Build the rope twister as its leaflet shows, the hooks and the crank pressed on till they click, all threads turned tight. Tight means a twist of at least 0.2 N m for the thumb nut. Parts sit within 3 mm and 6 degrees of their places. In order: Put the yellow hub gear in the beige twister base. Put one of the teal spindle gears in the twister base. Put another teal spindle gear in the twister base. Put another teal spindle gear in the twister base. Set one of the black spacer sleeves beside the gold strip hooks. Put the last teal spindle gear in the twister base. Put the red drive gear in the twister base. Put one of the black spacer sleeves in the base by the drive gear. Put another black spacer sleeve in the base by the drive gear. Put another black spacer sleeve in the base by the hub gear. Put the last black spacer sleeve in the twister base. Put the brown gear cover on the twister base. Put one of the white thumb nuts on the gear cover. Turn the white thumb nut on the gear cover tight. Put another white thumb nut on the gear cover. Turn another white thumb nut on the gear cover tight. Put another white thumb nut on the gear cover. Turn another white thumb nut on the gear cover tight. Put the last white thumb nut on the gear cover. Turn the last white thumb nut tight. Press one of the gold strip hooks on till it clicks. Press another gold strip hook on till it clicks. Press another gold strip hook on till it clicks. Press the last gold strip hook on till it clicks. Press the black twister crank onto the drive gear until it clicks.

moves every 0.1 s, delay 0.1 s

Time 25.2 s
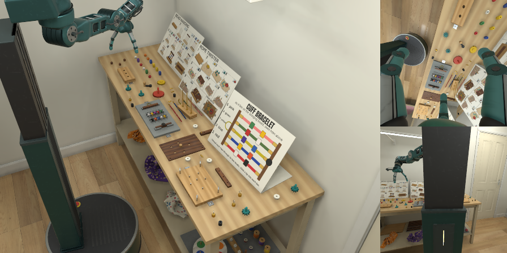C540 R413749716500600500596500526148t500416653i573542653m427542653e406686660

hold
R501500500500499500500t500506500i495497500m505497500
R502501500501498500500t500512500i490494500m510494500
R503501501502495499500t500511500i490494500m510494500
R505503501503491499500t500509500i491495500m509495500
R508504503504487498500t500506500i491495500m509495500e501479503
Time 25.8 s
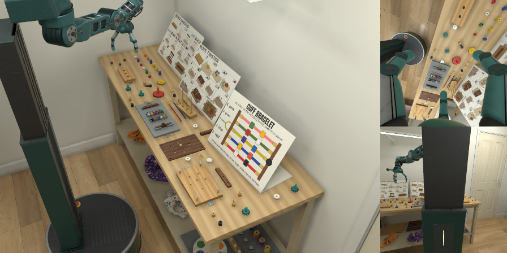C540 R414750717501600502595499531128t500428653i562536653m438536653e407686660

R510506502505485497500t500505500i491495500m509495500e501482502
R511506502506483496500t500505500i491495500m509495500e500489501
R510504502505484496500t500507500i491495500m509495500e499492500
R505503500503490497500t500508500i491495500m509495500e501496501
Rt500508500i490494500m510494500e499498501
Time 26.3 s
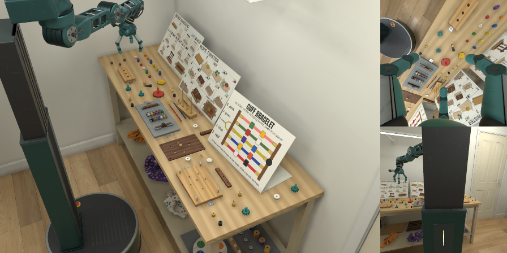C540 R419753718505599511583490555102t500437653i549529653m451529653e408678661

R500499500t500508500i490494500m510494500
Rt500508500i491495500m509495500
Rt500508500i496497500m504497500
Rt500509500i497498500m503498500
Rt500501499i497498499m503498499
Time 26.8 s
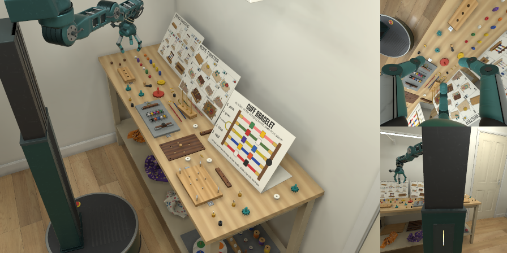C540 R419753718505599512582489555075t500450653i538522653m462522653e407677661

R500500500t500511498i483490496m517490496
Rt500503500i500500499m500500499
R500500500t500504501i503502501m497502501
R501500502501499500500t500500501
R502500504503497500500
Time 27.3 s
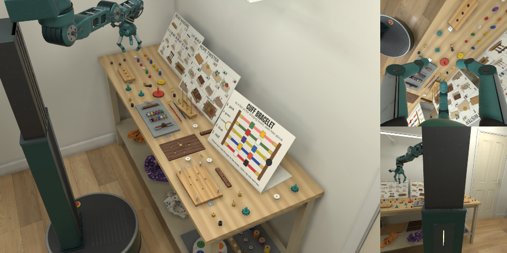C540 R419753718505599512582489555065t500457653i534520652m466520652e407678661

R504501506505495500500
R505500509507493500500
R506500512509491500500
R507498515511488499500
R509498516512486498500
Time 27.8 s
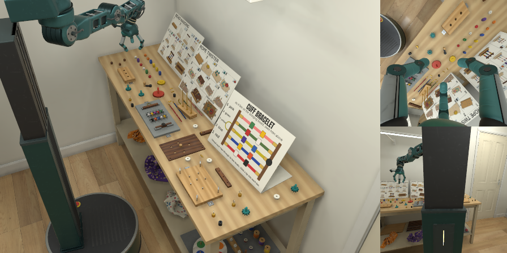C540 R422753723503597524575482563067t500458653i536521653m464521653e408680661

R509497517513483498500
R509496518515481497500e505508498
R510494519516479496500e505510496
R510494517516478495500e505512496
R510492516517476494500e505510496
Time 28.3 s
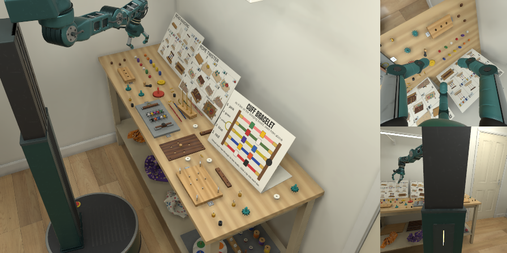C540 R426750732496588547551461577067t500458653i536521653m464521653e410683659

R509492514517473493500e505512496
R509491511516472492500
R509491508515470490500
R509491505515469489500
R508492501514468488500
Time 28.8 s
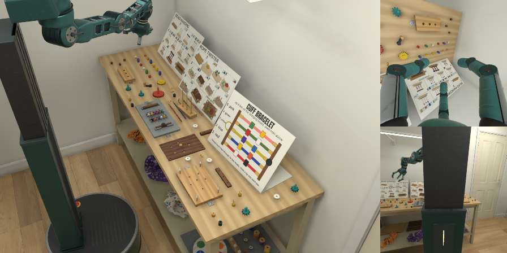C540 R430746739479574564504435576067t500458653i536521653m464521653e413688656

R509493497512467486500
R510495492510467484500
R512497488509467483500
R513500485507467483500
R515501483505467482500
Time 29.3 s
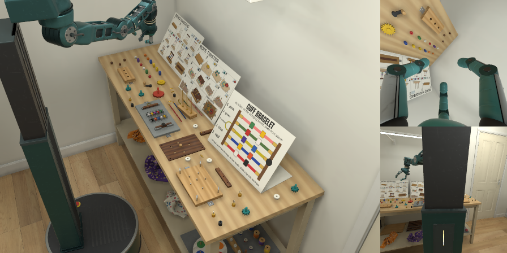C540 R435743735461570560448429548067t500458653i536521653m464521653e416694653

R518502480503468481500
R521503477501469480500
R522504476499470480500
R524504476498472480500
R526504476497474480500
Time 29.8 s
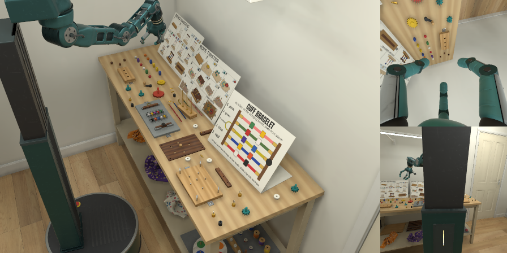C540 R445744724459583538412453506067t500458653i536521653m464521653e418699649

R527503476495476481500
R527501476494477482500
R527500478494479483500
R526500479494482483500
R524498481494484485500
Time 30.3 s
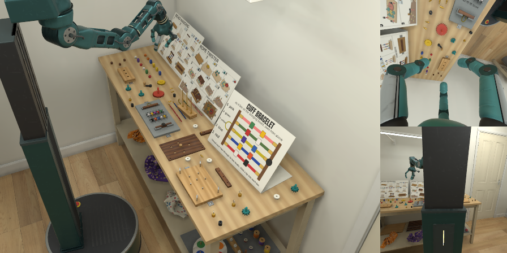C540 R460746711477596516406482471067t500458653i536521653m464521653e420704645

R521498483494486487500
R520497486494488489500
R517498487495491490500
R514497489496493492500
R510498492497494494500
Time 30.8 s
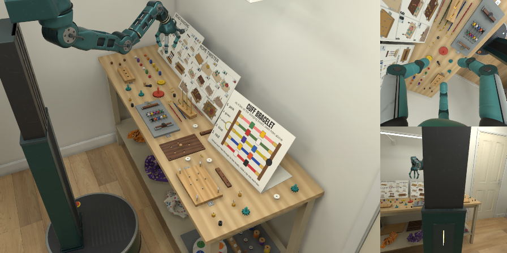C540 R470745703495600503412497452067t500458653i536521653m464521653e420707642

R506498496497496496500
R503499498
hold
hold
hold
B500500502
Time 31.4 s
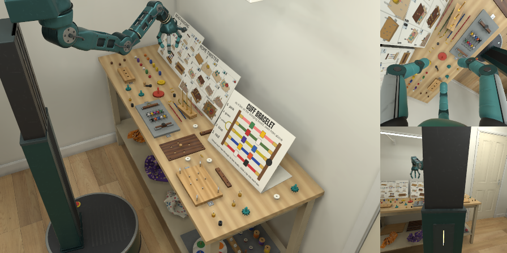C540 R473744701500600500414500448067t500458653i536521653m464521653e420708642

B500500508
B500500516
B500500526
R498500501 B500500535
B500500544
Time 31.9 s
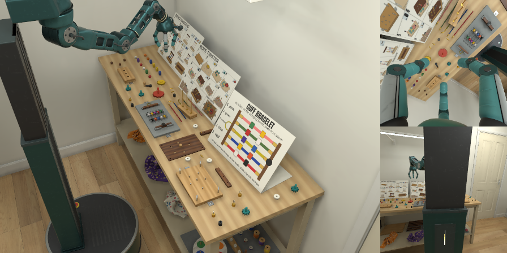C540 R466744707500600500417500444067t500458653i536521653m464521653e418708644

R498500501 B500500551
B500500558
B500500565
B500500571
R499500501 B500500575
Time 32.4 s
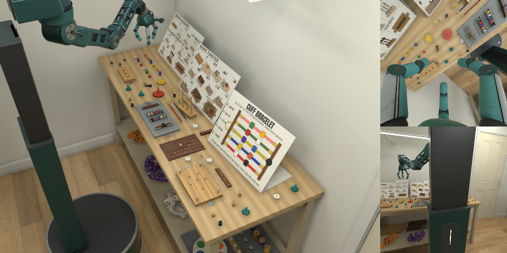C540 R438744726500600500430500429067t500458653i536521653m464521653e404708655

B500500580
B500500583
B500500586
B500500587
B500500588
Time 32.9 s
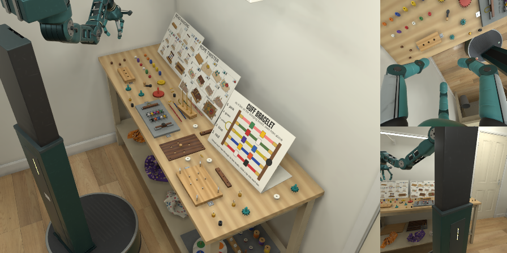C540 R391744743500600500454500411067t500458653i536521653m464521653e380707665

B500500588
B500500587
B500500585
B500500581
B500500577
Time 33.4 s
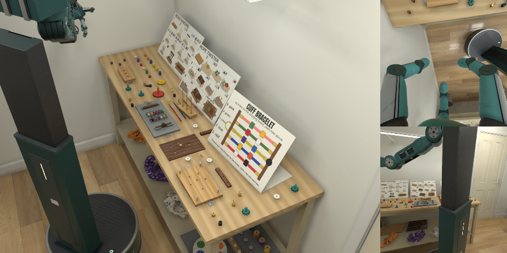C540 R340744746500600500482500402067t500458653i536521653m464521653e352707668

B500500572
B500500566
B500500560
R501500500 B500500553
B500500545
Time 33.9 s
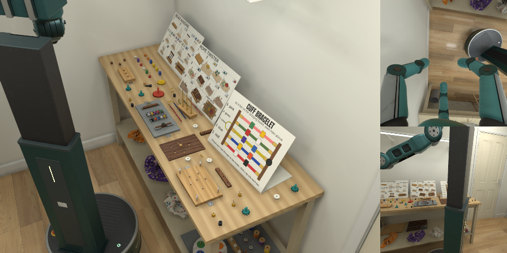C540 R300744737500600500506500400067t500458653i536521653m464521653e330707664

R502499500 B500500536
B500500528
B500500519
R501500501 B500500510
R502500501 B505500503
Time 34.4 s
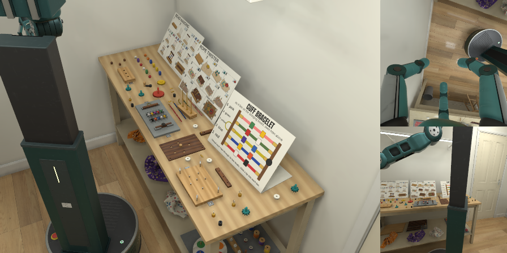C540 R284744730500600500517500401067t500458653i536521653m464521653e320708660

B518500500
B534500499
B546500499
B548500499
B541500500
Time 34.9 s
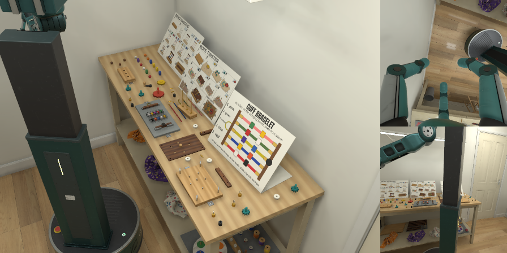C540 R285744744500600500517500402067t500458653i536521653m464521653e321708671

B526500500
B510500498
B501500492
B498500483
R500498497 B499500472
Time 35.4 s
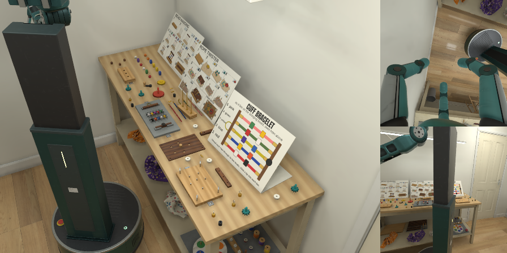C540 R288744754500600500516500401067t500458653i536521653m464521653e323708684

R502503505 B500500461
R503504508 B501500452
B500500444
B500500437
B500500430
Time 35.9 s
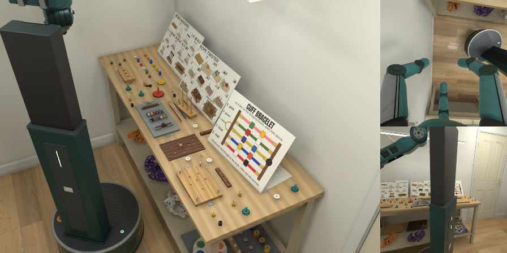C540 R314745765500600499500499400067t500458653i536521653m464521653e335708688

B500500424
R501500501 B500500419
R502502503 B500500416
B500500414
B500500414
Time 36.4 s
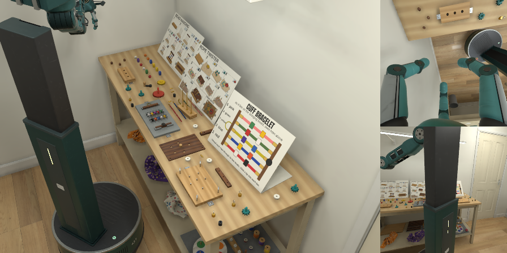C540 R361744770500600500473500404067t500458653i536521653m464521653e359708691

B500500414
B500500415
B500500419
B500500423
B500500429
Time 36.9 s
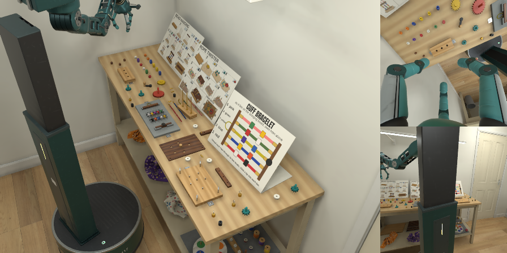C540 R410744762500600500446500416067t500458653i536521653m464521653e386708687

R499500500 B500500435
B500500443
B500500450
B500500460
R499500501 B500500469
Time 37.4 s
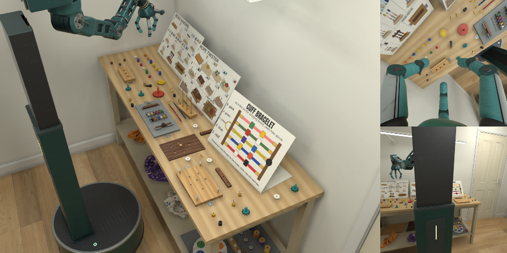C540 R443744748500600500429500429067t500458653i536521653m464521653e405708679

B500500480
R498500501 B500500490
R498500501
hold
hold
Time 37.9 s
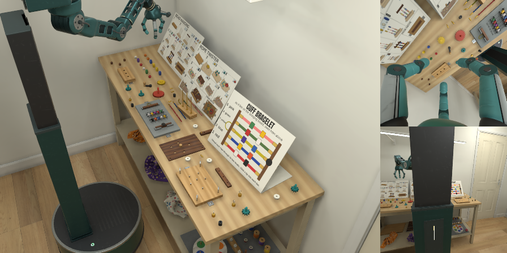C540 R450744744500600500426500433067t500458653i536521653m464521653e409708676

hold
hold
hold
R500503500e500503500
R500508500e500508500
R500514500e500514500
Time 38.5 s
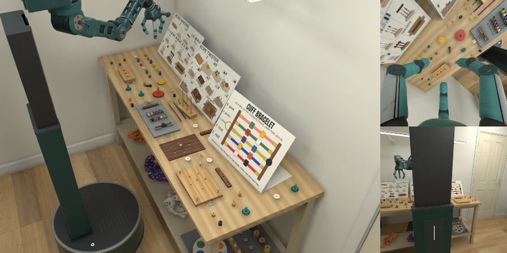C540 R450745744500600500426500433067t500458653i536521653m464521653e409708676

R500518500e500518500
R500522500e500521500
R500526500e499524499
R500527500e500525499
R500526499e500525499
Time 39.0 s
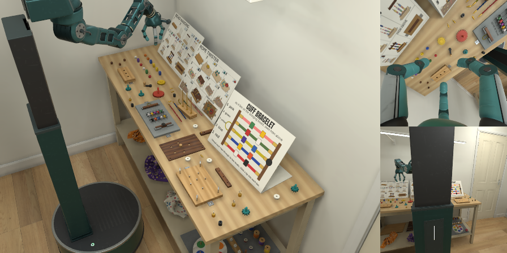C540 R450756744500600500426500433067t500458653i536521653m464521653e409717676

R500523500e500523500
R500522500e500522500
R500522500e500522500
R500521500e500522500
R500522500e500523500
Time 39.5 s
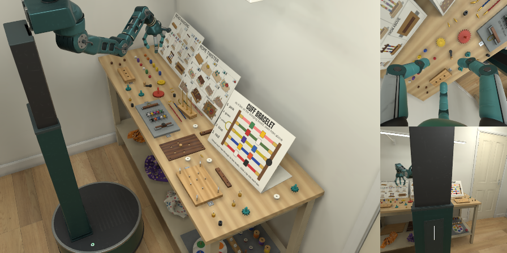C540 R450768744500600500426500433067t500458653i536521653m464521653e409729676

R500523500e500523500
R500524500e500523500
R500522500e500522500
R500521500e500522500
R500521500e500522500
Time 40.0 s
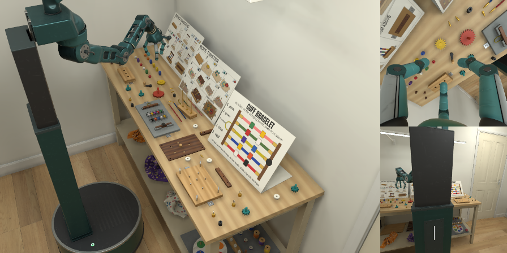C540 R450780744500600500426500433067t500458653i536521653m464521653e409741676

R500522499e500523500
R500522500e500522500
R500521500e500522500
R500523500e500522500
R500521500e500522500
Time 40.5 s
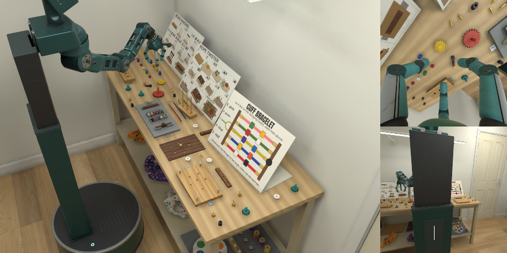C540 R450791744500600500426500433067t500458653i536521653m464521653e409752676

R500522500e500522500
R500522500e500522500
R500521499e500522500
R500516500e501520501
R500511500e501515501
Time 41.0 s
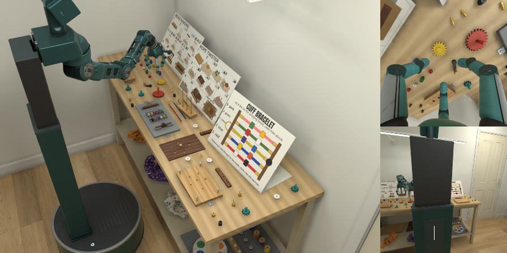C540 R450802744500600500426500433067t500458653i536521653m464521653e409764676

R500505500e500508501
hold
hold
R500501500
R503504501
R505508501
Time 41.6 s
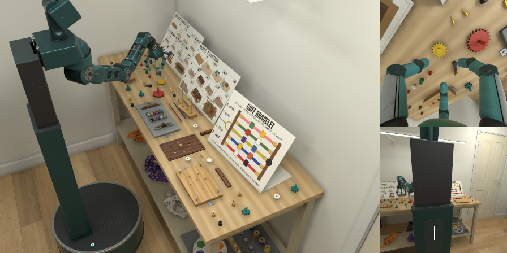C540 R450804744500600500426500433067t500458653i536521653m464521653e409768676

R508513502
R510517503500501500500
R511519503
R510518503
R507514502
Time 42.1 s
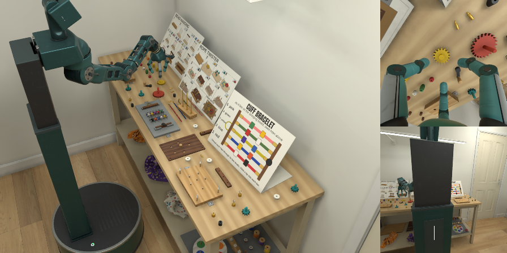C540 R454811745500600499425499434067t500458653i536521653m464521653e411766676

R503509501
hold
hold
R500500500
hold
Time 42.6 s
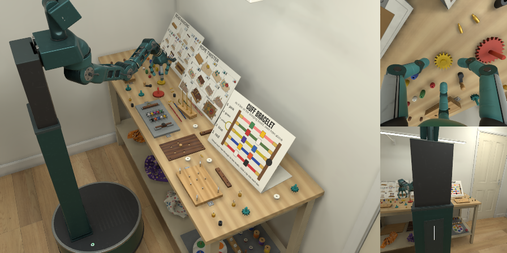C540 R455815746500600500425500434067t500458653i536521653m464521653e412765676

hold
R500502500501502500500
R500505500501503500500
R500510500500504500500
R501515501500505500500
R500517501
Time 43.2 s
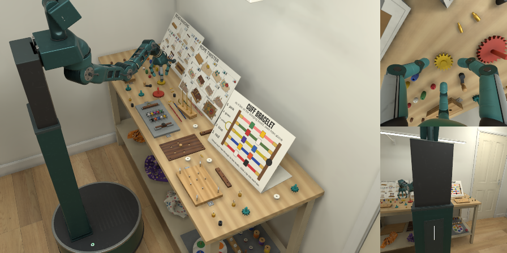C540 R455817745500600500423500436067t500458653i536521653m464521653e412766676

R500517500
R500513500
R500509500
R500504500
hold
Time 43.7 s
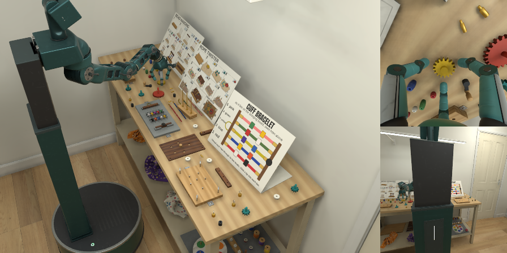C540 R456824746500600500421500439067t500458653i536521653m464521653e411766676

hold
hold
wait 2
R500502500
R500504500
R501505500
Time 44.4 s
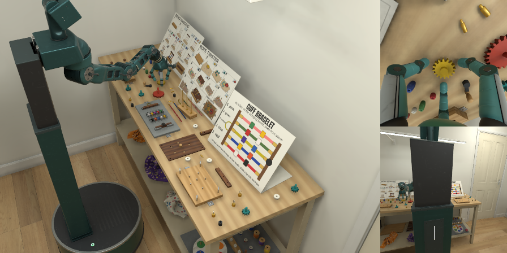C540 R455825746500600500421500439067t500458653i536521653m464521653e411766676

R501504500
R500505500
R500506500
R500500500
Ri501500500
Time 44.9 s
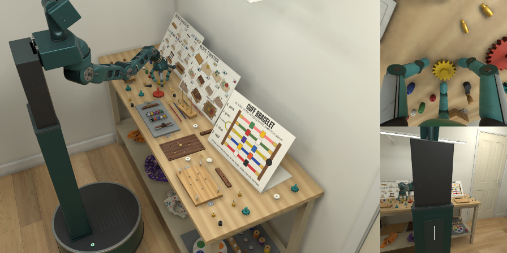C540 R456826746500600500421500439067t500458653i536521652m464521653e412765676

hold
hold
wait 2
R500501500
R500502500t500503500i498499500m503498500
Rt500506500i496498500m505497500
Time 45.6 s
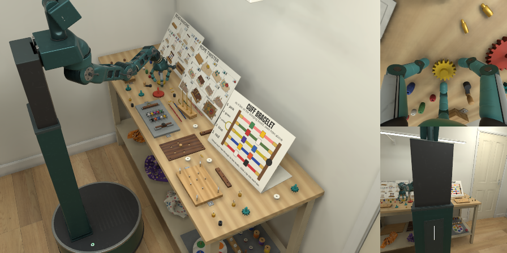C540 R456826746500600500421500439068t500458653i537521652m464521653e411766676

hold
Rt500506500i496497500m505497500
Rt500506500i496497500m505497500
Rt500506500i496497500m505497500
Rt500506500i496497500m505497500
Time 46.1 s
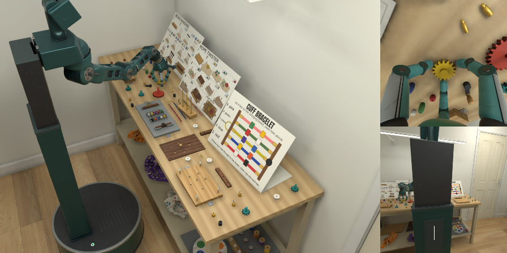C540 R456826746500600500421500439054t500467653i533519652m470517653e412765676

Rt500506500i496497500m505497500
Rt500506500i496497500m505497500
Rt500503499i497498499m504498499
Rt500505497i492496497m508495496
Rt500508496i489494496m512493495
Rm511494496
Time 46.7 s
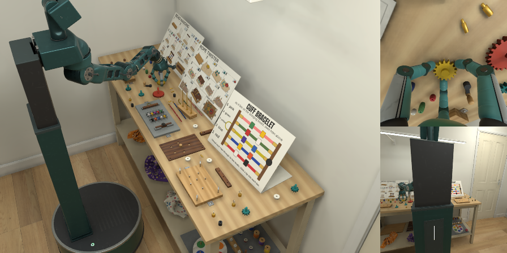C540 R456826746500600501421500439047t500471653i530518652m472516653e412766676

R501499499
R501496498500501499500t500507498
R505488496500502499500
R508481492500503500500
R516474485500504500500
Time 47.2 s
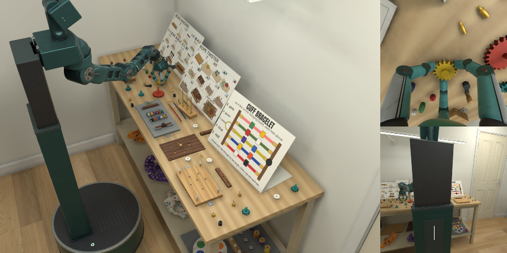C540 R456825745501600500420501440046t500472652i530517652m473516652e411767675

R520470479499506500500
R526466473499508500500
R529465470500509501500
R531465467500509501500
R530465466499509500500t500506498i491496498m511494496
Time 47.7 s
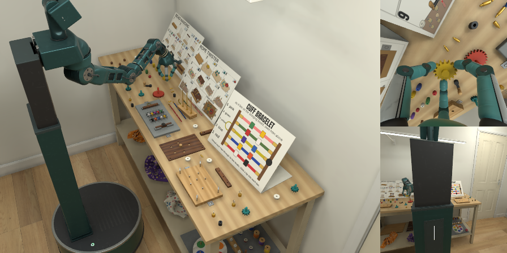C540 R467809734500600500414501449045t500473652i529517652m472516652e417769671

R529464465499510500500
R528464465499510500500i491496498m511494496
R527464464500510500500i491496497m511494496
R527466463500510500500i491497497m511494496
R526470461499510500500i491497497m511494496
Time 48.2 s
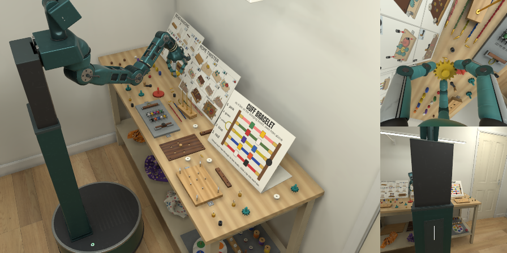C540 R482791716500600500406501465045t500473652i529517652m472516652e427765666

R525475459499511500500i491497497m511494496
R525482456500511500500i491497497m511494496
R526488453500512500500i491497497m511495496
R525495450499513500500i491497497m511495496
R524498448499513500500i491497498m511494496
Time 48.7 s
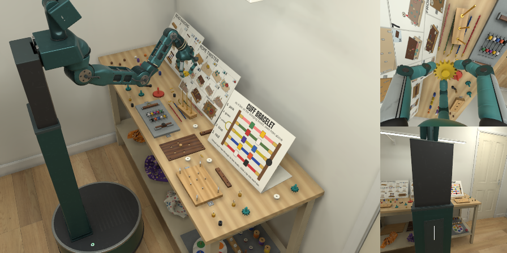C540 R495780694501600501401501484045t500473652i529517652m472516652e437763658

R523500448499513500500i491498498m511494496
R522500447500513500500i491498498m511494496
R520500446500513500500i490498497m511495496
R518500445500513500500i490498497m511495496
R516500445499514500500i490498497m511495496
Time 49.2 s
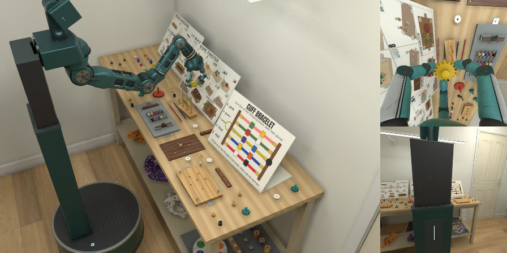C540 R506779667501600500400501507045t500473652i529517652m472516652e444765645

R515500445499514500500i490498498m511494496
R514500445499514500500i491498498m511494496
R513500444500513500500t500505498i491498498m511494496
R511500444500513500500i490498497m511494496
R509500443500514500500i490498497m511494496
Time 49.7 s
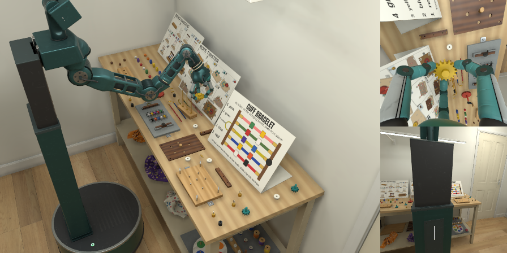C540 R513779638500600500405500531045t500473652i529517652m472516652e449766630

R507499443499514500500i490498497m511494496
R506499443499514500500i490498497m511494496
R504500444500513500500i490499497m511494496
R503500443500513500500i490499497
R501500443499513500500i491499498
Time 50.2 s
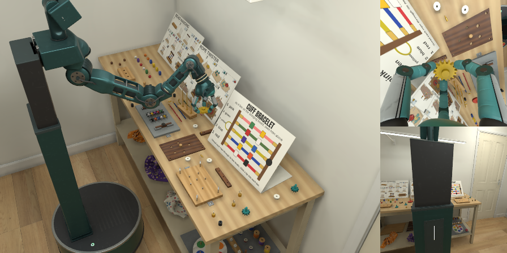C540 R517779609500600500415500553045t500473652i529517652m472516652e452765615

R499500443499514500500i490499498
R497502443500514500500i490499498m512494496
R496504444500513500500i490499498m512494496
R495510447499512500500i490499498m512494496
R494517450499512500500i490499498m512494496
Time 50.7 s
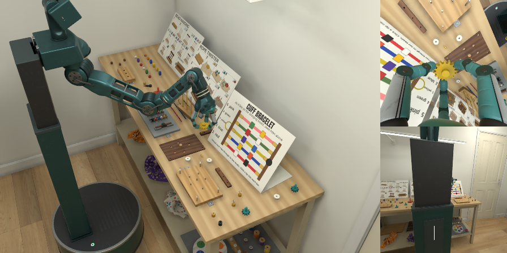C540 R516780580500600500430500572045t500473652i529517652m472516652e452763599

R492525453500511500500i490499497m512494496
R491530455500510500500i490499497m512494496
R489534457499510500500i490499497m512494496
R489536458499510500500i490499498m512494496
R489536461500509500500i490499498m512494496
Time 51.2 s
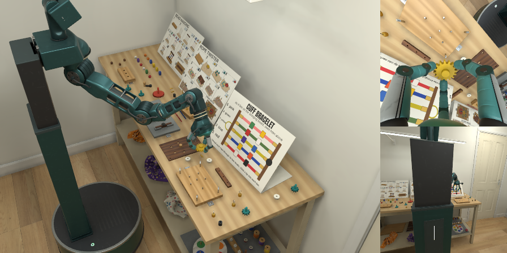C540 R511793556499600500445500584045t500473652i529517652m472516652e447768588

R490534466500508499500t500504499i490499498m512494496
R491529473499507499500i490499498m512494496
R494523481499505500500i490499498m512494496
R497515490i490499497m512494496
R499509496i490499497m512494496
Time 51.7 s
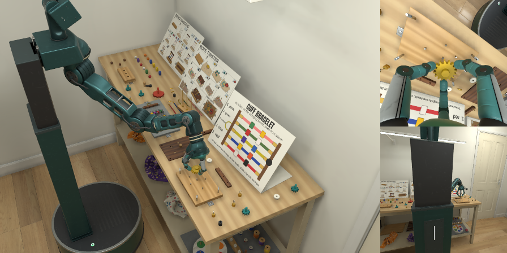C540 R506809540499600500457500590045t500473652i529517652m472516652e442772581

Ri490499497m512494496
R500501500i490500498m512494496
Ri490500498m512494496
Ri490500498m512494496
Ri490499498m512494496
R501501500i490499498m512494496
R501503499501500500500i490499498m512494496
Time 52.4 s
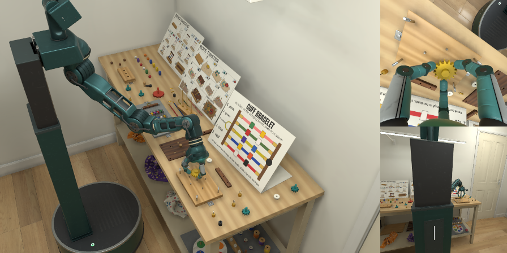C540 R506811539499600499457500590045t500473652i529517652m472516652e441773581

R502505499502500501500i490499497m512494496
R502505499i490499497m512494496
R502505499i490499497m512494496
R500506499i491500498m512494496
R499506500i491500498m512494496
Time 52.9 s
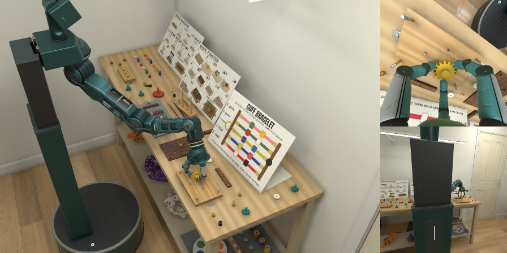C540 R507814538498600501457498590045t500473652i529517652m472516652e442771580

R499506500i490499498m512494496
R500506500i490499498m512494496
R500506500i490499498m512494496
R500506501i490499497m512494496
R500505501i490499497m512494496
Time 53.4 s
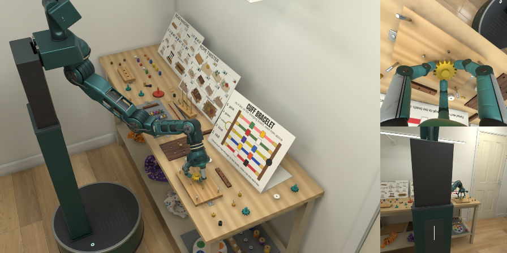C540 R507817538498600501457498590045t500473652i529517652m472516652e442772580

R500505500i490499497m512494496
R500504500i491500498m512494496
R500504500i491500498m512494496
R500503500i491499498m512494496
R500504500i490499498m512494496
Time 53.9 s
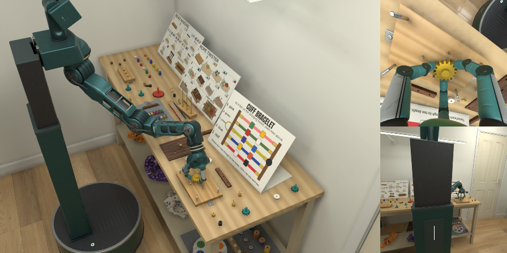C540 R507820538498600501457498590045t500473652i529517652m472516652e441773580

R500504500i490499498m512494496
R500504500i490499498m512494496
R500504500i490499498m512494496
R500505500i490499497m512494496
R500504500i490499497m512494496
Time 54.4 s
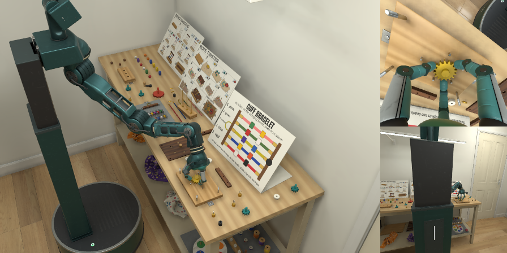C540 R507822538498600501457498590045t500473652i529517652m472516652e441773580

Ri490499498m512494496
Ri491500498m512494496
Ri491500498m512494496
Ri490499498m512494496
Rt500503499i493500498m509496497
R500501500t500501499i497500499m503499499
R500500500t500499500i501500500m499500500
Rt500499500i501501500m499501500
R500499501t500498500i502501500m499501500
R500497501t500497500i502501500m498501500
R500494502t500492500i505503500m495503500
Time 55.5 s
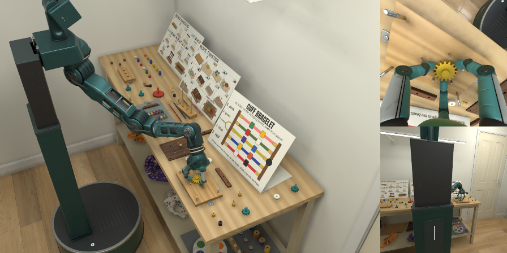C540 R507822538498600501457498590050t500471652i531518652m470517653e441773580

R500488506500499500500t500492500
R500482513500498500500t500503500i498499500m503498500
R501475523500496500500t500511500i491495500m510494500
R501472532500494500500
R500473541500493500500i490494501m511494500
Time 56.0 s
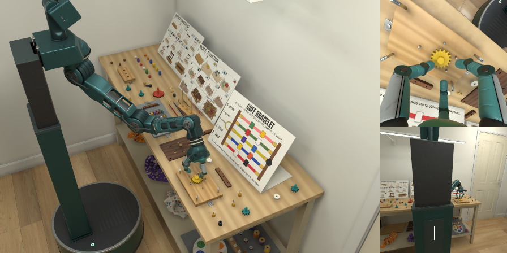C540 R507813545499600501454499589046t500472652i529517652m473516653e441774583

R499477547500492501500t500504500i491495500m505497499
R497483552500490501500t500504500i496498500m505497500
R496489555501489501500i496497500
R493495557501489500500t500502499i496498498m505497498
R491499557501489500500t500500501i498499500m501500500
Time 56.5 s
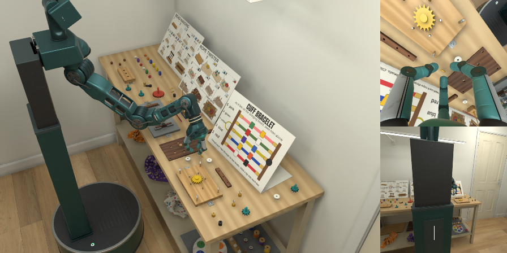C540 R506804570499600501440499580028t500479652i520512652m481511653e441779595

R489501557500488501500
R488500556500488501500t500500501i500500501
R485500556500488500500
R483500555501488500500
R481500555501487500500
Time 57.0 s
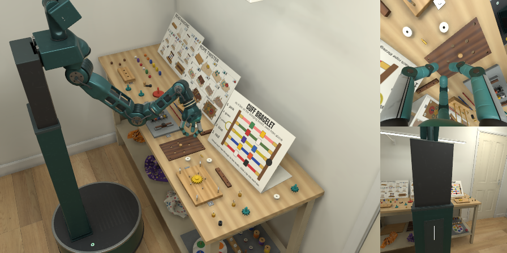C540 R500804599499600500424499565026t500479653i519511652m482510652e436786609

R480500554501487501500
R478500554500487501500
R477500554500487500500
R475500552501486500500
R473500552501486501500
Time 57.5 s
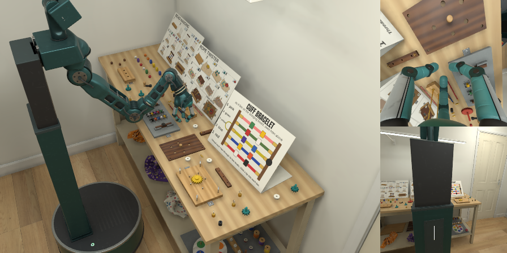C540 R490804627499600499411500546026t500479653i518511652m482510652e429791622

R473500551500486501500
R472500550500485500500
R471500550501485500500
R469500550501485500500
R469500549501485500500
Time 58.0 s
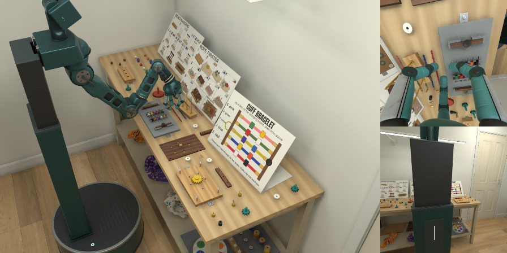C540 R475804653499600500402499522026t500479653i518511652m482510652e420794633

R468500548501485500500
R467500548500485501500
R466500547500485501500
R466500547501484500500
R465500546501484500500
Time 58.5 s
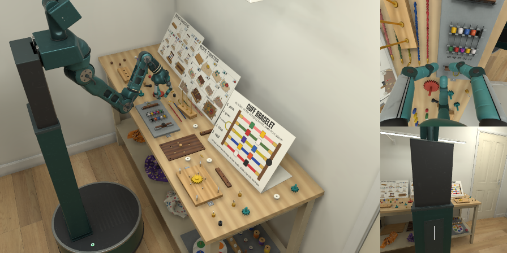C540 R459804678499600499400499495026t500479653i518511652m482510652e411794644

R464500545501485500500
R462500544501485500500
R461500543501485500500
R460500542501485500500
R459500540500486501500
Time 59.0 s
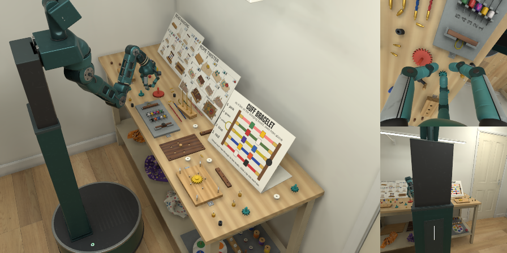C540 R440804701500600500405500468026t500479653i518511652m482510652e402793654

R457500539500486501500
R456500537501486500500
R455502535501487500500
R458505530501488500500
R463509526501489501500
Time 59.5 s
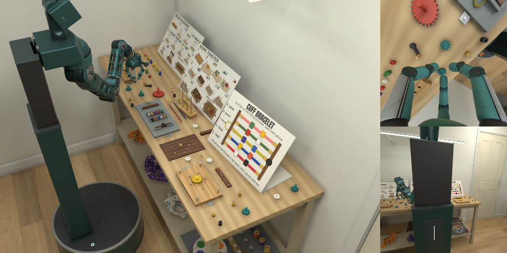C540 R418804721500600500416500446026t500479653i518511652m482510652e392790662

R472512519501492501500
R480513513501495500500
R489511506500497500500
R495508502
hold
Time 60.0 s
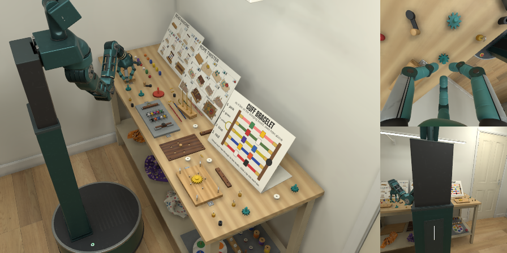C540 R406810728500600500422500437026t500479653i518511652m482510652e385790664

R500502500
hold
hold
R501503500
R501507500
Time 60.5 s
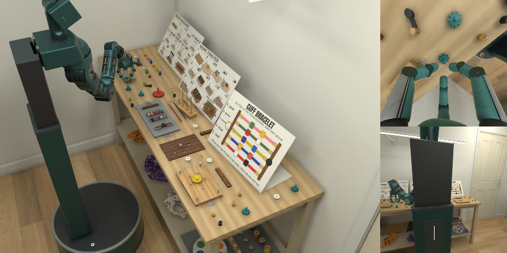C540 R406811728500600500422500437026t500479653i518511652m482510652e385790663

R500515500
R500521500
R500522500
R500518500
R500511499
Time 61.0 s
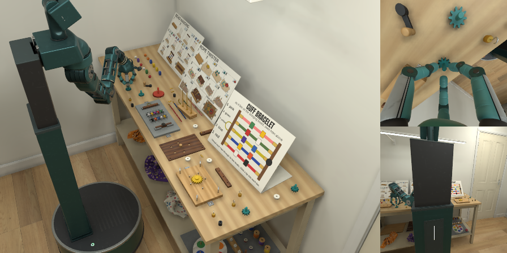C540 R406819729500600500422500437026t500479653i518511652m482510652e385793660

R500506499
R500502500
hold
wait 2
Rt500506500i496498500m504497500
hold
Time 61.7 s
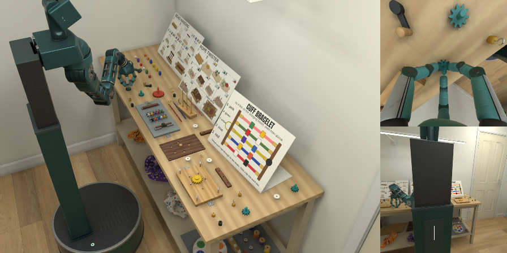C540 R406822728500600500422500437026t500479653i518511652m482510652e384794659

Rt500506500i496497500m505497500
Rt500506500i495497500m505497500
Rt500506500m505497500
Rt500506500i495497500m505497500
Rt500506500i495497500m505497500
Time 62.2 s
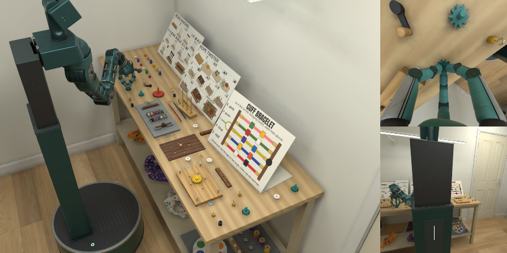C540 R406822728500600500422500437010t500488653i512507653m488507653e384794659

Rt500502499i498499499m502499499
Rt500508495i491495494m510494494
Rt500514491i484491488m517490488
Rt500517490i479488486m521488485
Ri480489487
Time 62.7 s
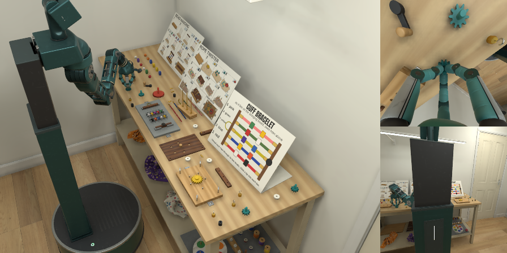C540 R406822728500600500422500437005t500491652i511506652m491505653e384794659

R500499500
R500496500t500515491
R501490498500498499500
R501483494500496500500
R502475490500494500500
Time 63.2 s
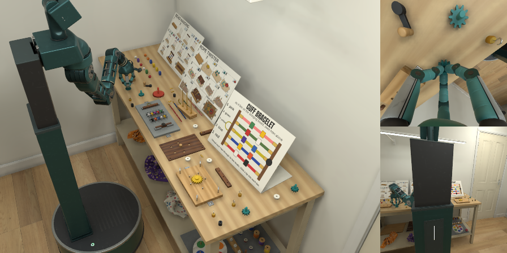C540 R407820728500600500423500436004t500492652i510506652m491505652e384793659

R503467487500493500500
R504464486500492500500
R503467486500492500500
R502474490500493500500
R501482494
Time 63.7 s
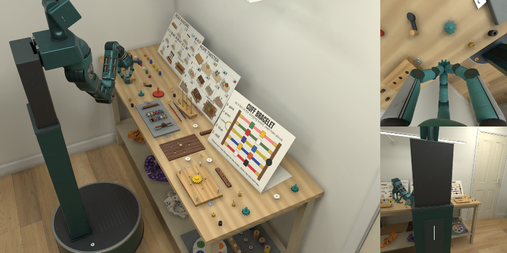C540 R408805722500600501431501427004t500492652i510506652m491505652e387792661

R501489497
R500496499
hold
hold
B500500499
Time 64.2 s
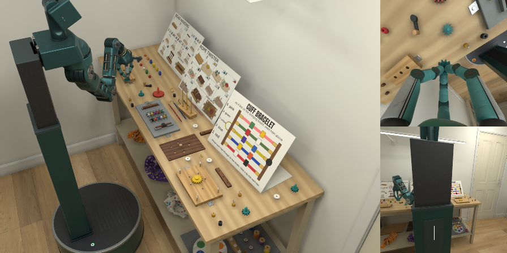C540 R408800720500600501434501425004t500492652i510506652m491505652e388790663

B500500494
B500500487
B500500479
B500500472
R501500500 B500500465
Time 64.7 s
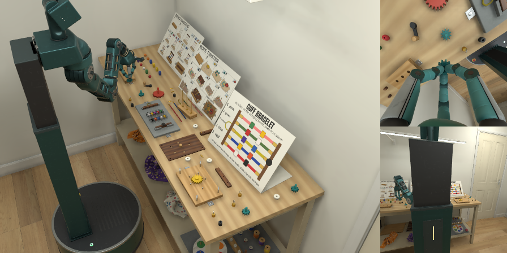C540 R413800718500600501431501428004t500492652i510506652m491505652e389790662

B500500458
R501500499 B500500452
B500500446
B500500441
B500500436
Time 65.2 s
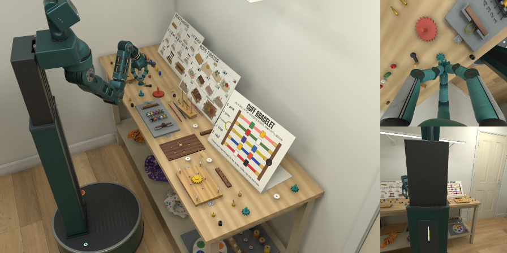C540 R432800708500600501420501440004t500492652i510506652m491505652e398790656

B500500431
B500500427
R501499500i480489487m521490486 B500500422
Ri480489487m521490486 B500500419
Ri480489487m521490486 B500500416
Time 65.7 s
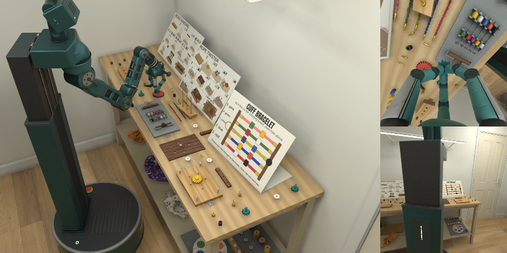C540 R457800686500600500407501463004t500492652i510506652m491505652e411790645

R500500499i480489487m521490486 B500500414
Ri480489487m521490486 B500500411
Rt500514492i480489487m521490486 B500500410
Ri480489487m521490486 B500500410
Ri480489487m521490486 B500500410
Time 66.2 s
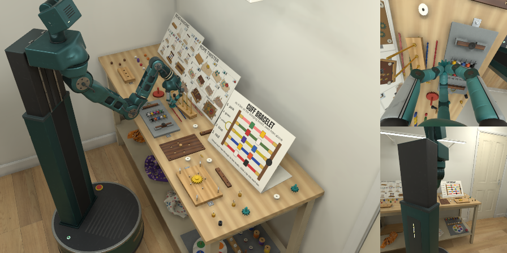C540 R478800651501600500400501493004t500492652i510506652m491505652e422790627

Ri480489487m521490486 B500500410
Ri480489487m521490486 B500500411
Ri480489487m521490486 B500500413
Ri480489487m521490486 B500500414
Ri480489487m521490486 B500500417
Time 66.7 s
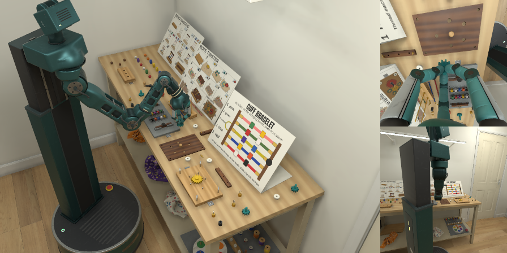C540 R488800612501600500403501524004t500492652i510506652m491505652e427790606

Ri480490487m521490486 B500500421
Ri480490487m521490486 B500500426
R500500501i480490487m521490486 B500500430
Ri480490487m521490486 B500500434
Ri480490487m521490486 B500500439
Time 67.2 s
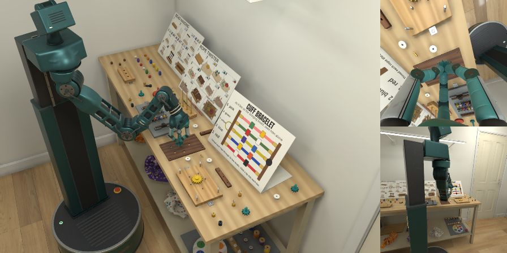C540 R486800577501600500413501549004t500492652i510506652m491505652e426790587

Ri480490487m521490486 B500500445
Ri480490487m521490486 B500500452
Ri480490487m521490486 B500500458
R500500501i480490487m521490486 B500500464
Ri480490487m521490486 B500500470
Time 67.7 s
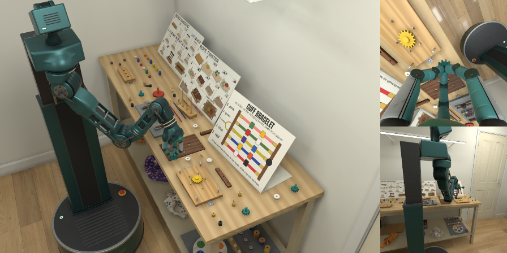C540 R480800555501600500423501564004t500492652i510506652m491505652e422790575

Ri480490487m521490486 B500500478
Ri479490487m521490486 B500500485
R500500501500499500500i479490487m521490486 B500500492
Ri479490487m521490486
Ri479490487m522491486
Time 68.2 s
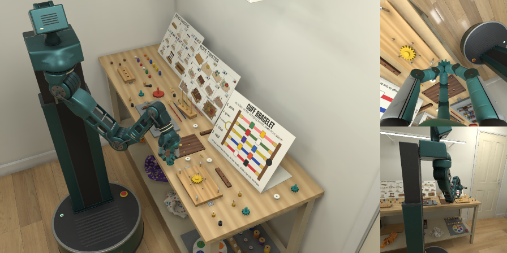C540 R477800548501600500427501568004t500492652i510506652m491505652e420790570

Ri479490487m522491486
Ri479490487m522491486
Ri479490486m522491485
Ri479490486m522491485
Ri479490487m522491485
Ri479490487m521491486
Ri479490487m521491486
Ri479490487m522491486
R501500500i479490487m522491486
R504501499i479490487m522491486
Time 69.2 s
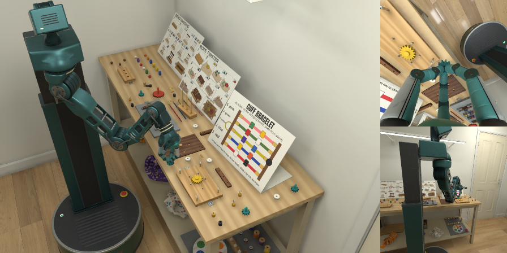C540 R477800548501600500427501568004t500492652i510506652m491505652e420790570

R510502498i479490486m522491485
R520503495i479490486m522491485
R529505494i479490486m522491485
R535508492i479490487m522491486
R536511493500499500500i479490487m522491486
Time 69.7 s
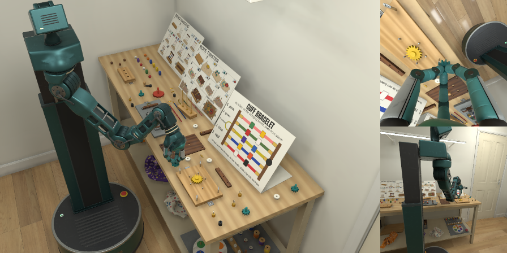C540 R485801547500600500426500568004t500492652i510506652m491505652e424787570

R530511493i479490487m522491486
R522510495i479490486m522491485
R512508497i479490486m522491485
R505506499i479490487m522491486
Ri479490487m522491486
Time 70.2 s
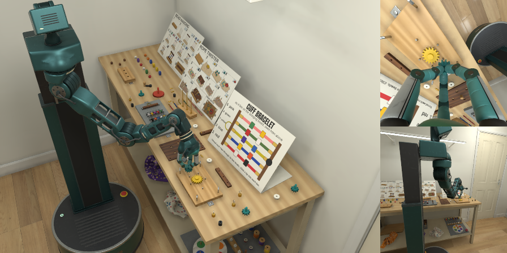C540 R498806544500600500426500567004t500492652i510506652m491505652e429781568

Ri479490487m522491486
Ri479490486m522491485
Ri479490486m522491485
R500501500i479490486m522492485
R500502500500501500500i479490487m522492486
R500504500501503500500i479490487m522492486
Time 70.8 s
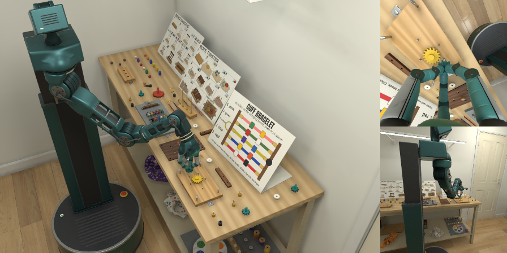C540 R498807543500600500426500567004t500492652i510506652m491505652e429782568

R500505500i479490487m522492486
R500506499501502500500i479490487m522492486
R500506500i479490487m522492486
R500506500i479490486m522492485
R500506500i479490486m522492485
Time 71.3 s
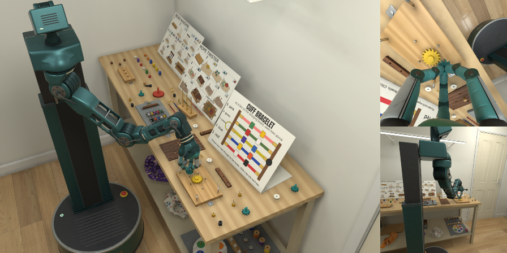C540 R498810543500600501428499570004t500492652i510506652m491505652e429782568

R500506500i479490487m522492486
R500506500i479490487m522492486
R500506500i479490487m522492486
R500505500i479490487m522492486
R499505500i479490487m522492486
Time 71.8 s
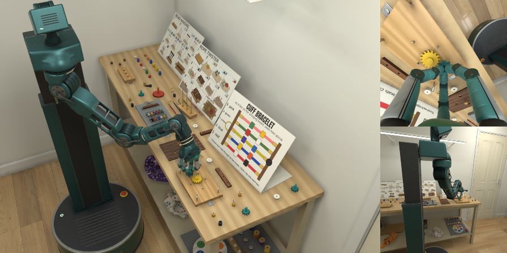C540 R498813543500600501428499570004t500492652i510506652m491505652e428783569

R499505500t501514492i479490486m522492486
R500505500t501514492i479490486m522492486
R500504500t501514492i479490486m522492486
R500504500i479490487m522492486
R500504500i479490487m522492486
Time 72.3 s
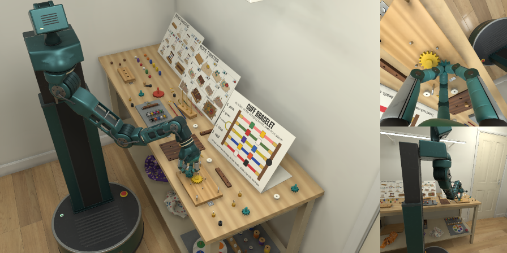C540 R498815544500600501428499570004t500492652i510506652m491505652e427784569

R500504500i479490487m522492486
R500505500i479490487m522492486
R500505500i479490487m522492486
R500504500t501514492i479490486m522492486
R500503500i479490487m522492486
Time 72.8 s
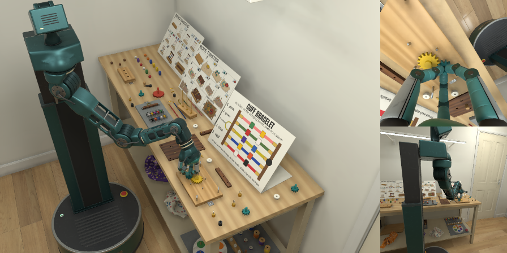C540 R498818543500600501428499570004t500492652i510506652m491505652e426785569

Rt501514493i479490487m522492486
Rt501513493i479490487m522492486
Ri479490487m522492486
Rt501514492i479490486m522493486
Rt501510495i485493491m516494491
R500501500t500503499i495498498m505498498
R500500500t500499500i501500500m499500500
Rt500499500i501501500
R500500500t500498499i501501499m499501499
R499498500t500498500i502501500m498501500
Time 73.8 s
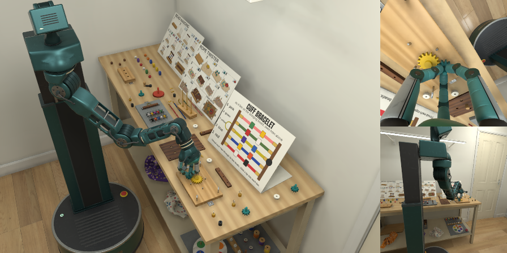C540 R498818543500600501428499570007t500490653i512507652m489506652e426785569

R499494502t500492500i505503500m495503500
R497487506500498499500t500489500i508505500m491505500
R494481512500497499500t500496500i502501500m498501500
R488477520500495498500t500496500i503502500m496502500
R484476529499493497500i500500501
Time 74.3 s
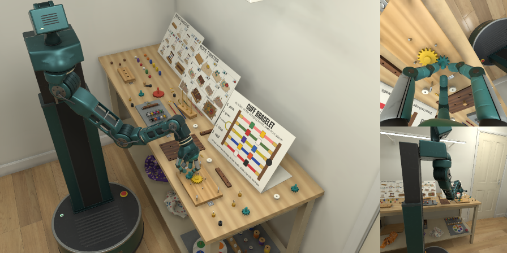C540 R497813546501600501427500568024t500481652i518510652m483510652e426785570

R478480537499490496500
R473486542499489495500
R468493545499488495500
R465497545499487495500
R462499544499486495500
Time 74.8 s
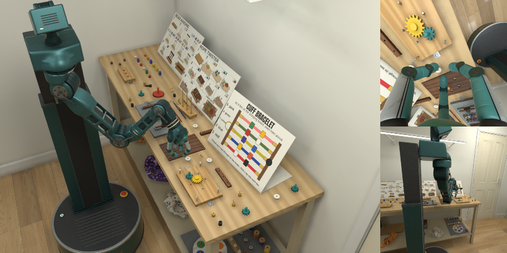C540 R486804565510600500417508555026t500479652i518511653m481511652e418793578

R460500542500486494500
R458501539500486494500
R458501535500487495500
R463501529500488496500
R470501522500490496500
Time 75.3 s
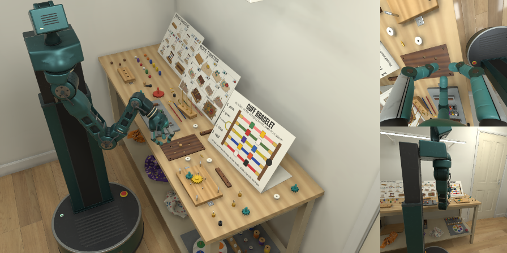C540 R466804585521598501408519534026t500479652i518511653m481511652e399803586

R480501515500494497500
R488500509500496499500
R495500504
hold
hold
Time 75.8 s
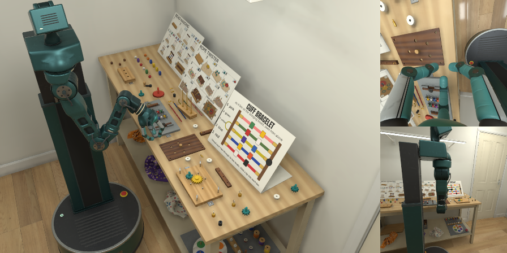C540 R457804593525597503406523523026t500479652i518511653m481511652e389807587

hold
hold
B503500500
B509500500
B516500500
B522500501
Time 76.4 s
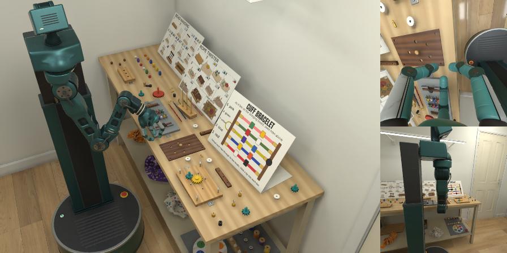C540 R457804591524597503406523523026t500479652i518511653m481511652e390806586

B528500501
B535500501
B541500501
B546500501
B550500501
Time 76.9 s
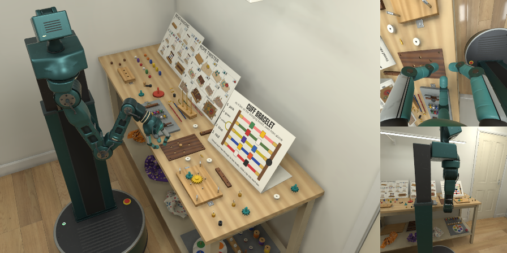C540 R465804576524597503405523523026t500479652i518511653m481511652e397806572

B555500501
B560500502
B564500502
B568500502
B570500502
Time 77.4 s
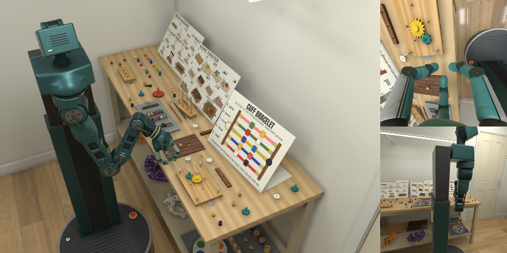C540 R477804549524597504405523523026t500479652i518511653m481511652e409806546

B573500502
B575500502
B577500502
B578500502
B579500502
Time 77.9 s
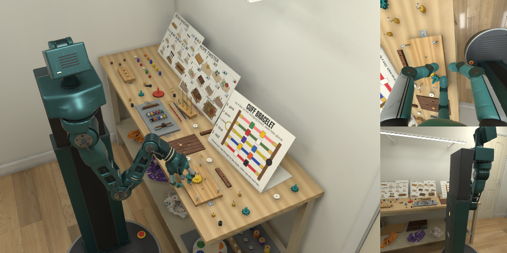C540 R493804515524597504405523522026t500479652i518511653m481511652e425806512

B579500502
B578500502
B576501502
B575501502
B573500501
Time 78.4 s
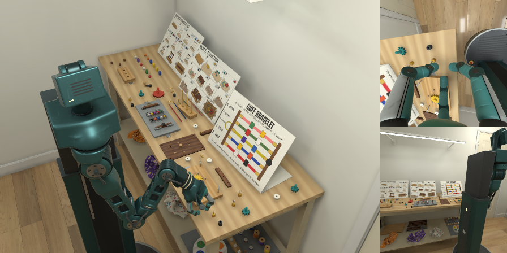C540 R511804480524597504405523521026t500479652i518511653m481511652e442806476

B571500500
B567500501
B563500502
B560500501
B556500502
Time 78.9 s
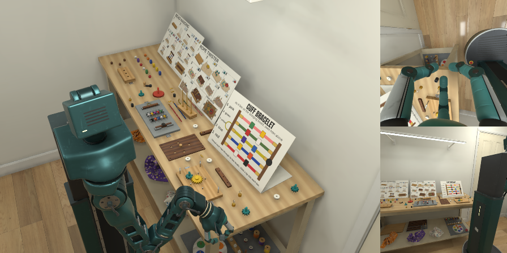C540 R526804449524597504405523521026t500479652i518511653m481511652e458806445

B550500502
B545500501
R499500501 B540500501
B534500501
B528500501
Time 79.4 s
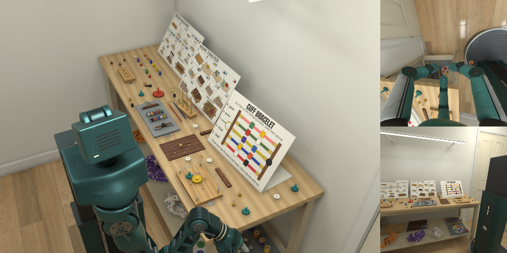C540 R536804428524597504405523521026t500479652i518511653m481511652e469806422

B522500500
B515500500
B508500500
B504500501
B503500505
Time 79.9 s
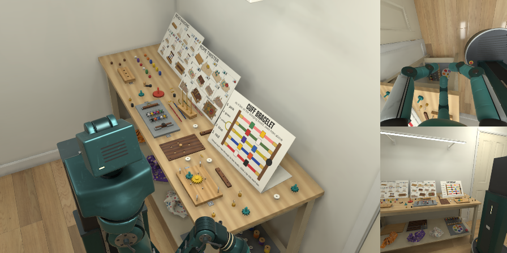C540 R540804420524597504405523520026t500479652i518511653m481511652e473807413

B506500512
B510500520
B515501527
B519501535
R500500500 B523501541
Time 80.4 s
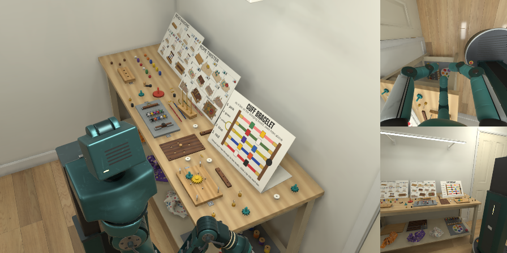C540 R542804422524597506404523514026t500479652i518511653m481511652e475807411

B526501546
B530502553
R501500500 B533502560
B536502565
B538503568
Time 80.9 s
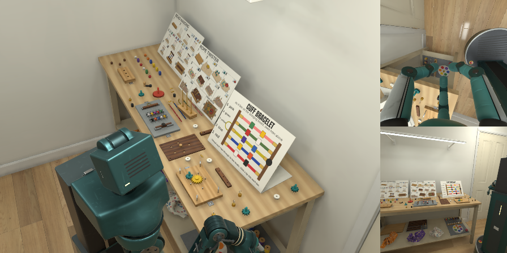C540 R549804428522597510403523496026t500479652i518511653m481511652e485807405

B541503574
R500500501 B544503578
B545504580
B547504585
B548504586
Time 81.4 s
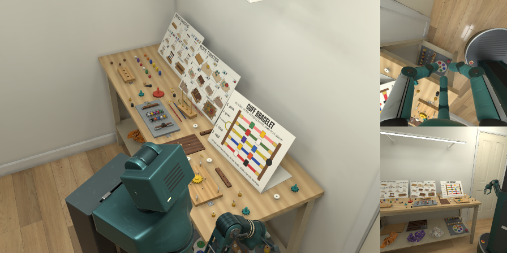C540 R556804440519597516407523470026t500479652i518511653m481511652e500806400

B549504586
B549504589
B549505589
B549505589
B549505587
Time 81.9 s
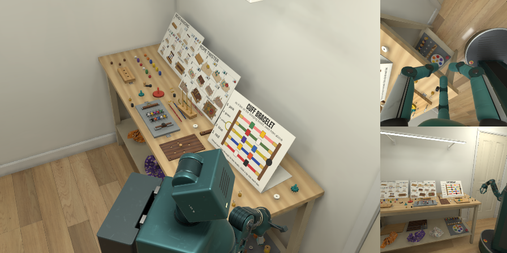C540 R560804454513597521422523442026t500479652i518511653m481511652e520806399

B548504584
B547504583
B545504582
B543504579
B541504574
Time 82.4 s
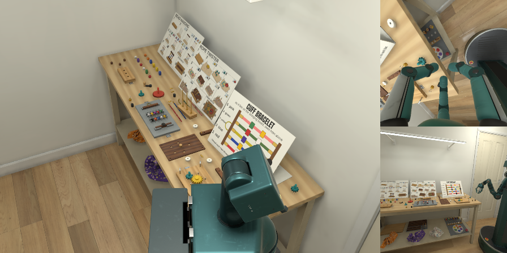C540 R560804468506597524443523421026t500479652i518511653m481511652e539806404

B539503569
B536503563
B533503558
B530502553
B527502545
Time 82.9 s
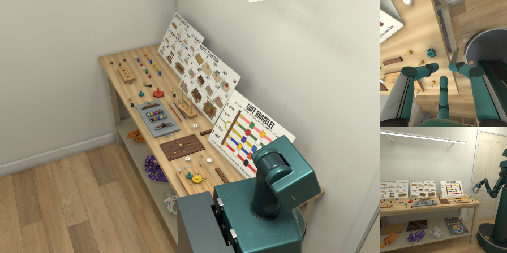C540 R557804480500597524463523410026t500479652i518511653m481511652e552806412

B524502539
B519502533
R501500499 B515501525
B511501519
B508501513
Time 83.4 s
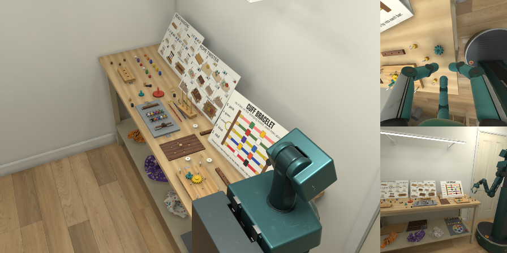C540 R555804485497597524475523406026t500479652i518511653m481511652e559806418

B504501507
B506501503
B516501502
B530501500
B543501494
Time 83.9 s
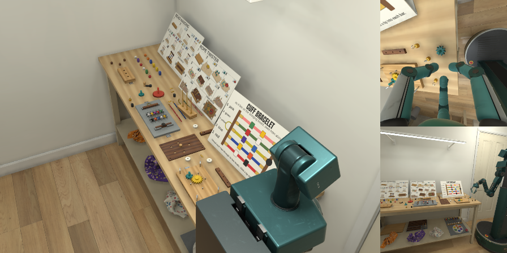C540 R556804487497597524478523405026t500479652i518511653m481511652e562807420

B554500491
B562499490
B566499490
B566499492
B563499493
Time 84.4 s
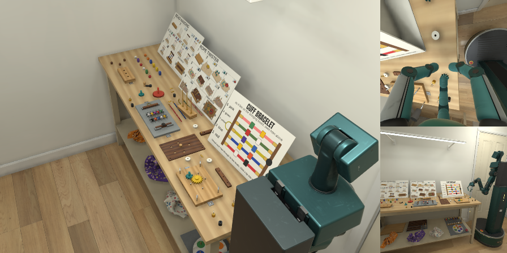C540 R584804500496597524478523405026t500479652i518511653m481511652e587807432

B557498493
B548498494
B536498496
B522498499
B509498501
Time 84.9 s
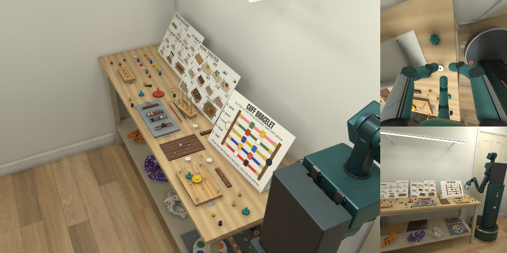C540 R608804511496597524476523406026t500479652i518511653m481511652e612807443

B501498511
B499498525
B500498541
R500500501 B500498553
B500498564
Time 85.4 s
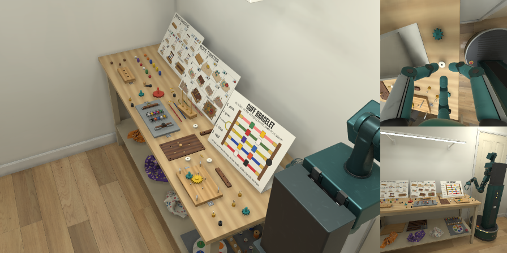C540 R601804511495597524483523404026t500479652i518511653m481511652e612807444

B500498572
B500498577
B500498579
R500500500 B500498578
B500498574
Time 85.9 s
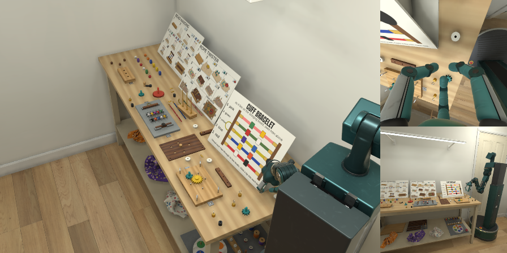C540 R575804508489597522509523403026t500479652i518511653m481511652e603806447

B500498567
B501498557
B501498545
B501498532
B500498517
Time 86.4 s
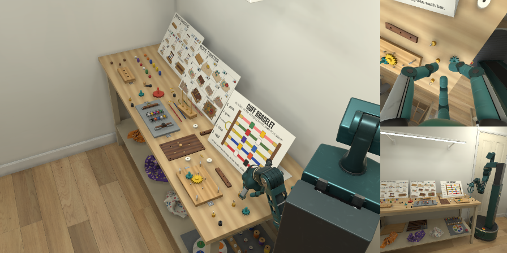C540 R556804501485597519529523407026t500479652i518511653m481511652e596806446

R501500500
hold
R501500500
R501500501
hold
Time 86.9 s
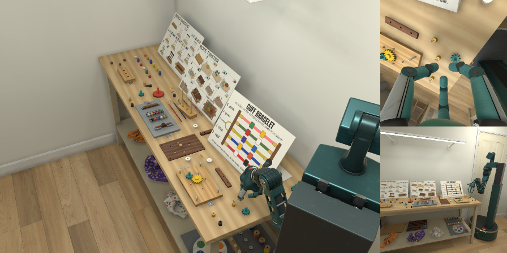C540 R555804500484597519530523408026t500479652i518511653m481511652e595807446

hold
hold
R503501501500501499500 B500500500
R507503502499503499500
R515507504498506498500
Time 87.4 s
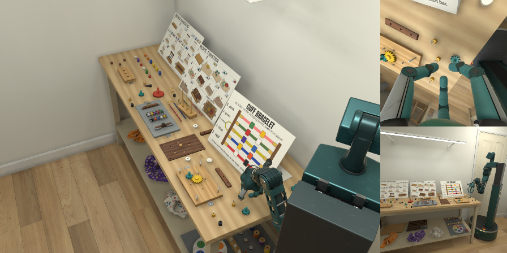C540 R556804501485597519530523407026t500479652i518511653m481511652e595807446

R522509506498508498500
R530511510497511498500
R537511514496513499500
R544510518494514499500
R548507520494513500500
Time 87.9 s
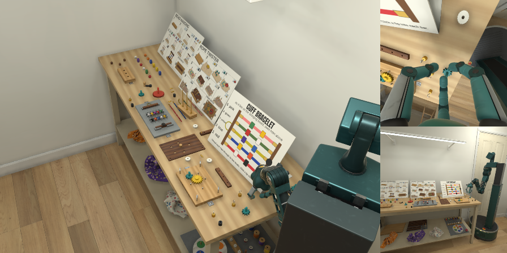C540 R570809505490598515513516402026t500479652i518511653m481511652e600807446

R549504520495513500500
R549501518496514499500
R546499518496515497500
R543497519496516497500
R539495522495517497500
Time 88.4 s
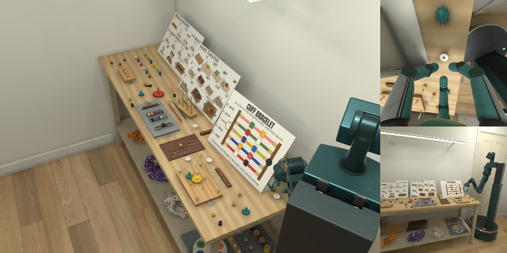C540 R595810515494599508488507401026t500479652i518511653m481511652e605807452

R536494524496517497500
R532496524496516497500
R529499520497515497500
R523501515497512498500
R517503511498508499500
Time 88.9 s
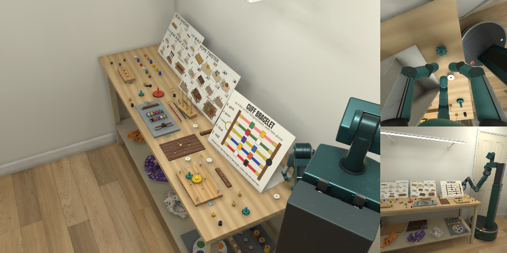C540 R612809525499600501461501408026t500479652i518511653m481511652e608802465

R509504506499505499500
R504505502
hold
hold
R500500500
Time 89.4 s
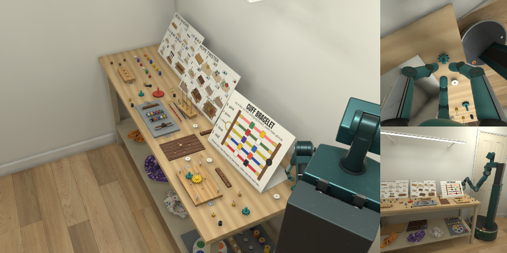C540 R616811527500600500456500410026t500479652i518511653m481511652e609801467

hold
R500501500
R500504500
R500508500
R500515500
R500521500
R500522500
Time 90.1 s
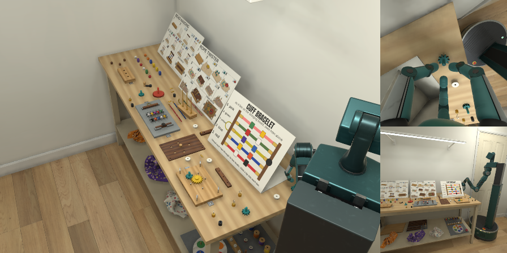C540 R616814528500600500456500410026t500479652i518511653m481511652e610802465

R500518500
R500512500501500500500
R500507500
hold
hold
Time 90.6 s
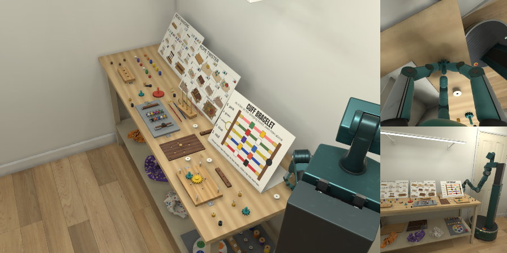C540 R616822528500600500456500410026t500479652i518511653m481511652e610804459

hold
Rt500505500i495497500m504498501
hold
Rt500505500i495497499m504498500
Rt500505500i494497499m505497499
Rt500505500i495497500m505497500
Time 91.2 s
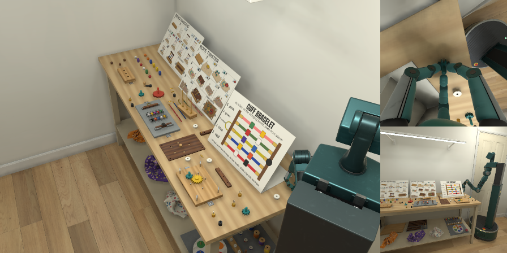C540 R616822528500600500456500410017t500484652i514508653m485509653e610804459

Rt500505500m505497500
Rt500505500i496497500m504497500
Rt500501499i498499499m502499499
Rt500506496i491495494m509495494
Rt500512493i484491489m516491489
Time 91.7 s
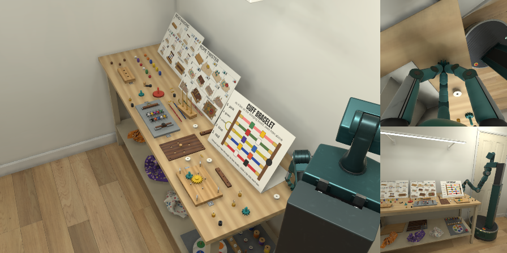C540 R616822528500600500456500410007t500489653i510506653m489506653e610804459

Rt500516491i480488486m520488486
hold
R500499500
R500496500
R498490499
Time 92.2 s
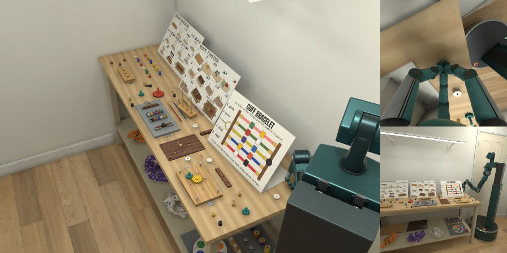C540 R616822528500600500456500410004t500490652i508505652m490506652e610804459

R494484497501499500500
R488478494503498500500
R482470490505497501500
R475467487506495501500
R468468485506494501500
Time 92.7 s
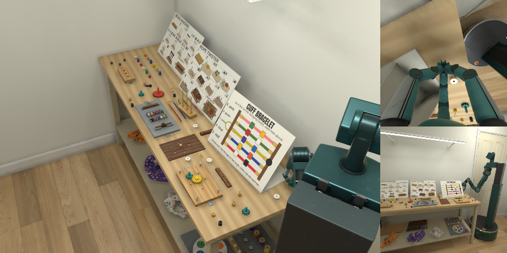C540 R610811525499600506459505409004t500490652i508505652m490506652e608804461

R462474485506493501500
R458480487507492502500
R454487491506491502500
R451494497504491502500
R448498504502492502500
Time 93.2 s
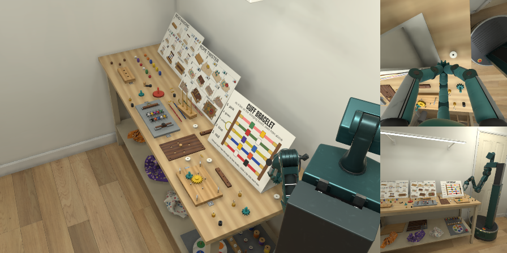C540 R589800519496598517471515405004t500490652i508505652m490506652e600803461

R447500510500492501500
R448501514498492501500
R449500518497493500500
R449499519497494500500
R449499520497495499500
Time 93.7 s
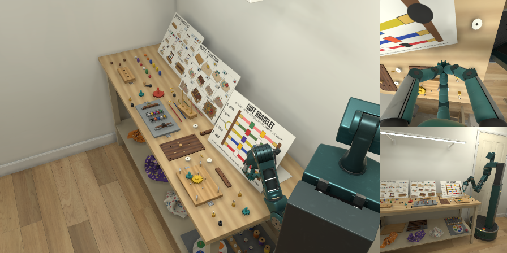C540 R562800526494599514484513402004t500490652i508505652m490506652e588798465

R448500519496495499500
R448500519496495498500
R448500517496495498500
R449501516496495498500
R451504514496496498500
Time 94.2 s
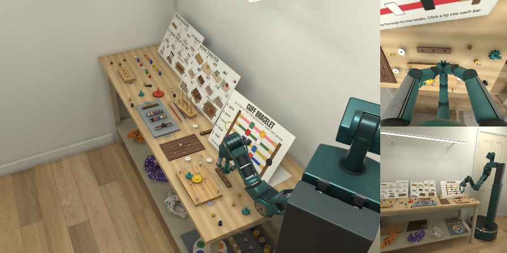C540 R536800535497600506493506400004t500490652i508505652m490506652e572786474

R456508512496497498500
R464512510497497499500
R474513507
R484512504500499500500
R492509502
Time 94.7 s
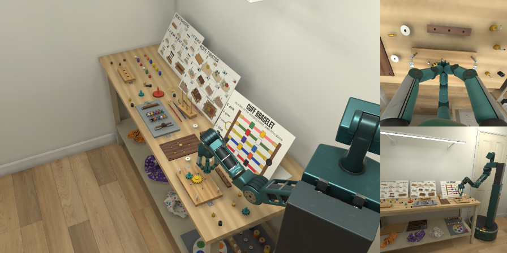C540 R517805540500600500498500400004t500490652i508505652m490506652e561773479

R497506501
hold
hold
hold
R501500500
R502502500500499500500
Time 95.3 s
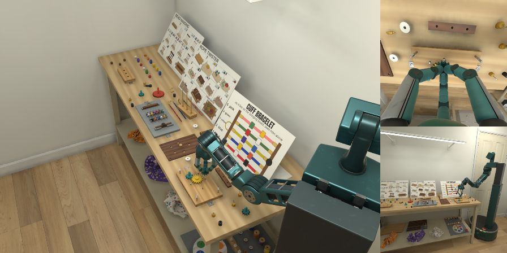C540 R516807540500600501499501400004t500490652i508505652m490506652e560773479

R502503500499498500500
R502505500499497501500
R501505500
R501506500500499500500
R501506500i482489487m518488488
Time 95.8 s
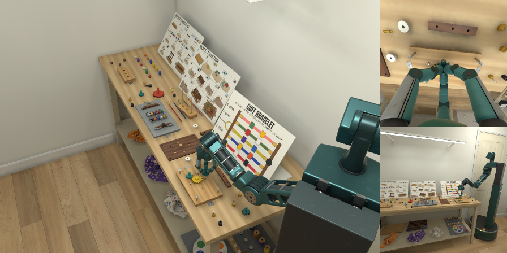C540 R516809540499600500502500400004t500490652i508505652m490506652e561774479

R500506500
R500506500
R500505500
R500506500
R500505500
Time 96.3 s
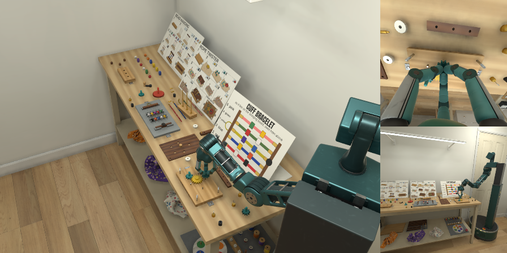C540 R517813540499600500502500400004t500490652i508505652m490506652e562775478

R500506500
R500505500
R501505500
R501503500
R500503500
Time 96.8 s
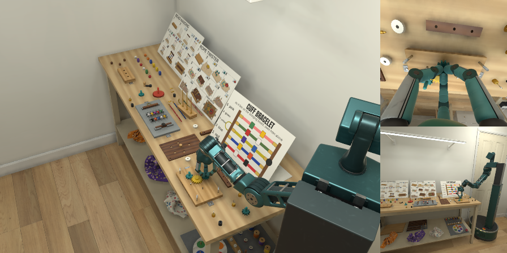C540 R517815540499600500502500400004t500490652i508505652m490506652e562776478

R500503500
R500504500
R500505500
R500506500
R500505500
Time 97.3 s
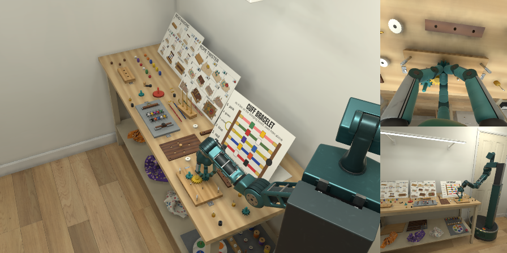C540 R516817540499600500502500400004t500490652i508505652m490506652e563776478

R500504500
hold
R501502500
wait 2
R501501500t500511494i486491491m514491491
R501500500t500504498i495497497m505497497
Rt500499500i501500500m499500500
R500499500t500499500i501501500
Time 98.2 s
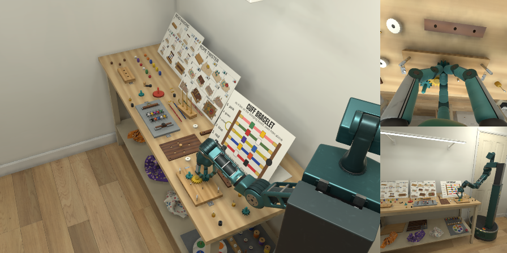C540 R516818540499600500502500400005t500489652i508505652m489506652e563777478

R500497500t500498500i501501500m499501500
R501494500t500498500i502501500m498501500
R503487498502499502500t500494500i506503500m495503500
R505481496503498503500t500498500i503502500m498501500
R510476491505496504500t500494500i507504500m495503500
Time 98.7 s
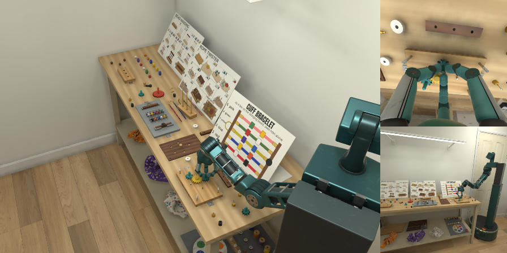C540 R517814540498600502503502400015t500484652i513507652m486508652e563777477

R516475486507495505500t500495500
R524479478508494505500
R530485472507493505500
R534492467504493502500
R536497464502493500500
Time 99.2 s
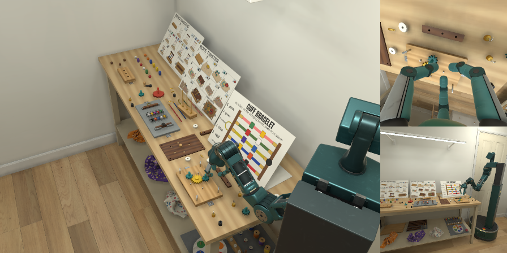C540 R528804530488598513512515402026t500479652i518510652m482511652e572789469

R536500462499494497500
R536501461496495495500
R536502461494495494500
R535503462493495494500
R532507465493496494500
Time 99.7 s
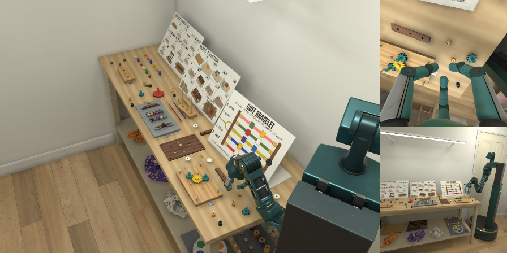C540 R546804510493599509522510403026t500479652i518511652m482511652e582799459

R527510469494497494500
R521513476495497495500
R514513483496498497500
R508511491497499498500
R503507496
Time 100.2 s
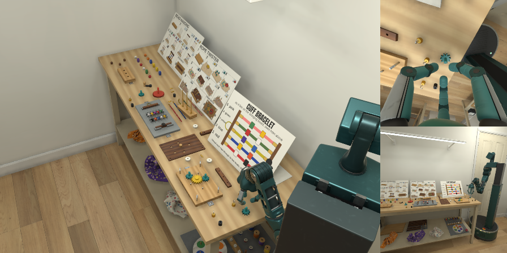C540 R557809497499600501528501404026t500479652i518511652m482511652e590804452

R501504500
hold
R500500500
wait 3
R500503500
R500508500
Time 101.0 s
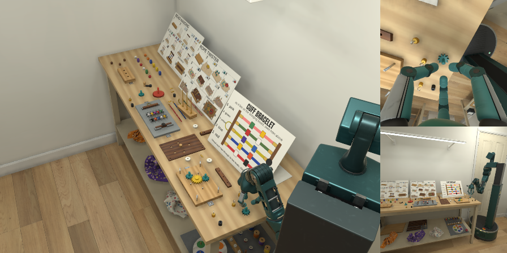C540 R557811497500600500528500404026t500479652i518511652m482511652e591805450

R500516500
R499521500
R500522499
R500518499
R500512500
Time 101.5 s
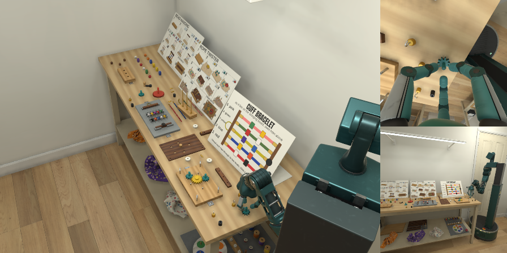C540 R557818497500600500528500404026t500479652i518511652m482511652e595807446

R500507500
hold
hold
hold
Rt500504500i497498500m504498500
hold
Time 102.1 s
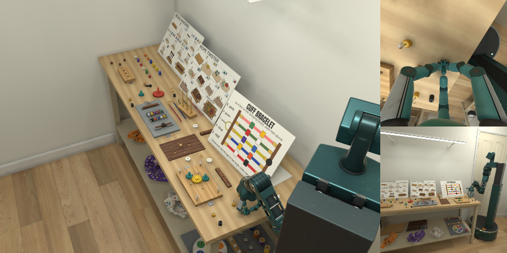C540 R557822497500600500528500404026t500479652i518511652m482511652e597807444

Rt500504500i497498500m504498500
Rt500504500i496498500m504498500
Rt500504500m504498500
Rt500504500i496498500m504498500
Rt500504500i496498500m504497500
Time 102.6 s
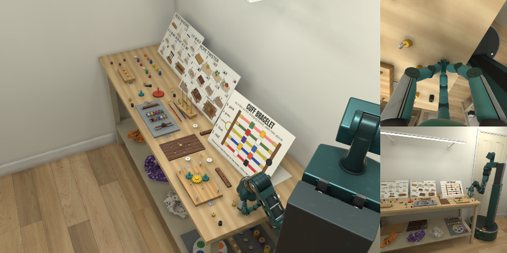C540 R557822497500600500528500404014t500485652i514508652m487508652e597807444

Rt500504500i496498500m504497500
Rt500504500i496498500m505497500
Rt500502499i497498498m504498498
Rt500508496i489494494m511494493
Rt500513492i483490488m518490487
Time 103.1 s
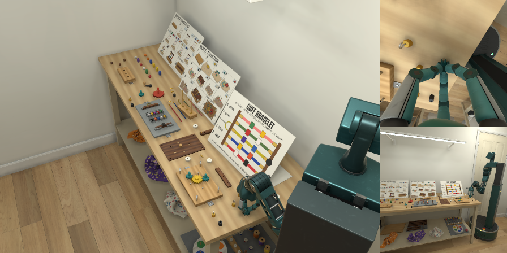C540 R557822497500600500528500404007t500489653i511506653m490506654e597807444

R500499500t500515491i481489487m520489486
R500496500
R497490503
R493484506
R486477511
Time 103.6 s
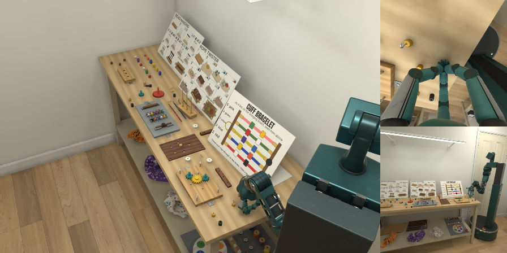C540 R557820497500600500528500404004t500490652i509505652m491505652e596807445

R480471515500499500500
R473468520
R467468525500498500500
R461473527500498500500
R457479528500498500500
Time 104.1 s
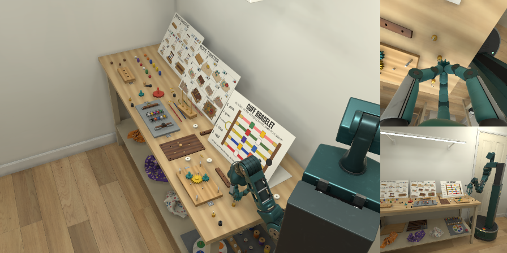C540 R546806506500600500529500404004t500490652i509505652m491505652e581799459

R454486529500498501500
R453492529500498501500
R451498529501498501500
R449501528501498501500
R451504525501498501500
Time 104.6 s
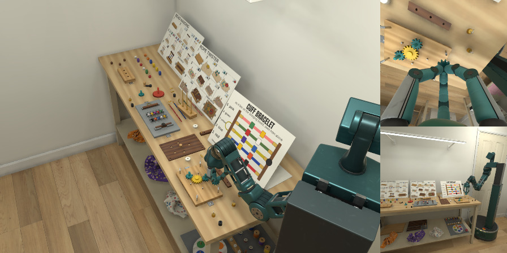C540 R523800521501600499533499405004t500490651i509505652m491505652e566784471

R455508522501498501500
R462512518
R471514513
R482513508
R491511504501499501500
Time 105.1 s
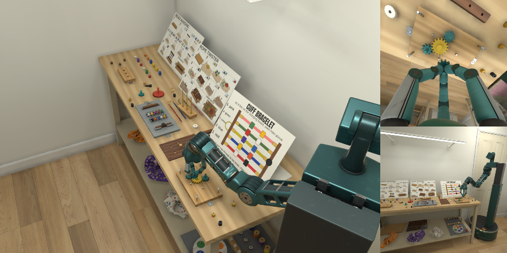C540 R502804531501600499535499406004t500490651i509505652m491505652e555770476

R497507502
hold
hold
hold
R500501500
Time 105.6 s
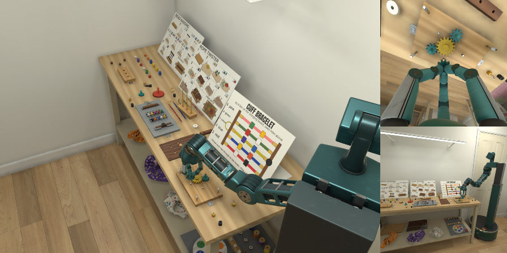C540 R499807532500600500536500407004t500490651i509505652m491505652e554769476

R500503500500500501500
R500504499499500501500
R501505499499500501500
R500505500499500501500
R500506500
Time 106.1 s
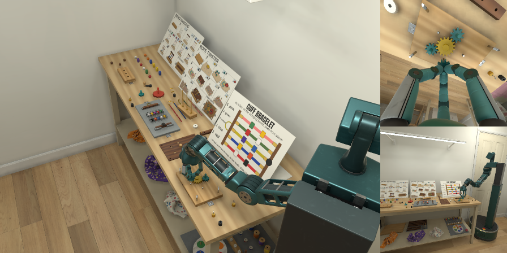C540 R499809532499600499536499407004t500490651i509505652m491505652e555770476

R500506500
R501506500
R500506500
R500505500
R500506500
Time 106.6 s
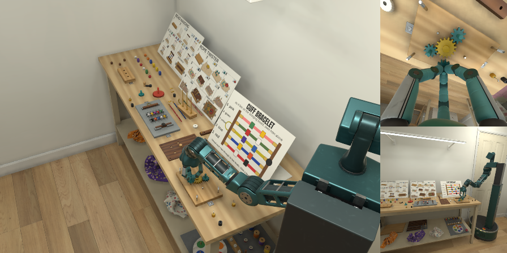C540 R499812532498600499536499407004t500490651i509505652m491505652e556771476

R500506500
R500506500
R500505500
R500505500
R501504499
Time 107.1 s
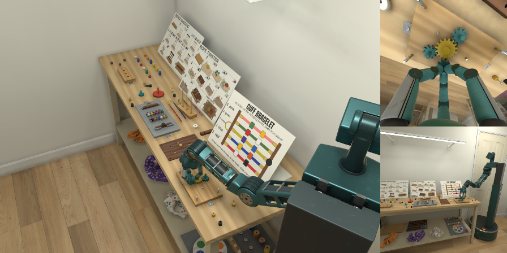C540 R499815532498600499536499407004t500490651i509505652m491505652e556771476

R501503499
R500503500
R500504500
R500505500
R500505500
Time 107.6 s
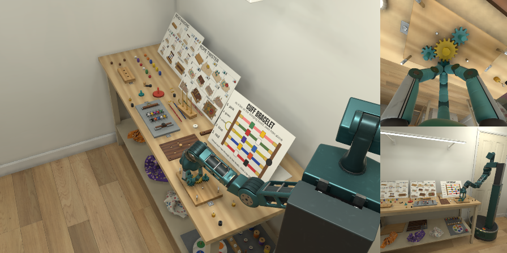C540 R499817532498600499536499407004t500490651i509505652m491505652e556772475

R500504500
R500503500
R500503500
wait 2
R500502500t500507496i491494494m510494494
R500501500t500499500i499500500m501500500
Ri501500500m499500500
R500500500t500499500i501501500m499501500
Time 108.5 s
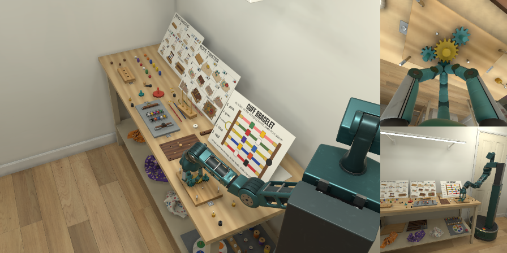C540 R499818532498600499536499407006t500489652i510506652m491505652e556772475

R500498500t500498500i501501500m498501500
R501494500500500501500t500497500i502501500
R502489500500501501500t500491500i507504500m492505500
R506485499500503502500
R511484498499506503500
R518486498498509504500t500498501
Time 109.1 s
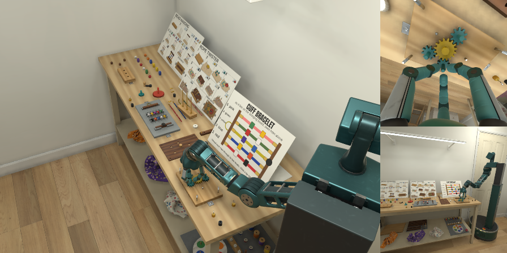C540 R500814532497600499534500406021t500481652i516509652m484509652e557773475

R524490497497511505500t500494501i506503501m494503500
R528492495496513506500t500489500i510506500m490506500
R530495493496514507500t500484500i514508500m486508500
R530495492496514507500
R530497492497514507500
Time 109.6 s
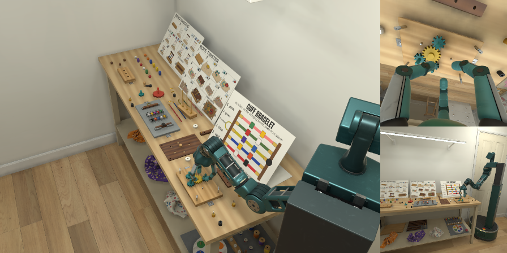C540 R512809530486599496515498401045t500468652i526515652m473515653e565781474

R530498492497514507500
R530499491498514507500
R530499490498514508500
R529500490498514508500
R529501490498513508500
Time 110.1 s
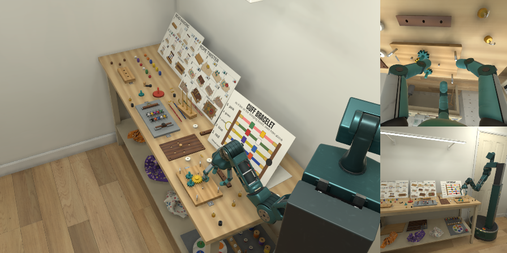C540 R527807525471596498490495401060t500462653i533519652m467519653e576791470

R529501490498513508500
R529501491497513508500
R527501491497513509500
R527501491498512509500
R527502491498512509500
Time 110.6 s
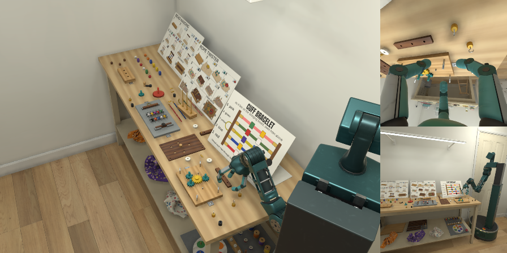C540 R541807520456590503468488406060t500462653i533519652m467519653e588799463

R526502492498512509500
R525502492497512509500
R525501493497512509500
R526501494497512509500
R526501494497511509500
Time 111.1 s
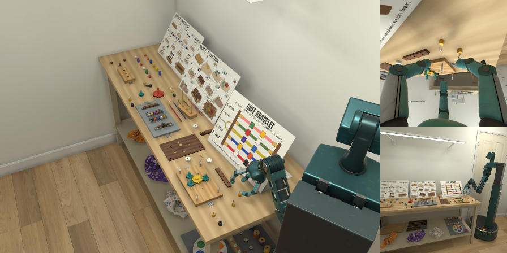C540 R554808516444582511452478415060t500462653i533519652m467519653e598805455

R526502495497512509500
R527502497496512508500
R528502498496512507500
R528503499496512507500
R527504500496512507500
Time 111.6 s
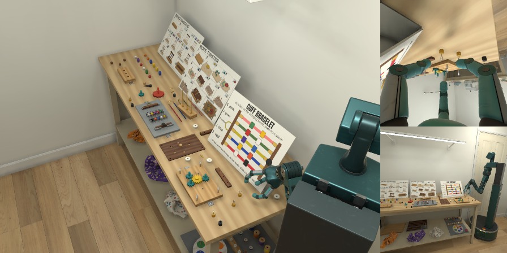C540 R567808514435573520439465429060t500462653i533519652m467519653e606808446

R527503502496513507500
R525503503496512506500
R522504504496512506500
R517505507497511506500
R514504509498511506500
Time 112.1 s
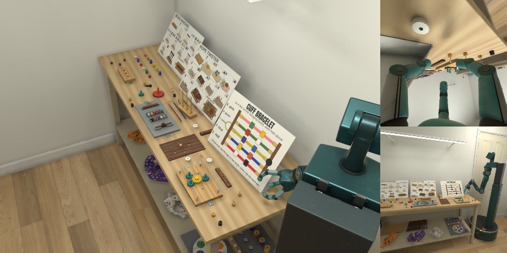C540 R580810515431567529431453446060t500462653i533519652m467519653e610809441

R509503511499510505500
R506503511499509504500
R503503509499506503500
R501502507500504502500
hold
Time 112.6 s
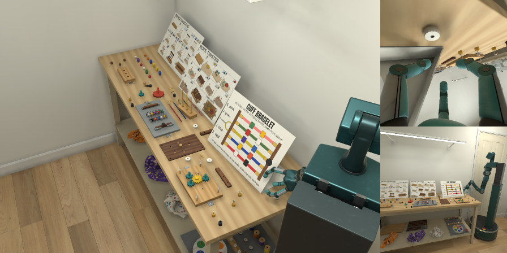C540 R585812520431562539427445459060t500462653i533519652m467519653e611809440

hold
hold
hold
R499500501
R499500502
R498500504
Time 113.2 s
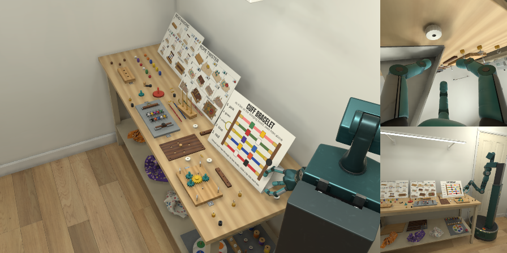C540 R585812522432561540427445460060t500462653i533519652m467519653e611809440

R497500505
R496500505
R496500505
R497500505
R497500505
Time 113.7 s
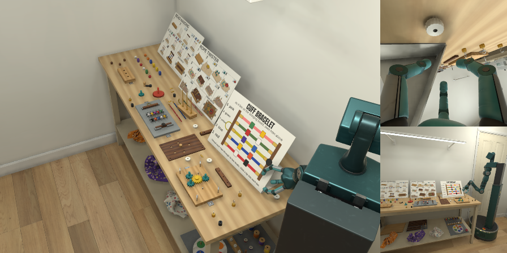C540 R583812524432561540427445460060t500462653i533519652m467519653e611809442

R497499505
R496499505500499500500
R496500504
R496500504
R497500504
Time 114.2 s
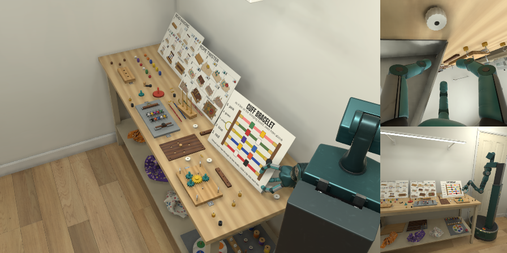C540 R581812526431561539428445459060t500462653i533519652m467519653e610808445

R496500504
R495500504
R495499503
R495500502
R494500501
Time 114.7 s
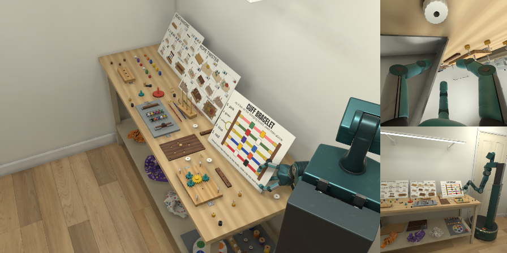C540 R579812528431561540428445459060t500462653i533519652m467519653e610808447

R494500500500501500500
R495500498
R495500497500501500500
R495500497500501500500
R495500497500502500500
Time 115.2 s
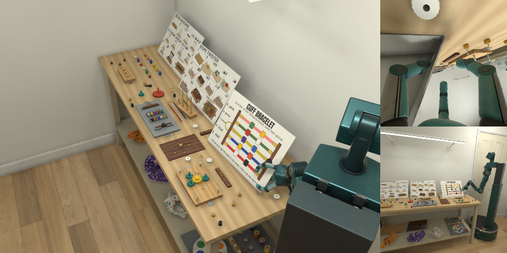C540 R576812528432561540427445460060t500462653i533519652m467519653e609808446

R495500497
R494500497500501500500
R494500497500501500500
R494500497500502500500
R494500497t500501500
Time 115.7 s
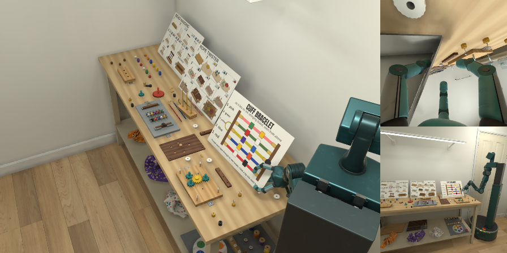C540 R573812526433561542426445462060t500461653i533519652m467519653e608808445

R494500497500502500500
R494500497
R495500497500502500500
R495500497
R494500497500501500500
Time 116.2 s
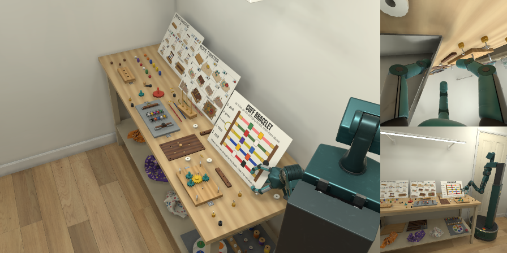C540 R571812525435561545424445464060t500461653i533519652m467519653e608808443

R494499497500501500500
R494499497500502500500t500502499
R495500498
R496500498
hold
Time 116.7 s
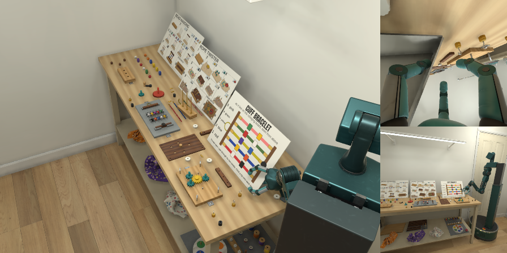C540 R568812524436561546424445466060t500462652i533519652m467519653e607809442

hold
hold
R502500500
R504500499
R508500496500501500500t500500501
R510500493t500499501
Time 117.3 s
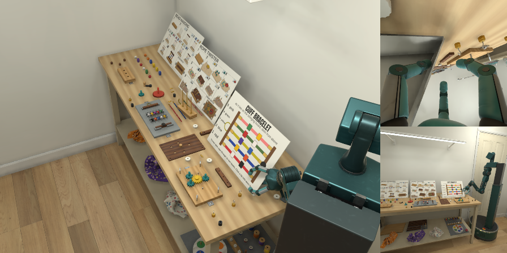C540 R569812523436561546424445466059t500463652i533519652m467519653e607809442

R512500489
R511500487499500501500
R509500486498501504500
R505500486497503506500
R501499489496505510500
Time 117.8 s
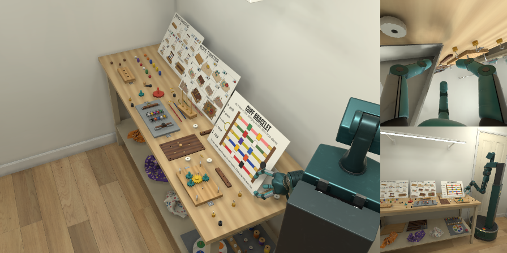C540 R574812517434559546425442468060t500462653i533519652m467519653e609809436

R498498492495506513500
R496496495494507514500
R494494496494508515500t500503500i498499500m503498500
R493492500494508515500t500509500i493496500m508496500
R491490502494508516500t500512500i490494500m511494500
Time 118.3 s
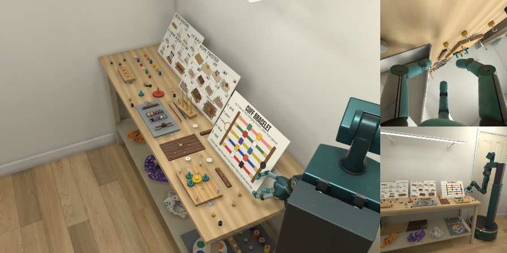C540 R572810514428548550438423483057t500464653i532519652m468518653e611810432

R490488505494508516500t500502500i499499500m502499500
R489487507494508515500t500506498i493496498m507496498
R488485509494508515500t500503500i498499500m502499500
R486483511494507515500t500504500i496498500m504498500
R484481514494507516500t500499500i500500501m501500500
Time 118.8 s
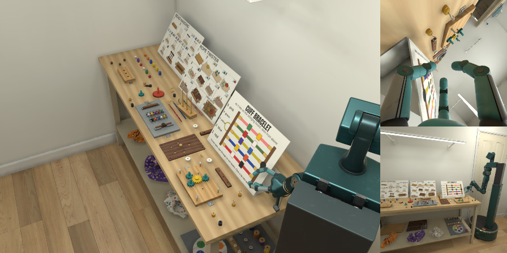C540 R566802518424533557460408499037t500474652i524514652m477513652e610809434

R482479516494507516500t500507498i491495497m509495497
R480476518494507515500t500501500i499499500m501500500
R479474519494507515500t500504499i496497498m504497498
R479473520493507515500t500497501i503502502m496502502
R480472521493508514500
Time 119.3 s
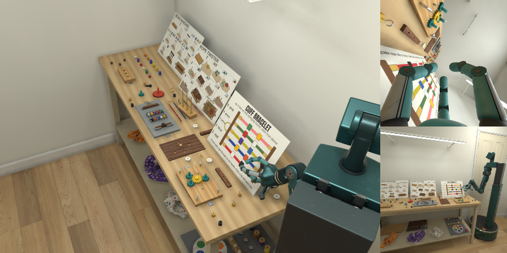C540 R556790527425518564487402513028t500478651i519511651m481511651e608808445

R484471522493508513500
R488471523493509513500
R495471524494510512500
R500470526495512511500
R507470527495513510500
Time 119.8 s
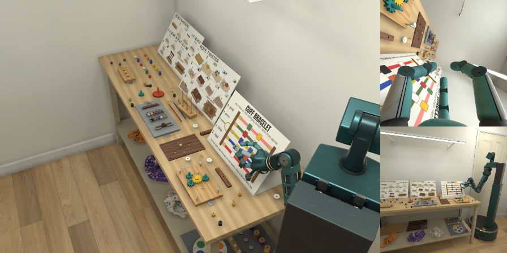C540 R551775539433510574512404524034t500475652i522513653m478513653e603804459

R513471528496514510500
R521472528497514508500
R526473527498515507500
R529475525499515506500
R531477523500515506500
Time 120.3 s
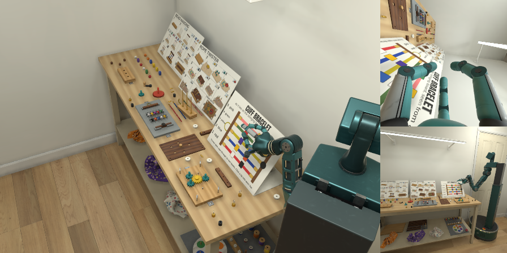C540 R560761554453506588533409524034t500475652i522513653m478513653e601798472

R532479520500514505500
R532481519500513505500
R533482518499513505500
R534483518499514506500
R534485517498514507500
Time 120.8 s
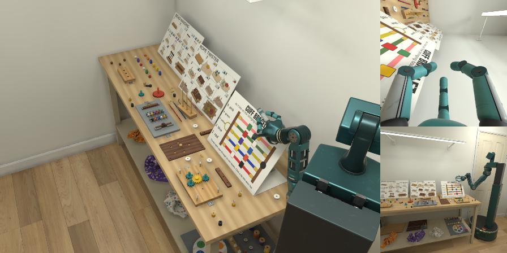C540 R578750564475504597546413516034t500475652i522513653m478513653e604792481

R532488516498513509500
R530490516497512510500
R529493515496511511500
R526496515494510512500
R523500514493510513500
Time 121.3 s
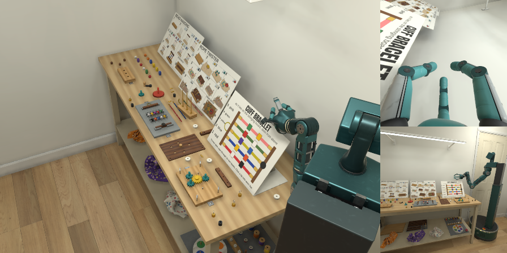C540 R594745572495507600563423508034t500475652i522513653m478513653e608788487

R520503514493509514500
R516506513493507513500
R510504508496504508500
R503502503498502503500
hold
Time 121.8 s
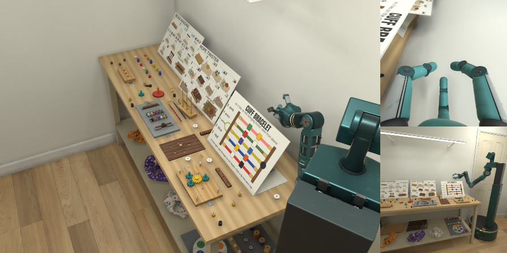C540 R603747578505517598578437507034t500475652i522513653m478513653e613784491

R499500499500500500500
hold
R499500501500500501500
R498500502500501502500
R495500503500501504500
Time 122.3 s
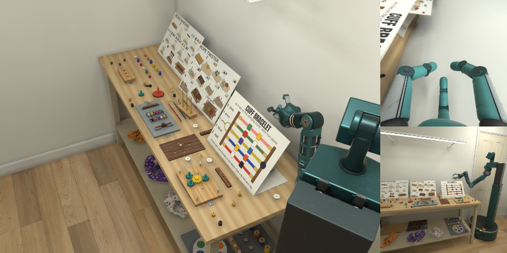C540 R602747578505518598578438507034t500475652i522513653m478513653e612784491

R492502504500502506500
R492504505499503508500
R494506507497503508500
R498508508495504507500
R501509510494504507500
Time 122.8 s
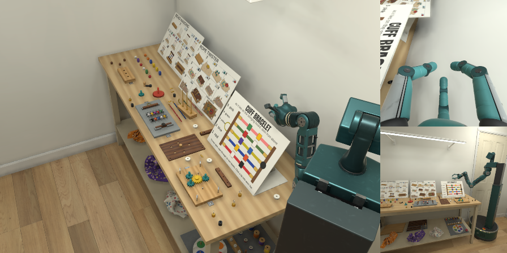C540 R599749581507521598585448505034t500475652i522513653m478513653e610784491

R505511510493504506500
R509512510492504504500
R511514510491505503500
R513516510490505503500
R513519508490504503500
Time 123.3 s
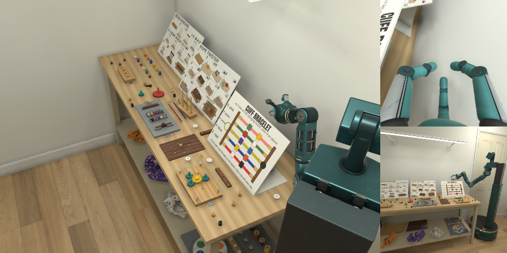C540 R603756586513535593590456504034t500475652i522513653m478513653e611782493

R512520507490504503500
R510523505490503504500
R508525504491502504500
R506526503492502504500
R504526502493502505500
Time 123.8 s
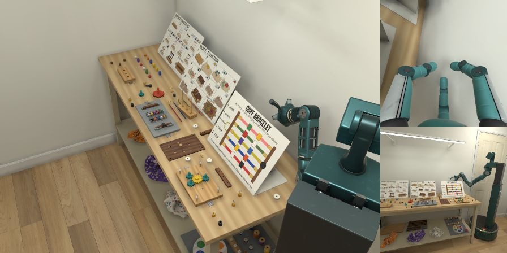C540 R608768589515551585593463506034t500475652i522513653m478513653e614779495

R502527501494501505500
R500528499494500505500
R499527499495500505500
R498526499496501504500
R498528499496500504500
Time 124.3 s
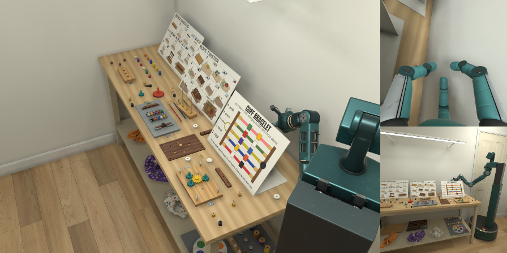C540 R609782589511561579596472508034t500475652i522513653m478513653e615782493

R497527500496500504500
R498527501496500503500
R497527502496499501500
R497527504496498500500
R496527505495497499500
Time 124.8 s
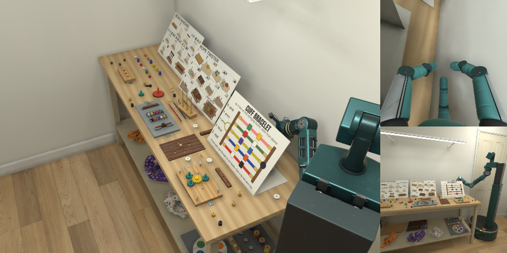C540 R607796589508567574597477510034t500475652i522513653m478513653e615785490

R496526506495497498500
R496526506496496496500
R496525507496495495500
R495524507496494494500
R495521507497494494500
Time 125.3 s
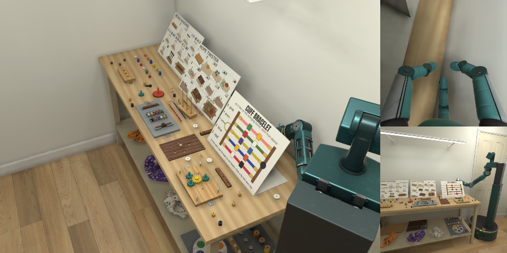C540 R605810592507572569594472519034t500475652i522513653m478513653e614783492

R495518505497494495500
R497512504498496496500
R498507502498497497500
hold
hold
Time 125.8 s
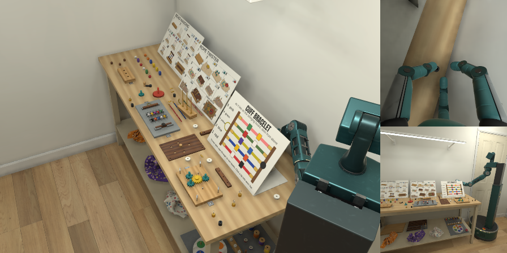C540 R603817594507574566590466528034t500475652i522513653m478513653e613779495

hold
R500502500
R500504501
R500507501
R501509502
R501510503
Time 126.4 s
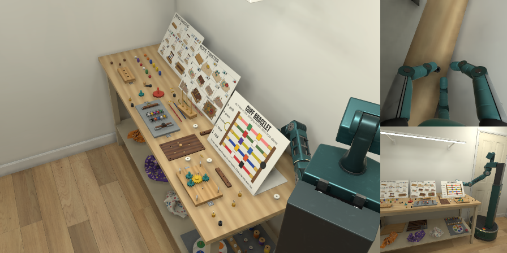C540 R603819594507575566590467528034t500475652i522513653m478513653e613779496

R501510503
R500509503
R500509502t500502500i497498500m503498500
R500506502t500508500i495497500m505497500
R500504501t500505500
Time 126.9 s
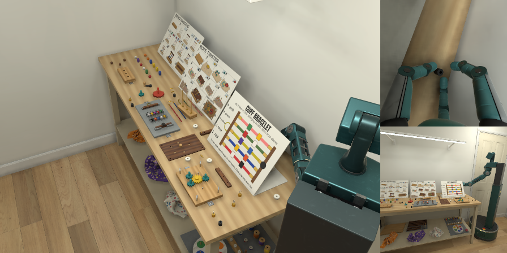C540 R604824596507574566590466528033t500475652i522512653m479512653e613778497

R500502501t500505500i495497500m505497500
Rt500504500i495497500m505497500
Rt500503499i495497498m505497498
Rt500501500i498499499m502499499
R500499500t500503499i496498498m505497498
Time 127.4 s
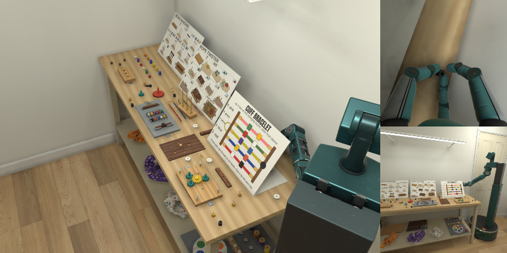C540 R603825596507574566590467528017t500483652i514508653m485509653e613777497

R500498500t500507497i492495496m509495496
R500496500t500511494i487493493m514492492
R501491498501501501500t500511495m513492493
R501486497i494496497
R502481494501502502500t500508496i497498498m511493494
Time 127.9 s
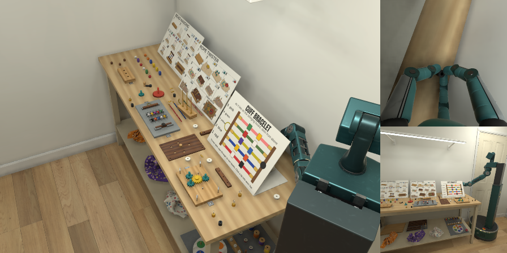C540 R603823596507574567590467527009t500484651i507504649m487507652e613778497

R502477493501503503500t500507497i499499500m509494496
R504475492502504504500m508494495
R504474492503505505500m508494495
R505474492504506505500t500508497i496497498m510493495
R504474493504506505500t500507497i498498498m508494496
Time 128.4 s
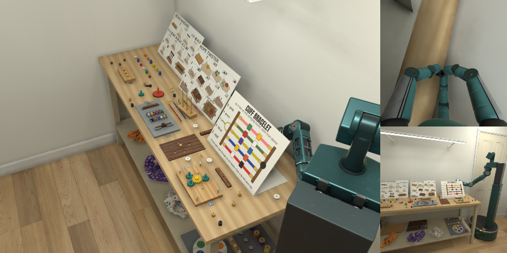C540 R605812593507572569593471521010t500484652i508505650m487507652e614782493

R504474493504505504500m507494496
R504473494505504503500t500506497i499499499m507495496
R504474495505503502500t500505498i500499500m506495497
R504473496504502501500i500499500m506495497
R503472498504501500500i499499499m506495496
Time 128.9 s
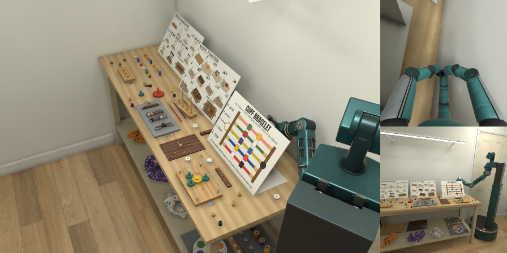C540 R607798589508567574597476511010t500484652i508505649m487508652e615785490

R503472499504501498500i499499499m506495496
R502473499505500497500i500499500m505495497
R501473499505500497500i500499500m505495497
R502472500505500496500t500507497i498498499m506494496
R501472500504500495500i498497499m506494497
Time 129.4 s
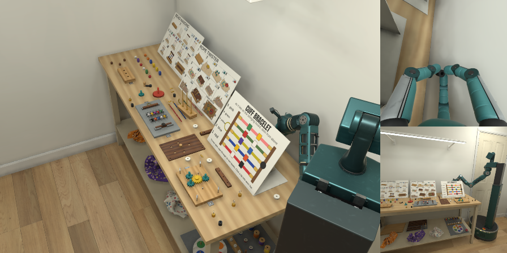C540 R608784589511561579596473508011t500484652i508505650m487508652e615783492

R500473500505500495500i498497499m506494497
R499473500505500496500t500506497i499498499m506494497
R496472498505500497500i500498499m506494496
R493472496504500498500t500504498i501499500m505495497
R489473493503501499500i501499500m504495497
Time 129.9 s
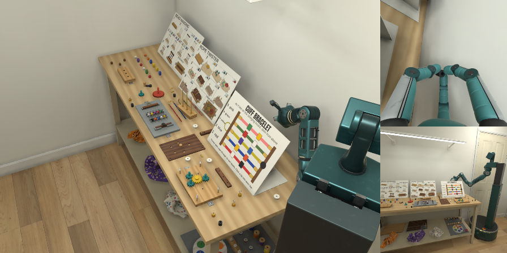C540 R608769589515553583594465506010t500484652i508505650m487508653e614779495

R486473491502502500500t500506498i500498500m505494497
R481475488501503502500t500507497i498497498m506493496
R479477486501503502500i497497498m507493496
R474479483501504502500i498497498m506493496
R472483481502504502500t500506497i499498499m506493496
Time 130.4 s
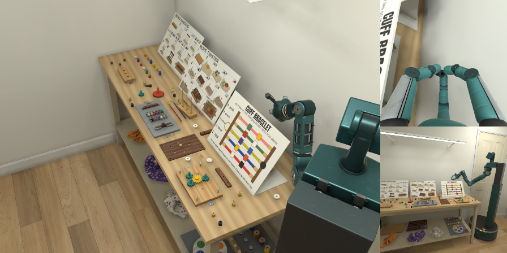C540 R600756584517550585594466501010t500484652i508504649m487508652e608776498

R469488479502504502500i500498500m505494497
R469494478502504502500i500498500m506494497
R470500478502504502500i499498499m506493496
R472505479501504501500i499497499m506493496
R474509478501503501500i499498499m506493496
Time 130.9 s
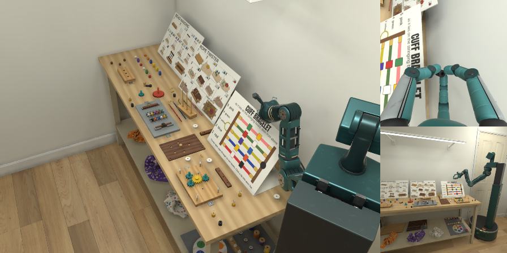C540 R585751573522548585595469493011t500485652i508505650m486508653e596777495

R475512477501503501500i499498499m506493496
R476516474500503501500i499498499m506493496
R477520471499503500500t500507497i499497499m506493496
R478526467497503500500i498497499m506493496
R480531463496503500500i498497499m507492496
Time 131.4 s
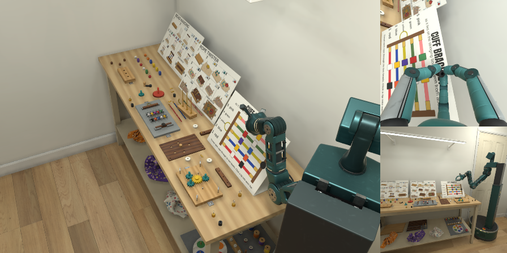C540 R572758561526548584595471488010t500484652i508505649m487508652e586785485

R484534461495503500500i499497499m506492496
R488537459494503500500i499498499m506493496
R492538459493502500500t500506497i500498499m506493496
R495539458492502499500i500498499m505493496
R497539459491503499500i500498500m505493497
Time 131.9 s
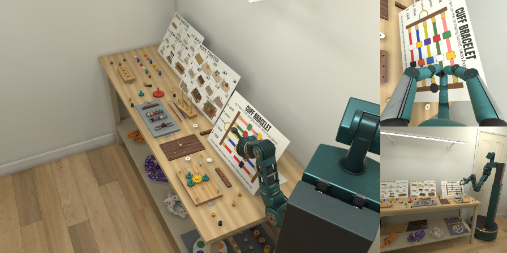C540 R565776540529555578594470486010t500485652i508504650m487508652e583796467

R497539458491503499500t500507497i499498499m506493496
R495538458492502499500i498497499m507492496
R493538458492502499500i497497498m507492496
R491538459492502500500i498497498m507492496
R488538459492502501500i498497499m507492496
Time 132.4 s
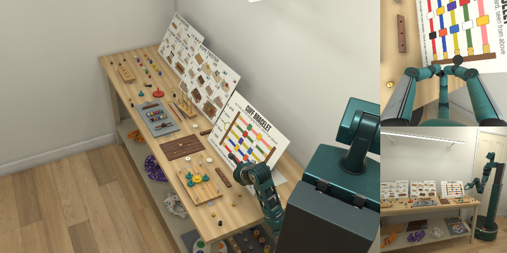C540 R562796519533565568593466487010t500485652i508504649m486508652e589804450

R486538460493501501500i499498499m506492496
R486536463494500501500i499498499m506492496
R488533469495500501500i500498499m506492496
R490529477496500501500i499498499m506492496
R493524486t500506497i500498499m506493496
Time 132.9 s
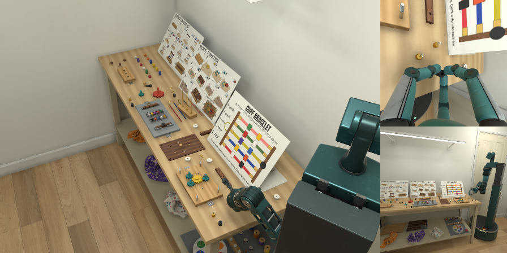C540 R555814499534572560593466489010t500485652i508504649m486508653e597808438

R497518493499500501500i499498499m506492496
R499512498t500507497i499498499m506492496
R500507500i498497499m507492496
Ri498497499m507492495
R500500500i498497499m507491495
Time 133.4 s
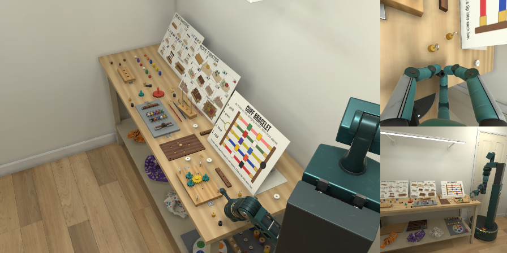C540 R554823495533574559594466489010t500485652i508505649m487508653e601809435

Ri499497499m507492496
Ri499498499m506492496
R500500500i500498499m506492496
R500501500i500498499m506492496
R500503500500499500500t500506497i500498499m506493496
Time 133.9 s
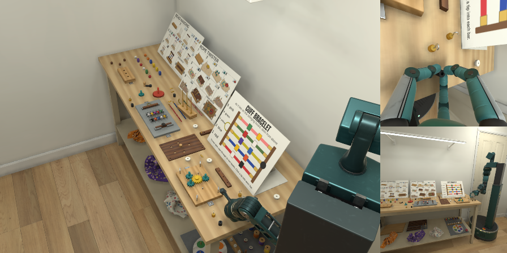C540 R554823495533574559594467490010t500485652i508504649m487508652e602809435

R500504500i499498499m506492496
R500504500t500507497i499497499m507492496
R500503500i498497499m507492495
R500503500i498497499m507491495
Ri498497499m507491495
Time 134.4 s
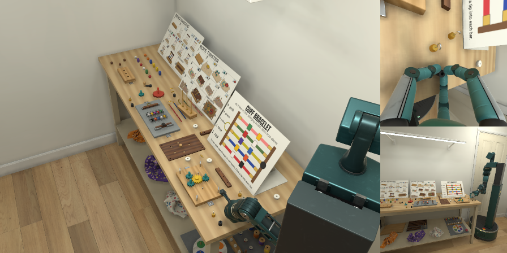C540 R553825495532574559594467490010t500485652i508504649m487508652e603809434

Ri499497499m507492496
Ri499497499m507492496
Ri500498499m506492496
Rt500505498i500498500m505494497
Rt500502499i500499500m502498499
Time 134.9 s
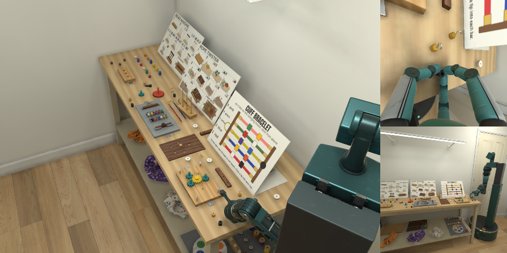C540 R553825495532574559594467490010t500485652i508504649m487508653e603809434

Rt500499500i501500500m499500500
Rt500499500m499501500
Rt500499500i501501500
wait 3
Rt500498500i502501500m498501500
Rt500497499
hold
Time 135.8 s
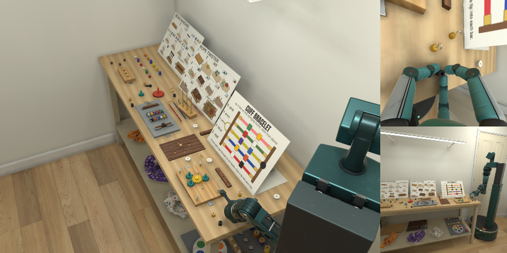C540 R554825495532574559594467490015t500482652i510506650m484509653e603809434

Rt500497500
Rt500499501
Rt500500501
Rt500496501i505503501m496502500
R500501500499500500500t500493501i508505502m495503500
Rt500491501i509505502
Rt500491501m496502500
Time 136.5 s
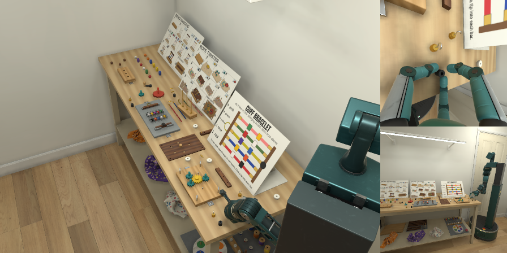C540 R554825495532574558594467491025t500479651i516509651m481511652e603809434

Rt500492502i504502501m496502500
R500500500t500492502
R500498500t500495503
R499494500t500500501i497498499m504498499
R499490500t500506498i491495496m510494496
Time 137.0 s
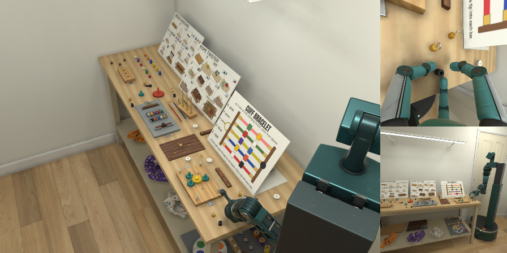C540 R554824495532575558594467491035t500473652i521512652m477513652e602809434

R500484501t500512495i487492494m515491494
R500480500t500500501i504502501m497502501
R500479500t500496502
R500480500
R500483500
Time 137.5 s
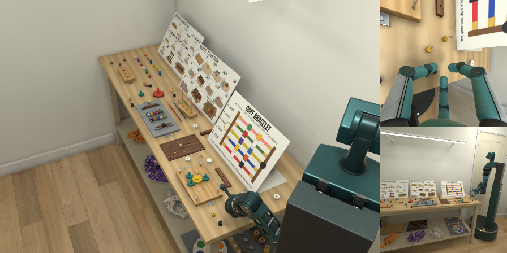C540 R553816495532575558594467491029t500476652i519511651m481511651e598808436

R500487500
R500493500
Rm500500501
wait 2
R498500501500499500500t500503500i497498500m503498500
R495500501500497500500t500503499i497498499m505497498
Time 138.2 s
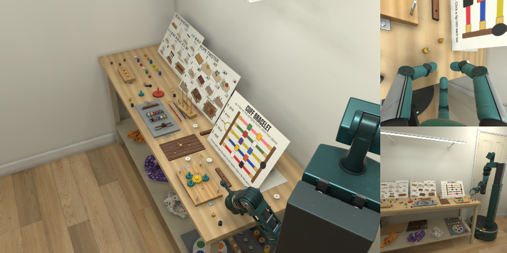C540 R553811495532575558594467491033t500475652i522512652m478513653e594808438

R491499502499494499500t500501501i499500501m502499500
R487499504499492498500t500501500i499500500m502499499
R481498505499490497500t500504499i494497498m506497498
R477498506499487496500t500501500i499499500m501499500
R474498505498486496500t500504498i495497498m505497498
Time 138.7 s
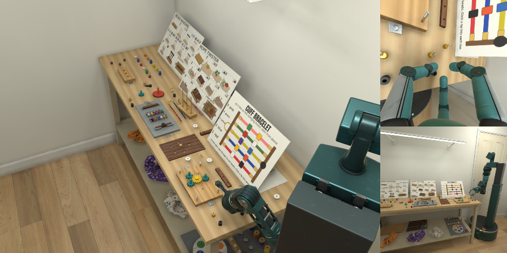C540 R548811497528574561593464501026t500479652i519511652m483510651e591807440

R474498505498485496500t500499501i502501502m497502502
R473498504499485497500i502501501
R473498504499485497500
R472498503499485496500
R472498502500486496500
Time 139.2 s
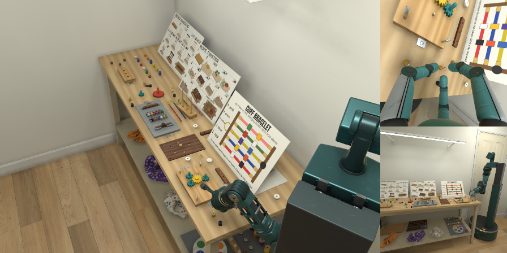C540 R534810499517574565587458526025t500479652i518510652m482510653e583804444

R472499501500486496500
R472498500500485496500
R472498500500485496500
R471498499500485496500
R471498499500486496500
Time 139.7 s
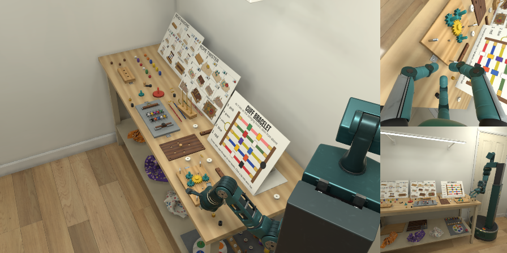C540 R519809500506573568574452547026t500479653i519511652m482511653e575800447

R471498498501485496500
R471498497501485496500
R471498496501485496500
R473498497501486495500
R476499498502486495500
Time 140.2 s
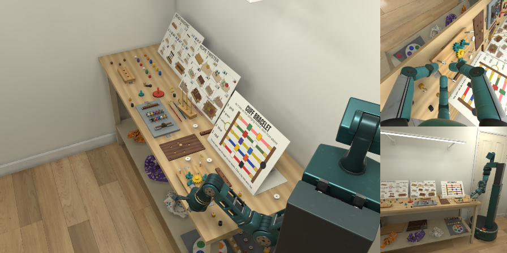C540 R504808499494573568556446563026t500479653i519511652m482511653e567795449

R480501499502486494500
R483502500501485493500
R485503502501485492500
R488504504501485491500
R489504504502485491500
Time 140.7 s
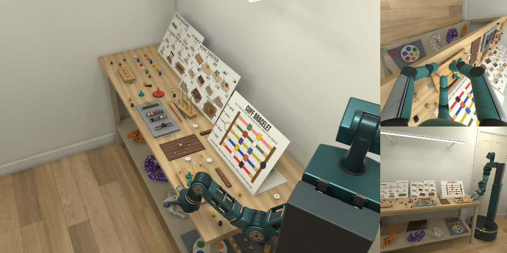C540 R493809499485572568531439573026t500479653i519511652m482511653e560790451

R489503504502486492500
R489504504502486492500
R489504504502485492500
R489504504503485491500
R489504504503485491500
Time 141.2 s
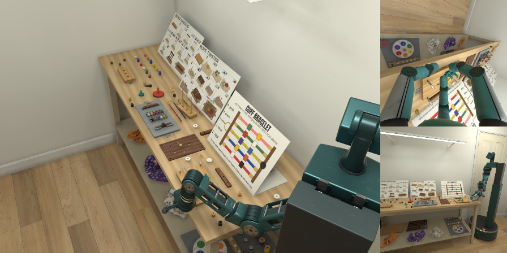C540 R487811501479573565502434575026t500479653i519511652m482511653e555785454

R489504504503486492500
R489504504503486492500
R489504503503485492500
R489503503504485492500
R489504504504485492500
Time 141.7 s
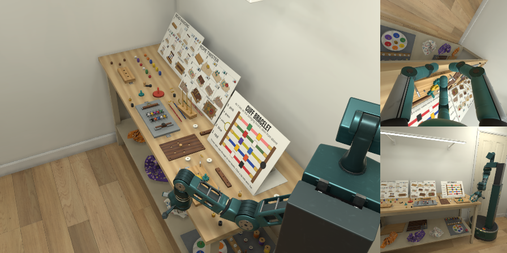C540 R481813503473573563473432568026t500479653i519511652m482511653e550779455

R489504504504486492500
R489504504504486493500
R489504503504485493500
R490503503505485492500
R491503502505486491500
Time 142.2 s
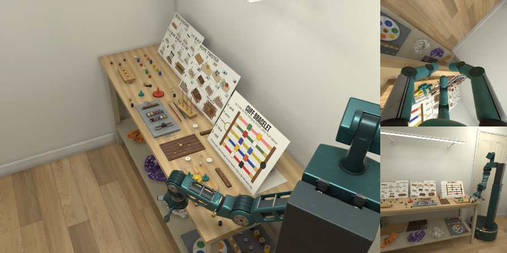C540 R475815505467573560448433552026t500479653i519511652m482511653e546773456

R493502500504486491500
R496501499503487491500
R499500499502491494500
R500500499
hold
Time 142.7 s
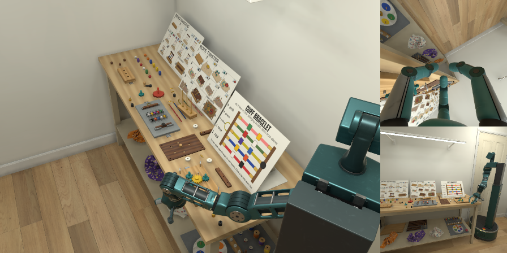C540 R472816506464574557428439534026t500479653i519511652m482511653e542768456

hold
R501499498501495495500
R502499496502489490500
R503498495502485487500
R504499494502485487500
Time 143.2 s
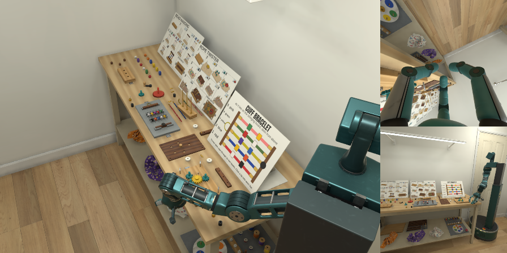C540 R472816505465576555422444527026t500479653i519511652m482511653e541767455

R504498494502485487500
R504498493502485488500
R504498494502485488500
R505499494501484488500
R504499494501484488500
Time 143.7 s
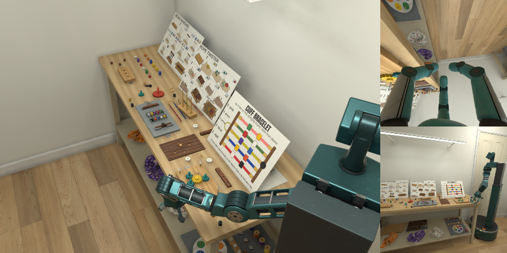C540 R475816501468582548407463502026t500479653i519511652m482511653e539765453

R504499494501484489500
R504499494501484489500
R505499494501484489500
R504498494501483490500
R504498494501483490500
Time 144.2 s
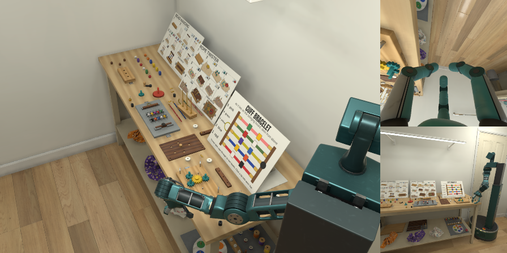C540 R477815498473587540405482474026t500479653i519511652m482511653e539766451

R504498494501483490500
R504499494500483490500
R504499494500483491500
R504499494500483491500
R505499494500482491500
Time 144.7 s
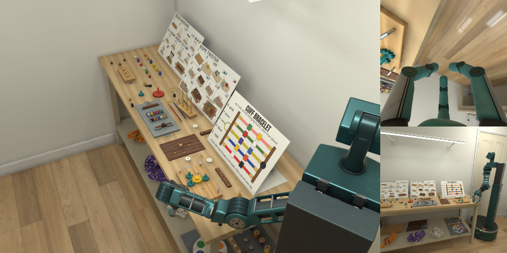C540 R479815495477592533416498446026t500479653i519511652m482511653e541769449

R504498494500482491500
R504498494500482492500
R504497494499482492500
R504495494499482493500
R504494493499482493500
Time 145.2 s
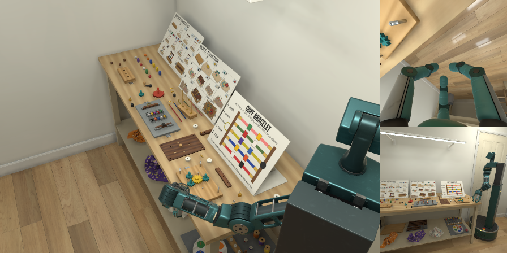C540 R481814491482595525438509422026t500479653i519511652m482511653e543774447

R504493492499481493500
R504491491499481493500
R504490491499481494500
R504490491499481494500
R504490491498481494500
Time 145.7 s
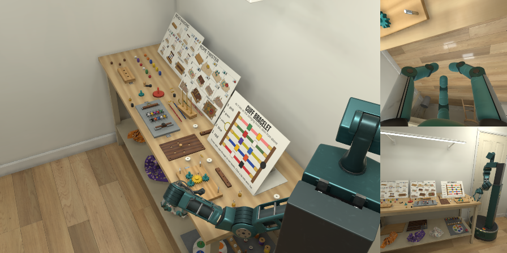C540 R483810487486597518468513406026t500479653i519511652m482511653e546778446

R504490492498481494500
R504490492498481495500
R505490492498481495500
R505490492498481495500
R504490492498481495500
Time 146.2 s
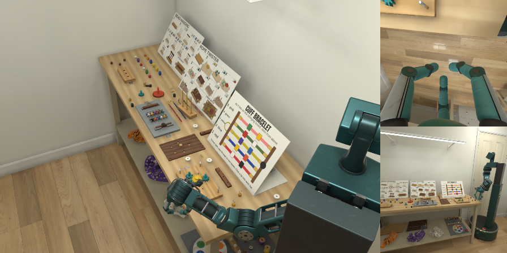C540 R485805483491599511502511401026t500479653i519511652m482511653e548780445

R504490492497481495500
R504490492497481496500
R504490492497481496500
R504491492497482496500
R504491493497484497500
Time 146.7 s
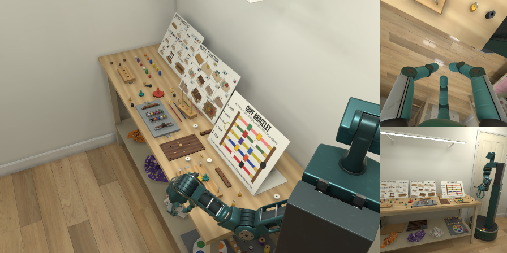C540 R488800478497600505536506407026t500479653i519511652m482511653e549781446

R503493495497488498500
R502496497498492498500
R501497498499495499500
R501499499499497500500
hold
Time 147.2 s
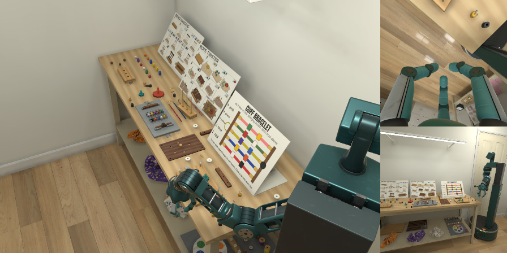C540 R489797476500600501554500416026t500479653i519511652m482511653e548780447

hold
hold
B500500497
B500500487
B500500472
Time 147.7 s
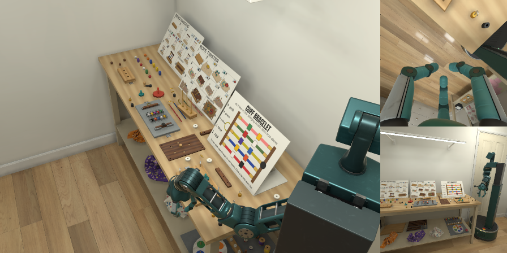C540 R489797476500600500555500416026t500479653i519511652m482511653e548780447

B500500456
R501499501 B500500444
B500500434
R501500501 B500500427
B500500423
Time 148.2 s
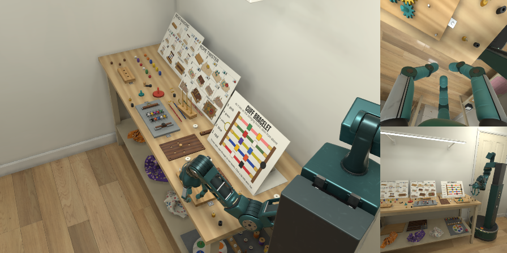C540 R502796495500600500539500408026t500479653i519511652m482511653e554780455

B500500422
B500500424
B500500429
B500500438
B500500449
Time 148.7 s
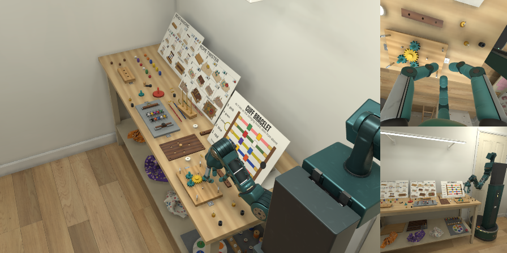C540 R528797518500600500513500401026t500479653i519511652m482511653e567780466

B500500462
B500500476
R499500499 B498500491
R498500499 B491500499
B478500502
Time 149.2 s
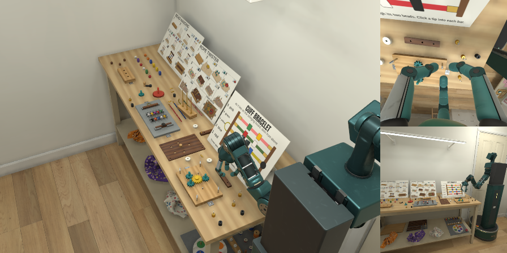C540 R538797524500600500503500400026t500479653i519511652m482511653e574780469

B463500501
B451500501
B442500500
B436500500
B434500500
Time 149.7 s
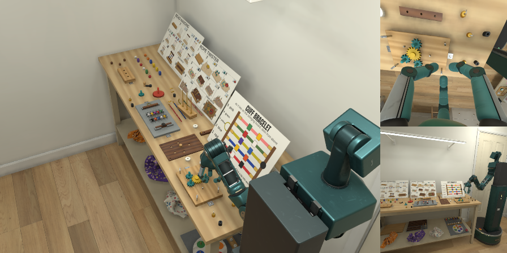C540 R517797514500600500503500400026t500479653i519511652m482511653e556780461

B436500500
B441500500
B448500500
B459500500
B473500500
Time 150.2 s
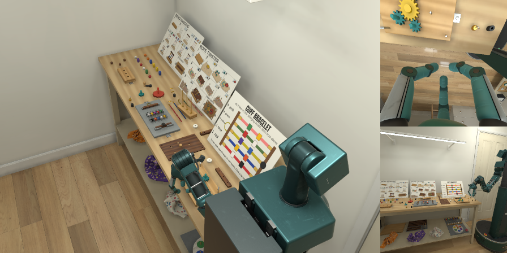C540 R489797501500600500503500400026t500479653i519511652m482511653e528780447

B488500499
B496500497
B496500491
B492500484
B487500476
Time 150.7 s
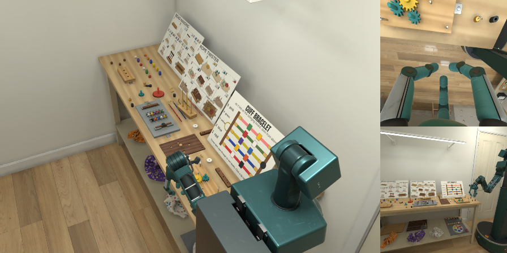C540 R487797500500600500502500400026t500479653i519511652m482511653e521780444

R498500499 B483500469
B479501462
B475501455
B472501450
B469502444
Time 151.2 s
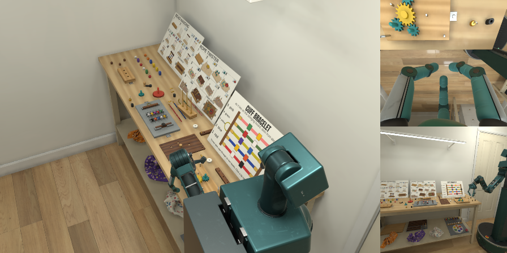C540 R492797503500600500489500401026t500479653i519511652m482511653e519780444

R499499499 B466502437
B463502433
R501500500 B460503429
B458503424
B456503421
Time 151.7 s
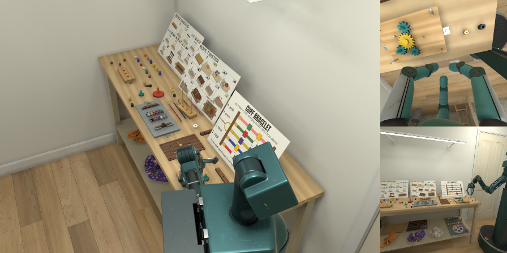C540 R503797507500600500466500406026t500479653i519511652m482511653e516780443

B454503419
B452504415
B452504413
B451504411
B450504411
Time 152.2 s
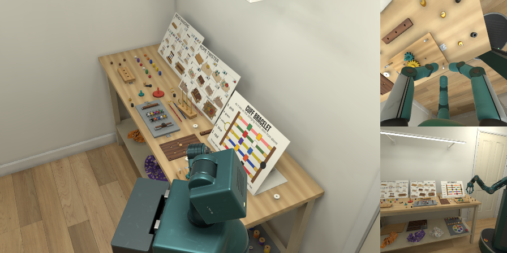C540 R517797508500600500440500420026t500479653i519511652m482511653e510780443

B450504411
B451505411
B451505411
B452504415
B453504419
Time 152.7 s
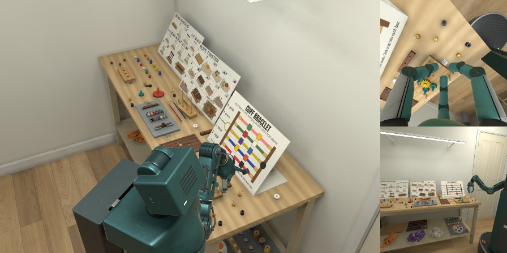C540 R532796505500600500418500443026t500479653i519511652m482511653e505780445

B454504419
B456504422
B459504427
B461503431
R501500500 B464503436
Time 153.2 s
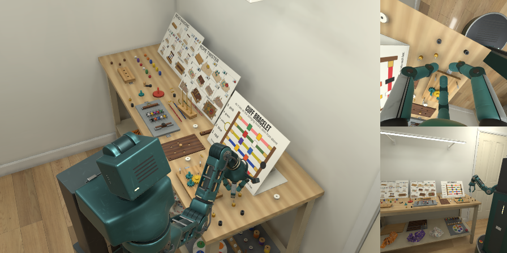C540 R543797498500600500405500469026t500479653i519511652m482511653e501780448

B467503441
B470503446
R500500500 B473502454
B477502461
B481502467
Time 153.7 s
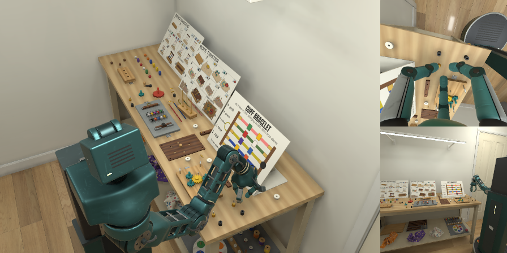C540 R550797492500600500401500488026t500479653i519511652m482511653e498780451

B484501473
B488501480
R500500500 B492501486
hold
R500500500 B497501496
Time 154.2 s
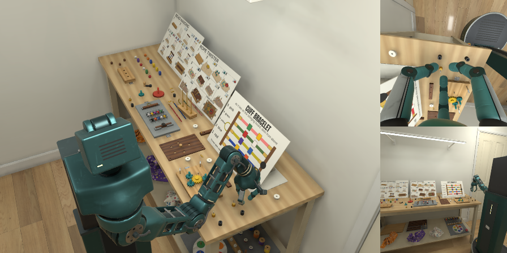C540 R552797489500600500400500496026t500479653i519511652m482511653e497780453

B494501498
B487501498
B480501501
B474501504
B468501507
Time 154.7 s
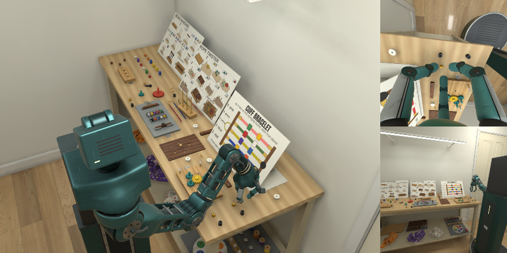C540 R551797493500600500400500498026t500479653i519511652m482511653e496780457

B462500509
B456500510
B451499510
B446499509
B441499508
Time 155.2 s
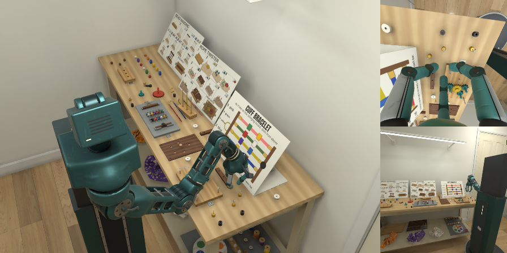C540 R542797513500600500400500497026t500479653i519511652m482511653e487780475

B437499506
B434498506
B430498506
B427498504
B425498501
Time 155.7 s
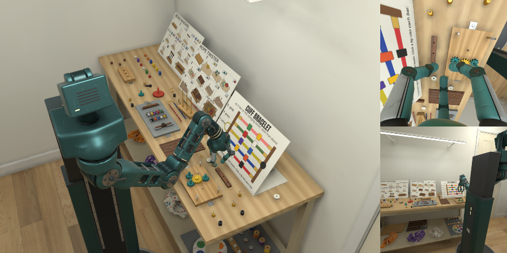C540 R527797544500600500400500496026t500479653i519511652m482511653e473780505

B424498501
B423499499
B422499498
B422499498
B422499499
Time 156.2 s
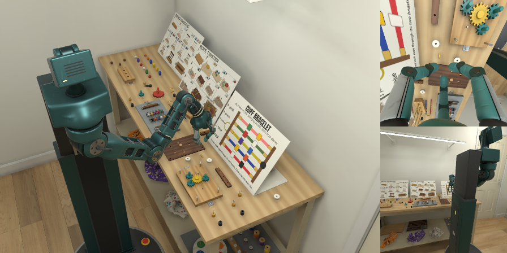C540 R510797580500600500400500496026t500479653i519511652m482511653e456780540

B423499498
B424499498
B427499498
B430500498
B433500498
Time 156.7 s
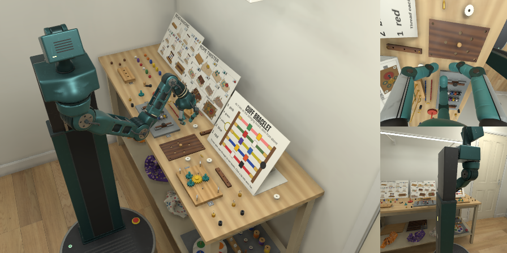C540 R493797616500600500400500496026t500479653i519511652m482511653e439780576

B436500499
B440500500
B445500500
B450500500
B455500500
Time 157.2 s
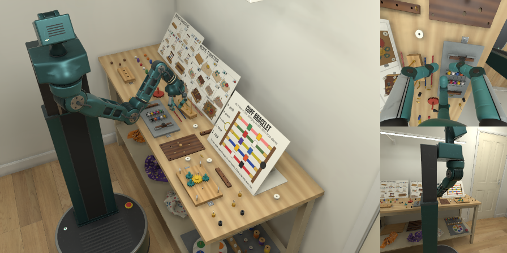C540 R479797643500600500400500496026t500479653i519511652m482511653e426780604

B460500500
B466500500
B472500500
B479500500
B485500500
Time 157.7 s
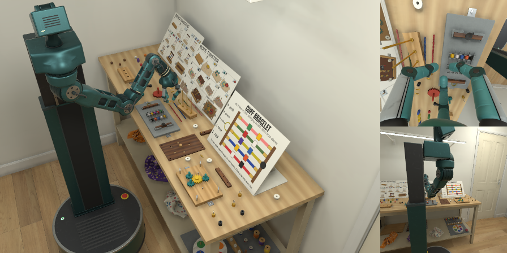C540 R472797660500600500400500496026t500479653i519511652m482511653e417780622

B492500500
B497500504
B500500514
B501500529
R499500501 B500500544
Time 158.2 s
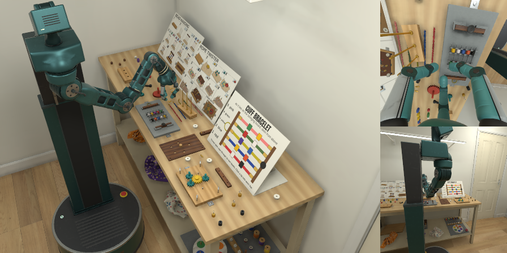C540 R469797664500600500400500494026t500479653i519511652m482511653e415780626

B500500557
R498500502 B500500567
B500500573
B500500577
B500500577
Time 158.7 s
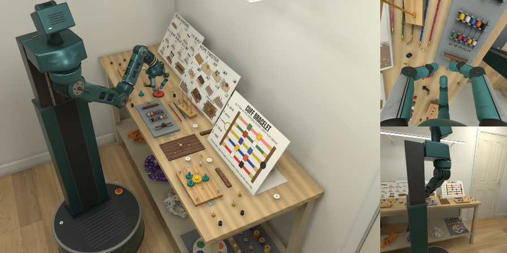C540 R452797687500600500404500472026t500479653i519511652m482511653e408780637

B500500574
B500500567
B500500558
B500499545
B500499531
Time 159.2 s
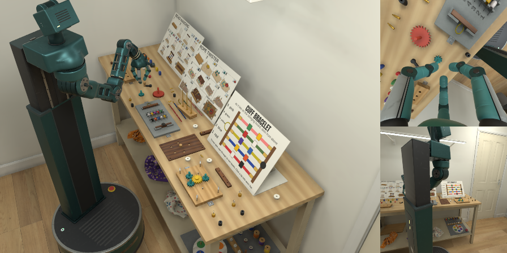C540 R428797706500600500413500450026t500479653i519511652m482511653e397780648

R501500499 B500499514
R502500499
hold
hold
hold
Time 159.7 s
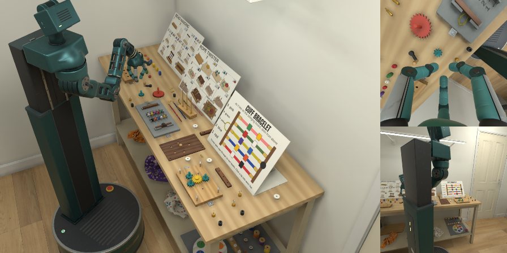C540 R425797709500600500415500447026t500479653i519511652m482511653e395780650

hold
R501504502 B500500500
R502509504
R504517506
R505522508
R505525509500501500500
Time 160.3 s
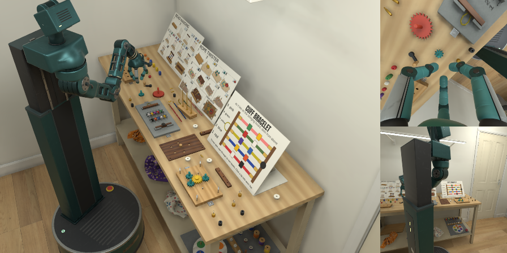C540 R426800710500600500415500447026t500479653i519511652m482511653e395781649

R504524508
R502518505
R501511502
R500505501
hold
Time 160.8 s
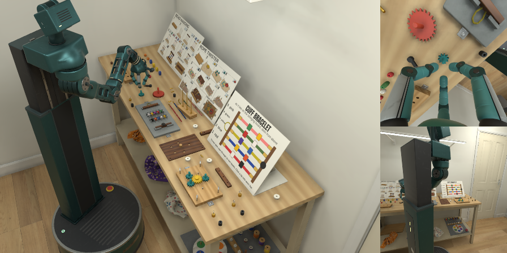C540 R427810713500600500415500448026t500479653i519511652m482511653e395782648

hold
hold
R500503500
R500508499
R500515499
R500520500
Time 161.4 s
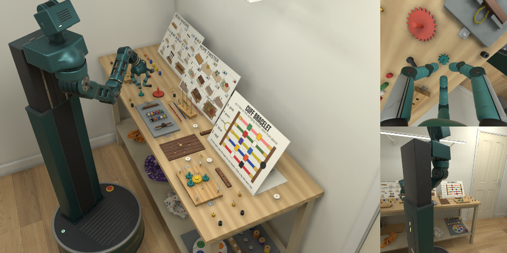C540 R427812713500600500415500448026t500479653i519511652m482511653e395783647

R500521500
R500518500
R500512500
R500506500
hold
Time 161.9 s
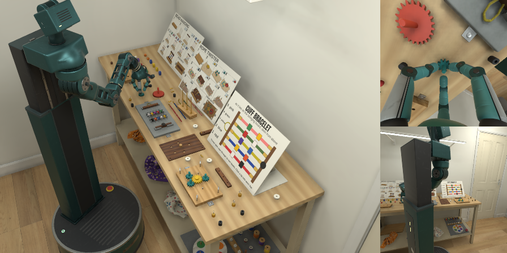C540 R427821714500600500415500448026t500479653i519511652m482511653e394785645

hold
R500500500
hold
Rt500503500i498499500m503498500
Rt500505500i496498500m505497500
Rt500505500
Rt500505500i496498500m505497500
Rt500505500i496498500m505497500
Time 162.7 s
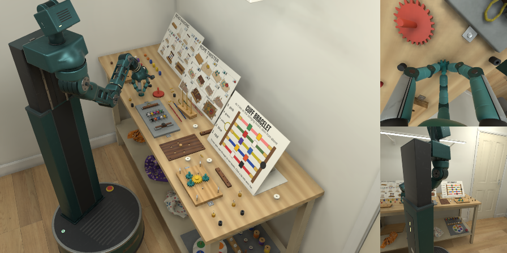C540 R427822713500600500415500448018t500483653i516509652m485508653e394786645

Rt500505500i496498500m505497500
Rt500505500i496497500m505497499
Rt500505500i496497500m506497499
Rt500502499i498499499m503498499
Rt500507496i491495495m510494494
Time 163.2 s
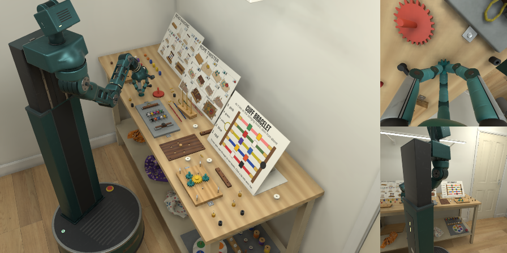C540 R427822713500600500415500448007t500489653i512507653m491505653e394786645

Rt500513492i484491489m517490488
Rt500516490i480488486m521488485
hold
R500497500
R501494499t500514492
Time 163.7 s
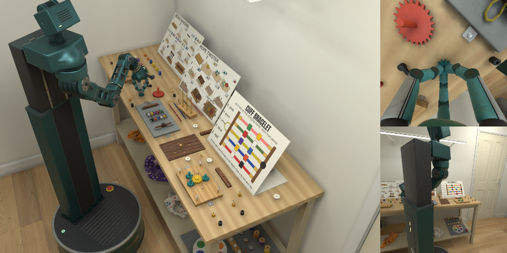C540 R427822713500600500415500448004t500491652i511506652m492505652e394786645

R505487496500502500500
R510482493500504500500
R517474489500506500500
R523470484500508500500
R529468478500511500500
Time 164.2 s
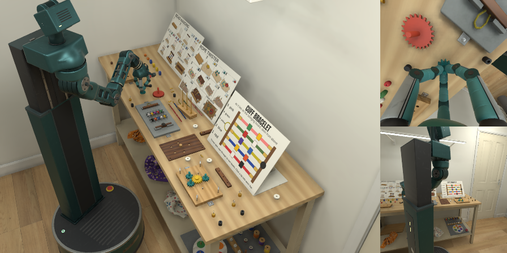C540 R431815711500600500412500452004t500491652i511506652m492505652e396784645

R533470473500513500500
R536475470500514500500
R537481467499515500500
R538489464499516500500
R539494462499516500500
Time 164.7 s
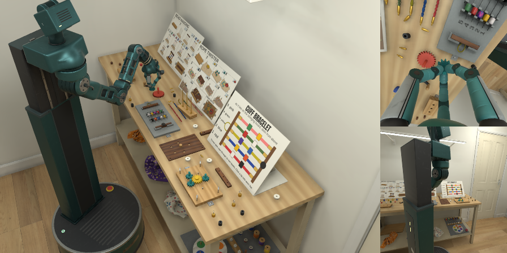C540 R448801697500600501404500473004t500491652i511506652m492505652e406782644

R538498459500517500500
R537500457500518500500
R535500456499518500500
R534500456499517500500
R533500455499518499500
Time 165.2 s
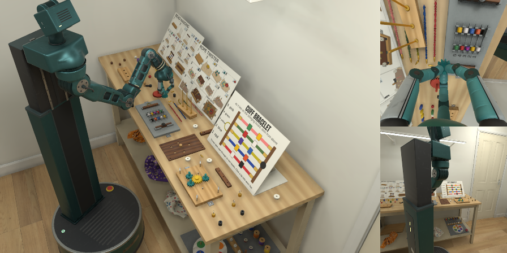C540 R467800676500600500400500503004t500491652i511506652m492505652e416783636

R532500453500518499500
R530500452500518500500
R529500452500518500500
R528500451499518500500
R527499451499518500500
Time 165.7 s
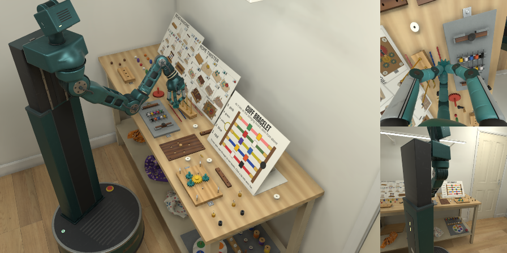C540 R482800652500600501406500534004t500491652i511506652m492505652e425783626

R525499450499519500500
R523500449500518500500
R522500448500518500500
R521500448499518500500
R520500447499518499500
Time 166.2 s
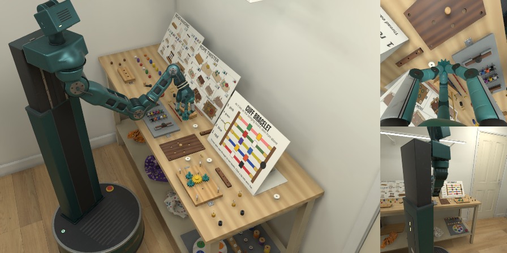C540 R495800626500600501422499563004t500491652i511506652m492505652e434782614

R518500447499518499500
R517499446500518500500
R515499446500517500500
R513500445500517500500
R511500445499517500500
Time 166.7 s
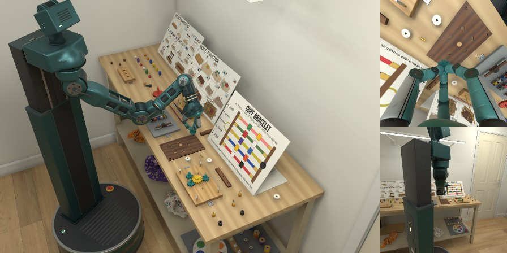C540 R504799598500600500446499584004t500491652i511506652m492505652e441779601

R509500445499517500500
R508500445499517499500
R506500444500517499500
R503502445500516500500
R502506450500515500500
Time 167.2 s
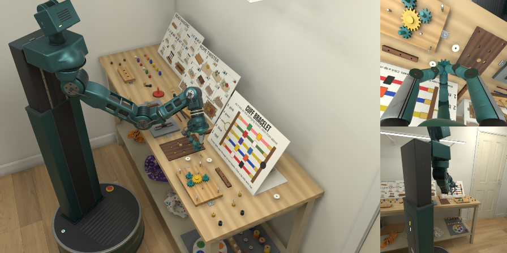C540 R508800570500600500473500596004t500491652i511506652m492505652e446774587

R501510457499513500500
R500512468499510500500
R499513478499506500500
R499511488500503499500
R499508495
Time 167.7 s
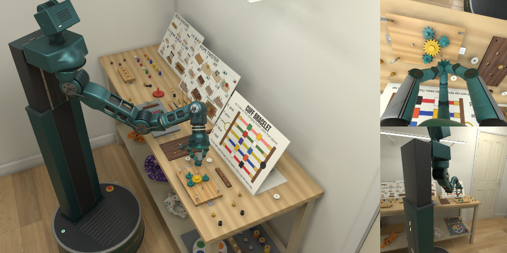C540 R508805550500600500493500600004t500491652i511506652m492505652e447771577

R500504499
R500501500499500500500
hold
hold
R500500500
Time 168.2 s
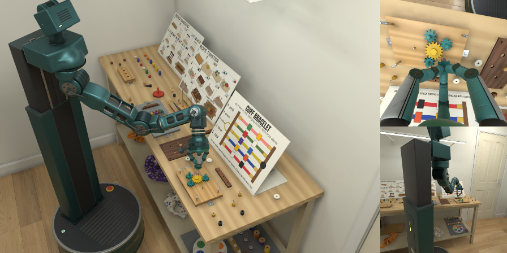C540 R508807548500600499494501600004t500491652i511506652m492505652e446772576

R501502500501501500500
R501504500m521490485
R502505500501501500500m521490485
R501506500501501499500t500513493m521490486
R501506500m520490486
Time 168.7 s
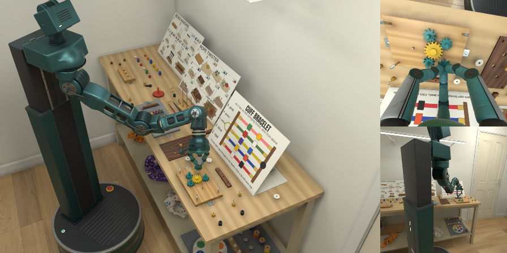C540 R509808548500600501496499600004t500491652i511506652m492504652e446772576

R500506500m520490486
R500506500m520490486
R500506500m520490486
R500506500m520490486
R500506500m520490486
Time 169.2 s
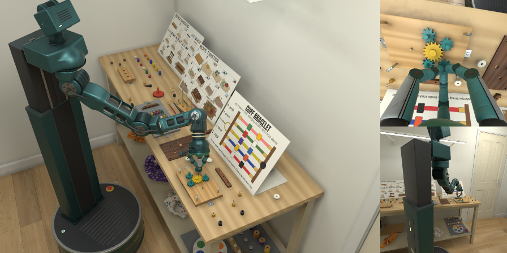C540 R509811548501600501496499600004t500491652i511506652m492504652e445773576

R500506500i480488486m520490486
R500506500m520490486
R500506500m520490486
R499505500m520490486
R499504500m520490486
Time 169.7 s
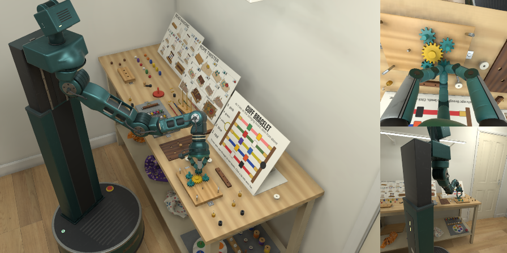C540 R509815548501600501496499600004t500491652i510506652m492504652e445774576

R500503500m520490486
R500503500m520490486
R500504500m520490486
R500505500m520490486
R500505500m520490486
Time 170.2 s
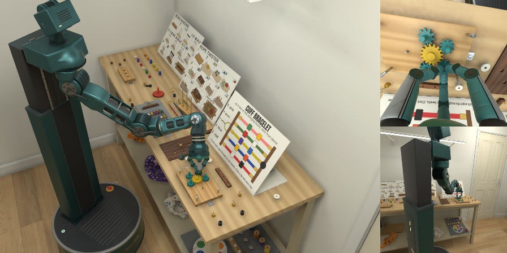C540 R509817548501600501496499600004t500491652i510506652m492504652e444775576

R500505500m520490486
R500504500m520490486
R500503500m520490486
Rm520490486
Rm520490486
Rm520490486
Rt500510494i485491490m515492490
R500501500t500504498i495497497m506497497
R500500500t500499500i501500500m499500500
Rt500499500
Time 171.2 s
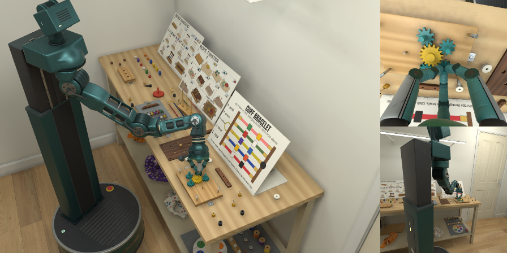C540 R509818548501600501496499600005t500490652i511506652m492505652e444775576

R500500500t500498500i501501500m499501500
R500498501t500498500i502501500m498501500
R500494502t500494500i505503500m494504500
R499487506500498500500t500491500i508505500m491505500
R498482512500496500500i506503500
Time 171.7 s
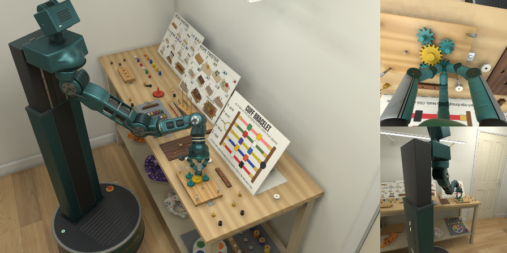C540 R509817549501600501496499600012t500486652i514508652m489506652e444775576

R496478521500494501500i502501500
R494476530500492501500
R492479541500488500500
R489485548500486500500
R486492552500485501500
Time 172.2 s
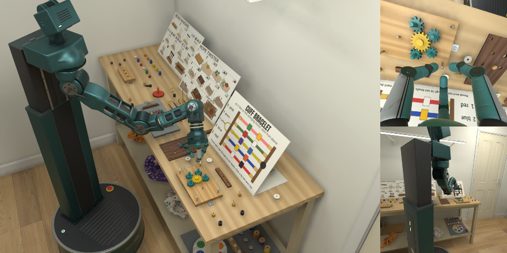C540 R507806561501600501484499599026t500479652i519511652m481511653e444777583

R484496554500484501500
R483499554500483500500
R482500554500483500500
R481500554501482501500
R480500554501482501500
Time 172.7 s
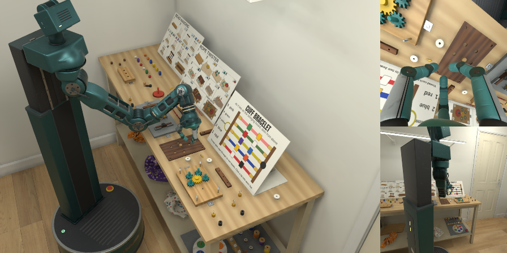C540 R499804588501600500456500590026t500479652i518511652m481511653e437784597

R480500554500481500500
R480500553500481500500
R480500554500481501500
R480501554501481501500
R481501554501480500500
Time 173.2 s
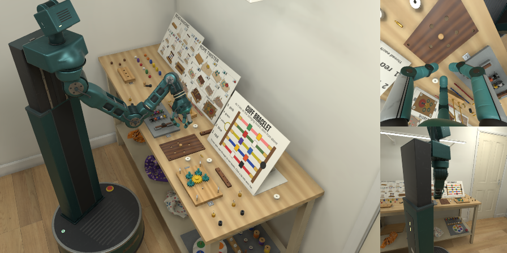C540 R489804616500600500429500571026t500479652i518511652m481511653e429788609

R482500554500480500500
R483499554500481500500
R484499555501481500500
R484500555501481500500
R484500555500482500500
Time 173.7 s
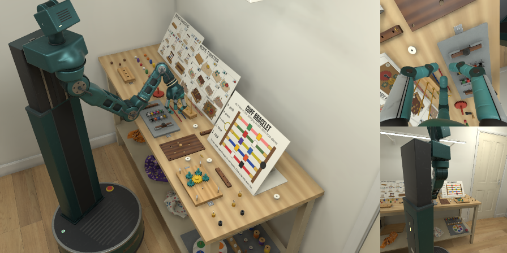C540 R480804644500600500409500542026t500479652i518511652m481511653e423788622

R483500555500483500500
R483500555501483500500
R482500554501483500500
R481499554501483500500
R480499553500484500500
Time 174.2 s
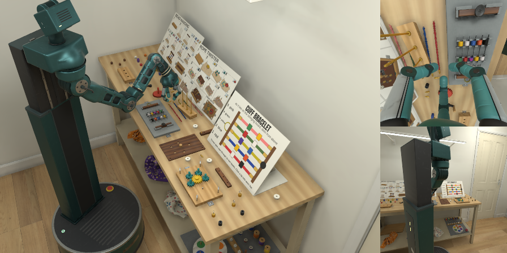C540 R472804673500600500401500512026t500479652i518511652m481511653e418783634

R479500553500485500500
R477500552501485500500
R476501551501485500500
R477503546501487500500
R479506540501489500500
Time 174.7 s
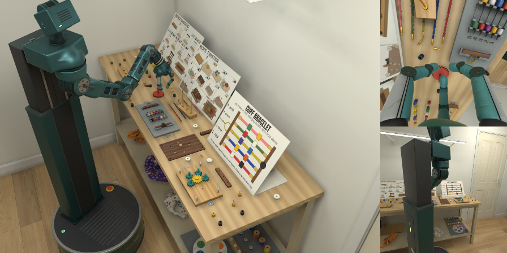C540 R461804700500600499401499484026t500479652i518511652m481511653e412775647

R483509530501491500500
R488510521501494500500
R493508511501497500500
R497506505
R499504501
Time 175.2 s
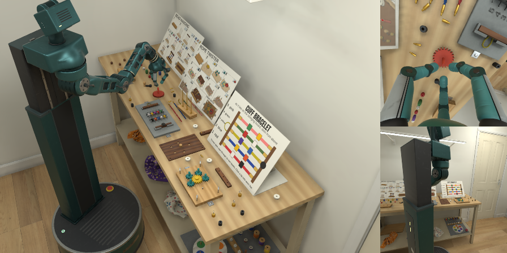C540 R453808714499600499404499471026t500479652i518511652m481511653e409770653

hold
hold
hold
R501503499500499499500
R501508499
R500515499
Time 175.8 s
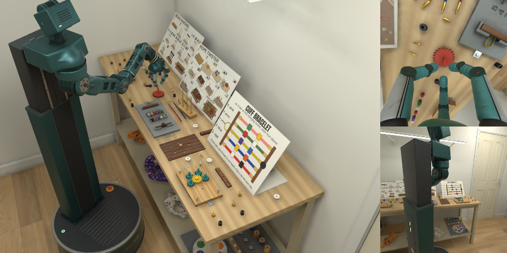C540 R453810715500600500404500470026t500479652i518511652m481511653e408770653

R499521499
R500522499
R500518499
R500511500
R500506500
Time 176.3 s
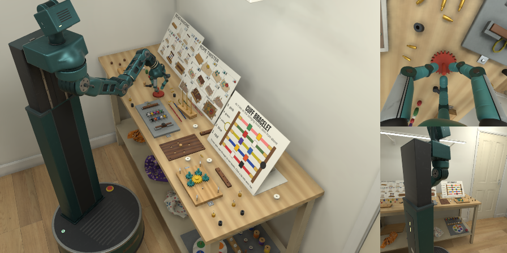C540 R453819714500600500405500470026t500479652i518511652m481511653e407773651

hold
R500501500
hold
hold
Rt500502501i499499501m503498500
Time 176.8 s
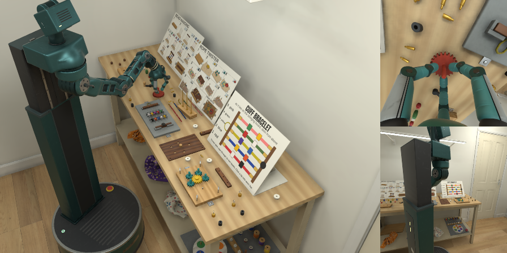C540 R453820714500600500405500470026t500479652i518511652m481511653e407773651

Rt500504501i497498501m505497500
Rt500505500i496498500
Rt500506500i495497500m505497500
Rt500506500i495497500m505497500
Rt500505500i495497500m505497500
Rt500506500i495497500m505497500
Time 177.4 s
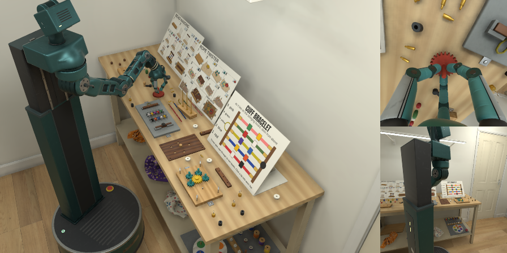C540 R453820714500600500405500470013t500486653i514508653m487507653e407773651

Rt500506500i495497500m505497500
Rt500503498i496498497m504497497
Rt500509494i488493492m512493492
Rt500514490i481489486m519489486
Rt500516490i480488486m521488485
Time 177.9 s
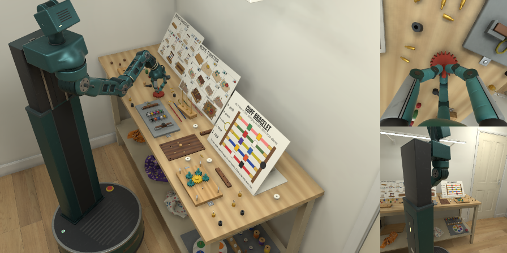C540 R453820714500600500405500470006t500489653i510506653m491505653e407773651

Rt500515491
R500497499t500515492m520489486
R500494499
R500488500
R501482500
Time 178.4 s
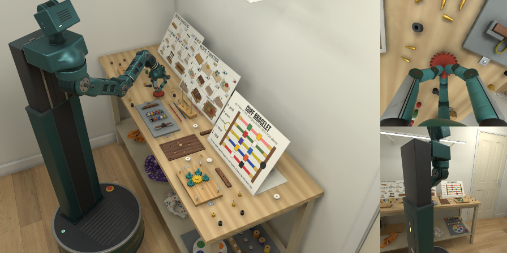C540 R453819714500600500405500470004t500490652i510506652m491505652e407773651

R505473498
R510468494500501500500
R516467489
R521471482
R523476473500501500500
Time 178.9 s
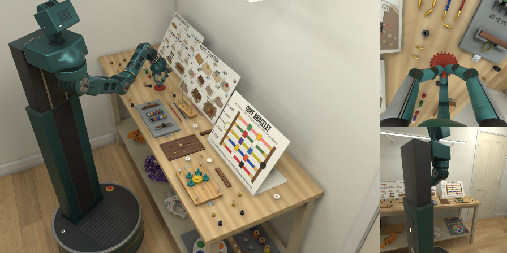C540 R457806712500600500404501471004t500490652i510506652m491505652e410770652

R522481464
R516487456499502500500
R509491451
R500493448
R494494448500501500500
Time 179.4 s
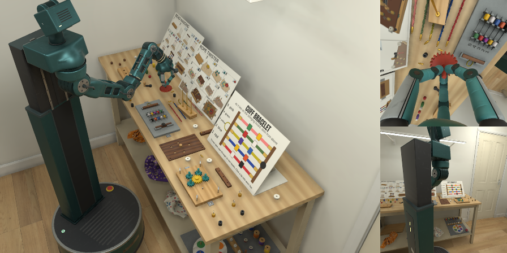C540 R466797693501600500404501473004t500490652i510506652m491505652e416776643

R490497452
R488501458499501501500
R489503468
R492505477
R495505487
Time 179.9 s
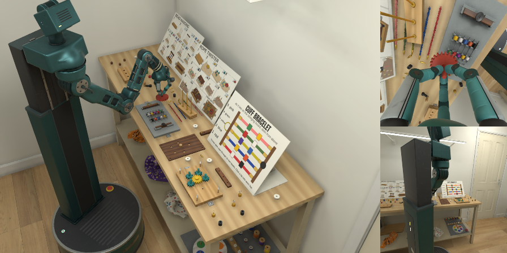C540 R461796671501600501403501474004t500490652i510506652m491505652e414787632

R498505494
R500503499
R500502500
hold
hold
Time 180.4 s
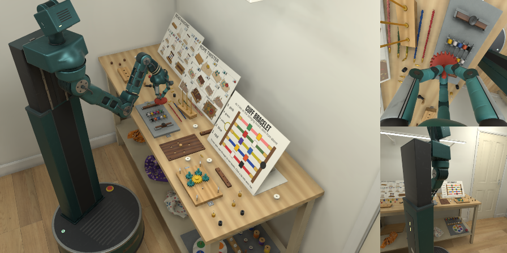C540 R460798667500600500403500474004t500490652i510506652m491505652e413789629

B500500497
B500500487
B500500471
B500500455
R501499499500501500500 B500500443
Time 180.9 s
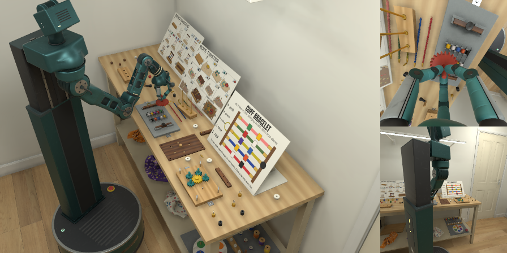C540 R463798662500600500402500479004t500490652i510506652m491505652e414789628

R501499498 B500500434
B500500426
B500500423
B500500423
B500500426
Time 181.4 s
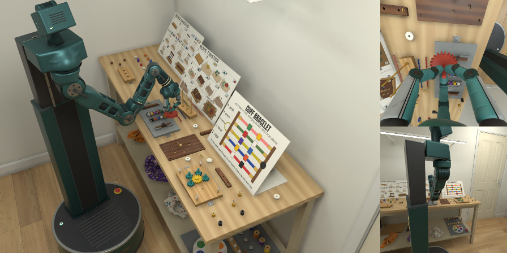C540 R476798634500600500400500505004t500490652i510506652m491505652e419789614

B500500433
B500500443
B500500456
R500500501 B500500470
B500500485
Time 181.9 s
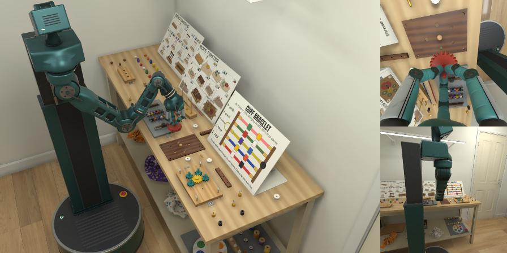C540 R480798610500600500403500525004t500490652i510506652m491505652e421789600

R500500502 B504500496
B514500501
R500500500 B526500502
B538500501
B548500501
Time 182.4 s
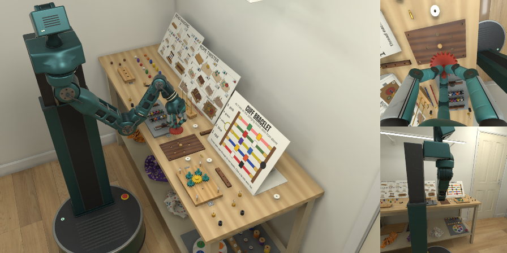C540 R483798603500600499404501526004t500490652i510506652m491505652e423789595

B557500500
B564500501
B568500501
B570500501
B570500500
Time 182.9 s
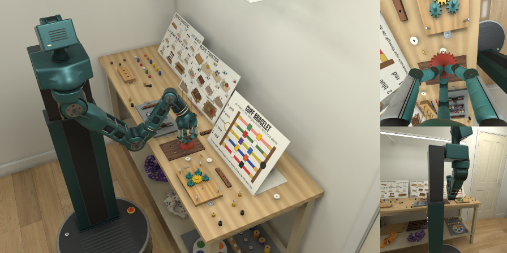C540 R497798575500600499403500526004t500490652i510506652m491505652e436789568

B567500500
B563500500
B556500500
B548500500
B537500500
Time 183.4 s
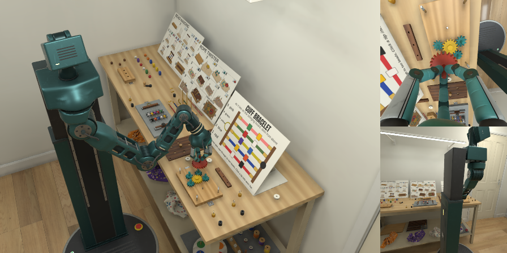C540 R511798545500600500403500526004t500490652i510506652m491505652e450789538

B526500500
B514500500
hold
hold
hold
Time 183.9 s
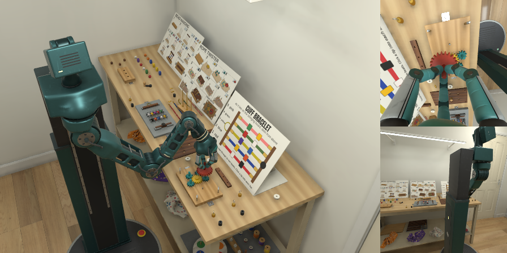C540 R515798537500600500403500526004t500490652i510506652m491505652e455789527

hold
hold
R500501495
R498503491
R497506484500501500500
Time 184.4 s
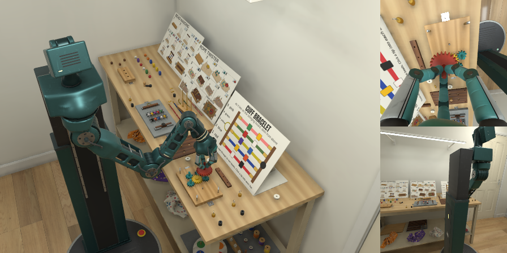C540 R514798536500600500403500526004t500490652i510506652m491505652e455789527

R497509480
R497512478
R497513480
R498510486501501500500
R499507493
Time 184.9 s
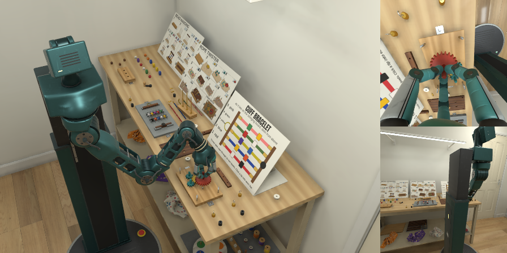C540 R513804527500600500404500527004t500490652i510506652m491505652e452793522

hold
R500502500
hold
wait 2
R499501501
R499503501500499501500
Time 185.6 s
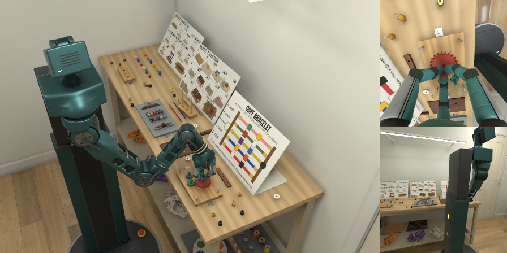C540 R513805526500600501404500528004t500490652i510506652m491505652e450794520

R499505501
R500506501
R500506501
R500506500500499500500
R500506500
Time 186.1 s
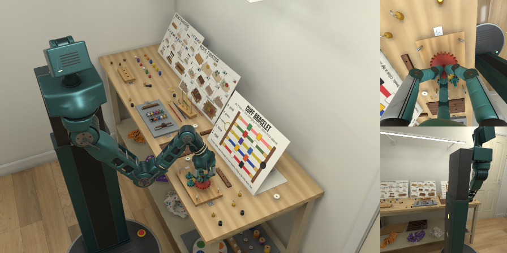C540 R512808526499600500404499527004t500490652i510506652m491505652e449795520

R500506500
R500506500
R500506500
R500506500
R500505500
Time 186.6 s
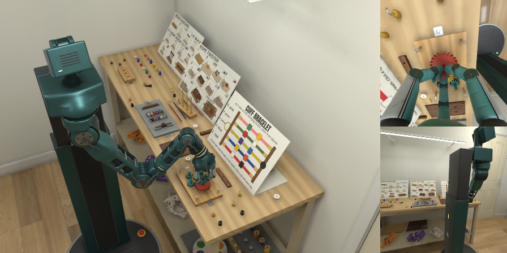C540 R513811526499600500403499526004t500490652i510506652m491505652e447796520

R500505500
R500504500
R499504500
R499503500
R500504500
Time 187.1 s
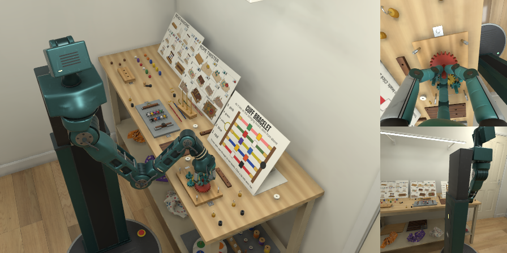C540 R513814526499600500403499526004t500490652i510506652m491505652e446797519

R500504500
R500505500
R500505500
R500504500
R500503499
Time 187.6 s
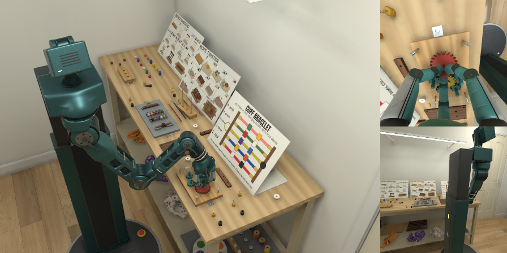C540 R512816526499600500403499526004t500490652i510506652m491505652e445798519

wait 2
R500501500t500511494i485492491m516492490
R500500500t500504498i495497497m506497497
Rt500499500i501500500m499500500
R500500500t500499500
R500497500t500498500i501501500m499501500
R500494500t500498500i502501500m498501500
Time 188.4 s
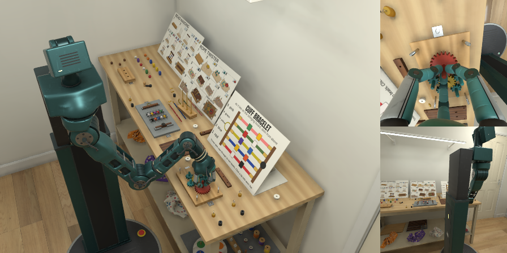C540 R513816526499600500403499526008t500489652i511506652m490506653e445798519

R501487499t500494500i505503500m495503500
R502481498t500498500i502501500m497501500
R507474496500501500500t500493500i506503500m494504500
R513470493500502500500t500493500i506503500m494504500
R522472488500504500500
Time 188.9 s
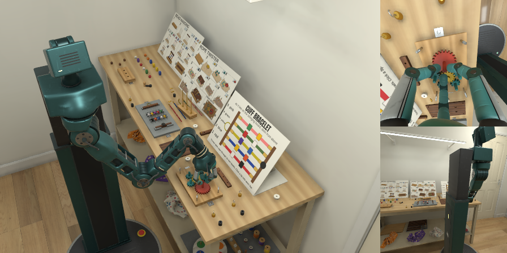C540 R514809525499600501404499527017t500484652i515509652m486508653e449795520

R531477482500505500500
R539485476500506500500
R544492471500507499500
R545497467499507499500
R545500465499507499500
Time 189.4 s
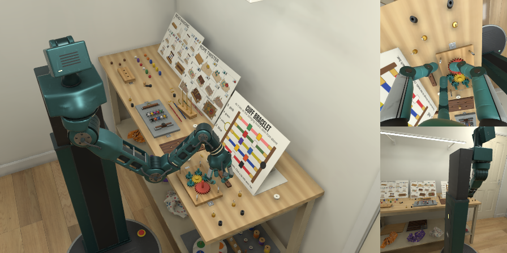C540 R530799515499600501406499535029t500477652i520512652m480511653e464783516

R542507466499507499500
R537514468500506499500
R529521473500505499500
R522526479500504498500
R513527487
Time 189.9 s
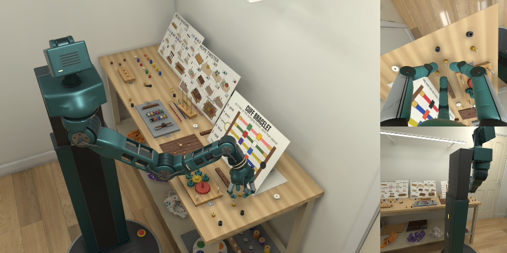C540 R550803499498600500411498545030t500477652i520512652m480511653e474771508

R507525493
R503519497499501499500
R501512499
R500505500
hold
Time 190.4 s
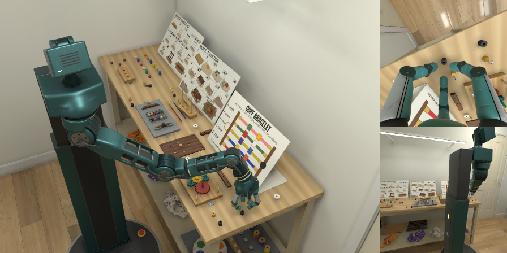C540 R554814495500600499412500548030t500477652i520512652m480511653e474771506

hold
R499504500
R499509500501500500500
R499516500
R499521500
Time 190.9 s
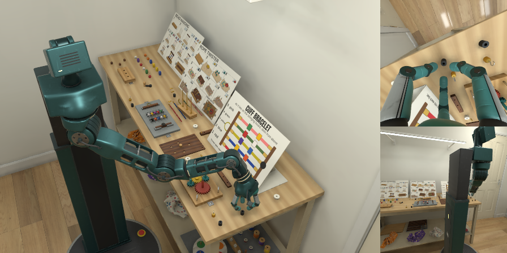C540 R553816495500600500412500548030t500477652i520512652m480511653e473772506

R499522500
R500518500
R500512500
R500507500
hold
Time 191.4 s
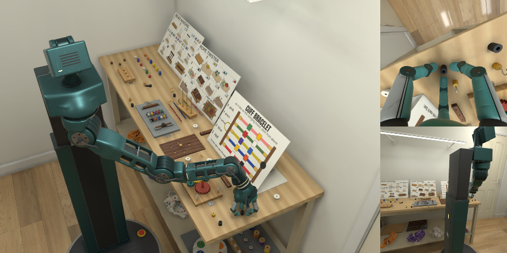C540 R553825495500600500412500548030t500477652i520512652m480511653e472774506

hold
hold
Rt500505500i496498500m504497500
hold
Rt500505500i496498500m505497500
Rt500505500i496497500m505497500
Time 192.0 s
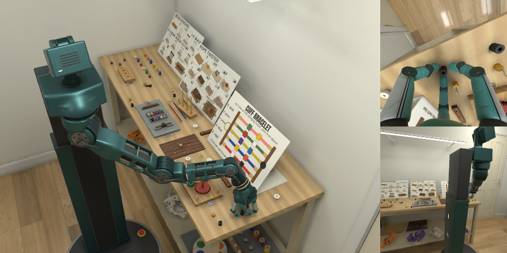C540 R553826495500600500412500548023t500481652i518510652m483510653e472774506

Rt500505500i496498500m505497500
Rt500505500i496497500m505497500
Rt500505500i495497500m505497500
Rt500502499i496498498m504498498
Rt500507496i490494494m510494493
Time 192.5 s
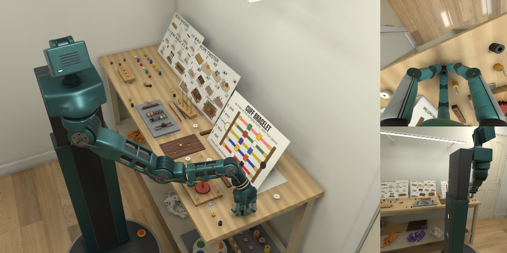C540 R553826495500600500412500548013t500486653i514508653m488507654e472774506

Rt500512493i485491490m516491489
R500499500t500513493i484491490m516490489
R500496500m515491490
R497491501i486492491m515491491
R493486503500499500500
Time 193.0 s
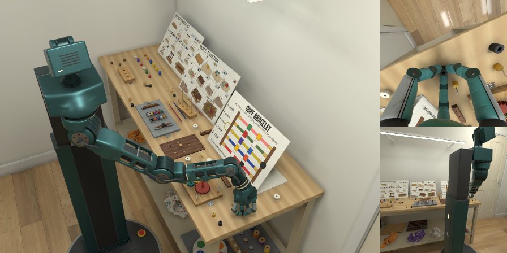C540 R553825495500600500412500548010t500487652i512507652m489506652e472774506

R487480505500498500500
R480474507500498500500
R472472510500498500500
R465472513500497500500
R460475514500496501500
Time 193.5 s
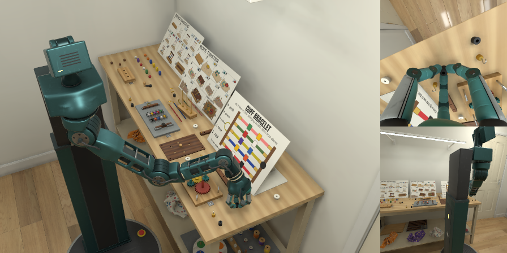C540 R545815498501600500411501546010t500487652i512507651m489506652e467780508

R456480515500496501500
R453485514500496501500
R451490514500496501500
R452494513501496502500
R457499511501496502500
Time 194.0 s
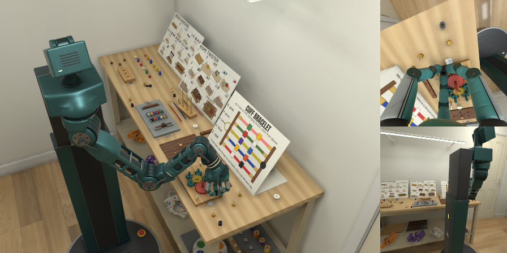C540 R523805505502600500408502540010t500487652i512507651m489506652e456791511

R464502509500497502500
R473504506500498501500
R483505504500499501500t500513493i487491492m514490491
R492506502i487491492m514490491
R497505501i487491492m514490491
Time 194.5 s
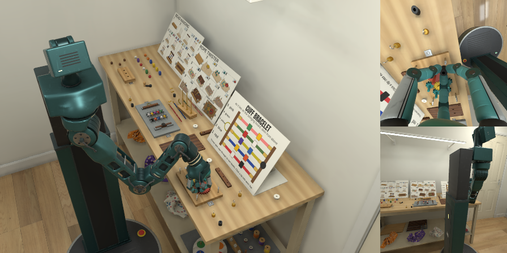C540 R506805509501600500406501535010t500487652i512507651m489506652e446798512

R500502500i487491492m514490491
Ri487491492m514490491
Ri487491492m514490491
Ri487491492m514490491
R500501500i487491492m514490491
R500503500499500498500i487491492m514490491
R499505500498499497500i487491492m514490491
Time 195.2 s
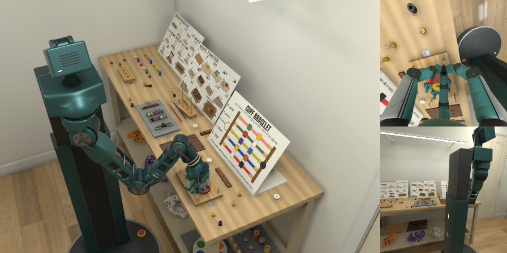C540 R506807509500600500406500535010t500487652i512507651m489506652e445798513

R499506500i487491492m514490491
R499506500499500499500i487491492m514490491
R500506500i487490492m513490491
R500506500i487490492m513490491
R500506500i487490492m513490491
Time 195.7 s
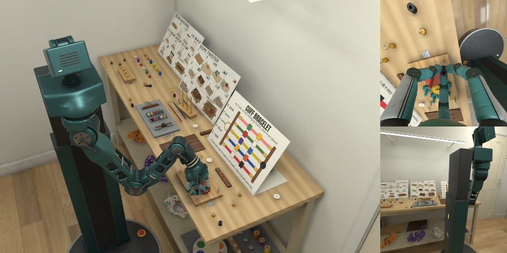C540 R506810509503600498406503535010t500487652i512507652m489506652e442800513

R500506500i487490492m513490491
R500504500i487490492m513490491
R500503500i487490492m513490491
R500503500i487490492m513490491
R500504500i488490492m513489491
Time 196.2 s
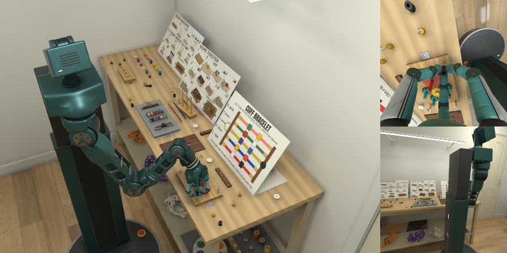C540 R506812509503600498406503535010t500487652i512507652m489506652e440801513

R500505500i488490492m513489491
R499506500i488490492m513489491
R499506500i488490492m513489491
R500506500i488490492m513489491
R500506500i488490493m513489492
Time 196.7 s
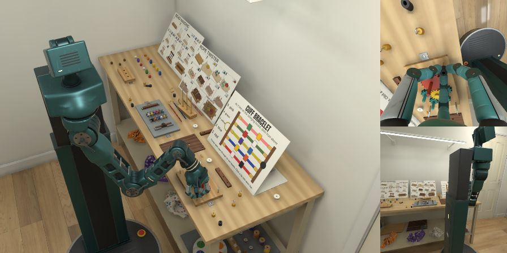C540 R506815510503600498406503535010t500487652i512507652m489506652e438802513

R500506500i488490493m513489492
R500506500t500514492i488490492m513489491
R500506500i487490492m513489491
R500506499i487489492m513489492
R500506499t500513493i487489492m513489491
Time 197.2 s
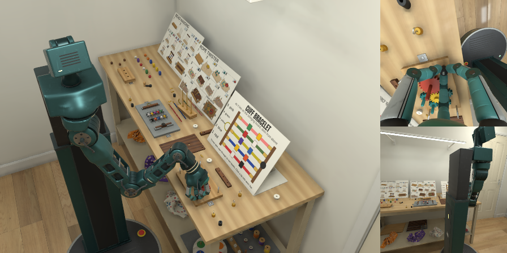C540 R506818510503600498406503535010t500487652i512507652m489506652e437803513

R500506500i487489492m513489491
R500506500i488489492m513489491
R500506500i488489492m513489491
R500505500i487489492m513489491
R499504500i487489492m513489491
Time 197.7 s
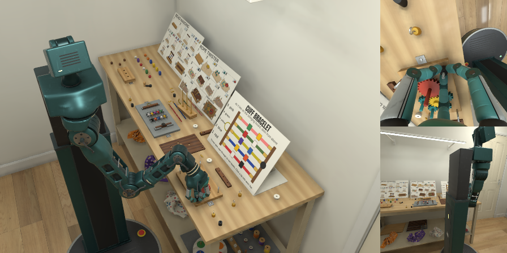C540 R506821510503600498406503535010t500487652i512507652m489506652e435803512

R499503500i488489492m513489491
Ri488489492m512489492
R500502500500500500500i488489492m512489492
Ri488489492m512489492
Ri488489492m512489492
Rt500507496i494494496m506494496
R500501499t500501500i499500500m501500500
R500500499t500499500i501500500m499500500
Rt500498500i501501500m499501500
R500499500i502501500m499501500
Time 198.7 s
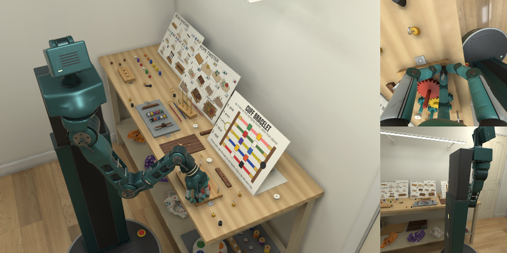C540 R506822510503600498406504535013t500485652i514508652m488507652e434804512

R500496500t500498500i502501500m498501500
R503491498500501500500t500493500i506504500m492504500
R507485494500502500500i505503500m493504500
R513480487500504500500
R520478480501506501500
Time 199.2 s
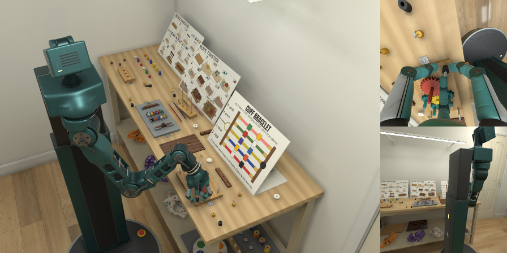C540 R508817508503600498407504537027t500478652i519511652m481511652e437802512

R527481473501509501500t500499500
R532486465501511501500
R534493461501511501500
R532500461501511501500
R525505467500509501500
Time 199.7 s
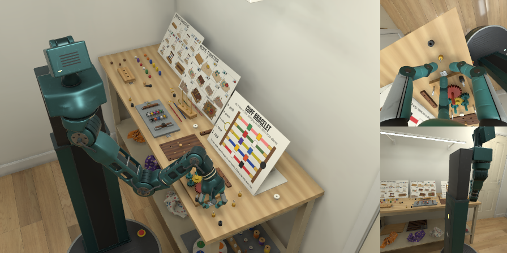C540 R522810492500600500414500552030t500477652i520511652m480512653e453793506

R518508474500507500500
R512508484500504499500
R506508492500502499500
R502505497
hold
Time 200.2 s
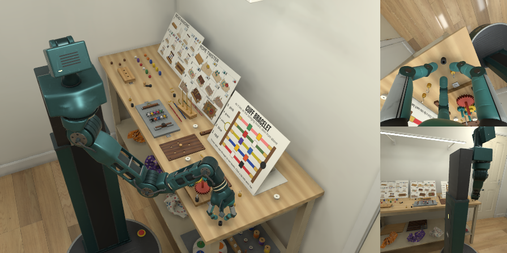C540 R529814482500600501419499559030t500477652i520511652m480512653e458789501

hold
hold
R500504500
R500508501499500500500
R500516501
R500521501
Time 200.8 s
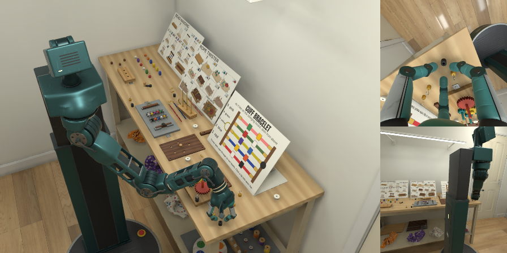C540 R529816482500600500419500559030t500477652i520511652m480512653e457789501

R500522500
R500517500
R500512500
R500507500
hold
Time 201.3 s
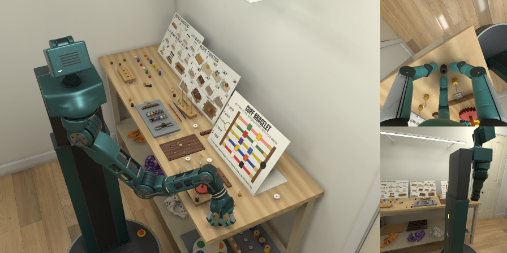C540 R529825482500600500419500559030t500477652i520511652m480512653e454792502

hold
hold
Rt500504500i496498500m504497500
hold
Rt500504500m505497500
Rt500504500i496498500m505497500
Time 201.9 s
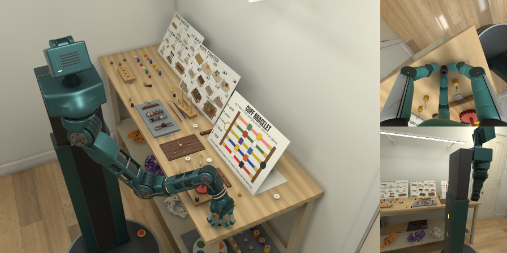C540 R529826482500600500419500559024t500480652i517510652m482510653e454792502

Rt500504500i496498500m505497500
Rt500504500i496498500m505497500
Rt500504500i496498500m505497499
Rt500502500i499500500m501499499
Rt500504498i494496497m507496496
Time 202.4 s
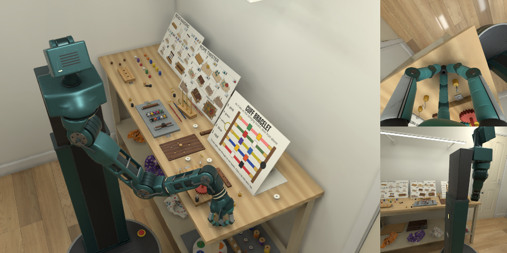C540 R529826482500600500419500559013t500485652i513508653m488507653e454792502

Rt500508495i488493492m512493492
Rt500512493i483490489m517490489
Rt500511494i484491490m516491490
R500499500m515491491
R500496500
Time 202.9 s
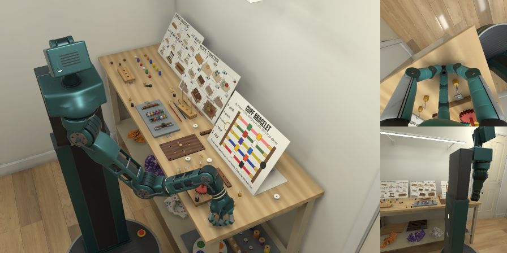C540 R529826482500600500419500559010t500487651i512507652m490506651e454792502

R500491502
R501486507500499500500
R501480514500497500500
R502474521500495500500
R502472529500494500500
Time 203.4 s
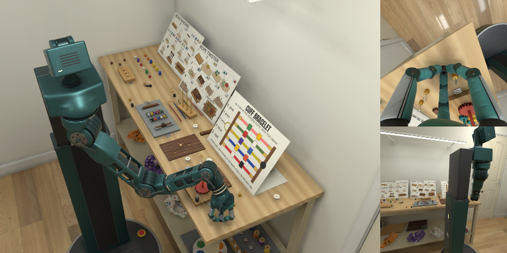C540 R530820485500600499418501558010t500487651i512507652m490506651e456791503

R502473537500493500500
R501476543500491501500
R500479547500490501500
R499485546500491500500
R498491542501492500500
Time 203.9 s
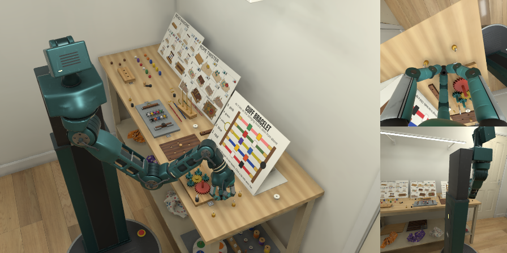C540 R531807504500600499411501546010t500487651i512507652m490506651e460787511

R497496534501493500500
R497500526500495500500
R498503516500497500500m515492492
R499504508
R500503502501499500500
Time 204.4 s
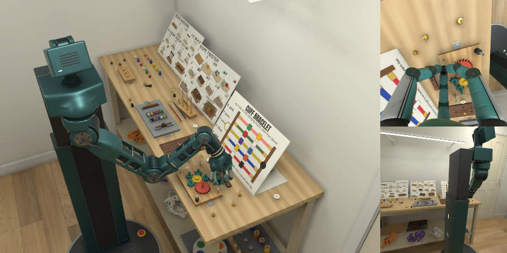C540 R530805520501600499407501536010t500487651i512507652m490506652e460787519

R500502500
hold
hold
hold
R500501500500500501500
R500503500499500501500i484490490m515493491
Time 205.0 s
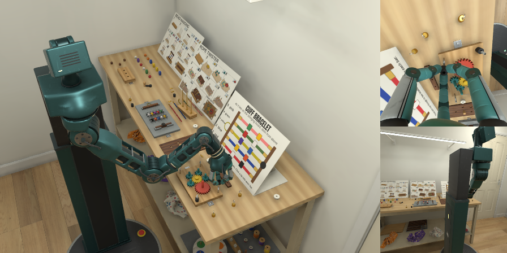C540 R530806520501600500406501535010t500487651i512507652m490506652e460787519

R500504501499500502500
R500505501m515493491
R500505501499500501500m515493491
R499506500m515493491
R500506500m515493491
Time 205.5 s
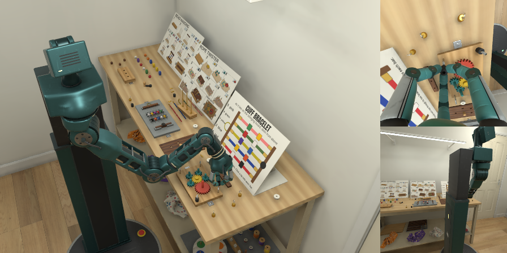C540 R529809521498600499406499535010t500487651i512507652m490506652e460787519

R500506500m515493491
R500505500m515493491
R500505500m515493491
R500504500m515493491
R500503500m515493491
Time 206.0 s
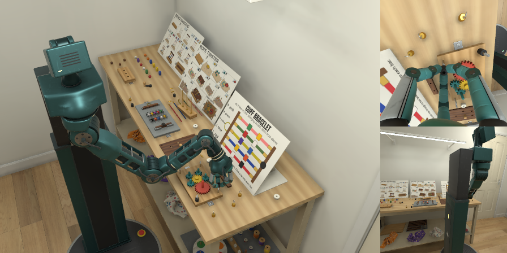C540 R530811521498600498406499535010t500487651i512507652m490506652e459788519

R500503500m515493491
R500504500m515493491
R499505500m515493491
R499505500m515493491
R500505500m515494491
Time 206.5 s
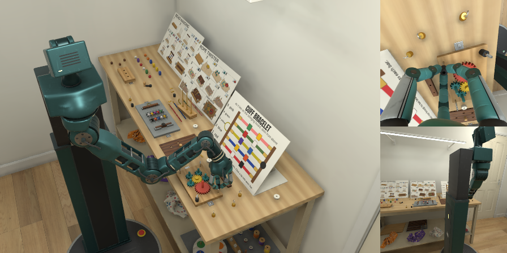C540 R529813521498600498406499535010t500487651i512507652m490506652e458789519

R500505500m515494491
R500506500m515494491
R500506500m515494491
R500506500i484490490m515494492
R500505500i484490490m515494492
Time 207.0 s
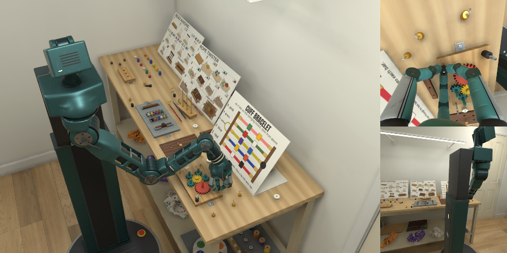C540 R529816521498600498406499535010t500487651i512507652m490506652e457790519

R500505500i484490490m515494492
R500505500t501510495i484490489m515494491
R500506500i484490489m515494491
R500506500t501510495i484490489m515494491
R500506499t501510495i484490490m515494492
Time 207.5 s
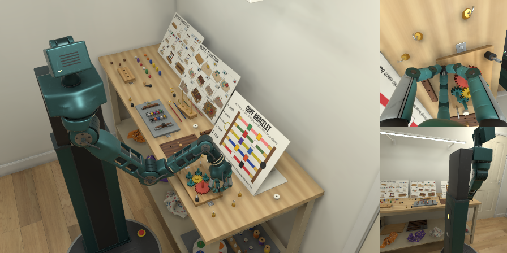C540 R529819521498600498406499535010t500487651i512507651m490506652e456791518

R500505499t501510495i484490490m515494492
R500504500t501510495i484490490m515494492
R499504500t501510495i484490490m515494491
R499503500t501510495i484490490m515494491
Rt501510495i484490490m515494492
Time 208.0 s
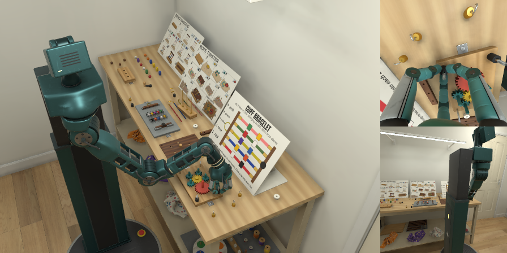C540 R530822521498600498406499535010t500487651i512507651m490506652e455791518

R500502500t501510495i484490490m515494492
Rt501510495i484490490m515494492
Rt501510495i484490490m515494492
Rt500505498i492495496m508497497
R500500500t500500501i499500500m501500500
Rt500499500i501500500m499500500
Rt500499500i501501500m499501500
R499499500t500498499i501501499m498501499
R499497500t500497499i502501499m498501499
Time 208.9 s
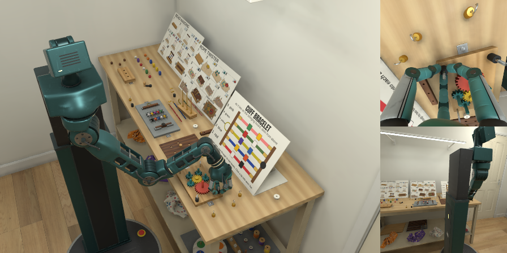C540 R530822521498600498406499535013t500485652i514508652m488507652e455791518

R499491500t500493500i506503500m492504500
R499485500t500494501i505503501
R495480500500499500500
R487476501500498500500t500498501
R477474502501496500500
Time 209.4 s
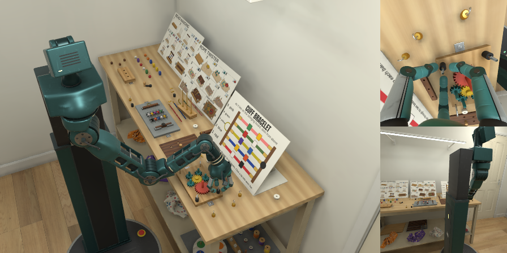C540 R528816521498600498406499535028t500478652i519511652m481511652e456790519

R467474502501495500500
R462478502500494500500
R460483502500494500500
R464489502500494500500
R472495501501495501500
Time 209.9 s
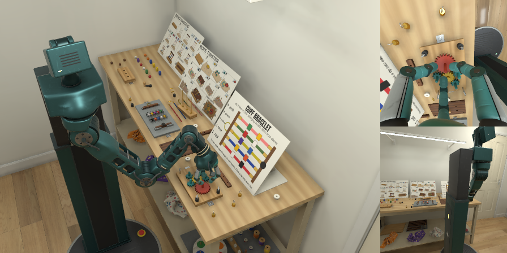C540 R513804522500600499404500527029t500477652i519511652m480511652e451794519

R482499501
R491503500500499501500
R497503500
hold
hold
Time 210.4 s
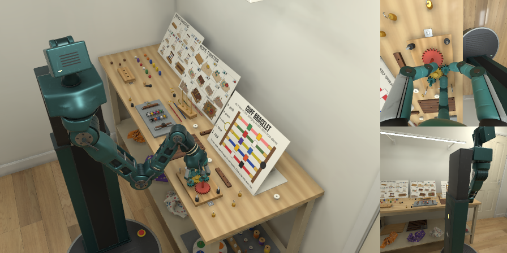C540 R504804522500600499402500522029t500477652i519511652m480511652e446797519

hold
B494500500
B484500500
B471500500
B460500499
B450500499
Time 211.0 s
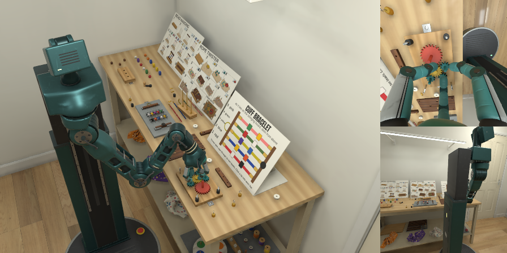C540 R502804527499600500402499522029t500477652i519511652m480511652e444797524

B442500499
B435500499
B432500498
B430500498
B431500499
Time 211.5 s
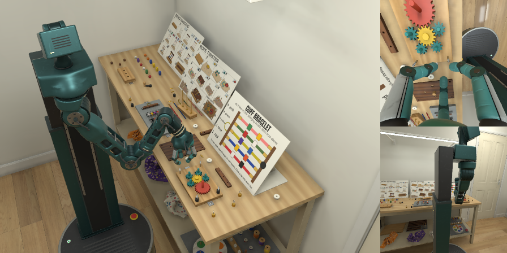C540 R489804554499600499403500522029t500477652i519511652m480511652e431797551

B433500499
B439500499
B446500499
B456500499
B466500499
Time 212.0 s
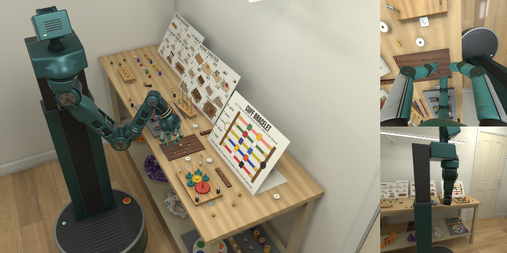C540 R475804584500600499403500523029t500477652i519511652m480511652e417797580

B478500499
B489500500
B498500504
B501500513
B501500523
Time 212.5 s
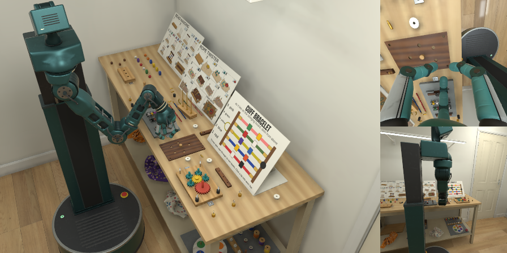C540 R470804593500600499403500523029t500477652i519511652m480511652e413797589

R500500501 B500500533
B500500543
R500500502 B500500552
R500500501500499500500 B500500559
B500500565
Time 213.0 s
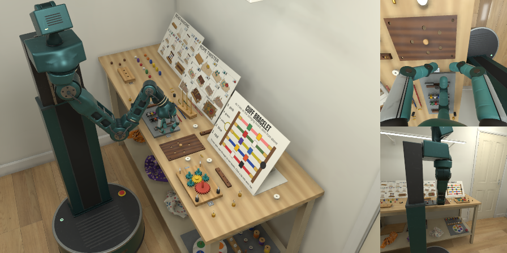C540 R470804606500600499401500511029t500477652i519511652m480511652e413797596

B500500572
B500500577
B500500582
B500500584
R500500500 B500500586
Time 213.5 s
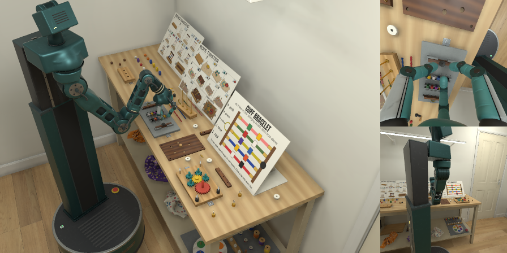C540 R465804634500600499401500484029t500477652i519511652m480511652e412797609

B500500587
B500500587
B500500585
B500500582
B500500578
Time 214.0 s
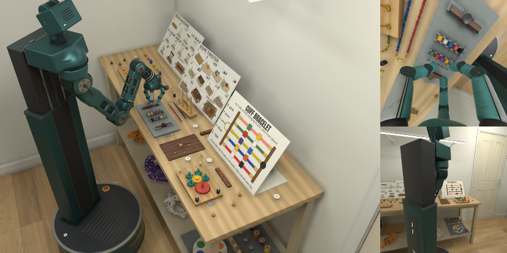C540 R449804664500600499411500455029t500477652i519511652m480511652e407797624

B500500572
B500500566
B500500559
B500500551
R501500499 B500500542
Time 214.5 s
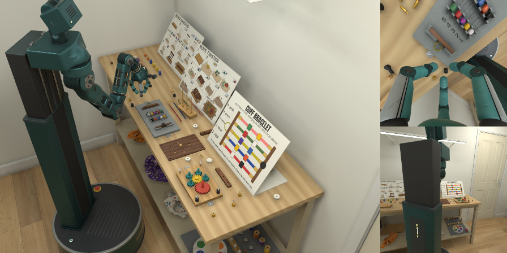C540 R430804684500600499425500434029t500477652i519511652m480511652e399797635

B500500532
B500500523
B500500513
R501500499500501500500
hold
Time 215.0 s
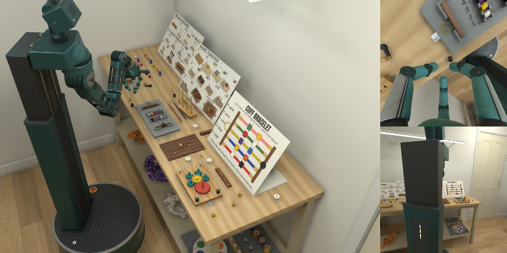C540 R421804691501600499432500426029t500477652i519511652m480511652e395797639

hold
hold
hold
R498503498500499500500
R496506495500498500500
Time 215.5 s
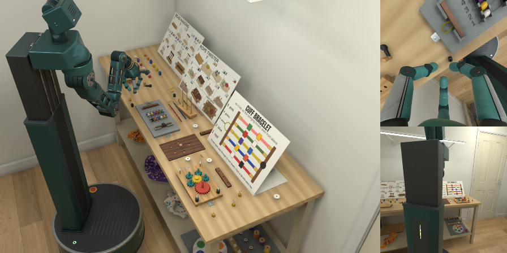C540 R421804691500600499432500427029t500477652i519511652m480511652e395797639

R495512492500496500500
R494516491501495500500
R493519490501495501500
R494518491501496501500
R496514494
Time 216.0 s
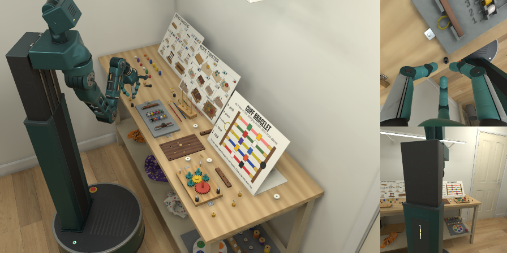C540 R418811687500600500437500422029t500477652i519511652m480511652e392801632

R498508497500499500500
R499503500
hold
hold
hold
R500504499
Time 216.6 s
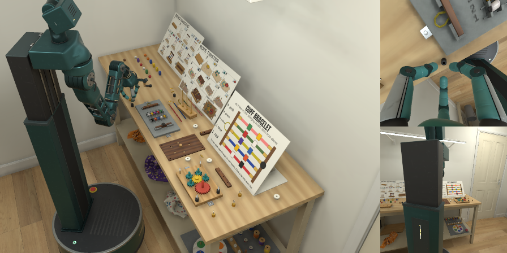C540 R417814686500600500438500421029t500477652i519511652m480511652e391803628

R500508499
R500516499
R500521500
R500522500
R500518500
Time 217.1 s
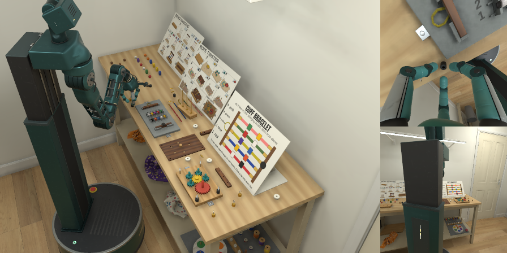C540 R417821686500600500438500421029t500477652i519511652m480511652e390805624

R500512500
R500506500
R500502500
hold
hold
Rt500503500i498499500m502499500
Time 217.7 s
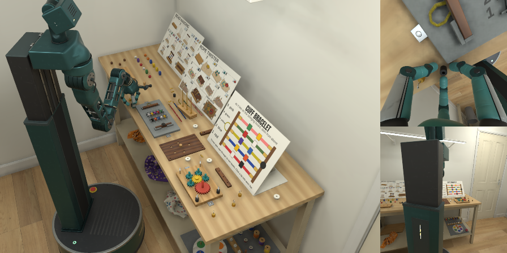C540 R417826686500600500438500421029t500477652i519511652m480511652e389806621

Rt500505500i496498500m504498500
Rt500505500
Rt500505500i496498500m504498500
Rt500505500i496498500m504498500
Rt500505500i496498500m504498500
Rt500505500i496498500m504498500
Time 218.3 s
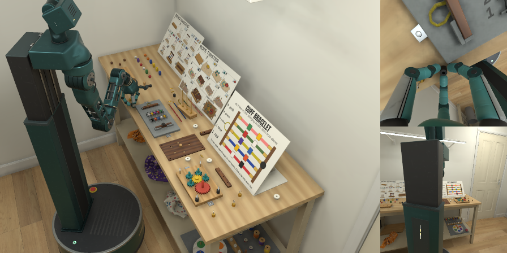C540 R417826686500600500438500421017t500484653i515509652m485509652e389806621

Rt500503500i496497500m504498500
Rt500503498i496497498m504498498
Rt500508496i490494494m510494494
Rt500513493i484491490m516491490
Rt500513493i484491490m516491490
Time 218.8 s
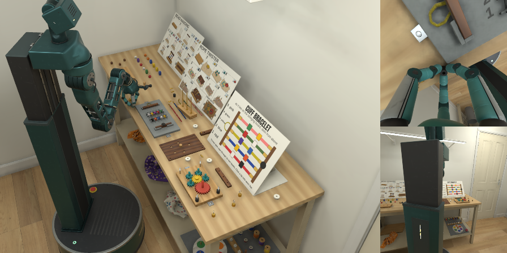C540 R417826686500600500438500421011t500487653i512507653m487507653e389806621

hold
R500498500
R500494500t500511494
R500487500
R502480500
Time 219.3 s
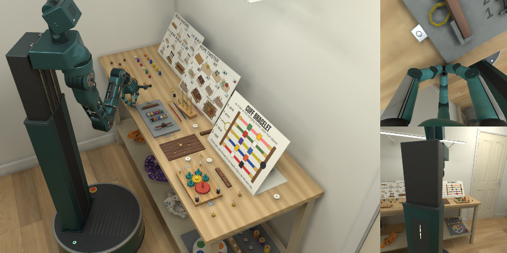C540 R417825686500600500438500421010t500488652i511507652m487507652e389806621

R507472499500502500500
R512466498500504500500
R521465496500507500500
R530468493499509500500
R540476490499512500500
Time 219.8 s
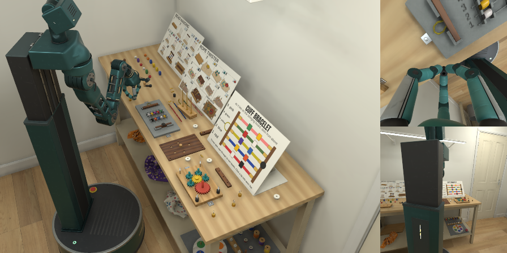C540 R422811685500600501434501425010t500488652i511507652m488507652e394802630

R546483487500515500500
R551491483500517500500
R552495479499517500500
R553498475499517499500
R552498473500517499500
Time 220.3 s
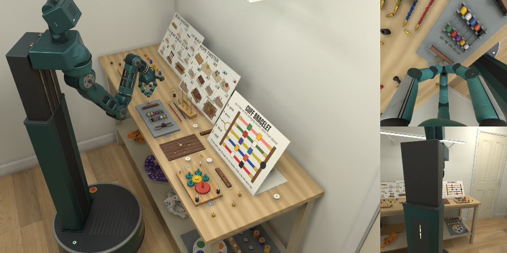C540 R445803677499600500417499444010t500488652i511507652m488507652e407797634

R550498470500517499500
R548498467500517499500
R546498464500516499500
R543499462500516500500
R541498460500516500500
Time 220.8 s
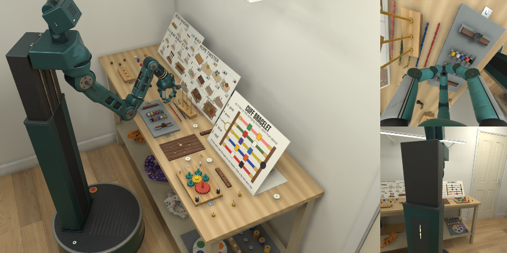C540 R470802661500600500404500471010t500488652i511507652m488507652e419793628

R539498458500516499500
R537498456500515499500
R535498453499515499500
R532498451499515500500
R530498450499515499500
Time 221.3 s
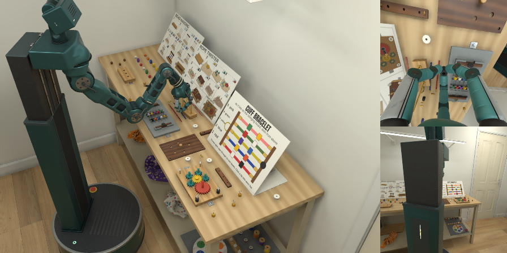C540 R490801639499600500400499498010t500488652i511507652m488507652e430790619

R527499449500515499500
R525498448500515499500
R522498446500515500500
R519498446499515500500
R516498444499515500500
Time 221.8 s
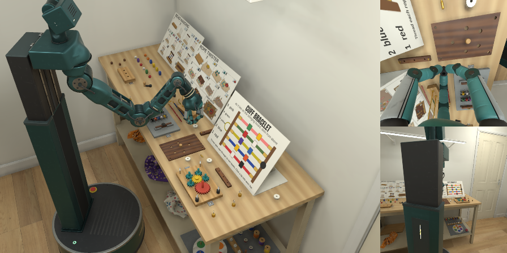C540 R503800612500600501403500525010t500488652i511507652m488507652e438786607

R514499444499514499500
R511499443500514499500
R508499443500514500500
R506499443500513500500
R504500447499512500500
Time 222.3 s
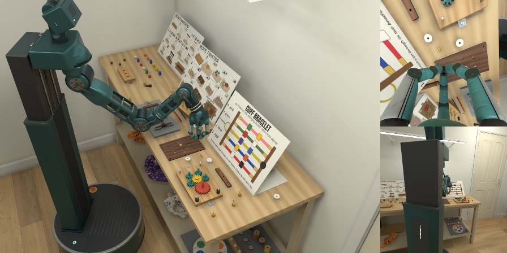C540 R510800583499600501413499549010t500488652i511507652m488507652e443783594

R502505455499511500500
R501509464499509499500
R500513475500506499500
R499514485500503500500
R500511494i485492491m515490490
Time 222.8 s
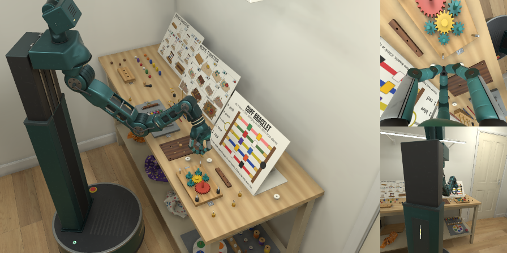C540 R511803562500600500423500563010t500488652i511507652m488507652e443781584

R500508499
hold
R500502500499500499500
hold
hold
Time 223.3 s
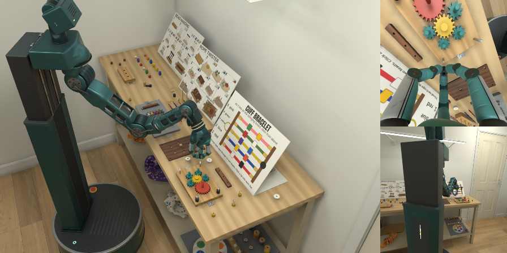C540 R510806560500600500423500564010t500488652i511507652m488507652e442782583

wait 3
R500499502
hold
hold
Ri485493491m515490490
Ri485493491m515490490
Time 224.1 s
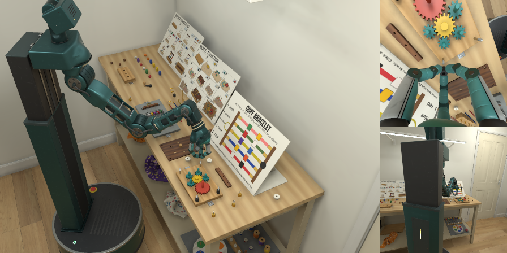C540 R511806560500600500423501564010t500488652i511507652m488507652e441783584

R500501499i485493491m515490490
R500503499500500501500i485493491m515490490
R500505499499500501500i485493491m515490490
R501505499i485493491m515490490
R501506500499500500500i485493491m515490490
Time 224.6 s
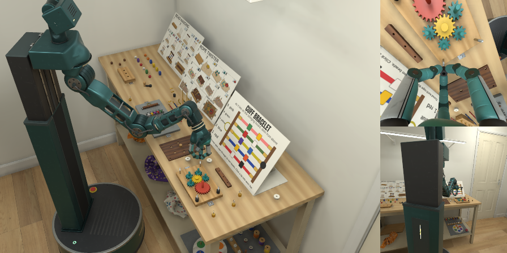C540 R511808560499600499423500564010t500488652i511507652m488507652e441783584

R500506500i485493491m515490490
R500506500i485493491m515490490
R500505499t499511494i485493491m515490490
R500505499t499511494i485493491m515490490
R499506500t499511494i485493491m515490490
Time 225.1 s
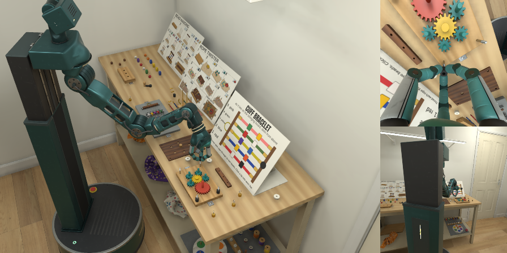C540 R511810560499600498423501564010t500488652i511506652m488507651e441784584

R500505500t499511494i485493491m515489490
R500504500t499511494i485493491m515489490
R500503500t499511494i485493491m515489490
R499504500t499511494i485493491m515490491
R500504500i485493492m515489491
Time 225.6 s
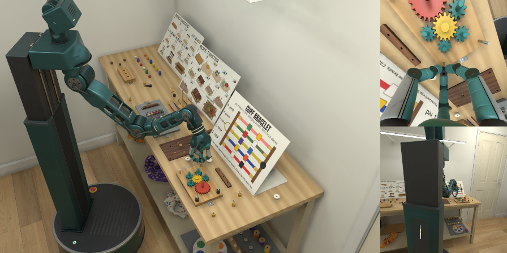C540 R511813560499600498423501564010t500488652i511506652m488507651e440784584

R500505500i485493492m515489491
R500505500t499511494i485493491m515489490
R500506500t499511494i485493491m515489490
R500506500t499511494i485493491m515489490
R500506500t499511494i485493491m515489490
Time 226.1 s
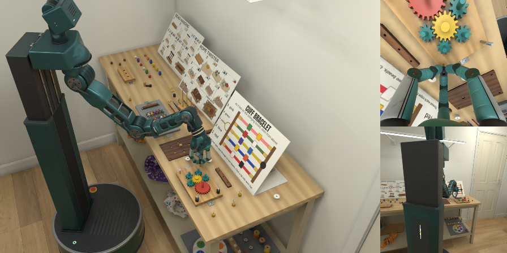C540 R511815560499600498423501564010t500488652i511506652m487507652e439785584

R500506500t499511494i485493491m515489490
R500508500t499511495i485493492m515489491
R500509499t499511495i485493492m515489491
R500506499t499511495i485493492m515489491
R499505500t499511494i485493491m515489490
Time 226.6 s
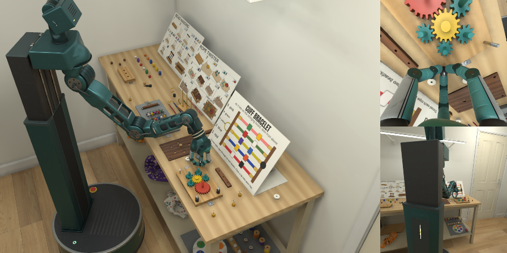C540 R511819560499600498423501564010t500488652i511506652m487507652e438786585

R499505500t499511494i485493491m515489490
R500506500t499511494i485493491m515489490
R500506499t499511494i485494491m515489490
R500505500t499511494i485494491m515489490
R500503500t499511495i485494492m515489491
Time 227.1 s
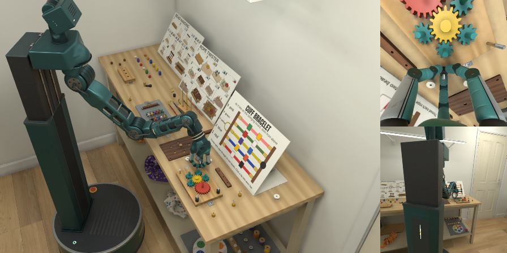C540 R511821560499600498423501564010t500488652i511506652m487507652e437787585

R500503500t499511495i485494492m515489491
Rt499511495i485494492m515489491
Rt499511494i485494492m515489491
Rt499511494i485494492m515489491
Rt499511494i485494492m515489491
R500502500t500505497i492497496m508494496
R500501500t500500501i499500500m501500500
R500500500t500499500i501500500m499500500
Rt500499500i501501500m499501500
R500499500t500498499i502501499m498501499
R500496501t500497500i502501500
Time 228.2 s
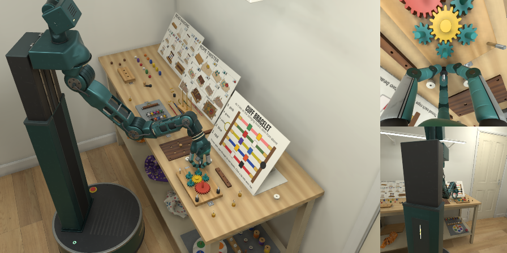C540 R511822560499600498423501564014t500486652i513508652m485508652e437787585

R501490504500499500500t500491500i507504500m493504500
R503484509500498500500
R505477516500496500500i505503501m496502501
R507471523500494500500
R509466532500492500500
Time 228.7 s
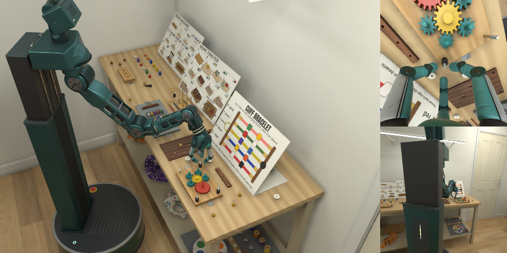C540 R512814564500600498421501561030t500477652i520511652m479512652e439785586

R510464538500490500500
R510463542500489501500
R509463543501489501500
R507463544501489500500
R505464544501489500500
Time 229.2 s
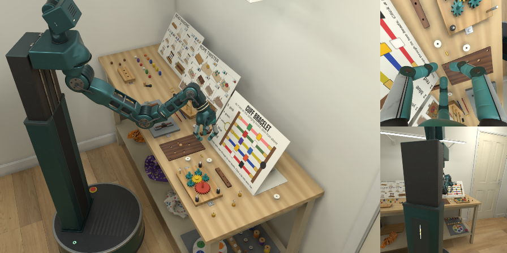C540 R517795584500600498411500546030t500477652i520512653m480512652e447777594

R504463545500489500500
R504463545500489500500
R502465545501489501500
R500467546501489501500
R498472548500488500500
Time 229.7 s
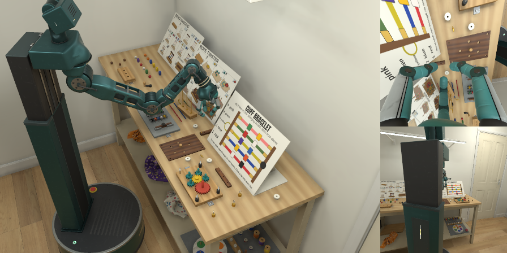C540 R519777607500600499404500527030t500477652i520512653m480512652e454766605

R496479550500487500500
R494487553501487500500
R492493555501487500500
R489498556501486500500
R487499556500486500500
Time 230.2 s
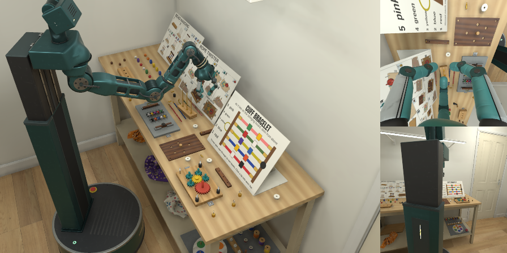C540 R516769634500600499400500505030t500477652i520512653m480512652e455759620

R485500554500487500500
R483502553501487500500
R481507551501487500500
R479513549501487500500
R479520547500487500500
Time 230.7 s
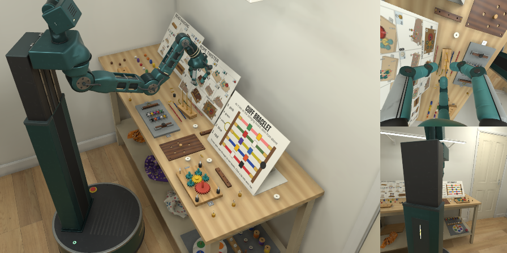C540 R508771662500600499402500481030t500477652i520512653m480512652e450758634

R478526544500488501500
R478531541501489501500
R477534539501490500500
R475536538501489500500
R474536538501489500500
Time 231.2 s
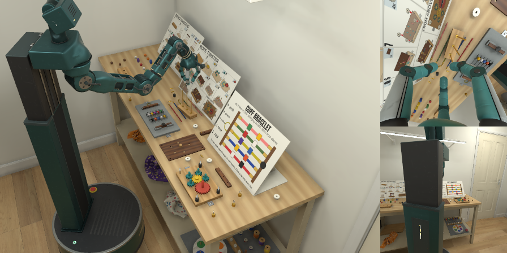C540 R497785684500600499408499462030t500477652i520512653m480512652e440765643

R473535537501489500500
R472535536500490500500
R472535533500490500500
R474534530501491500500
R478531524501492500500
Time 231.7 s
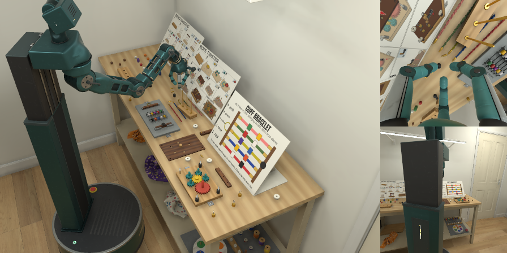C540 R483804702499600499417499445030t500477652i520512653m480512652e429772648

R484525518501494500500
R489519511
R495512505501499500500
R498506502500499500500
R500502500
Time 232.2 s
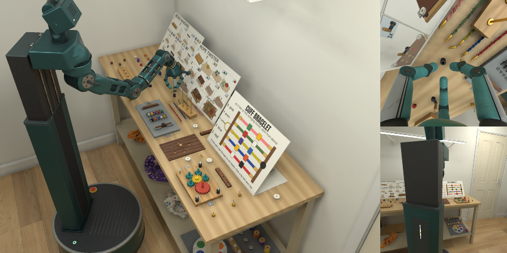C540 R477814709499600500421499439030t500477652i520512653m480512652e423776650

R500500501
hold
hold
R500503500
R500508500501500499500
R499516500
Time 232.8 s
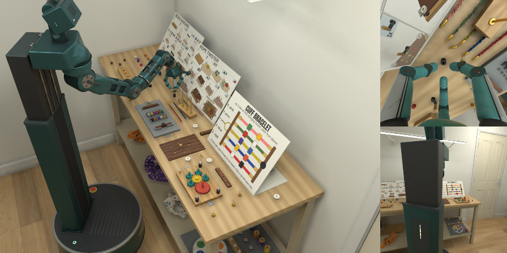C540 R477815709499600500421499439030t500477652i520512653m480512652e423776650

R499521500
R500521499
R501518499
R501512499
R500506500
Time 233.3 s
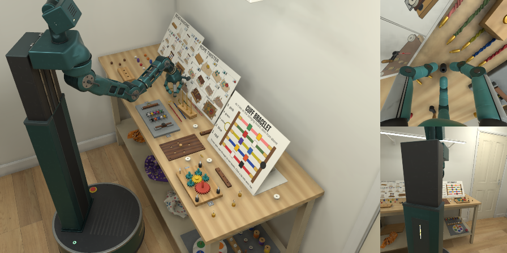C540 R477824709500600500421500439030t500477652i520512653m480512652e422779648

hold
hold
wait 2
Rt500502500i497498500m502499500
Rt500504500i495497500m504498500
hold
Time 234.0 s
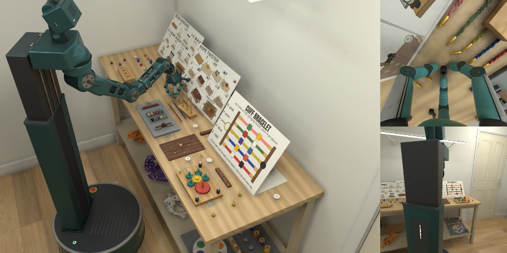C540 R477826709500600500421500439028t500478652i519511653m480511652e422779648

Rt500504500i495497499m504498500
Rt500504500i495497500m504498500
Rt500504500m504498500
Rt500504500i496498500m504498500
Rt500504500i495497500m504497500
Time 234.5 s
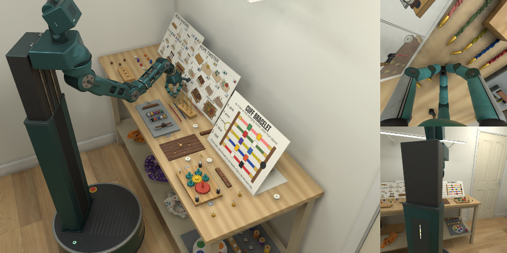C540 R477826709500600500421500439014t500485652i512507653m486508653e422779648

Rt500500499i498499499m501499499
Rt500504498i493496496m507496496
Rt500509495i487492491m513492492
Ri489493493m511493494
Rt500508496
R500497500
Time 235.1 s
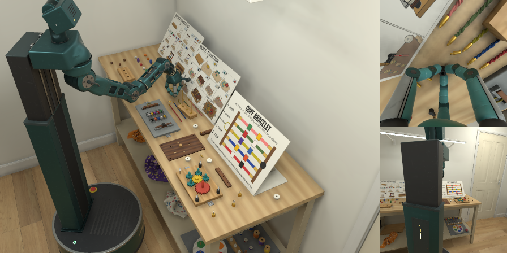C540 R477826709500600500421500439010t500486652i510506652m488507652e422779648

R500494500
R501487500
R502481498500501500500
R506472495500502500500
R510465491500504500500
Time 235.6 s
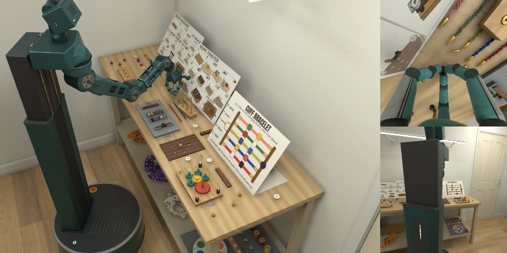C540 R477821709500600501421501439010t500486652i510506652m487507652e422778648

R515459487500506500500
R520457482500508500500
R524457478499509501500
R527458475499510501500
R529464472500511500500
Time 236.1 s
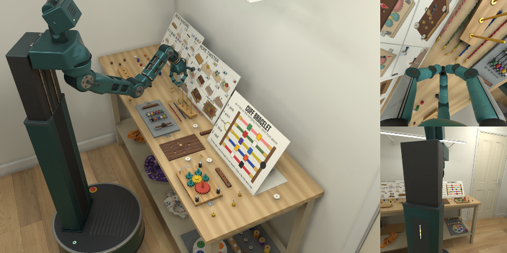C540 R485801702500600501415501448010t500486652i510506652m487507652e429772649

R530473467500513500500
R532483462500514500500
R533491457499515500500
R533496454499516500500m510493494
R532499452500517500500
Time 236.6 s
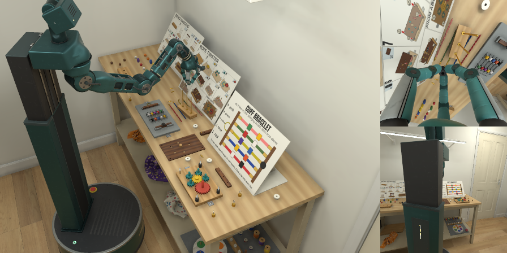C540 R501788684500600500405500469010t500486652i510506652m487507652e440765643

R529500450500517500500m510493494
R525501448500516500500i490494495m510493494
R522500447499516500500m510493494
R520500446499517500500m510492494
R517499445500517499500i490494494m510492494
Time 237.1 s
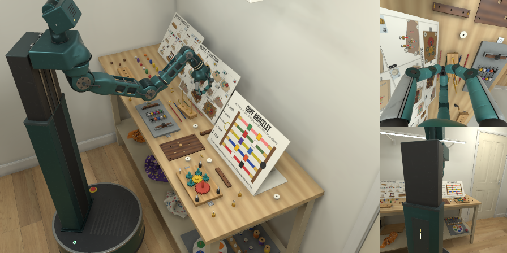C540 R515788658500600501400500498010t500486652i510506652m488507652e447765631

R514500443500517499500i490493494m511492494
R510500442499516500500t500508496i489493493m511492493
R507500442499516500500t500509496i489493493m511492493
R502500443500517500500i489493493m511491493
R499500443500517500500i489493493m511491493
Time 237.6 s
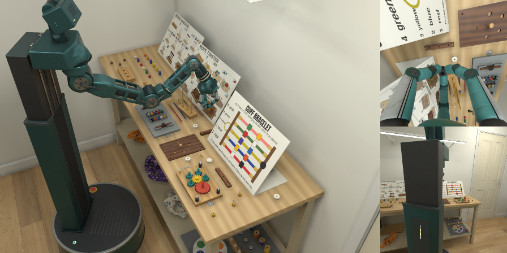C540 R521788629501600500404501527010t500486652i510506652m488507652e451767618

R496500443499517500500i489493493m511491493
R493500443499517501500i489493493m511491493
R488500443500517501500i489493493m511491493
R485499443500517500500i489493493m512491493
R481500445499517500500i488492493m512491493
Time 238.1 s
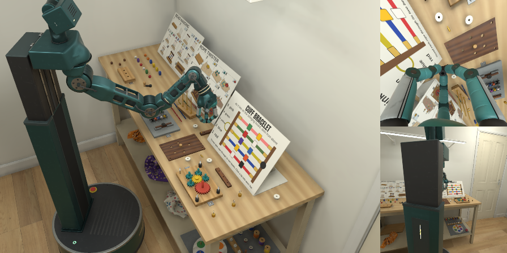C540 R518788599500600500417500555010t500486652i510506652m488507652e452771604

R478500447499517500500t500510495i488492492m513490492
R475500449500518501500t500512494i486491491m514489491
R472501450500518501500i486491491m514489491
R469501451499518501500i486491491m514489491
R467504454499517500500i486491491m514489491
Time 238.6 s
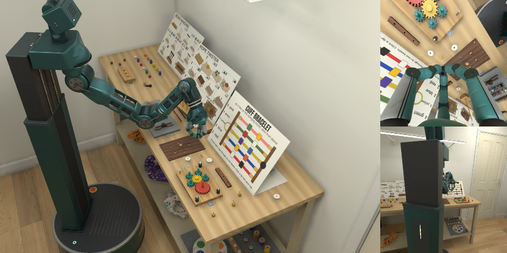C540 R506788572501600500438500578010t500486651i510506652m488507652e448776590

R468509459500516500500i486491491m514489491
R470517465500515501500i486491491m514489491
R476525473500512501500i486491491m514489491
R482530481499508501500i486491491m514489490
R488529488499505500500i486491491m514489490
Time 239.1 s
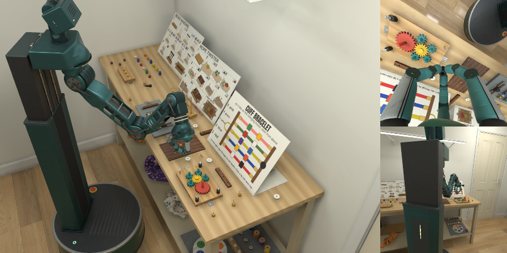C540 R491795553501600500461500592010t500486651i510506652m488507652e439784581

R493525494500503500500i486491491m514489491
R497517497500502500500i486491491m514489491
R499511499i486491491m514489491
Ri486491491m514489491
R500502500i486491491m514489491
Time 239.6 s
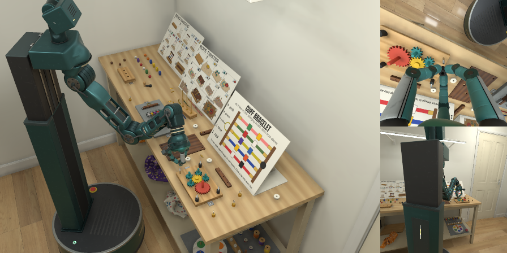C540 R487806549500600500466500594010t500486652i510506652m488507652e432790581

Ri486491491m514489491
Ri486491491m514489491
Ri487491491m514489491
R500502501499500501500i487491491m513489491
R500504501i487491491m513489491
R500505501499500502500i487491491m513488491
R500505500499500501500i487491492m513488491
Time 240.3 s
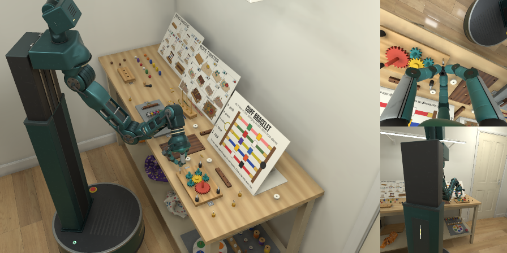C540 R487807549499600499466501594010t500486651i510506652m488507652e432791581

R500505501i487491492m513488491
R500506501499500500500i487491492m513488491
R500506500i487491491m513488491
R500506500i487491491m513488491
R500506500i487491492m513488491
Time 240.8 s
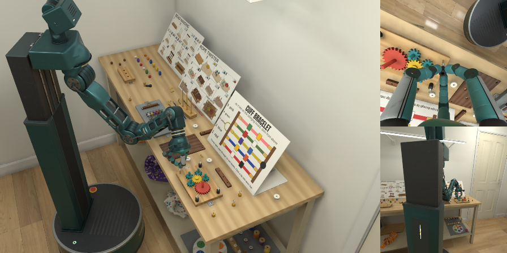C540 R487810549498600497466502594010t500486651i510506652m488507652e431792582

R500505500i487491492m513488491
R500504500i487491492m513488491
R500503500i487491492m513488491
R500503500i487490492m513488491
R500504500i487490492m513488491
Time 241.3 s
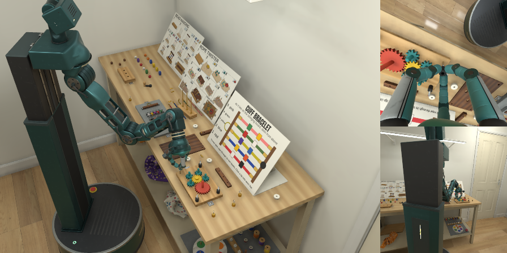C540 R487812549498600497466502594010t500486651i510506652m488507652e430792583

R500505500i487490492m513488492
R499505500i487490492m513488492
R499506500i487490491m513488491
R500506500i487490492m513488491
R500506500i487490492m513488491
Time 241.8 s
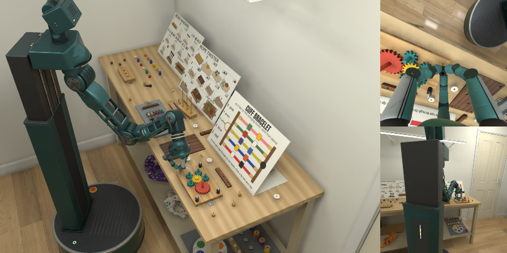C540 R487815549498600497466502594010t500486651i510506652m488507652e429793583

R500505500i487490492m513488491
R500506500i487490492m513488491
R500506500i487490492m513488491
R500506500i487490492m513488491
R500505500i487490491m513488491
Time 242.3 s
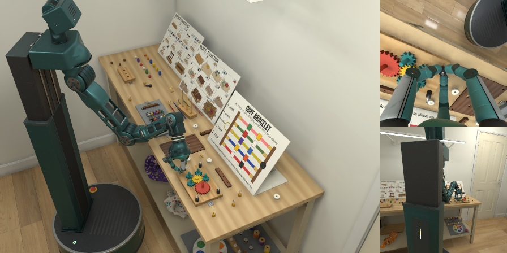C540 R487818549498600497466502594010t500486651i510506652m488507652e427794583

R500506500i487490491m513488491
R500506500i487490492m513488491
R500505500i487491492m513487491
R500504500i487491492m513487491
R500504500i487491492m513487491
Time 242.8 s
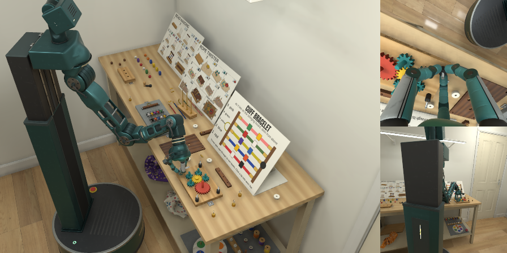C540 R487821549498600497466502594010t500486651i510506652m488507652e426795584

R500504500i487491492m513487491
Ri487491492m513487491
R500503501i487491492m513487491
Ri487491492m513487491
Ri487491492m513488491
Rt500509496i490493494m510491494
R500501500t500503498i497497498m503497498
R500500500t500499500i501500500m499500500
Rt500499500i501501500
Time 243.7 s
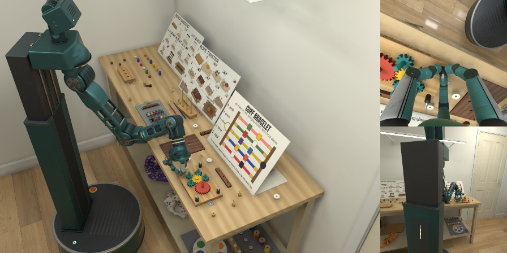C540 R487821549499600497466502594010t500486652i510506652m488507652e426795584

R500500500t500498500i501501500m499501500
R500497501t500498500i502501500m498501500
R501494501500499500500t500494500i506504500m495503500
R505488504500497500500t500493500i508505500m494504500
R510482508500495500500t500495500m495503500
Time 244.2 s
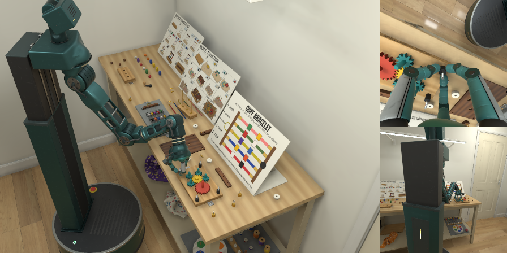C540 R487820550498600497466502594018t500482652i513508652m485509652e426795584

R517477516501493500500
R521475523501490500500t500500501
R524478533501486500500
R523483540501483500500
R516489547501481500500
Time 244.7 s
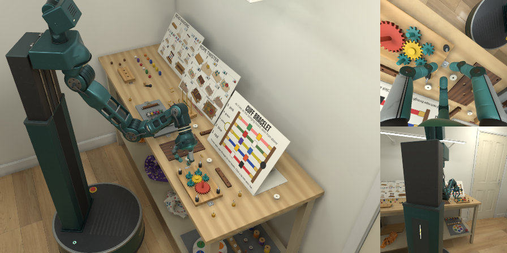C540 R496810559499600498452501588030t500477653i520512653m480512652e434789586

R506494550501481499500
R494499552501481499500
R485501550501482500500
R478506545501484500500
R476510538501486500500
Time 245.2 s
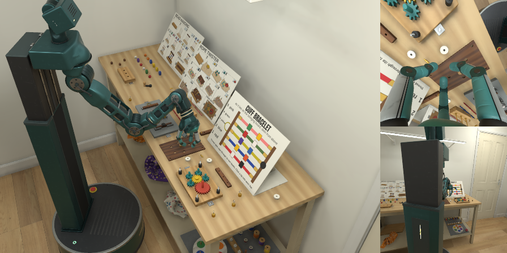C540 R497807584500600499426501567030t500477653i520512653m480512652e433791597

R478513528501489500500
R483513519501492500500
R490512510
R496509505501498500500
R499505502
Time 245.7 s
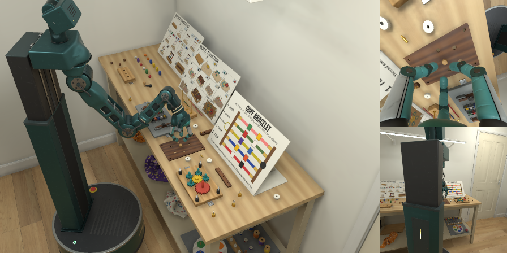C540 R488813598500600500415501553030t500477653i520512653m480512652e423798602

hold
R500500500
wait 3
R500500499
hold
R500500499
hold
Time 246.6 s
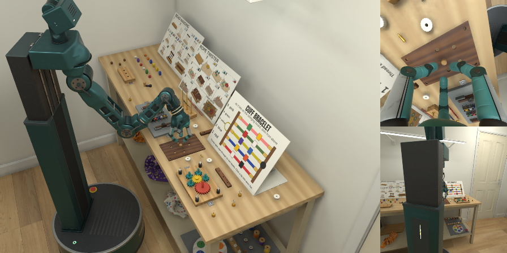C540 R488814598500600500415500553030t500477653i520512653m480512652e422799602

R500500499
hold
R500502500
R500505500
R499512501500500501500
R499519501
R500522501
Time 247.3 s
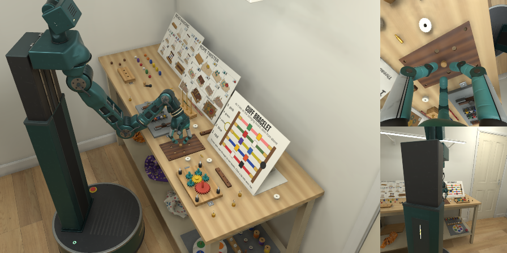C540 R487817598499600500415499553030t500477653i520512653m480512652e421799601

R500520500
R500515500
R500509500
R500504500
hold
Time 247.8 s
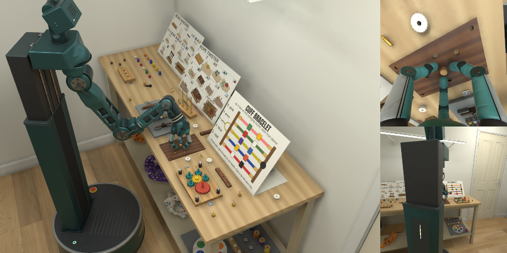C540 R487825598499600500415499553030t500477653i520512653m480512652e417801601

hold
Rt500504500i497498500m501499501
Rt500506500i495497500m503498501
Rt500506500m504498500
Rt500506500i495497500m505497500
Rt500506500i495497500m505497500
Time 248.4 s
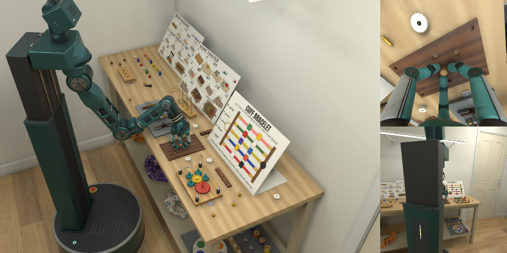C540 R487825598500600500415499553021t500483653i516509653m482510653e417801601

Rt500506500i495497500m505497500
Rt500501500i495497500m505497500
Rt500502499i498499499m502499499
Rt500515492i482490489m517490489
R500501500t500528482i468482473m531482474
R500500500t500535474i460477460m539477462
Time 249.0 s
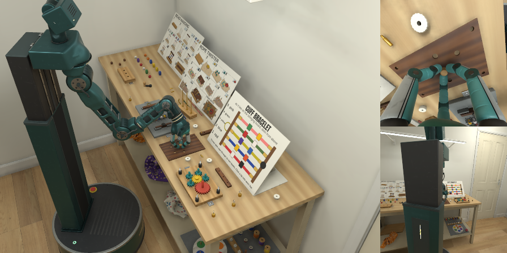C540 R487825598499600500415499553011t500488653i512507653m487508653e417801601

R500497500t500533475i461477462
R500493500t500528481i466480470m534480471
R501487499500501500500t500523485i471483477m529483477
R502481498500502500500
R507473495500504500500
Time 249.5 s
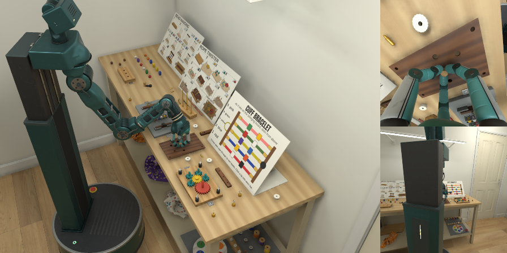C540 R487823598499600500415500553009t500489652i511506652m488507652e418801601

R512467492500507500500t500527482i467481472m533481472
R519462488499511500500t500530479i464479467m536479468
R524461484500515500500t500532476i462478462m539478463
R528463480500518500500
R528469477500519500500i462478463
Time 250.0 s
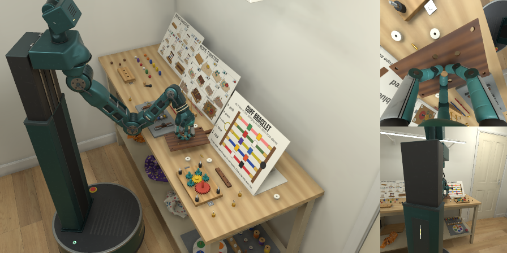C540 R495806593500600500424500565008t500490652i511506652m488507652e432792601

R528477475500520500500
R526484474500520500500
R523491473499520500500
R521496473499520500500
R518499473500520500500
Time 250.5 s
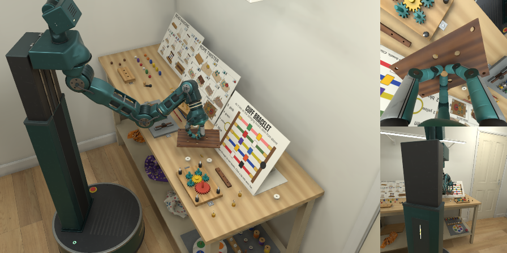C540 R508795580499600500451499587008t500490652i511506652m488507652e447777596

R516500473500520499500
R513500472499520499500
R510499472499520500500
R507499472500520500500
R504499472500520499500
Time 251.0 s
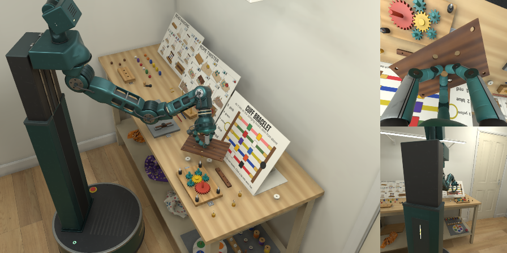C540 R516795566499600500485500599008t500490652i511506652m488507652e455766589

R501499472500520499500
R499499473500520500500
R496499474499520500500
R494499474499520500500
R493500475500519500500
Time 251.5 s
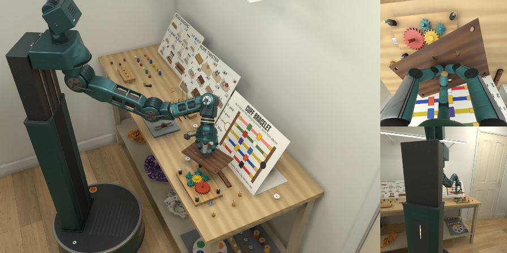C540 R516795552499600500521500598008t500490652i511506652m488507652e458756581

R493501477500518500500
R492506481500515500500
R493510485500512500500
R496513490500508500500
R498513494500505500500
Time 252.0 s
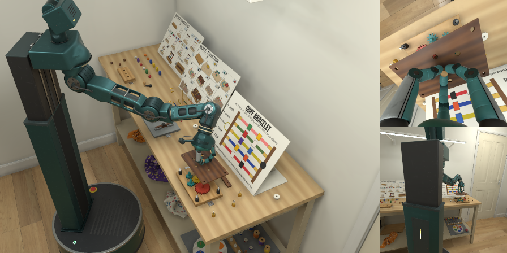C540 R512798541500600501548500588008t500490652i511506652m488507652e459751574

R499511497
R499508499
hold
hold
R500499500
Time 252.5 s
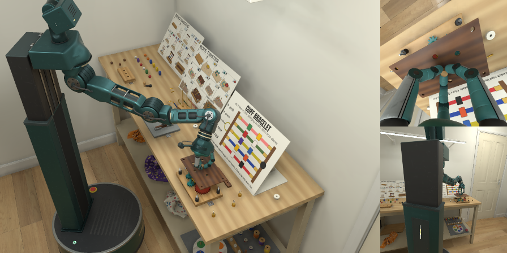C540 R512803539500600501552500585008t500490652i511506652m488507652e458751573

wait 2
R500500500500501500500
R499500499
R497501498
R494503496499500499500t500531478
R490504495
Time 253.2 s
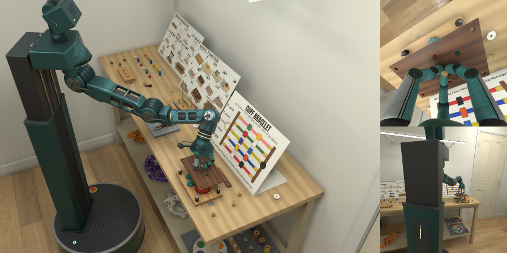C540 R511803539500600501553500585008t500490652i511506652m488507652e458751573

R489506494500500499500
R491507495500500499500
R495508497
R498506499
R500503500
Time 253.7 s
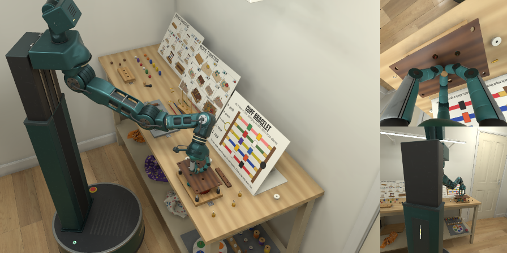C540 R507806536502600500553499585008t500490652i511506652m488507652e454760572

hold
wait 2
R500501500
R500502500
R500503500
R499503500
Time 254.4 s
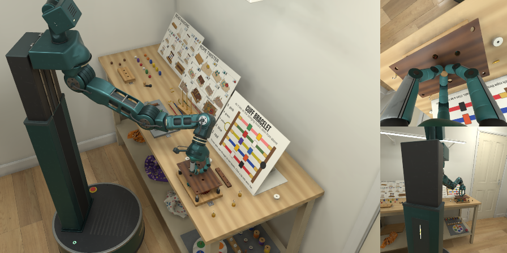C540 R507807536501600500553499585008t500490652i511506652m488507652e454760572

R499504500
R500504500
R500504500
R500504500
R500505500
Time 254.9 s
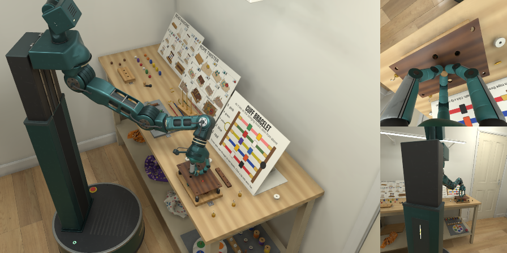C540 R507809536501600500553499585008t500490652i511506652m488507652e454761572

R500506500
R500506500
R500506500
R500505500
R500505500
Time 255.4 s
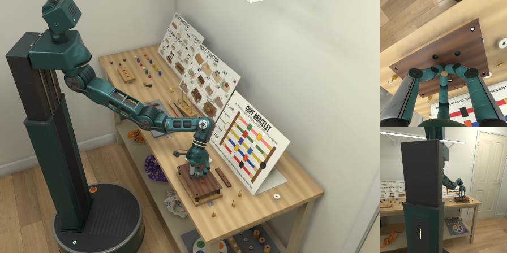C540 R507812536501600500553499585008t500490652i511506652m488507652e453762572

R500505501
R500506500
R500506500
R500505499i461479463m539478462
R500504500i461479463
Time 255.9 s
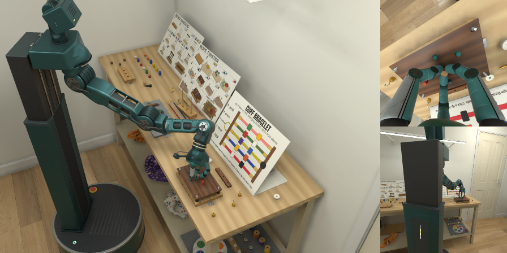C540 R507815536501600500553499585008t500490652i511506652m488507652e453762572

R500504500i461479463
R499503500i461479463
Ri461479463
Ri461479463
Ri461479463m539478462
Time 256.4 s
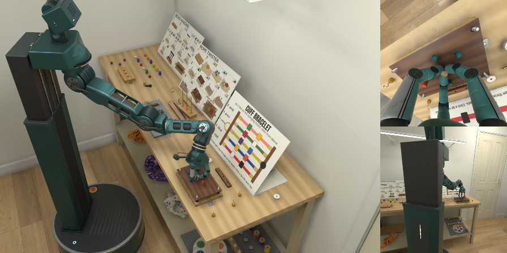C540 R507816536502600500553499585008t500490652i511506652m488507652e453762572

Ri461479463
Ri461479463m539478462
Ri461479463m539478462
Ri461479463m539478462
Ri461479463m539478462
Ri461479463m539478462
Ri461479463m539478462
Ri461479463m539478462
R500502500t500517491i477488485m523487485
R500500500t500499500i499500500m501500500
Ri501500500m499500500
R500500500t500499500i501501500m499501500
R500499500t500499499i501501499m499501499
R500497500t500498499i502501499m499501499
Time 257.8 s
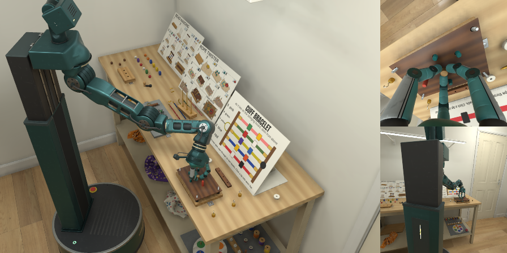C540 R507816536501600500553499585014t500487652i513508653m485508653e453762572

R501492502500499500500t500490500i507504500m493504500
R503486505500497500500
R505481510500494500500t500494501i504502501m495503501
R508476515500491500500t500493500i506504500m494504500
R510474521500487500500m496502500
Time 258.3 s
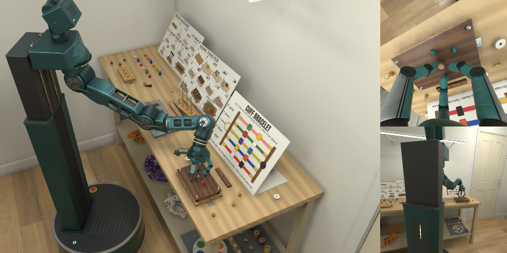C540 R508810539502600500548499588030t500477652i519511653m479512653e454762573

R512473525500484500500
R513476527500482501500t500498500
R513480528500482501500
R513489529500482500500
R512500529500482500500
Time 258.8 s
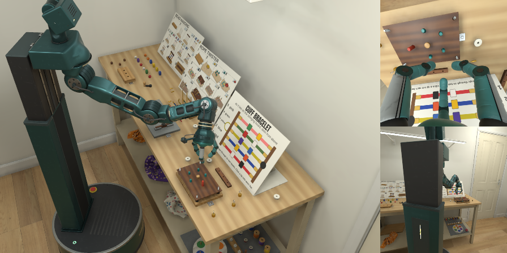C540 R515798552501600500521500598040t500472652i524514652m475514652e456760581

R511511529500482500500
R510519529500482500500
R509525528500482500500
R508527526500484500500
R506526521500487500500
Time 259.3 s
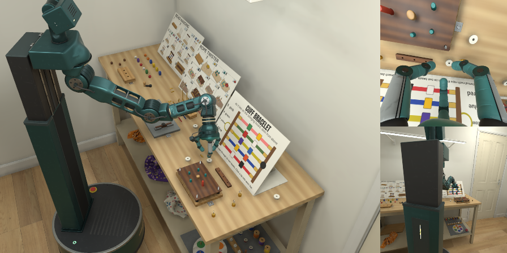C540 R520806566500600500489500599040t500472652i524514652m475514652e455765589

R505522516500491500500
R503516510500494500500
R501510505
R500505502
R500502500
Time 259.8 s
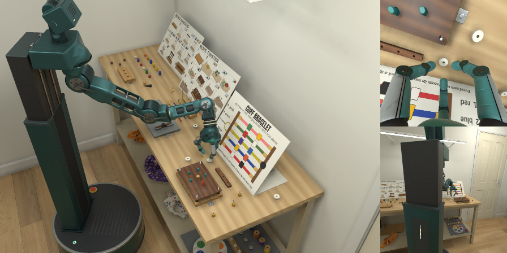C540 R522815572500600500477500597040t500472652i524514652m475514652e453769593

hold
R500500500
hold
R500502500
R500506500
R500512500
R500519500
R500522500
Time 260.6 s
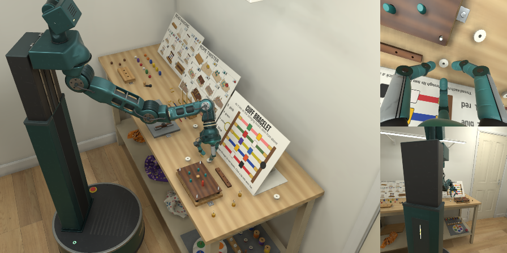C540 R522817573500600500477500597040t500472652i524514652m475514652e453769593

R500521500
R500515500
R500509500
hold
R500501500
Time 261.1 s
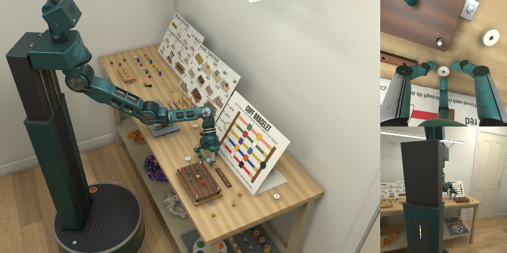C540 R522826573500600500477500597040t500472652i524514652m475514652e452770593

hold
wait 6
Rt500505500i496498500m504497500
hold
Rt500505500i496498500
Rt500505500i496498500m504497500
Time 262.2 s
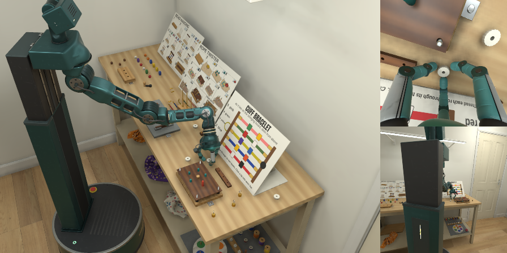C540 R522826573500600500477500597032t500476652i521512652m479512653e452771593

Rt500505500i496498500m504497500
Rt500505500i496498500m504497500
Rt500505500i496498500m505497500
Rt500500501i498499500m502499500
Rt500503498i495497497m505497497
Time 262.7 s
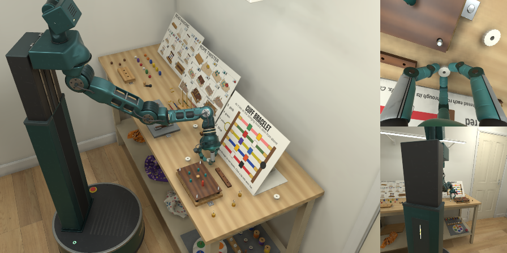C540 R522826573500600500477500597022t500482653i518510653m483510653e452771593

Rt500508496i490494494m510494494
Rt500511494i486492492m514492492
hold
R500498501
R500496501501499499500t500509496
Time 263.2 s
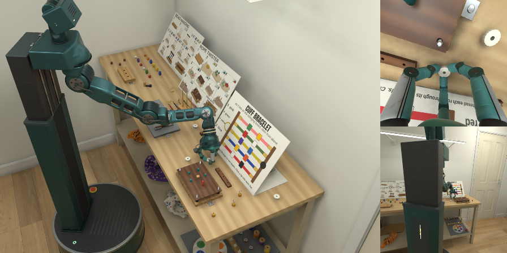C540 R522827573500600500477500597019t500483652i516510652m484509652e452771593

R499492500501498499500
R498488498500496500500
R496483496500493500500
R494479493500489500500
R492478491500485500500
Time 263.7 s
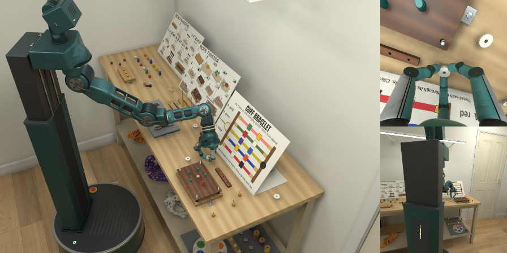C540 R521821572501600501469500595020t500483652i516510652m484509652e451773593

R491478489500482501500
R491478488500480501500
R490479488500480500500
R490479489500480500500
R489480489500480500500
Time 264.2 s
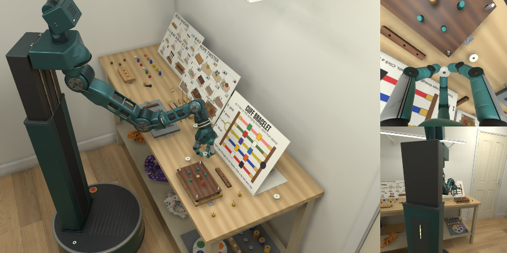C540 R516809566500600500440500580019t500483652i516510652m484509652e446778589

R490483489500481500500
R491489490500482500500
R492496492500484500500
R494502494500488500500
R496505496500492500500
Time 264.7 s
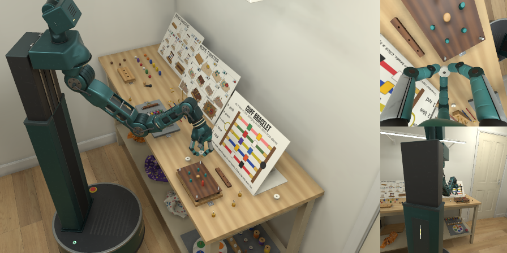C540 R512804562500600500418500558019t500483652i516510652m484509652e443781584

R498507497
R498507499501498501500
R499504499
R500500500500500500500
hold
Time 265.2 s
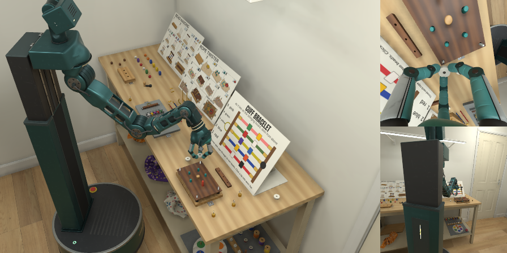C540 R511806560499600501415499553019t500483652i516510652m484509652e441783582

hold
R500501500
R501503499
R501505499m512494494
R501506499
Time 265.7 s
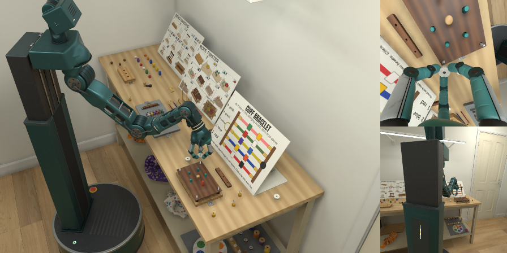C540 R511807560500600500415500553019t500483652i516510652m484509652e441783583

R501506500
R500506500
R500506501
R500506501
R500506501
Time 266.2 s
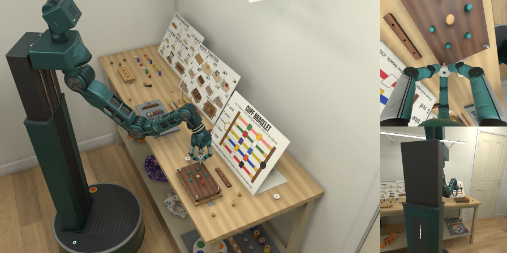C540 R511810560500600501415500553020t500483652i516510652m484509652e440784583

R500506500
R500505500
R500504500
R500504500
R500504500
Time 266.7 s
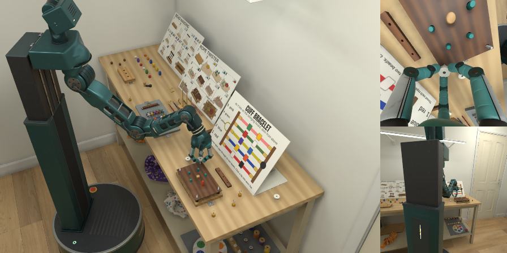C540 R511812561500600500415500553020t500483652i516510652m484509652e439785583

R500504500
R500505500
R500505500
R500505500
R500505500
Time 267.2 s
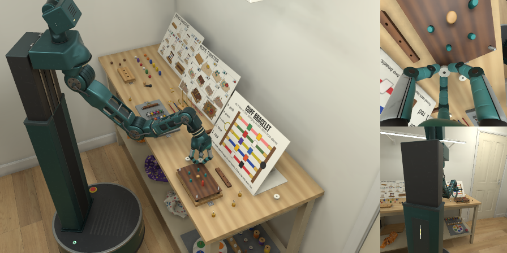C540 R511815560500600500415500553020t500483652i516509652m484509652e438785583

R500504500
R500503501
Ri487492493m513494494
Rm512494494
Ri488492494m512494494
Ri488492493m512494494
R500503501500512500500t500511495i485490492m514493493
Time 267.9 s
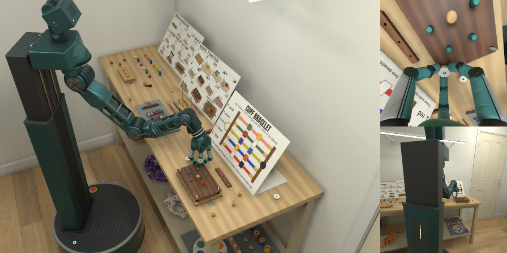C540 R511816560500600500415500553019t500483652i517510652m485509652e438786583

R500503501500534500500i485490492m515493493
R500503501501552501500i485490492m515493493
R500502501501559501500i485490492m515493493
R501502501500547501500t500506498i492495497m507497497
R501502502499525500500t500501500i499500500m499500500
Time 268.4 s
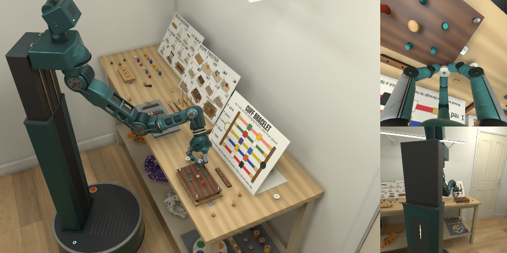C540 R511816560501600501469499595019t500483652i516509651m485509652e443781586

Rt500499500i501500500
Rt500498500i501501500m498501500
R501502501500500501500t500498499i501501499
R500501501t500498500i502501500m497502500
Rt500494500i505503500m495503500
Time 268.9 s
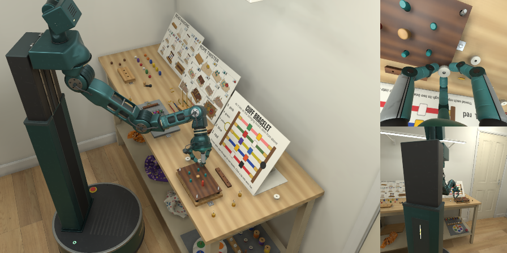C540 R511816560500600500482500598025t500480652i519511652m483510652e446779587

hold
R500500499i503501500
hold
R500498499m499501500
R499493500
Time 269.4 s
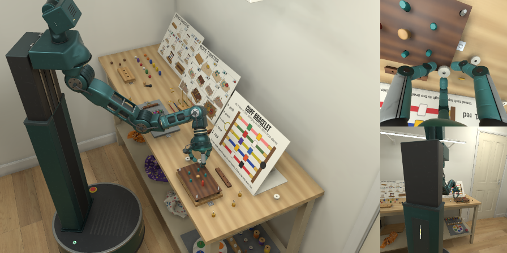C540 R511816560500600500482500598035t500474652i523513652m478513652e446779587

R498492500499491500500
R499496500499476500500
R499500500500463500500
R500500500500458500500
R500500499500458500500
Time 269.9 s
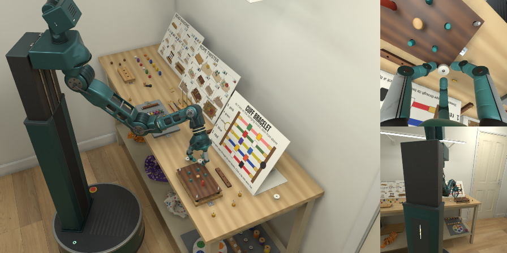C540 R511814561500600500447500585036t500474652i523513652m477513652e443782586

R500500500500458500500
R495500499500467500500
R487500497500482499500
R480500497
R480500500
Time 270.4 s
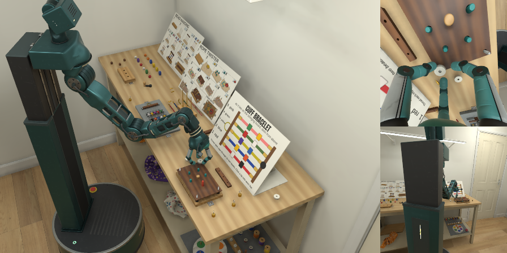C540 R508814560501600499412501547036t500473652i523513652m477513652e436787583

R482501506
R484502511
R489502517t500506499
R497502521t500506499
R506502521t500506499
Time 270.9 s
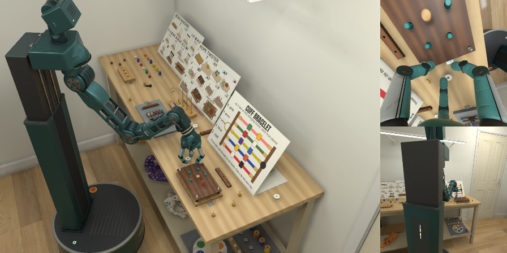C540 R500814562501600499412502548036t500474652i523513652m477513652e430792584

R512502515t500501500
R515501506t500499500
R517499498t500498500
R515499492t500498500
R514499487t500495502
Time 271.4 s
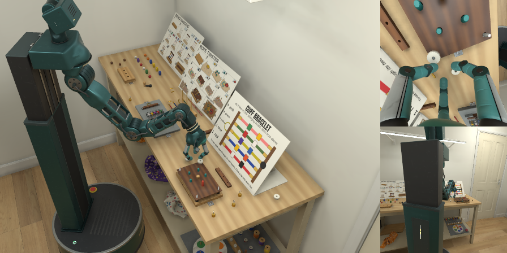C540 R506814568500600500411500547033t500478651i523513652m477513652e434790587

R508500483t500493502
R501501480t500493503
R493502482t500494502
R487502488
R484500496t500501500
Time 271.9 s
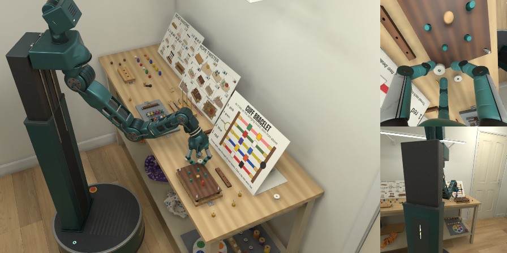C540 R508814560500600500412500547038t500471654i523513652m477513652e436788583

R483500503t500503499
R484500510
R488501515t500506498
R494501520t500508498
R503500522t500508497
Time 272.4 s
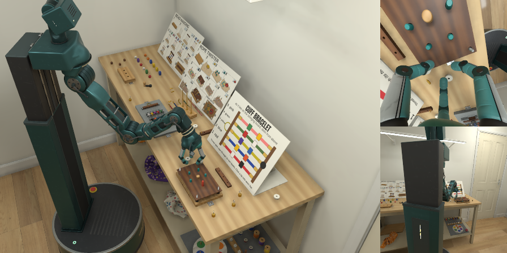C540 R500814561501600499412501548039t500469654i523513652m477513652e431792584

R511500522t500506498
R516500512t500501500
R517500501t500498501
R516499493t500497501
R513500488
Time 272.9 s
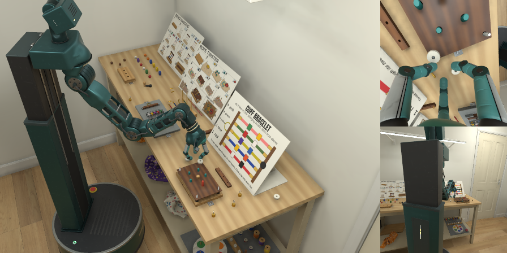C540 R506815568500600500412500547034t500477651i523513652m477513652e434790587

R510500483t500495502
R503500481t500494502
R495501481
R488502486t500497501
R484501493
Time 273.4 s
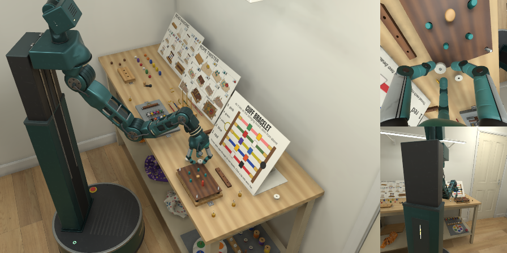C540 R508815560500600500412501547037t500472653i523513652m477513652e436788583

R483499502t500501500
R484500508
R487501513t500505498
R492501518t500507498
R500500520t500507498
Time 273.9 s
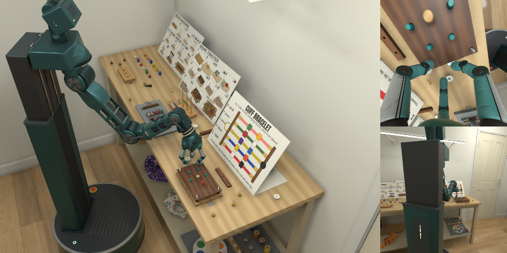C540 R500815561501600499412501548039t500469654i523513652m477513652e431792584

R508500522t500507498
R515500515
R517500506t500499500
R517499496
R514500489t500498501
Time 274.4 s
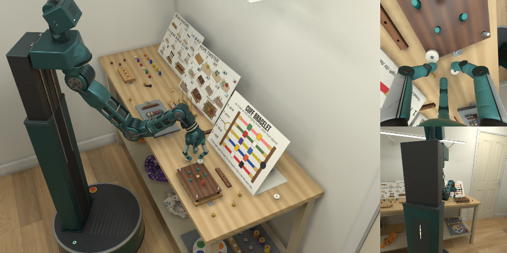C540 R506815568500600500412500547034t500476652i523513652m477513652e433791587

R511500485
R505500482t500494502
R501500483
R498501489t500496501
hold
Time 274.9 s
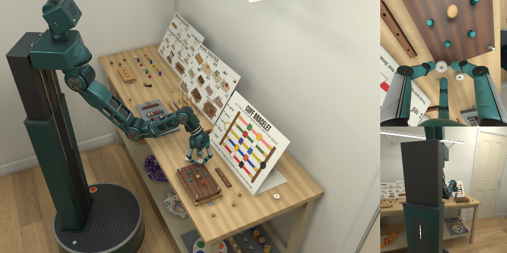C540 R509815562500600500412501547037t500472653i523513652m477513652e436787584

Rt500501500
hold
R501501501t500502499
R500501500
R494500497t500502499
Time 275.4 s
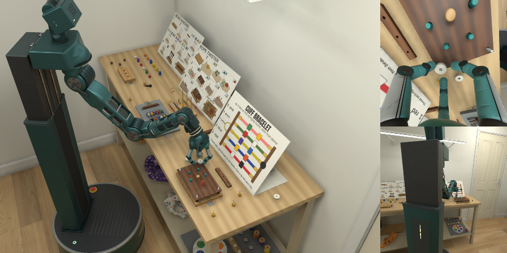C540 R509815561501600500412501547037t500473653i523513652m477513652e436788583

R488499494
R483500496t500502500
R480501502t500504499
R482501510t500506499
R487501517t500508498
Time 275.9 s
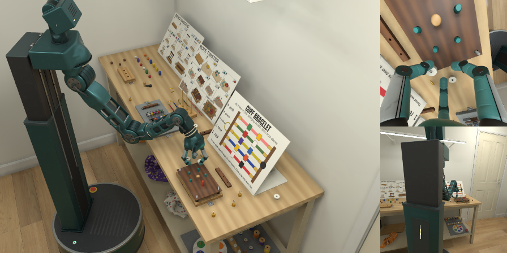C540 R503815560501600499412501547040t500468654i523513652m477513652e432791583

R497501522t500509498
R507501523
R514500514t500501500
R517500505t500497501
R518500495
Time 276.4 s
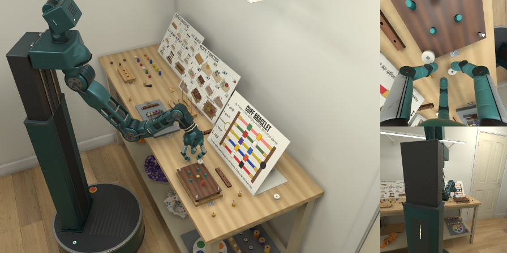C540 R504815568500600499412501547034t500477652i523513652m477513652e432792587

R515500488t500496501
R510499483t500494501
R504500480t500493502
R494501480t500494501
R486502485t500497501
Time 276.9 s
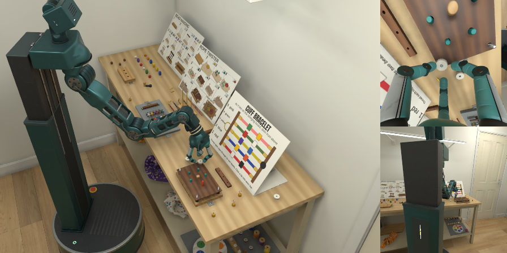C540 R509815562501600500411501546037t500472653i523513652m477513652e436788584

R482500495
R482499504
R485500512t500503499
R489501517t500507498
R497501521t500509498
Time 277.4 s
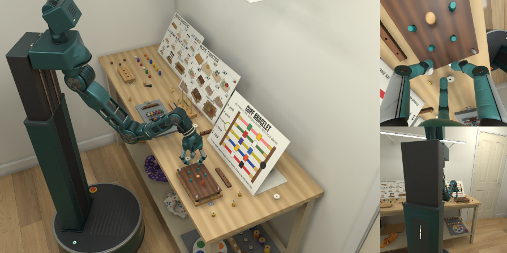C540 R501815561501600499412501548041t500467654i523513652m477513652e431792584

R506501523t500508498
R516500519t500504499
R519501508t500500501
R518500495t500498501
R515500487
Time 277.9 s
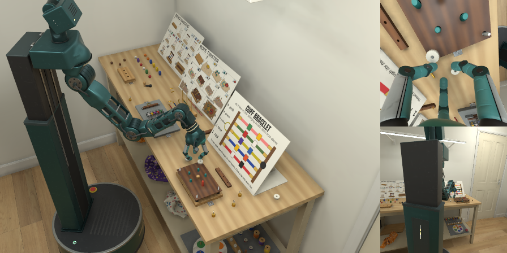C540 R506815568500600499412500547034t500476652i523513652m477513652e433791587

R509499482t500496501
R503500481t500495501
R494501481t500496501
R486501486
R481501494
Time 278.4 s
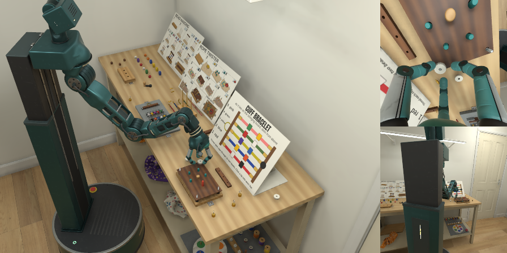C540 R508815560501600500412501547038t500471653i523513652m477513652e436788583

R481500503t500502499
R484500511t500503499
R489500518t500506498
R498500521t500507498
R507500523t500507498
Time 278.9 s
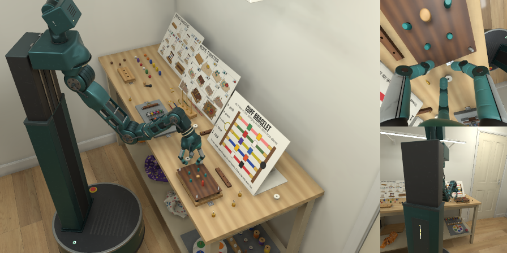C540 R500815562500600499413501548038t500471653i523513652m477513652e430793584

R516499517t500502500
R517501508
R512500500t500498501
hold
R500499498t500497501
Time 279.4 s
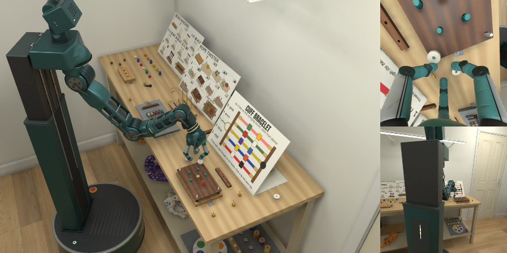C540 R506815568500600500412500547034t500477652i523513652m477513652e434790587

Rt500496501
R502500498t500496501
R507500493t500495501
R512500488
R510500482t500494502
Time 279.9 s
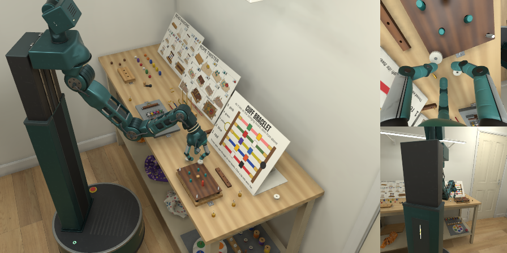C540 R507815567500600500411500546034t500476651i523513652m477513652e434790587

R505500482t500494502
R504501496
R504501513t500500499
R496500516t500503499
R486500507
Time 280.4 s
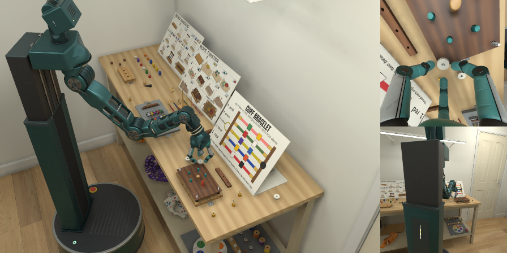C540 R510815566501600500412501547038t500471653i523513652m477513652e437787585

R481500489
R483500476t500502500
R490501468t500506499
R498502470t500513497
R511500491t500514496
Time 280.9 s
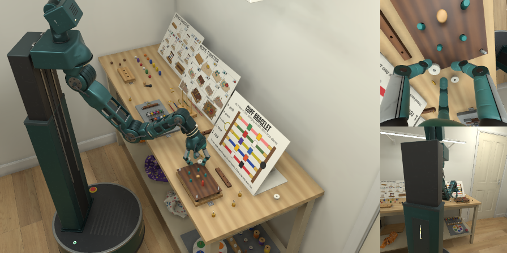C540 R505816559501600500411501546040t500468654i523513652m477513652e433790583

R520499511t500504499
R517500526t500499500
R507501529t500497501m500500501
R492500519
R482499504
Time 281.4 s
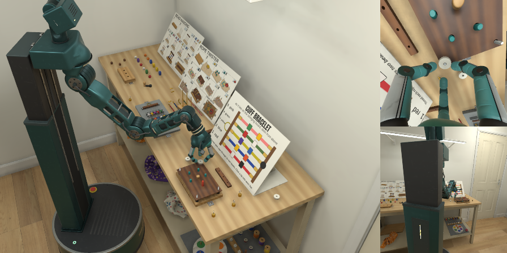C540 R511816566500600500412501547036t500474652i523513652m477513652e437787585

R480500487
R484500476
R491502468t500504499
R498503465t500506498
R507506483t500505499
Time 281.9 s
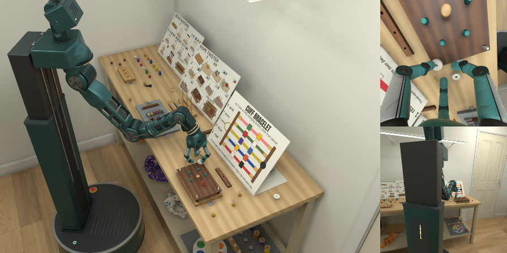C540 R506814561502600499411503545037t500473652i523513652m477513653e433790584

R518504505
R518500526t500500501
R509499532
R493499522t500498500
R482499504t500499500
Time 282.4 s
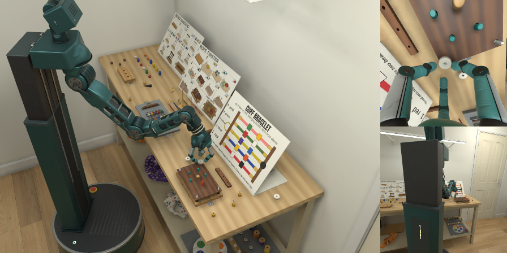C540 R511816567500600499412501547036t500475653i523513652m477513653e437787585

R479500486
R484501475
R490503468t500505499
R498506470t500507498
R510508488t500505499
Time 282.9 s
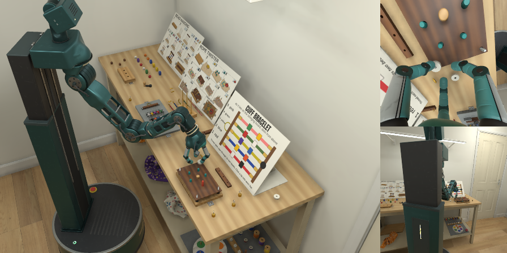C540 R506814560503600499411503546037t500473652i523513652m477513653e433790583

R520505506
R517501513t500499500
R507499508
hold
R499499499t500502500i499499500m504498499
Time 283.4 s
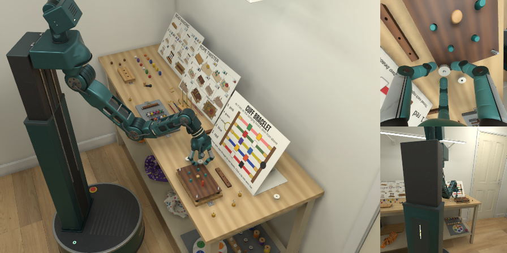C540 R511816561500600499412501547036t500474652i523513652m477513653e437787583

R500500499t500504500i497498500m505497499
Rm505497500
Rt500504500i497498500m504498500
R500500500t500504500i497498500m504498500
Rt500504501i497498501m505497500
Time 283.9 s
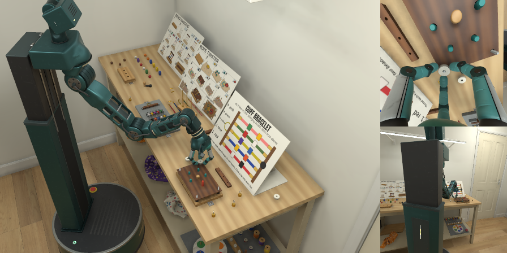C540 R511816561501600500412501547026t500479652i520511652m483510653e437787583

Rt500504500i496498500
Rt500501499i499499499m502499499
R500501499t500505497i493496496m508496495
Rt500510495i487493493m513492492
Rt500509496i489494494m512493493
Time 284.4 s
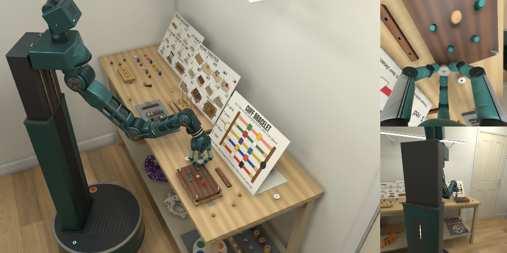C540 R511816561501600500412501547021t500481652i518510652m485509652e437787583

Ri489494495
hold
Rt500509496i488493494m514492493
Rt500511495i486492493m515491491
Rt500514493i482490490m519489488
Rt500522488i473484482m528483480
R500499499500502500500t500524486i471483479m530482477
R500499499500512500500
R500499500500523500500m531482476
R500499500500529500500
R500499499500530500500i472484480m530482477
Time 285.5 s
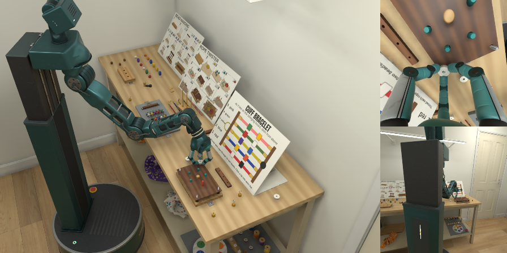C540 R511816561500600500420500560018t500483651i516509651m486508652e438786584

R500499499500530500500
R500499499500530500500
R500499499499530500500
R500499498499529501500
R499499498500522501500
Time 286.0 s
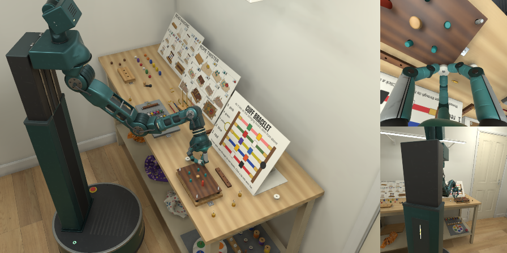C540 R511816561501600500460501592018t500482651i516509651m487508651e442782587

R499499498500516501500
R498499499500512500500
R498499500500510500500
R497499500500510500500
R497499501500511501500
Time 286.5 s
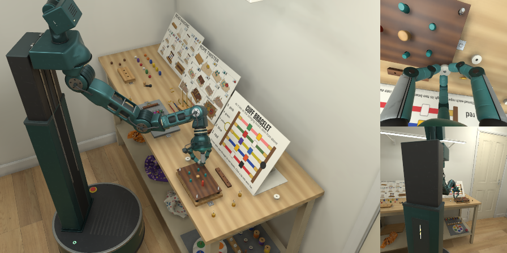C540 R511816560501600499487501599017t500484651i517510651m487507651e446778587

R498499502500511501500
R498499502500510501500
R498499502501510500500
R499499501500500500500
hold
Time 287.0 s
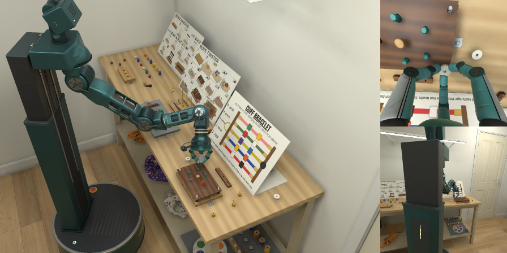C540 R511816560500600499504501600017t500484651i518510651m487507651e448775587

R499499501
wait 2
Rt500519489i472484481m526485480
Rt500509496i486492494m513493493
Rt500499500i500500501m500500501
Ri501500500m499500500
Rt500499499i501501499m499501499
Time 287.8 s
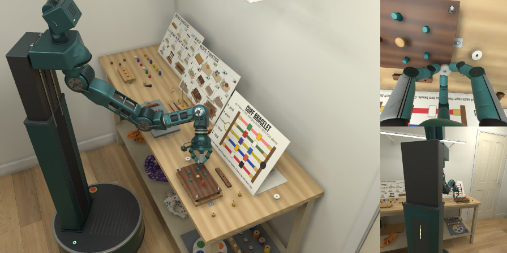C540 R511816560500600499500501600020t500483651i519511653m486508652e448775587

Rt500499499i501501499m499501499
Rt500497499i503502499m497501499
Rt500494500i504503500m493504500
Rt500493502i503502501m493504501
Ri501500501m495503501
hold
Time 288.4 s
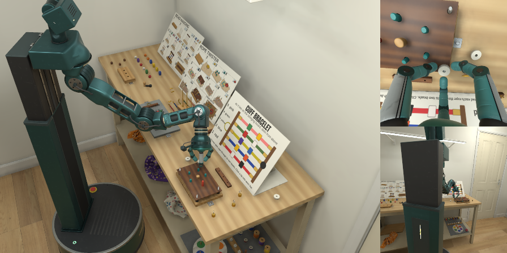C540 R511816560500600499501501600034t500475652i523513652m479512652e448776587

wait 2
R500498500
R500495500
R501489503500498500500
R501483508500495500500t500499500i501501500m498501500
R503474515500492500500t500498500i502501500
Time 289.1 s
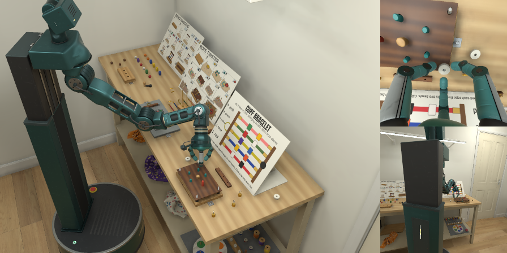C540 R511814561500600499500501600036t500474653i523513652m478513652e448775588

R504468522500489500500
R505463529500486500500
R504461534500483501500
R504460537500481501500
R503459538500480500500
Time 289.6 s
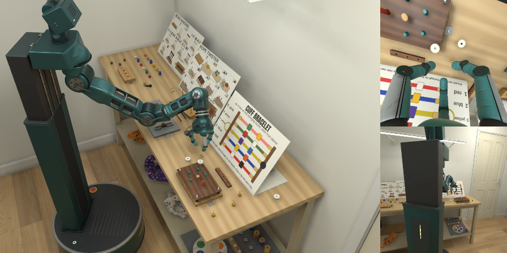C540 R513798572500600499479501598040t500472653i524514652m476514652e451772593

R502460538501481500500
R501460538501481500500
R500466537500481501500
R499475538500481501500
R498489538501481500500
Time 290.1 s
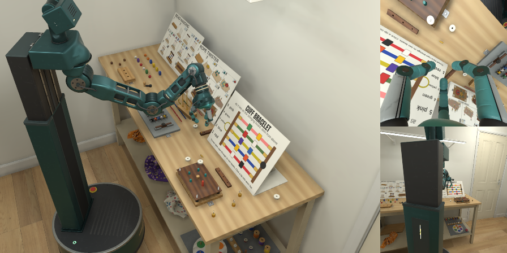C540 R515778592501600499447501585040t500472653i524514652m476514652e456764603

R497503537501481500500
R496519537500481500500
R495531537500481500500
R493539537501480500500
R492540536501481500500
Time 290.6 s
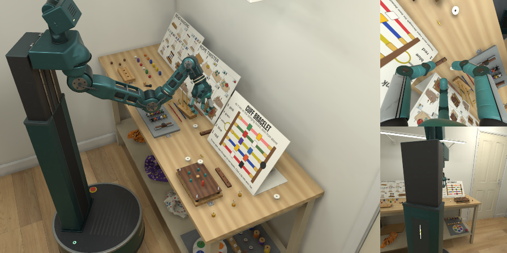C540 R513781611500600499422501562040t500472653i524514652m476514652e452769612

R491540536501481500500
R491541536500481500500
R491540534500482500500
R491538530501484500500
R492533524501487500500
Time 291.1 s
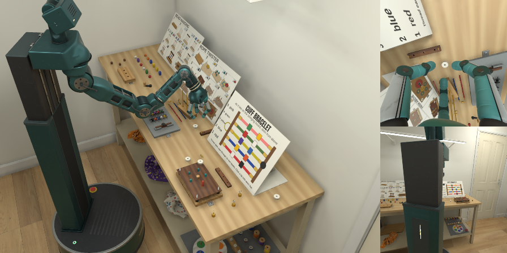C540 R509802630500600499406500533040t500472653i524514652m476514652e441781618

R493527517500490500500
R496519510500494500500
R498512504
R500506501
hold
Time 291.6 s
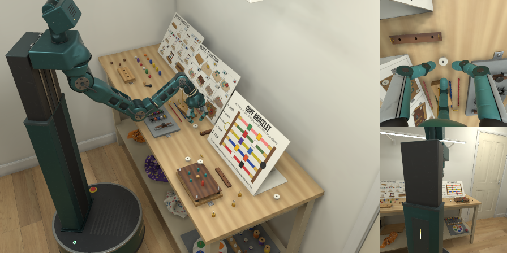C540 R506815638500600499402500518040t500472653i524514652m476514652e434787619

hold
R500499500
hold
hold
hold
R500499499
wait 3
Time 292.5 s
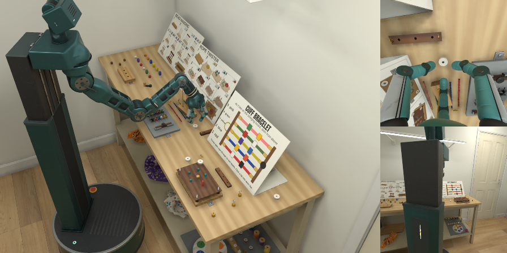C540 R506815637500600500402500518040t500472653i524514652m476514652e434787619

R500504500
R500509500
R500516500501500500500
R501521500
R500523499
R500519500
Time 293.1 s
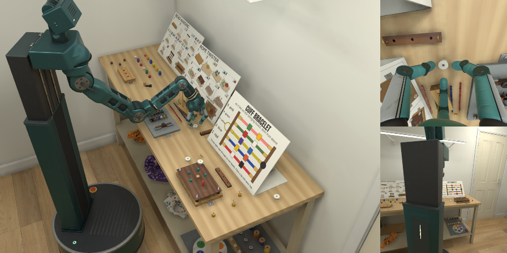C540 R506820637500600501402500518040t500472653i524514652m476514652e433788618

R500512500
R500507500
hold
hold
hold
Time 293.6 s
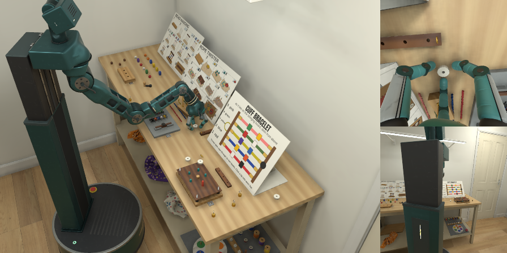C540 R506827637500600501402500518040t500472653i524514652m476514652e431790617

Rt500505500i496498500m504498500
hold
Rt500505500i496498500
Rt500505500i496498500m504498500
Rt500505500i496498500m504498500
Rt500505500i496498500m504498500
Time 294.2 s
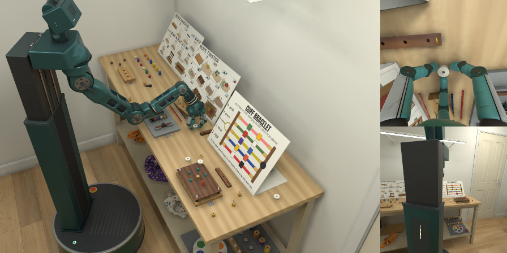C540 R506826637500600501402500518030t500478653i520512652m480512652e431790617

Rt500505500i496498500m504498500
Rt500501500i496497500m501499500
Rt500503498i496498498m504498498
Rt500507496i491495495m509495495
Rt500510495i488493493m512493494
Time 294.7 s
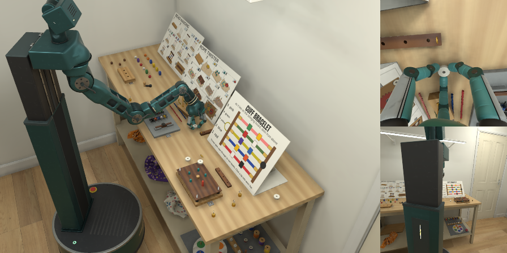C540 R506826637500600501402500518022t500482653i517510653m483510652e431790617

Ri489494494
R500499500
R500496500i489494494
R497490502500499500500
R492484505500497500500
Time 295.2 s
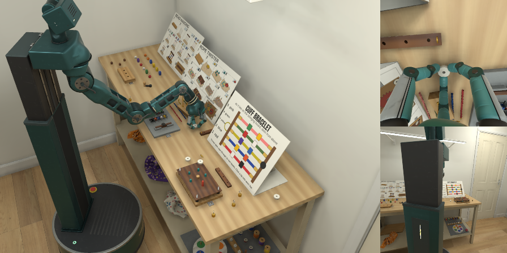C540 R506825637500600501402500518020t500483652i516509652m484509652e431790617

R485479510500495500500t500510496i488493494m512493494
R478473515500493500500
R470470519500491500500
R464471522500488501500t500511495
R462475521500488501500
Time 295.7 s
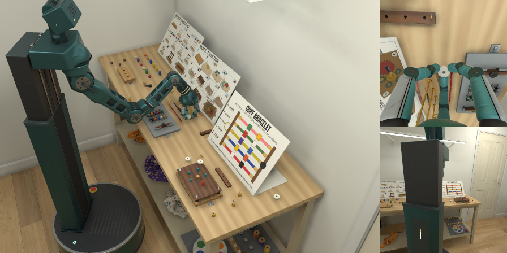C540 R496813644501600501400501506020t500483652i516509652m484509652e429791620

R465480518500489501500
R472485514500492501500
R481490510500494501500
R489495505
hold
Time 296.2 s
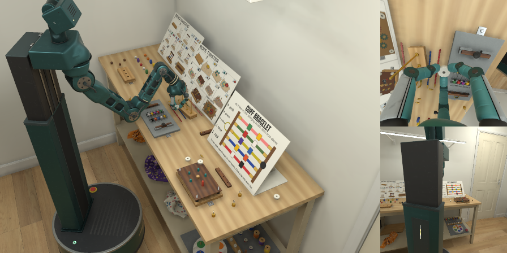C540 R482804652500600501400501491020t500483652i516509652m484509652e424792624

R499500500
hold
hold
R500500500500499500500 B500500498
B500500492
B500500482
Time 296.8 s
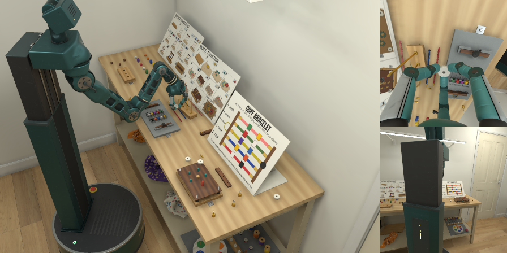C540 R481804652500600501400500490020t500483652i516509652m484509652e424792625

B500500471
R501500499 B500500462
B500500453
R500500499500501500500 B500500445
R500500499 B500500438
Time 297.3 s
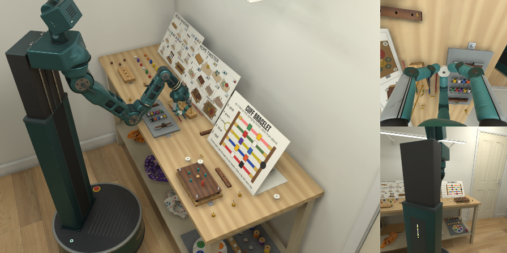C540 R487804637500600501400500502020t500483652i516509652m484509652e426792618

B500500432
B500500426
R500499499 B500500421
B500500417
B500500415
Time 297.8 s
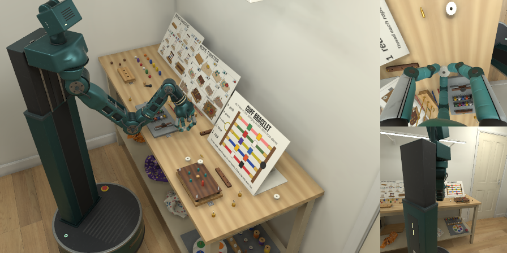C540 R493804603500600501404500529020t500483652i516509652m484509652e429792601

B500500414
B500500413
B500500414
Rm512492494 B500500415
B500500419
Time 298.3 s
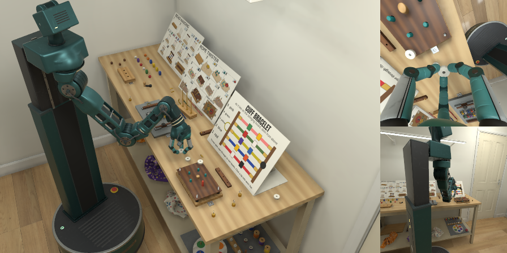C540 R488804563500600501417500556020t500483652i516509652m484509652e426792580

B500500424
Ri488492494m512492494 B500500429
Ri488492494m512492494 B500500435
Ri488492494m512492494 B500500442
R500500501i488492494m512492494 B500500451
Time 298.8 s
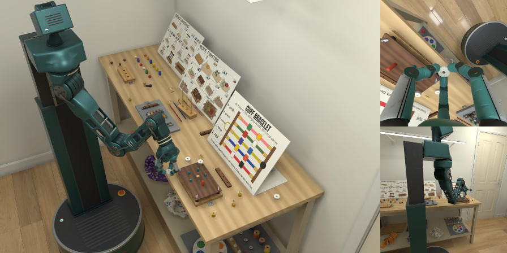C540 R474804531501600501434500575020t500483652i516509652m484509652e419792563

Ri488492494m512492494 B500500459
Ri488492494m512492494 B500500468
R501500501i488492494m512492494 B500500477
Rm512492493 B500500487
R501500501m512492493 B496500496
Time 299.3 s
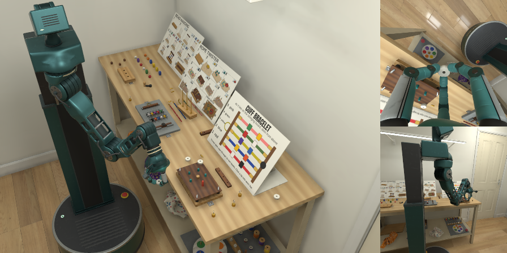C540 R465804518501600501444500583020t500483652i516509652m484509652e414792556

Rm512492493 B484500500
Ri488492494m511492494 B469500501
Ri488492494m511492494 B457500500
R498497504499499500500i488492494m511492494 B455500501
Ri488492494m511492494 B462500501
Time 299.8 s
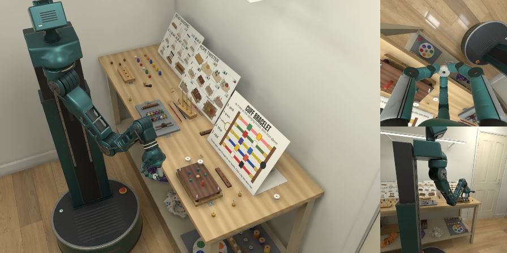C540 R460804530501600501444500583020t500483652i516509652m484509652e409792565

Ri488492493m511492494 B478500500
Ri488492493m511492494
Ri488492494m511492494
Ri488492494m511492494
Ri488492494m511492494
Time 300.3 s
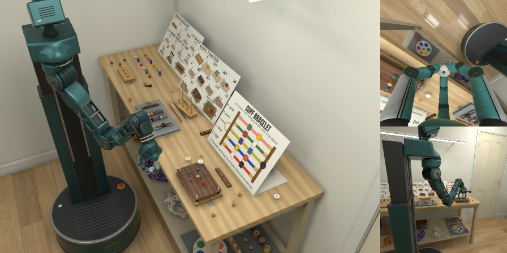C540 R457805537500600500444500583020t500483652i516509652m484509652e405792575

Ri488492494m511492494
R499499502i488492494m511492494
Ri488492494m511492494
Ri488492494m511492494
Ri488492493m511492494
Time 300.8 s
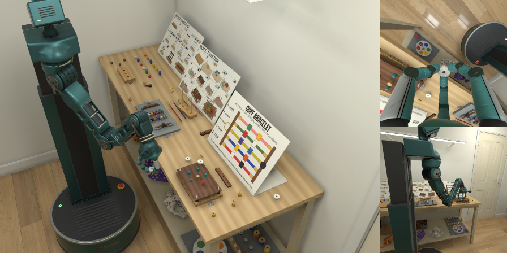C540 R457804537500600500444500583020t500483652i516509652m484509652e405792575

Ri488492493m511492494
R501499501i488491493m511492494
R505500501500499500500i488492494m511492494
R511499503500497500500i489492494m511492494
R520498507500495500500i489492494m511492494
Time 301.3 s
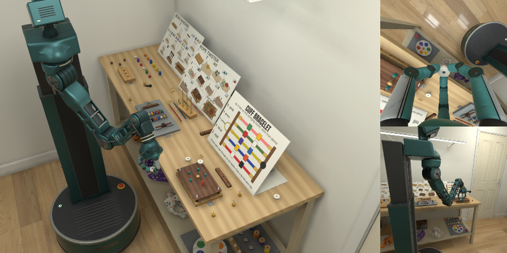C540 R458804538500600500443500582020t500483652i516509652m484509652e406792575

R529497510500492500500i488491494m511492494
R539497515500490500500i488491494m511492494
R544497518500489500500i488491494m511492494
R543499519500489499500i488491493m511492494
R537502517499490499500i488491493m511492494
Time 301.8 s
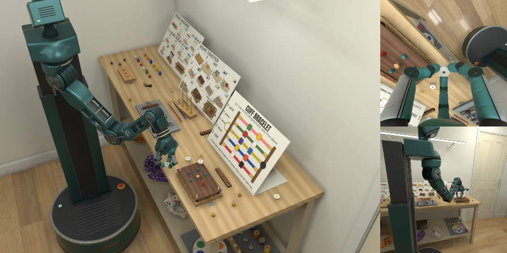C540 R476803544499600500431499572020t500483652i516509652m484509652e414786576

R528504514499492499500i488491493m511492494
R519505510500495499500i489491494m511492494
R510505505i489491494m511491494
R504505502500499500500i489491493m511491494
Ri489491493m511491494
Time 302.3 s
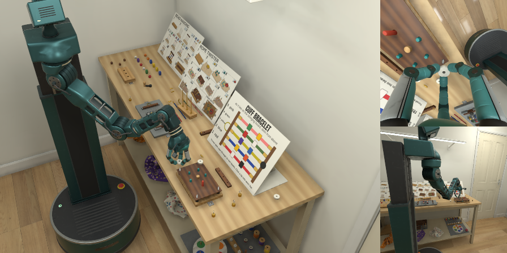C540 R487805550500600500424500565020t500483652i516509652m484509652e420782579

Ri489491494m511491494
R499500499500500499500i489491494m511491494
Ri489491494m511491494
Ri489491494m511491494
Ri489491494m511491494
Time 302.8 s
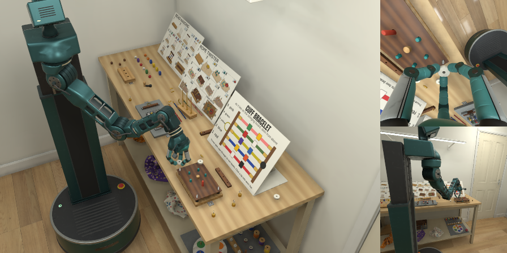C540 R487806549500600500423500564020t500483652i516509652m484509652e420782579

Ri489491494m511491494
Ri489491494m511491494
Ri489491494m511491494
R500500500i489491494m511491494
Ri489491494m511491494
Ri489491494m511491494
Ri489491494m511491494
R500502500i489491494m511491494
R501504500i489491494m511491494
R501505499i489491494m511491494
R501505499i489491494m511491494
R500505500i489491494m511491494
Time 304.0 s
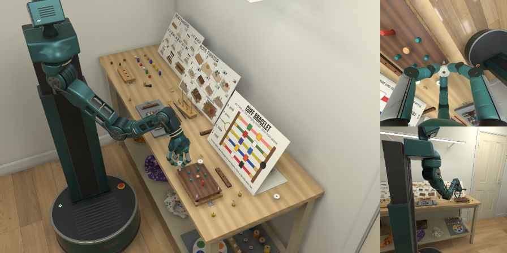C540 R487807549500600500423500564020t500483652i516509652m484509652e419782579

R500506500i489491494m511491494
R500506500i489491494m511491494
R500506500i489491494m511491494
R500506500i489491494m511491494
R500506500i489491494m511491494
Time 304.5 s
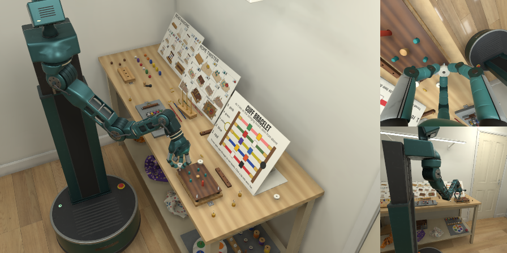C540 R487810549500600500423500564020t500483652i516509652m484509652e418783580

R500505500i489491494m511491494
R500504500i489491494m511491494
R500504500i489491494m511491494
R500503500i489491494m511491494
R500503500i489491494m511491494
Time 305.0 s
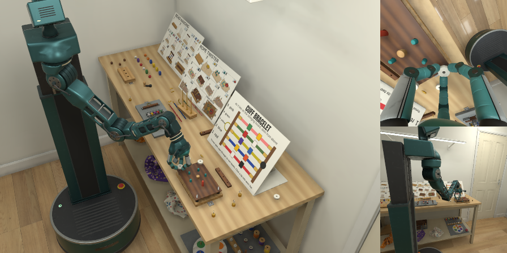C540 R487813549500600500423500564020t500483652i516509652m484509652e418784580

R500504500i489491494m511491494
R499505500i489491494m511491494
R500505500i489490494m511491494
R500505500i489490494m511491494
R500504500i489490494m511491494
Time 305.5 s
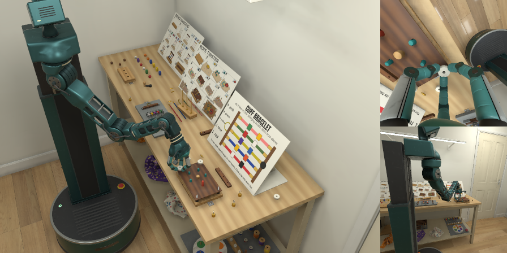C540 R487815549500600500424500564020t500483652i516509652m484509652e417785580

R500503500i489490494m511491494
Ri489490494m511491494
Ri489490494m511491494
Ri489490494m511491494
R500502500500501501500i488490493m511490493
R500503500500517501500t500512494i486489492m513489492
R500503500501539501500i486489492m513489492
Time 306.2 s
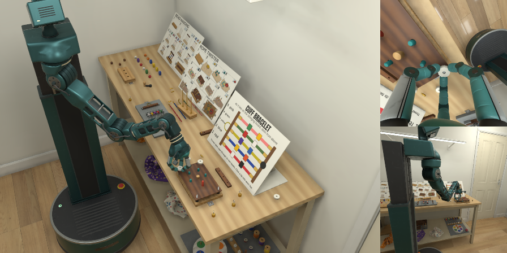C540 R487816549500600500425500566020t500483652i516509652m484509652e417785580

R500502500500554500500i486489492m513489492
R500502500500558500500t500511495i488490493m512490493
R500502500499543500500t500505498i494495497m505496497
R500502500500521501500t500499500i500500501m499500500
R500502501500506501500i501500500
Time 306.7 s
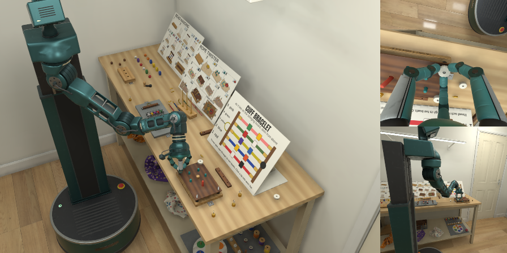C540 R487816549501600500494500600020t500483652i517510652m484509652e425778583

Rt500498500i501501500m499501500
Rt500498500i502501499m498501500
Rt500496500i503502500m497502500
Rt500494500i505503500m495503500
Ri503502500
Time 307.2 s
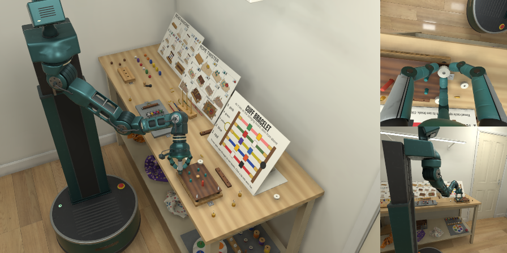C540 R487816549500600500496500600028t500478652i520511652m481511652e425777583

Ri502501500
hold
R500497500t500499500m500500501
R499494500
R499493500500488500500
R499497500500472500500
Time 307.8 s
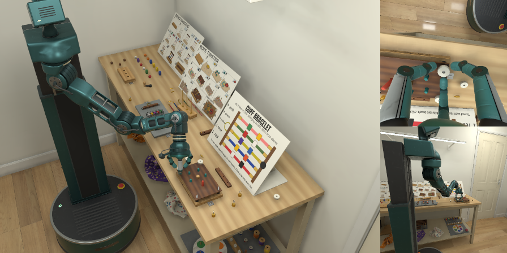C540 R487815549500600500496500600036t500474652i522513652m477513652e426777583

R499500500500461500500
R500500500500458500500
R500500499500457500500
R500500499500458500500
R493500499500470500500
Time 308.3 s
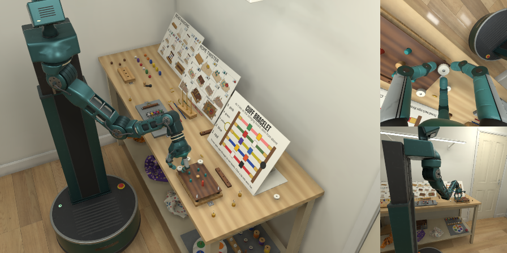C540 R487814550499600500438500579035t500474652i522513652m478513653e419783581

R484500499501486499500
R480500500
R480500503500500500500
R484501509500500501500
R487502514t500505499
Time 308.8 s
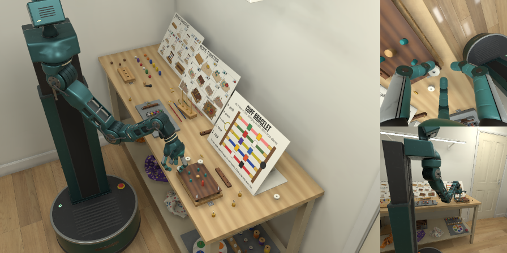C540 R481814549501600500419501559038t500470653i522513652m478513653e412789580

R494502518t500506499
R501501520
R510501519t500504499
R515501512t500501500
R517500502t500498500
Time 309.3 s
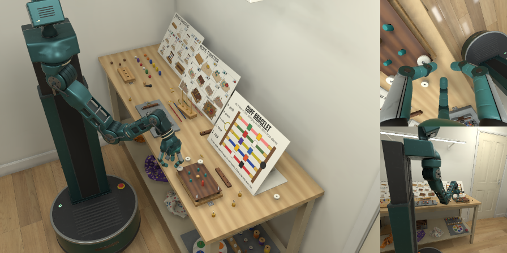C540 R478814557500600500419500559034t500476652i522513652m478513653e411791584

R516499495
R514499489t500496501
R511499484t500494502
R504501481t500493503
R496502480t500493503
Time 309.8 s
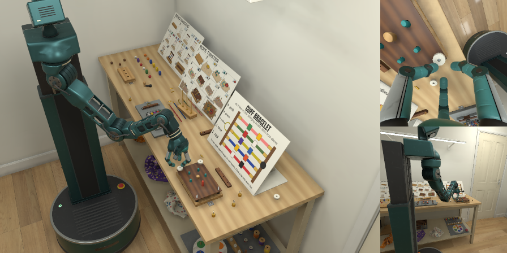C540 R486814555499600500419499559033t500478651i522513652m478513653e416787582

R488502485t500494502
R484501492
R484500501t500501499
R484500507t500504499
R487500512t500505498
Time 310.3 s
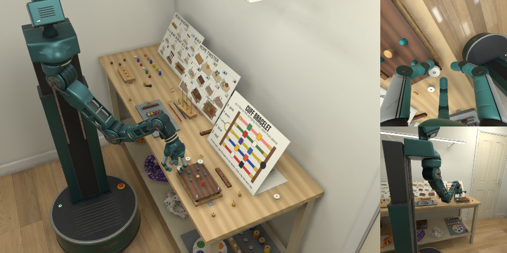C540 R481814549500600500419500559039t500469654i522513652m478513653e413789580

R491501516t500508498
R498500519t500509498
R507500521t500508498
R515500517
R517500507t500499500
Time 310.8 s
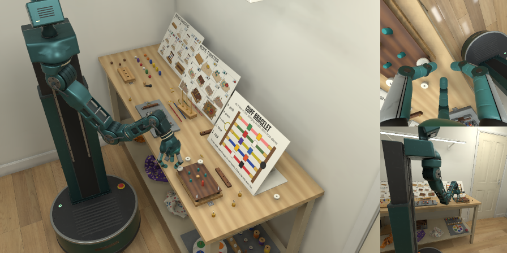C540 R478814556500600500420500560034t500476652i522513652m478513653e410791583

R516500496t500497501
R515499490
R511500486
R506500482t500493502
R498501480t500493502
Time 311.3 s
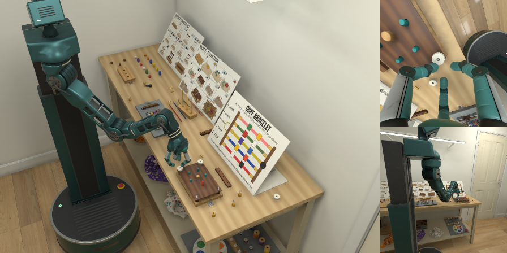C540 R486814556499600500419499559032t500478651i522513652m478513653e416787583

R491501481t500494502
R485501488t500497501
R483500498t500501500
R484500506t500502499
R486501511t500504499
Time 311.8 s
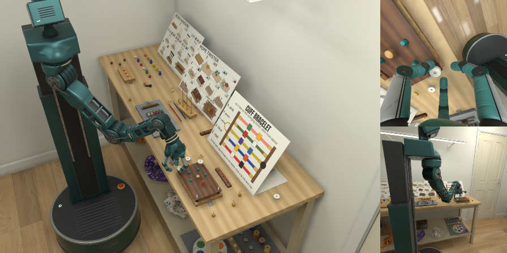C540 R482815549500600500419500559038t500470654i522513652m478513653e413788580

R490501515t500506498
R496500519t500508498
R504500520t500508498
R513500519
R516500510t500501500
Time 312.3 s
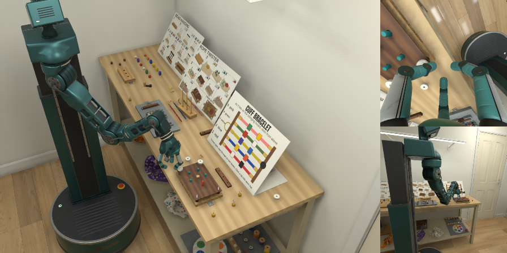C540 R477815555500600500420500560034t500476652i522513652m478513653e410792583

R517500500t500498501
R515499492t500497501
R513499487
R508500483t500494502
R501501480t500493502
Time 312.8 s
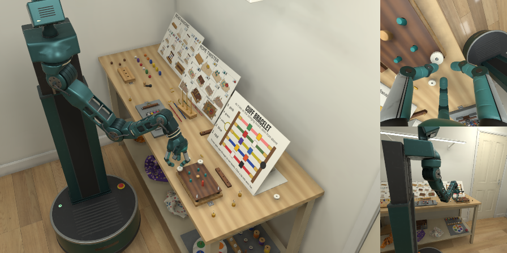C540 R485815556499600500419499559032t500479651i522513652m478513653e415787583

R497501483t500493502
hold
Rt500500499
R500500501t500502499
Rt500503499
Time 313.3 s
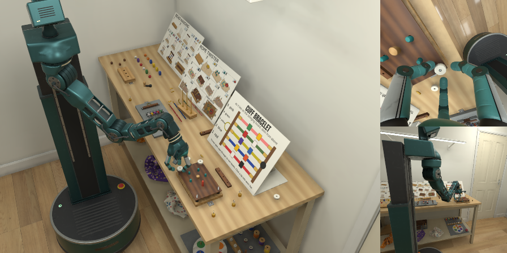C540 R485815550500600500419500559037t500471653i522513652m478513653e416786580

R496500498
R489500495
R483500497
R481500504
R483500511t500505499
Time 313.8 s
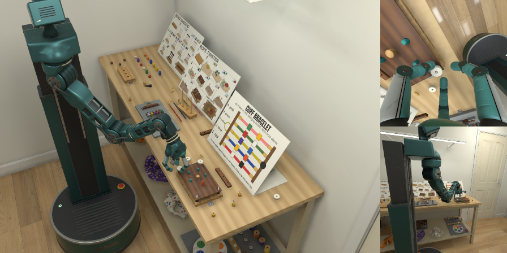C540 R482815549500600500419500559038t500470653i522513652m478513653e413788580

R488501517
R497501520t500508498
R507500521
R515500515
R518500505t500498500
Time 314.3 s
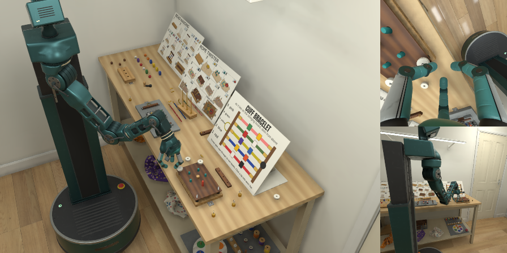C540 R478815556500600500420500560034t500476652i522513652m478513653e410791584

R517500495t500497501
R515499489
R510499483t500494502
R504500479t500491503
R494501479t500491503
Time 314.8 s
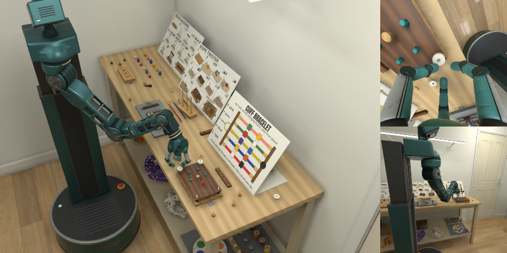C540 R486815555499600500419499559032t500479651i522513652m478513653e416787582

R485502484t500494502
R481501494
R482500504t500502499
R485500512t500503499
R490501517t500506498
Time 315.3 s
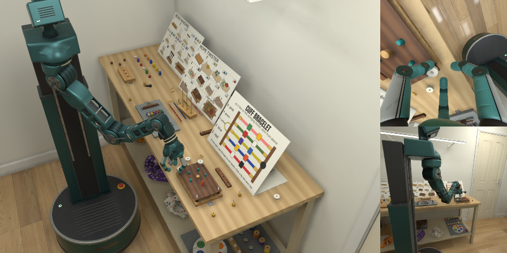C540 R480815549500600500419500559039t500468654i522513652m478513653e412789580

R498500519t500508498
R507500521t500508498
R516500518t500505499
R520500508
R518501496t500498501
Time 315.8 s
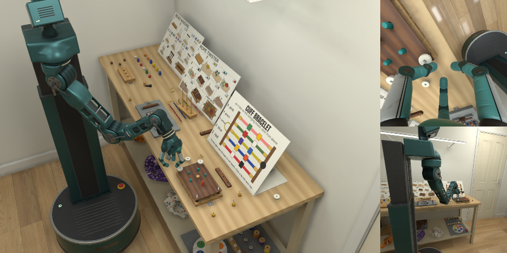C540 R480815557500600500420500560034t500477652i522513652m478513653e411791584

R515500488t500497501
R508500483t500495502
R502500480t500493502
R493500479t500493502
R485501484
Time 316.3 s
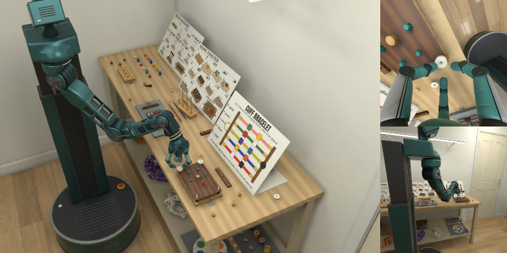C540 R486815553500600500419500559035t500474653i522513652m478513653e416786581

R481500493
R482500504t500501499
R485500512t500502499
R490501517t500504499
R495500515t500507498
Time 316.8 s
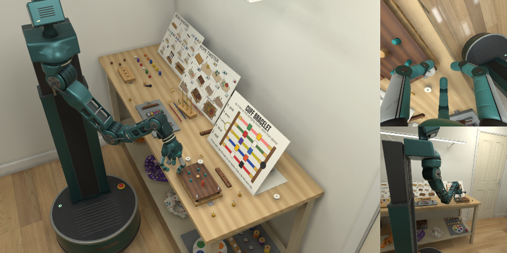C540 R478815550500600500420500560040t500468654i522513652m478513653e411791581

R499500512t500507498
Rt500506498
R503500504
Rt500500501
R499500498t500498501
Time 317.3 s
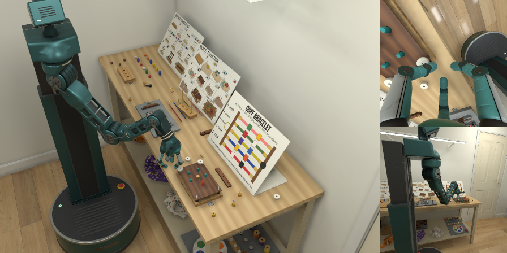C540 R477815555499600500420500559034t500476651i522513652m478513653e410792583

R500499500
R505500506
R510500511
R515500508
R518501501t500497501
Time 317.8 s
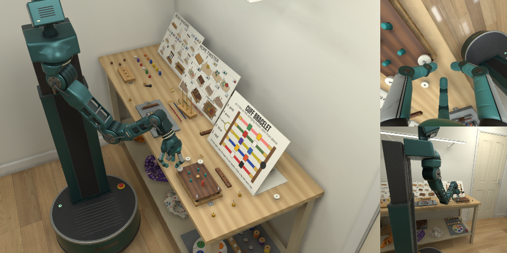C540 R479815557500600500419500559034t500476652i522513652m478513653e411791584

R518500492t500496501
R514500485t500493502
R507500480t500492503
R502501483t500492503
R504502498t500494502
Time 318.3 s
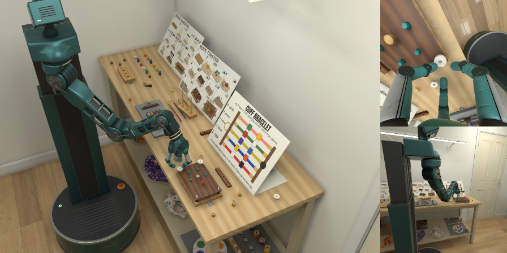C540 R486815554500600500419500559035t500475652i522513652m478513653e416787582

R505502513t500499500
R496501515t500503499
R484500505
R478500488t500503499
R480500476t500504499
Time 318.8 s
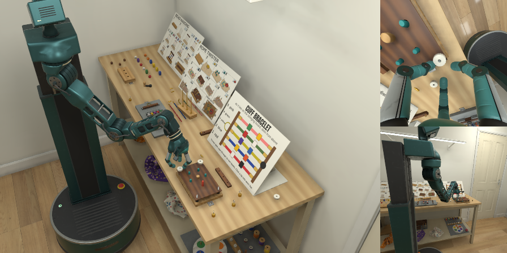C540 R485816556500600500419500559038t500470654i522513652m478513653e414788583

R487501469t500509498
R497502476t500516496
R513499494t500513496
R522499511t500502499
R519500524t500498501
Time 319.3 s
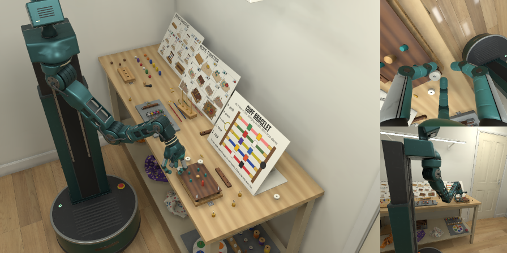C540 R483816547500600501419500559034t500477652i522513652m478513653e414787579

R508501526t500496502
R491500517
R481499504t500499500
R478499488
R481501476
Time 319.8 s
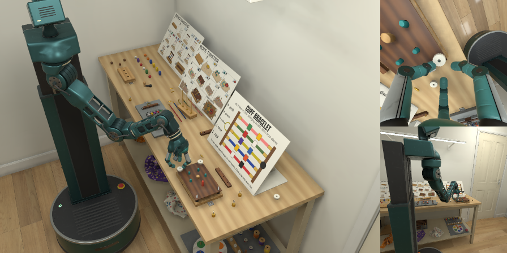C540 R485815556500600500419500559038t500470654i523513652m478513653e414788583

R487502468t500509498
R494502472t500514496
R509500491t500514496
R520500506500500500500t500503499
R518502511499496500500t500498501
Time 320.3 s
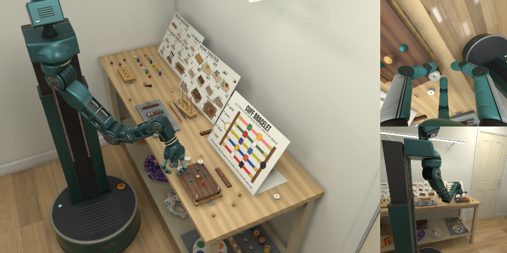C540 R483816546500600501419500559034t500476651i523513652m478513653e414787579

R508501505499493500500
Rt500497501
hold
hold
Rt500504500i497498500m504498500
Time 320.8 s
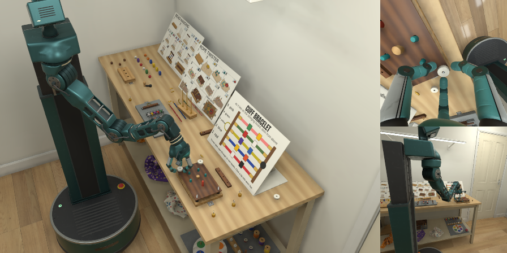C540 R487816549500600500416500554036t500474652i523513652m478513653e416786579

Rt500505500i496498500m505497500
Rt500505500
R499500499t500505500i496498500m505497500
Rt500505500i496498500m505497500
Rt500503500i496498500m502499500
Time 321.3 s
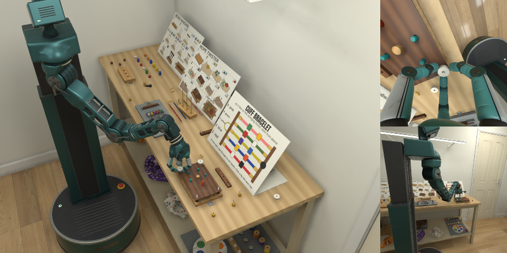C540 R487816549500600500416500554025t500479653i519511652m482510653e416786579

Rt500500499i496498500m500500499
Rt500503499i498499499m505497498
Rt500509497i492496496m511494495
Rt500512496i489494494m515491493
Rt500511495m514492493
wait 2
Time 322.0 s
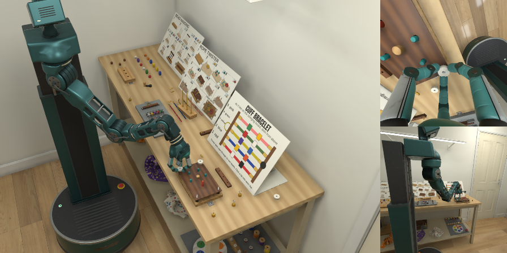C540 R487816549500600500416500554020t500482653i516509652m484509653e416786579

Rt500512495i487492493m516491492
R499500500500502500500t500518491i480488487m523487486
R499500500500511500500t500519490i478487486m524486484
R499500500500522500500
R500500500500528500500t500521488i476486484m527484481
R500499501500530500500t500523487i473485481m530482478
R500499501500530500500t500525485i471484478m533480474
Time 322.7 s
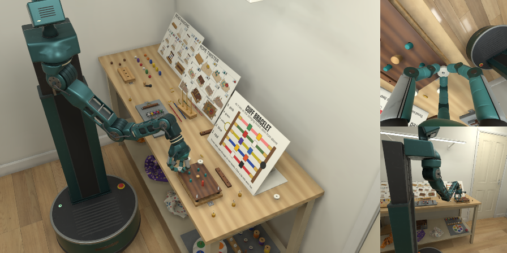C540 R487816549500600500432500573018t500483652i514508651m484509653e417785581

R501499501500529500500
R501499501500523500500m533481476
R501499501499516500500m533481475
R501499500499511500500
R500500500500500500500
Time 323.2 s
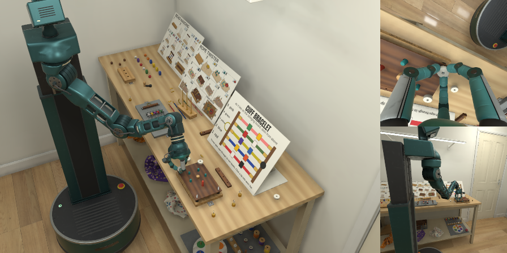C540 R487816549500600500467500594018t500483652i514508651m484509653e421781582

hold
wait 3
Rt500523487i474486482m530482479
Rt500511495i487493493m515491492
Rt500499500i500500501m500500501
Rt500499500i501500500m499500500
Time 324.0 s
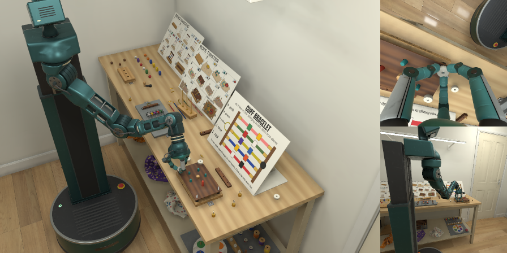C540 R487816549500600500467500594019t500482652i514508651m484509653e421782582

Rt500499500i501501500m499501500
Rt500499499i501501499m498501499
Rt500497499i503502499m497502499
Rt500493500i506504500m493504500
Rt500495501
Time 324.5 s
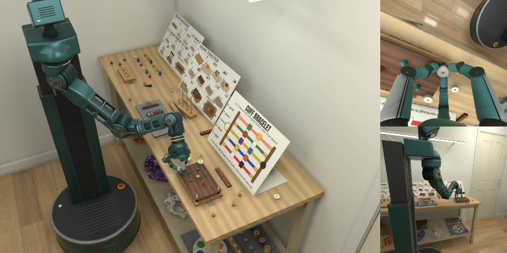C540 R487816549500600500467500594026t500478652i518510651m481511652e421781582

Ri504502501m497502500
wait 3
R500498500
R500496500500499500500
R501493502500498500500
R502492505500496500500
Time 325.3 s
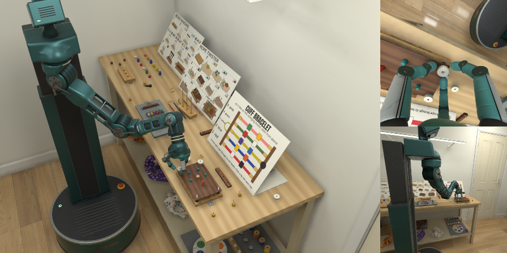C540 R487816549500600500467500594036t500474653i523513652m477513652e421781582

R504491510500492500500
R506491514500488500500t500499500i501501500
R508493518500485500500t500498500i502501500m499501500
R509497522500482500500
R509500524500481500500
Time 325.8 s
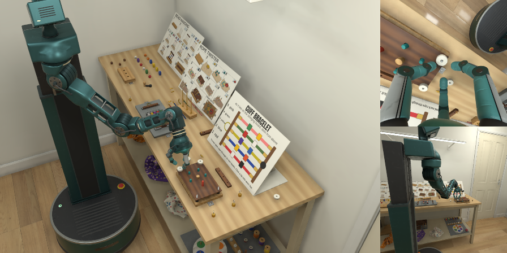C540 R489812555500600500452500588037t500473653i523513652m477513652e422781584

R509500524500480500500
R508500524500480500500
R507500525500480500500
R507502524500482500500
R506504521501483500500
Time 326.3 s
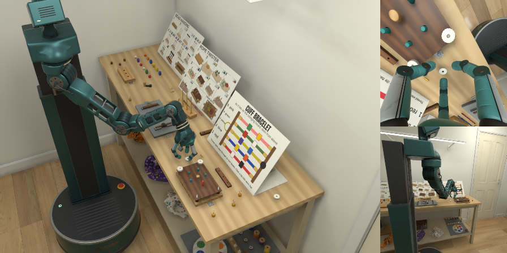C540 R494811567500600500425500566040t500472653i524514652m476514652e422782589

R504506517501486500500
R503507512500490499500
R502506507500494499500
R501506504
hold
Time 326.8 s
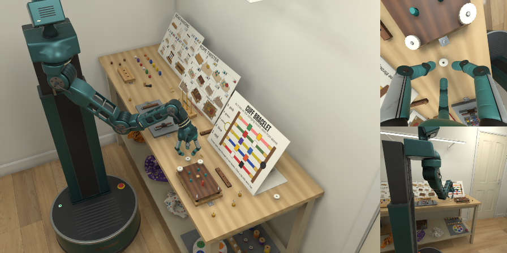C540 R496814575500600500412500548040t500472653i524514652m476514652e421784591

hold
hold
R500504499
R500508499
R499516499500500501500
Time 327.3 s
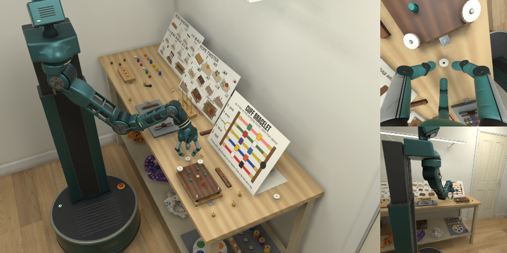C540 R496816575500600500412500548040t500472653i524514652m476514652e421784592

R499521500
R500522500
R500518500
R500512500
R500506500
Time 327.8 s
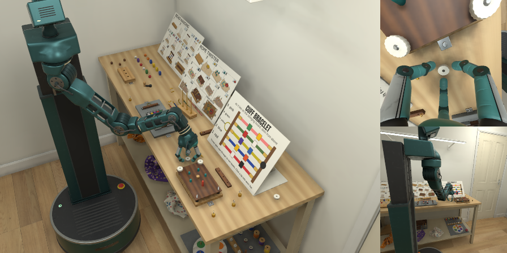C540 R496826575499600500412499547040t500472653i524514652m476514652e418786592

R500502500
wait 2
Rt500503500i498499500m502499500
Rt500505500i496498500m504498500
Rt500505500
Rt500505500i496498500m504498500
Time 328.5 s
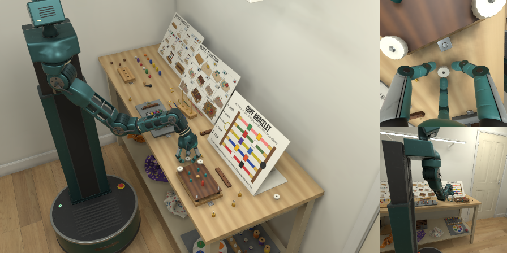C540 R496827575500600500412500548036t500474653i523513652m477513652e418787592

Rt500505500i496498500m504498500
Rt500505500i496498500m504498500
Rt500505500i496498500m504497500
Rt500505500i496498500m504497500
Rt500501499i499500499m501499499
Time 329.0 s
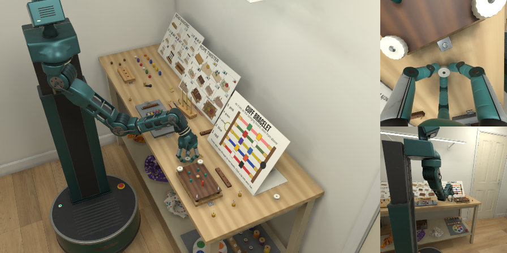C540 R496826575500600500412500548023t500482653i518510653m482510653e418787592

Rt500505497i494497497m506496496
Rt500509495i489494494m512493493
Rt500511495i487492493m514492493
R500499500
R500497500
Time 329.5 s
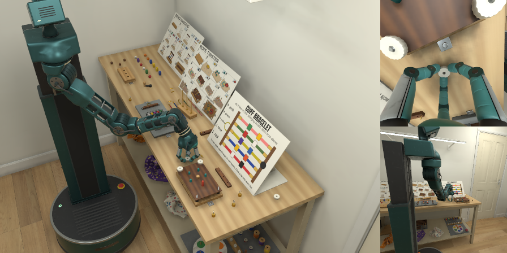C540 R496827575499600500412500548020t500483652i516509651m483510652e418787592

R500494501
R500488505500499500500m514492493
R499483511500498500500
R499476519500497500500
R498472527500496500500
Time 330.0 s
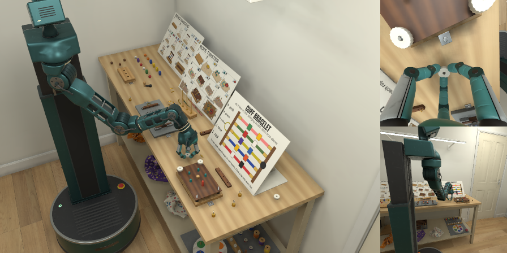C540 R496821578500600500411500546020t500483652i516509651m483510652e419786593

R497469535500495500500
R495470541500493500500
R494473545500492501500
R492475546500492501500
R490478547501493501500
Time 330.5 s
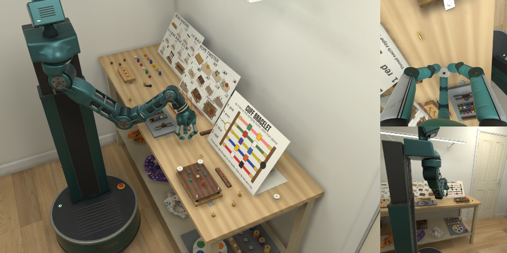C540 R494806598500600499407500536020t500483652i516509651m483510652e421784601

R489480545501493500500
R490484539500494500500
R491487531500495500500
R493491521500496501500
R496495513
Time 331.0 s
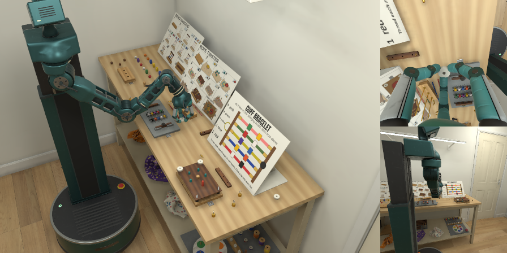C540 R489798618500600500403500526020t500484652i516509651m483510652e422782611

R498498506
hold
R500499500
hold
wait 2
B501500500
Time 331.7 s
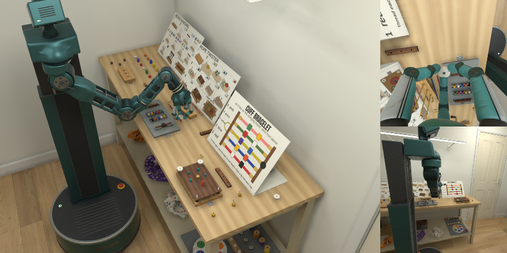C540 R489797620499600500403499524020t500483652i516509651m483510652e422781613

B505500500
B511500500
B517500500
B523500501
B529500501
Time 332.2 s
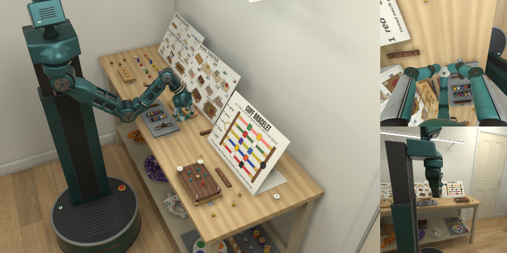C540 R490797616499600499403500524020t500484652i516509651m483510652e424781610

Ri488494495 B535500501
B540500501
B545500501
Ri488494494 B550500501
B554500501
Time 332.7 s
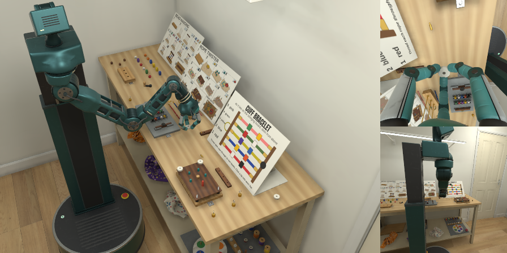C540 R498797598499600499403500524020t500484652i516509652m483510652e431781593

B559500502
B563500502
B566500502
B569500502
Ri488494494 B572500502
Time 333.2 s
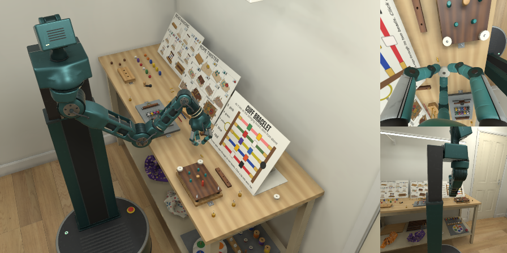C540 R511797570499600500403499524020t500483652i516509652m483510652e444781566

Ri488494494 B574500503
Ri488494494 B576500503
Ri488494494 B578500503
Ri488494494 B579500502
Ri488494494 B579500502
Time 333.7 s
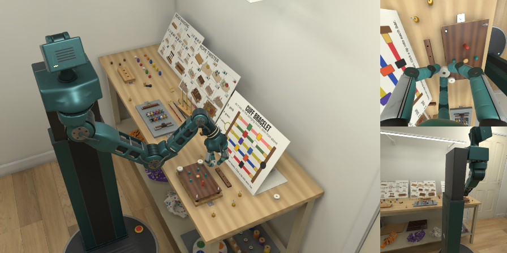C540 R527797536499600500403499523020t500483652i516509652m483510652e459781532

Ri487495494 B579500502
Ri487495494 B578500503
Ri487495494 B578500503
Ri487495494 B576501503
Ri487495494 B574500502
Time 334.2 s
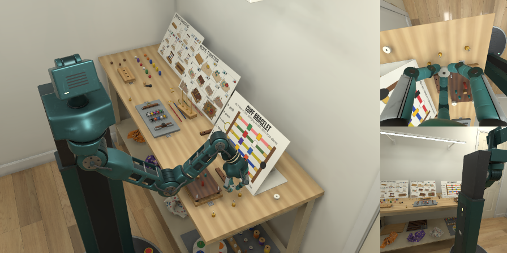C540 R544797500499600500402499522020t500483652i516509652m483510652e476781496

Ri487495494 B572500501
Ri487495494 B569500501
Ri487495494 B566500503
Ri487495494 B562500502
Ri487495494 B559500501
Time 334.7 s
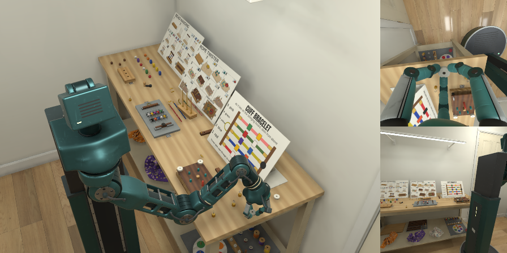C540 R559797469499600500402499521020t500483652i516509652m483510652e492781463

Ri487495494 B555500502
Ri487495494 B550500501
Ri487495494m514491493 B544500501
Ri487495494m514491493 B539500501
Ri487495494m514491493 B534500501
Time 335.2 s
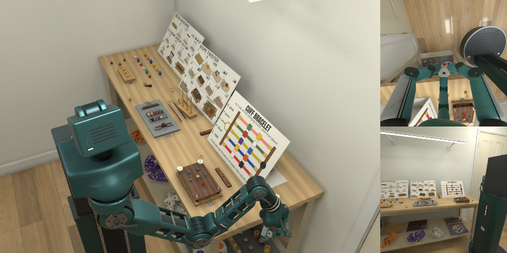C540 R571797446499600500402499521020t500483652i516509652m484510652e504781439

Ri487495494m514491493 B529500501
Ri487495494m514491493 B523500501
Ri487495494m514491493 B517500501
Ri487495494m514491493 B510500500
Ri487495494 B505500500
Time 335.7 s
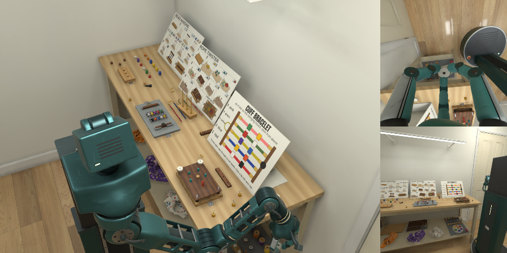C540 R576797435499600500402499521019t500483652i516509652m484510652e510781427

Ri487495494 B503500502
Ri487495494 B505500508
Ri487495494 B508500516
Ri487495494 B513501524
R500501499500499500500i487495494 B518501531
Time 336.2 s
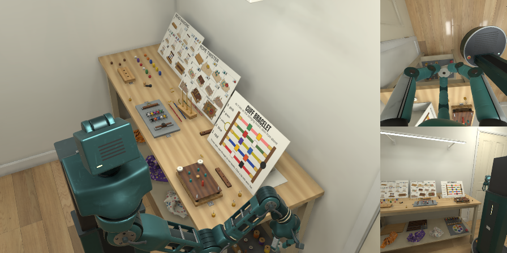C540 R577797437499600500402500518019t500483652i516509652m484510652e511781426

R500500500i487495494m514491492 B522501537
Ri487495494m514491492 B525501543
Ri487495494m514491492 B528502550
Ri487495494 B532502556
R500500501i487495494m513491493 B535502560
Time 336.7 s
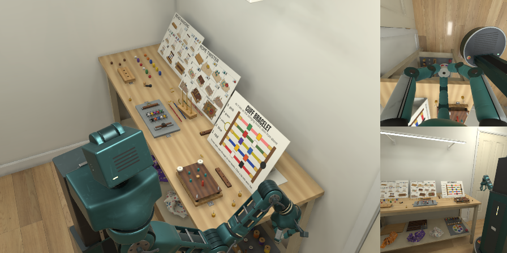C540 R580797447500600499400500501019t500483652i516509652m484509652e516781426

Ri487495494m513491493 B538502564
Rt499509496i487495494m514491493 B541503571
Rt499509496i487495493m514491492 B543503576
Rt499509496i487495494m514491492 B545504579
Rt499509496i487495494m514491492 B547504581
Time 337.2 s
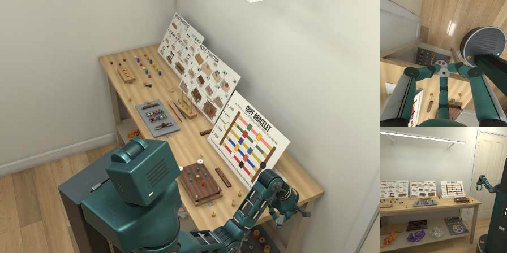C540 R582797464500600499403500477019t500483652i516509652m484509652e525781428

R500501501i487495494m513491493 B549504584
Ri487495494m513491493 B550504585
Rt499509496i487495494m514491493 B551504588
Rt499509496i487495494m514491492 B551505589
Rt499509496i487495494m514491492 B552505590
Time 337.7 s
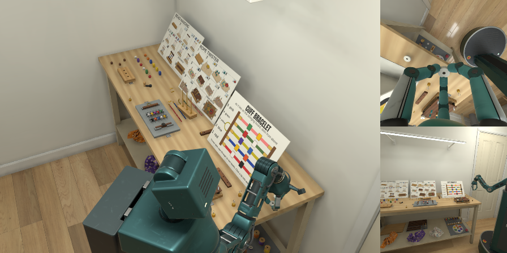C540 R579797485500600499414500448019t500483652i516509652m484509652e535781433

Rt499509496i487495494m514491492 B551505588
Rt499509496i487495494m513491492 B551505586
Rt499509496i487495494m513491492 B550505586
Rt499509496i487495494m513491493 B549504584
Rt499509496i487495494m513491493 B547504581
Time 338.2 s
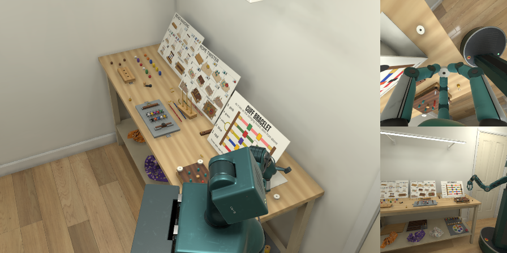C540 R568797504500600499435500424019t500483652i516509652m484509652e544781441

Rt499509496i487495494m513491493 B545504578
Rt499509496i487495494m514491492 B544504576
Rt499509496i487495494m514491492 B541504571
Rt499509496i487496494m514491493 B538503566
Rt499509496i487496494m513491493 B535503559
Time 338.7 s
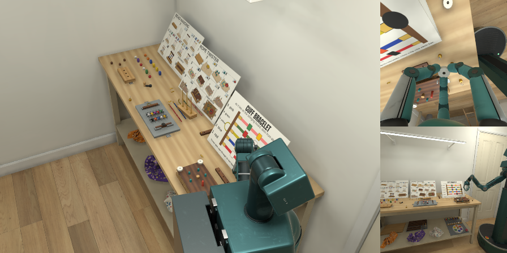C540 R555797517500600499458499409019t500483652i516509652m484509652e549781450

R500499500t499509496i487496494m513491493 B533503554
Rt499509496i487496494m514490492 B529502548
Rt499509496i487496494m514490492 B526502540
Rt499509496i487496494m514490492 B522502534
R500500499t499509496i487496494m514491492 B518501529
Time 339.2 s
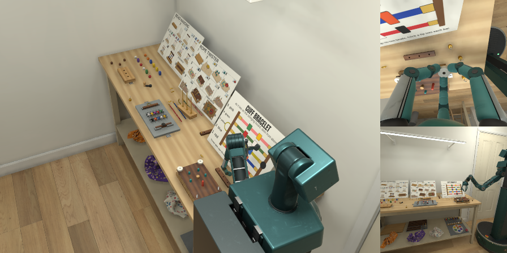C540 R544797524500600499476499403019t500483652i516509652m484509652e551781457

Rt499509496i487496494m514491492 B513501521
Rt499509496i487496494m514490492 B510501515
R500499500t499509496i487496494m513491493 B506501510
Rt499509496i487496494m513491493
Rt499509496i487496494m514491492
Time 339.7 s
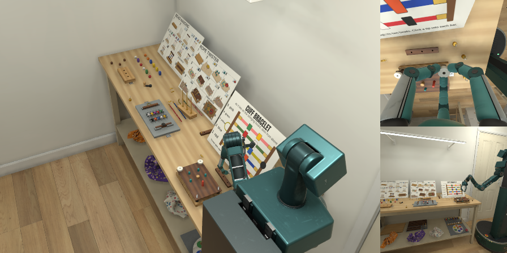C540 R542797526501600499482499402019t500483652i516509652m484509652e552781460

Rt499509496i487496494m514490492
Rt499509496i487496494m514490492
Rt499509496i487496494m513491493
Rt499509496i487496494m513491493
Rt499509496i487496494m513490492
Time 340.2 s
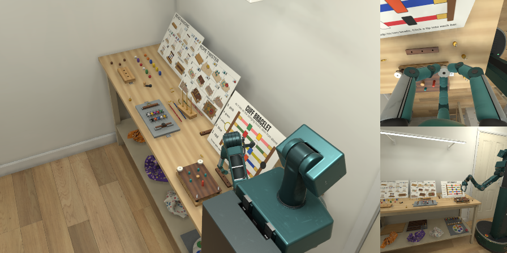C540 R541797526501600499482500402019t500483652i516509652m484509652e552781460

Rt499509496i487496494m514490492
Rt499509496i487496494m514490492
Rt499509496i487496494m513491493
Rt499509496i487496494m513491493 B500500500
R498501499t499509496i487496494m513490493
R496502498t499509496i487496494m514490492
R490505495500499500500t499509496i488496494m514490492
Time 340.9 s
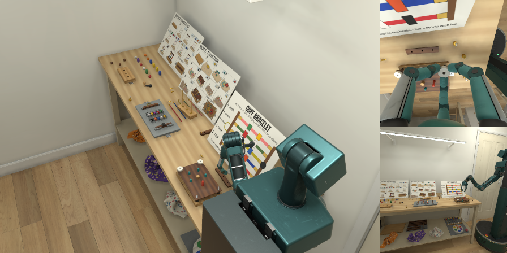C540 R541797526501600499482500402019t500483652i516509652m484509652e552781460

R485507492t499509496i488496494m514490492
R481511489500498500500t499509496i487496494m513490492
R480514489t499509496i487496494m514490492
R483514491501499501500t499509496i487496494m514490492
R487513493501499501500t499509496i488496494m513490493
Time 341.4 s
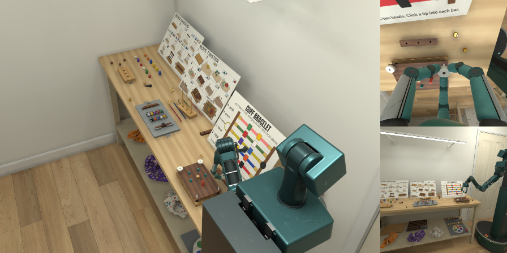C540 R533801522501600500485500401019t500483652i516509652m484509652e548784456

R493510496t499509496i488496494m513490493
R497507498t499509496i488496494m513490492
R500504500t499509496i488496494m514490492
Rt499509496i488496495m514490492
Rt499509496i488496495m513490493
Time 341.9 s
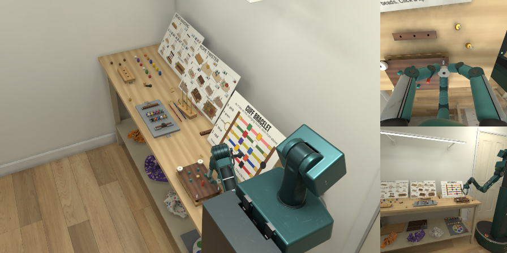C540 R530806520500600500485500401020t500483652i516509651m484509652e547787453

Rt499509496i488496495m513490493
Rt499509496i487496494m514490492
R500501500t499509496i487496494m514490492
R500503500t499509496i487496494m514490492
R500505500t499509496i487496494m514490492
R499506500t499509496i488496494m514490492
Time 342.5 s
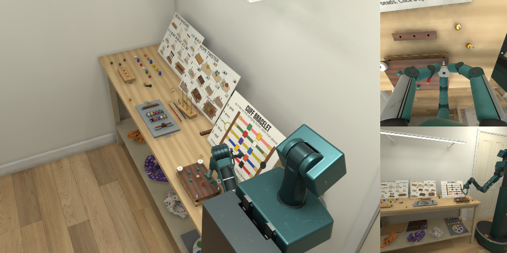C540 R530807520500600500485500401020t500483652i516509651m484509652e548787453

R499506500t499509496i488496494m514490492
R500506500t499509496i488496495m513490492
R501506500t499509496i488496495m513490492
R501506500t499509496i488496495m513490492
R500505500t499509496i488496495m513490493
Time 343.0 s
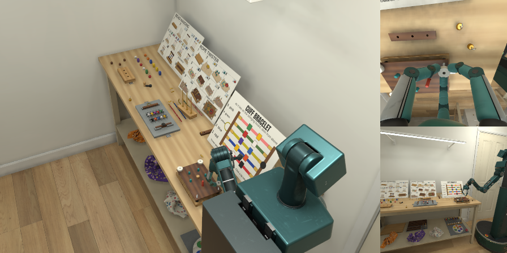C540 R530810521500600500485500401020t500483652i516509651m484509652e548788452

R500505500t499509496i487496495m513490493
R500505500t499509496i487496495m513490493
R500505500t499509496i487496494m514490492
R500504500t499509496i487496494m514490492
R500504499t499509496i487496494m514490492
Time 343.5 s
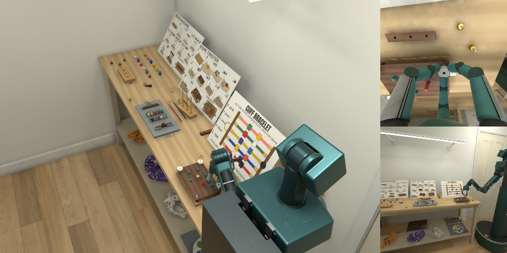C540 R530812521500600500485500401020t500483652i516509652m484509652e548789451

R500504499t499509496i488496494m513490492
R500504500t499509496i488496494m513490492
R500505500t499509496i488496494m513490492
R500505500t499509496i488496495m513490493
R500505500t499509496i488496495m513490493
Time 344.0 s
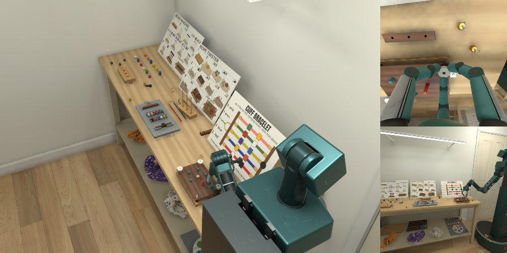C540 R529815521500600500485500401020t500483652i516509651m484509652e549790450

R500504500t499509496i488496495m513490493
Rt499509496i488496495m513490493
Rt499509496i488496495m513490493
Rt499509496i488496495m513490493
Rt499509496i488496495m513490493
Rt499510495i487496494m515489491
R500503499499516500500t499511495i485495493m516488490
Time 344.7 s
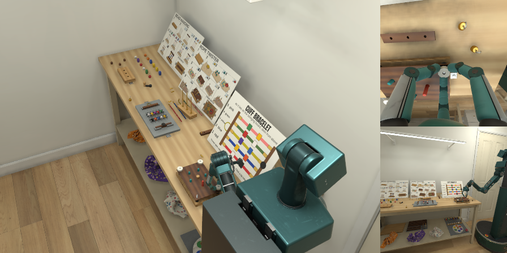C540 R530816521500600501485501401020t500483652i516509652m484509652e549790450

R500503499499539500500t499511495i485495493m517488490
R500502499499555500500t499511495i485495493m515489491
R499502499499558499500t499510495i487495494m514490492
R499502500500543499500t500505498i494498498m506495497
R499502500500521499500t500499500i500500501m500500501
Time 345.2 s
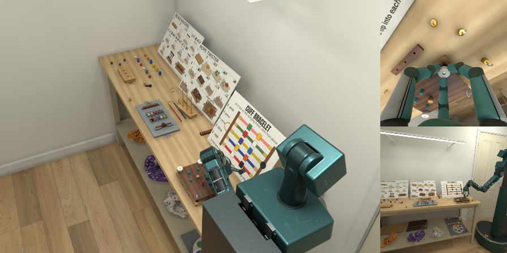C540 R530816520500600500423500436019t500483652i516509651m484509652e544785454

Rt500499500i501500500m499501500
Rt500498500i501501500m499501500
Rt500498500i502501499m498501499
Rt500496500i503502500m497502500
Rt500493500i506503500m495503500
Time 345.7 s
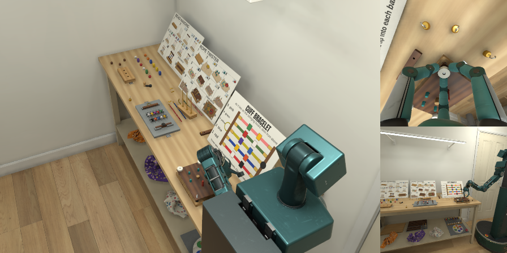C540 R529816521500600500417500444025t500480652i519511652m482511652e542783455

hold
Ri502501500
hold
R500496500
R500492499
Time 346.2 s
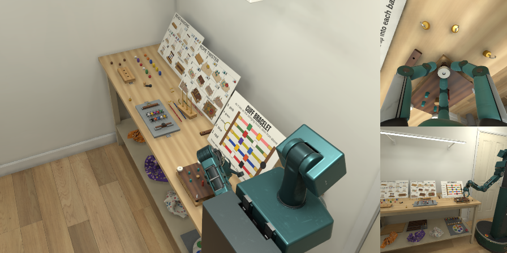C540 R529816521500600500417500444036t500474652i523513652m477513652e542782455

R500493498500487500500
R500497499499468500500
R501500499499455500500
R501500500500451500500
R501500500501451501500
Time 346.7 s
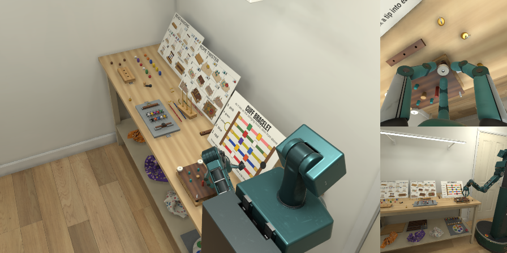C540 R529814520500600499451499413036t500474652i523513652m477513652e544786453

R501499500501452501500
R505500495500465500500
R511500489500483500500
R512500485
R510500483
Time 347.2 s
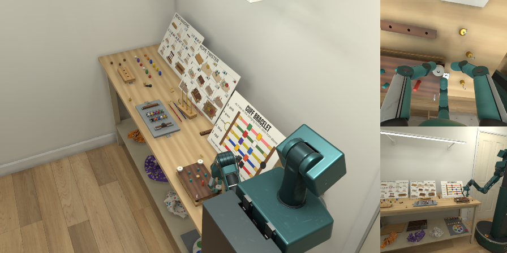C540 R532814518500600500507500400037t500473652i523513652m477513652e551792448

R504501481i500500501
R498502480t500505499
R491502484
R484501489t500505499
R482501497
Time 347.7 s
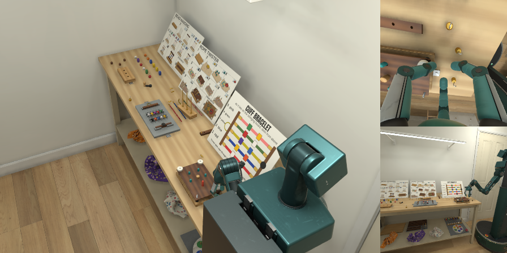C540 R532814509500600500506500400036t500475652i523513653m477513652e553796443

R484501504t500499500
R489500511
R492499515t500497501
R499499518t500495502
R505499519t500493503
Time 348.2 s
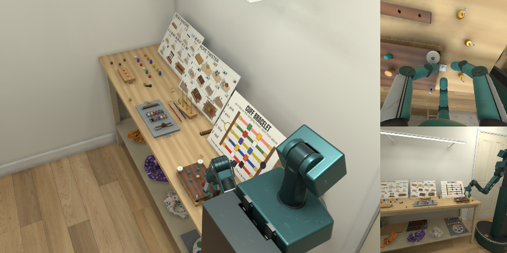C540 R526814513500600499507499400033t500479651i523513653m477513652e549793445

R512501515t500492503
R517502509t500492503
R519502501t500494502
R517502494t500497501
R512501487
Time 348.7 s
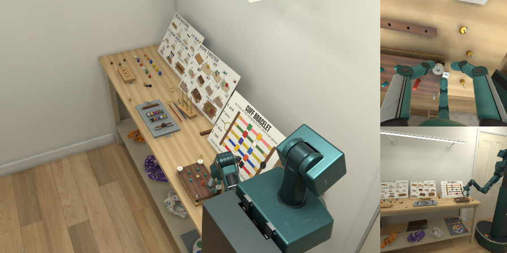C540 R532814517500600500507500400039t500469654i523513653m477513652e551792448

R506500483t500502499
R499500482t500504499
R493500483t500506498
R486500487t500508498
R480500493t500508498
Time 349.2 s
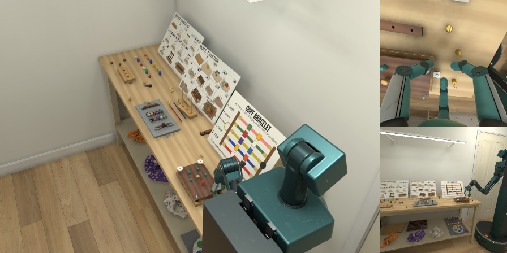C540 R534814510501600500505500400039t500469654i523513653m477513652e553796443

R479499502t500504499
R484500509t500501500
R492500514t500499500
R498500517
R504500517t500495501
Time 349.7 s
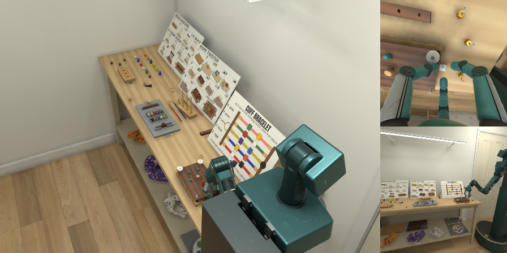C540 R526815512500600499507499400033t500479651i523513653m477513652e549794445

R510499517t500493502
R517501512t500491503
R520502505t500492503
R518503496
R514502488
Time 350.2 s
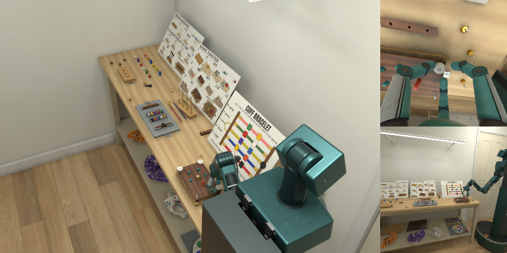C540 R531814518500600500507500400039t500470653i523513653m477513652e551792448

R507500484t500501500
R501500482t500503499
R495500483t500505499
R489500485t500507498
R483500491t500507498
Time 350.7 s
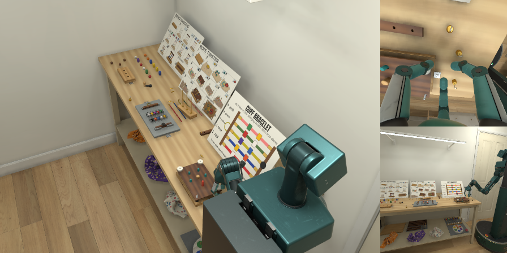C540 R534815511501600500505500400040t500468654i523513653m477513652e553796443

R478500498t500506498
R482500507
R489500513t500499500
R496499516
R502499518
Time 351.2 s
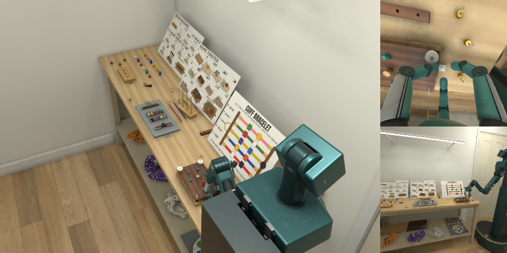C540 R526815512500600499507499400033t500478651i523513653m477513652e549794444

R508499517t500494502
R514501514t500492503
R515502509t500492503
hold
Rt500497502
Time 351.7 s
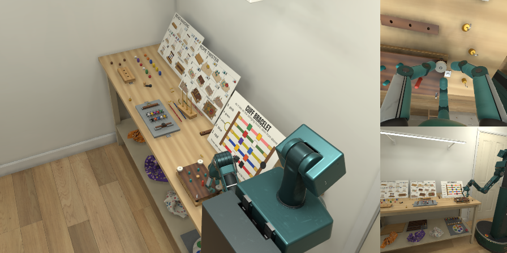C540 R529814518500600500507500400038t500471653i523513653m477513652e550791448

Rt500501500
Rt500503499
hold
R502500499t500503499
R508500496t500503499
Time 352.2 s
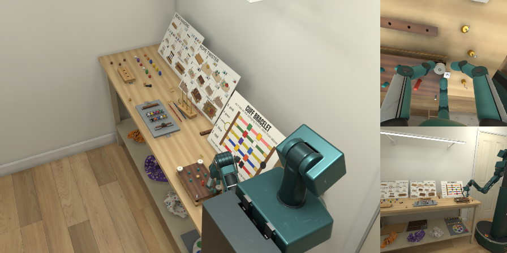C540 R530815518500600500507500400038t500472653i523513653m477513652e551792448

R512500492t500503499
R511500486t500504499
R506500481t500505498
R498501479t500507498
R490501481
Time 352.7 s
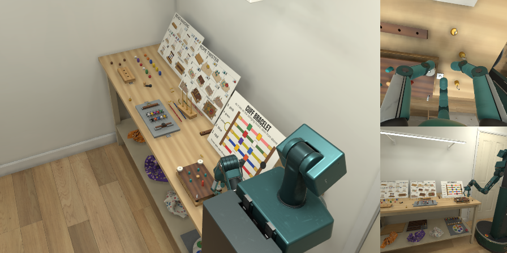C540 R534814513500600500506500400038t500471653i523513653m477513652e553794445

R483500489t500505498
R482500498
R485501507t500498501
R489500513
R495499517t500496502
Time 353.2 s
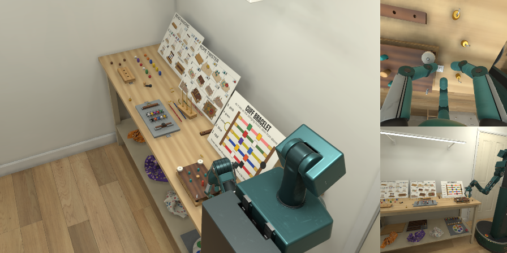C540 R527815511500600499507499400033t500478651i523513653m477513652e550795443

R502499519
R510499518t500492503
R518501513t500490503
R522502505t500490503
R520503494
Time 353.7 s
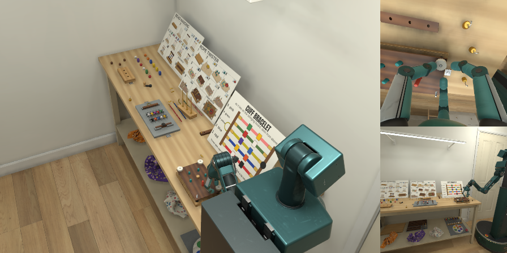C540 R529814518500600500507500400037t500473653i523513653m477513652e550792448

R513502486
R505500482t500501500
R498500481t500504499
R491501483t500506498
R483500488t500508498
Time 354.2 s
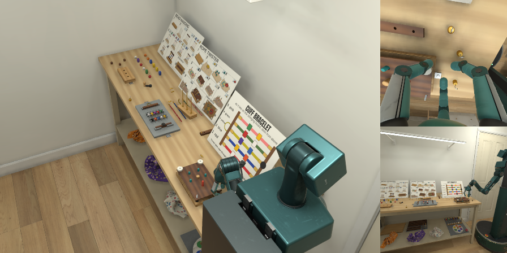C540 R534815511501600500506500400041t500466654i523513653m477513652e553795444

R477500495t500508498
R476499505t500504499
R485500514
R496500519t500499500
R504500519t500498501
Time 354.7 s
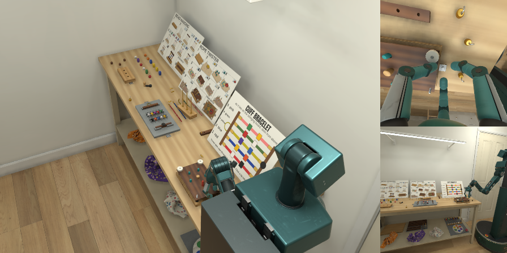C540 R525815512501600499507499400034t500477651i523513653m477513652e549794444

R512500516t500495502
R518500512t500492503
R522502503t500493502
R520503494t500495502
R515503485t500498501
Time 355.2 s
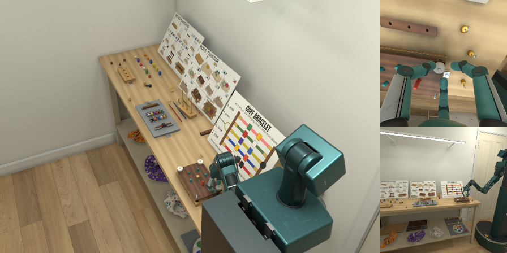C540 R531814518500600500507500400038t500471653i523513653m477513652e551792448

R506502481t500501500
R497500481t500502499
R492500483t500505498
R492500489t500506498
R492500495t500506498
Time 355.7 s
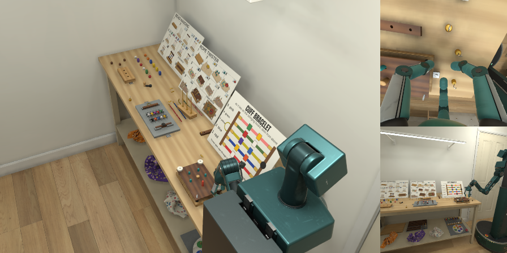C540 R534815510501600500505500400038t500470653i523513653m477513652e553796443

Rt500504499
Rt500501500
R499500500
R493500499
R487500501
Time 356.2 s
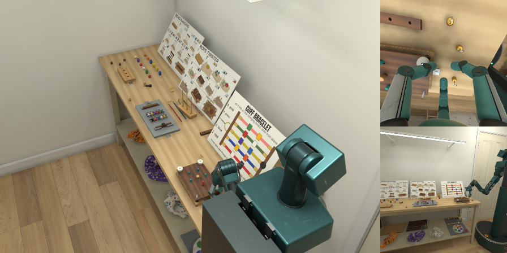C540 R531815509500600500507500400036t500475652i523513653m477513652e552796442

R485500507
R488500513t500498501
R495499518t500496501
R502499520t500493502
R511499518
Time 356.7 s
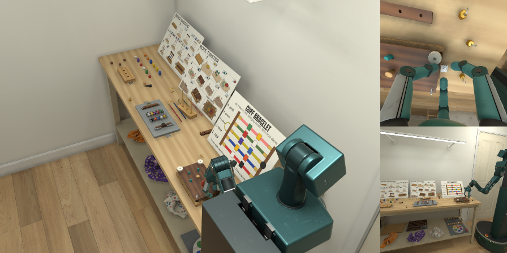C540 R525815514500600499507499400032t500480650i523513653m477513652e549793445

R512501513t500490503
R500503504t500492503
R488504496t500495502
R491502488t500501500
R506500485t500504499
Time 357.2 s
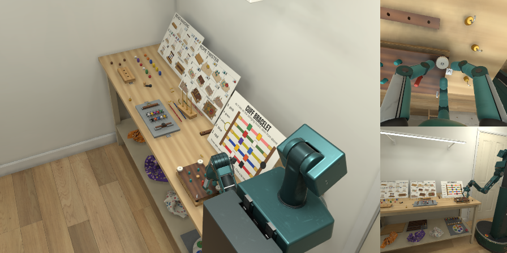C540 R525816517500600500507499400039t500469654i523513653m477513652e549792448

R523499490
R531500500t500505499
R533501510t500510497
R521501513t500517496
R497499513t500514496
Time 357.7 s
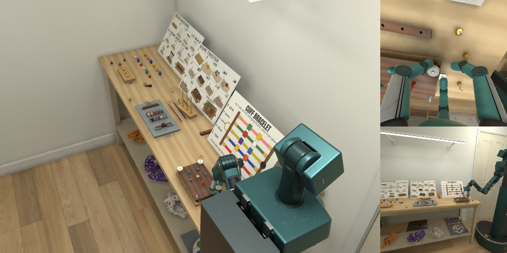C540 R534816516500600500507500400038t500470653i523513653m477513652e553794446

R478499509t500503499
R469501499t500498501
R474500490t500496501
R492500483
R510499483
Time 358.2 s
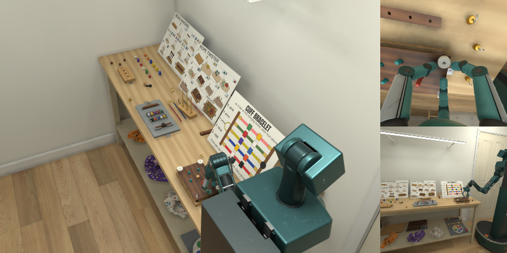C540 R524816517501600500507499400036t500475652i523513653m477513652e549791448

R524500490
R531501500
R533502510t500507498
R523507513t500508499
R500507514498502499500t500507499
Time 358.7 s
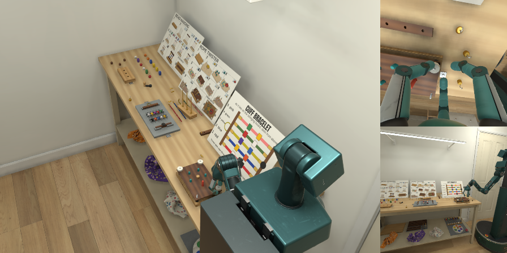C540 R534814516500600501508501400037t500472652i523513653m477513652e553794446

R482503513499500499500t500502500
R481501507500496499500t500499500
R492499502501493500500
hold
Rt500499500
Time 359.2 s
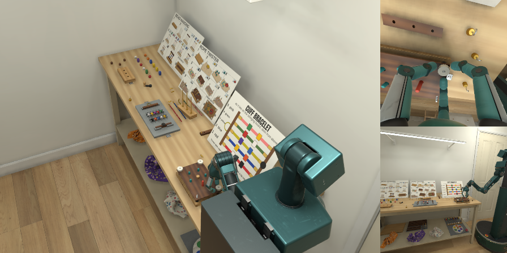C540 R529816520501600500513500401036t500475652i523513653m477513652e551791449

hold
Rt500504500i496498499m502499500
Ri495497499m503498500
R500500499t500505500i495497500
Rt500505500i496498500m503498500
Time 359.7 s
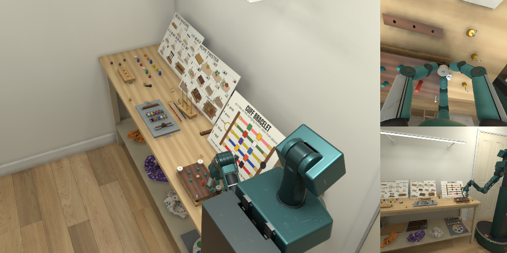C540 R529816520500600500513500401030t500478652i519511652m479512652e551791449

Rt500505500i496498500m503498500
Rt500499500i496498500m503498500
R500501500i496498500m503498500
Ri501500500m503498501
Rt500502499i498499499m501500500
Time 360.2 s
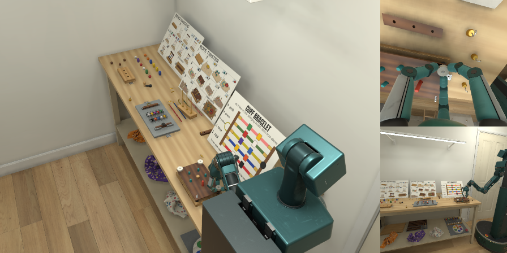C540 R530816520500600500513500401024t500478653i515509653m482510652e551791449

R500500500t500507498i492495496m506496497
Rt500510496i489493494m510495494
hold
Ri488493494m510494495
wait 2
Rt500511496i486492493m512493494
R500499500499502500500t500517492i479488487m519489488
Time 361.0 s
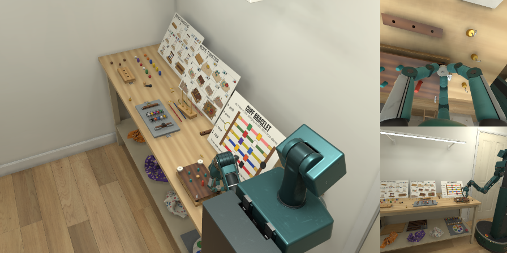C540 R530816520500600500513500401020t500480652i514508652m484509652e551791449

R500499500500512500500t500518491i477487485m521488487
R500500500500522500500m521488487
R500499500500528500500t500520489i474486482m524486484
R500499499500530500500t500522488i471484479m527485482
R500499500500530500500t500525486i469483476m529483479
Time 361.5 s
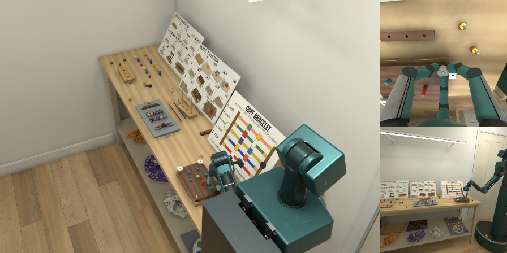C540 R530816520500600500483500402019t500481652i514508652m484509651e549790449

R500499499500530500500
R499499500500530500500i470483477m530483478
R499499500500528500500t500523487i471484478m530483479
R499499501500518500500
hold
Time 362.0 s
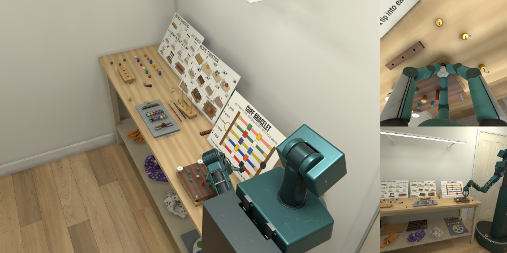C540 R530816520500600500438500422017t500483651i512507651m483510652e545787452

R499499501500502499500t500522487i471485478
Ri471485478
Ri471485477
Rt500517491i477488484m524487485
Rt500506497i491496496m509495496
Rt500499500i501500500m500500501
R498499501500500501500t500499500m499500500
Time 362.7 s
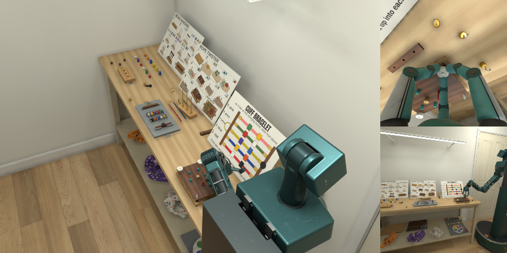C540 R530816520500600500435500424019t500483651i513508652m482510652e544786452

Rt500498500i501501500m499501500
R499500500t500498500i501500499m498501499
Rt500494500i505503499m496503499
Rt500494500i507504499m496502500
Ri507504500
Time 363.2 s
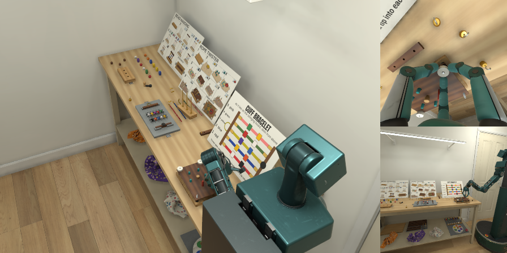C540 R530816520500600500435500424029t500477652i518510652m479512652e544786453

Rt500498501i504502501
hold
hold
R500500500500496500500
R500500500500477500500
R500500500500456500500t500503500i498499500m502499500
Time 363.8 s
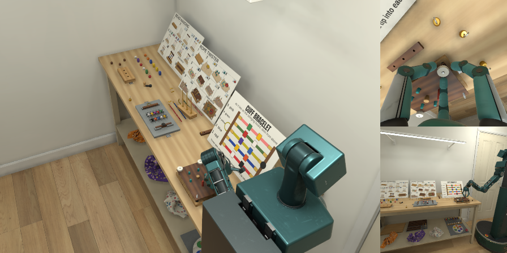C540 R529816520500600500437500423036t500474652i523513652m477513652e544786453

R501500499500444500500t500505500i496498500m504498500
R501500500500445500500t500505500
R501500500501464500500t500505500i496498500m504498500
R500499501t500501500i496498500m504498500
Rt500499500i496498500m504498500
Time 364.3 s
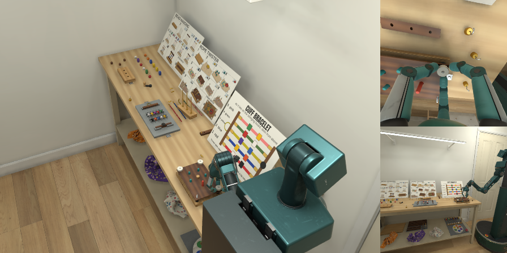C540 R530816520501600500511500401027t500479653i519511652m481511652e551791449

Ri496498500m504498500
Ri496498500m502499500
Rt500504499i496498498m504498498
Rt500510496i490494494m510494494
Rt500514494i485491491m516491491
Rt500516492i481489488m520489488
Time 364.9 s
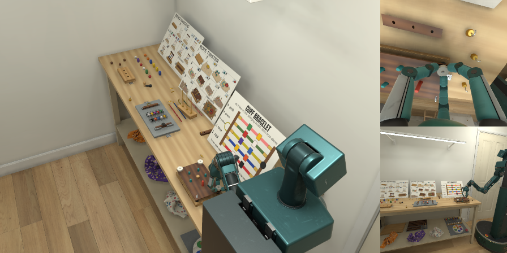C540 R530816520500600500512500401021t500480652i515509652m484509652e551791449

Rt500523487i472484479m529483479
R500499499500502500500t500525486i470483477m532482476
R500499499500511500500i470483477
R499499499500522500500m532482475
R499499499500529500500
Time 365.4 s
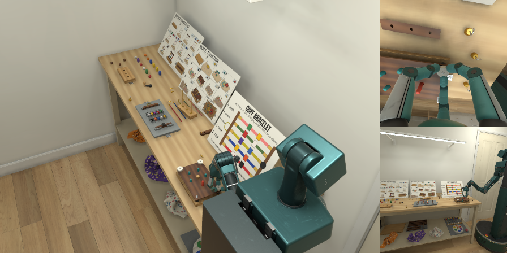C540 R530816520500600500503500400018t500482651i514508651m484509652e551791449

R499499500500530500500t500524486
R500499501500530500500t500525485i471484478m531483477
R501499501500529500500
R501499501500523500500t500526485i471484478m529484478
R502499501500516499500
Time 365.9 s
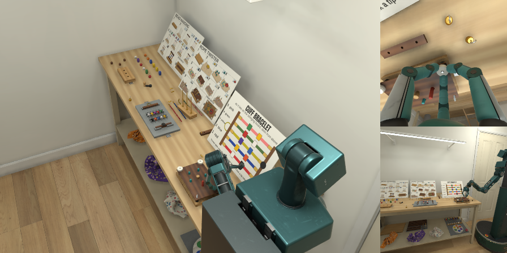C540 R529816520500600500455500411017t500480652i513508651m487508651e546789450

R501500500500498500500
hold
R501500500
hold
hold
Rt500521489i478487485m522487485
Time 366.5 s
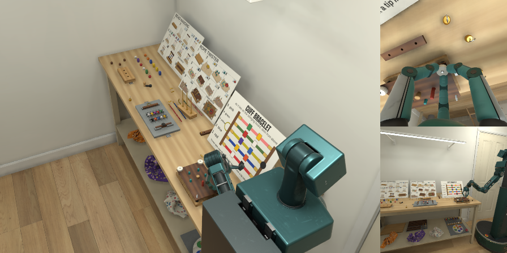C540 R529816520500600500454500411017t500480652i513508651m487508651e546788451

Rt500507497i492495496m508495496
Rt500499500i501500500m499500500
Rt500499500
Rt500499500i501501500m499501500
Rt500498500i502501500m499501500
Rt500495500i506503500m495503500
Rt500495500i507504500m493504500
Rt500498500i505503501
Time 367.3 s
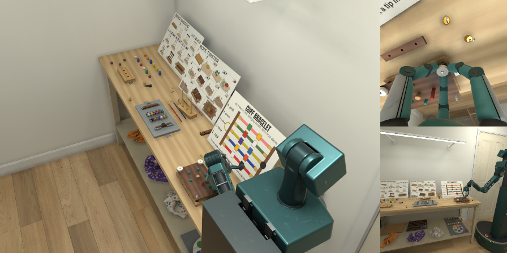C540 R529816520500600500454500411026t500476652i517510651m483510652e546788451

Ri503502501
Rm499501501
hold
R500499500
R500497500
R501494499500499500500
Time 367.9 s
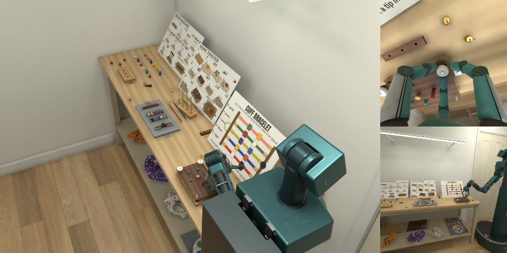C540 R529816520500600500454500411036t500474652i522513652m477513653e546788451

R505489495500498500500
R511485491500496500500t500498500i502501500m498501500
R520481485500493500500
R527480479500491500500
R534482472500490500500
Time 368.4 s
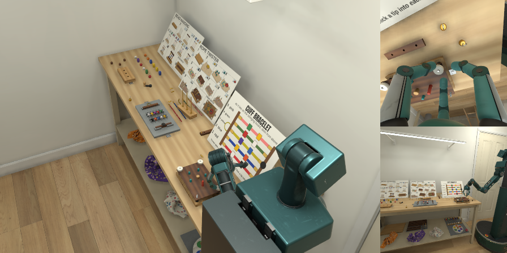C540 R533810516500600500459500409039t500472652i523514652m476514653e548789450

R540487468499490500500
R544492467499492500500
R546496470
R548499477499501499500
R548500487499506499500
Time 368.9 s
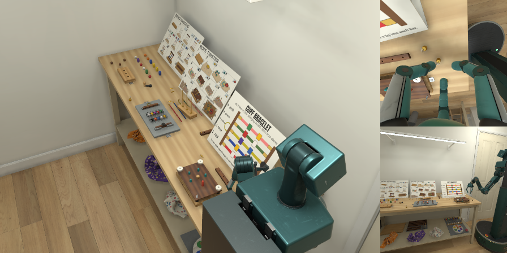C540 R553804501499600501472500404040t500472652i524514652m475514653e559797443

R548500500499511500500
R546501512500515500500
R544505524500517499500
R541508530500516499500
R537513531500514499500
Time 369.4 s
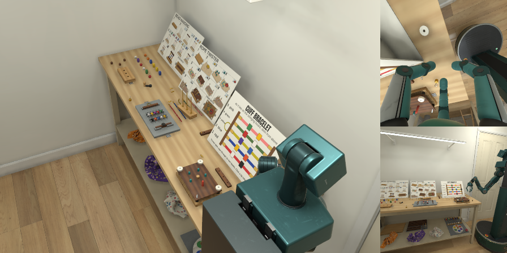C540 R577805502499600500454500411040t500472652i524514652m475514653e569797444

R532517529500511499500
R524519523500508499500
R516518516501506500500
R508514509
R504509504
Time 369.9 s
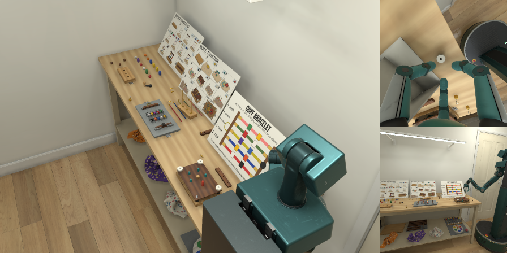C540 R592813515499600499439499421040t500472652i524514652m475514653e575794448

hold
hold
hold
hold
R499504500
R499508499500500499500
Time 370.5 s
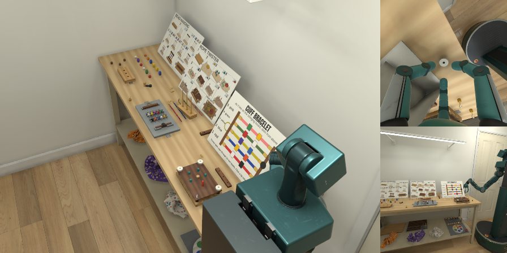C540 R593815516500600500438500422040t500472652i524514652m475514653e576794448

R500516499
R500521499
R500522500
R500518500
R500512500
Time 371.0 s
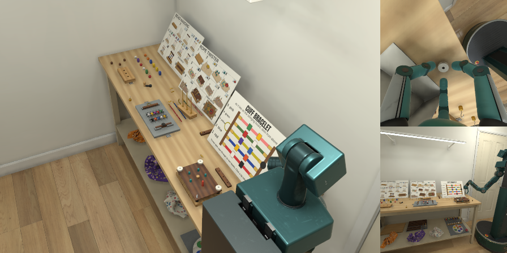C540 R593823516500600500438500422040t500472652i524514652m475514653e575797444

R500506500
R500502500
hold
hold
Rt500502500i498499500m503498500
Rt500505500i496498500m505497500
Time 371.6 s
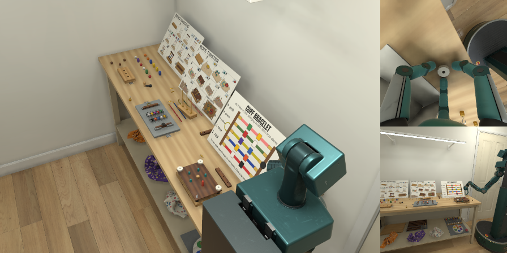C540 R593826516500600500438500422040t500472652i524514652m475514653e575797443

hold
Rt500505500i496498500m505497500
Rt500505500i496498500m505497500
Rt500505500i496498500m505497500
Rt500505500i496498500m505497500
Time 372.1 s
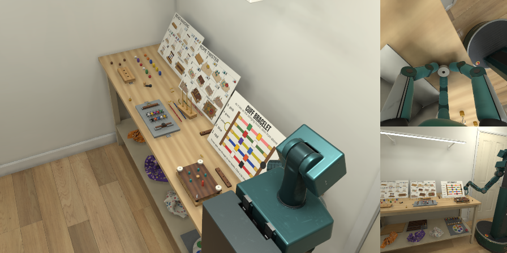C540 R593826516500600500438500422025t500479652i519511652m482510653e575797443

Rt500505500i496498500m505497499
Rt500502499i497498499m504497498
Rt500506497i491495496m509495495
Rt500510495i486492492m514492492
Rt500510495i486492492m514492492
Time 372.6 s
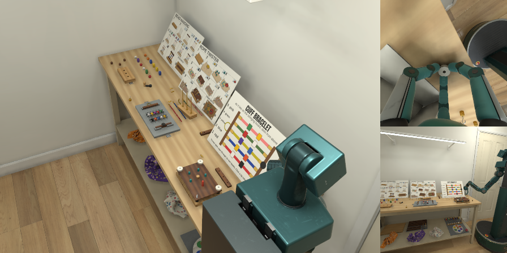C540 R593826516500600500438500422020t500482652i517510653m485509653e575797443

hold
R500498499
R499494499
R495489497500499500500
R490483494500497500500
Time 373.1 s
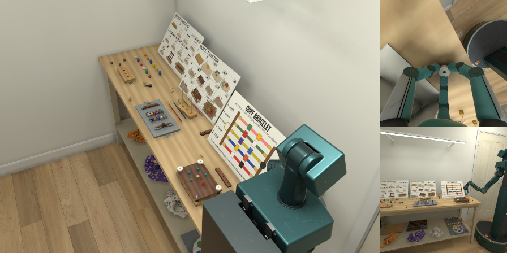C540 R593825515500600500438500422019t500483652i517510652m485508652e575797443

R483478488500494500500
R477474484500492500500
R470472479500490500500
R466471476500488500500
R463474474499486500500
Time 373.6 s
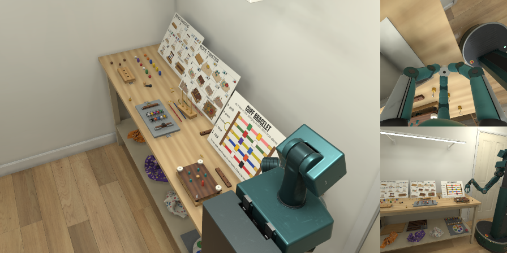C540 R582813508501600501449501414019t500483652i517510652m485508652e571798442

R460478474499485500500
R457484476499484501500
R455490479499484501500
R452494485499484501500
R449497492499484500500
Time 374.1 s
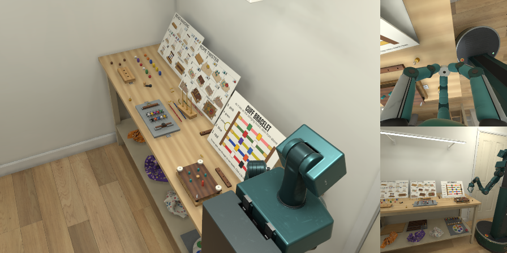C540 R560804496501600501474501404019t500483652i517510652m485508652e563799440

R447498501499486500500
R448498508500488500500
R449498513500491501500
R449498517500493501500
R449499519500495501500
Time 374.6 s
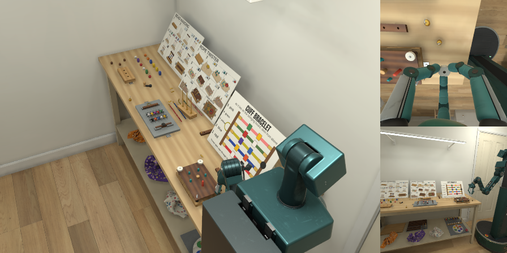C540 R534803499501600500495500400019t500483652i517510652m485508652e551796442

R450499519500496501500m513494493
R454501517500496501500
R459503514501497501500
R469505511501498501500
R478506508
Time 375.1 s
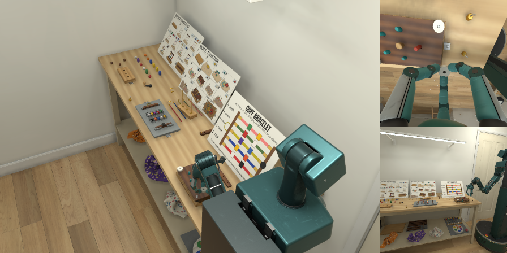C540 R510804508501600500502500400019t500483652i517510652m485508652e539788447

R488506504
R495505502
R499503500
Ri486492492m513494493
Rm513494493
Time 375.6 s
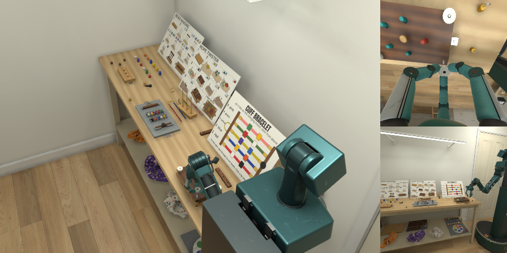C540 R506806509500600500502500400019t500483652i517510652m485508652e536787447

Rm513494494
Rm513494494
R500502501m513494494
R500504501m513494493
R500505501m514494493
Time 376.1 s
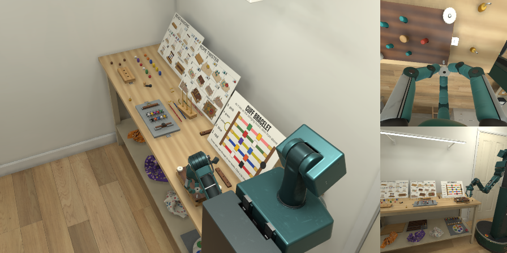C540 R506806509500600500502500400019t500483652i517510652m485509652e536787447

R500505501m514494493
R500506500i487492493m513494493
R500506500m513494493
R500506500m513494493
R500506500m513494494
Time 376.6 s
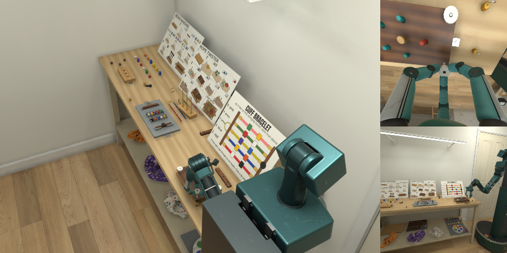C540 R506809510500600500502500400019t500483652i517510652m485508652e537788446

R500506500m513494494
R500506500m513494494
R500505500i486492493m514494493
R500504500m514494493
R500503500m514494493
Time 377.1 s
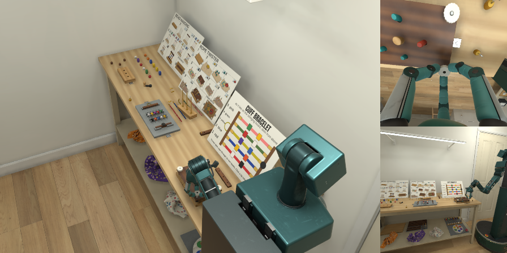C540 R506812510500600500502500400019t500483652i517510652m485509652e538789446

R500503499m514494493
R500504499m514494493
R500505500m514494493
R500505500m514495493
R500505500m514495493
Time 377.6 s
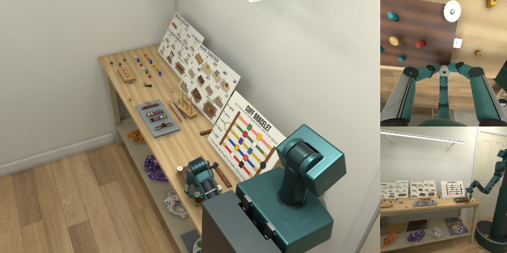C540 R505814510500600500502500400019t500483652i517510652m485509652e538789445

R500505500m514495493
R500504500m514495494
Rm514495493
Rm514495494
Rm514495493
Rm514495493
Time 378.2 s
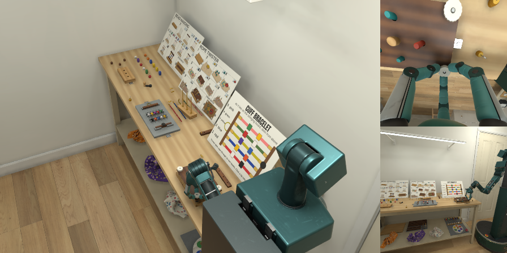C540 R505816510500600500502500400019t500483652i517510652m485508652e539790444

R500503500500503500500t500510495i485491491m515494492
R500503500500523500500i484490491m516494492
R500503500499544500500m516494492
R500502500499557500500t501511495m516494492
R500502500500556499500t500508496i488493494m512495494
R500502500500537499500t500503499i496497498m504498498
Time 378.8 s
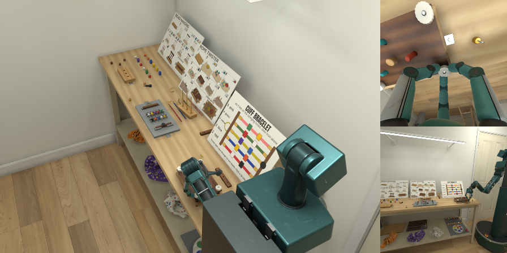C540 R506816510499600500454500411019t500483651i517510651m486508652e534786447

Rt500499500i501500500m499500500
Rt500499500m499501500
R499502499500501500500t500498500i501501500m498501500
Rt500498500i502501500m498501500
Rt500494500i505503500m494503500
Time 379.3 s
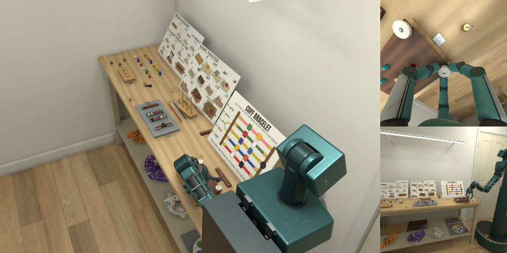C540 R506816510500600500428500431023t500481652i519511652m484509652e531782449

R500500500t500494500
Ri503502500m495503500
hold
R501499500
R501496500
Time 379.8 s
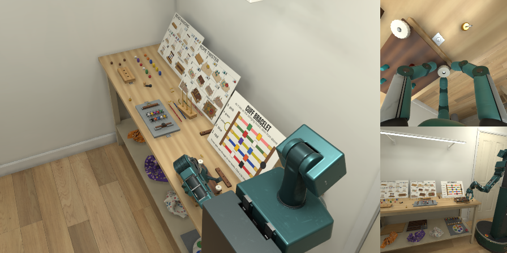C540 R505816510500600500428500431036t500474652i523513652m478513652e531782449

R502493499500497500500
R502494499500479500500
R501498499500460500500
R501500499500450500500
R500499500500448500500
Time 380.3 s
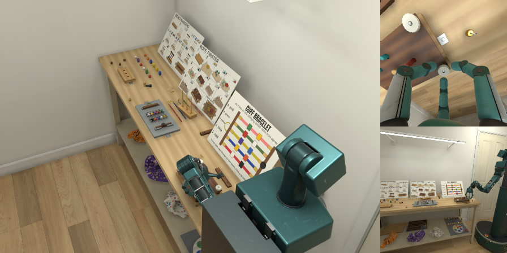C540 R506814509500600500450500414036t500474652i523513652m477513652e533785447

R501500500500448500500
R502500500500451500500
R508500496501468501500
R514500491
R516500486
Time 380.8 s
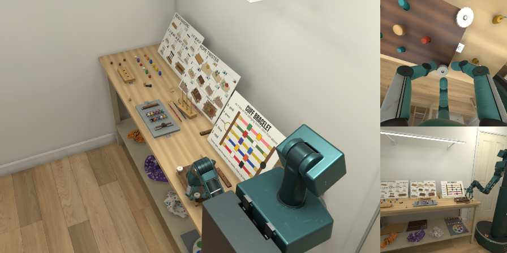C540 R507814509500600501529500404037t500474652i523513652m477513652e542791444

R513500485499500500500
R506501483t500502500
R500502481t500504500i500500501
R493501483
R485501486t500505499
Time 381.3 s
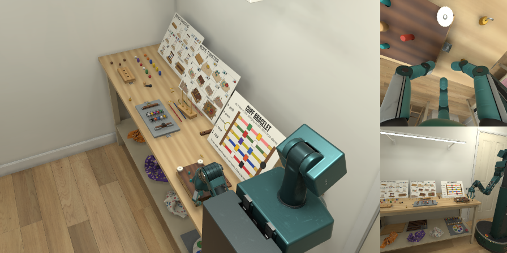C540 R513814502500600501530501405039t500471653i523513652m477513652e545796439

R480501493
R482501502
R487500510t500498500
R492500515
R497499518
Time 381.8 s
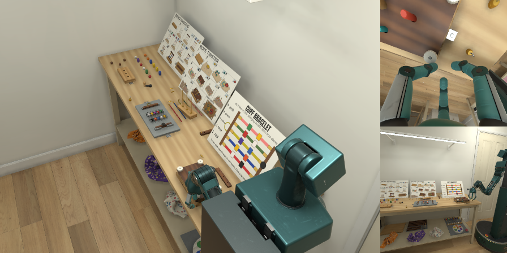C540 R505814500500600500530500405034t500478651i523513653m477513652e542795439

R503499520t500493502
R511501517t500491503
R516502512t500492503
R518502503
R517501495t500498501
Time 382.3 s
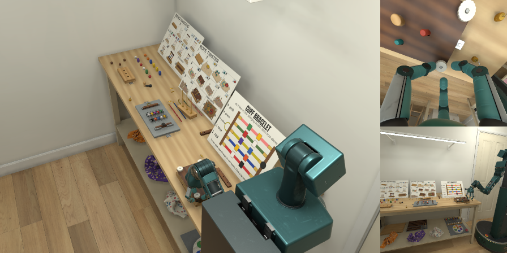C540 R506814507500600500531500405038t500471653i523513653m477513652e542792443

R512500488t500502499
R508500484t500504499
R501500483t500505498
R495501482t500508498
R488500485t500507498
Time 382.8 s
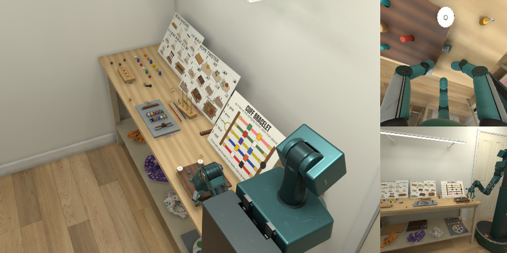C540 R512814502500600501530501405039t500470653i523513653m477513652e545796439

R481500489t500507498
R480499499
R484500507t500499501
R490500514t500497501
R496500517t500496501
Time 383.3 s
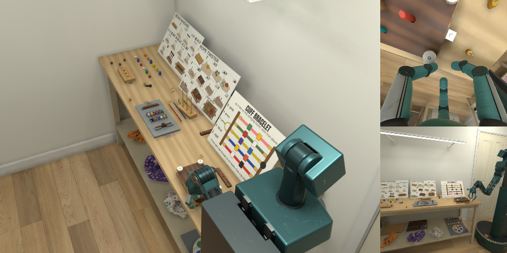C540 R505814499500600500530500405034t500478651i523513653m477513652e542795439

R502499519t500494502
R508500518t500492503
R515502514t500491503
R518502507t500493502
R518502497t500496501
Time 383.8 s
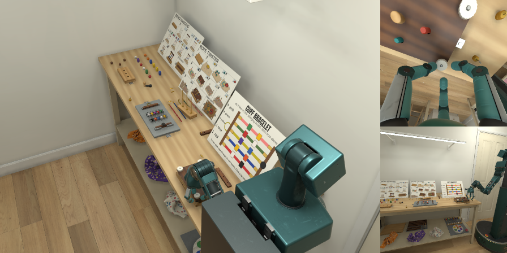C540 R506814507500600500531500405037t500473653i523513653m477513652e541792443

R514500490t500501500
R509500485t500503499
R504500483t500505499
R497501482t500507498
R490500483t500507498
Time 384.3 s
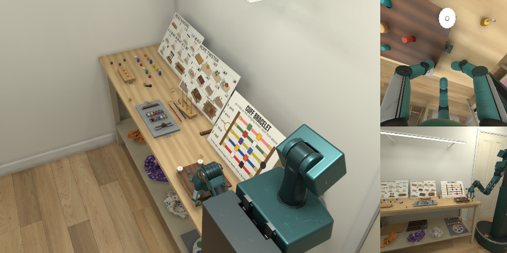C540 R513815503500600501530501405040t500468654i523513653m477513652e545795440

R483500488t500507498
R480499496
R483500506t500499500
R488501512
R494500516t500497501
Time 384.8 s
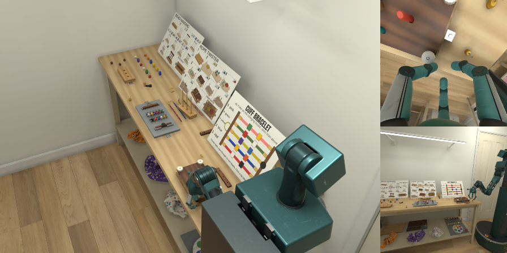C540 R506815499500600500530500405034t500477651i523513653m477513652e542795438

R499499518t500494502
R506499518t500492503
R512501516t500491503
R511502510t500493503
Rt500495502
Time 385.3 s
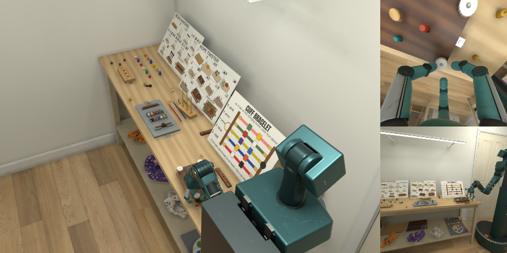C540 R505814506500600500531500405037t500474652i523513653m477513652e541792443

Rt500500501
Rt500503499
hold
Rt500503498
R504500500t500502499
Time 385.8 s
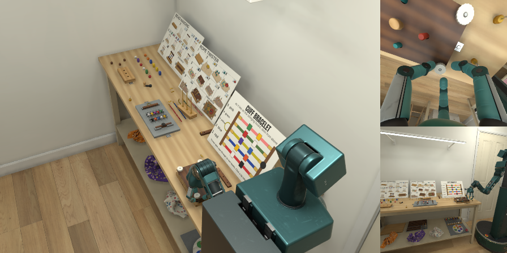C540 R507815507500600500530500405038t500472653i523513653m477513652e542792443

R511500498t500502499
R514500493
R514500487
R509501482t500504499
R501501479t500506498
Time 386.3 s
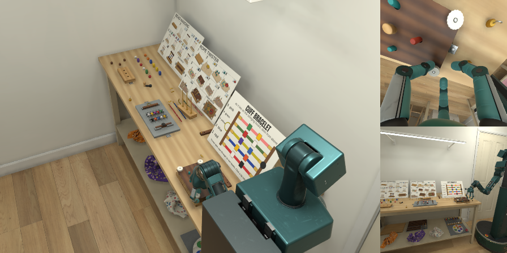C540 R511814506500600501530501405039t500470653i523513653m477513652e544794441

R492501481t500507498
R484501486
R480500495
R482500505t500499501
R487500512t500497501
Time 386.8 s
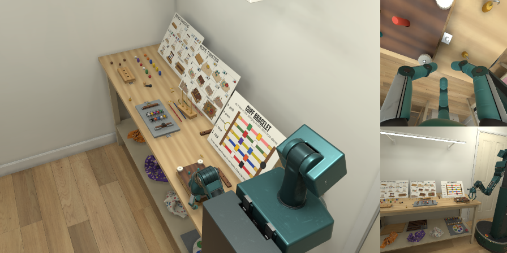C540 R508815499500600500530500405035t500477651i523513653m477513652e543796437

R493500518
R500499520t500493502
R509499520t500491503
R516501514t500491503
R519502505t500493502
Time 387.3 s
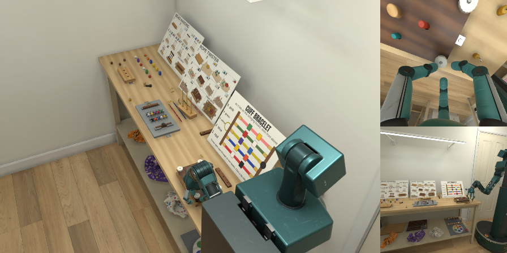C540 R504814506500600500531500405035t500476651i523513653m477513652e541792443

R518502495t500497501
R514500487t500502500
R507500482t500504499
R500500481t500506498
R492500482t500508498
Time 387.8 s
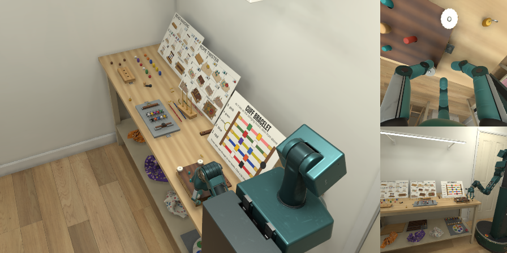C540 R512815504500600501530501405041t500468654i523513653m477513652e545795440

R484500486t500508498
R477500493t500505499
R480500504t500501500
R487500512t500498500
R495500518t500497501
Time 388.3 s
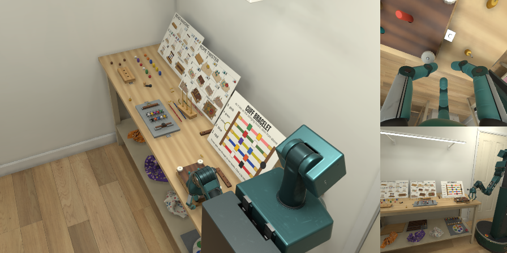C540 R505815499500600500530500405034t500477652i523513653m477513652e542795438

R501499520t500495501
R509499519t500493502
R516501514t500491503
R519503506
R518503496t500495502
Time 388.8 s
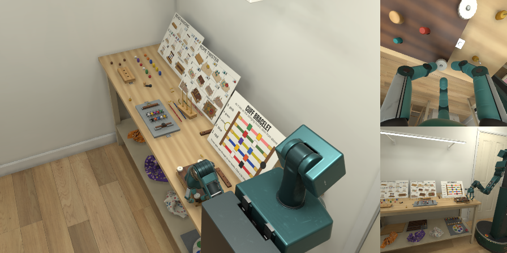C540 R506814507500600500531500405036t500474652i523513653m477513652e542792443

R515501487
R509499486t500502500
R504500491t500505499
Rt500507498
Rt500507498
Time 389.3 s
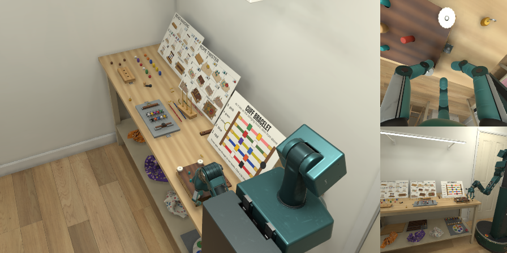C540 R512815503500600501530501405041t500468654i523513653m477513652e545795440

R498500499t500507498
Rt500506498
Rt500505498
Rt500504498
R498499495
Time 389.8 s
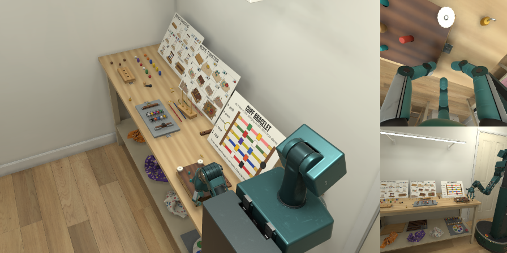C540 R512815503500600500530500405036t500474652i523513653m477513652e545795440

R496499488
R491500485t500502500
R485500488t500500501
R483500496t500498501
R484500505t500497501
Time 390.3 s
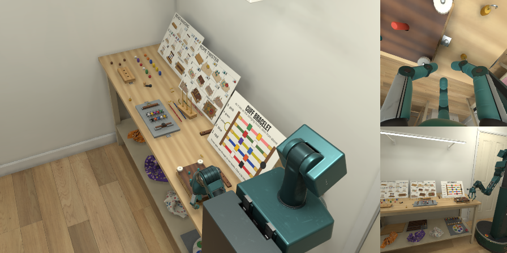C540 R509815499500600500530500405034t500477651i523513653m477513652e544796437

R487500512t500497501
R493499518t500495501
R500499521t500493502
R509500520t500492503
R506502512t500492503
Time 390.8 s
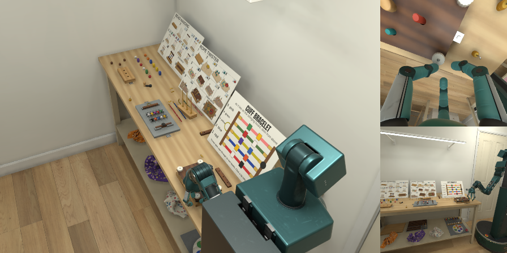C540 R503815504500600500531500405034t500478651i523513653m477513652e541793441

R493503500t500494502
R489502490
R499500485t500502499
R515500489t500503499
R527500500t500503499
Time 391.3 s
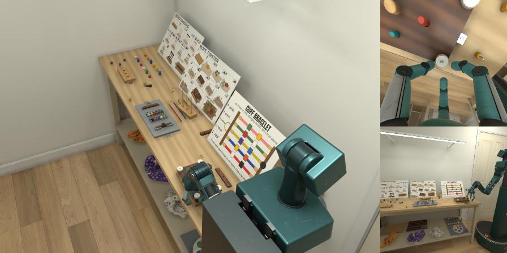C540 R503816504500600500530500405039t500470653i523513653m477513652e540793441

R530500512t500505499
R528501519t500511497
R509501515t500516496
R486499510t500507498
R472499500t500500501
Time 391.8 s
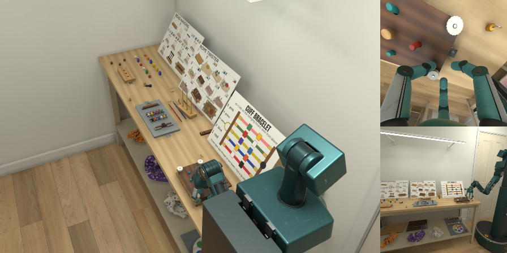C540 R512816508499600500531500405036t500475652i523513653m477513652e545793443

R471500490t500497501
R484500483
R502500481
R517500488
R527500500
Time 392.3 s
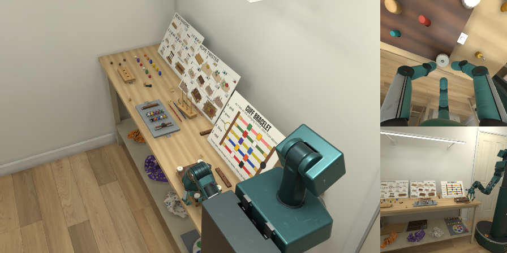C540 R503815503500600500530500405037t500474652i523514653m477513652e540793441

R530501512
R530503521t500505499
R515507519t500507499
R491507512t500503500
R477502506t500501500
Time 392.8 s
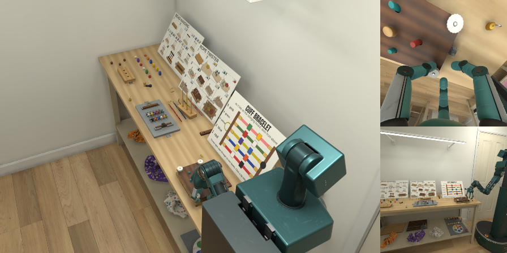C540 R512816508499600500531501405036t500474652i523513653m477513652e545794443

Rt500499500
R495499499t500498500
Ri498499499
Rt500504500m504498500
hold
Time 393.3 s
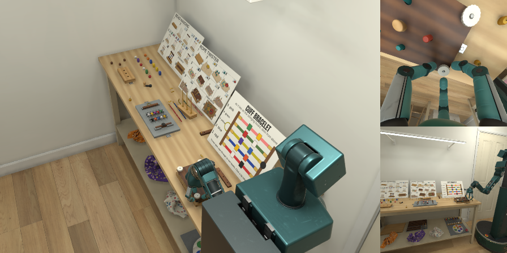C540 R506816509500600500530500405037t500474652i523513653m477513652e541791444

R499501500m504498500
Rt500505500m504498500
R501500500m504498500
Rt500504500m504498500
R501500500t500499500m504498500
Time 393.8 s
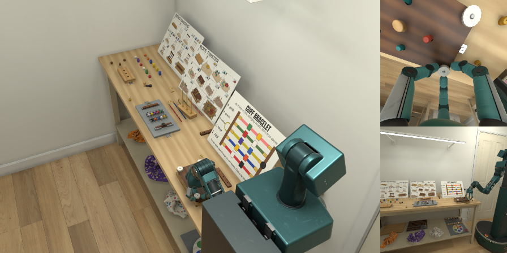C540 R506816509500600500530500405028t500480653i523513652m482510652e542791444

Rt500501500i499499500m501499500
Rt500506497i493496497m507496496
Rt500511495i488493495m511494494
Rt500507497i494496497m506496496
Rt500507497i496498499m508495496
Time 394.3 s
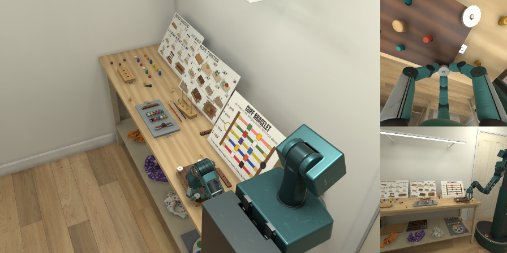C540 R506816509500600500530500405021t500482652i518510650m485509652e542791444

Rt500508497i495497498m510494495
Rt500510496i494496497m511493494
Rt500511495i492495496m513492493
Rt500518491i484490491m521487487
Rt500525485i475486483m529482478
R501499500500507500500m530482477
R501499499500518500500m530482477
R500499499500526500500t500524486m530482477
R500499499500529500500m530482477
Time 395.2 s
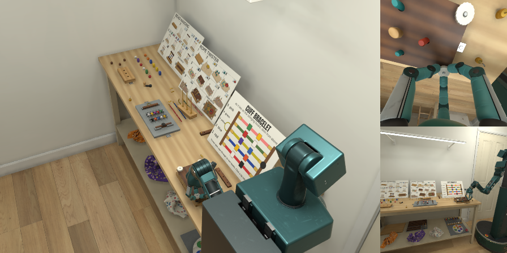C540 R506816510500600500515500401018t500483651i516509650m485509651e541791444

R500499499500526500500
R500499500500519499500
R500499500500513499500
R500499500500511500500
R500499500501510500500m529481477
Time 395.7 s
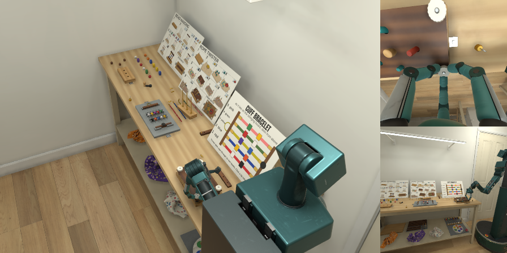C540 R506816509500600500481500402018t500483651i516509650m485509651e537789444

R500499500500510500500m529481477
R500500500500499500500m529481477
Rm529481478
Rm529481478
Rm529481478
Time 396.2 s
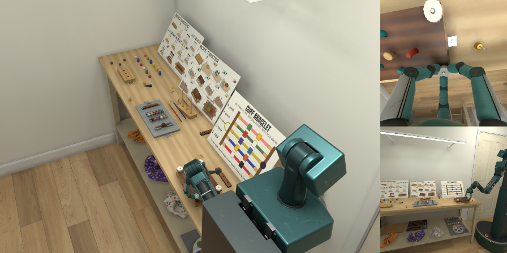C540 R506816509500600500477500403018t500483651i516509650m485509651e537789444

Rm529481477
Rt500519489i480489487m524484483
Rt500508497i492495496m510493495
Rt500499500i500500501m500500501
Rt500499500i501500500m499501500
Rt500499500i501501500m499501500
Rt500499499i501501499m499501499
Rt500497499i503502499m497502499
Rt500496499
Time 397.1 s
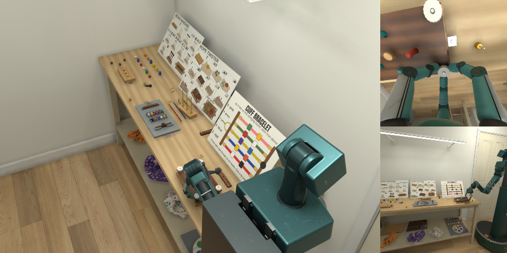C540 R506816509500600500477500403024t500480652i518511650m482510652e536789445

Rt500497500i502501500m497502500
Rt500497501i502501502m497502501
Rt500497501
Ri501501502
hold
R501497500i501500501
R501495499
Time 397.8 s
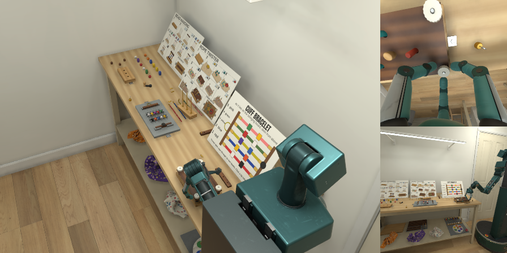C540 R506816509500600500477500403034t500474652i522513652m478513652e536789445

R505492496500499500500
R509491491500498500500t500501500i498499500m501499500
R517492484500496500500t500502500i496498499m503498499
R524493477499494500500t500510496i486492494m513492494
R528497473499493500500t500500501i499500500m501500500
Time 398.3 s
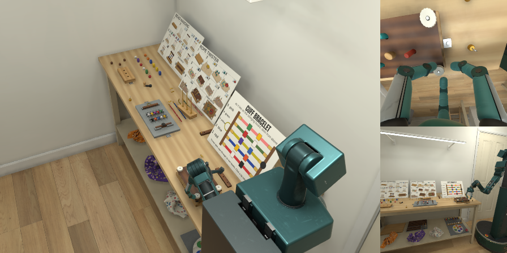C540 R509813506500600501479501402033t500475652i521512652m479512652e538791443

R529502472499493499500t500508497i490494495m510494496
R524506476499494499500t500496502i506503503m494503503
R517507482500495500500
R510507490499497500500m493504503
R505506495
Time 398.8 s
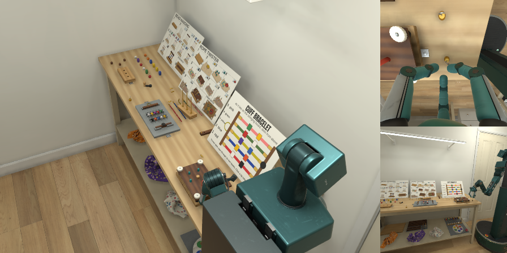C540 R522814494500600500490500400024t500478652i517510651m483510651e547799434

R501504499
hold
hold
hold
R500503500501500500500
R500508500
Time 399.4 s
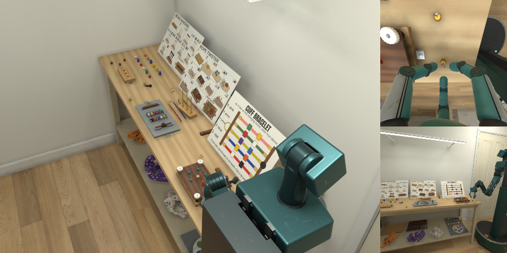C540 R523815492500600499491499400030t500476652i520511652m480511652e548800432

R500516500
R499521500
R500521500
R500518500
R500512500
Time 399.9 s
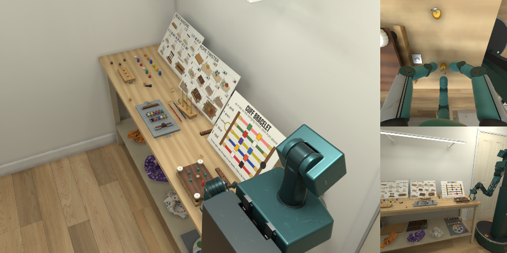C540 R523823492500600500491500400030t500476652i520511652m480512652e551802429

R500507500
hold
hold
hold
Rt500504500i496498500m504498500
hold
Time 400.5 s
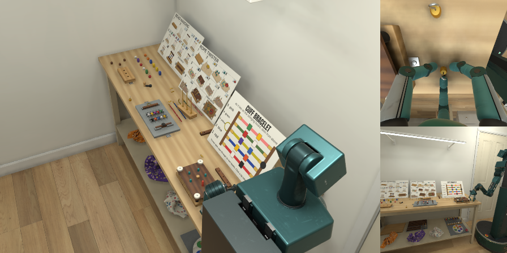C540 R523827492500600500491500400030t500476652i520511652m480511652e552803427

Rt500504500
Rt500504500i496498500m504498500
Rt500504500i496498500m504498500
Rt500504500i496498500m504498500
Rt500504500i496498500m504498500
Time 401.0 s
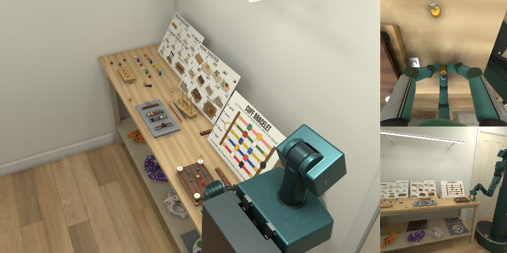C540 R523827492500600500491500400016t500483652i514508652m486508652e552803427

Rt500505500i496498500m504498500
Rt500502499i497498499m503498499
Rt500505497i492495495m508495495
Rt500509495i487493492m513493492
Rt500510495i487493492m513493492
R500499500t500510495
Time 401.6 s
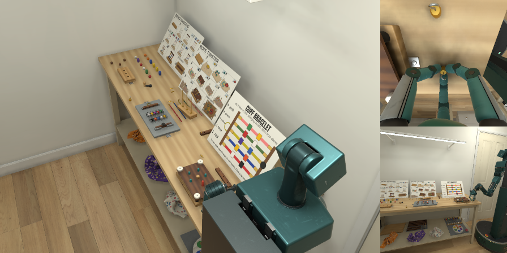C540 R523827492500600500491500400011t500485652i512507652m488507652e552803427

R500496500
R498490503
R495484508
R491478515500501500500
R487472522500502500500
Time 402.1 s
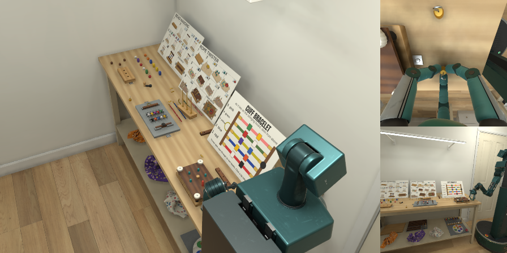C540 R522823494500600500491500400011t500486652i511507652m488507652e550802430

R483469530500503500500
R478471537500504500500
R475475542500504500500
R472480545501504500500
R472487545501504500500
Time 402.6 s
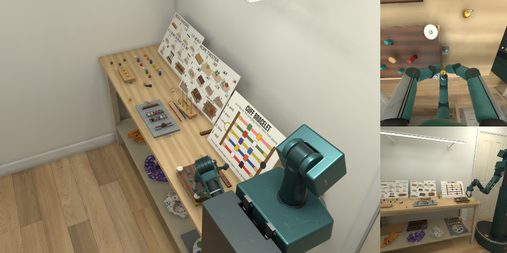C540 R513809510500600500486500401011t500486652i511507652m488507652e539789447

R473494542501504500500
R478499536501504500500
R483503527
R489505518501502501500
R494506509
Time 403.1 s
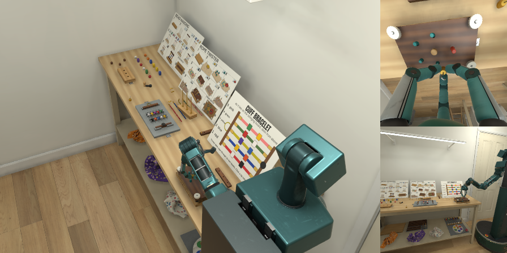C540 R501806530501600500480500402011t500486652i511507652m488507652e530770460

R497504504
hold
hold
hold
hold
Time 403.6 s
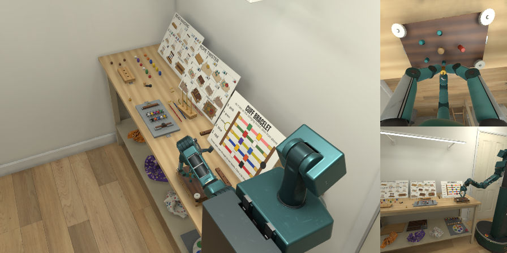C540 R499808532500600500479500402011t500486652i511507652m488507652e530768461

R501502499
R501504499501500499500
R501506499
R500506500
R501506500
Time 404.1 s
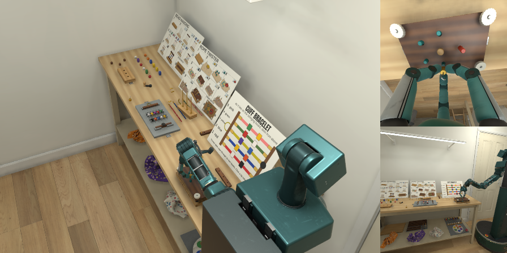C540 R499809532501600501479501402011t500486652i511507652m488507652e530769461

R501506500
R501506500
R500506500
R500505500i489492493m511492493
R500504499
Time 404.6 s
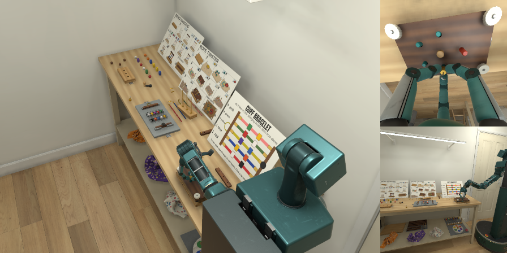C540 R499813532501600501479501402011t500486652i511507652m488507652e530770460

R500503499
R500503500i489492493m511492493
R500504500i489492493m511492493
R500504500i489492493m511492493
R500504500t500510495i489492493m511492493
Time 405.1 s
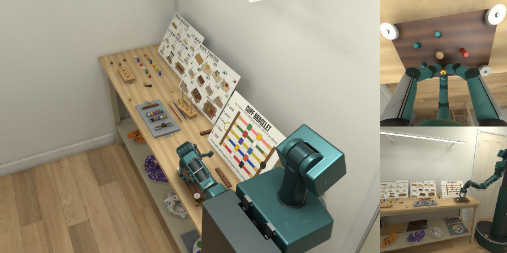C540 R499815532501600501479501402011t500486652i511507652m488507652e530770460

R500504500i489492493m511492493
Ri489492493m511492493
Ri489492493m511492493
Ri489492493m511492493
Ri489492493m511492493
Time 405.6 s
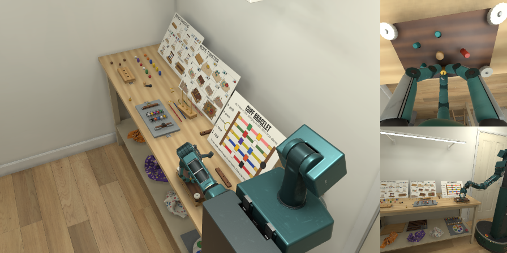C540 R499815532501600502479502402011t500486652i512507652m489507651e530770460

Rt500513493i485489490m515490491
R500505500t500523486i473483479m526483479
R500508500t500531477i464478465m536478466
R500509499t500531478i464478466m536478466
R501511499i464478466m535478467
R501512499i464478466m536478467
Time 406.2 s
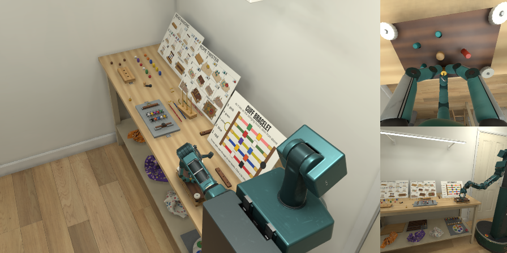C540 R499816532501600502479502402009t500488650i511506651m489506651e530770460

R501511499t500529480i464478466m535479468
R501511499
R501512499
R501513499
Rm536479467
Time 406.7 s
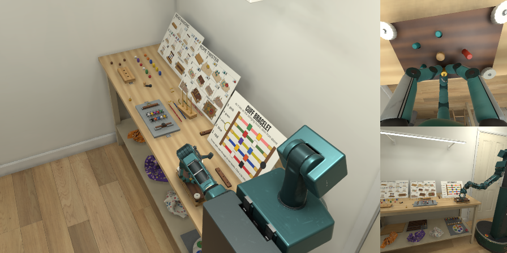C540 R499817532501600502479502402008t500488650i511507651m490506650e530770460

hold
hold
R500502500t500516491i479488486m520488486
R501503499t500499500i499500500m501500500
R501504499i501500500m499500500
Rt500499500
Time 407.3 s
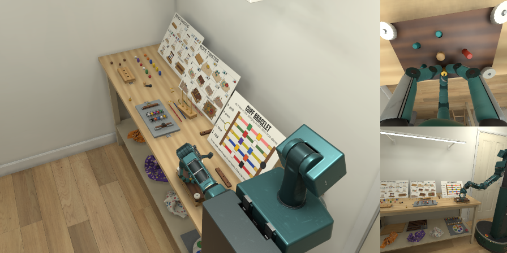C540 R499817532501600502479502402011t500487650i512507651m488507651e530770460

R501501498t500499500i501501500m499500500
R502498498t500498500i502501500m499501500
R506492496t500497499i503502500m498501499
R511486492t500498499i501501500
R519481486t500495501i504502501m495503500
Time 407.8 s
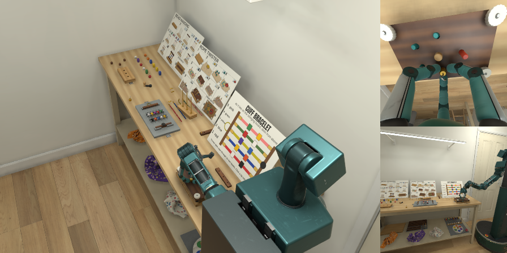C540 R501815531501600501479501402018t500483650i515509651m485509651e531772459

R527480480i504502501m494503501
R534484473499500500500t500496502i504502501m495503502
R539489469t500497501
R543494468498500499500t500498501i502501501
R545497468
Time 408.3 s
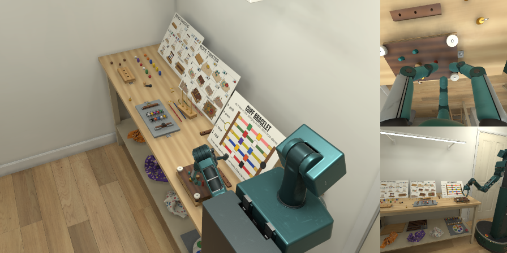C540 R516807519500600501479502402029t500478652i519511652m480512652e539783453

R547501471
R546505476498500500500
R543510483
R537515489
R528518495
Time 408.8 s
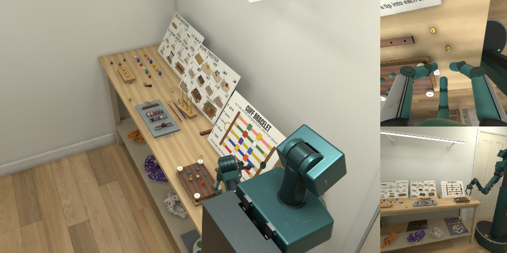C540 R539809506500600500479500402030t500477652i520511653m480512652e551795444

R518518499499500500500
R509514500
R504510500
hold
hold
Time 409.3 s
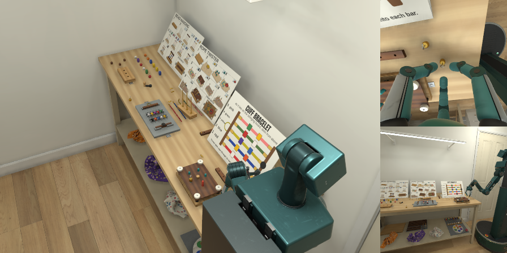C540 R545816505500600499479499402030t500477652i520511653m480512652e557799439

R500500500
hold
R500501500
R500503500
R500507501
R500514501501500500500
R499520501
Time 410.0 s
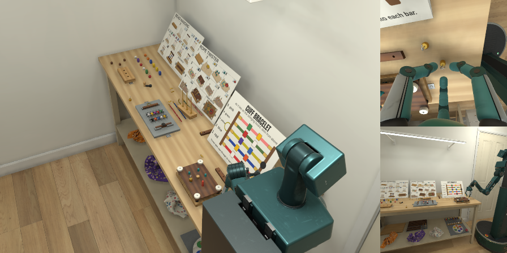C540 R545818506500600499479499402030t500477652i520511653m480512652e557799439

R499521500
R500517500
R500511500
R500506500
hold
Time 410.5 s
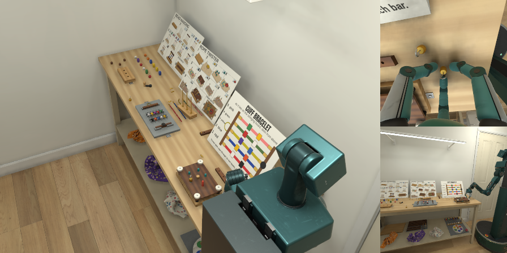C540 R545826506500600499479500402030t500477652i520511653m480512652e558801434

hold
Rt500503500i497498500m502499500
Rt500505500i495497500m504498500
Rt500505500
Rt500505500i495497500m504498500
Rt500505500i495497500m504498500
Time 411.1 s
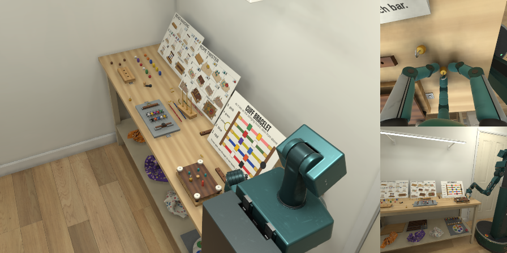C540 R545827506501600500479500402022t500481652i516510653m482510652e558801434

R500501500t500505500i495497500m504498500
Rt500505500i495497500m504498500
Rt500501500i499500500m504498500
Rt500503498i496497497m504498498
Rt500507496i490495494m509495495
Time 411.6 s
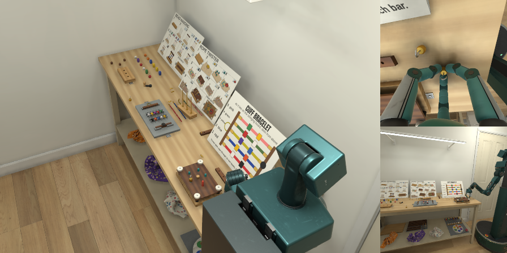C540 R545826506501600500479500402013t500486653i512507653m486508653e558801434

Rt500511494i486492491m513492492
Ri486492492
hold
R500498500
R500495501
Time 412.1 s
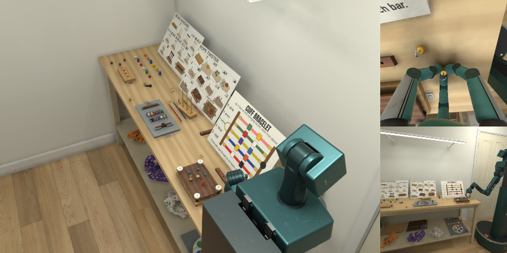C540 R545827506500600500479500402010t500487652i511506652m487507652e559801434

R497488504500502500500
R494482508500504500500
R489476515500508500500
R485472521500511500500
R480471527500514500500
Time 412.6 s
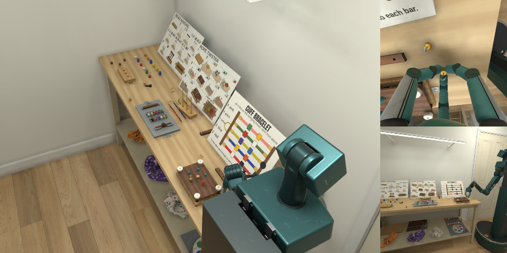C540 R543820509500600499473500404010t500487652i511506652m487507652e556798440

R476473531500516500500
R473478532500518500500
R472482532501518500500
R471488532501518500500
R471492531501518500500
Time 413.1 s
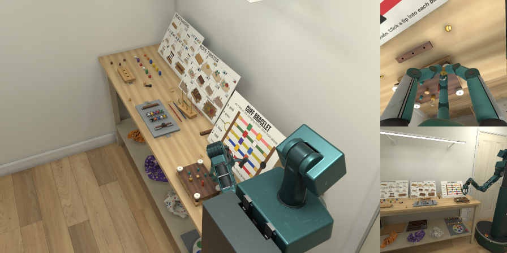C540 R531808525500600499447499415010t500487652i511506652m487507652e544782457

R473496528500517500500
R475500524500514500500
R481503518501511500500
R486504512501508500500
R493505507i488493493
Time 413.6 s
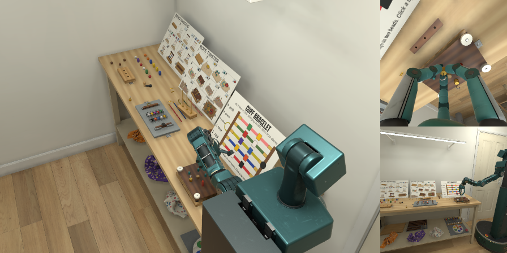C540 R518806538500600499426500433010t500487652i511506652m487507652e534760469

R497505503500502500500
hold
hold
hold
hold
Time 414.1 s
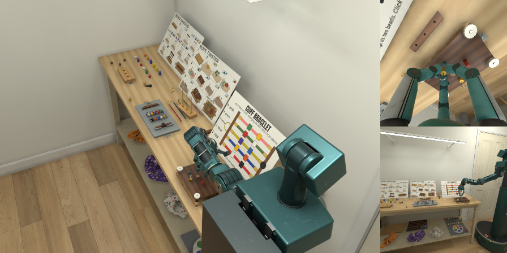C540 R516808540500600499423500436010t500487652i511506652m487507652e533754471

R500501500
R500503500
R501504500501500499500
R501506499
R500506499500500499500
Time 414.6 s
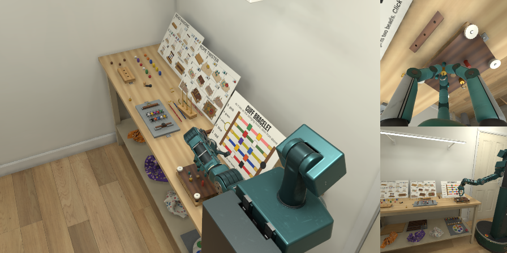C540 R516809540501600500423501436010t500487652i511506652m487507652e533754470

R500506499
R500505500m513492492
R501506500
R500505500
R500504500
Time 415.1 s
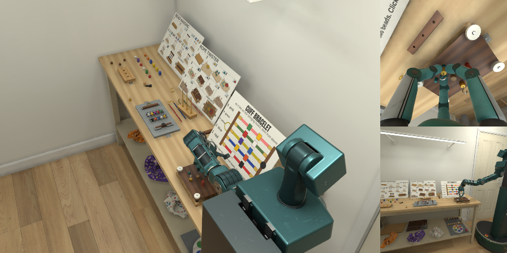C540 R516812540502600500423501436010t500487652i511506652m487507652e532755470

R500504500
R500503500
R500503500
R500504500
R500505500
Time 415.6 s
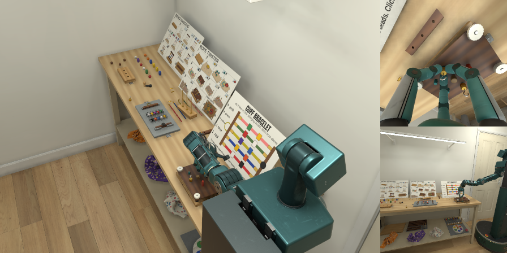C540 R516814540502600500423501436010t500487652i511506652m487507652e532754470

R500504500
R500502500
hold
hold
R500504500t500518490i478487485m522486484
R500506500t500528481i467480471m534480470
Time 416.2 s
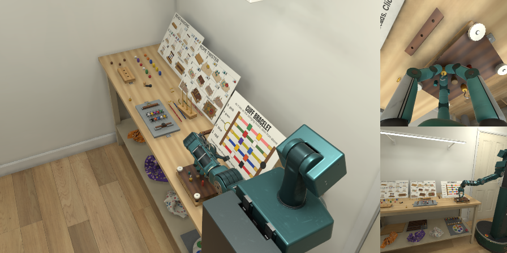C540 R516815540502600500423501436010t500487652i511506652m487507652e532754470

R500509499t500532477i463478465m537478465
R500510499i463478465m537478465
R500511500t500531478i464478466m537478465
R500511500m537478465
R500511499t500530479m537478465
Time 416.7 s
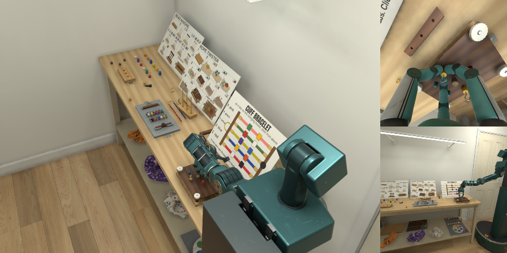C540 R516817540502600500423501436008t500489650i510506651m488507651e532753471

R500513499
hold
Ri463479465m537479467
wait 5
R499503501t500524485i470483476m530483477
R500503499t500508496i489493494m512493494
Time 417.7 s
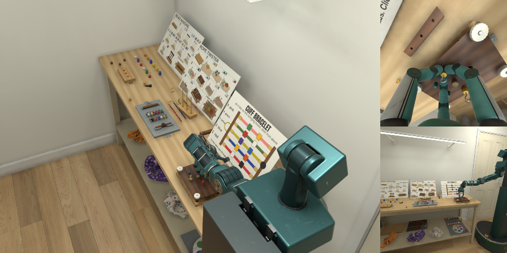C540 R516817540502600501423502436008t500489650i510506651m488507650e532752471

Rt500499500i500500501m501500500
Ri501500500m499500500
R500501499t500499499m499501499
R501498500t500499499i501501499m499501499
R504491502t500495500i506503500m496502500
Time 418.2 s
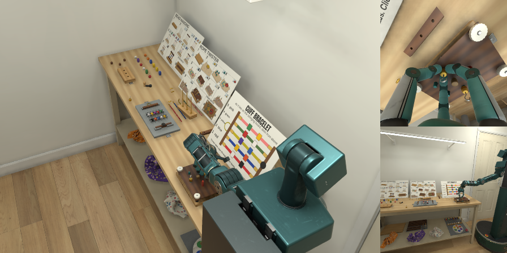C540 R516817540502600500423501436013t500486651i512507652m486508651e532754470

R508483505500499500500i505503500
R516475506t500493501i507504501m494504501
R524473506500498500500t500495501m497502501
R532476503t500496501
R537481497499498500500
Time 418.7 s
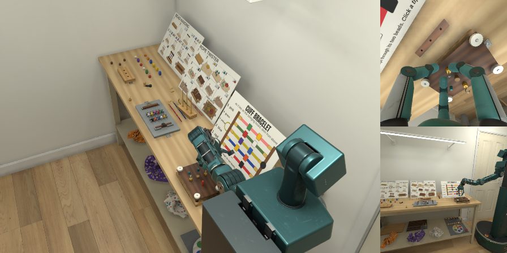C540 R522808542502600500424501435028t500479651i519511652m480512652e536756471

R541491487499498501500
R541500479499498501500
R538510470499498500500
R534515466500498500500
R528520466
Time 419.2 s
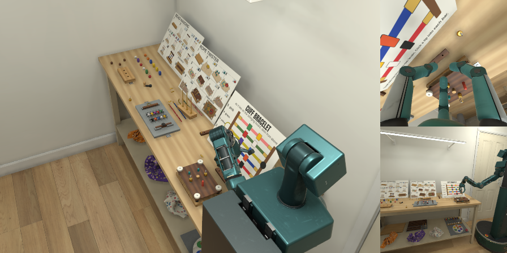C540 R542804535500600499426500432030t500477652i520511652m480512652e548773466

R523522469499499500500
R516521476
R511517482
R506512490
R503508496
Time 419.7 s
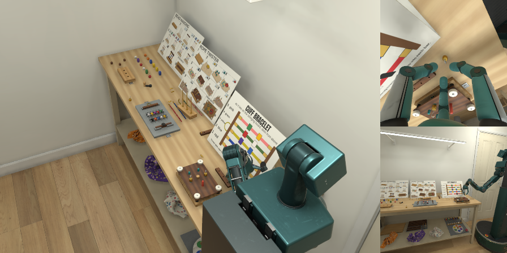C540 R553814520500600499428499431030t500477652i520511652m480512652e555789453

hold
hold
R500500500
hold
R500501500
R500504500501499500500
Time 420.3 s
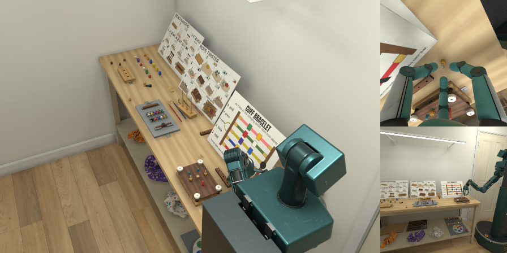C540 R553816519500600499428499431030t500477652i520511652m480512652e555790452

R500508500
R500514500501500500500
R500519500
R501521500
R500517500
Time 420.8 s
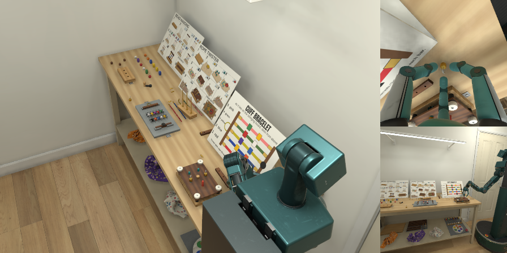C540 R553823519500600500428500431030t500477652i520511652m480512652e556792450

R500511500
R500506500
hold
hold
R500501500t500502500i498499500m502499500
Rt500504500i496498500m504498500
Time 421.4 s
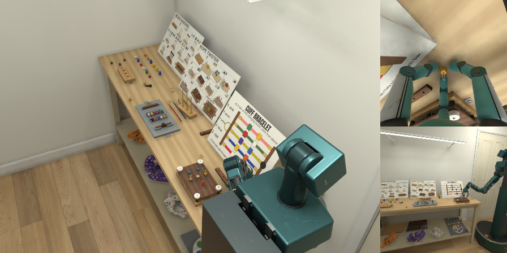C540 R553827519500600500428500431030t500477652i520511652m480512652e556793448

hold
Rt500504500i496498500m504498500
Rt500504500i496498500m504498500
Rt500504500i496498500
Rt500504500i496498500m504498500
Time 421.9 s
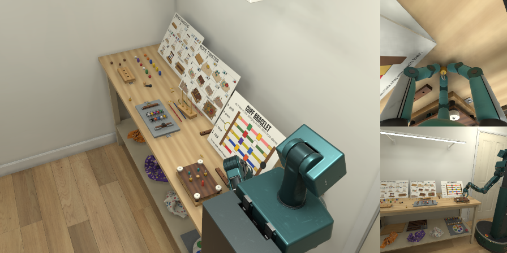C540 R553827519500600500428500431018t500483652i515509652m485509652e556793448

Rt500504500i496498500m504498500
Rt500504500i496498500m504498500
Rt500502499i497498498m503498498
Rt500506496i492495495m508496495
Rt500509494i487493492m513493492
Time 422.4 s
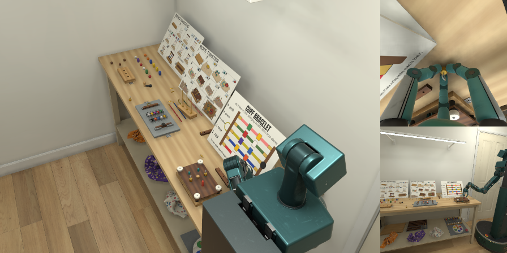C540 R553827519500600500428500431013t500486653i513507653m487508652e556793448

Rt500510495
R500498500
R500494500t500509496
R497488502501498500500
R493483505500495500500
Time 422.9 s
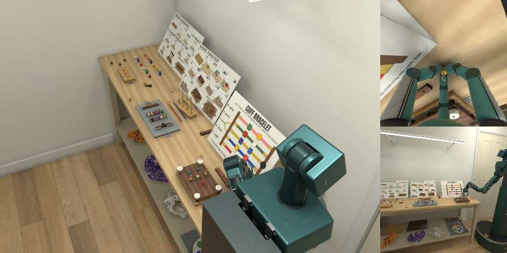C540 R553825519500600500428500431011t500487652i512507652m488507651e556793448

R487478509500491500500
R482474512500488500500
R476471515500485500500
R473470517500483500500
R471470517500482501500
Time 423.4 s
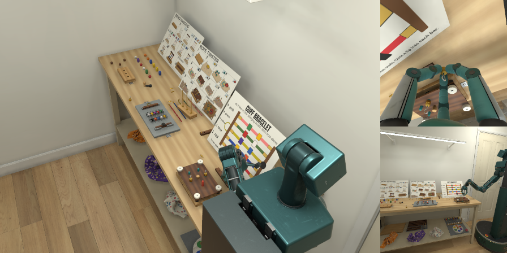C540 R545813525501600500443500418011t500487652i512507652m488507651e553788454

R469471517500482501500
R468473516500481500500
R468477515500481500500
R467482514501481501500
R466487514501482501500
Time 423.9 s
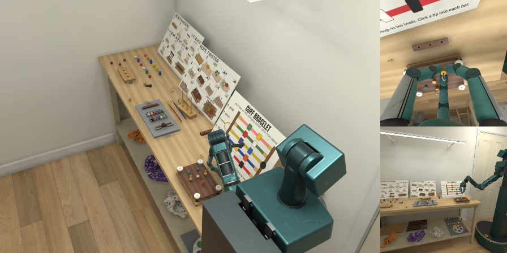C540 R529800534500600500473500404011t500487652i512507652m488507651e545776463

R465492513500482500500
R465497512500482500500
R464503511501481501500
R464508510501481501500
R466514509500483501500
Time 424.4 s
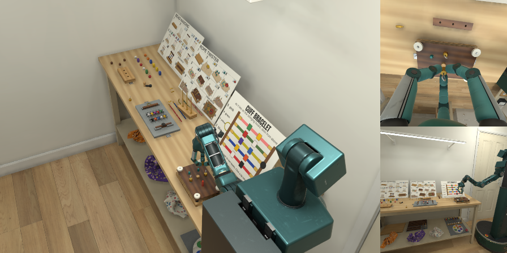C540 R511798540500600500506500400011t500487652i512507652m488507651e538766467

R470517507500485501500
R478519505501489501500
R484518504501492500500
R491514502
R496508501501498501500
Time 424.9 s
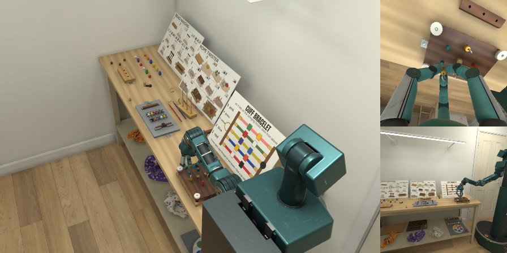C540 R498807543501600500527499404011t500487652i512507652m488507651e533759469

R499504500
hold
hold
hold
R501502500
R501504501500500499500
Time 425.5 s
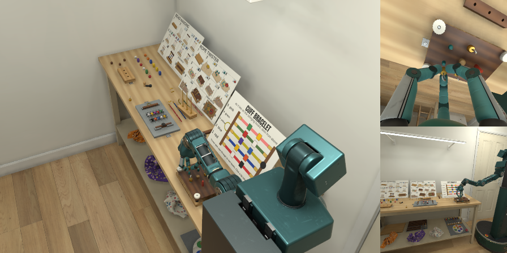C540 R498808543499600501528501404011t500487652i512507652m488507651e533760468

R501506501
R501505501
R501505500
R501506500
R500506500
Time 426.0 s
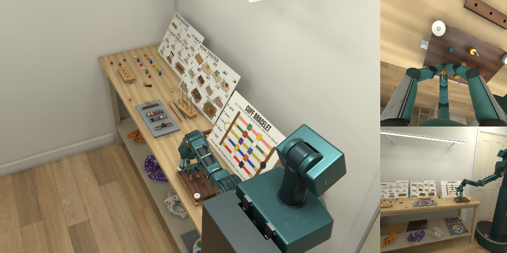C540 R498811544500600501528500404011t500487652i512507652m488507651e533760468

R500506500
R500504500
R500504499
R500503500
R500504500
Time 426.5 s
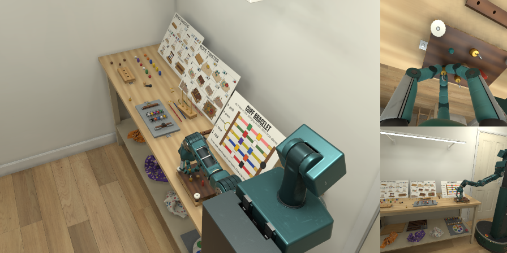C540 R498813544500600501528500404011t500487652i512507652m488507651e533760468

R500504500
R500504500
R500504500
R500503500
hold
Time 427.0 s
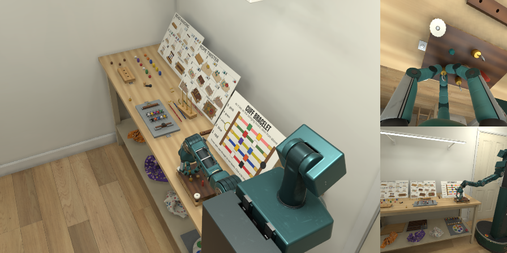C540 R498815544500600501528500404011t500487651i512507652m488507651e533760468

hold
R500504500t500517490i478487485m522487485
R500507500t500527482i467481472m533481472
R500509500t500531478i463479465m537479466
R500510499i464479466
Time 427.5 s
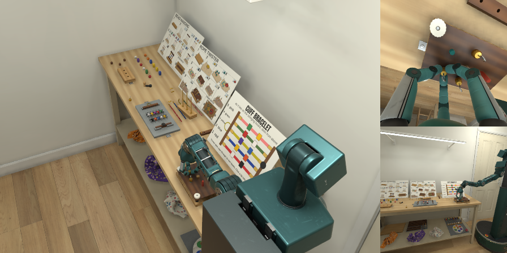C540 R498816544500600501528501404009t500488651i511506651m488507651e533760468

R500512499
R500513499t500529479m537478466
R500513499t500528480i465480468
R500512499
R500513499
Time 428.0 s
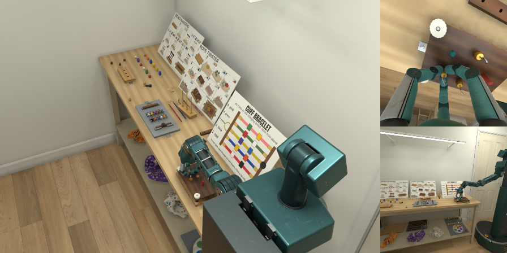C540 R498817544500600502528501404008t500490650i510506650m487507651e533759468

hold
hold
R500503501t500515491i480488486m522487486
R500504499t500501500i499500500m501500500
Rt500499500i501500500m499500500
Rt500498500i501500500
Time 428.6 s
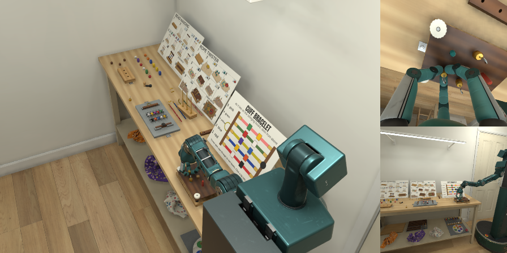C540 R498817544500600501528501404009t500490650i511506650m486508651e533759469

R501502498t500498499i501500499m499500500
R502498498t500498499i501501499m498501500
R505491496500501499500t500497499i502501499m497502500
R511483493500503500500t500498500i502501500
R520477487500505500500t500495502i505503502m496502501
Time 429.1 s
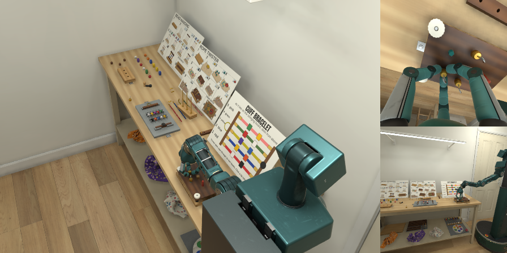C540 R499816543501600501527500404016t500485650i513508650m484509651e534762468

R529476482499507500500t500494502i505503502
R536479476499509500500t500494502i505503502
R542482472499510500500
R545486467499511499500t500498501
R546487465499512499500
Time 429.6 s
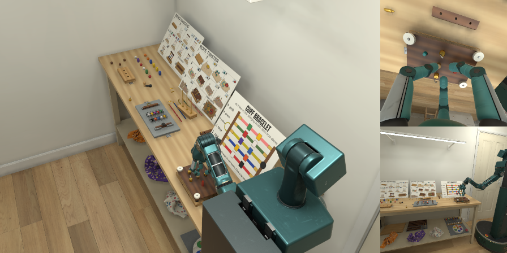C540 R514805533500600501515501401028t500478652i519511652m480511652e541776461

R544489463498512499500
R541490464498512500500
R535492468498510500500
R528493473499509499500
R520495481499506499500
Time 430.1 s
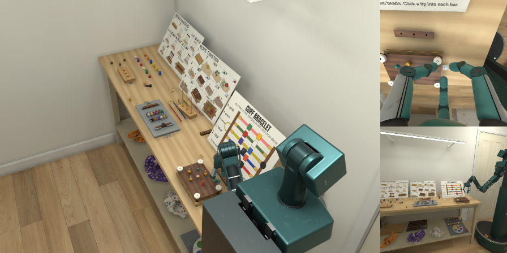C540 R535799515499600500495500400029t500477652i520511652m480511652e550788453

R512496487499504499500
R506498494
hold
hold
hold
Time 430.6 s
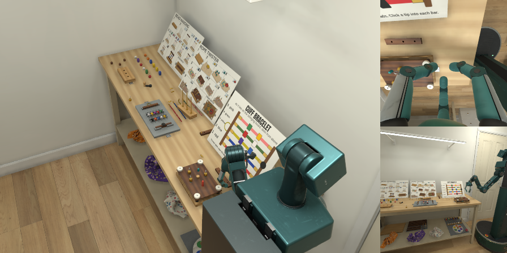C540 R541797509500600500488500401029t500477652i520511652m480511652e552790451

B500500495
B500500480
R501500500 B500500461
B500500448
B500500446
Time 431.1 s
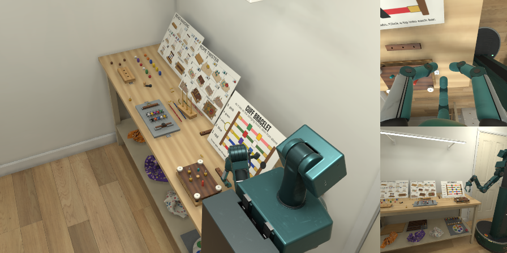C540 R546797510501600499483499401029t500477652i520511652m480511652e555790451

B500500455
B500500473
B495500491
R498500500 B482500501
B468500502
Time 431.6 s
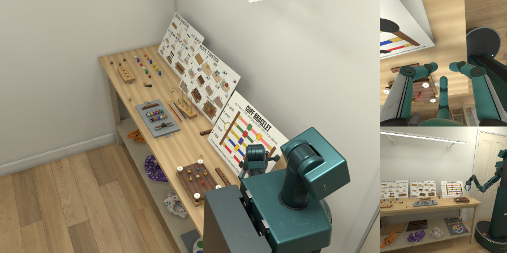C540 R562797509500600499471499404029t500477652i520511652m480511652e563790450

B461500501
B466500500
R500500500 B480500500
B493500497
B496500491
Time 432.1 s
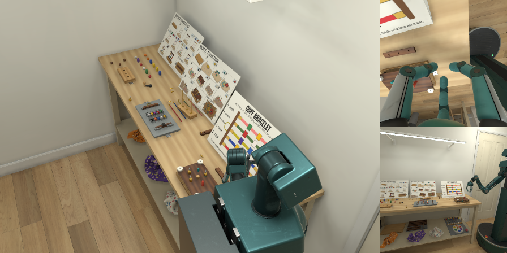C540 R545797504501600500471500404029t500477652i520511652m480511652e548790446

B492500483
B486500475
B482501467
R498499499 B477501459
R502500500 B474501453
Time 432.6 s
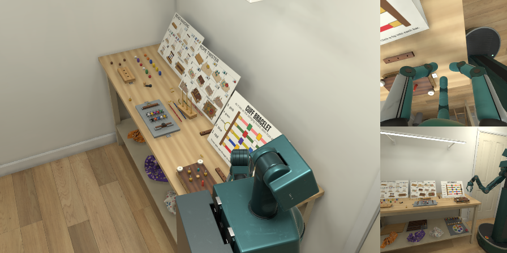C540 R549797503500600499465500406029t500477652i520511652m480511652e547790444

B470501448
B467502440
R499500499500501500500 B463502433
B460503429
B458503426
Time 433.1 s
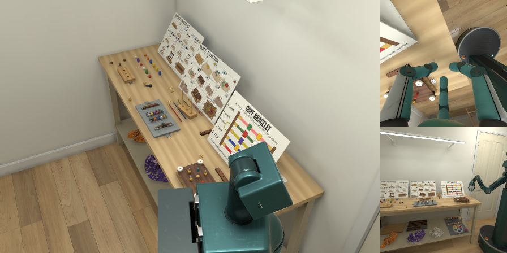C540 R557797495500600499447499415029t500477652i520511652m480511652e543790437

B456503421
B454503418
B452504414
B451504413
B450504412
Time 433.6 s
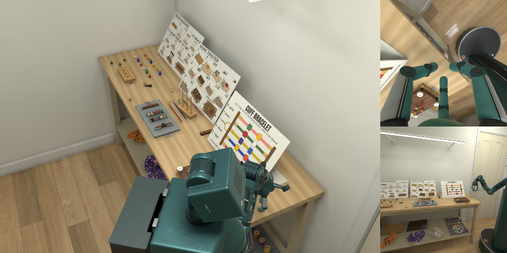C540 R565798481500600499425499434029t500477652i520511652m480511652e535790430

B450504412
B450504411
R501500500 B451504412
B452504414
B453504416
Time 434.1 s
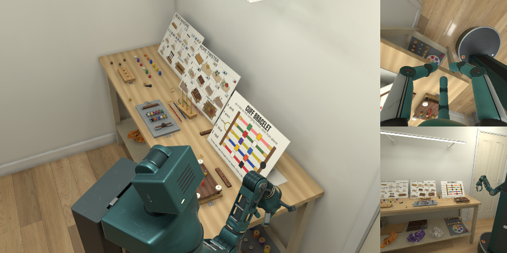C540 R568798464500600499408499461029t500477652i520511652m480511652e523790425

B454504419
B456504423
B459503428
R500500500 B462503434
B465503439
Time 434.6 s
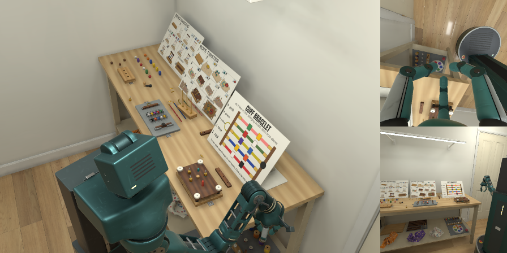C540 R566797448499600500401499489029t500477652i520511652m480511652e512790423

B468503444
B472502451
R500500501 B476502459
B480502466
B484501472
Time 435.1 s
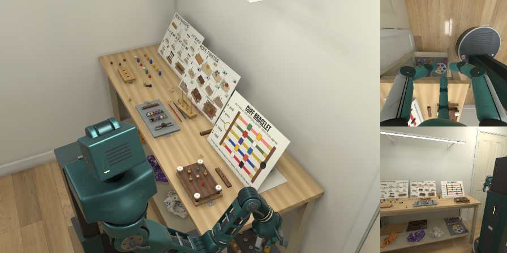C540 R562797438499600500400499508029t500477652i520511652m480511652e505790424

B488501479
B493501486
R500500500500499500500 B497501493
B497501497
B492501498
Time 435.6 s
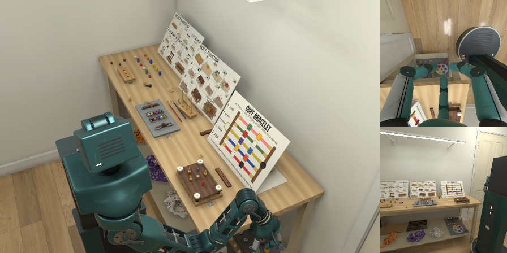C540 R560797436499600500401499514029t500477652i520511652m480511652e502790426

B486501498
B479501501
B473501503
B467501506
R500500501 B462500507
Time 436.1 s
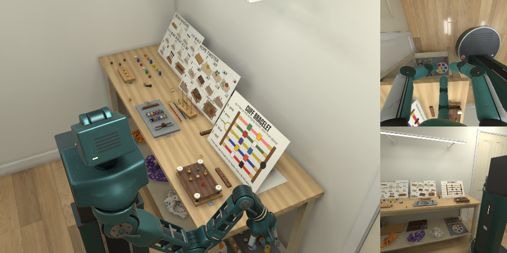C540 R557797441499600500401499515029t500477652i520511652m480511652e499790432

B456500508
B451500507
B446500507
B442499507
B437499507
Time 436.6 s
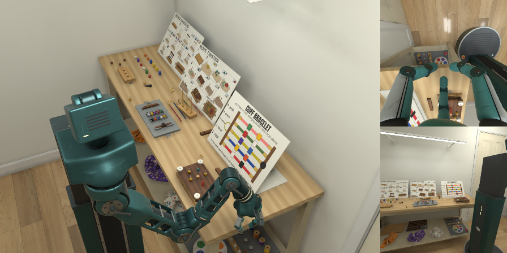C540 R547798462499600500401499515029t500477652i520511652m480511652e489790453

B434499505
B431499504
B428499503
B425498503
B424498502
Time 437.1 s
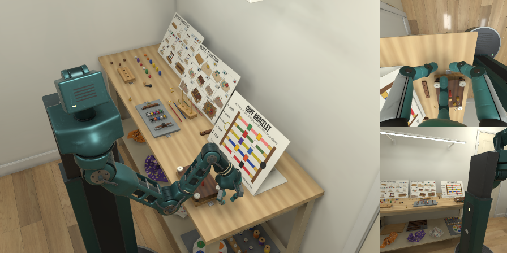C540 R533798493499600500401499515029t500477652i520511652m480511652e474790484

B423499500
B421499497
B420499498
B421499499
B423499498
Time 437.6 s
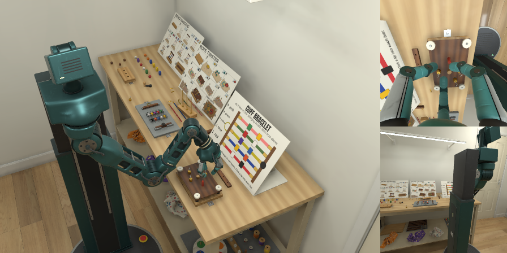C540 R515798530499600500401499514029t500477652i520511652m480511652e457790520

B424499498
B425499497
B426500497
B429500497
B433500499
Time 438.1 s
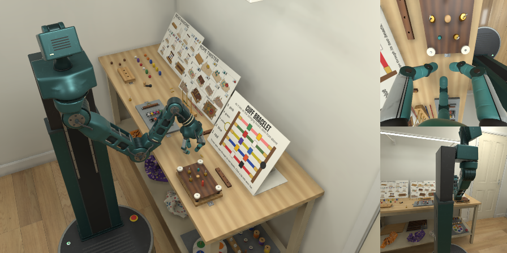C540 R498798565499600500401499514029t500477652i520511652m480511652e440790555

B436499500
B440499499
B445500498
B450500497
B455500499
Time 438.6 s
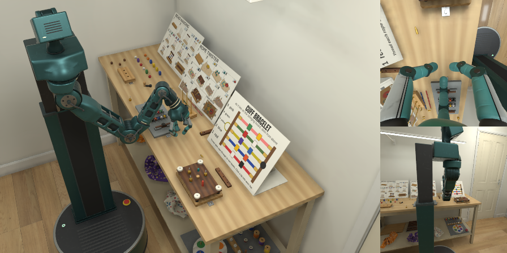C540 R485797594499600500401499515029t500477652i520511652m480511652e426790584

B460500500
B465500499
B471500500
B477500500
B483500500
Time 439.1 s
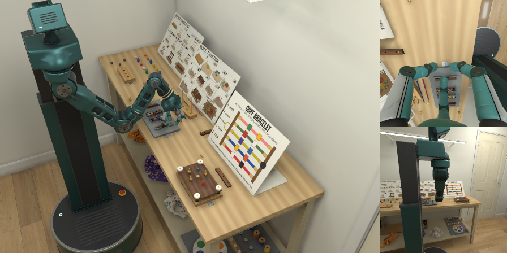C540 R476797611499600500401499515029t500477652i520511652m480511652e418790602

B489500500
hold
B499500506
B500500515
B500500526
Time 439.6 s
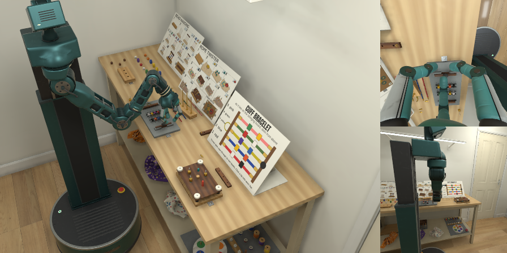C540 R474797616499600500401499515029t500477652i520511652m480511652e416790606

B501500535
R500500502 B500500544
R500500501 B500500553
B500500560
B500500567
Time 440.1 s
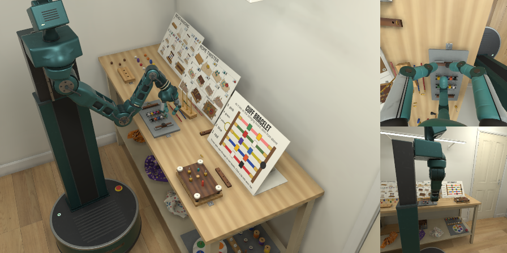C540 R472798631499600500400499502029t500477652i520511652m480511652e415790614

B500500573
R499500501 B500500579
B500500582
B500500585
B500500586
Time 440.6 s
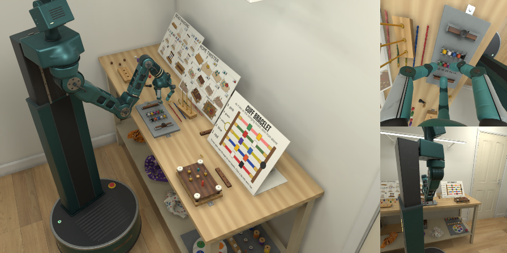C540 R462798661499600499403499476029t500477652i520511652m480511652e412790630

B500500586
B500500586
B500499584
B500499581
B500499576
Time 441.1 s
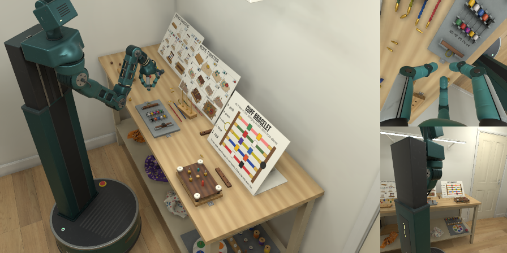C540 R441798691500600499415499448029t500477652i520511652m480511652e402790646

B501499571
B501499564
B500499556
R501500499 B500499548
B500499539
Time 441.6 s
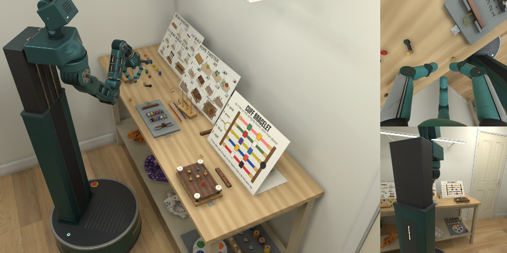C540 R419798710500600499430499429029t500477652i520511652m480511652e392790657

B500499529
R501500500 B500499519
B500499509
R501499499
R501499499
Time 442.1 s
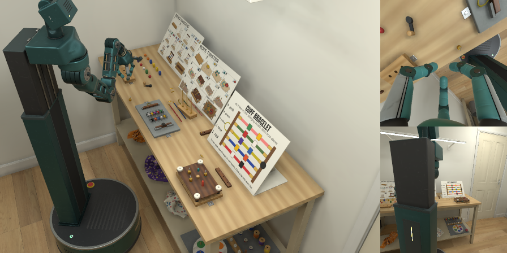C540 R409798715500600499437499422029t500477652i520511652m480511652e387790660

hold
hold
R501503497500501500500 B500500500
R502507493500502500500
R504513486500504500500
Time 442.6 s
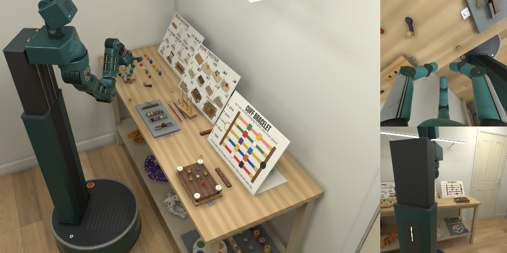C540 R409798714500600499436499423029t500477652i520511652m480511652e387790660

R505518480500506500500
R506525475500507500500
R506529473501508500500
R505527477501507500500
R503522483500505500500
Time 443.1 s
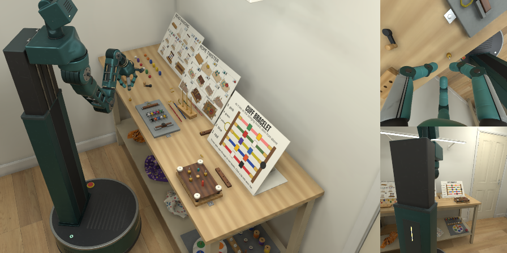C540 R412810703500600500428500431029t500477652i520511652m480511652e386798648

R502515491
R501510497
R500505499
hold
hold
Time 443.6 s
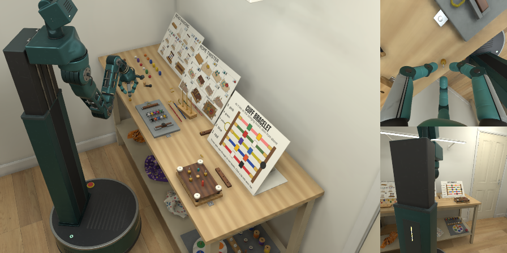C540 R412816700500600500426500433029t500477652i520511652m480511652e385802641

R500503500
R500508500
R500515500
R500521500500501499500
R500521500
R499518500
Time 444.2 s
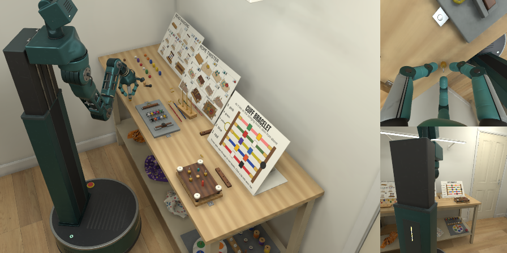C540 R412821700500600500426500433029t500477652i520511652m480511652e384803638

R500512500
R500507500
hold
hold
hold
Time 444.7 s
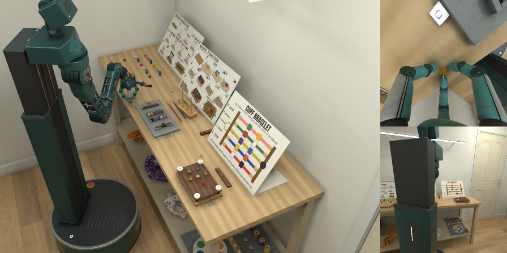C540 R412827700501600500425500434029t500477652i520511652m480511652e383804635

Rt500505500i496498500m503498500
hold
Rt500505500
Rt500505500i496498500m503498500
Rt500505500i496498500m503498500
Rt500505500i496498500m503498500
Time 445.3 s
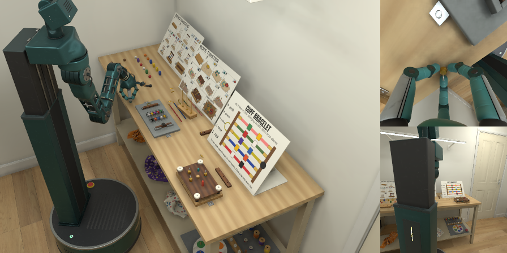C540 R412827700501600500425501433020t500483652i516509652m483510652e383804635

Rt500505500i496498500m504498500
Rt500501500i498499500m504498500
Rt500503498i495497498m504498498
Rt500507495i490494494m509495494
Rt500511494i486492491m513493492
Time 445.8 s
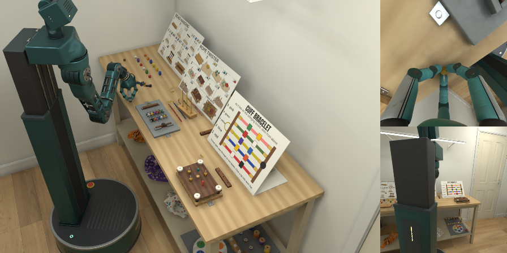C540 R412826700501600500425501433013t500487653i513507653m486508653e383804635

hold
R500498500t500509496
R500496500i488493493
R503490499500501500500
R507484497500503500500
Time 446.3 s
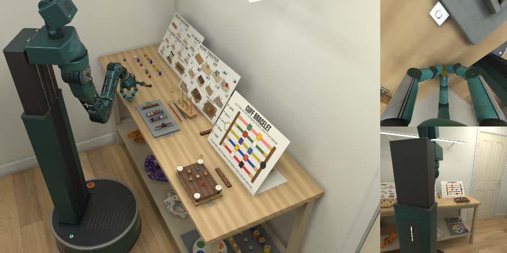C540 R412826700501600500425501433011t500488652i512507652m487508652e383804635

R514476494500505500500
R520469491500508500500
R527466488500511500500
R534467484500514500500
R538473480500516500500
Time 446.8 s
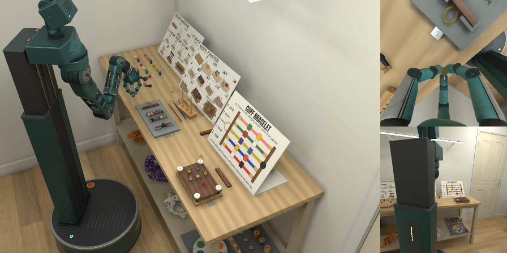C540 R420813696501600500418501442011t500488652i512507652m487508652e388801641

R540480478499518500500
R541487475499519500500
R542494472499519500500
R542498469500519500500
R542499468500519500500
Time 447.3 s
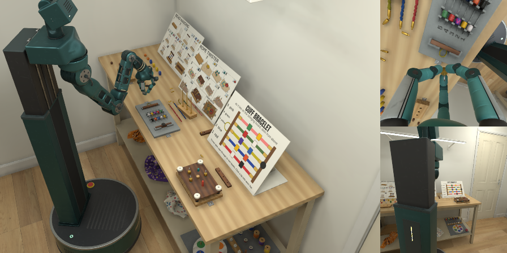C540 R440804684500600500405500470011t500488652i512507652m487508652e400797644

R541499466500520499500
R540500464499520499500
R539501462499520499500
R538500461500519500500
R537500459500519500500
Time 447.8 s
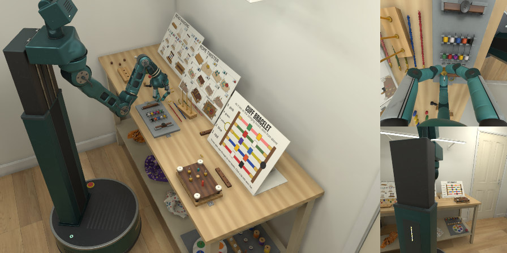C540 R461804666500600500400500505011t500488652i512507652m487508652e410795638

R536500457500519499500
R535500456499519499500
R534499455499519499500
R532499454500519500500
R531500452500519500500
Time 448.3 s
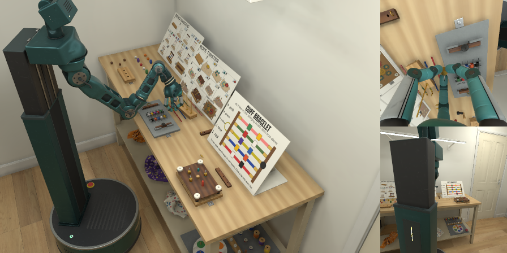C540 R479804644500600500408500538011t500488652i512507652m487508652e421792630

R529500451499518500500
R527500450499517499500
R525499449499517499500
R523499449500517499500
R522500448500517499500
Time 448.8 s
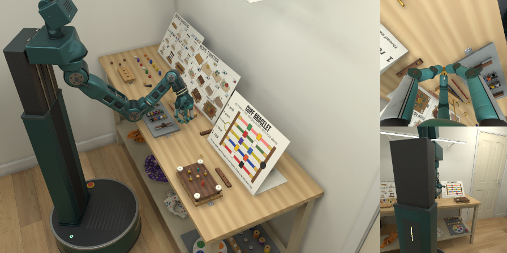C540 R494804618500600500424500565011t500488652i512507652m487508652e430787619

R520500447500517500500
R517500446499516500500
R515499446499516499500
R513500445499516499500
R511500445500515500500
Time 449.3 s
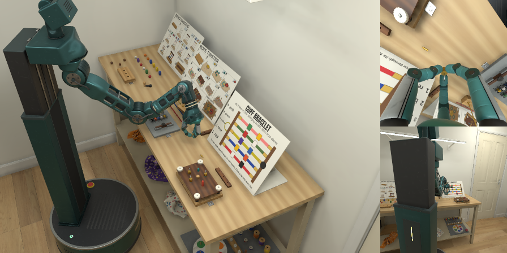C540 R503804591500600500447500585011t500488652i512507652m487508652e438781606

R509500444500515500500t500508496i487494493m513493493
R507499444499515499500
R504500446499514499500i487494493
R503503451499512500500i487494493
R502505459500510500500i487494493
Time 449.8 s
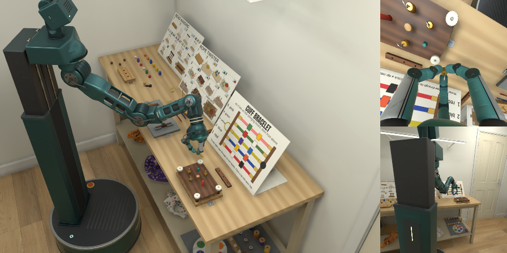C540 R507804563500600500471500596011t500488652i512507652m487508652e443773592

R501506470500508500500i487494493
R500506481499505499500i487494493
R500506491499503499500i487494493
R500504497i487494493
R500502499i487494492
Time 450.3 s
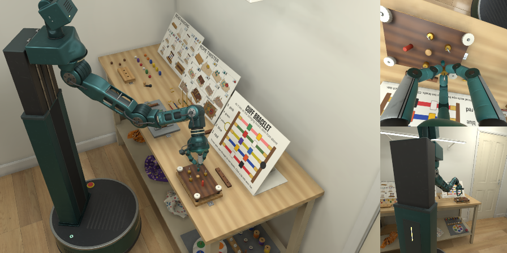C540 R508807548500600500483500599011t500488652i512507652m487508652e444768585

Ri487494492
Ri487494492
Ri487494493
R500501500i487494493
R501503500499500501500i487494493
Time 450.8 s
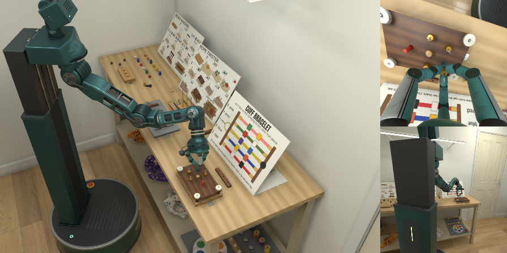C540 R508808548500600500483500599011t500488652i512507651m487508652e444768585

R501505500i487494493
R502505500499500501500i487494493
R501505500i487494493
R501505500i487494493
R500506500i487494493
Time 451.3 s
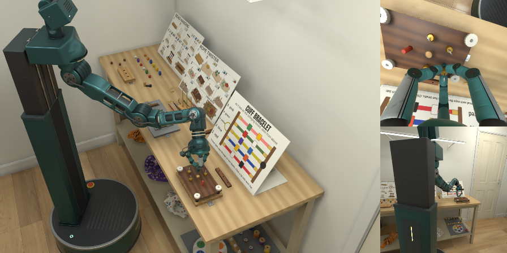C540 R508810548499600498484501599011t500488652i512507651m487508652e445768585

R500506500i487494493
R500506500i487495493
R500505500i487495493m513493492
R499504501i487495493m513493492
R500503500i487495493
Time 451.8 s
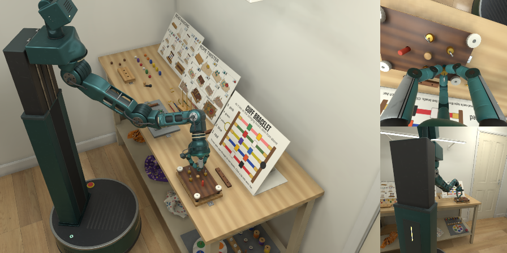C540 R508813548499600498483501599011t500488652i512507651m487508651e444768585

R500503500i487495493m513493493
R500504500i487495493m513493493
R500505500i487495493m513493493
R500505500i487495493m513493493
Ri487495493m513493493
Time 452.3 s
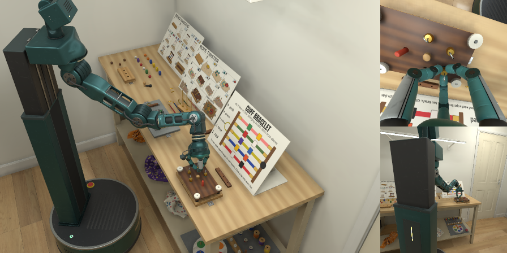C540 R508815548499600498483501599010t500488652i512507651m487508651e444769585

R499502500i487495493m513493493
Ri487495493m513493493
Ri487495493m513493493
Ri487495493m513493493
R500504500t500516491i477489485m523488485
R500507500t500526482i466482471m534481471
R500509500t500530479i462480465m538479465
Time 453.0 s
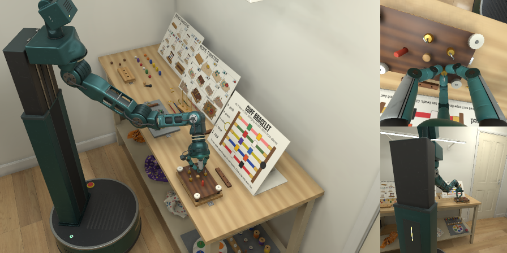C540 R508815548499600498483502599010t500489651i512507651m487507651e444769585

R499510501i462480465m537479466
R499511501t500528480i462480465
R500512501i462480465
R500512501i462480464m536480467
R499512501i462480466m536480468
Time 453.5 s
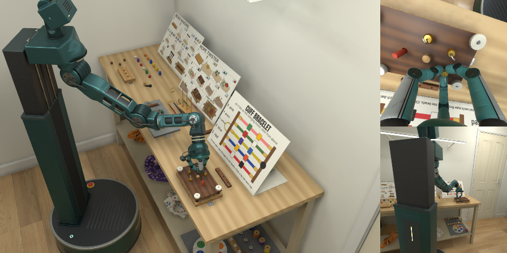C540 R508817548500600498483502599008t500490650i512507651m488507650e444769585

Ri462480466m536480468
Ri462480466m536480468
R499512501t500529479
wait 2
R501503500t500516491i478488486m520488487
R500503501t500499500i499500500m501500500
Ri501500500m499500500
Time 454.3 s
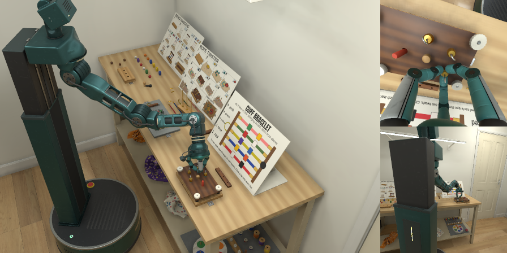C540 R508816548499600498483502599008t500490650i512507651m488507650e444769585

Rt500499500
R499501501t500499499i501500499m499500499
R499497501t500498500i502501500m499501500
R500490501t500492501i505503501m495503501
R500483503500499500500t500492501m495503501
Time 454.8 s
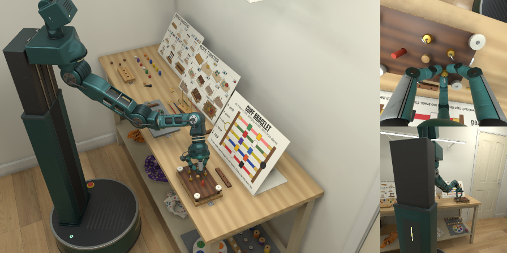C540 R508816548499600498483501599015t500487650i514508651m485509650e444770585

R500478509500498500500t500491501i505503501m494504501
R499478518500497499500t500495501i504502501m497502501
R498481529499495498500t500497501
R497487539499494497500
R496493548499493497500
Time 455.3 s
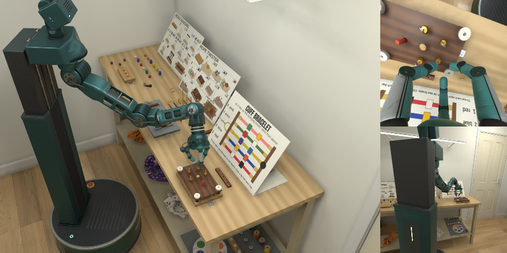C540 R508807555500600498479502598031t500476652i520512652m479512652e443771589

R495497553499491497500
R493500555500490497500
R491500555500490496500
R488500555500491496500
R487500555500490496500
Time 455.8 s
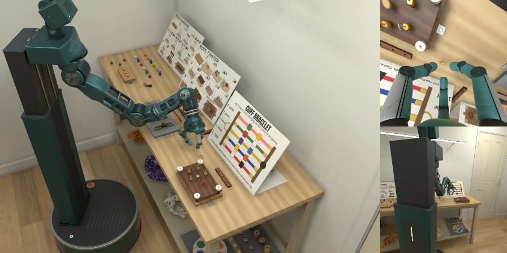C540 R505805581508600497465506593032t500476652i521512653m479512652e438781603

R486501555501490497500
R485501554501490497500
R484500554501490498500
R482500553501489498500
R482500553501489498500
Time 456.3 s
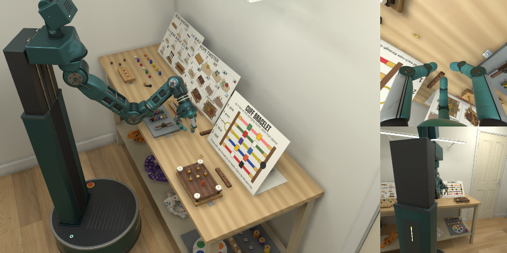C540 R498805609514599499449509586032t500476652i521512653m479512652e429789616

R481501553501489498500
R481500553501489498500
R480500552501488499500
R480500552501488500500
R480500552501488501500
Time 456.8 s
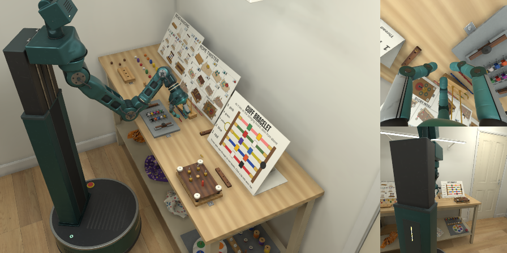C540 R489805637518598503434510574032t500476652i521512653m479512652e421793628

R480500552501488501500
R480500553501488501500
R480500553501489501500
R480500552500489502500
R479500552499489503500
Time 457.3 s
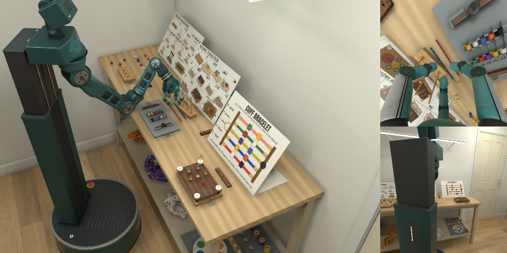C540 R479805664516598507420509559032t500476652i521512653m479512652e415792639

R479500552499489503500
R478500552500489503500
R477500551499489503500
R476500550498489503500
R475499550498489503500
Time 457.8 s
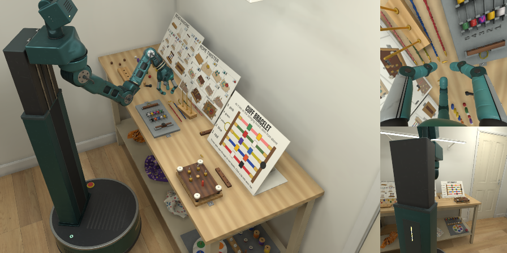C540 R468805691509599507409505542032t500476652i521512653m479512652e412786652

R474499550498490503500
R472499549498490503500
R471500548498490503500
R470500546498491502500
R470503544498491502500
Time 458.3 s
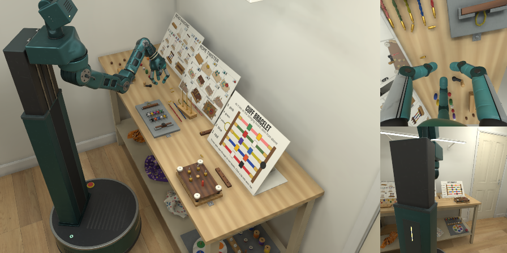C540 R454805716503600503403502524032t500476652i521512653m479512652e407776666

R471507540497492502500
R475513532498493502500
R481517524499495502500
R488520514500497501500
R494519508
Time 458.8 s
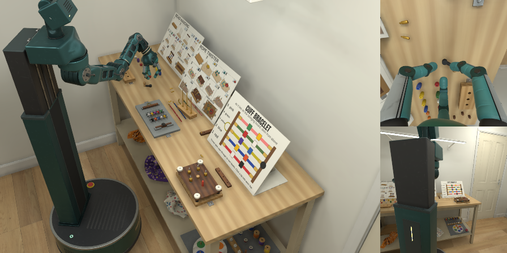C540 R441810735499600499401499512032t500476652i521512653m479512652e401765677

R498515503500499500500
R500509501
R500504500
hold
hold
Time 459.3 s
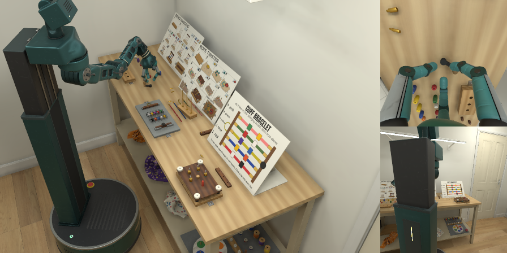C540 R439816737499600498401499510032t500476652i521512653m479512652e400764678

hold
R500502499501502500500
R500506498501503499500
R501513498501503499500
R501519499501502499500
R500520499
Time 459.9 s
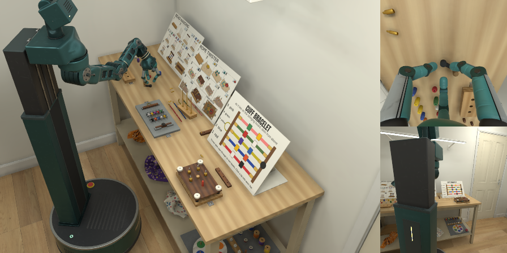C540 R439819736500600500401500513032t500476652i521512653m479512652e399766677

R500518499500501500500
R500512500
R500506500
hold
hold
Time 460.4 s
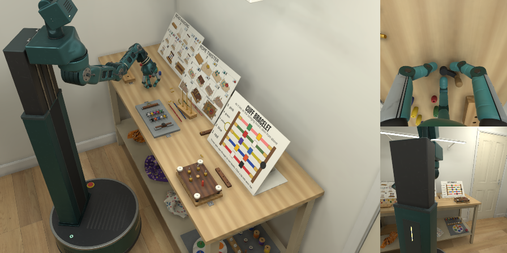C540 R439827736500600500401500515032t500476652i521512653m479512652e399766677

Rt500503500i497499500m502499500
Rt500505500i496497500m503498500
Rt500505500m503498500
Rt500505500i495497500m504498500
Rt500505500i495497500m504498500
Rt500505500i495497500
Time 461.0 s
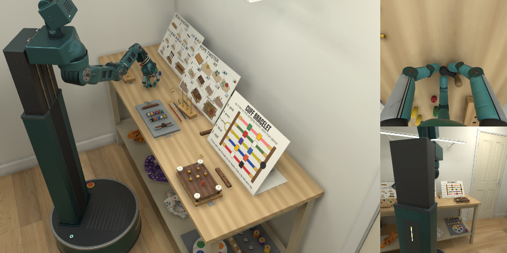C540 R439827736500600500401500515022t500482652i516509653m482510652e399767677

Rt500505500i495497500m504498500
Rt500501500i499500500m501499500
Rt500506497i492495495m508495496
Rt500512493i484491489m516491490
Rt500517490i478487485m521488486
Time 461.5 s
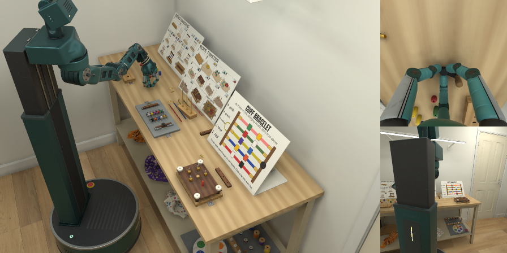C540 R439826736500600500401500515014t500486652i512507652m485509652e399767677

R500497500i480488487
R501494499t500514492
R504487495500499500500m521488487
R507482489500497500500
R511475481500496500500
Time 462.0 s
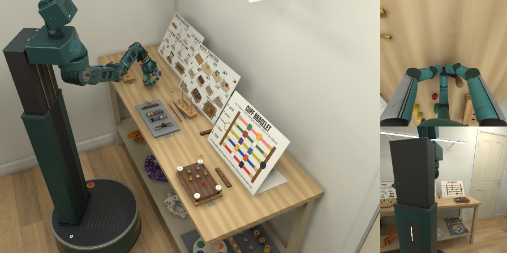C540 R440823735500600500401500514012t500488651i511507652m485508652e400767676

R516470473500494500500
R520468466500493500500
R522469461500492500500
R523475457499492500500
R524481454499492500500
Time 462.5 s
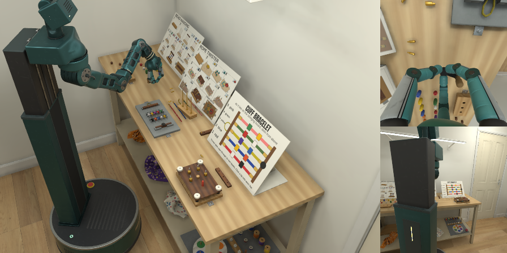C540 R449808719500600501400500502012t500488651i511507652m485508652e403778667

R523488450499492500500
R522493448500493500500
R521497446500494500500t500513493i479490487
R520499445499495500500i479490487
R518499445499497501500i479490487
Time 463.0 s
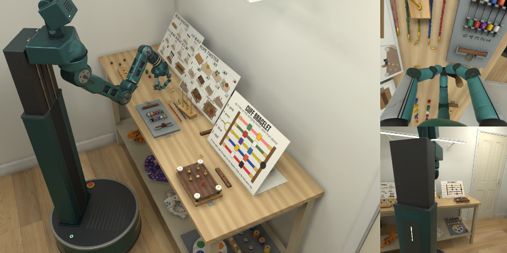C540 R460803693501600501401501489012t500488651i511507652m485508652e410787653

R517499445i479490487m522488486
R517499444i479490487m522488486
R517499444500502500500i479490487m522488486
R517499445500505500500i479490487m522488486
R517499445499507500500i479490487m522488486
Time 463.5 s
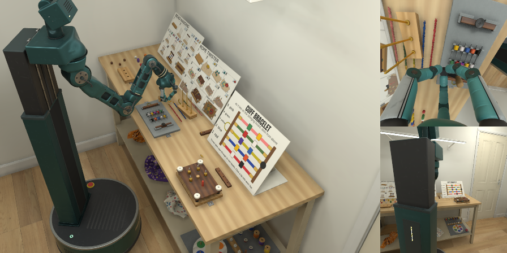C540 R469803664500600501401500489012t500488651i511507652m486508652e414793637

R518498445499509500500i479490487m522488486
R519498445499511500500i479491487m522488486
R521499445500513500500i479491487m522488486
R522499446500514500500i479491487m522488486
R523498446499516500500i479491487m522488486
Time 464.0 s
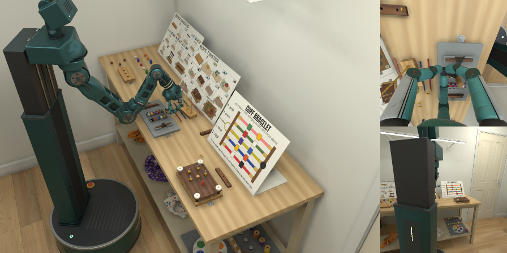C540 R478802636500600501400500508012t500488651i511507652m486508652e419795624

R524498447499517500500i479491487m522488486
R525498447499517499500i479491487m522488486
R525499448500517499500i479491487m522488486
R524499447500517500500i479491487m522488485
R524498447499517500500i479491487m522488485
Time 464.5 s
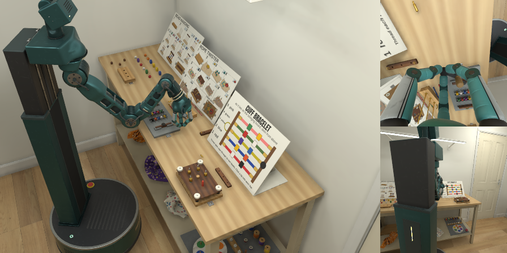C540 R490802609500600501407500537012t500488651i511507652m486508652e427791612

R524498447499516500500i479491487m522489485
R523499447499515499500i479491487m522489486
R521499446499515499500i479491487m522489486
R520499446500514499500i479492487m522489486
R519498445500513499500i478492487m522489486
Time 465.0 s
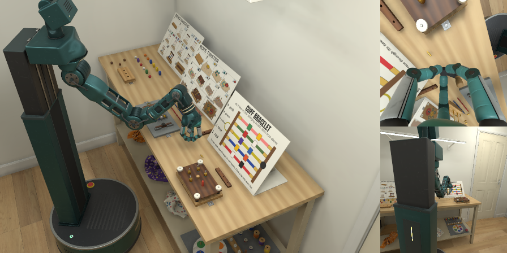C540 R502801581500600500421500561012t500488651i511507652m486508651e435784600

R517498445499513499500i478492487m522489486
R515498444499512500500i478492487m522489486
R513499444499511500500i478492487m522489486
R511499444500510499500i478492487m522489486
R510499444499510499500i478492487m522489486
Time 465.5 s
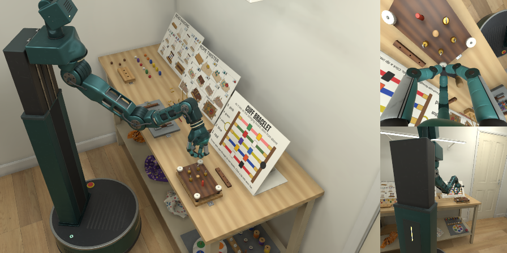C540 R509801552499600500436499577012t500488651i511507652m486508651e441773586

R508501447499509499500i478492487m522489486
R506503453499507499500i478492487m522489486
R504505464500505499500i478492487m522489486
R503506475499504499500i478492487m522489486
R502506487i478492487m522489486
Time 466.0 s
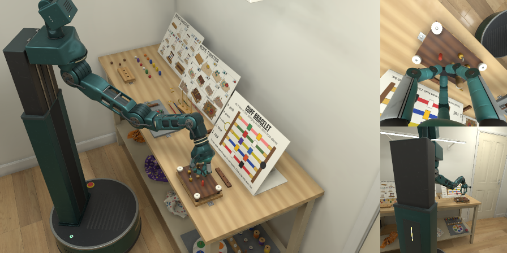C540 R512802529500600501446499584012t500488651i511507652m486508651e445759572

R502505494i478493487m522489486
R501503498500500500500i478493487m522489486
Ri478493487m522489486
Rt499512494i478493487m522489486
Ri478493487m522489486
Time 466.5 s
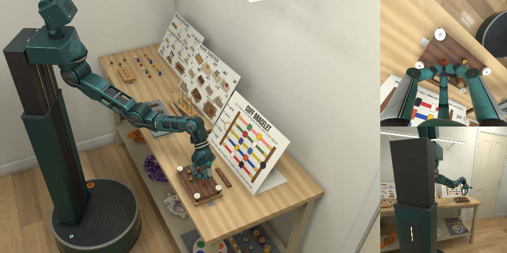C540 R512804526500600500447500585012t500488651i511507652m486508651e445756570

Ri478493487m522489486
R500502500501501501500i478493487m522489486
R500504499501502502500t499513493i478493487m522489486
R500505498502502502500i478493487m522489486
R500505499i478493487m522489486
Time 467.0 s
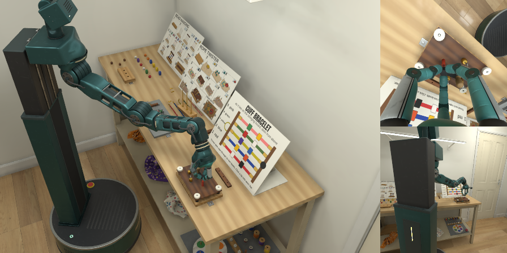C540 R512805526498600501449498586012t500488651i511507652m486508651e446754570

R500505499i478493487m522489486
R500506500i478493487m522489486
R500506500i478493487m522489486
R500506500i478493487m522489486
R500505500t499512494i478493487m523489486
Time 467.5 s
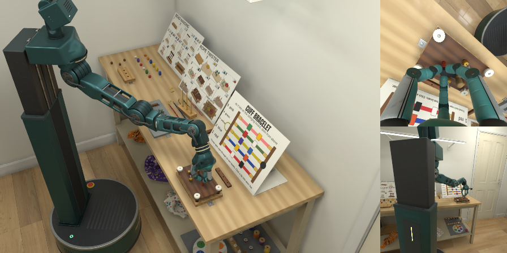C540 R512808525498600502449497586012t500488651i511507652m486508651e446752569

R500504500t499512494i478493487m523489486
R500503500t499512494i478493487m523489486
R500504500i478493488m523489486
R500504500t499513494i478493488m523489486
R500504500t499513494i478493488m523489486
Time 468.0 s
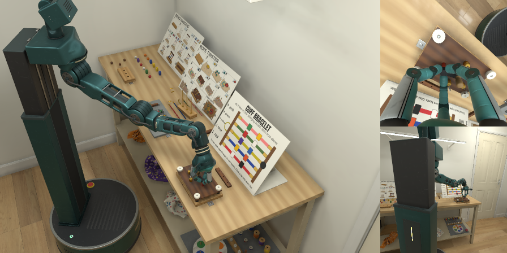C540 R512810525498600502449497586012t500487651i512507652m486508651e446752569

R500504500t499512493i478493487m523489485
R500504501t499512493i477493487m523489486
Rt499512493i477493487m523490486
Rt499512494i477493487m523490486
R500502500t499512494i478493487m523490486
Rt499512494i477493487m523490486
R500503500t499516492i473491483m528486481
R500505500t499526483i463484469m538480467
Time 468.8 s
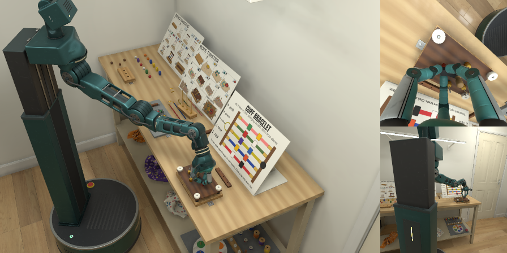C540 R512811525498600502449497586012t500488651i512507652m486508651e446752569

R500508500t499528481i461482465m540479463
R500510501t499527481i461482465m540479462
R500512501t499527482i461482465m540479462
R500514501t499526482i461483465m539479464
R499515501t499526482i461482465m539480464
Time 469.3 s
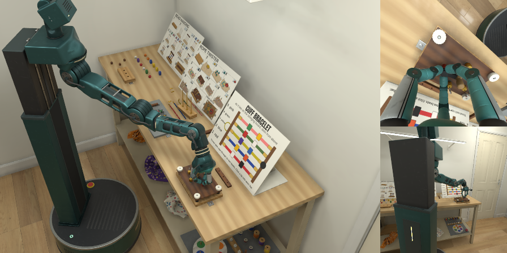C540 R512812525499600502449498586010t500490650i511506651m486508650e446751569

R500514501t500528480m537478468
R500516501501500502500
R500517501
hold
R500517502
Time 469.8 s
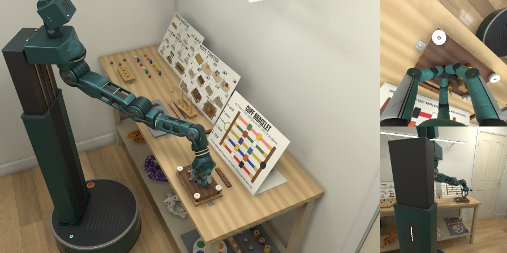C540 R512813525499600502449497586009t500491649i510506650m486508650e447747569

hold
hold
R502504500501500501500t500515491i479488486m522488487
R500505501t500501500i499500500m501500500
R500506501t500499500i501500500m500500499
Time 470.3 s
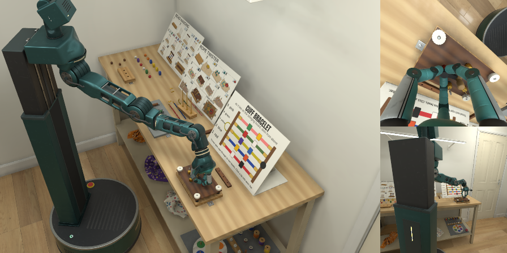C540 R512812525498600503449497586010t500490650i511506651m485509651e447748569

R499505502500500501500t500498500m500500499
R499501502t500498499i500500499m500500499
R499495502t500498500i501501500m499501500
R499486502t500493501i506503500m496502501
R497475502t500492502i506504501m495503501
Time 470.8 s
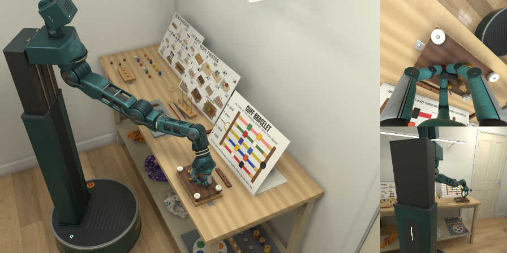C540 R512812526497600503450496586016t500487650i514508651m483510651e446751569

R494463503t500488502i509505501m492505501
R492456504t500486501i512507501m489507501
R491450505t500488501m492505501
R490449506m496502500
R491454506
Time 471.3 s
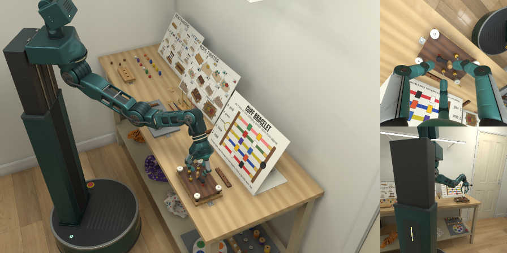C540 R509791527498600502450497586048t500468652i527516652m471517652e445754570

R492462505
R495474503
R497484502
R499492500
hold
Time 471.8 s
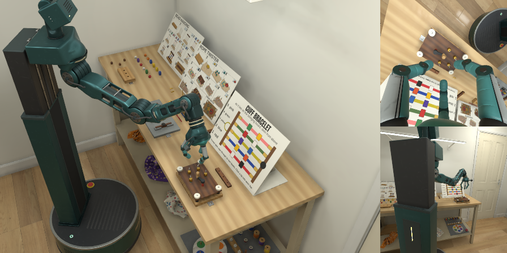C540 R506777529498600503449497586050t500467652i529517652m472516652e447750569

hold
hold
hold
hold
hold
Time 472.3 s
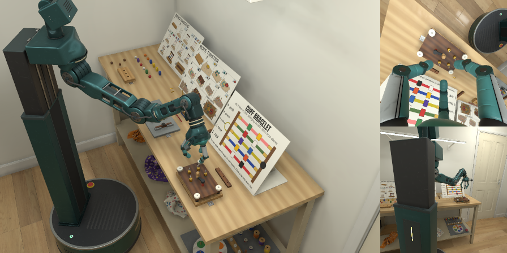C540 R506776529497600503449496586050t500467652i529517652m472516652e447749569

hold
hold
hold
hold
hold
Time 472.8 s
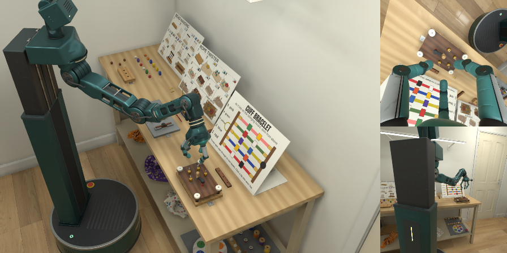C540 R506776529497600503449496586050t500467652i529517652m472516652e447749569

done
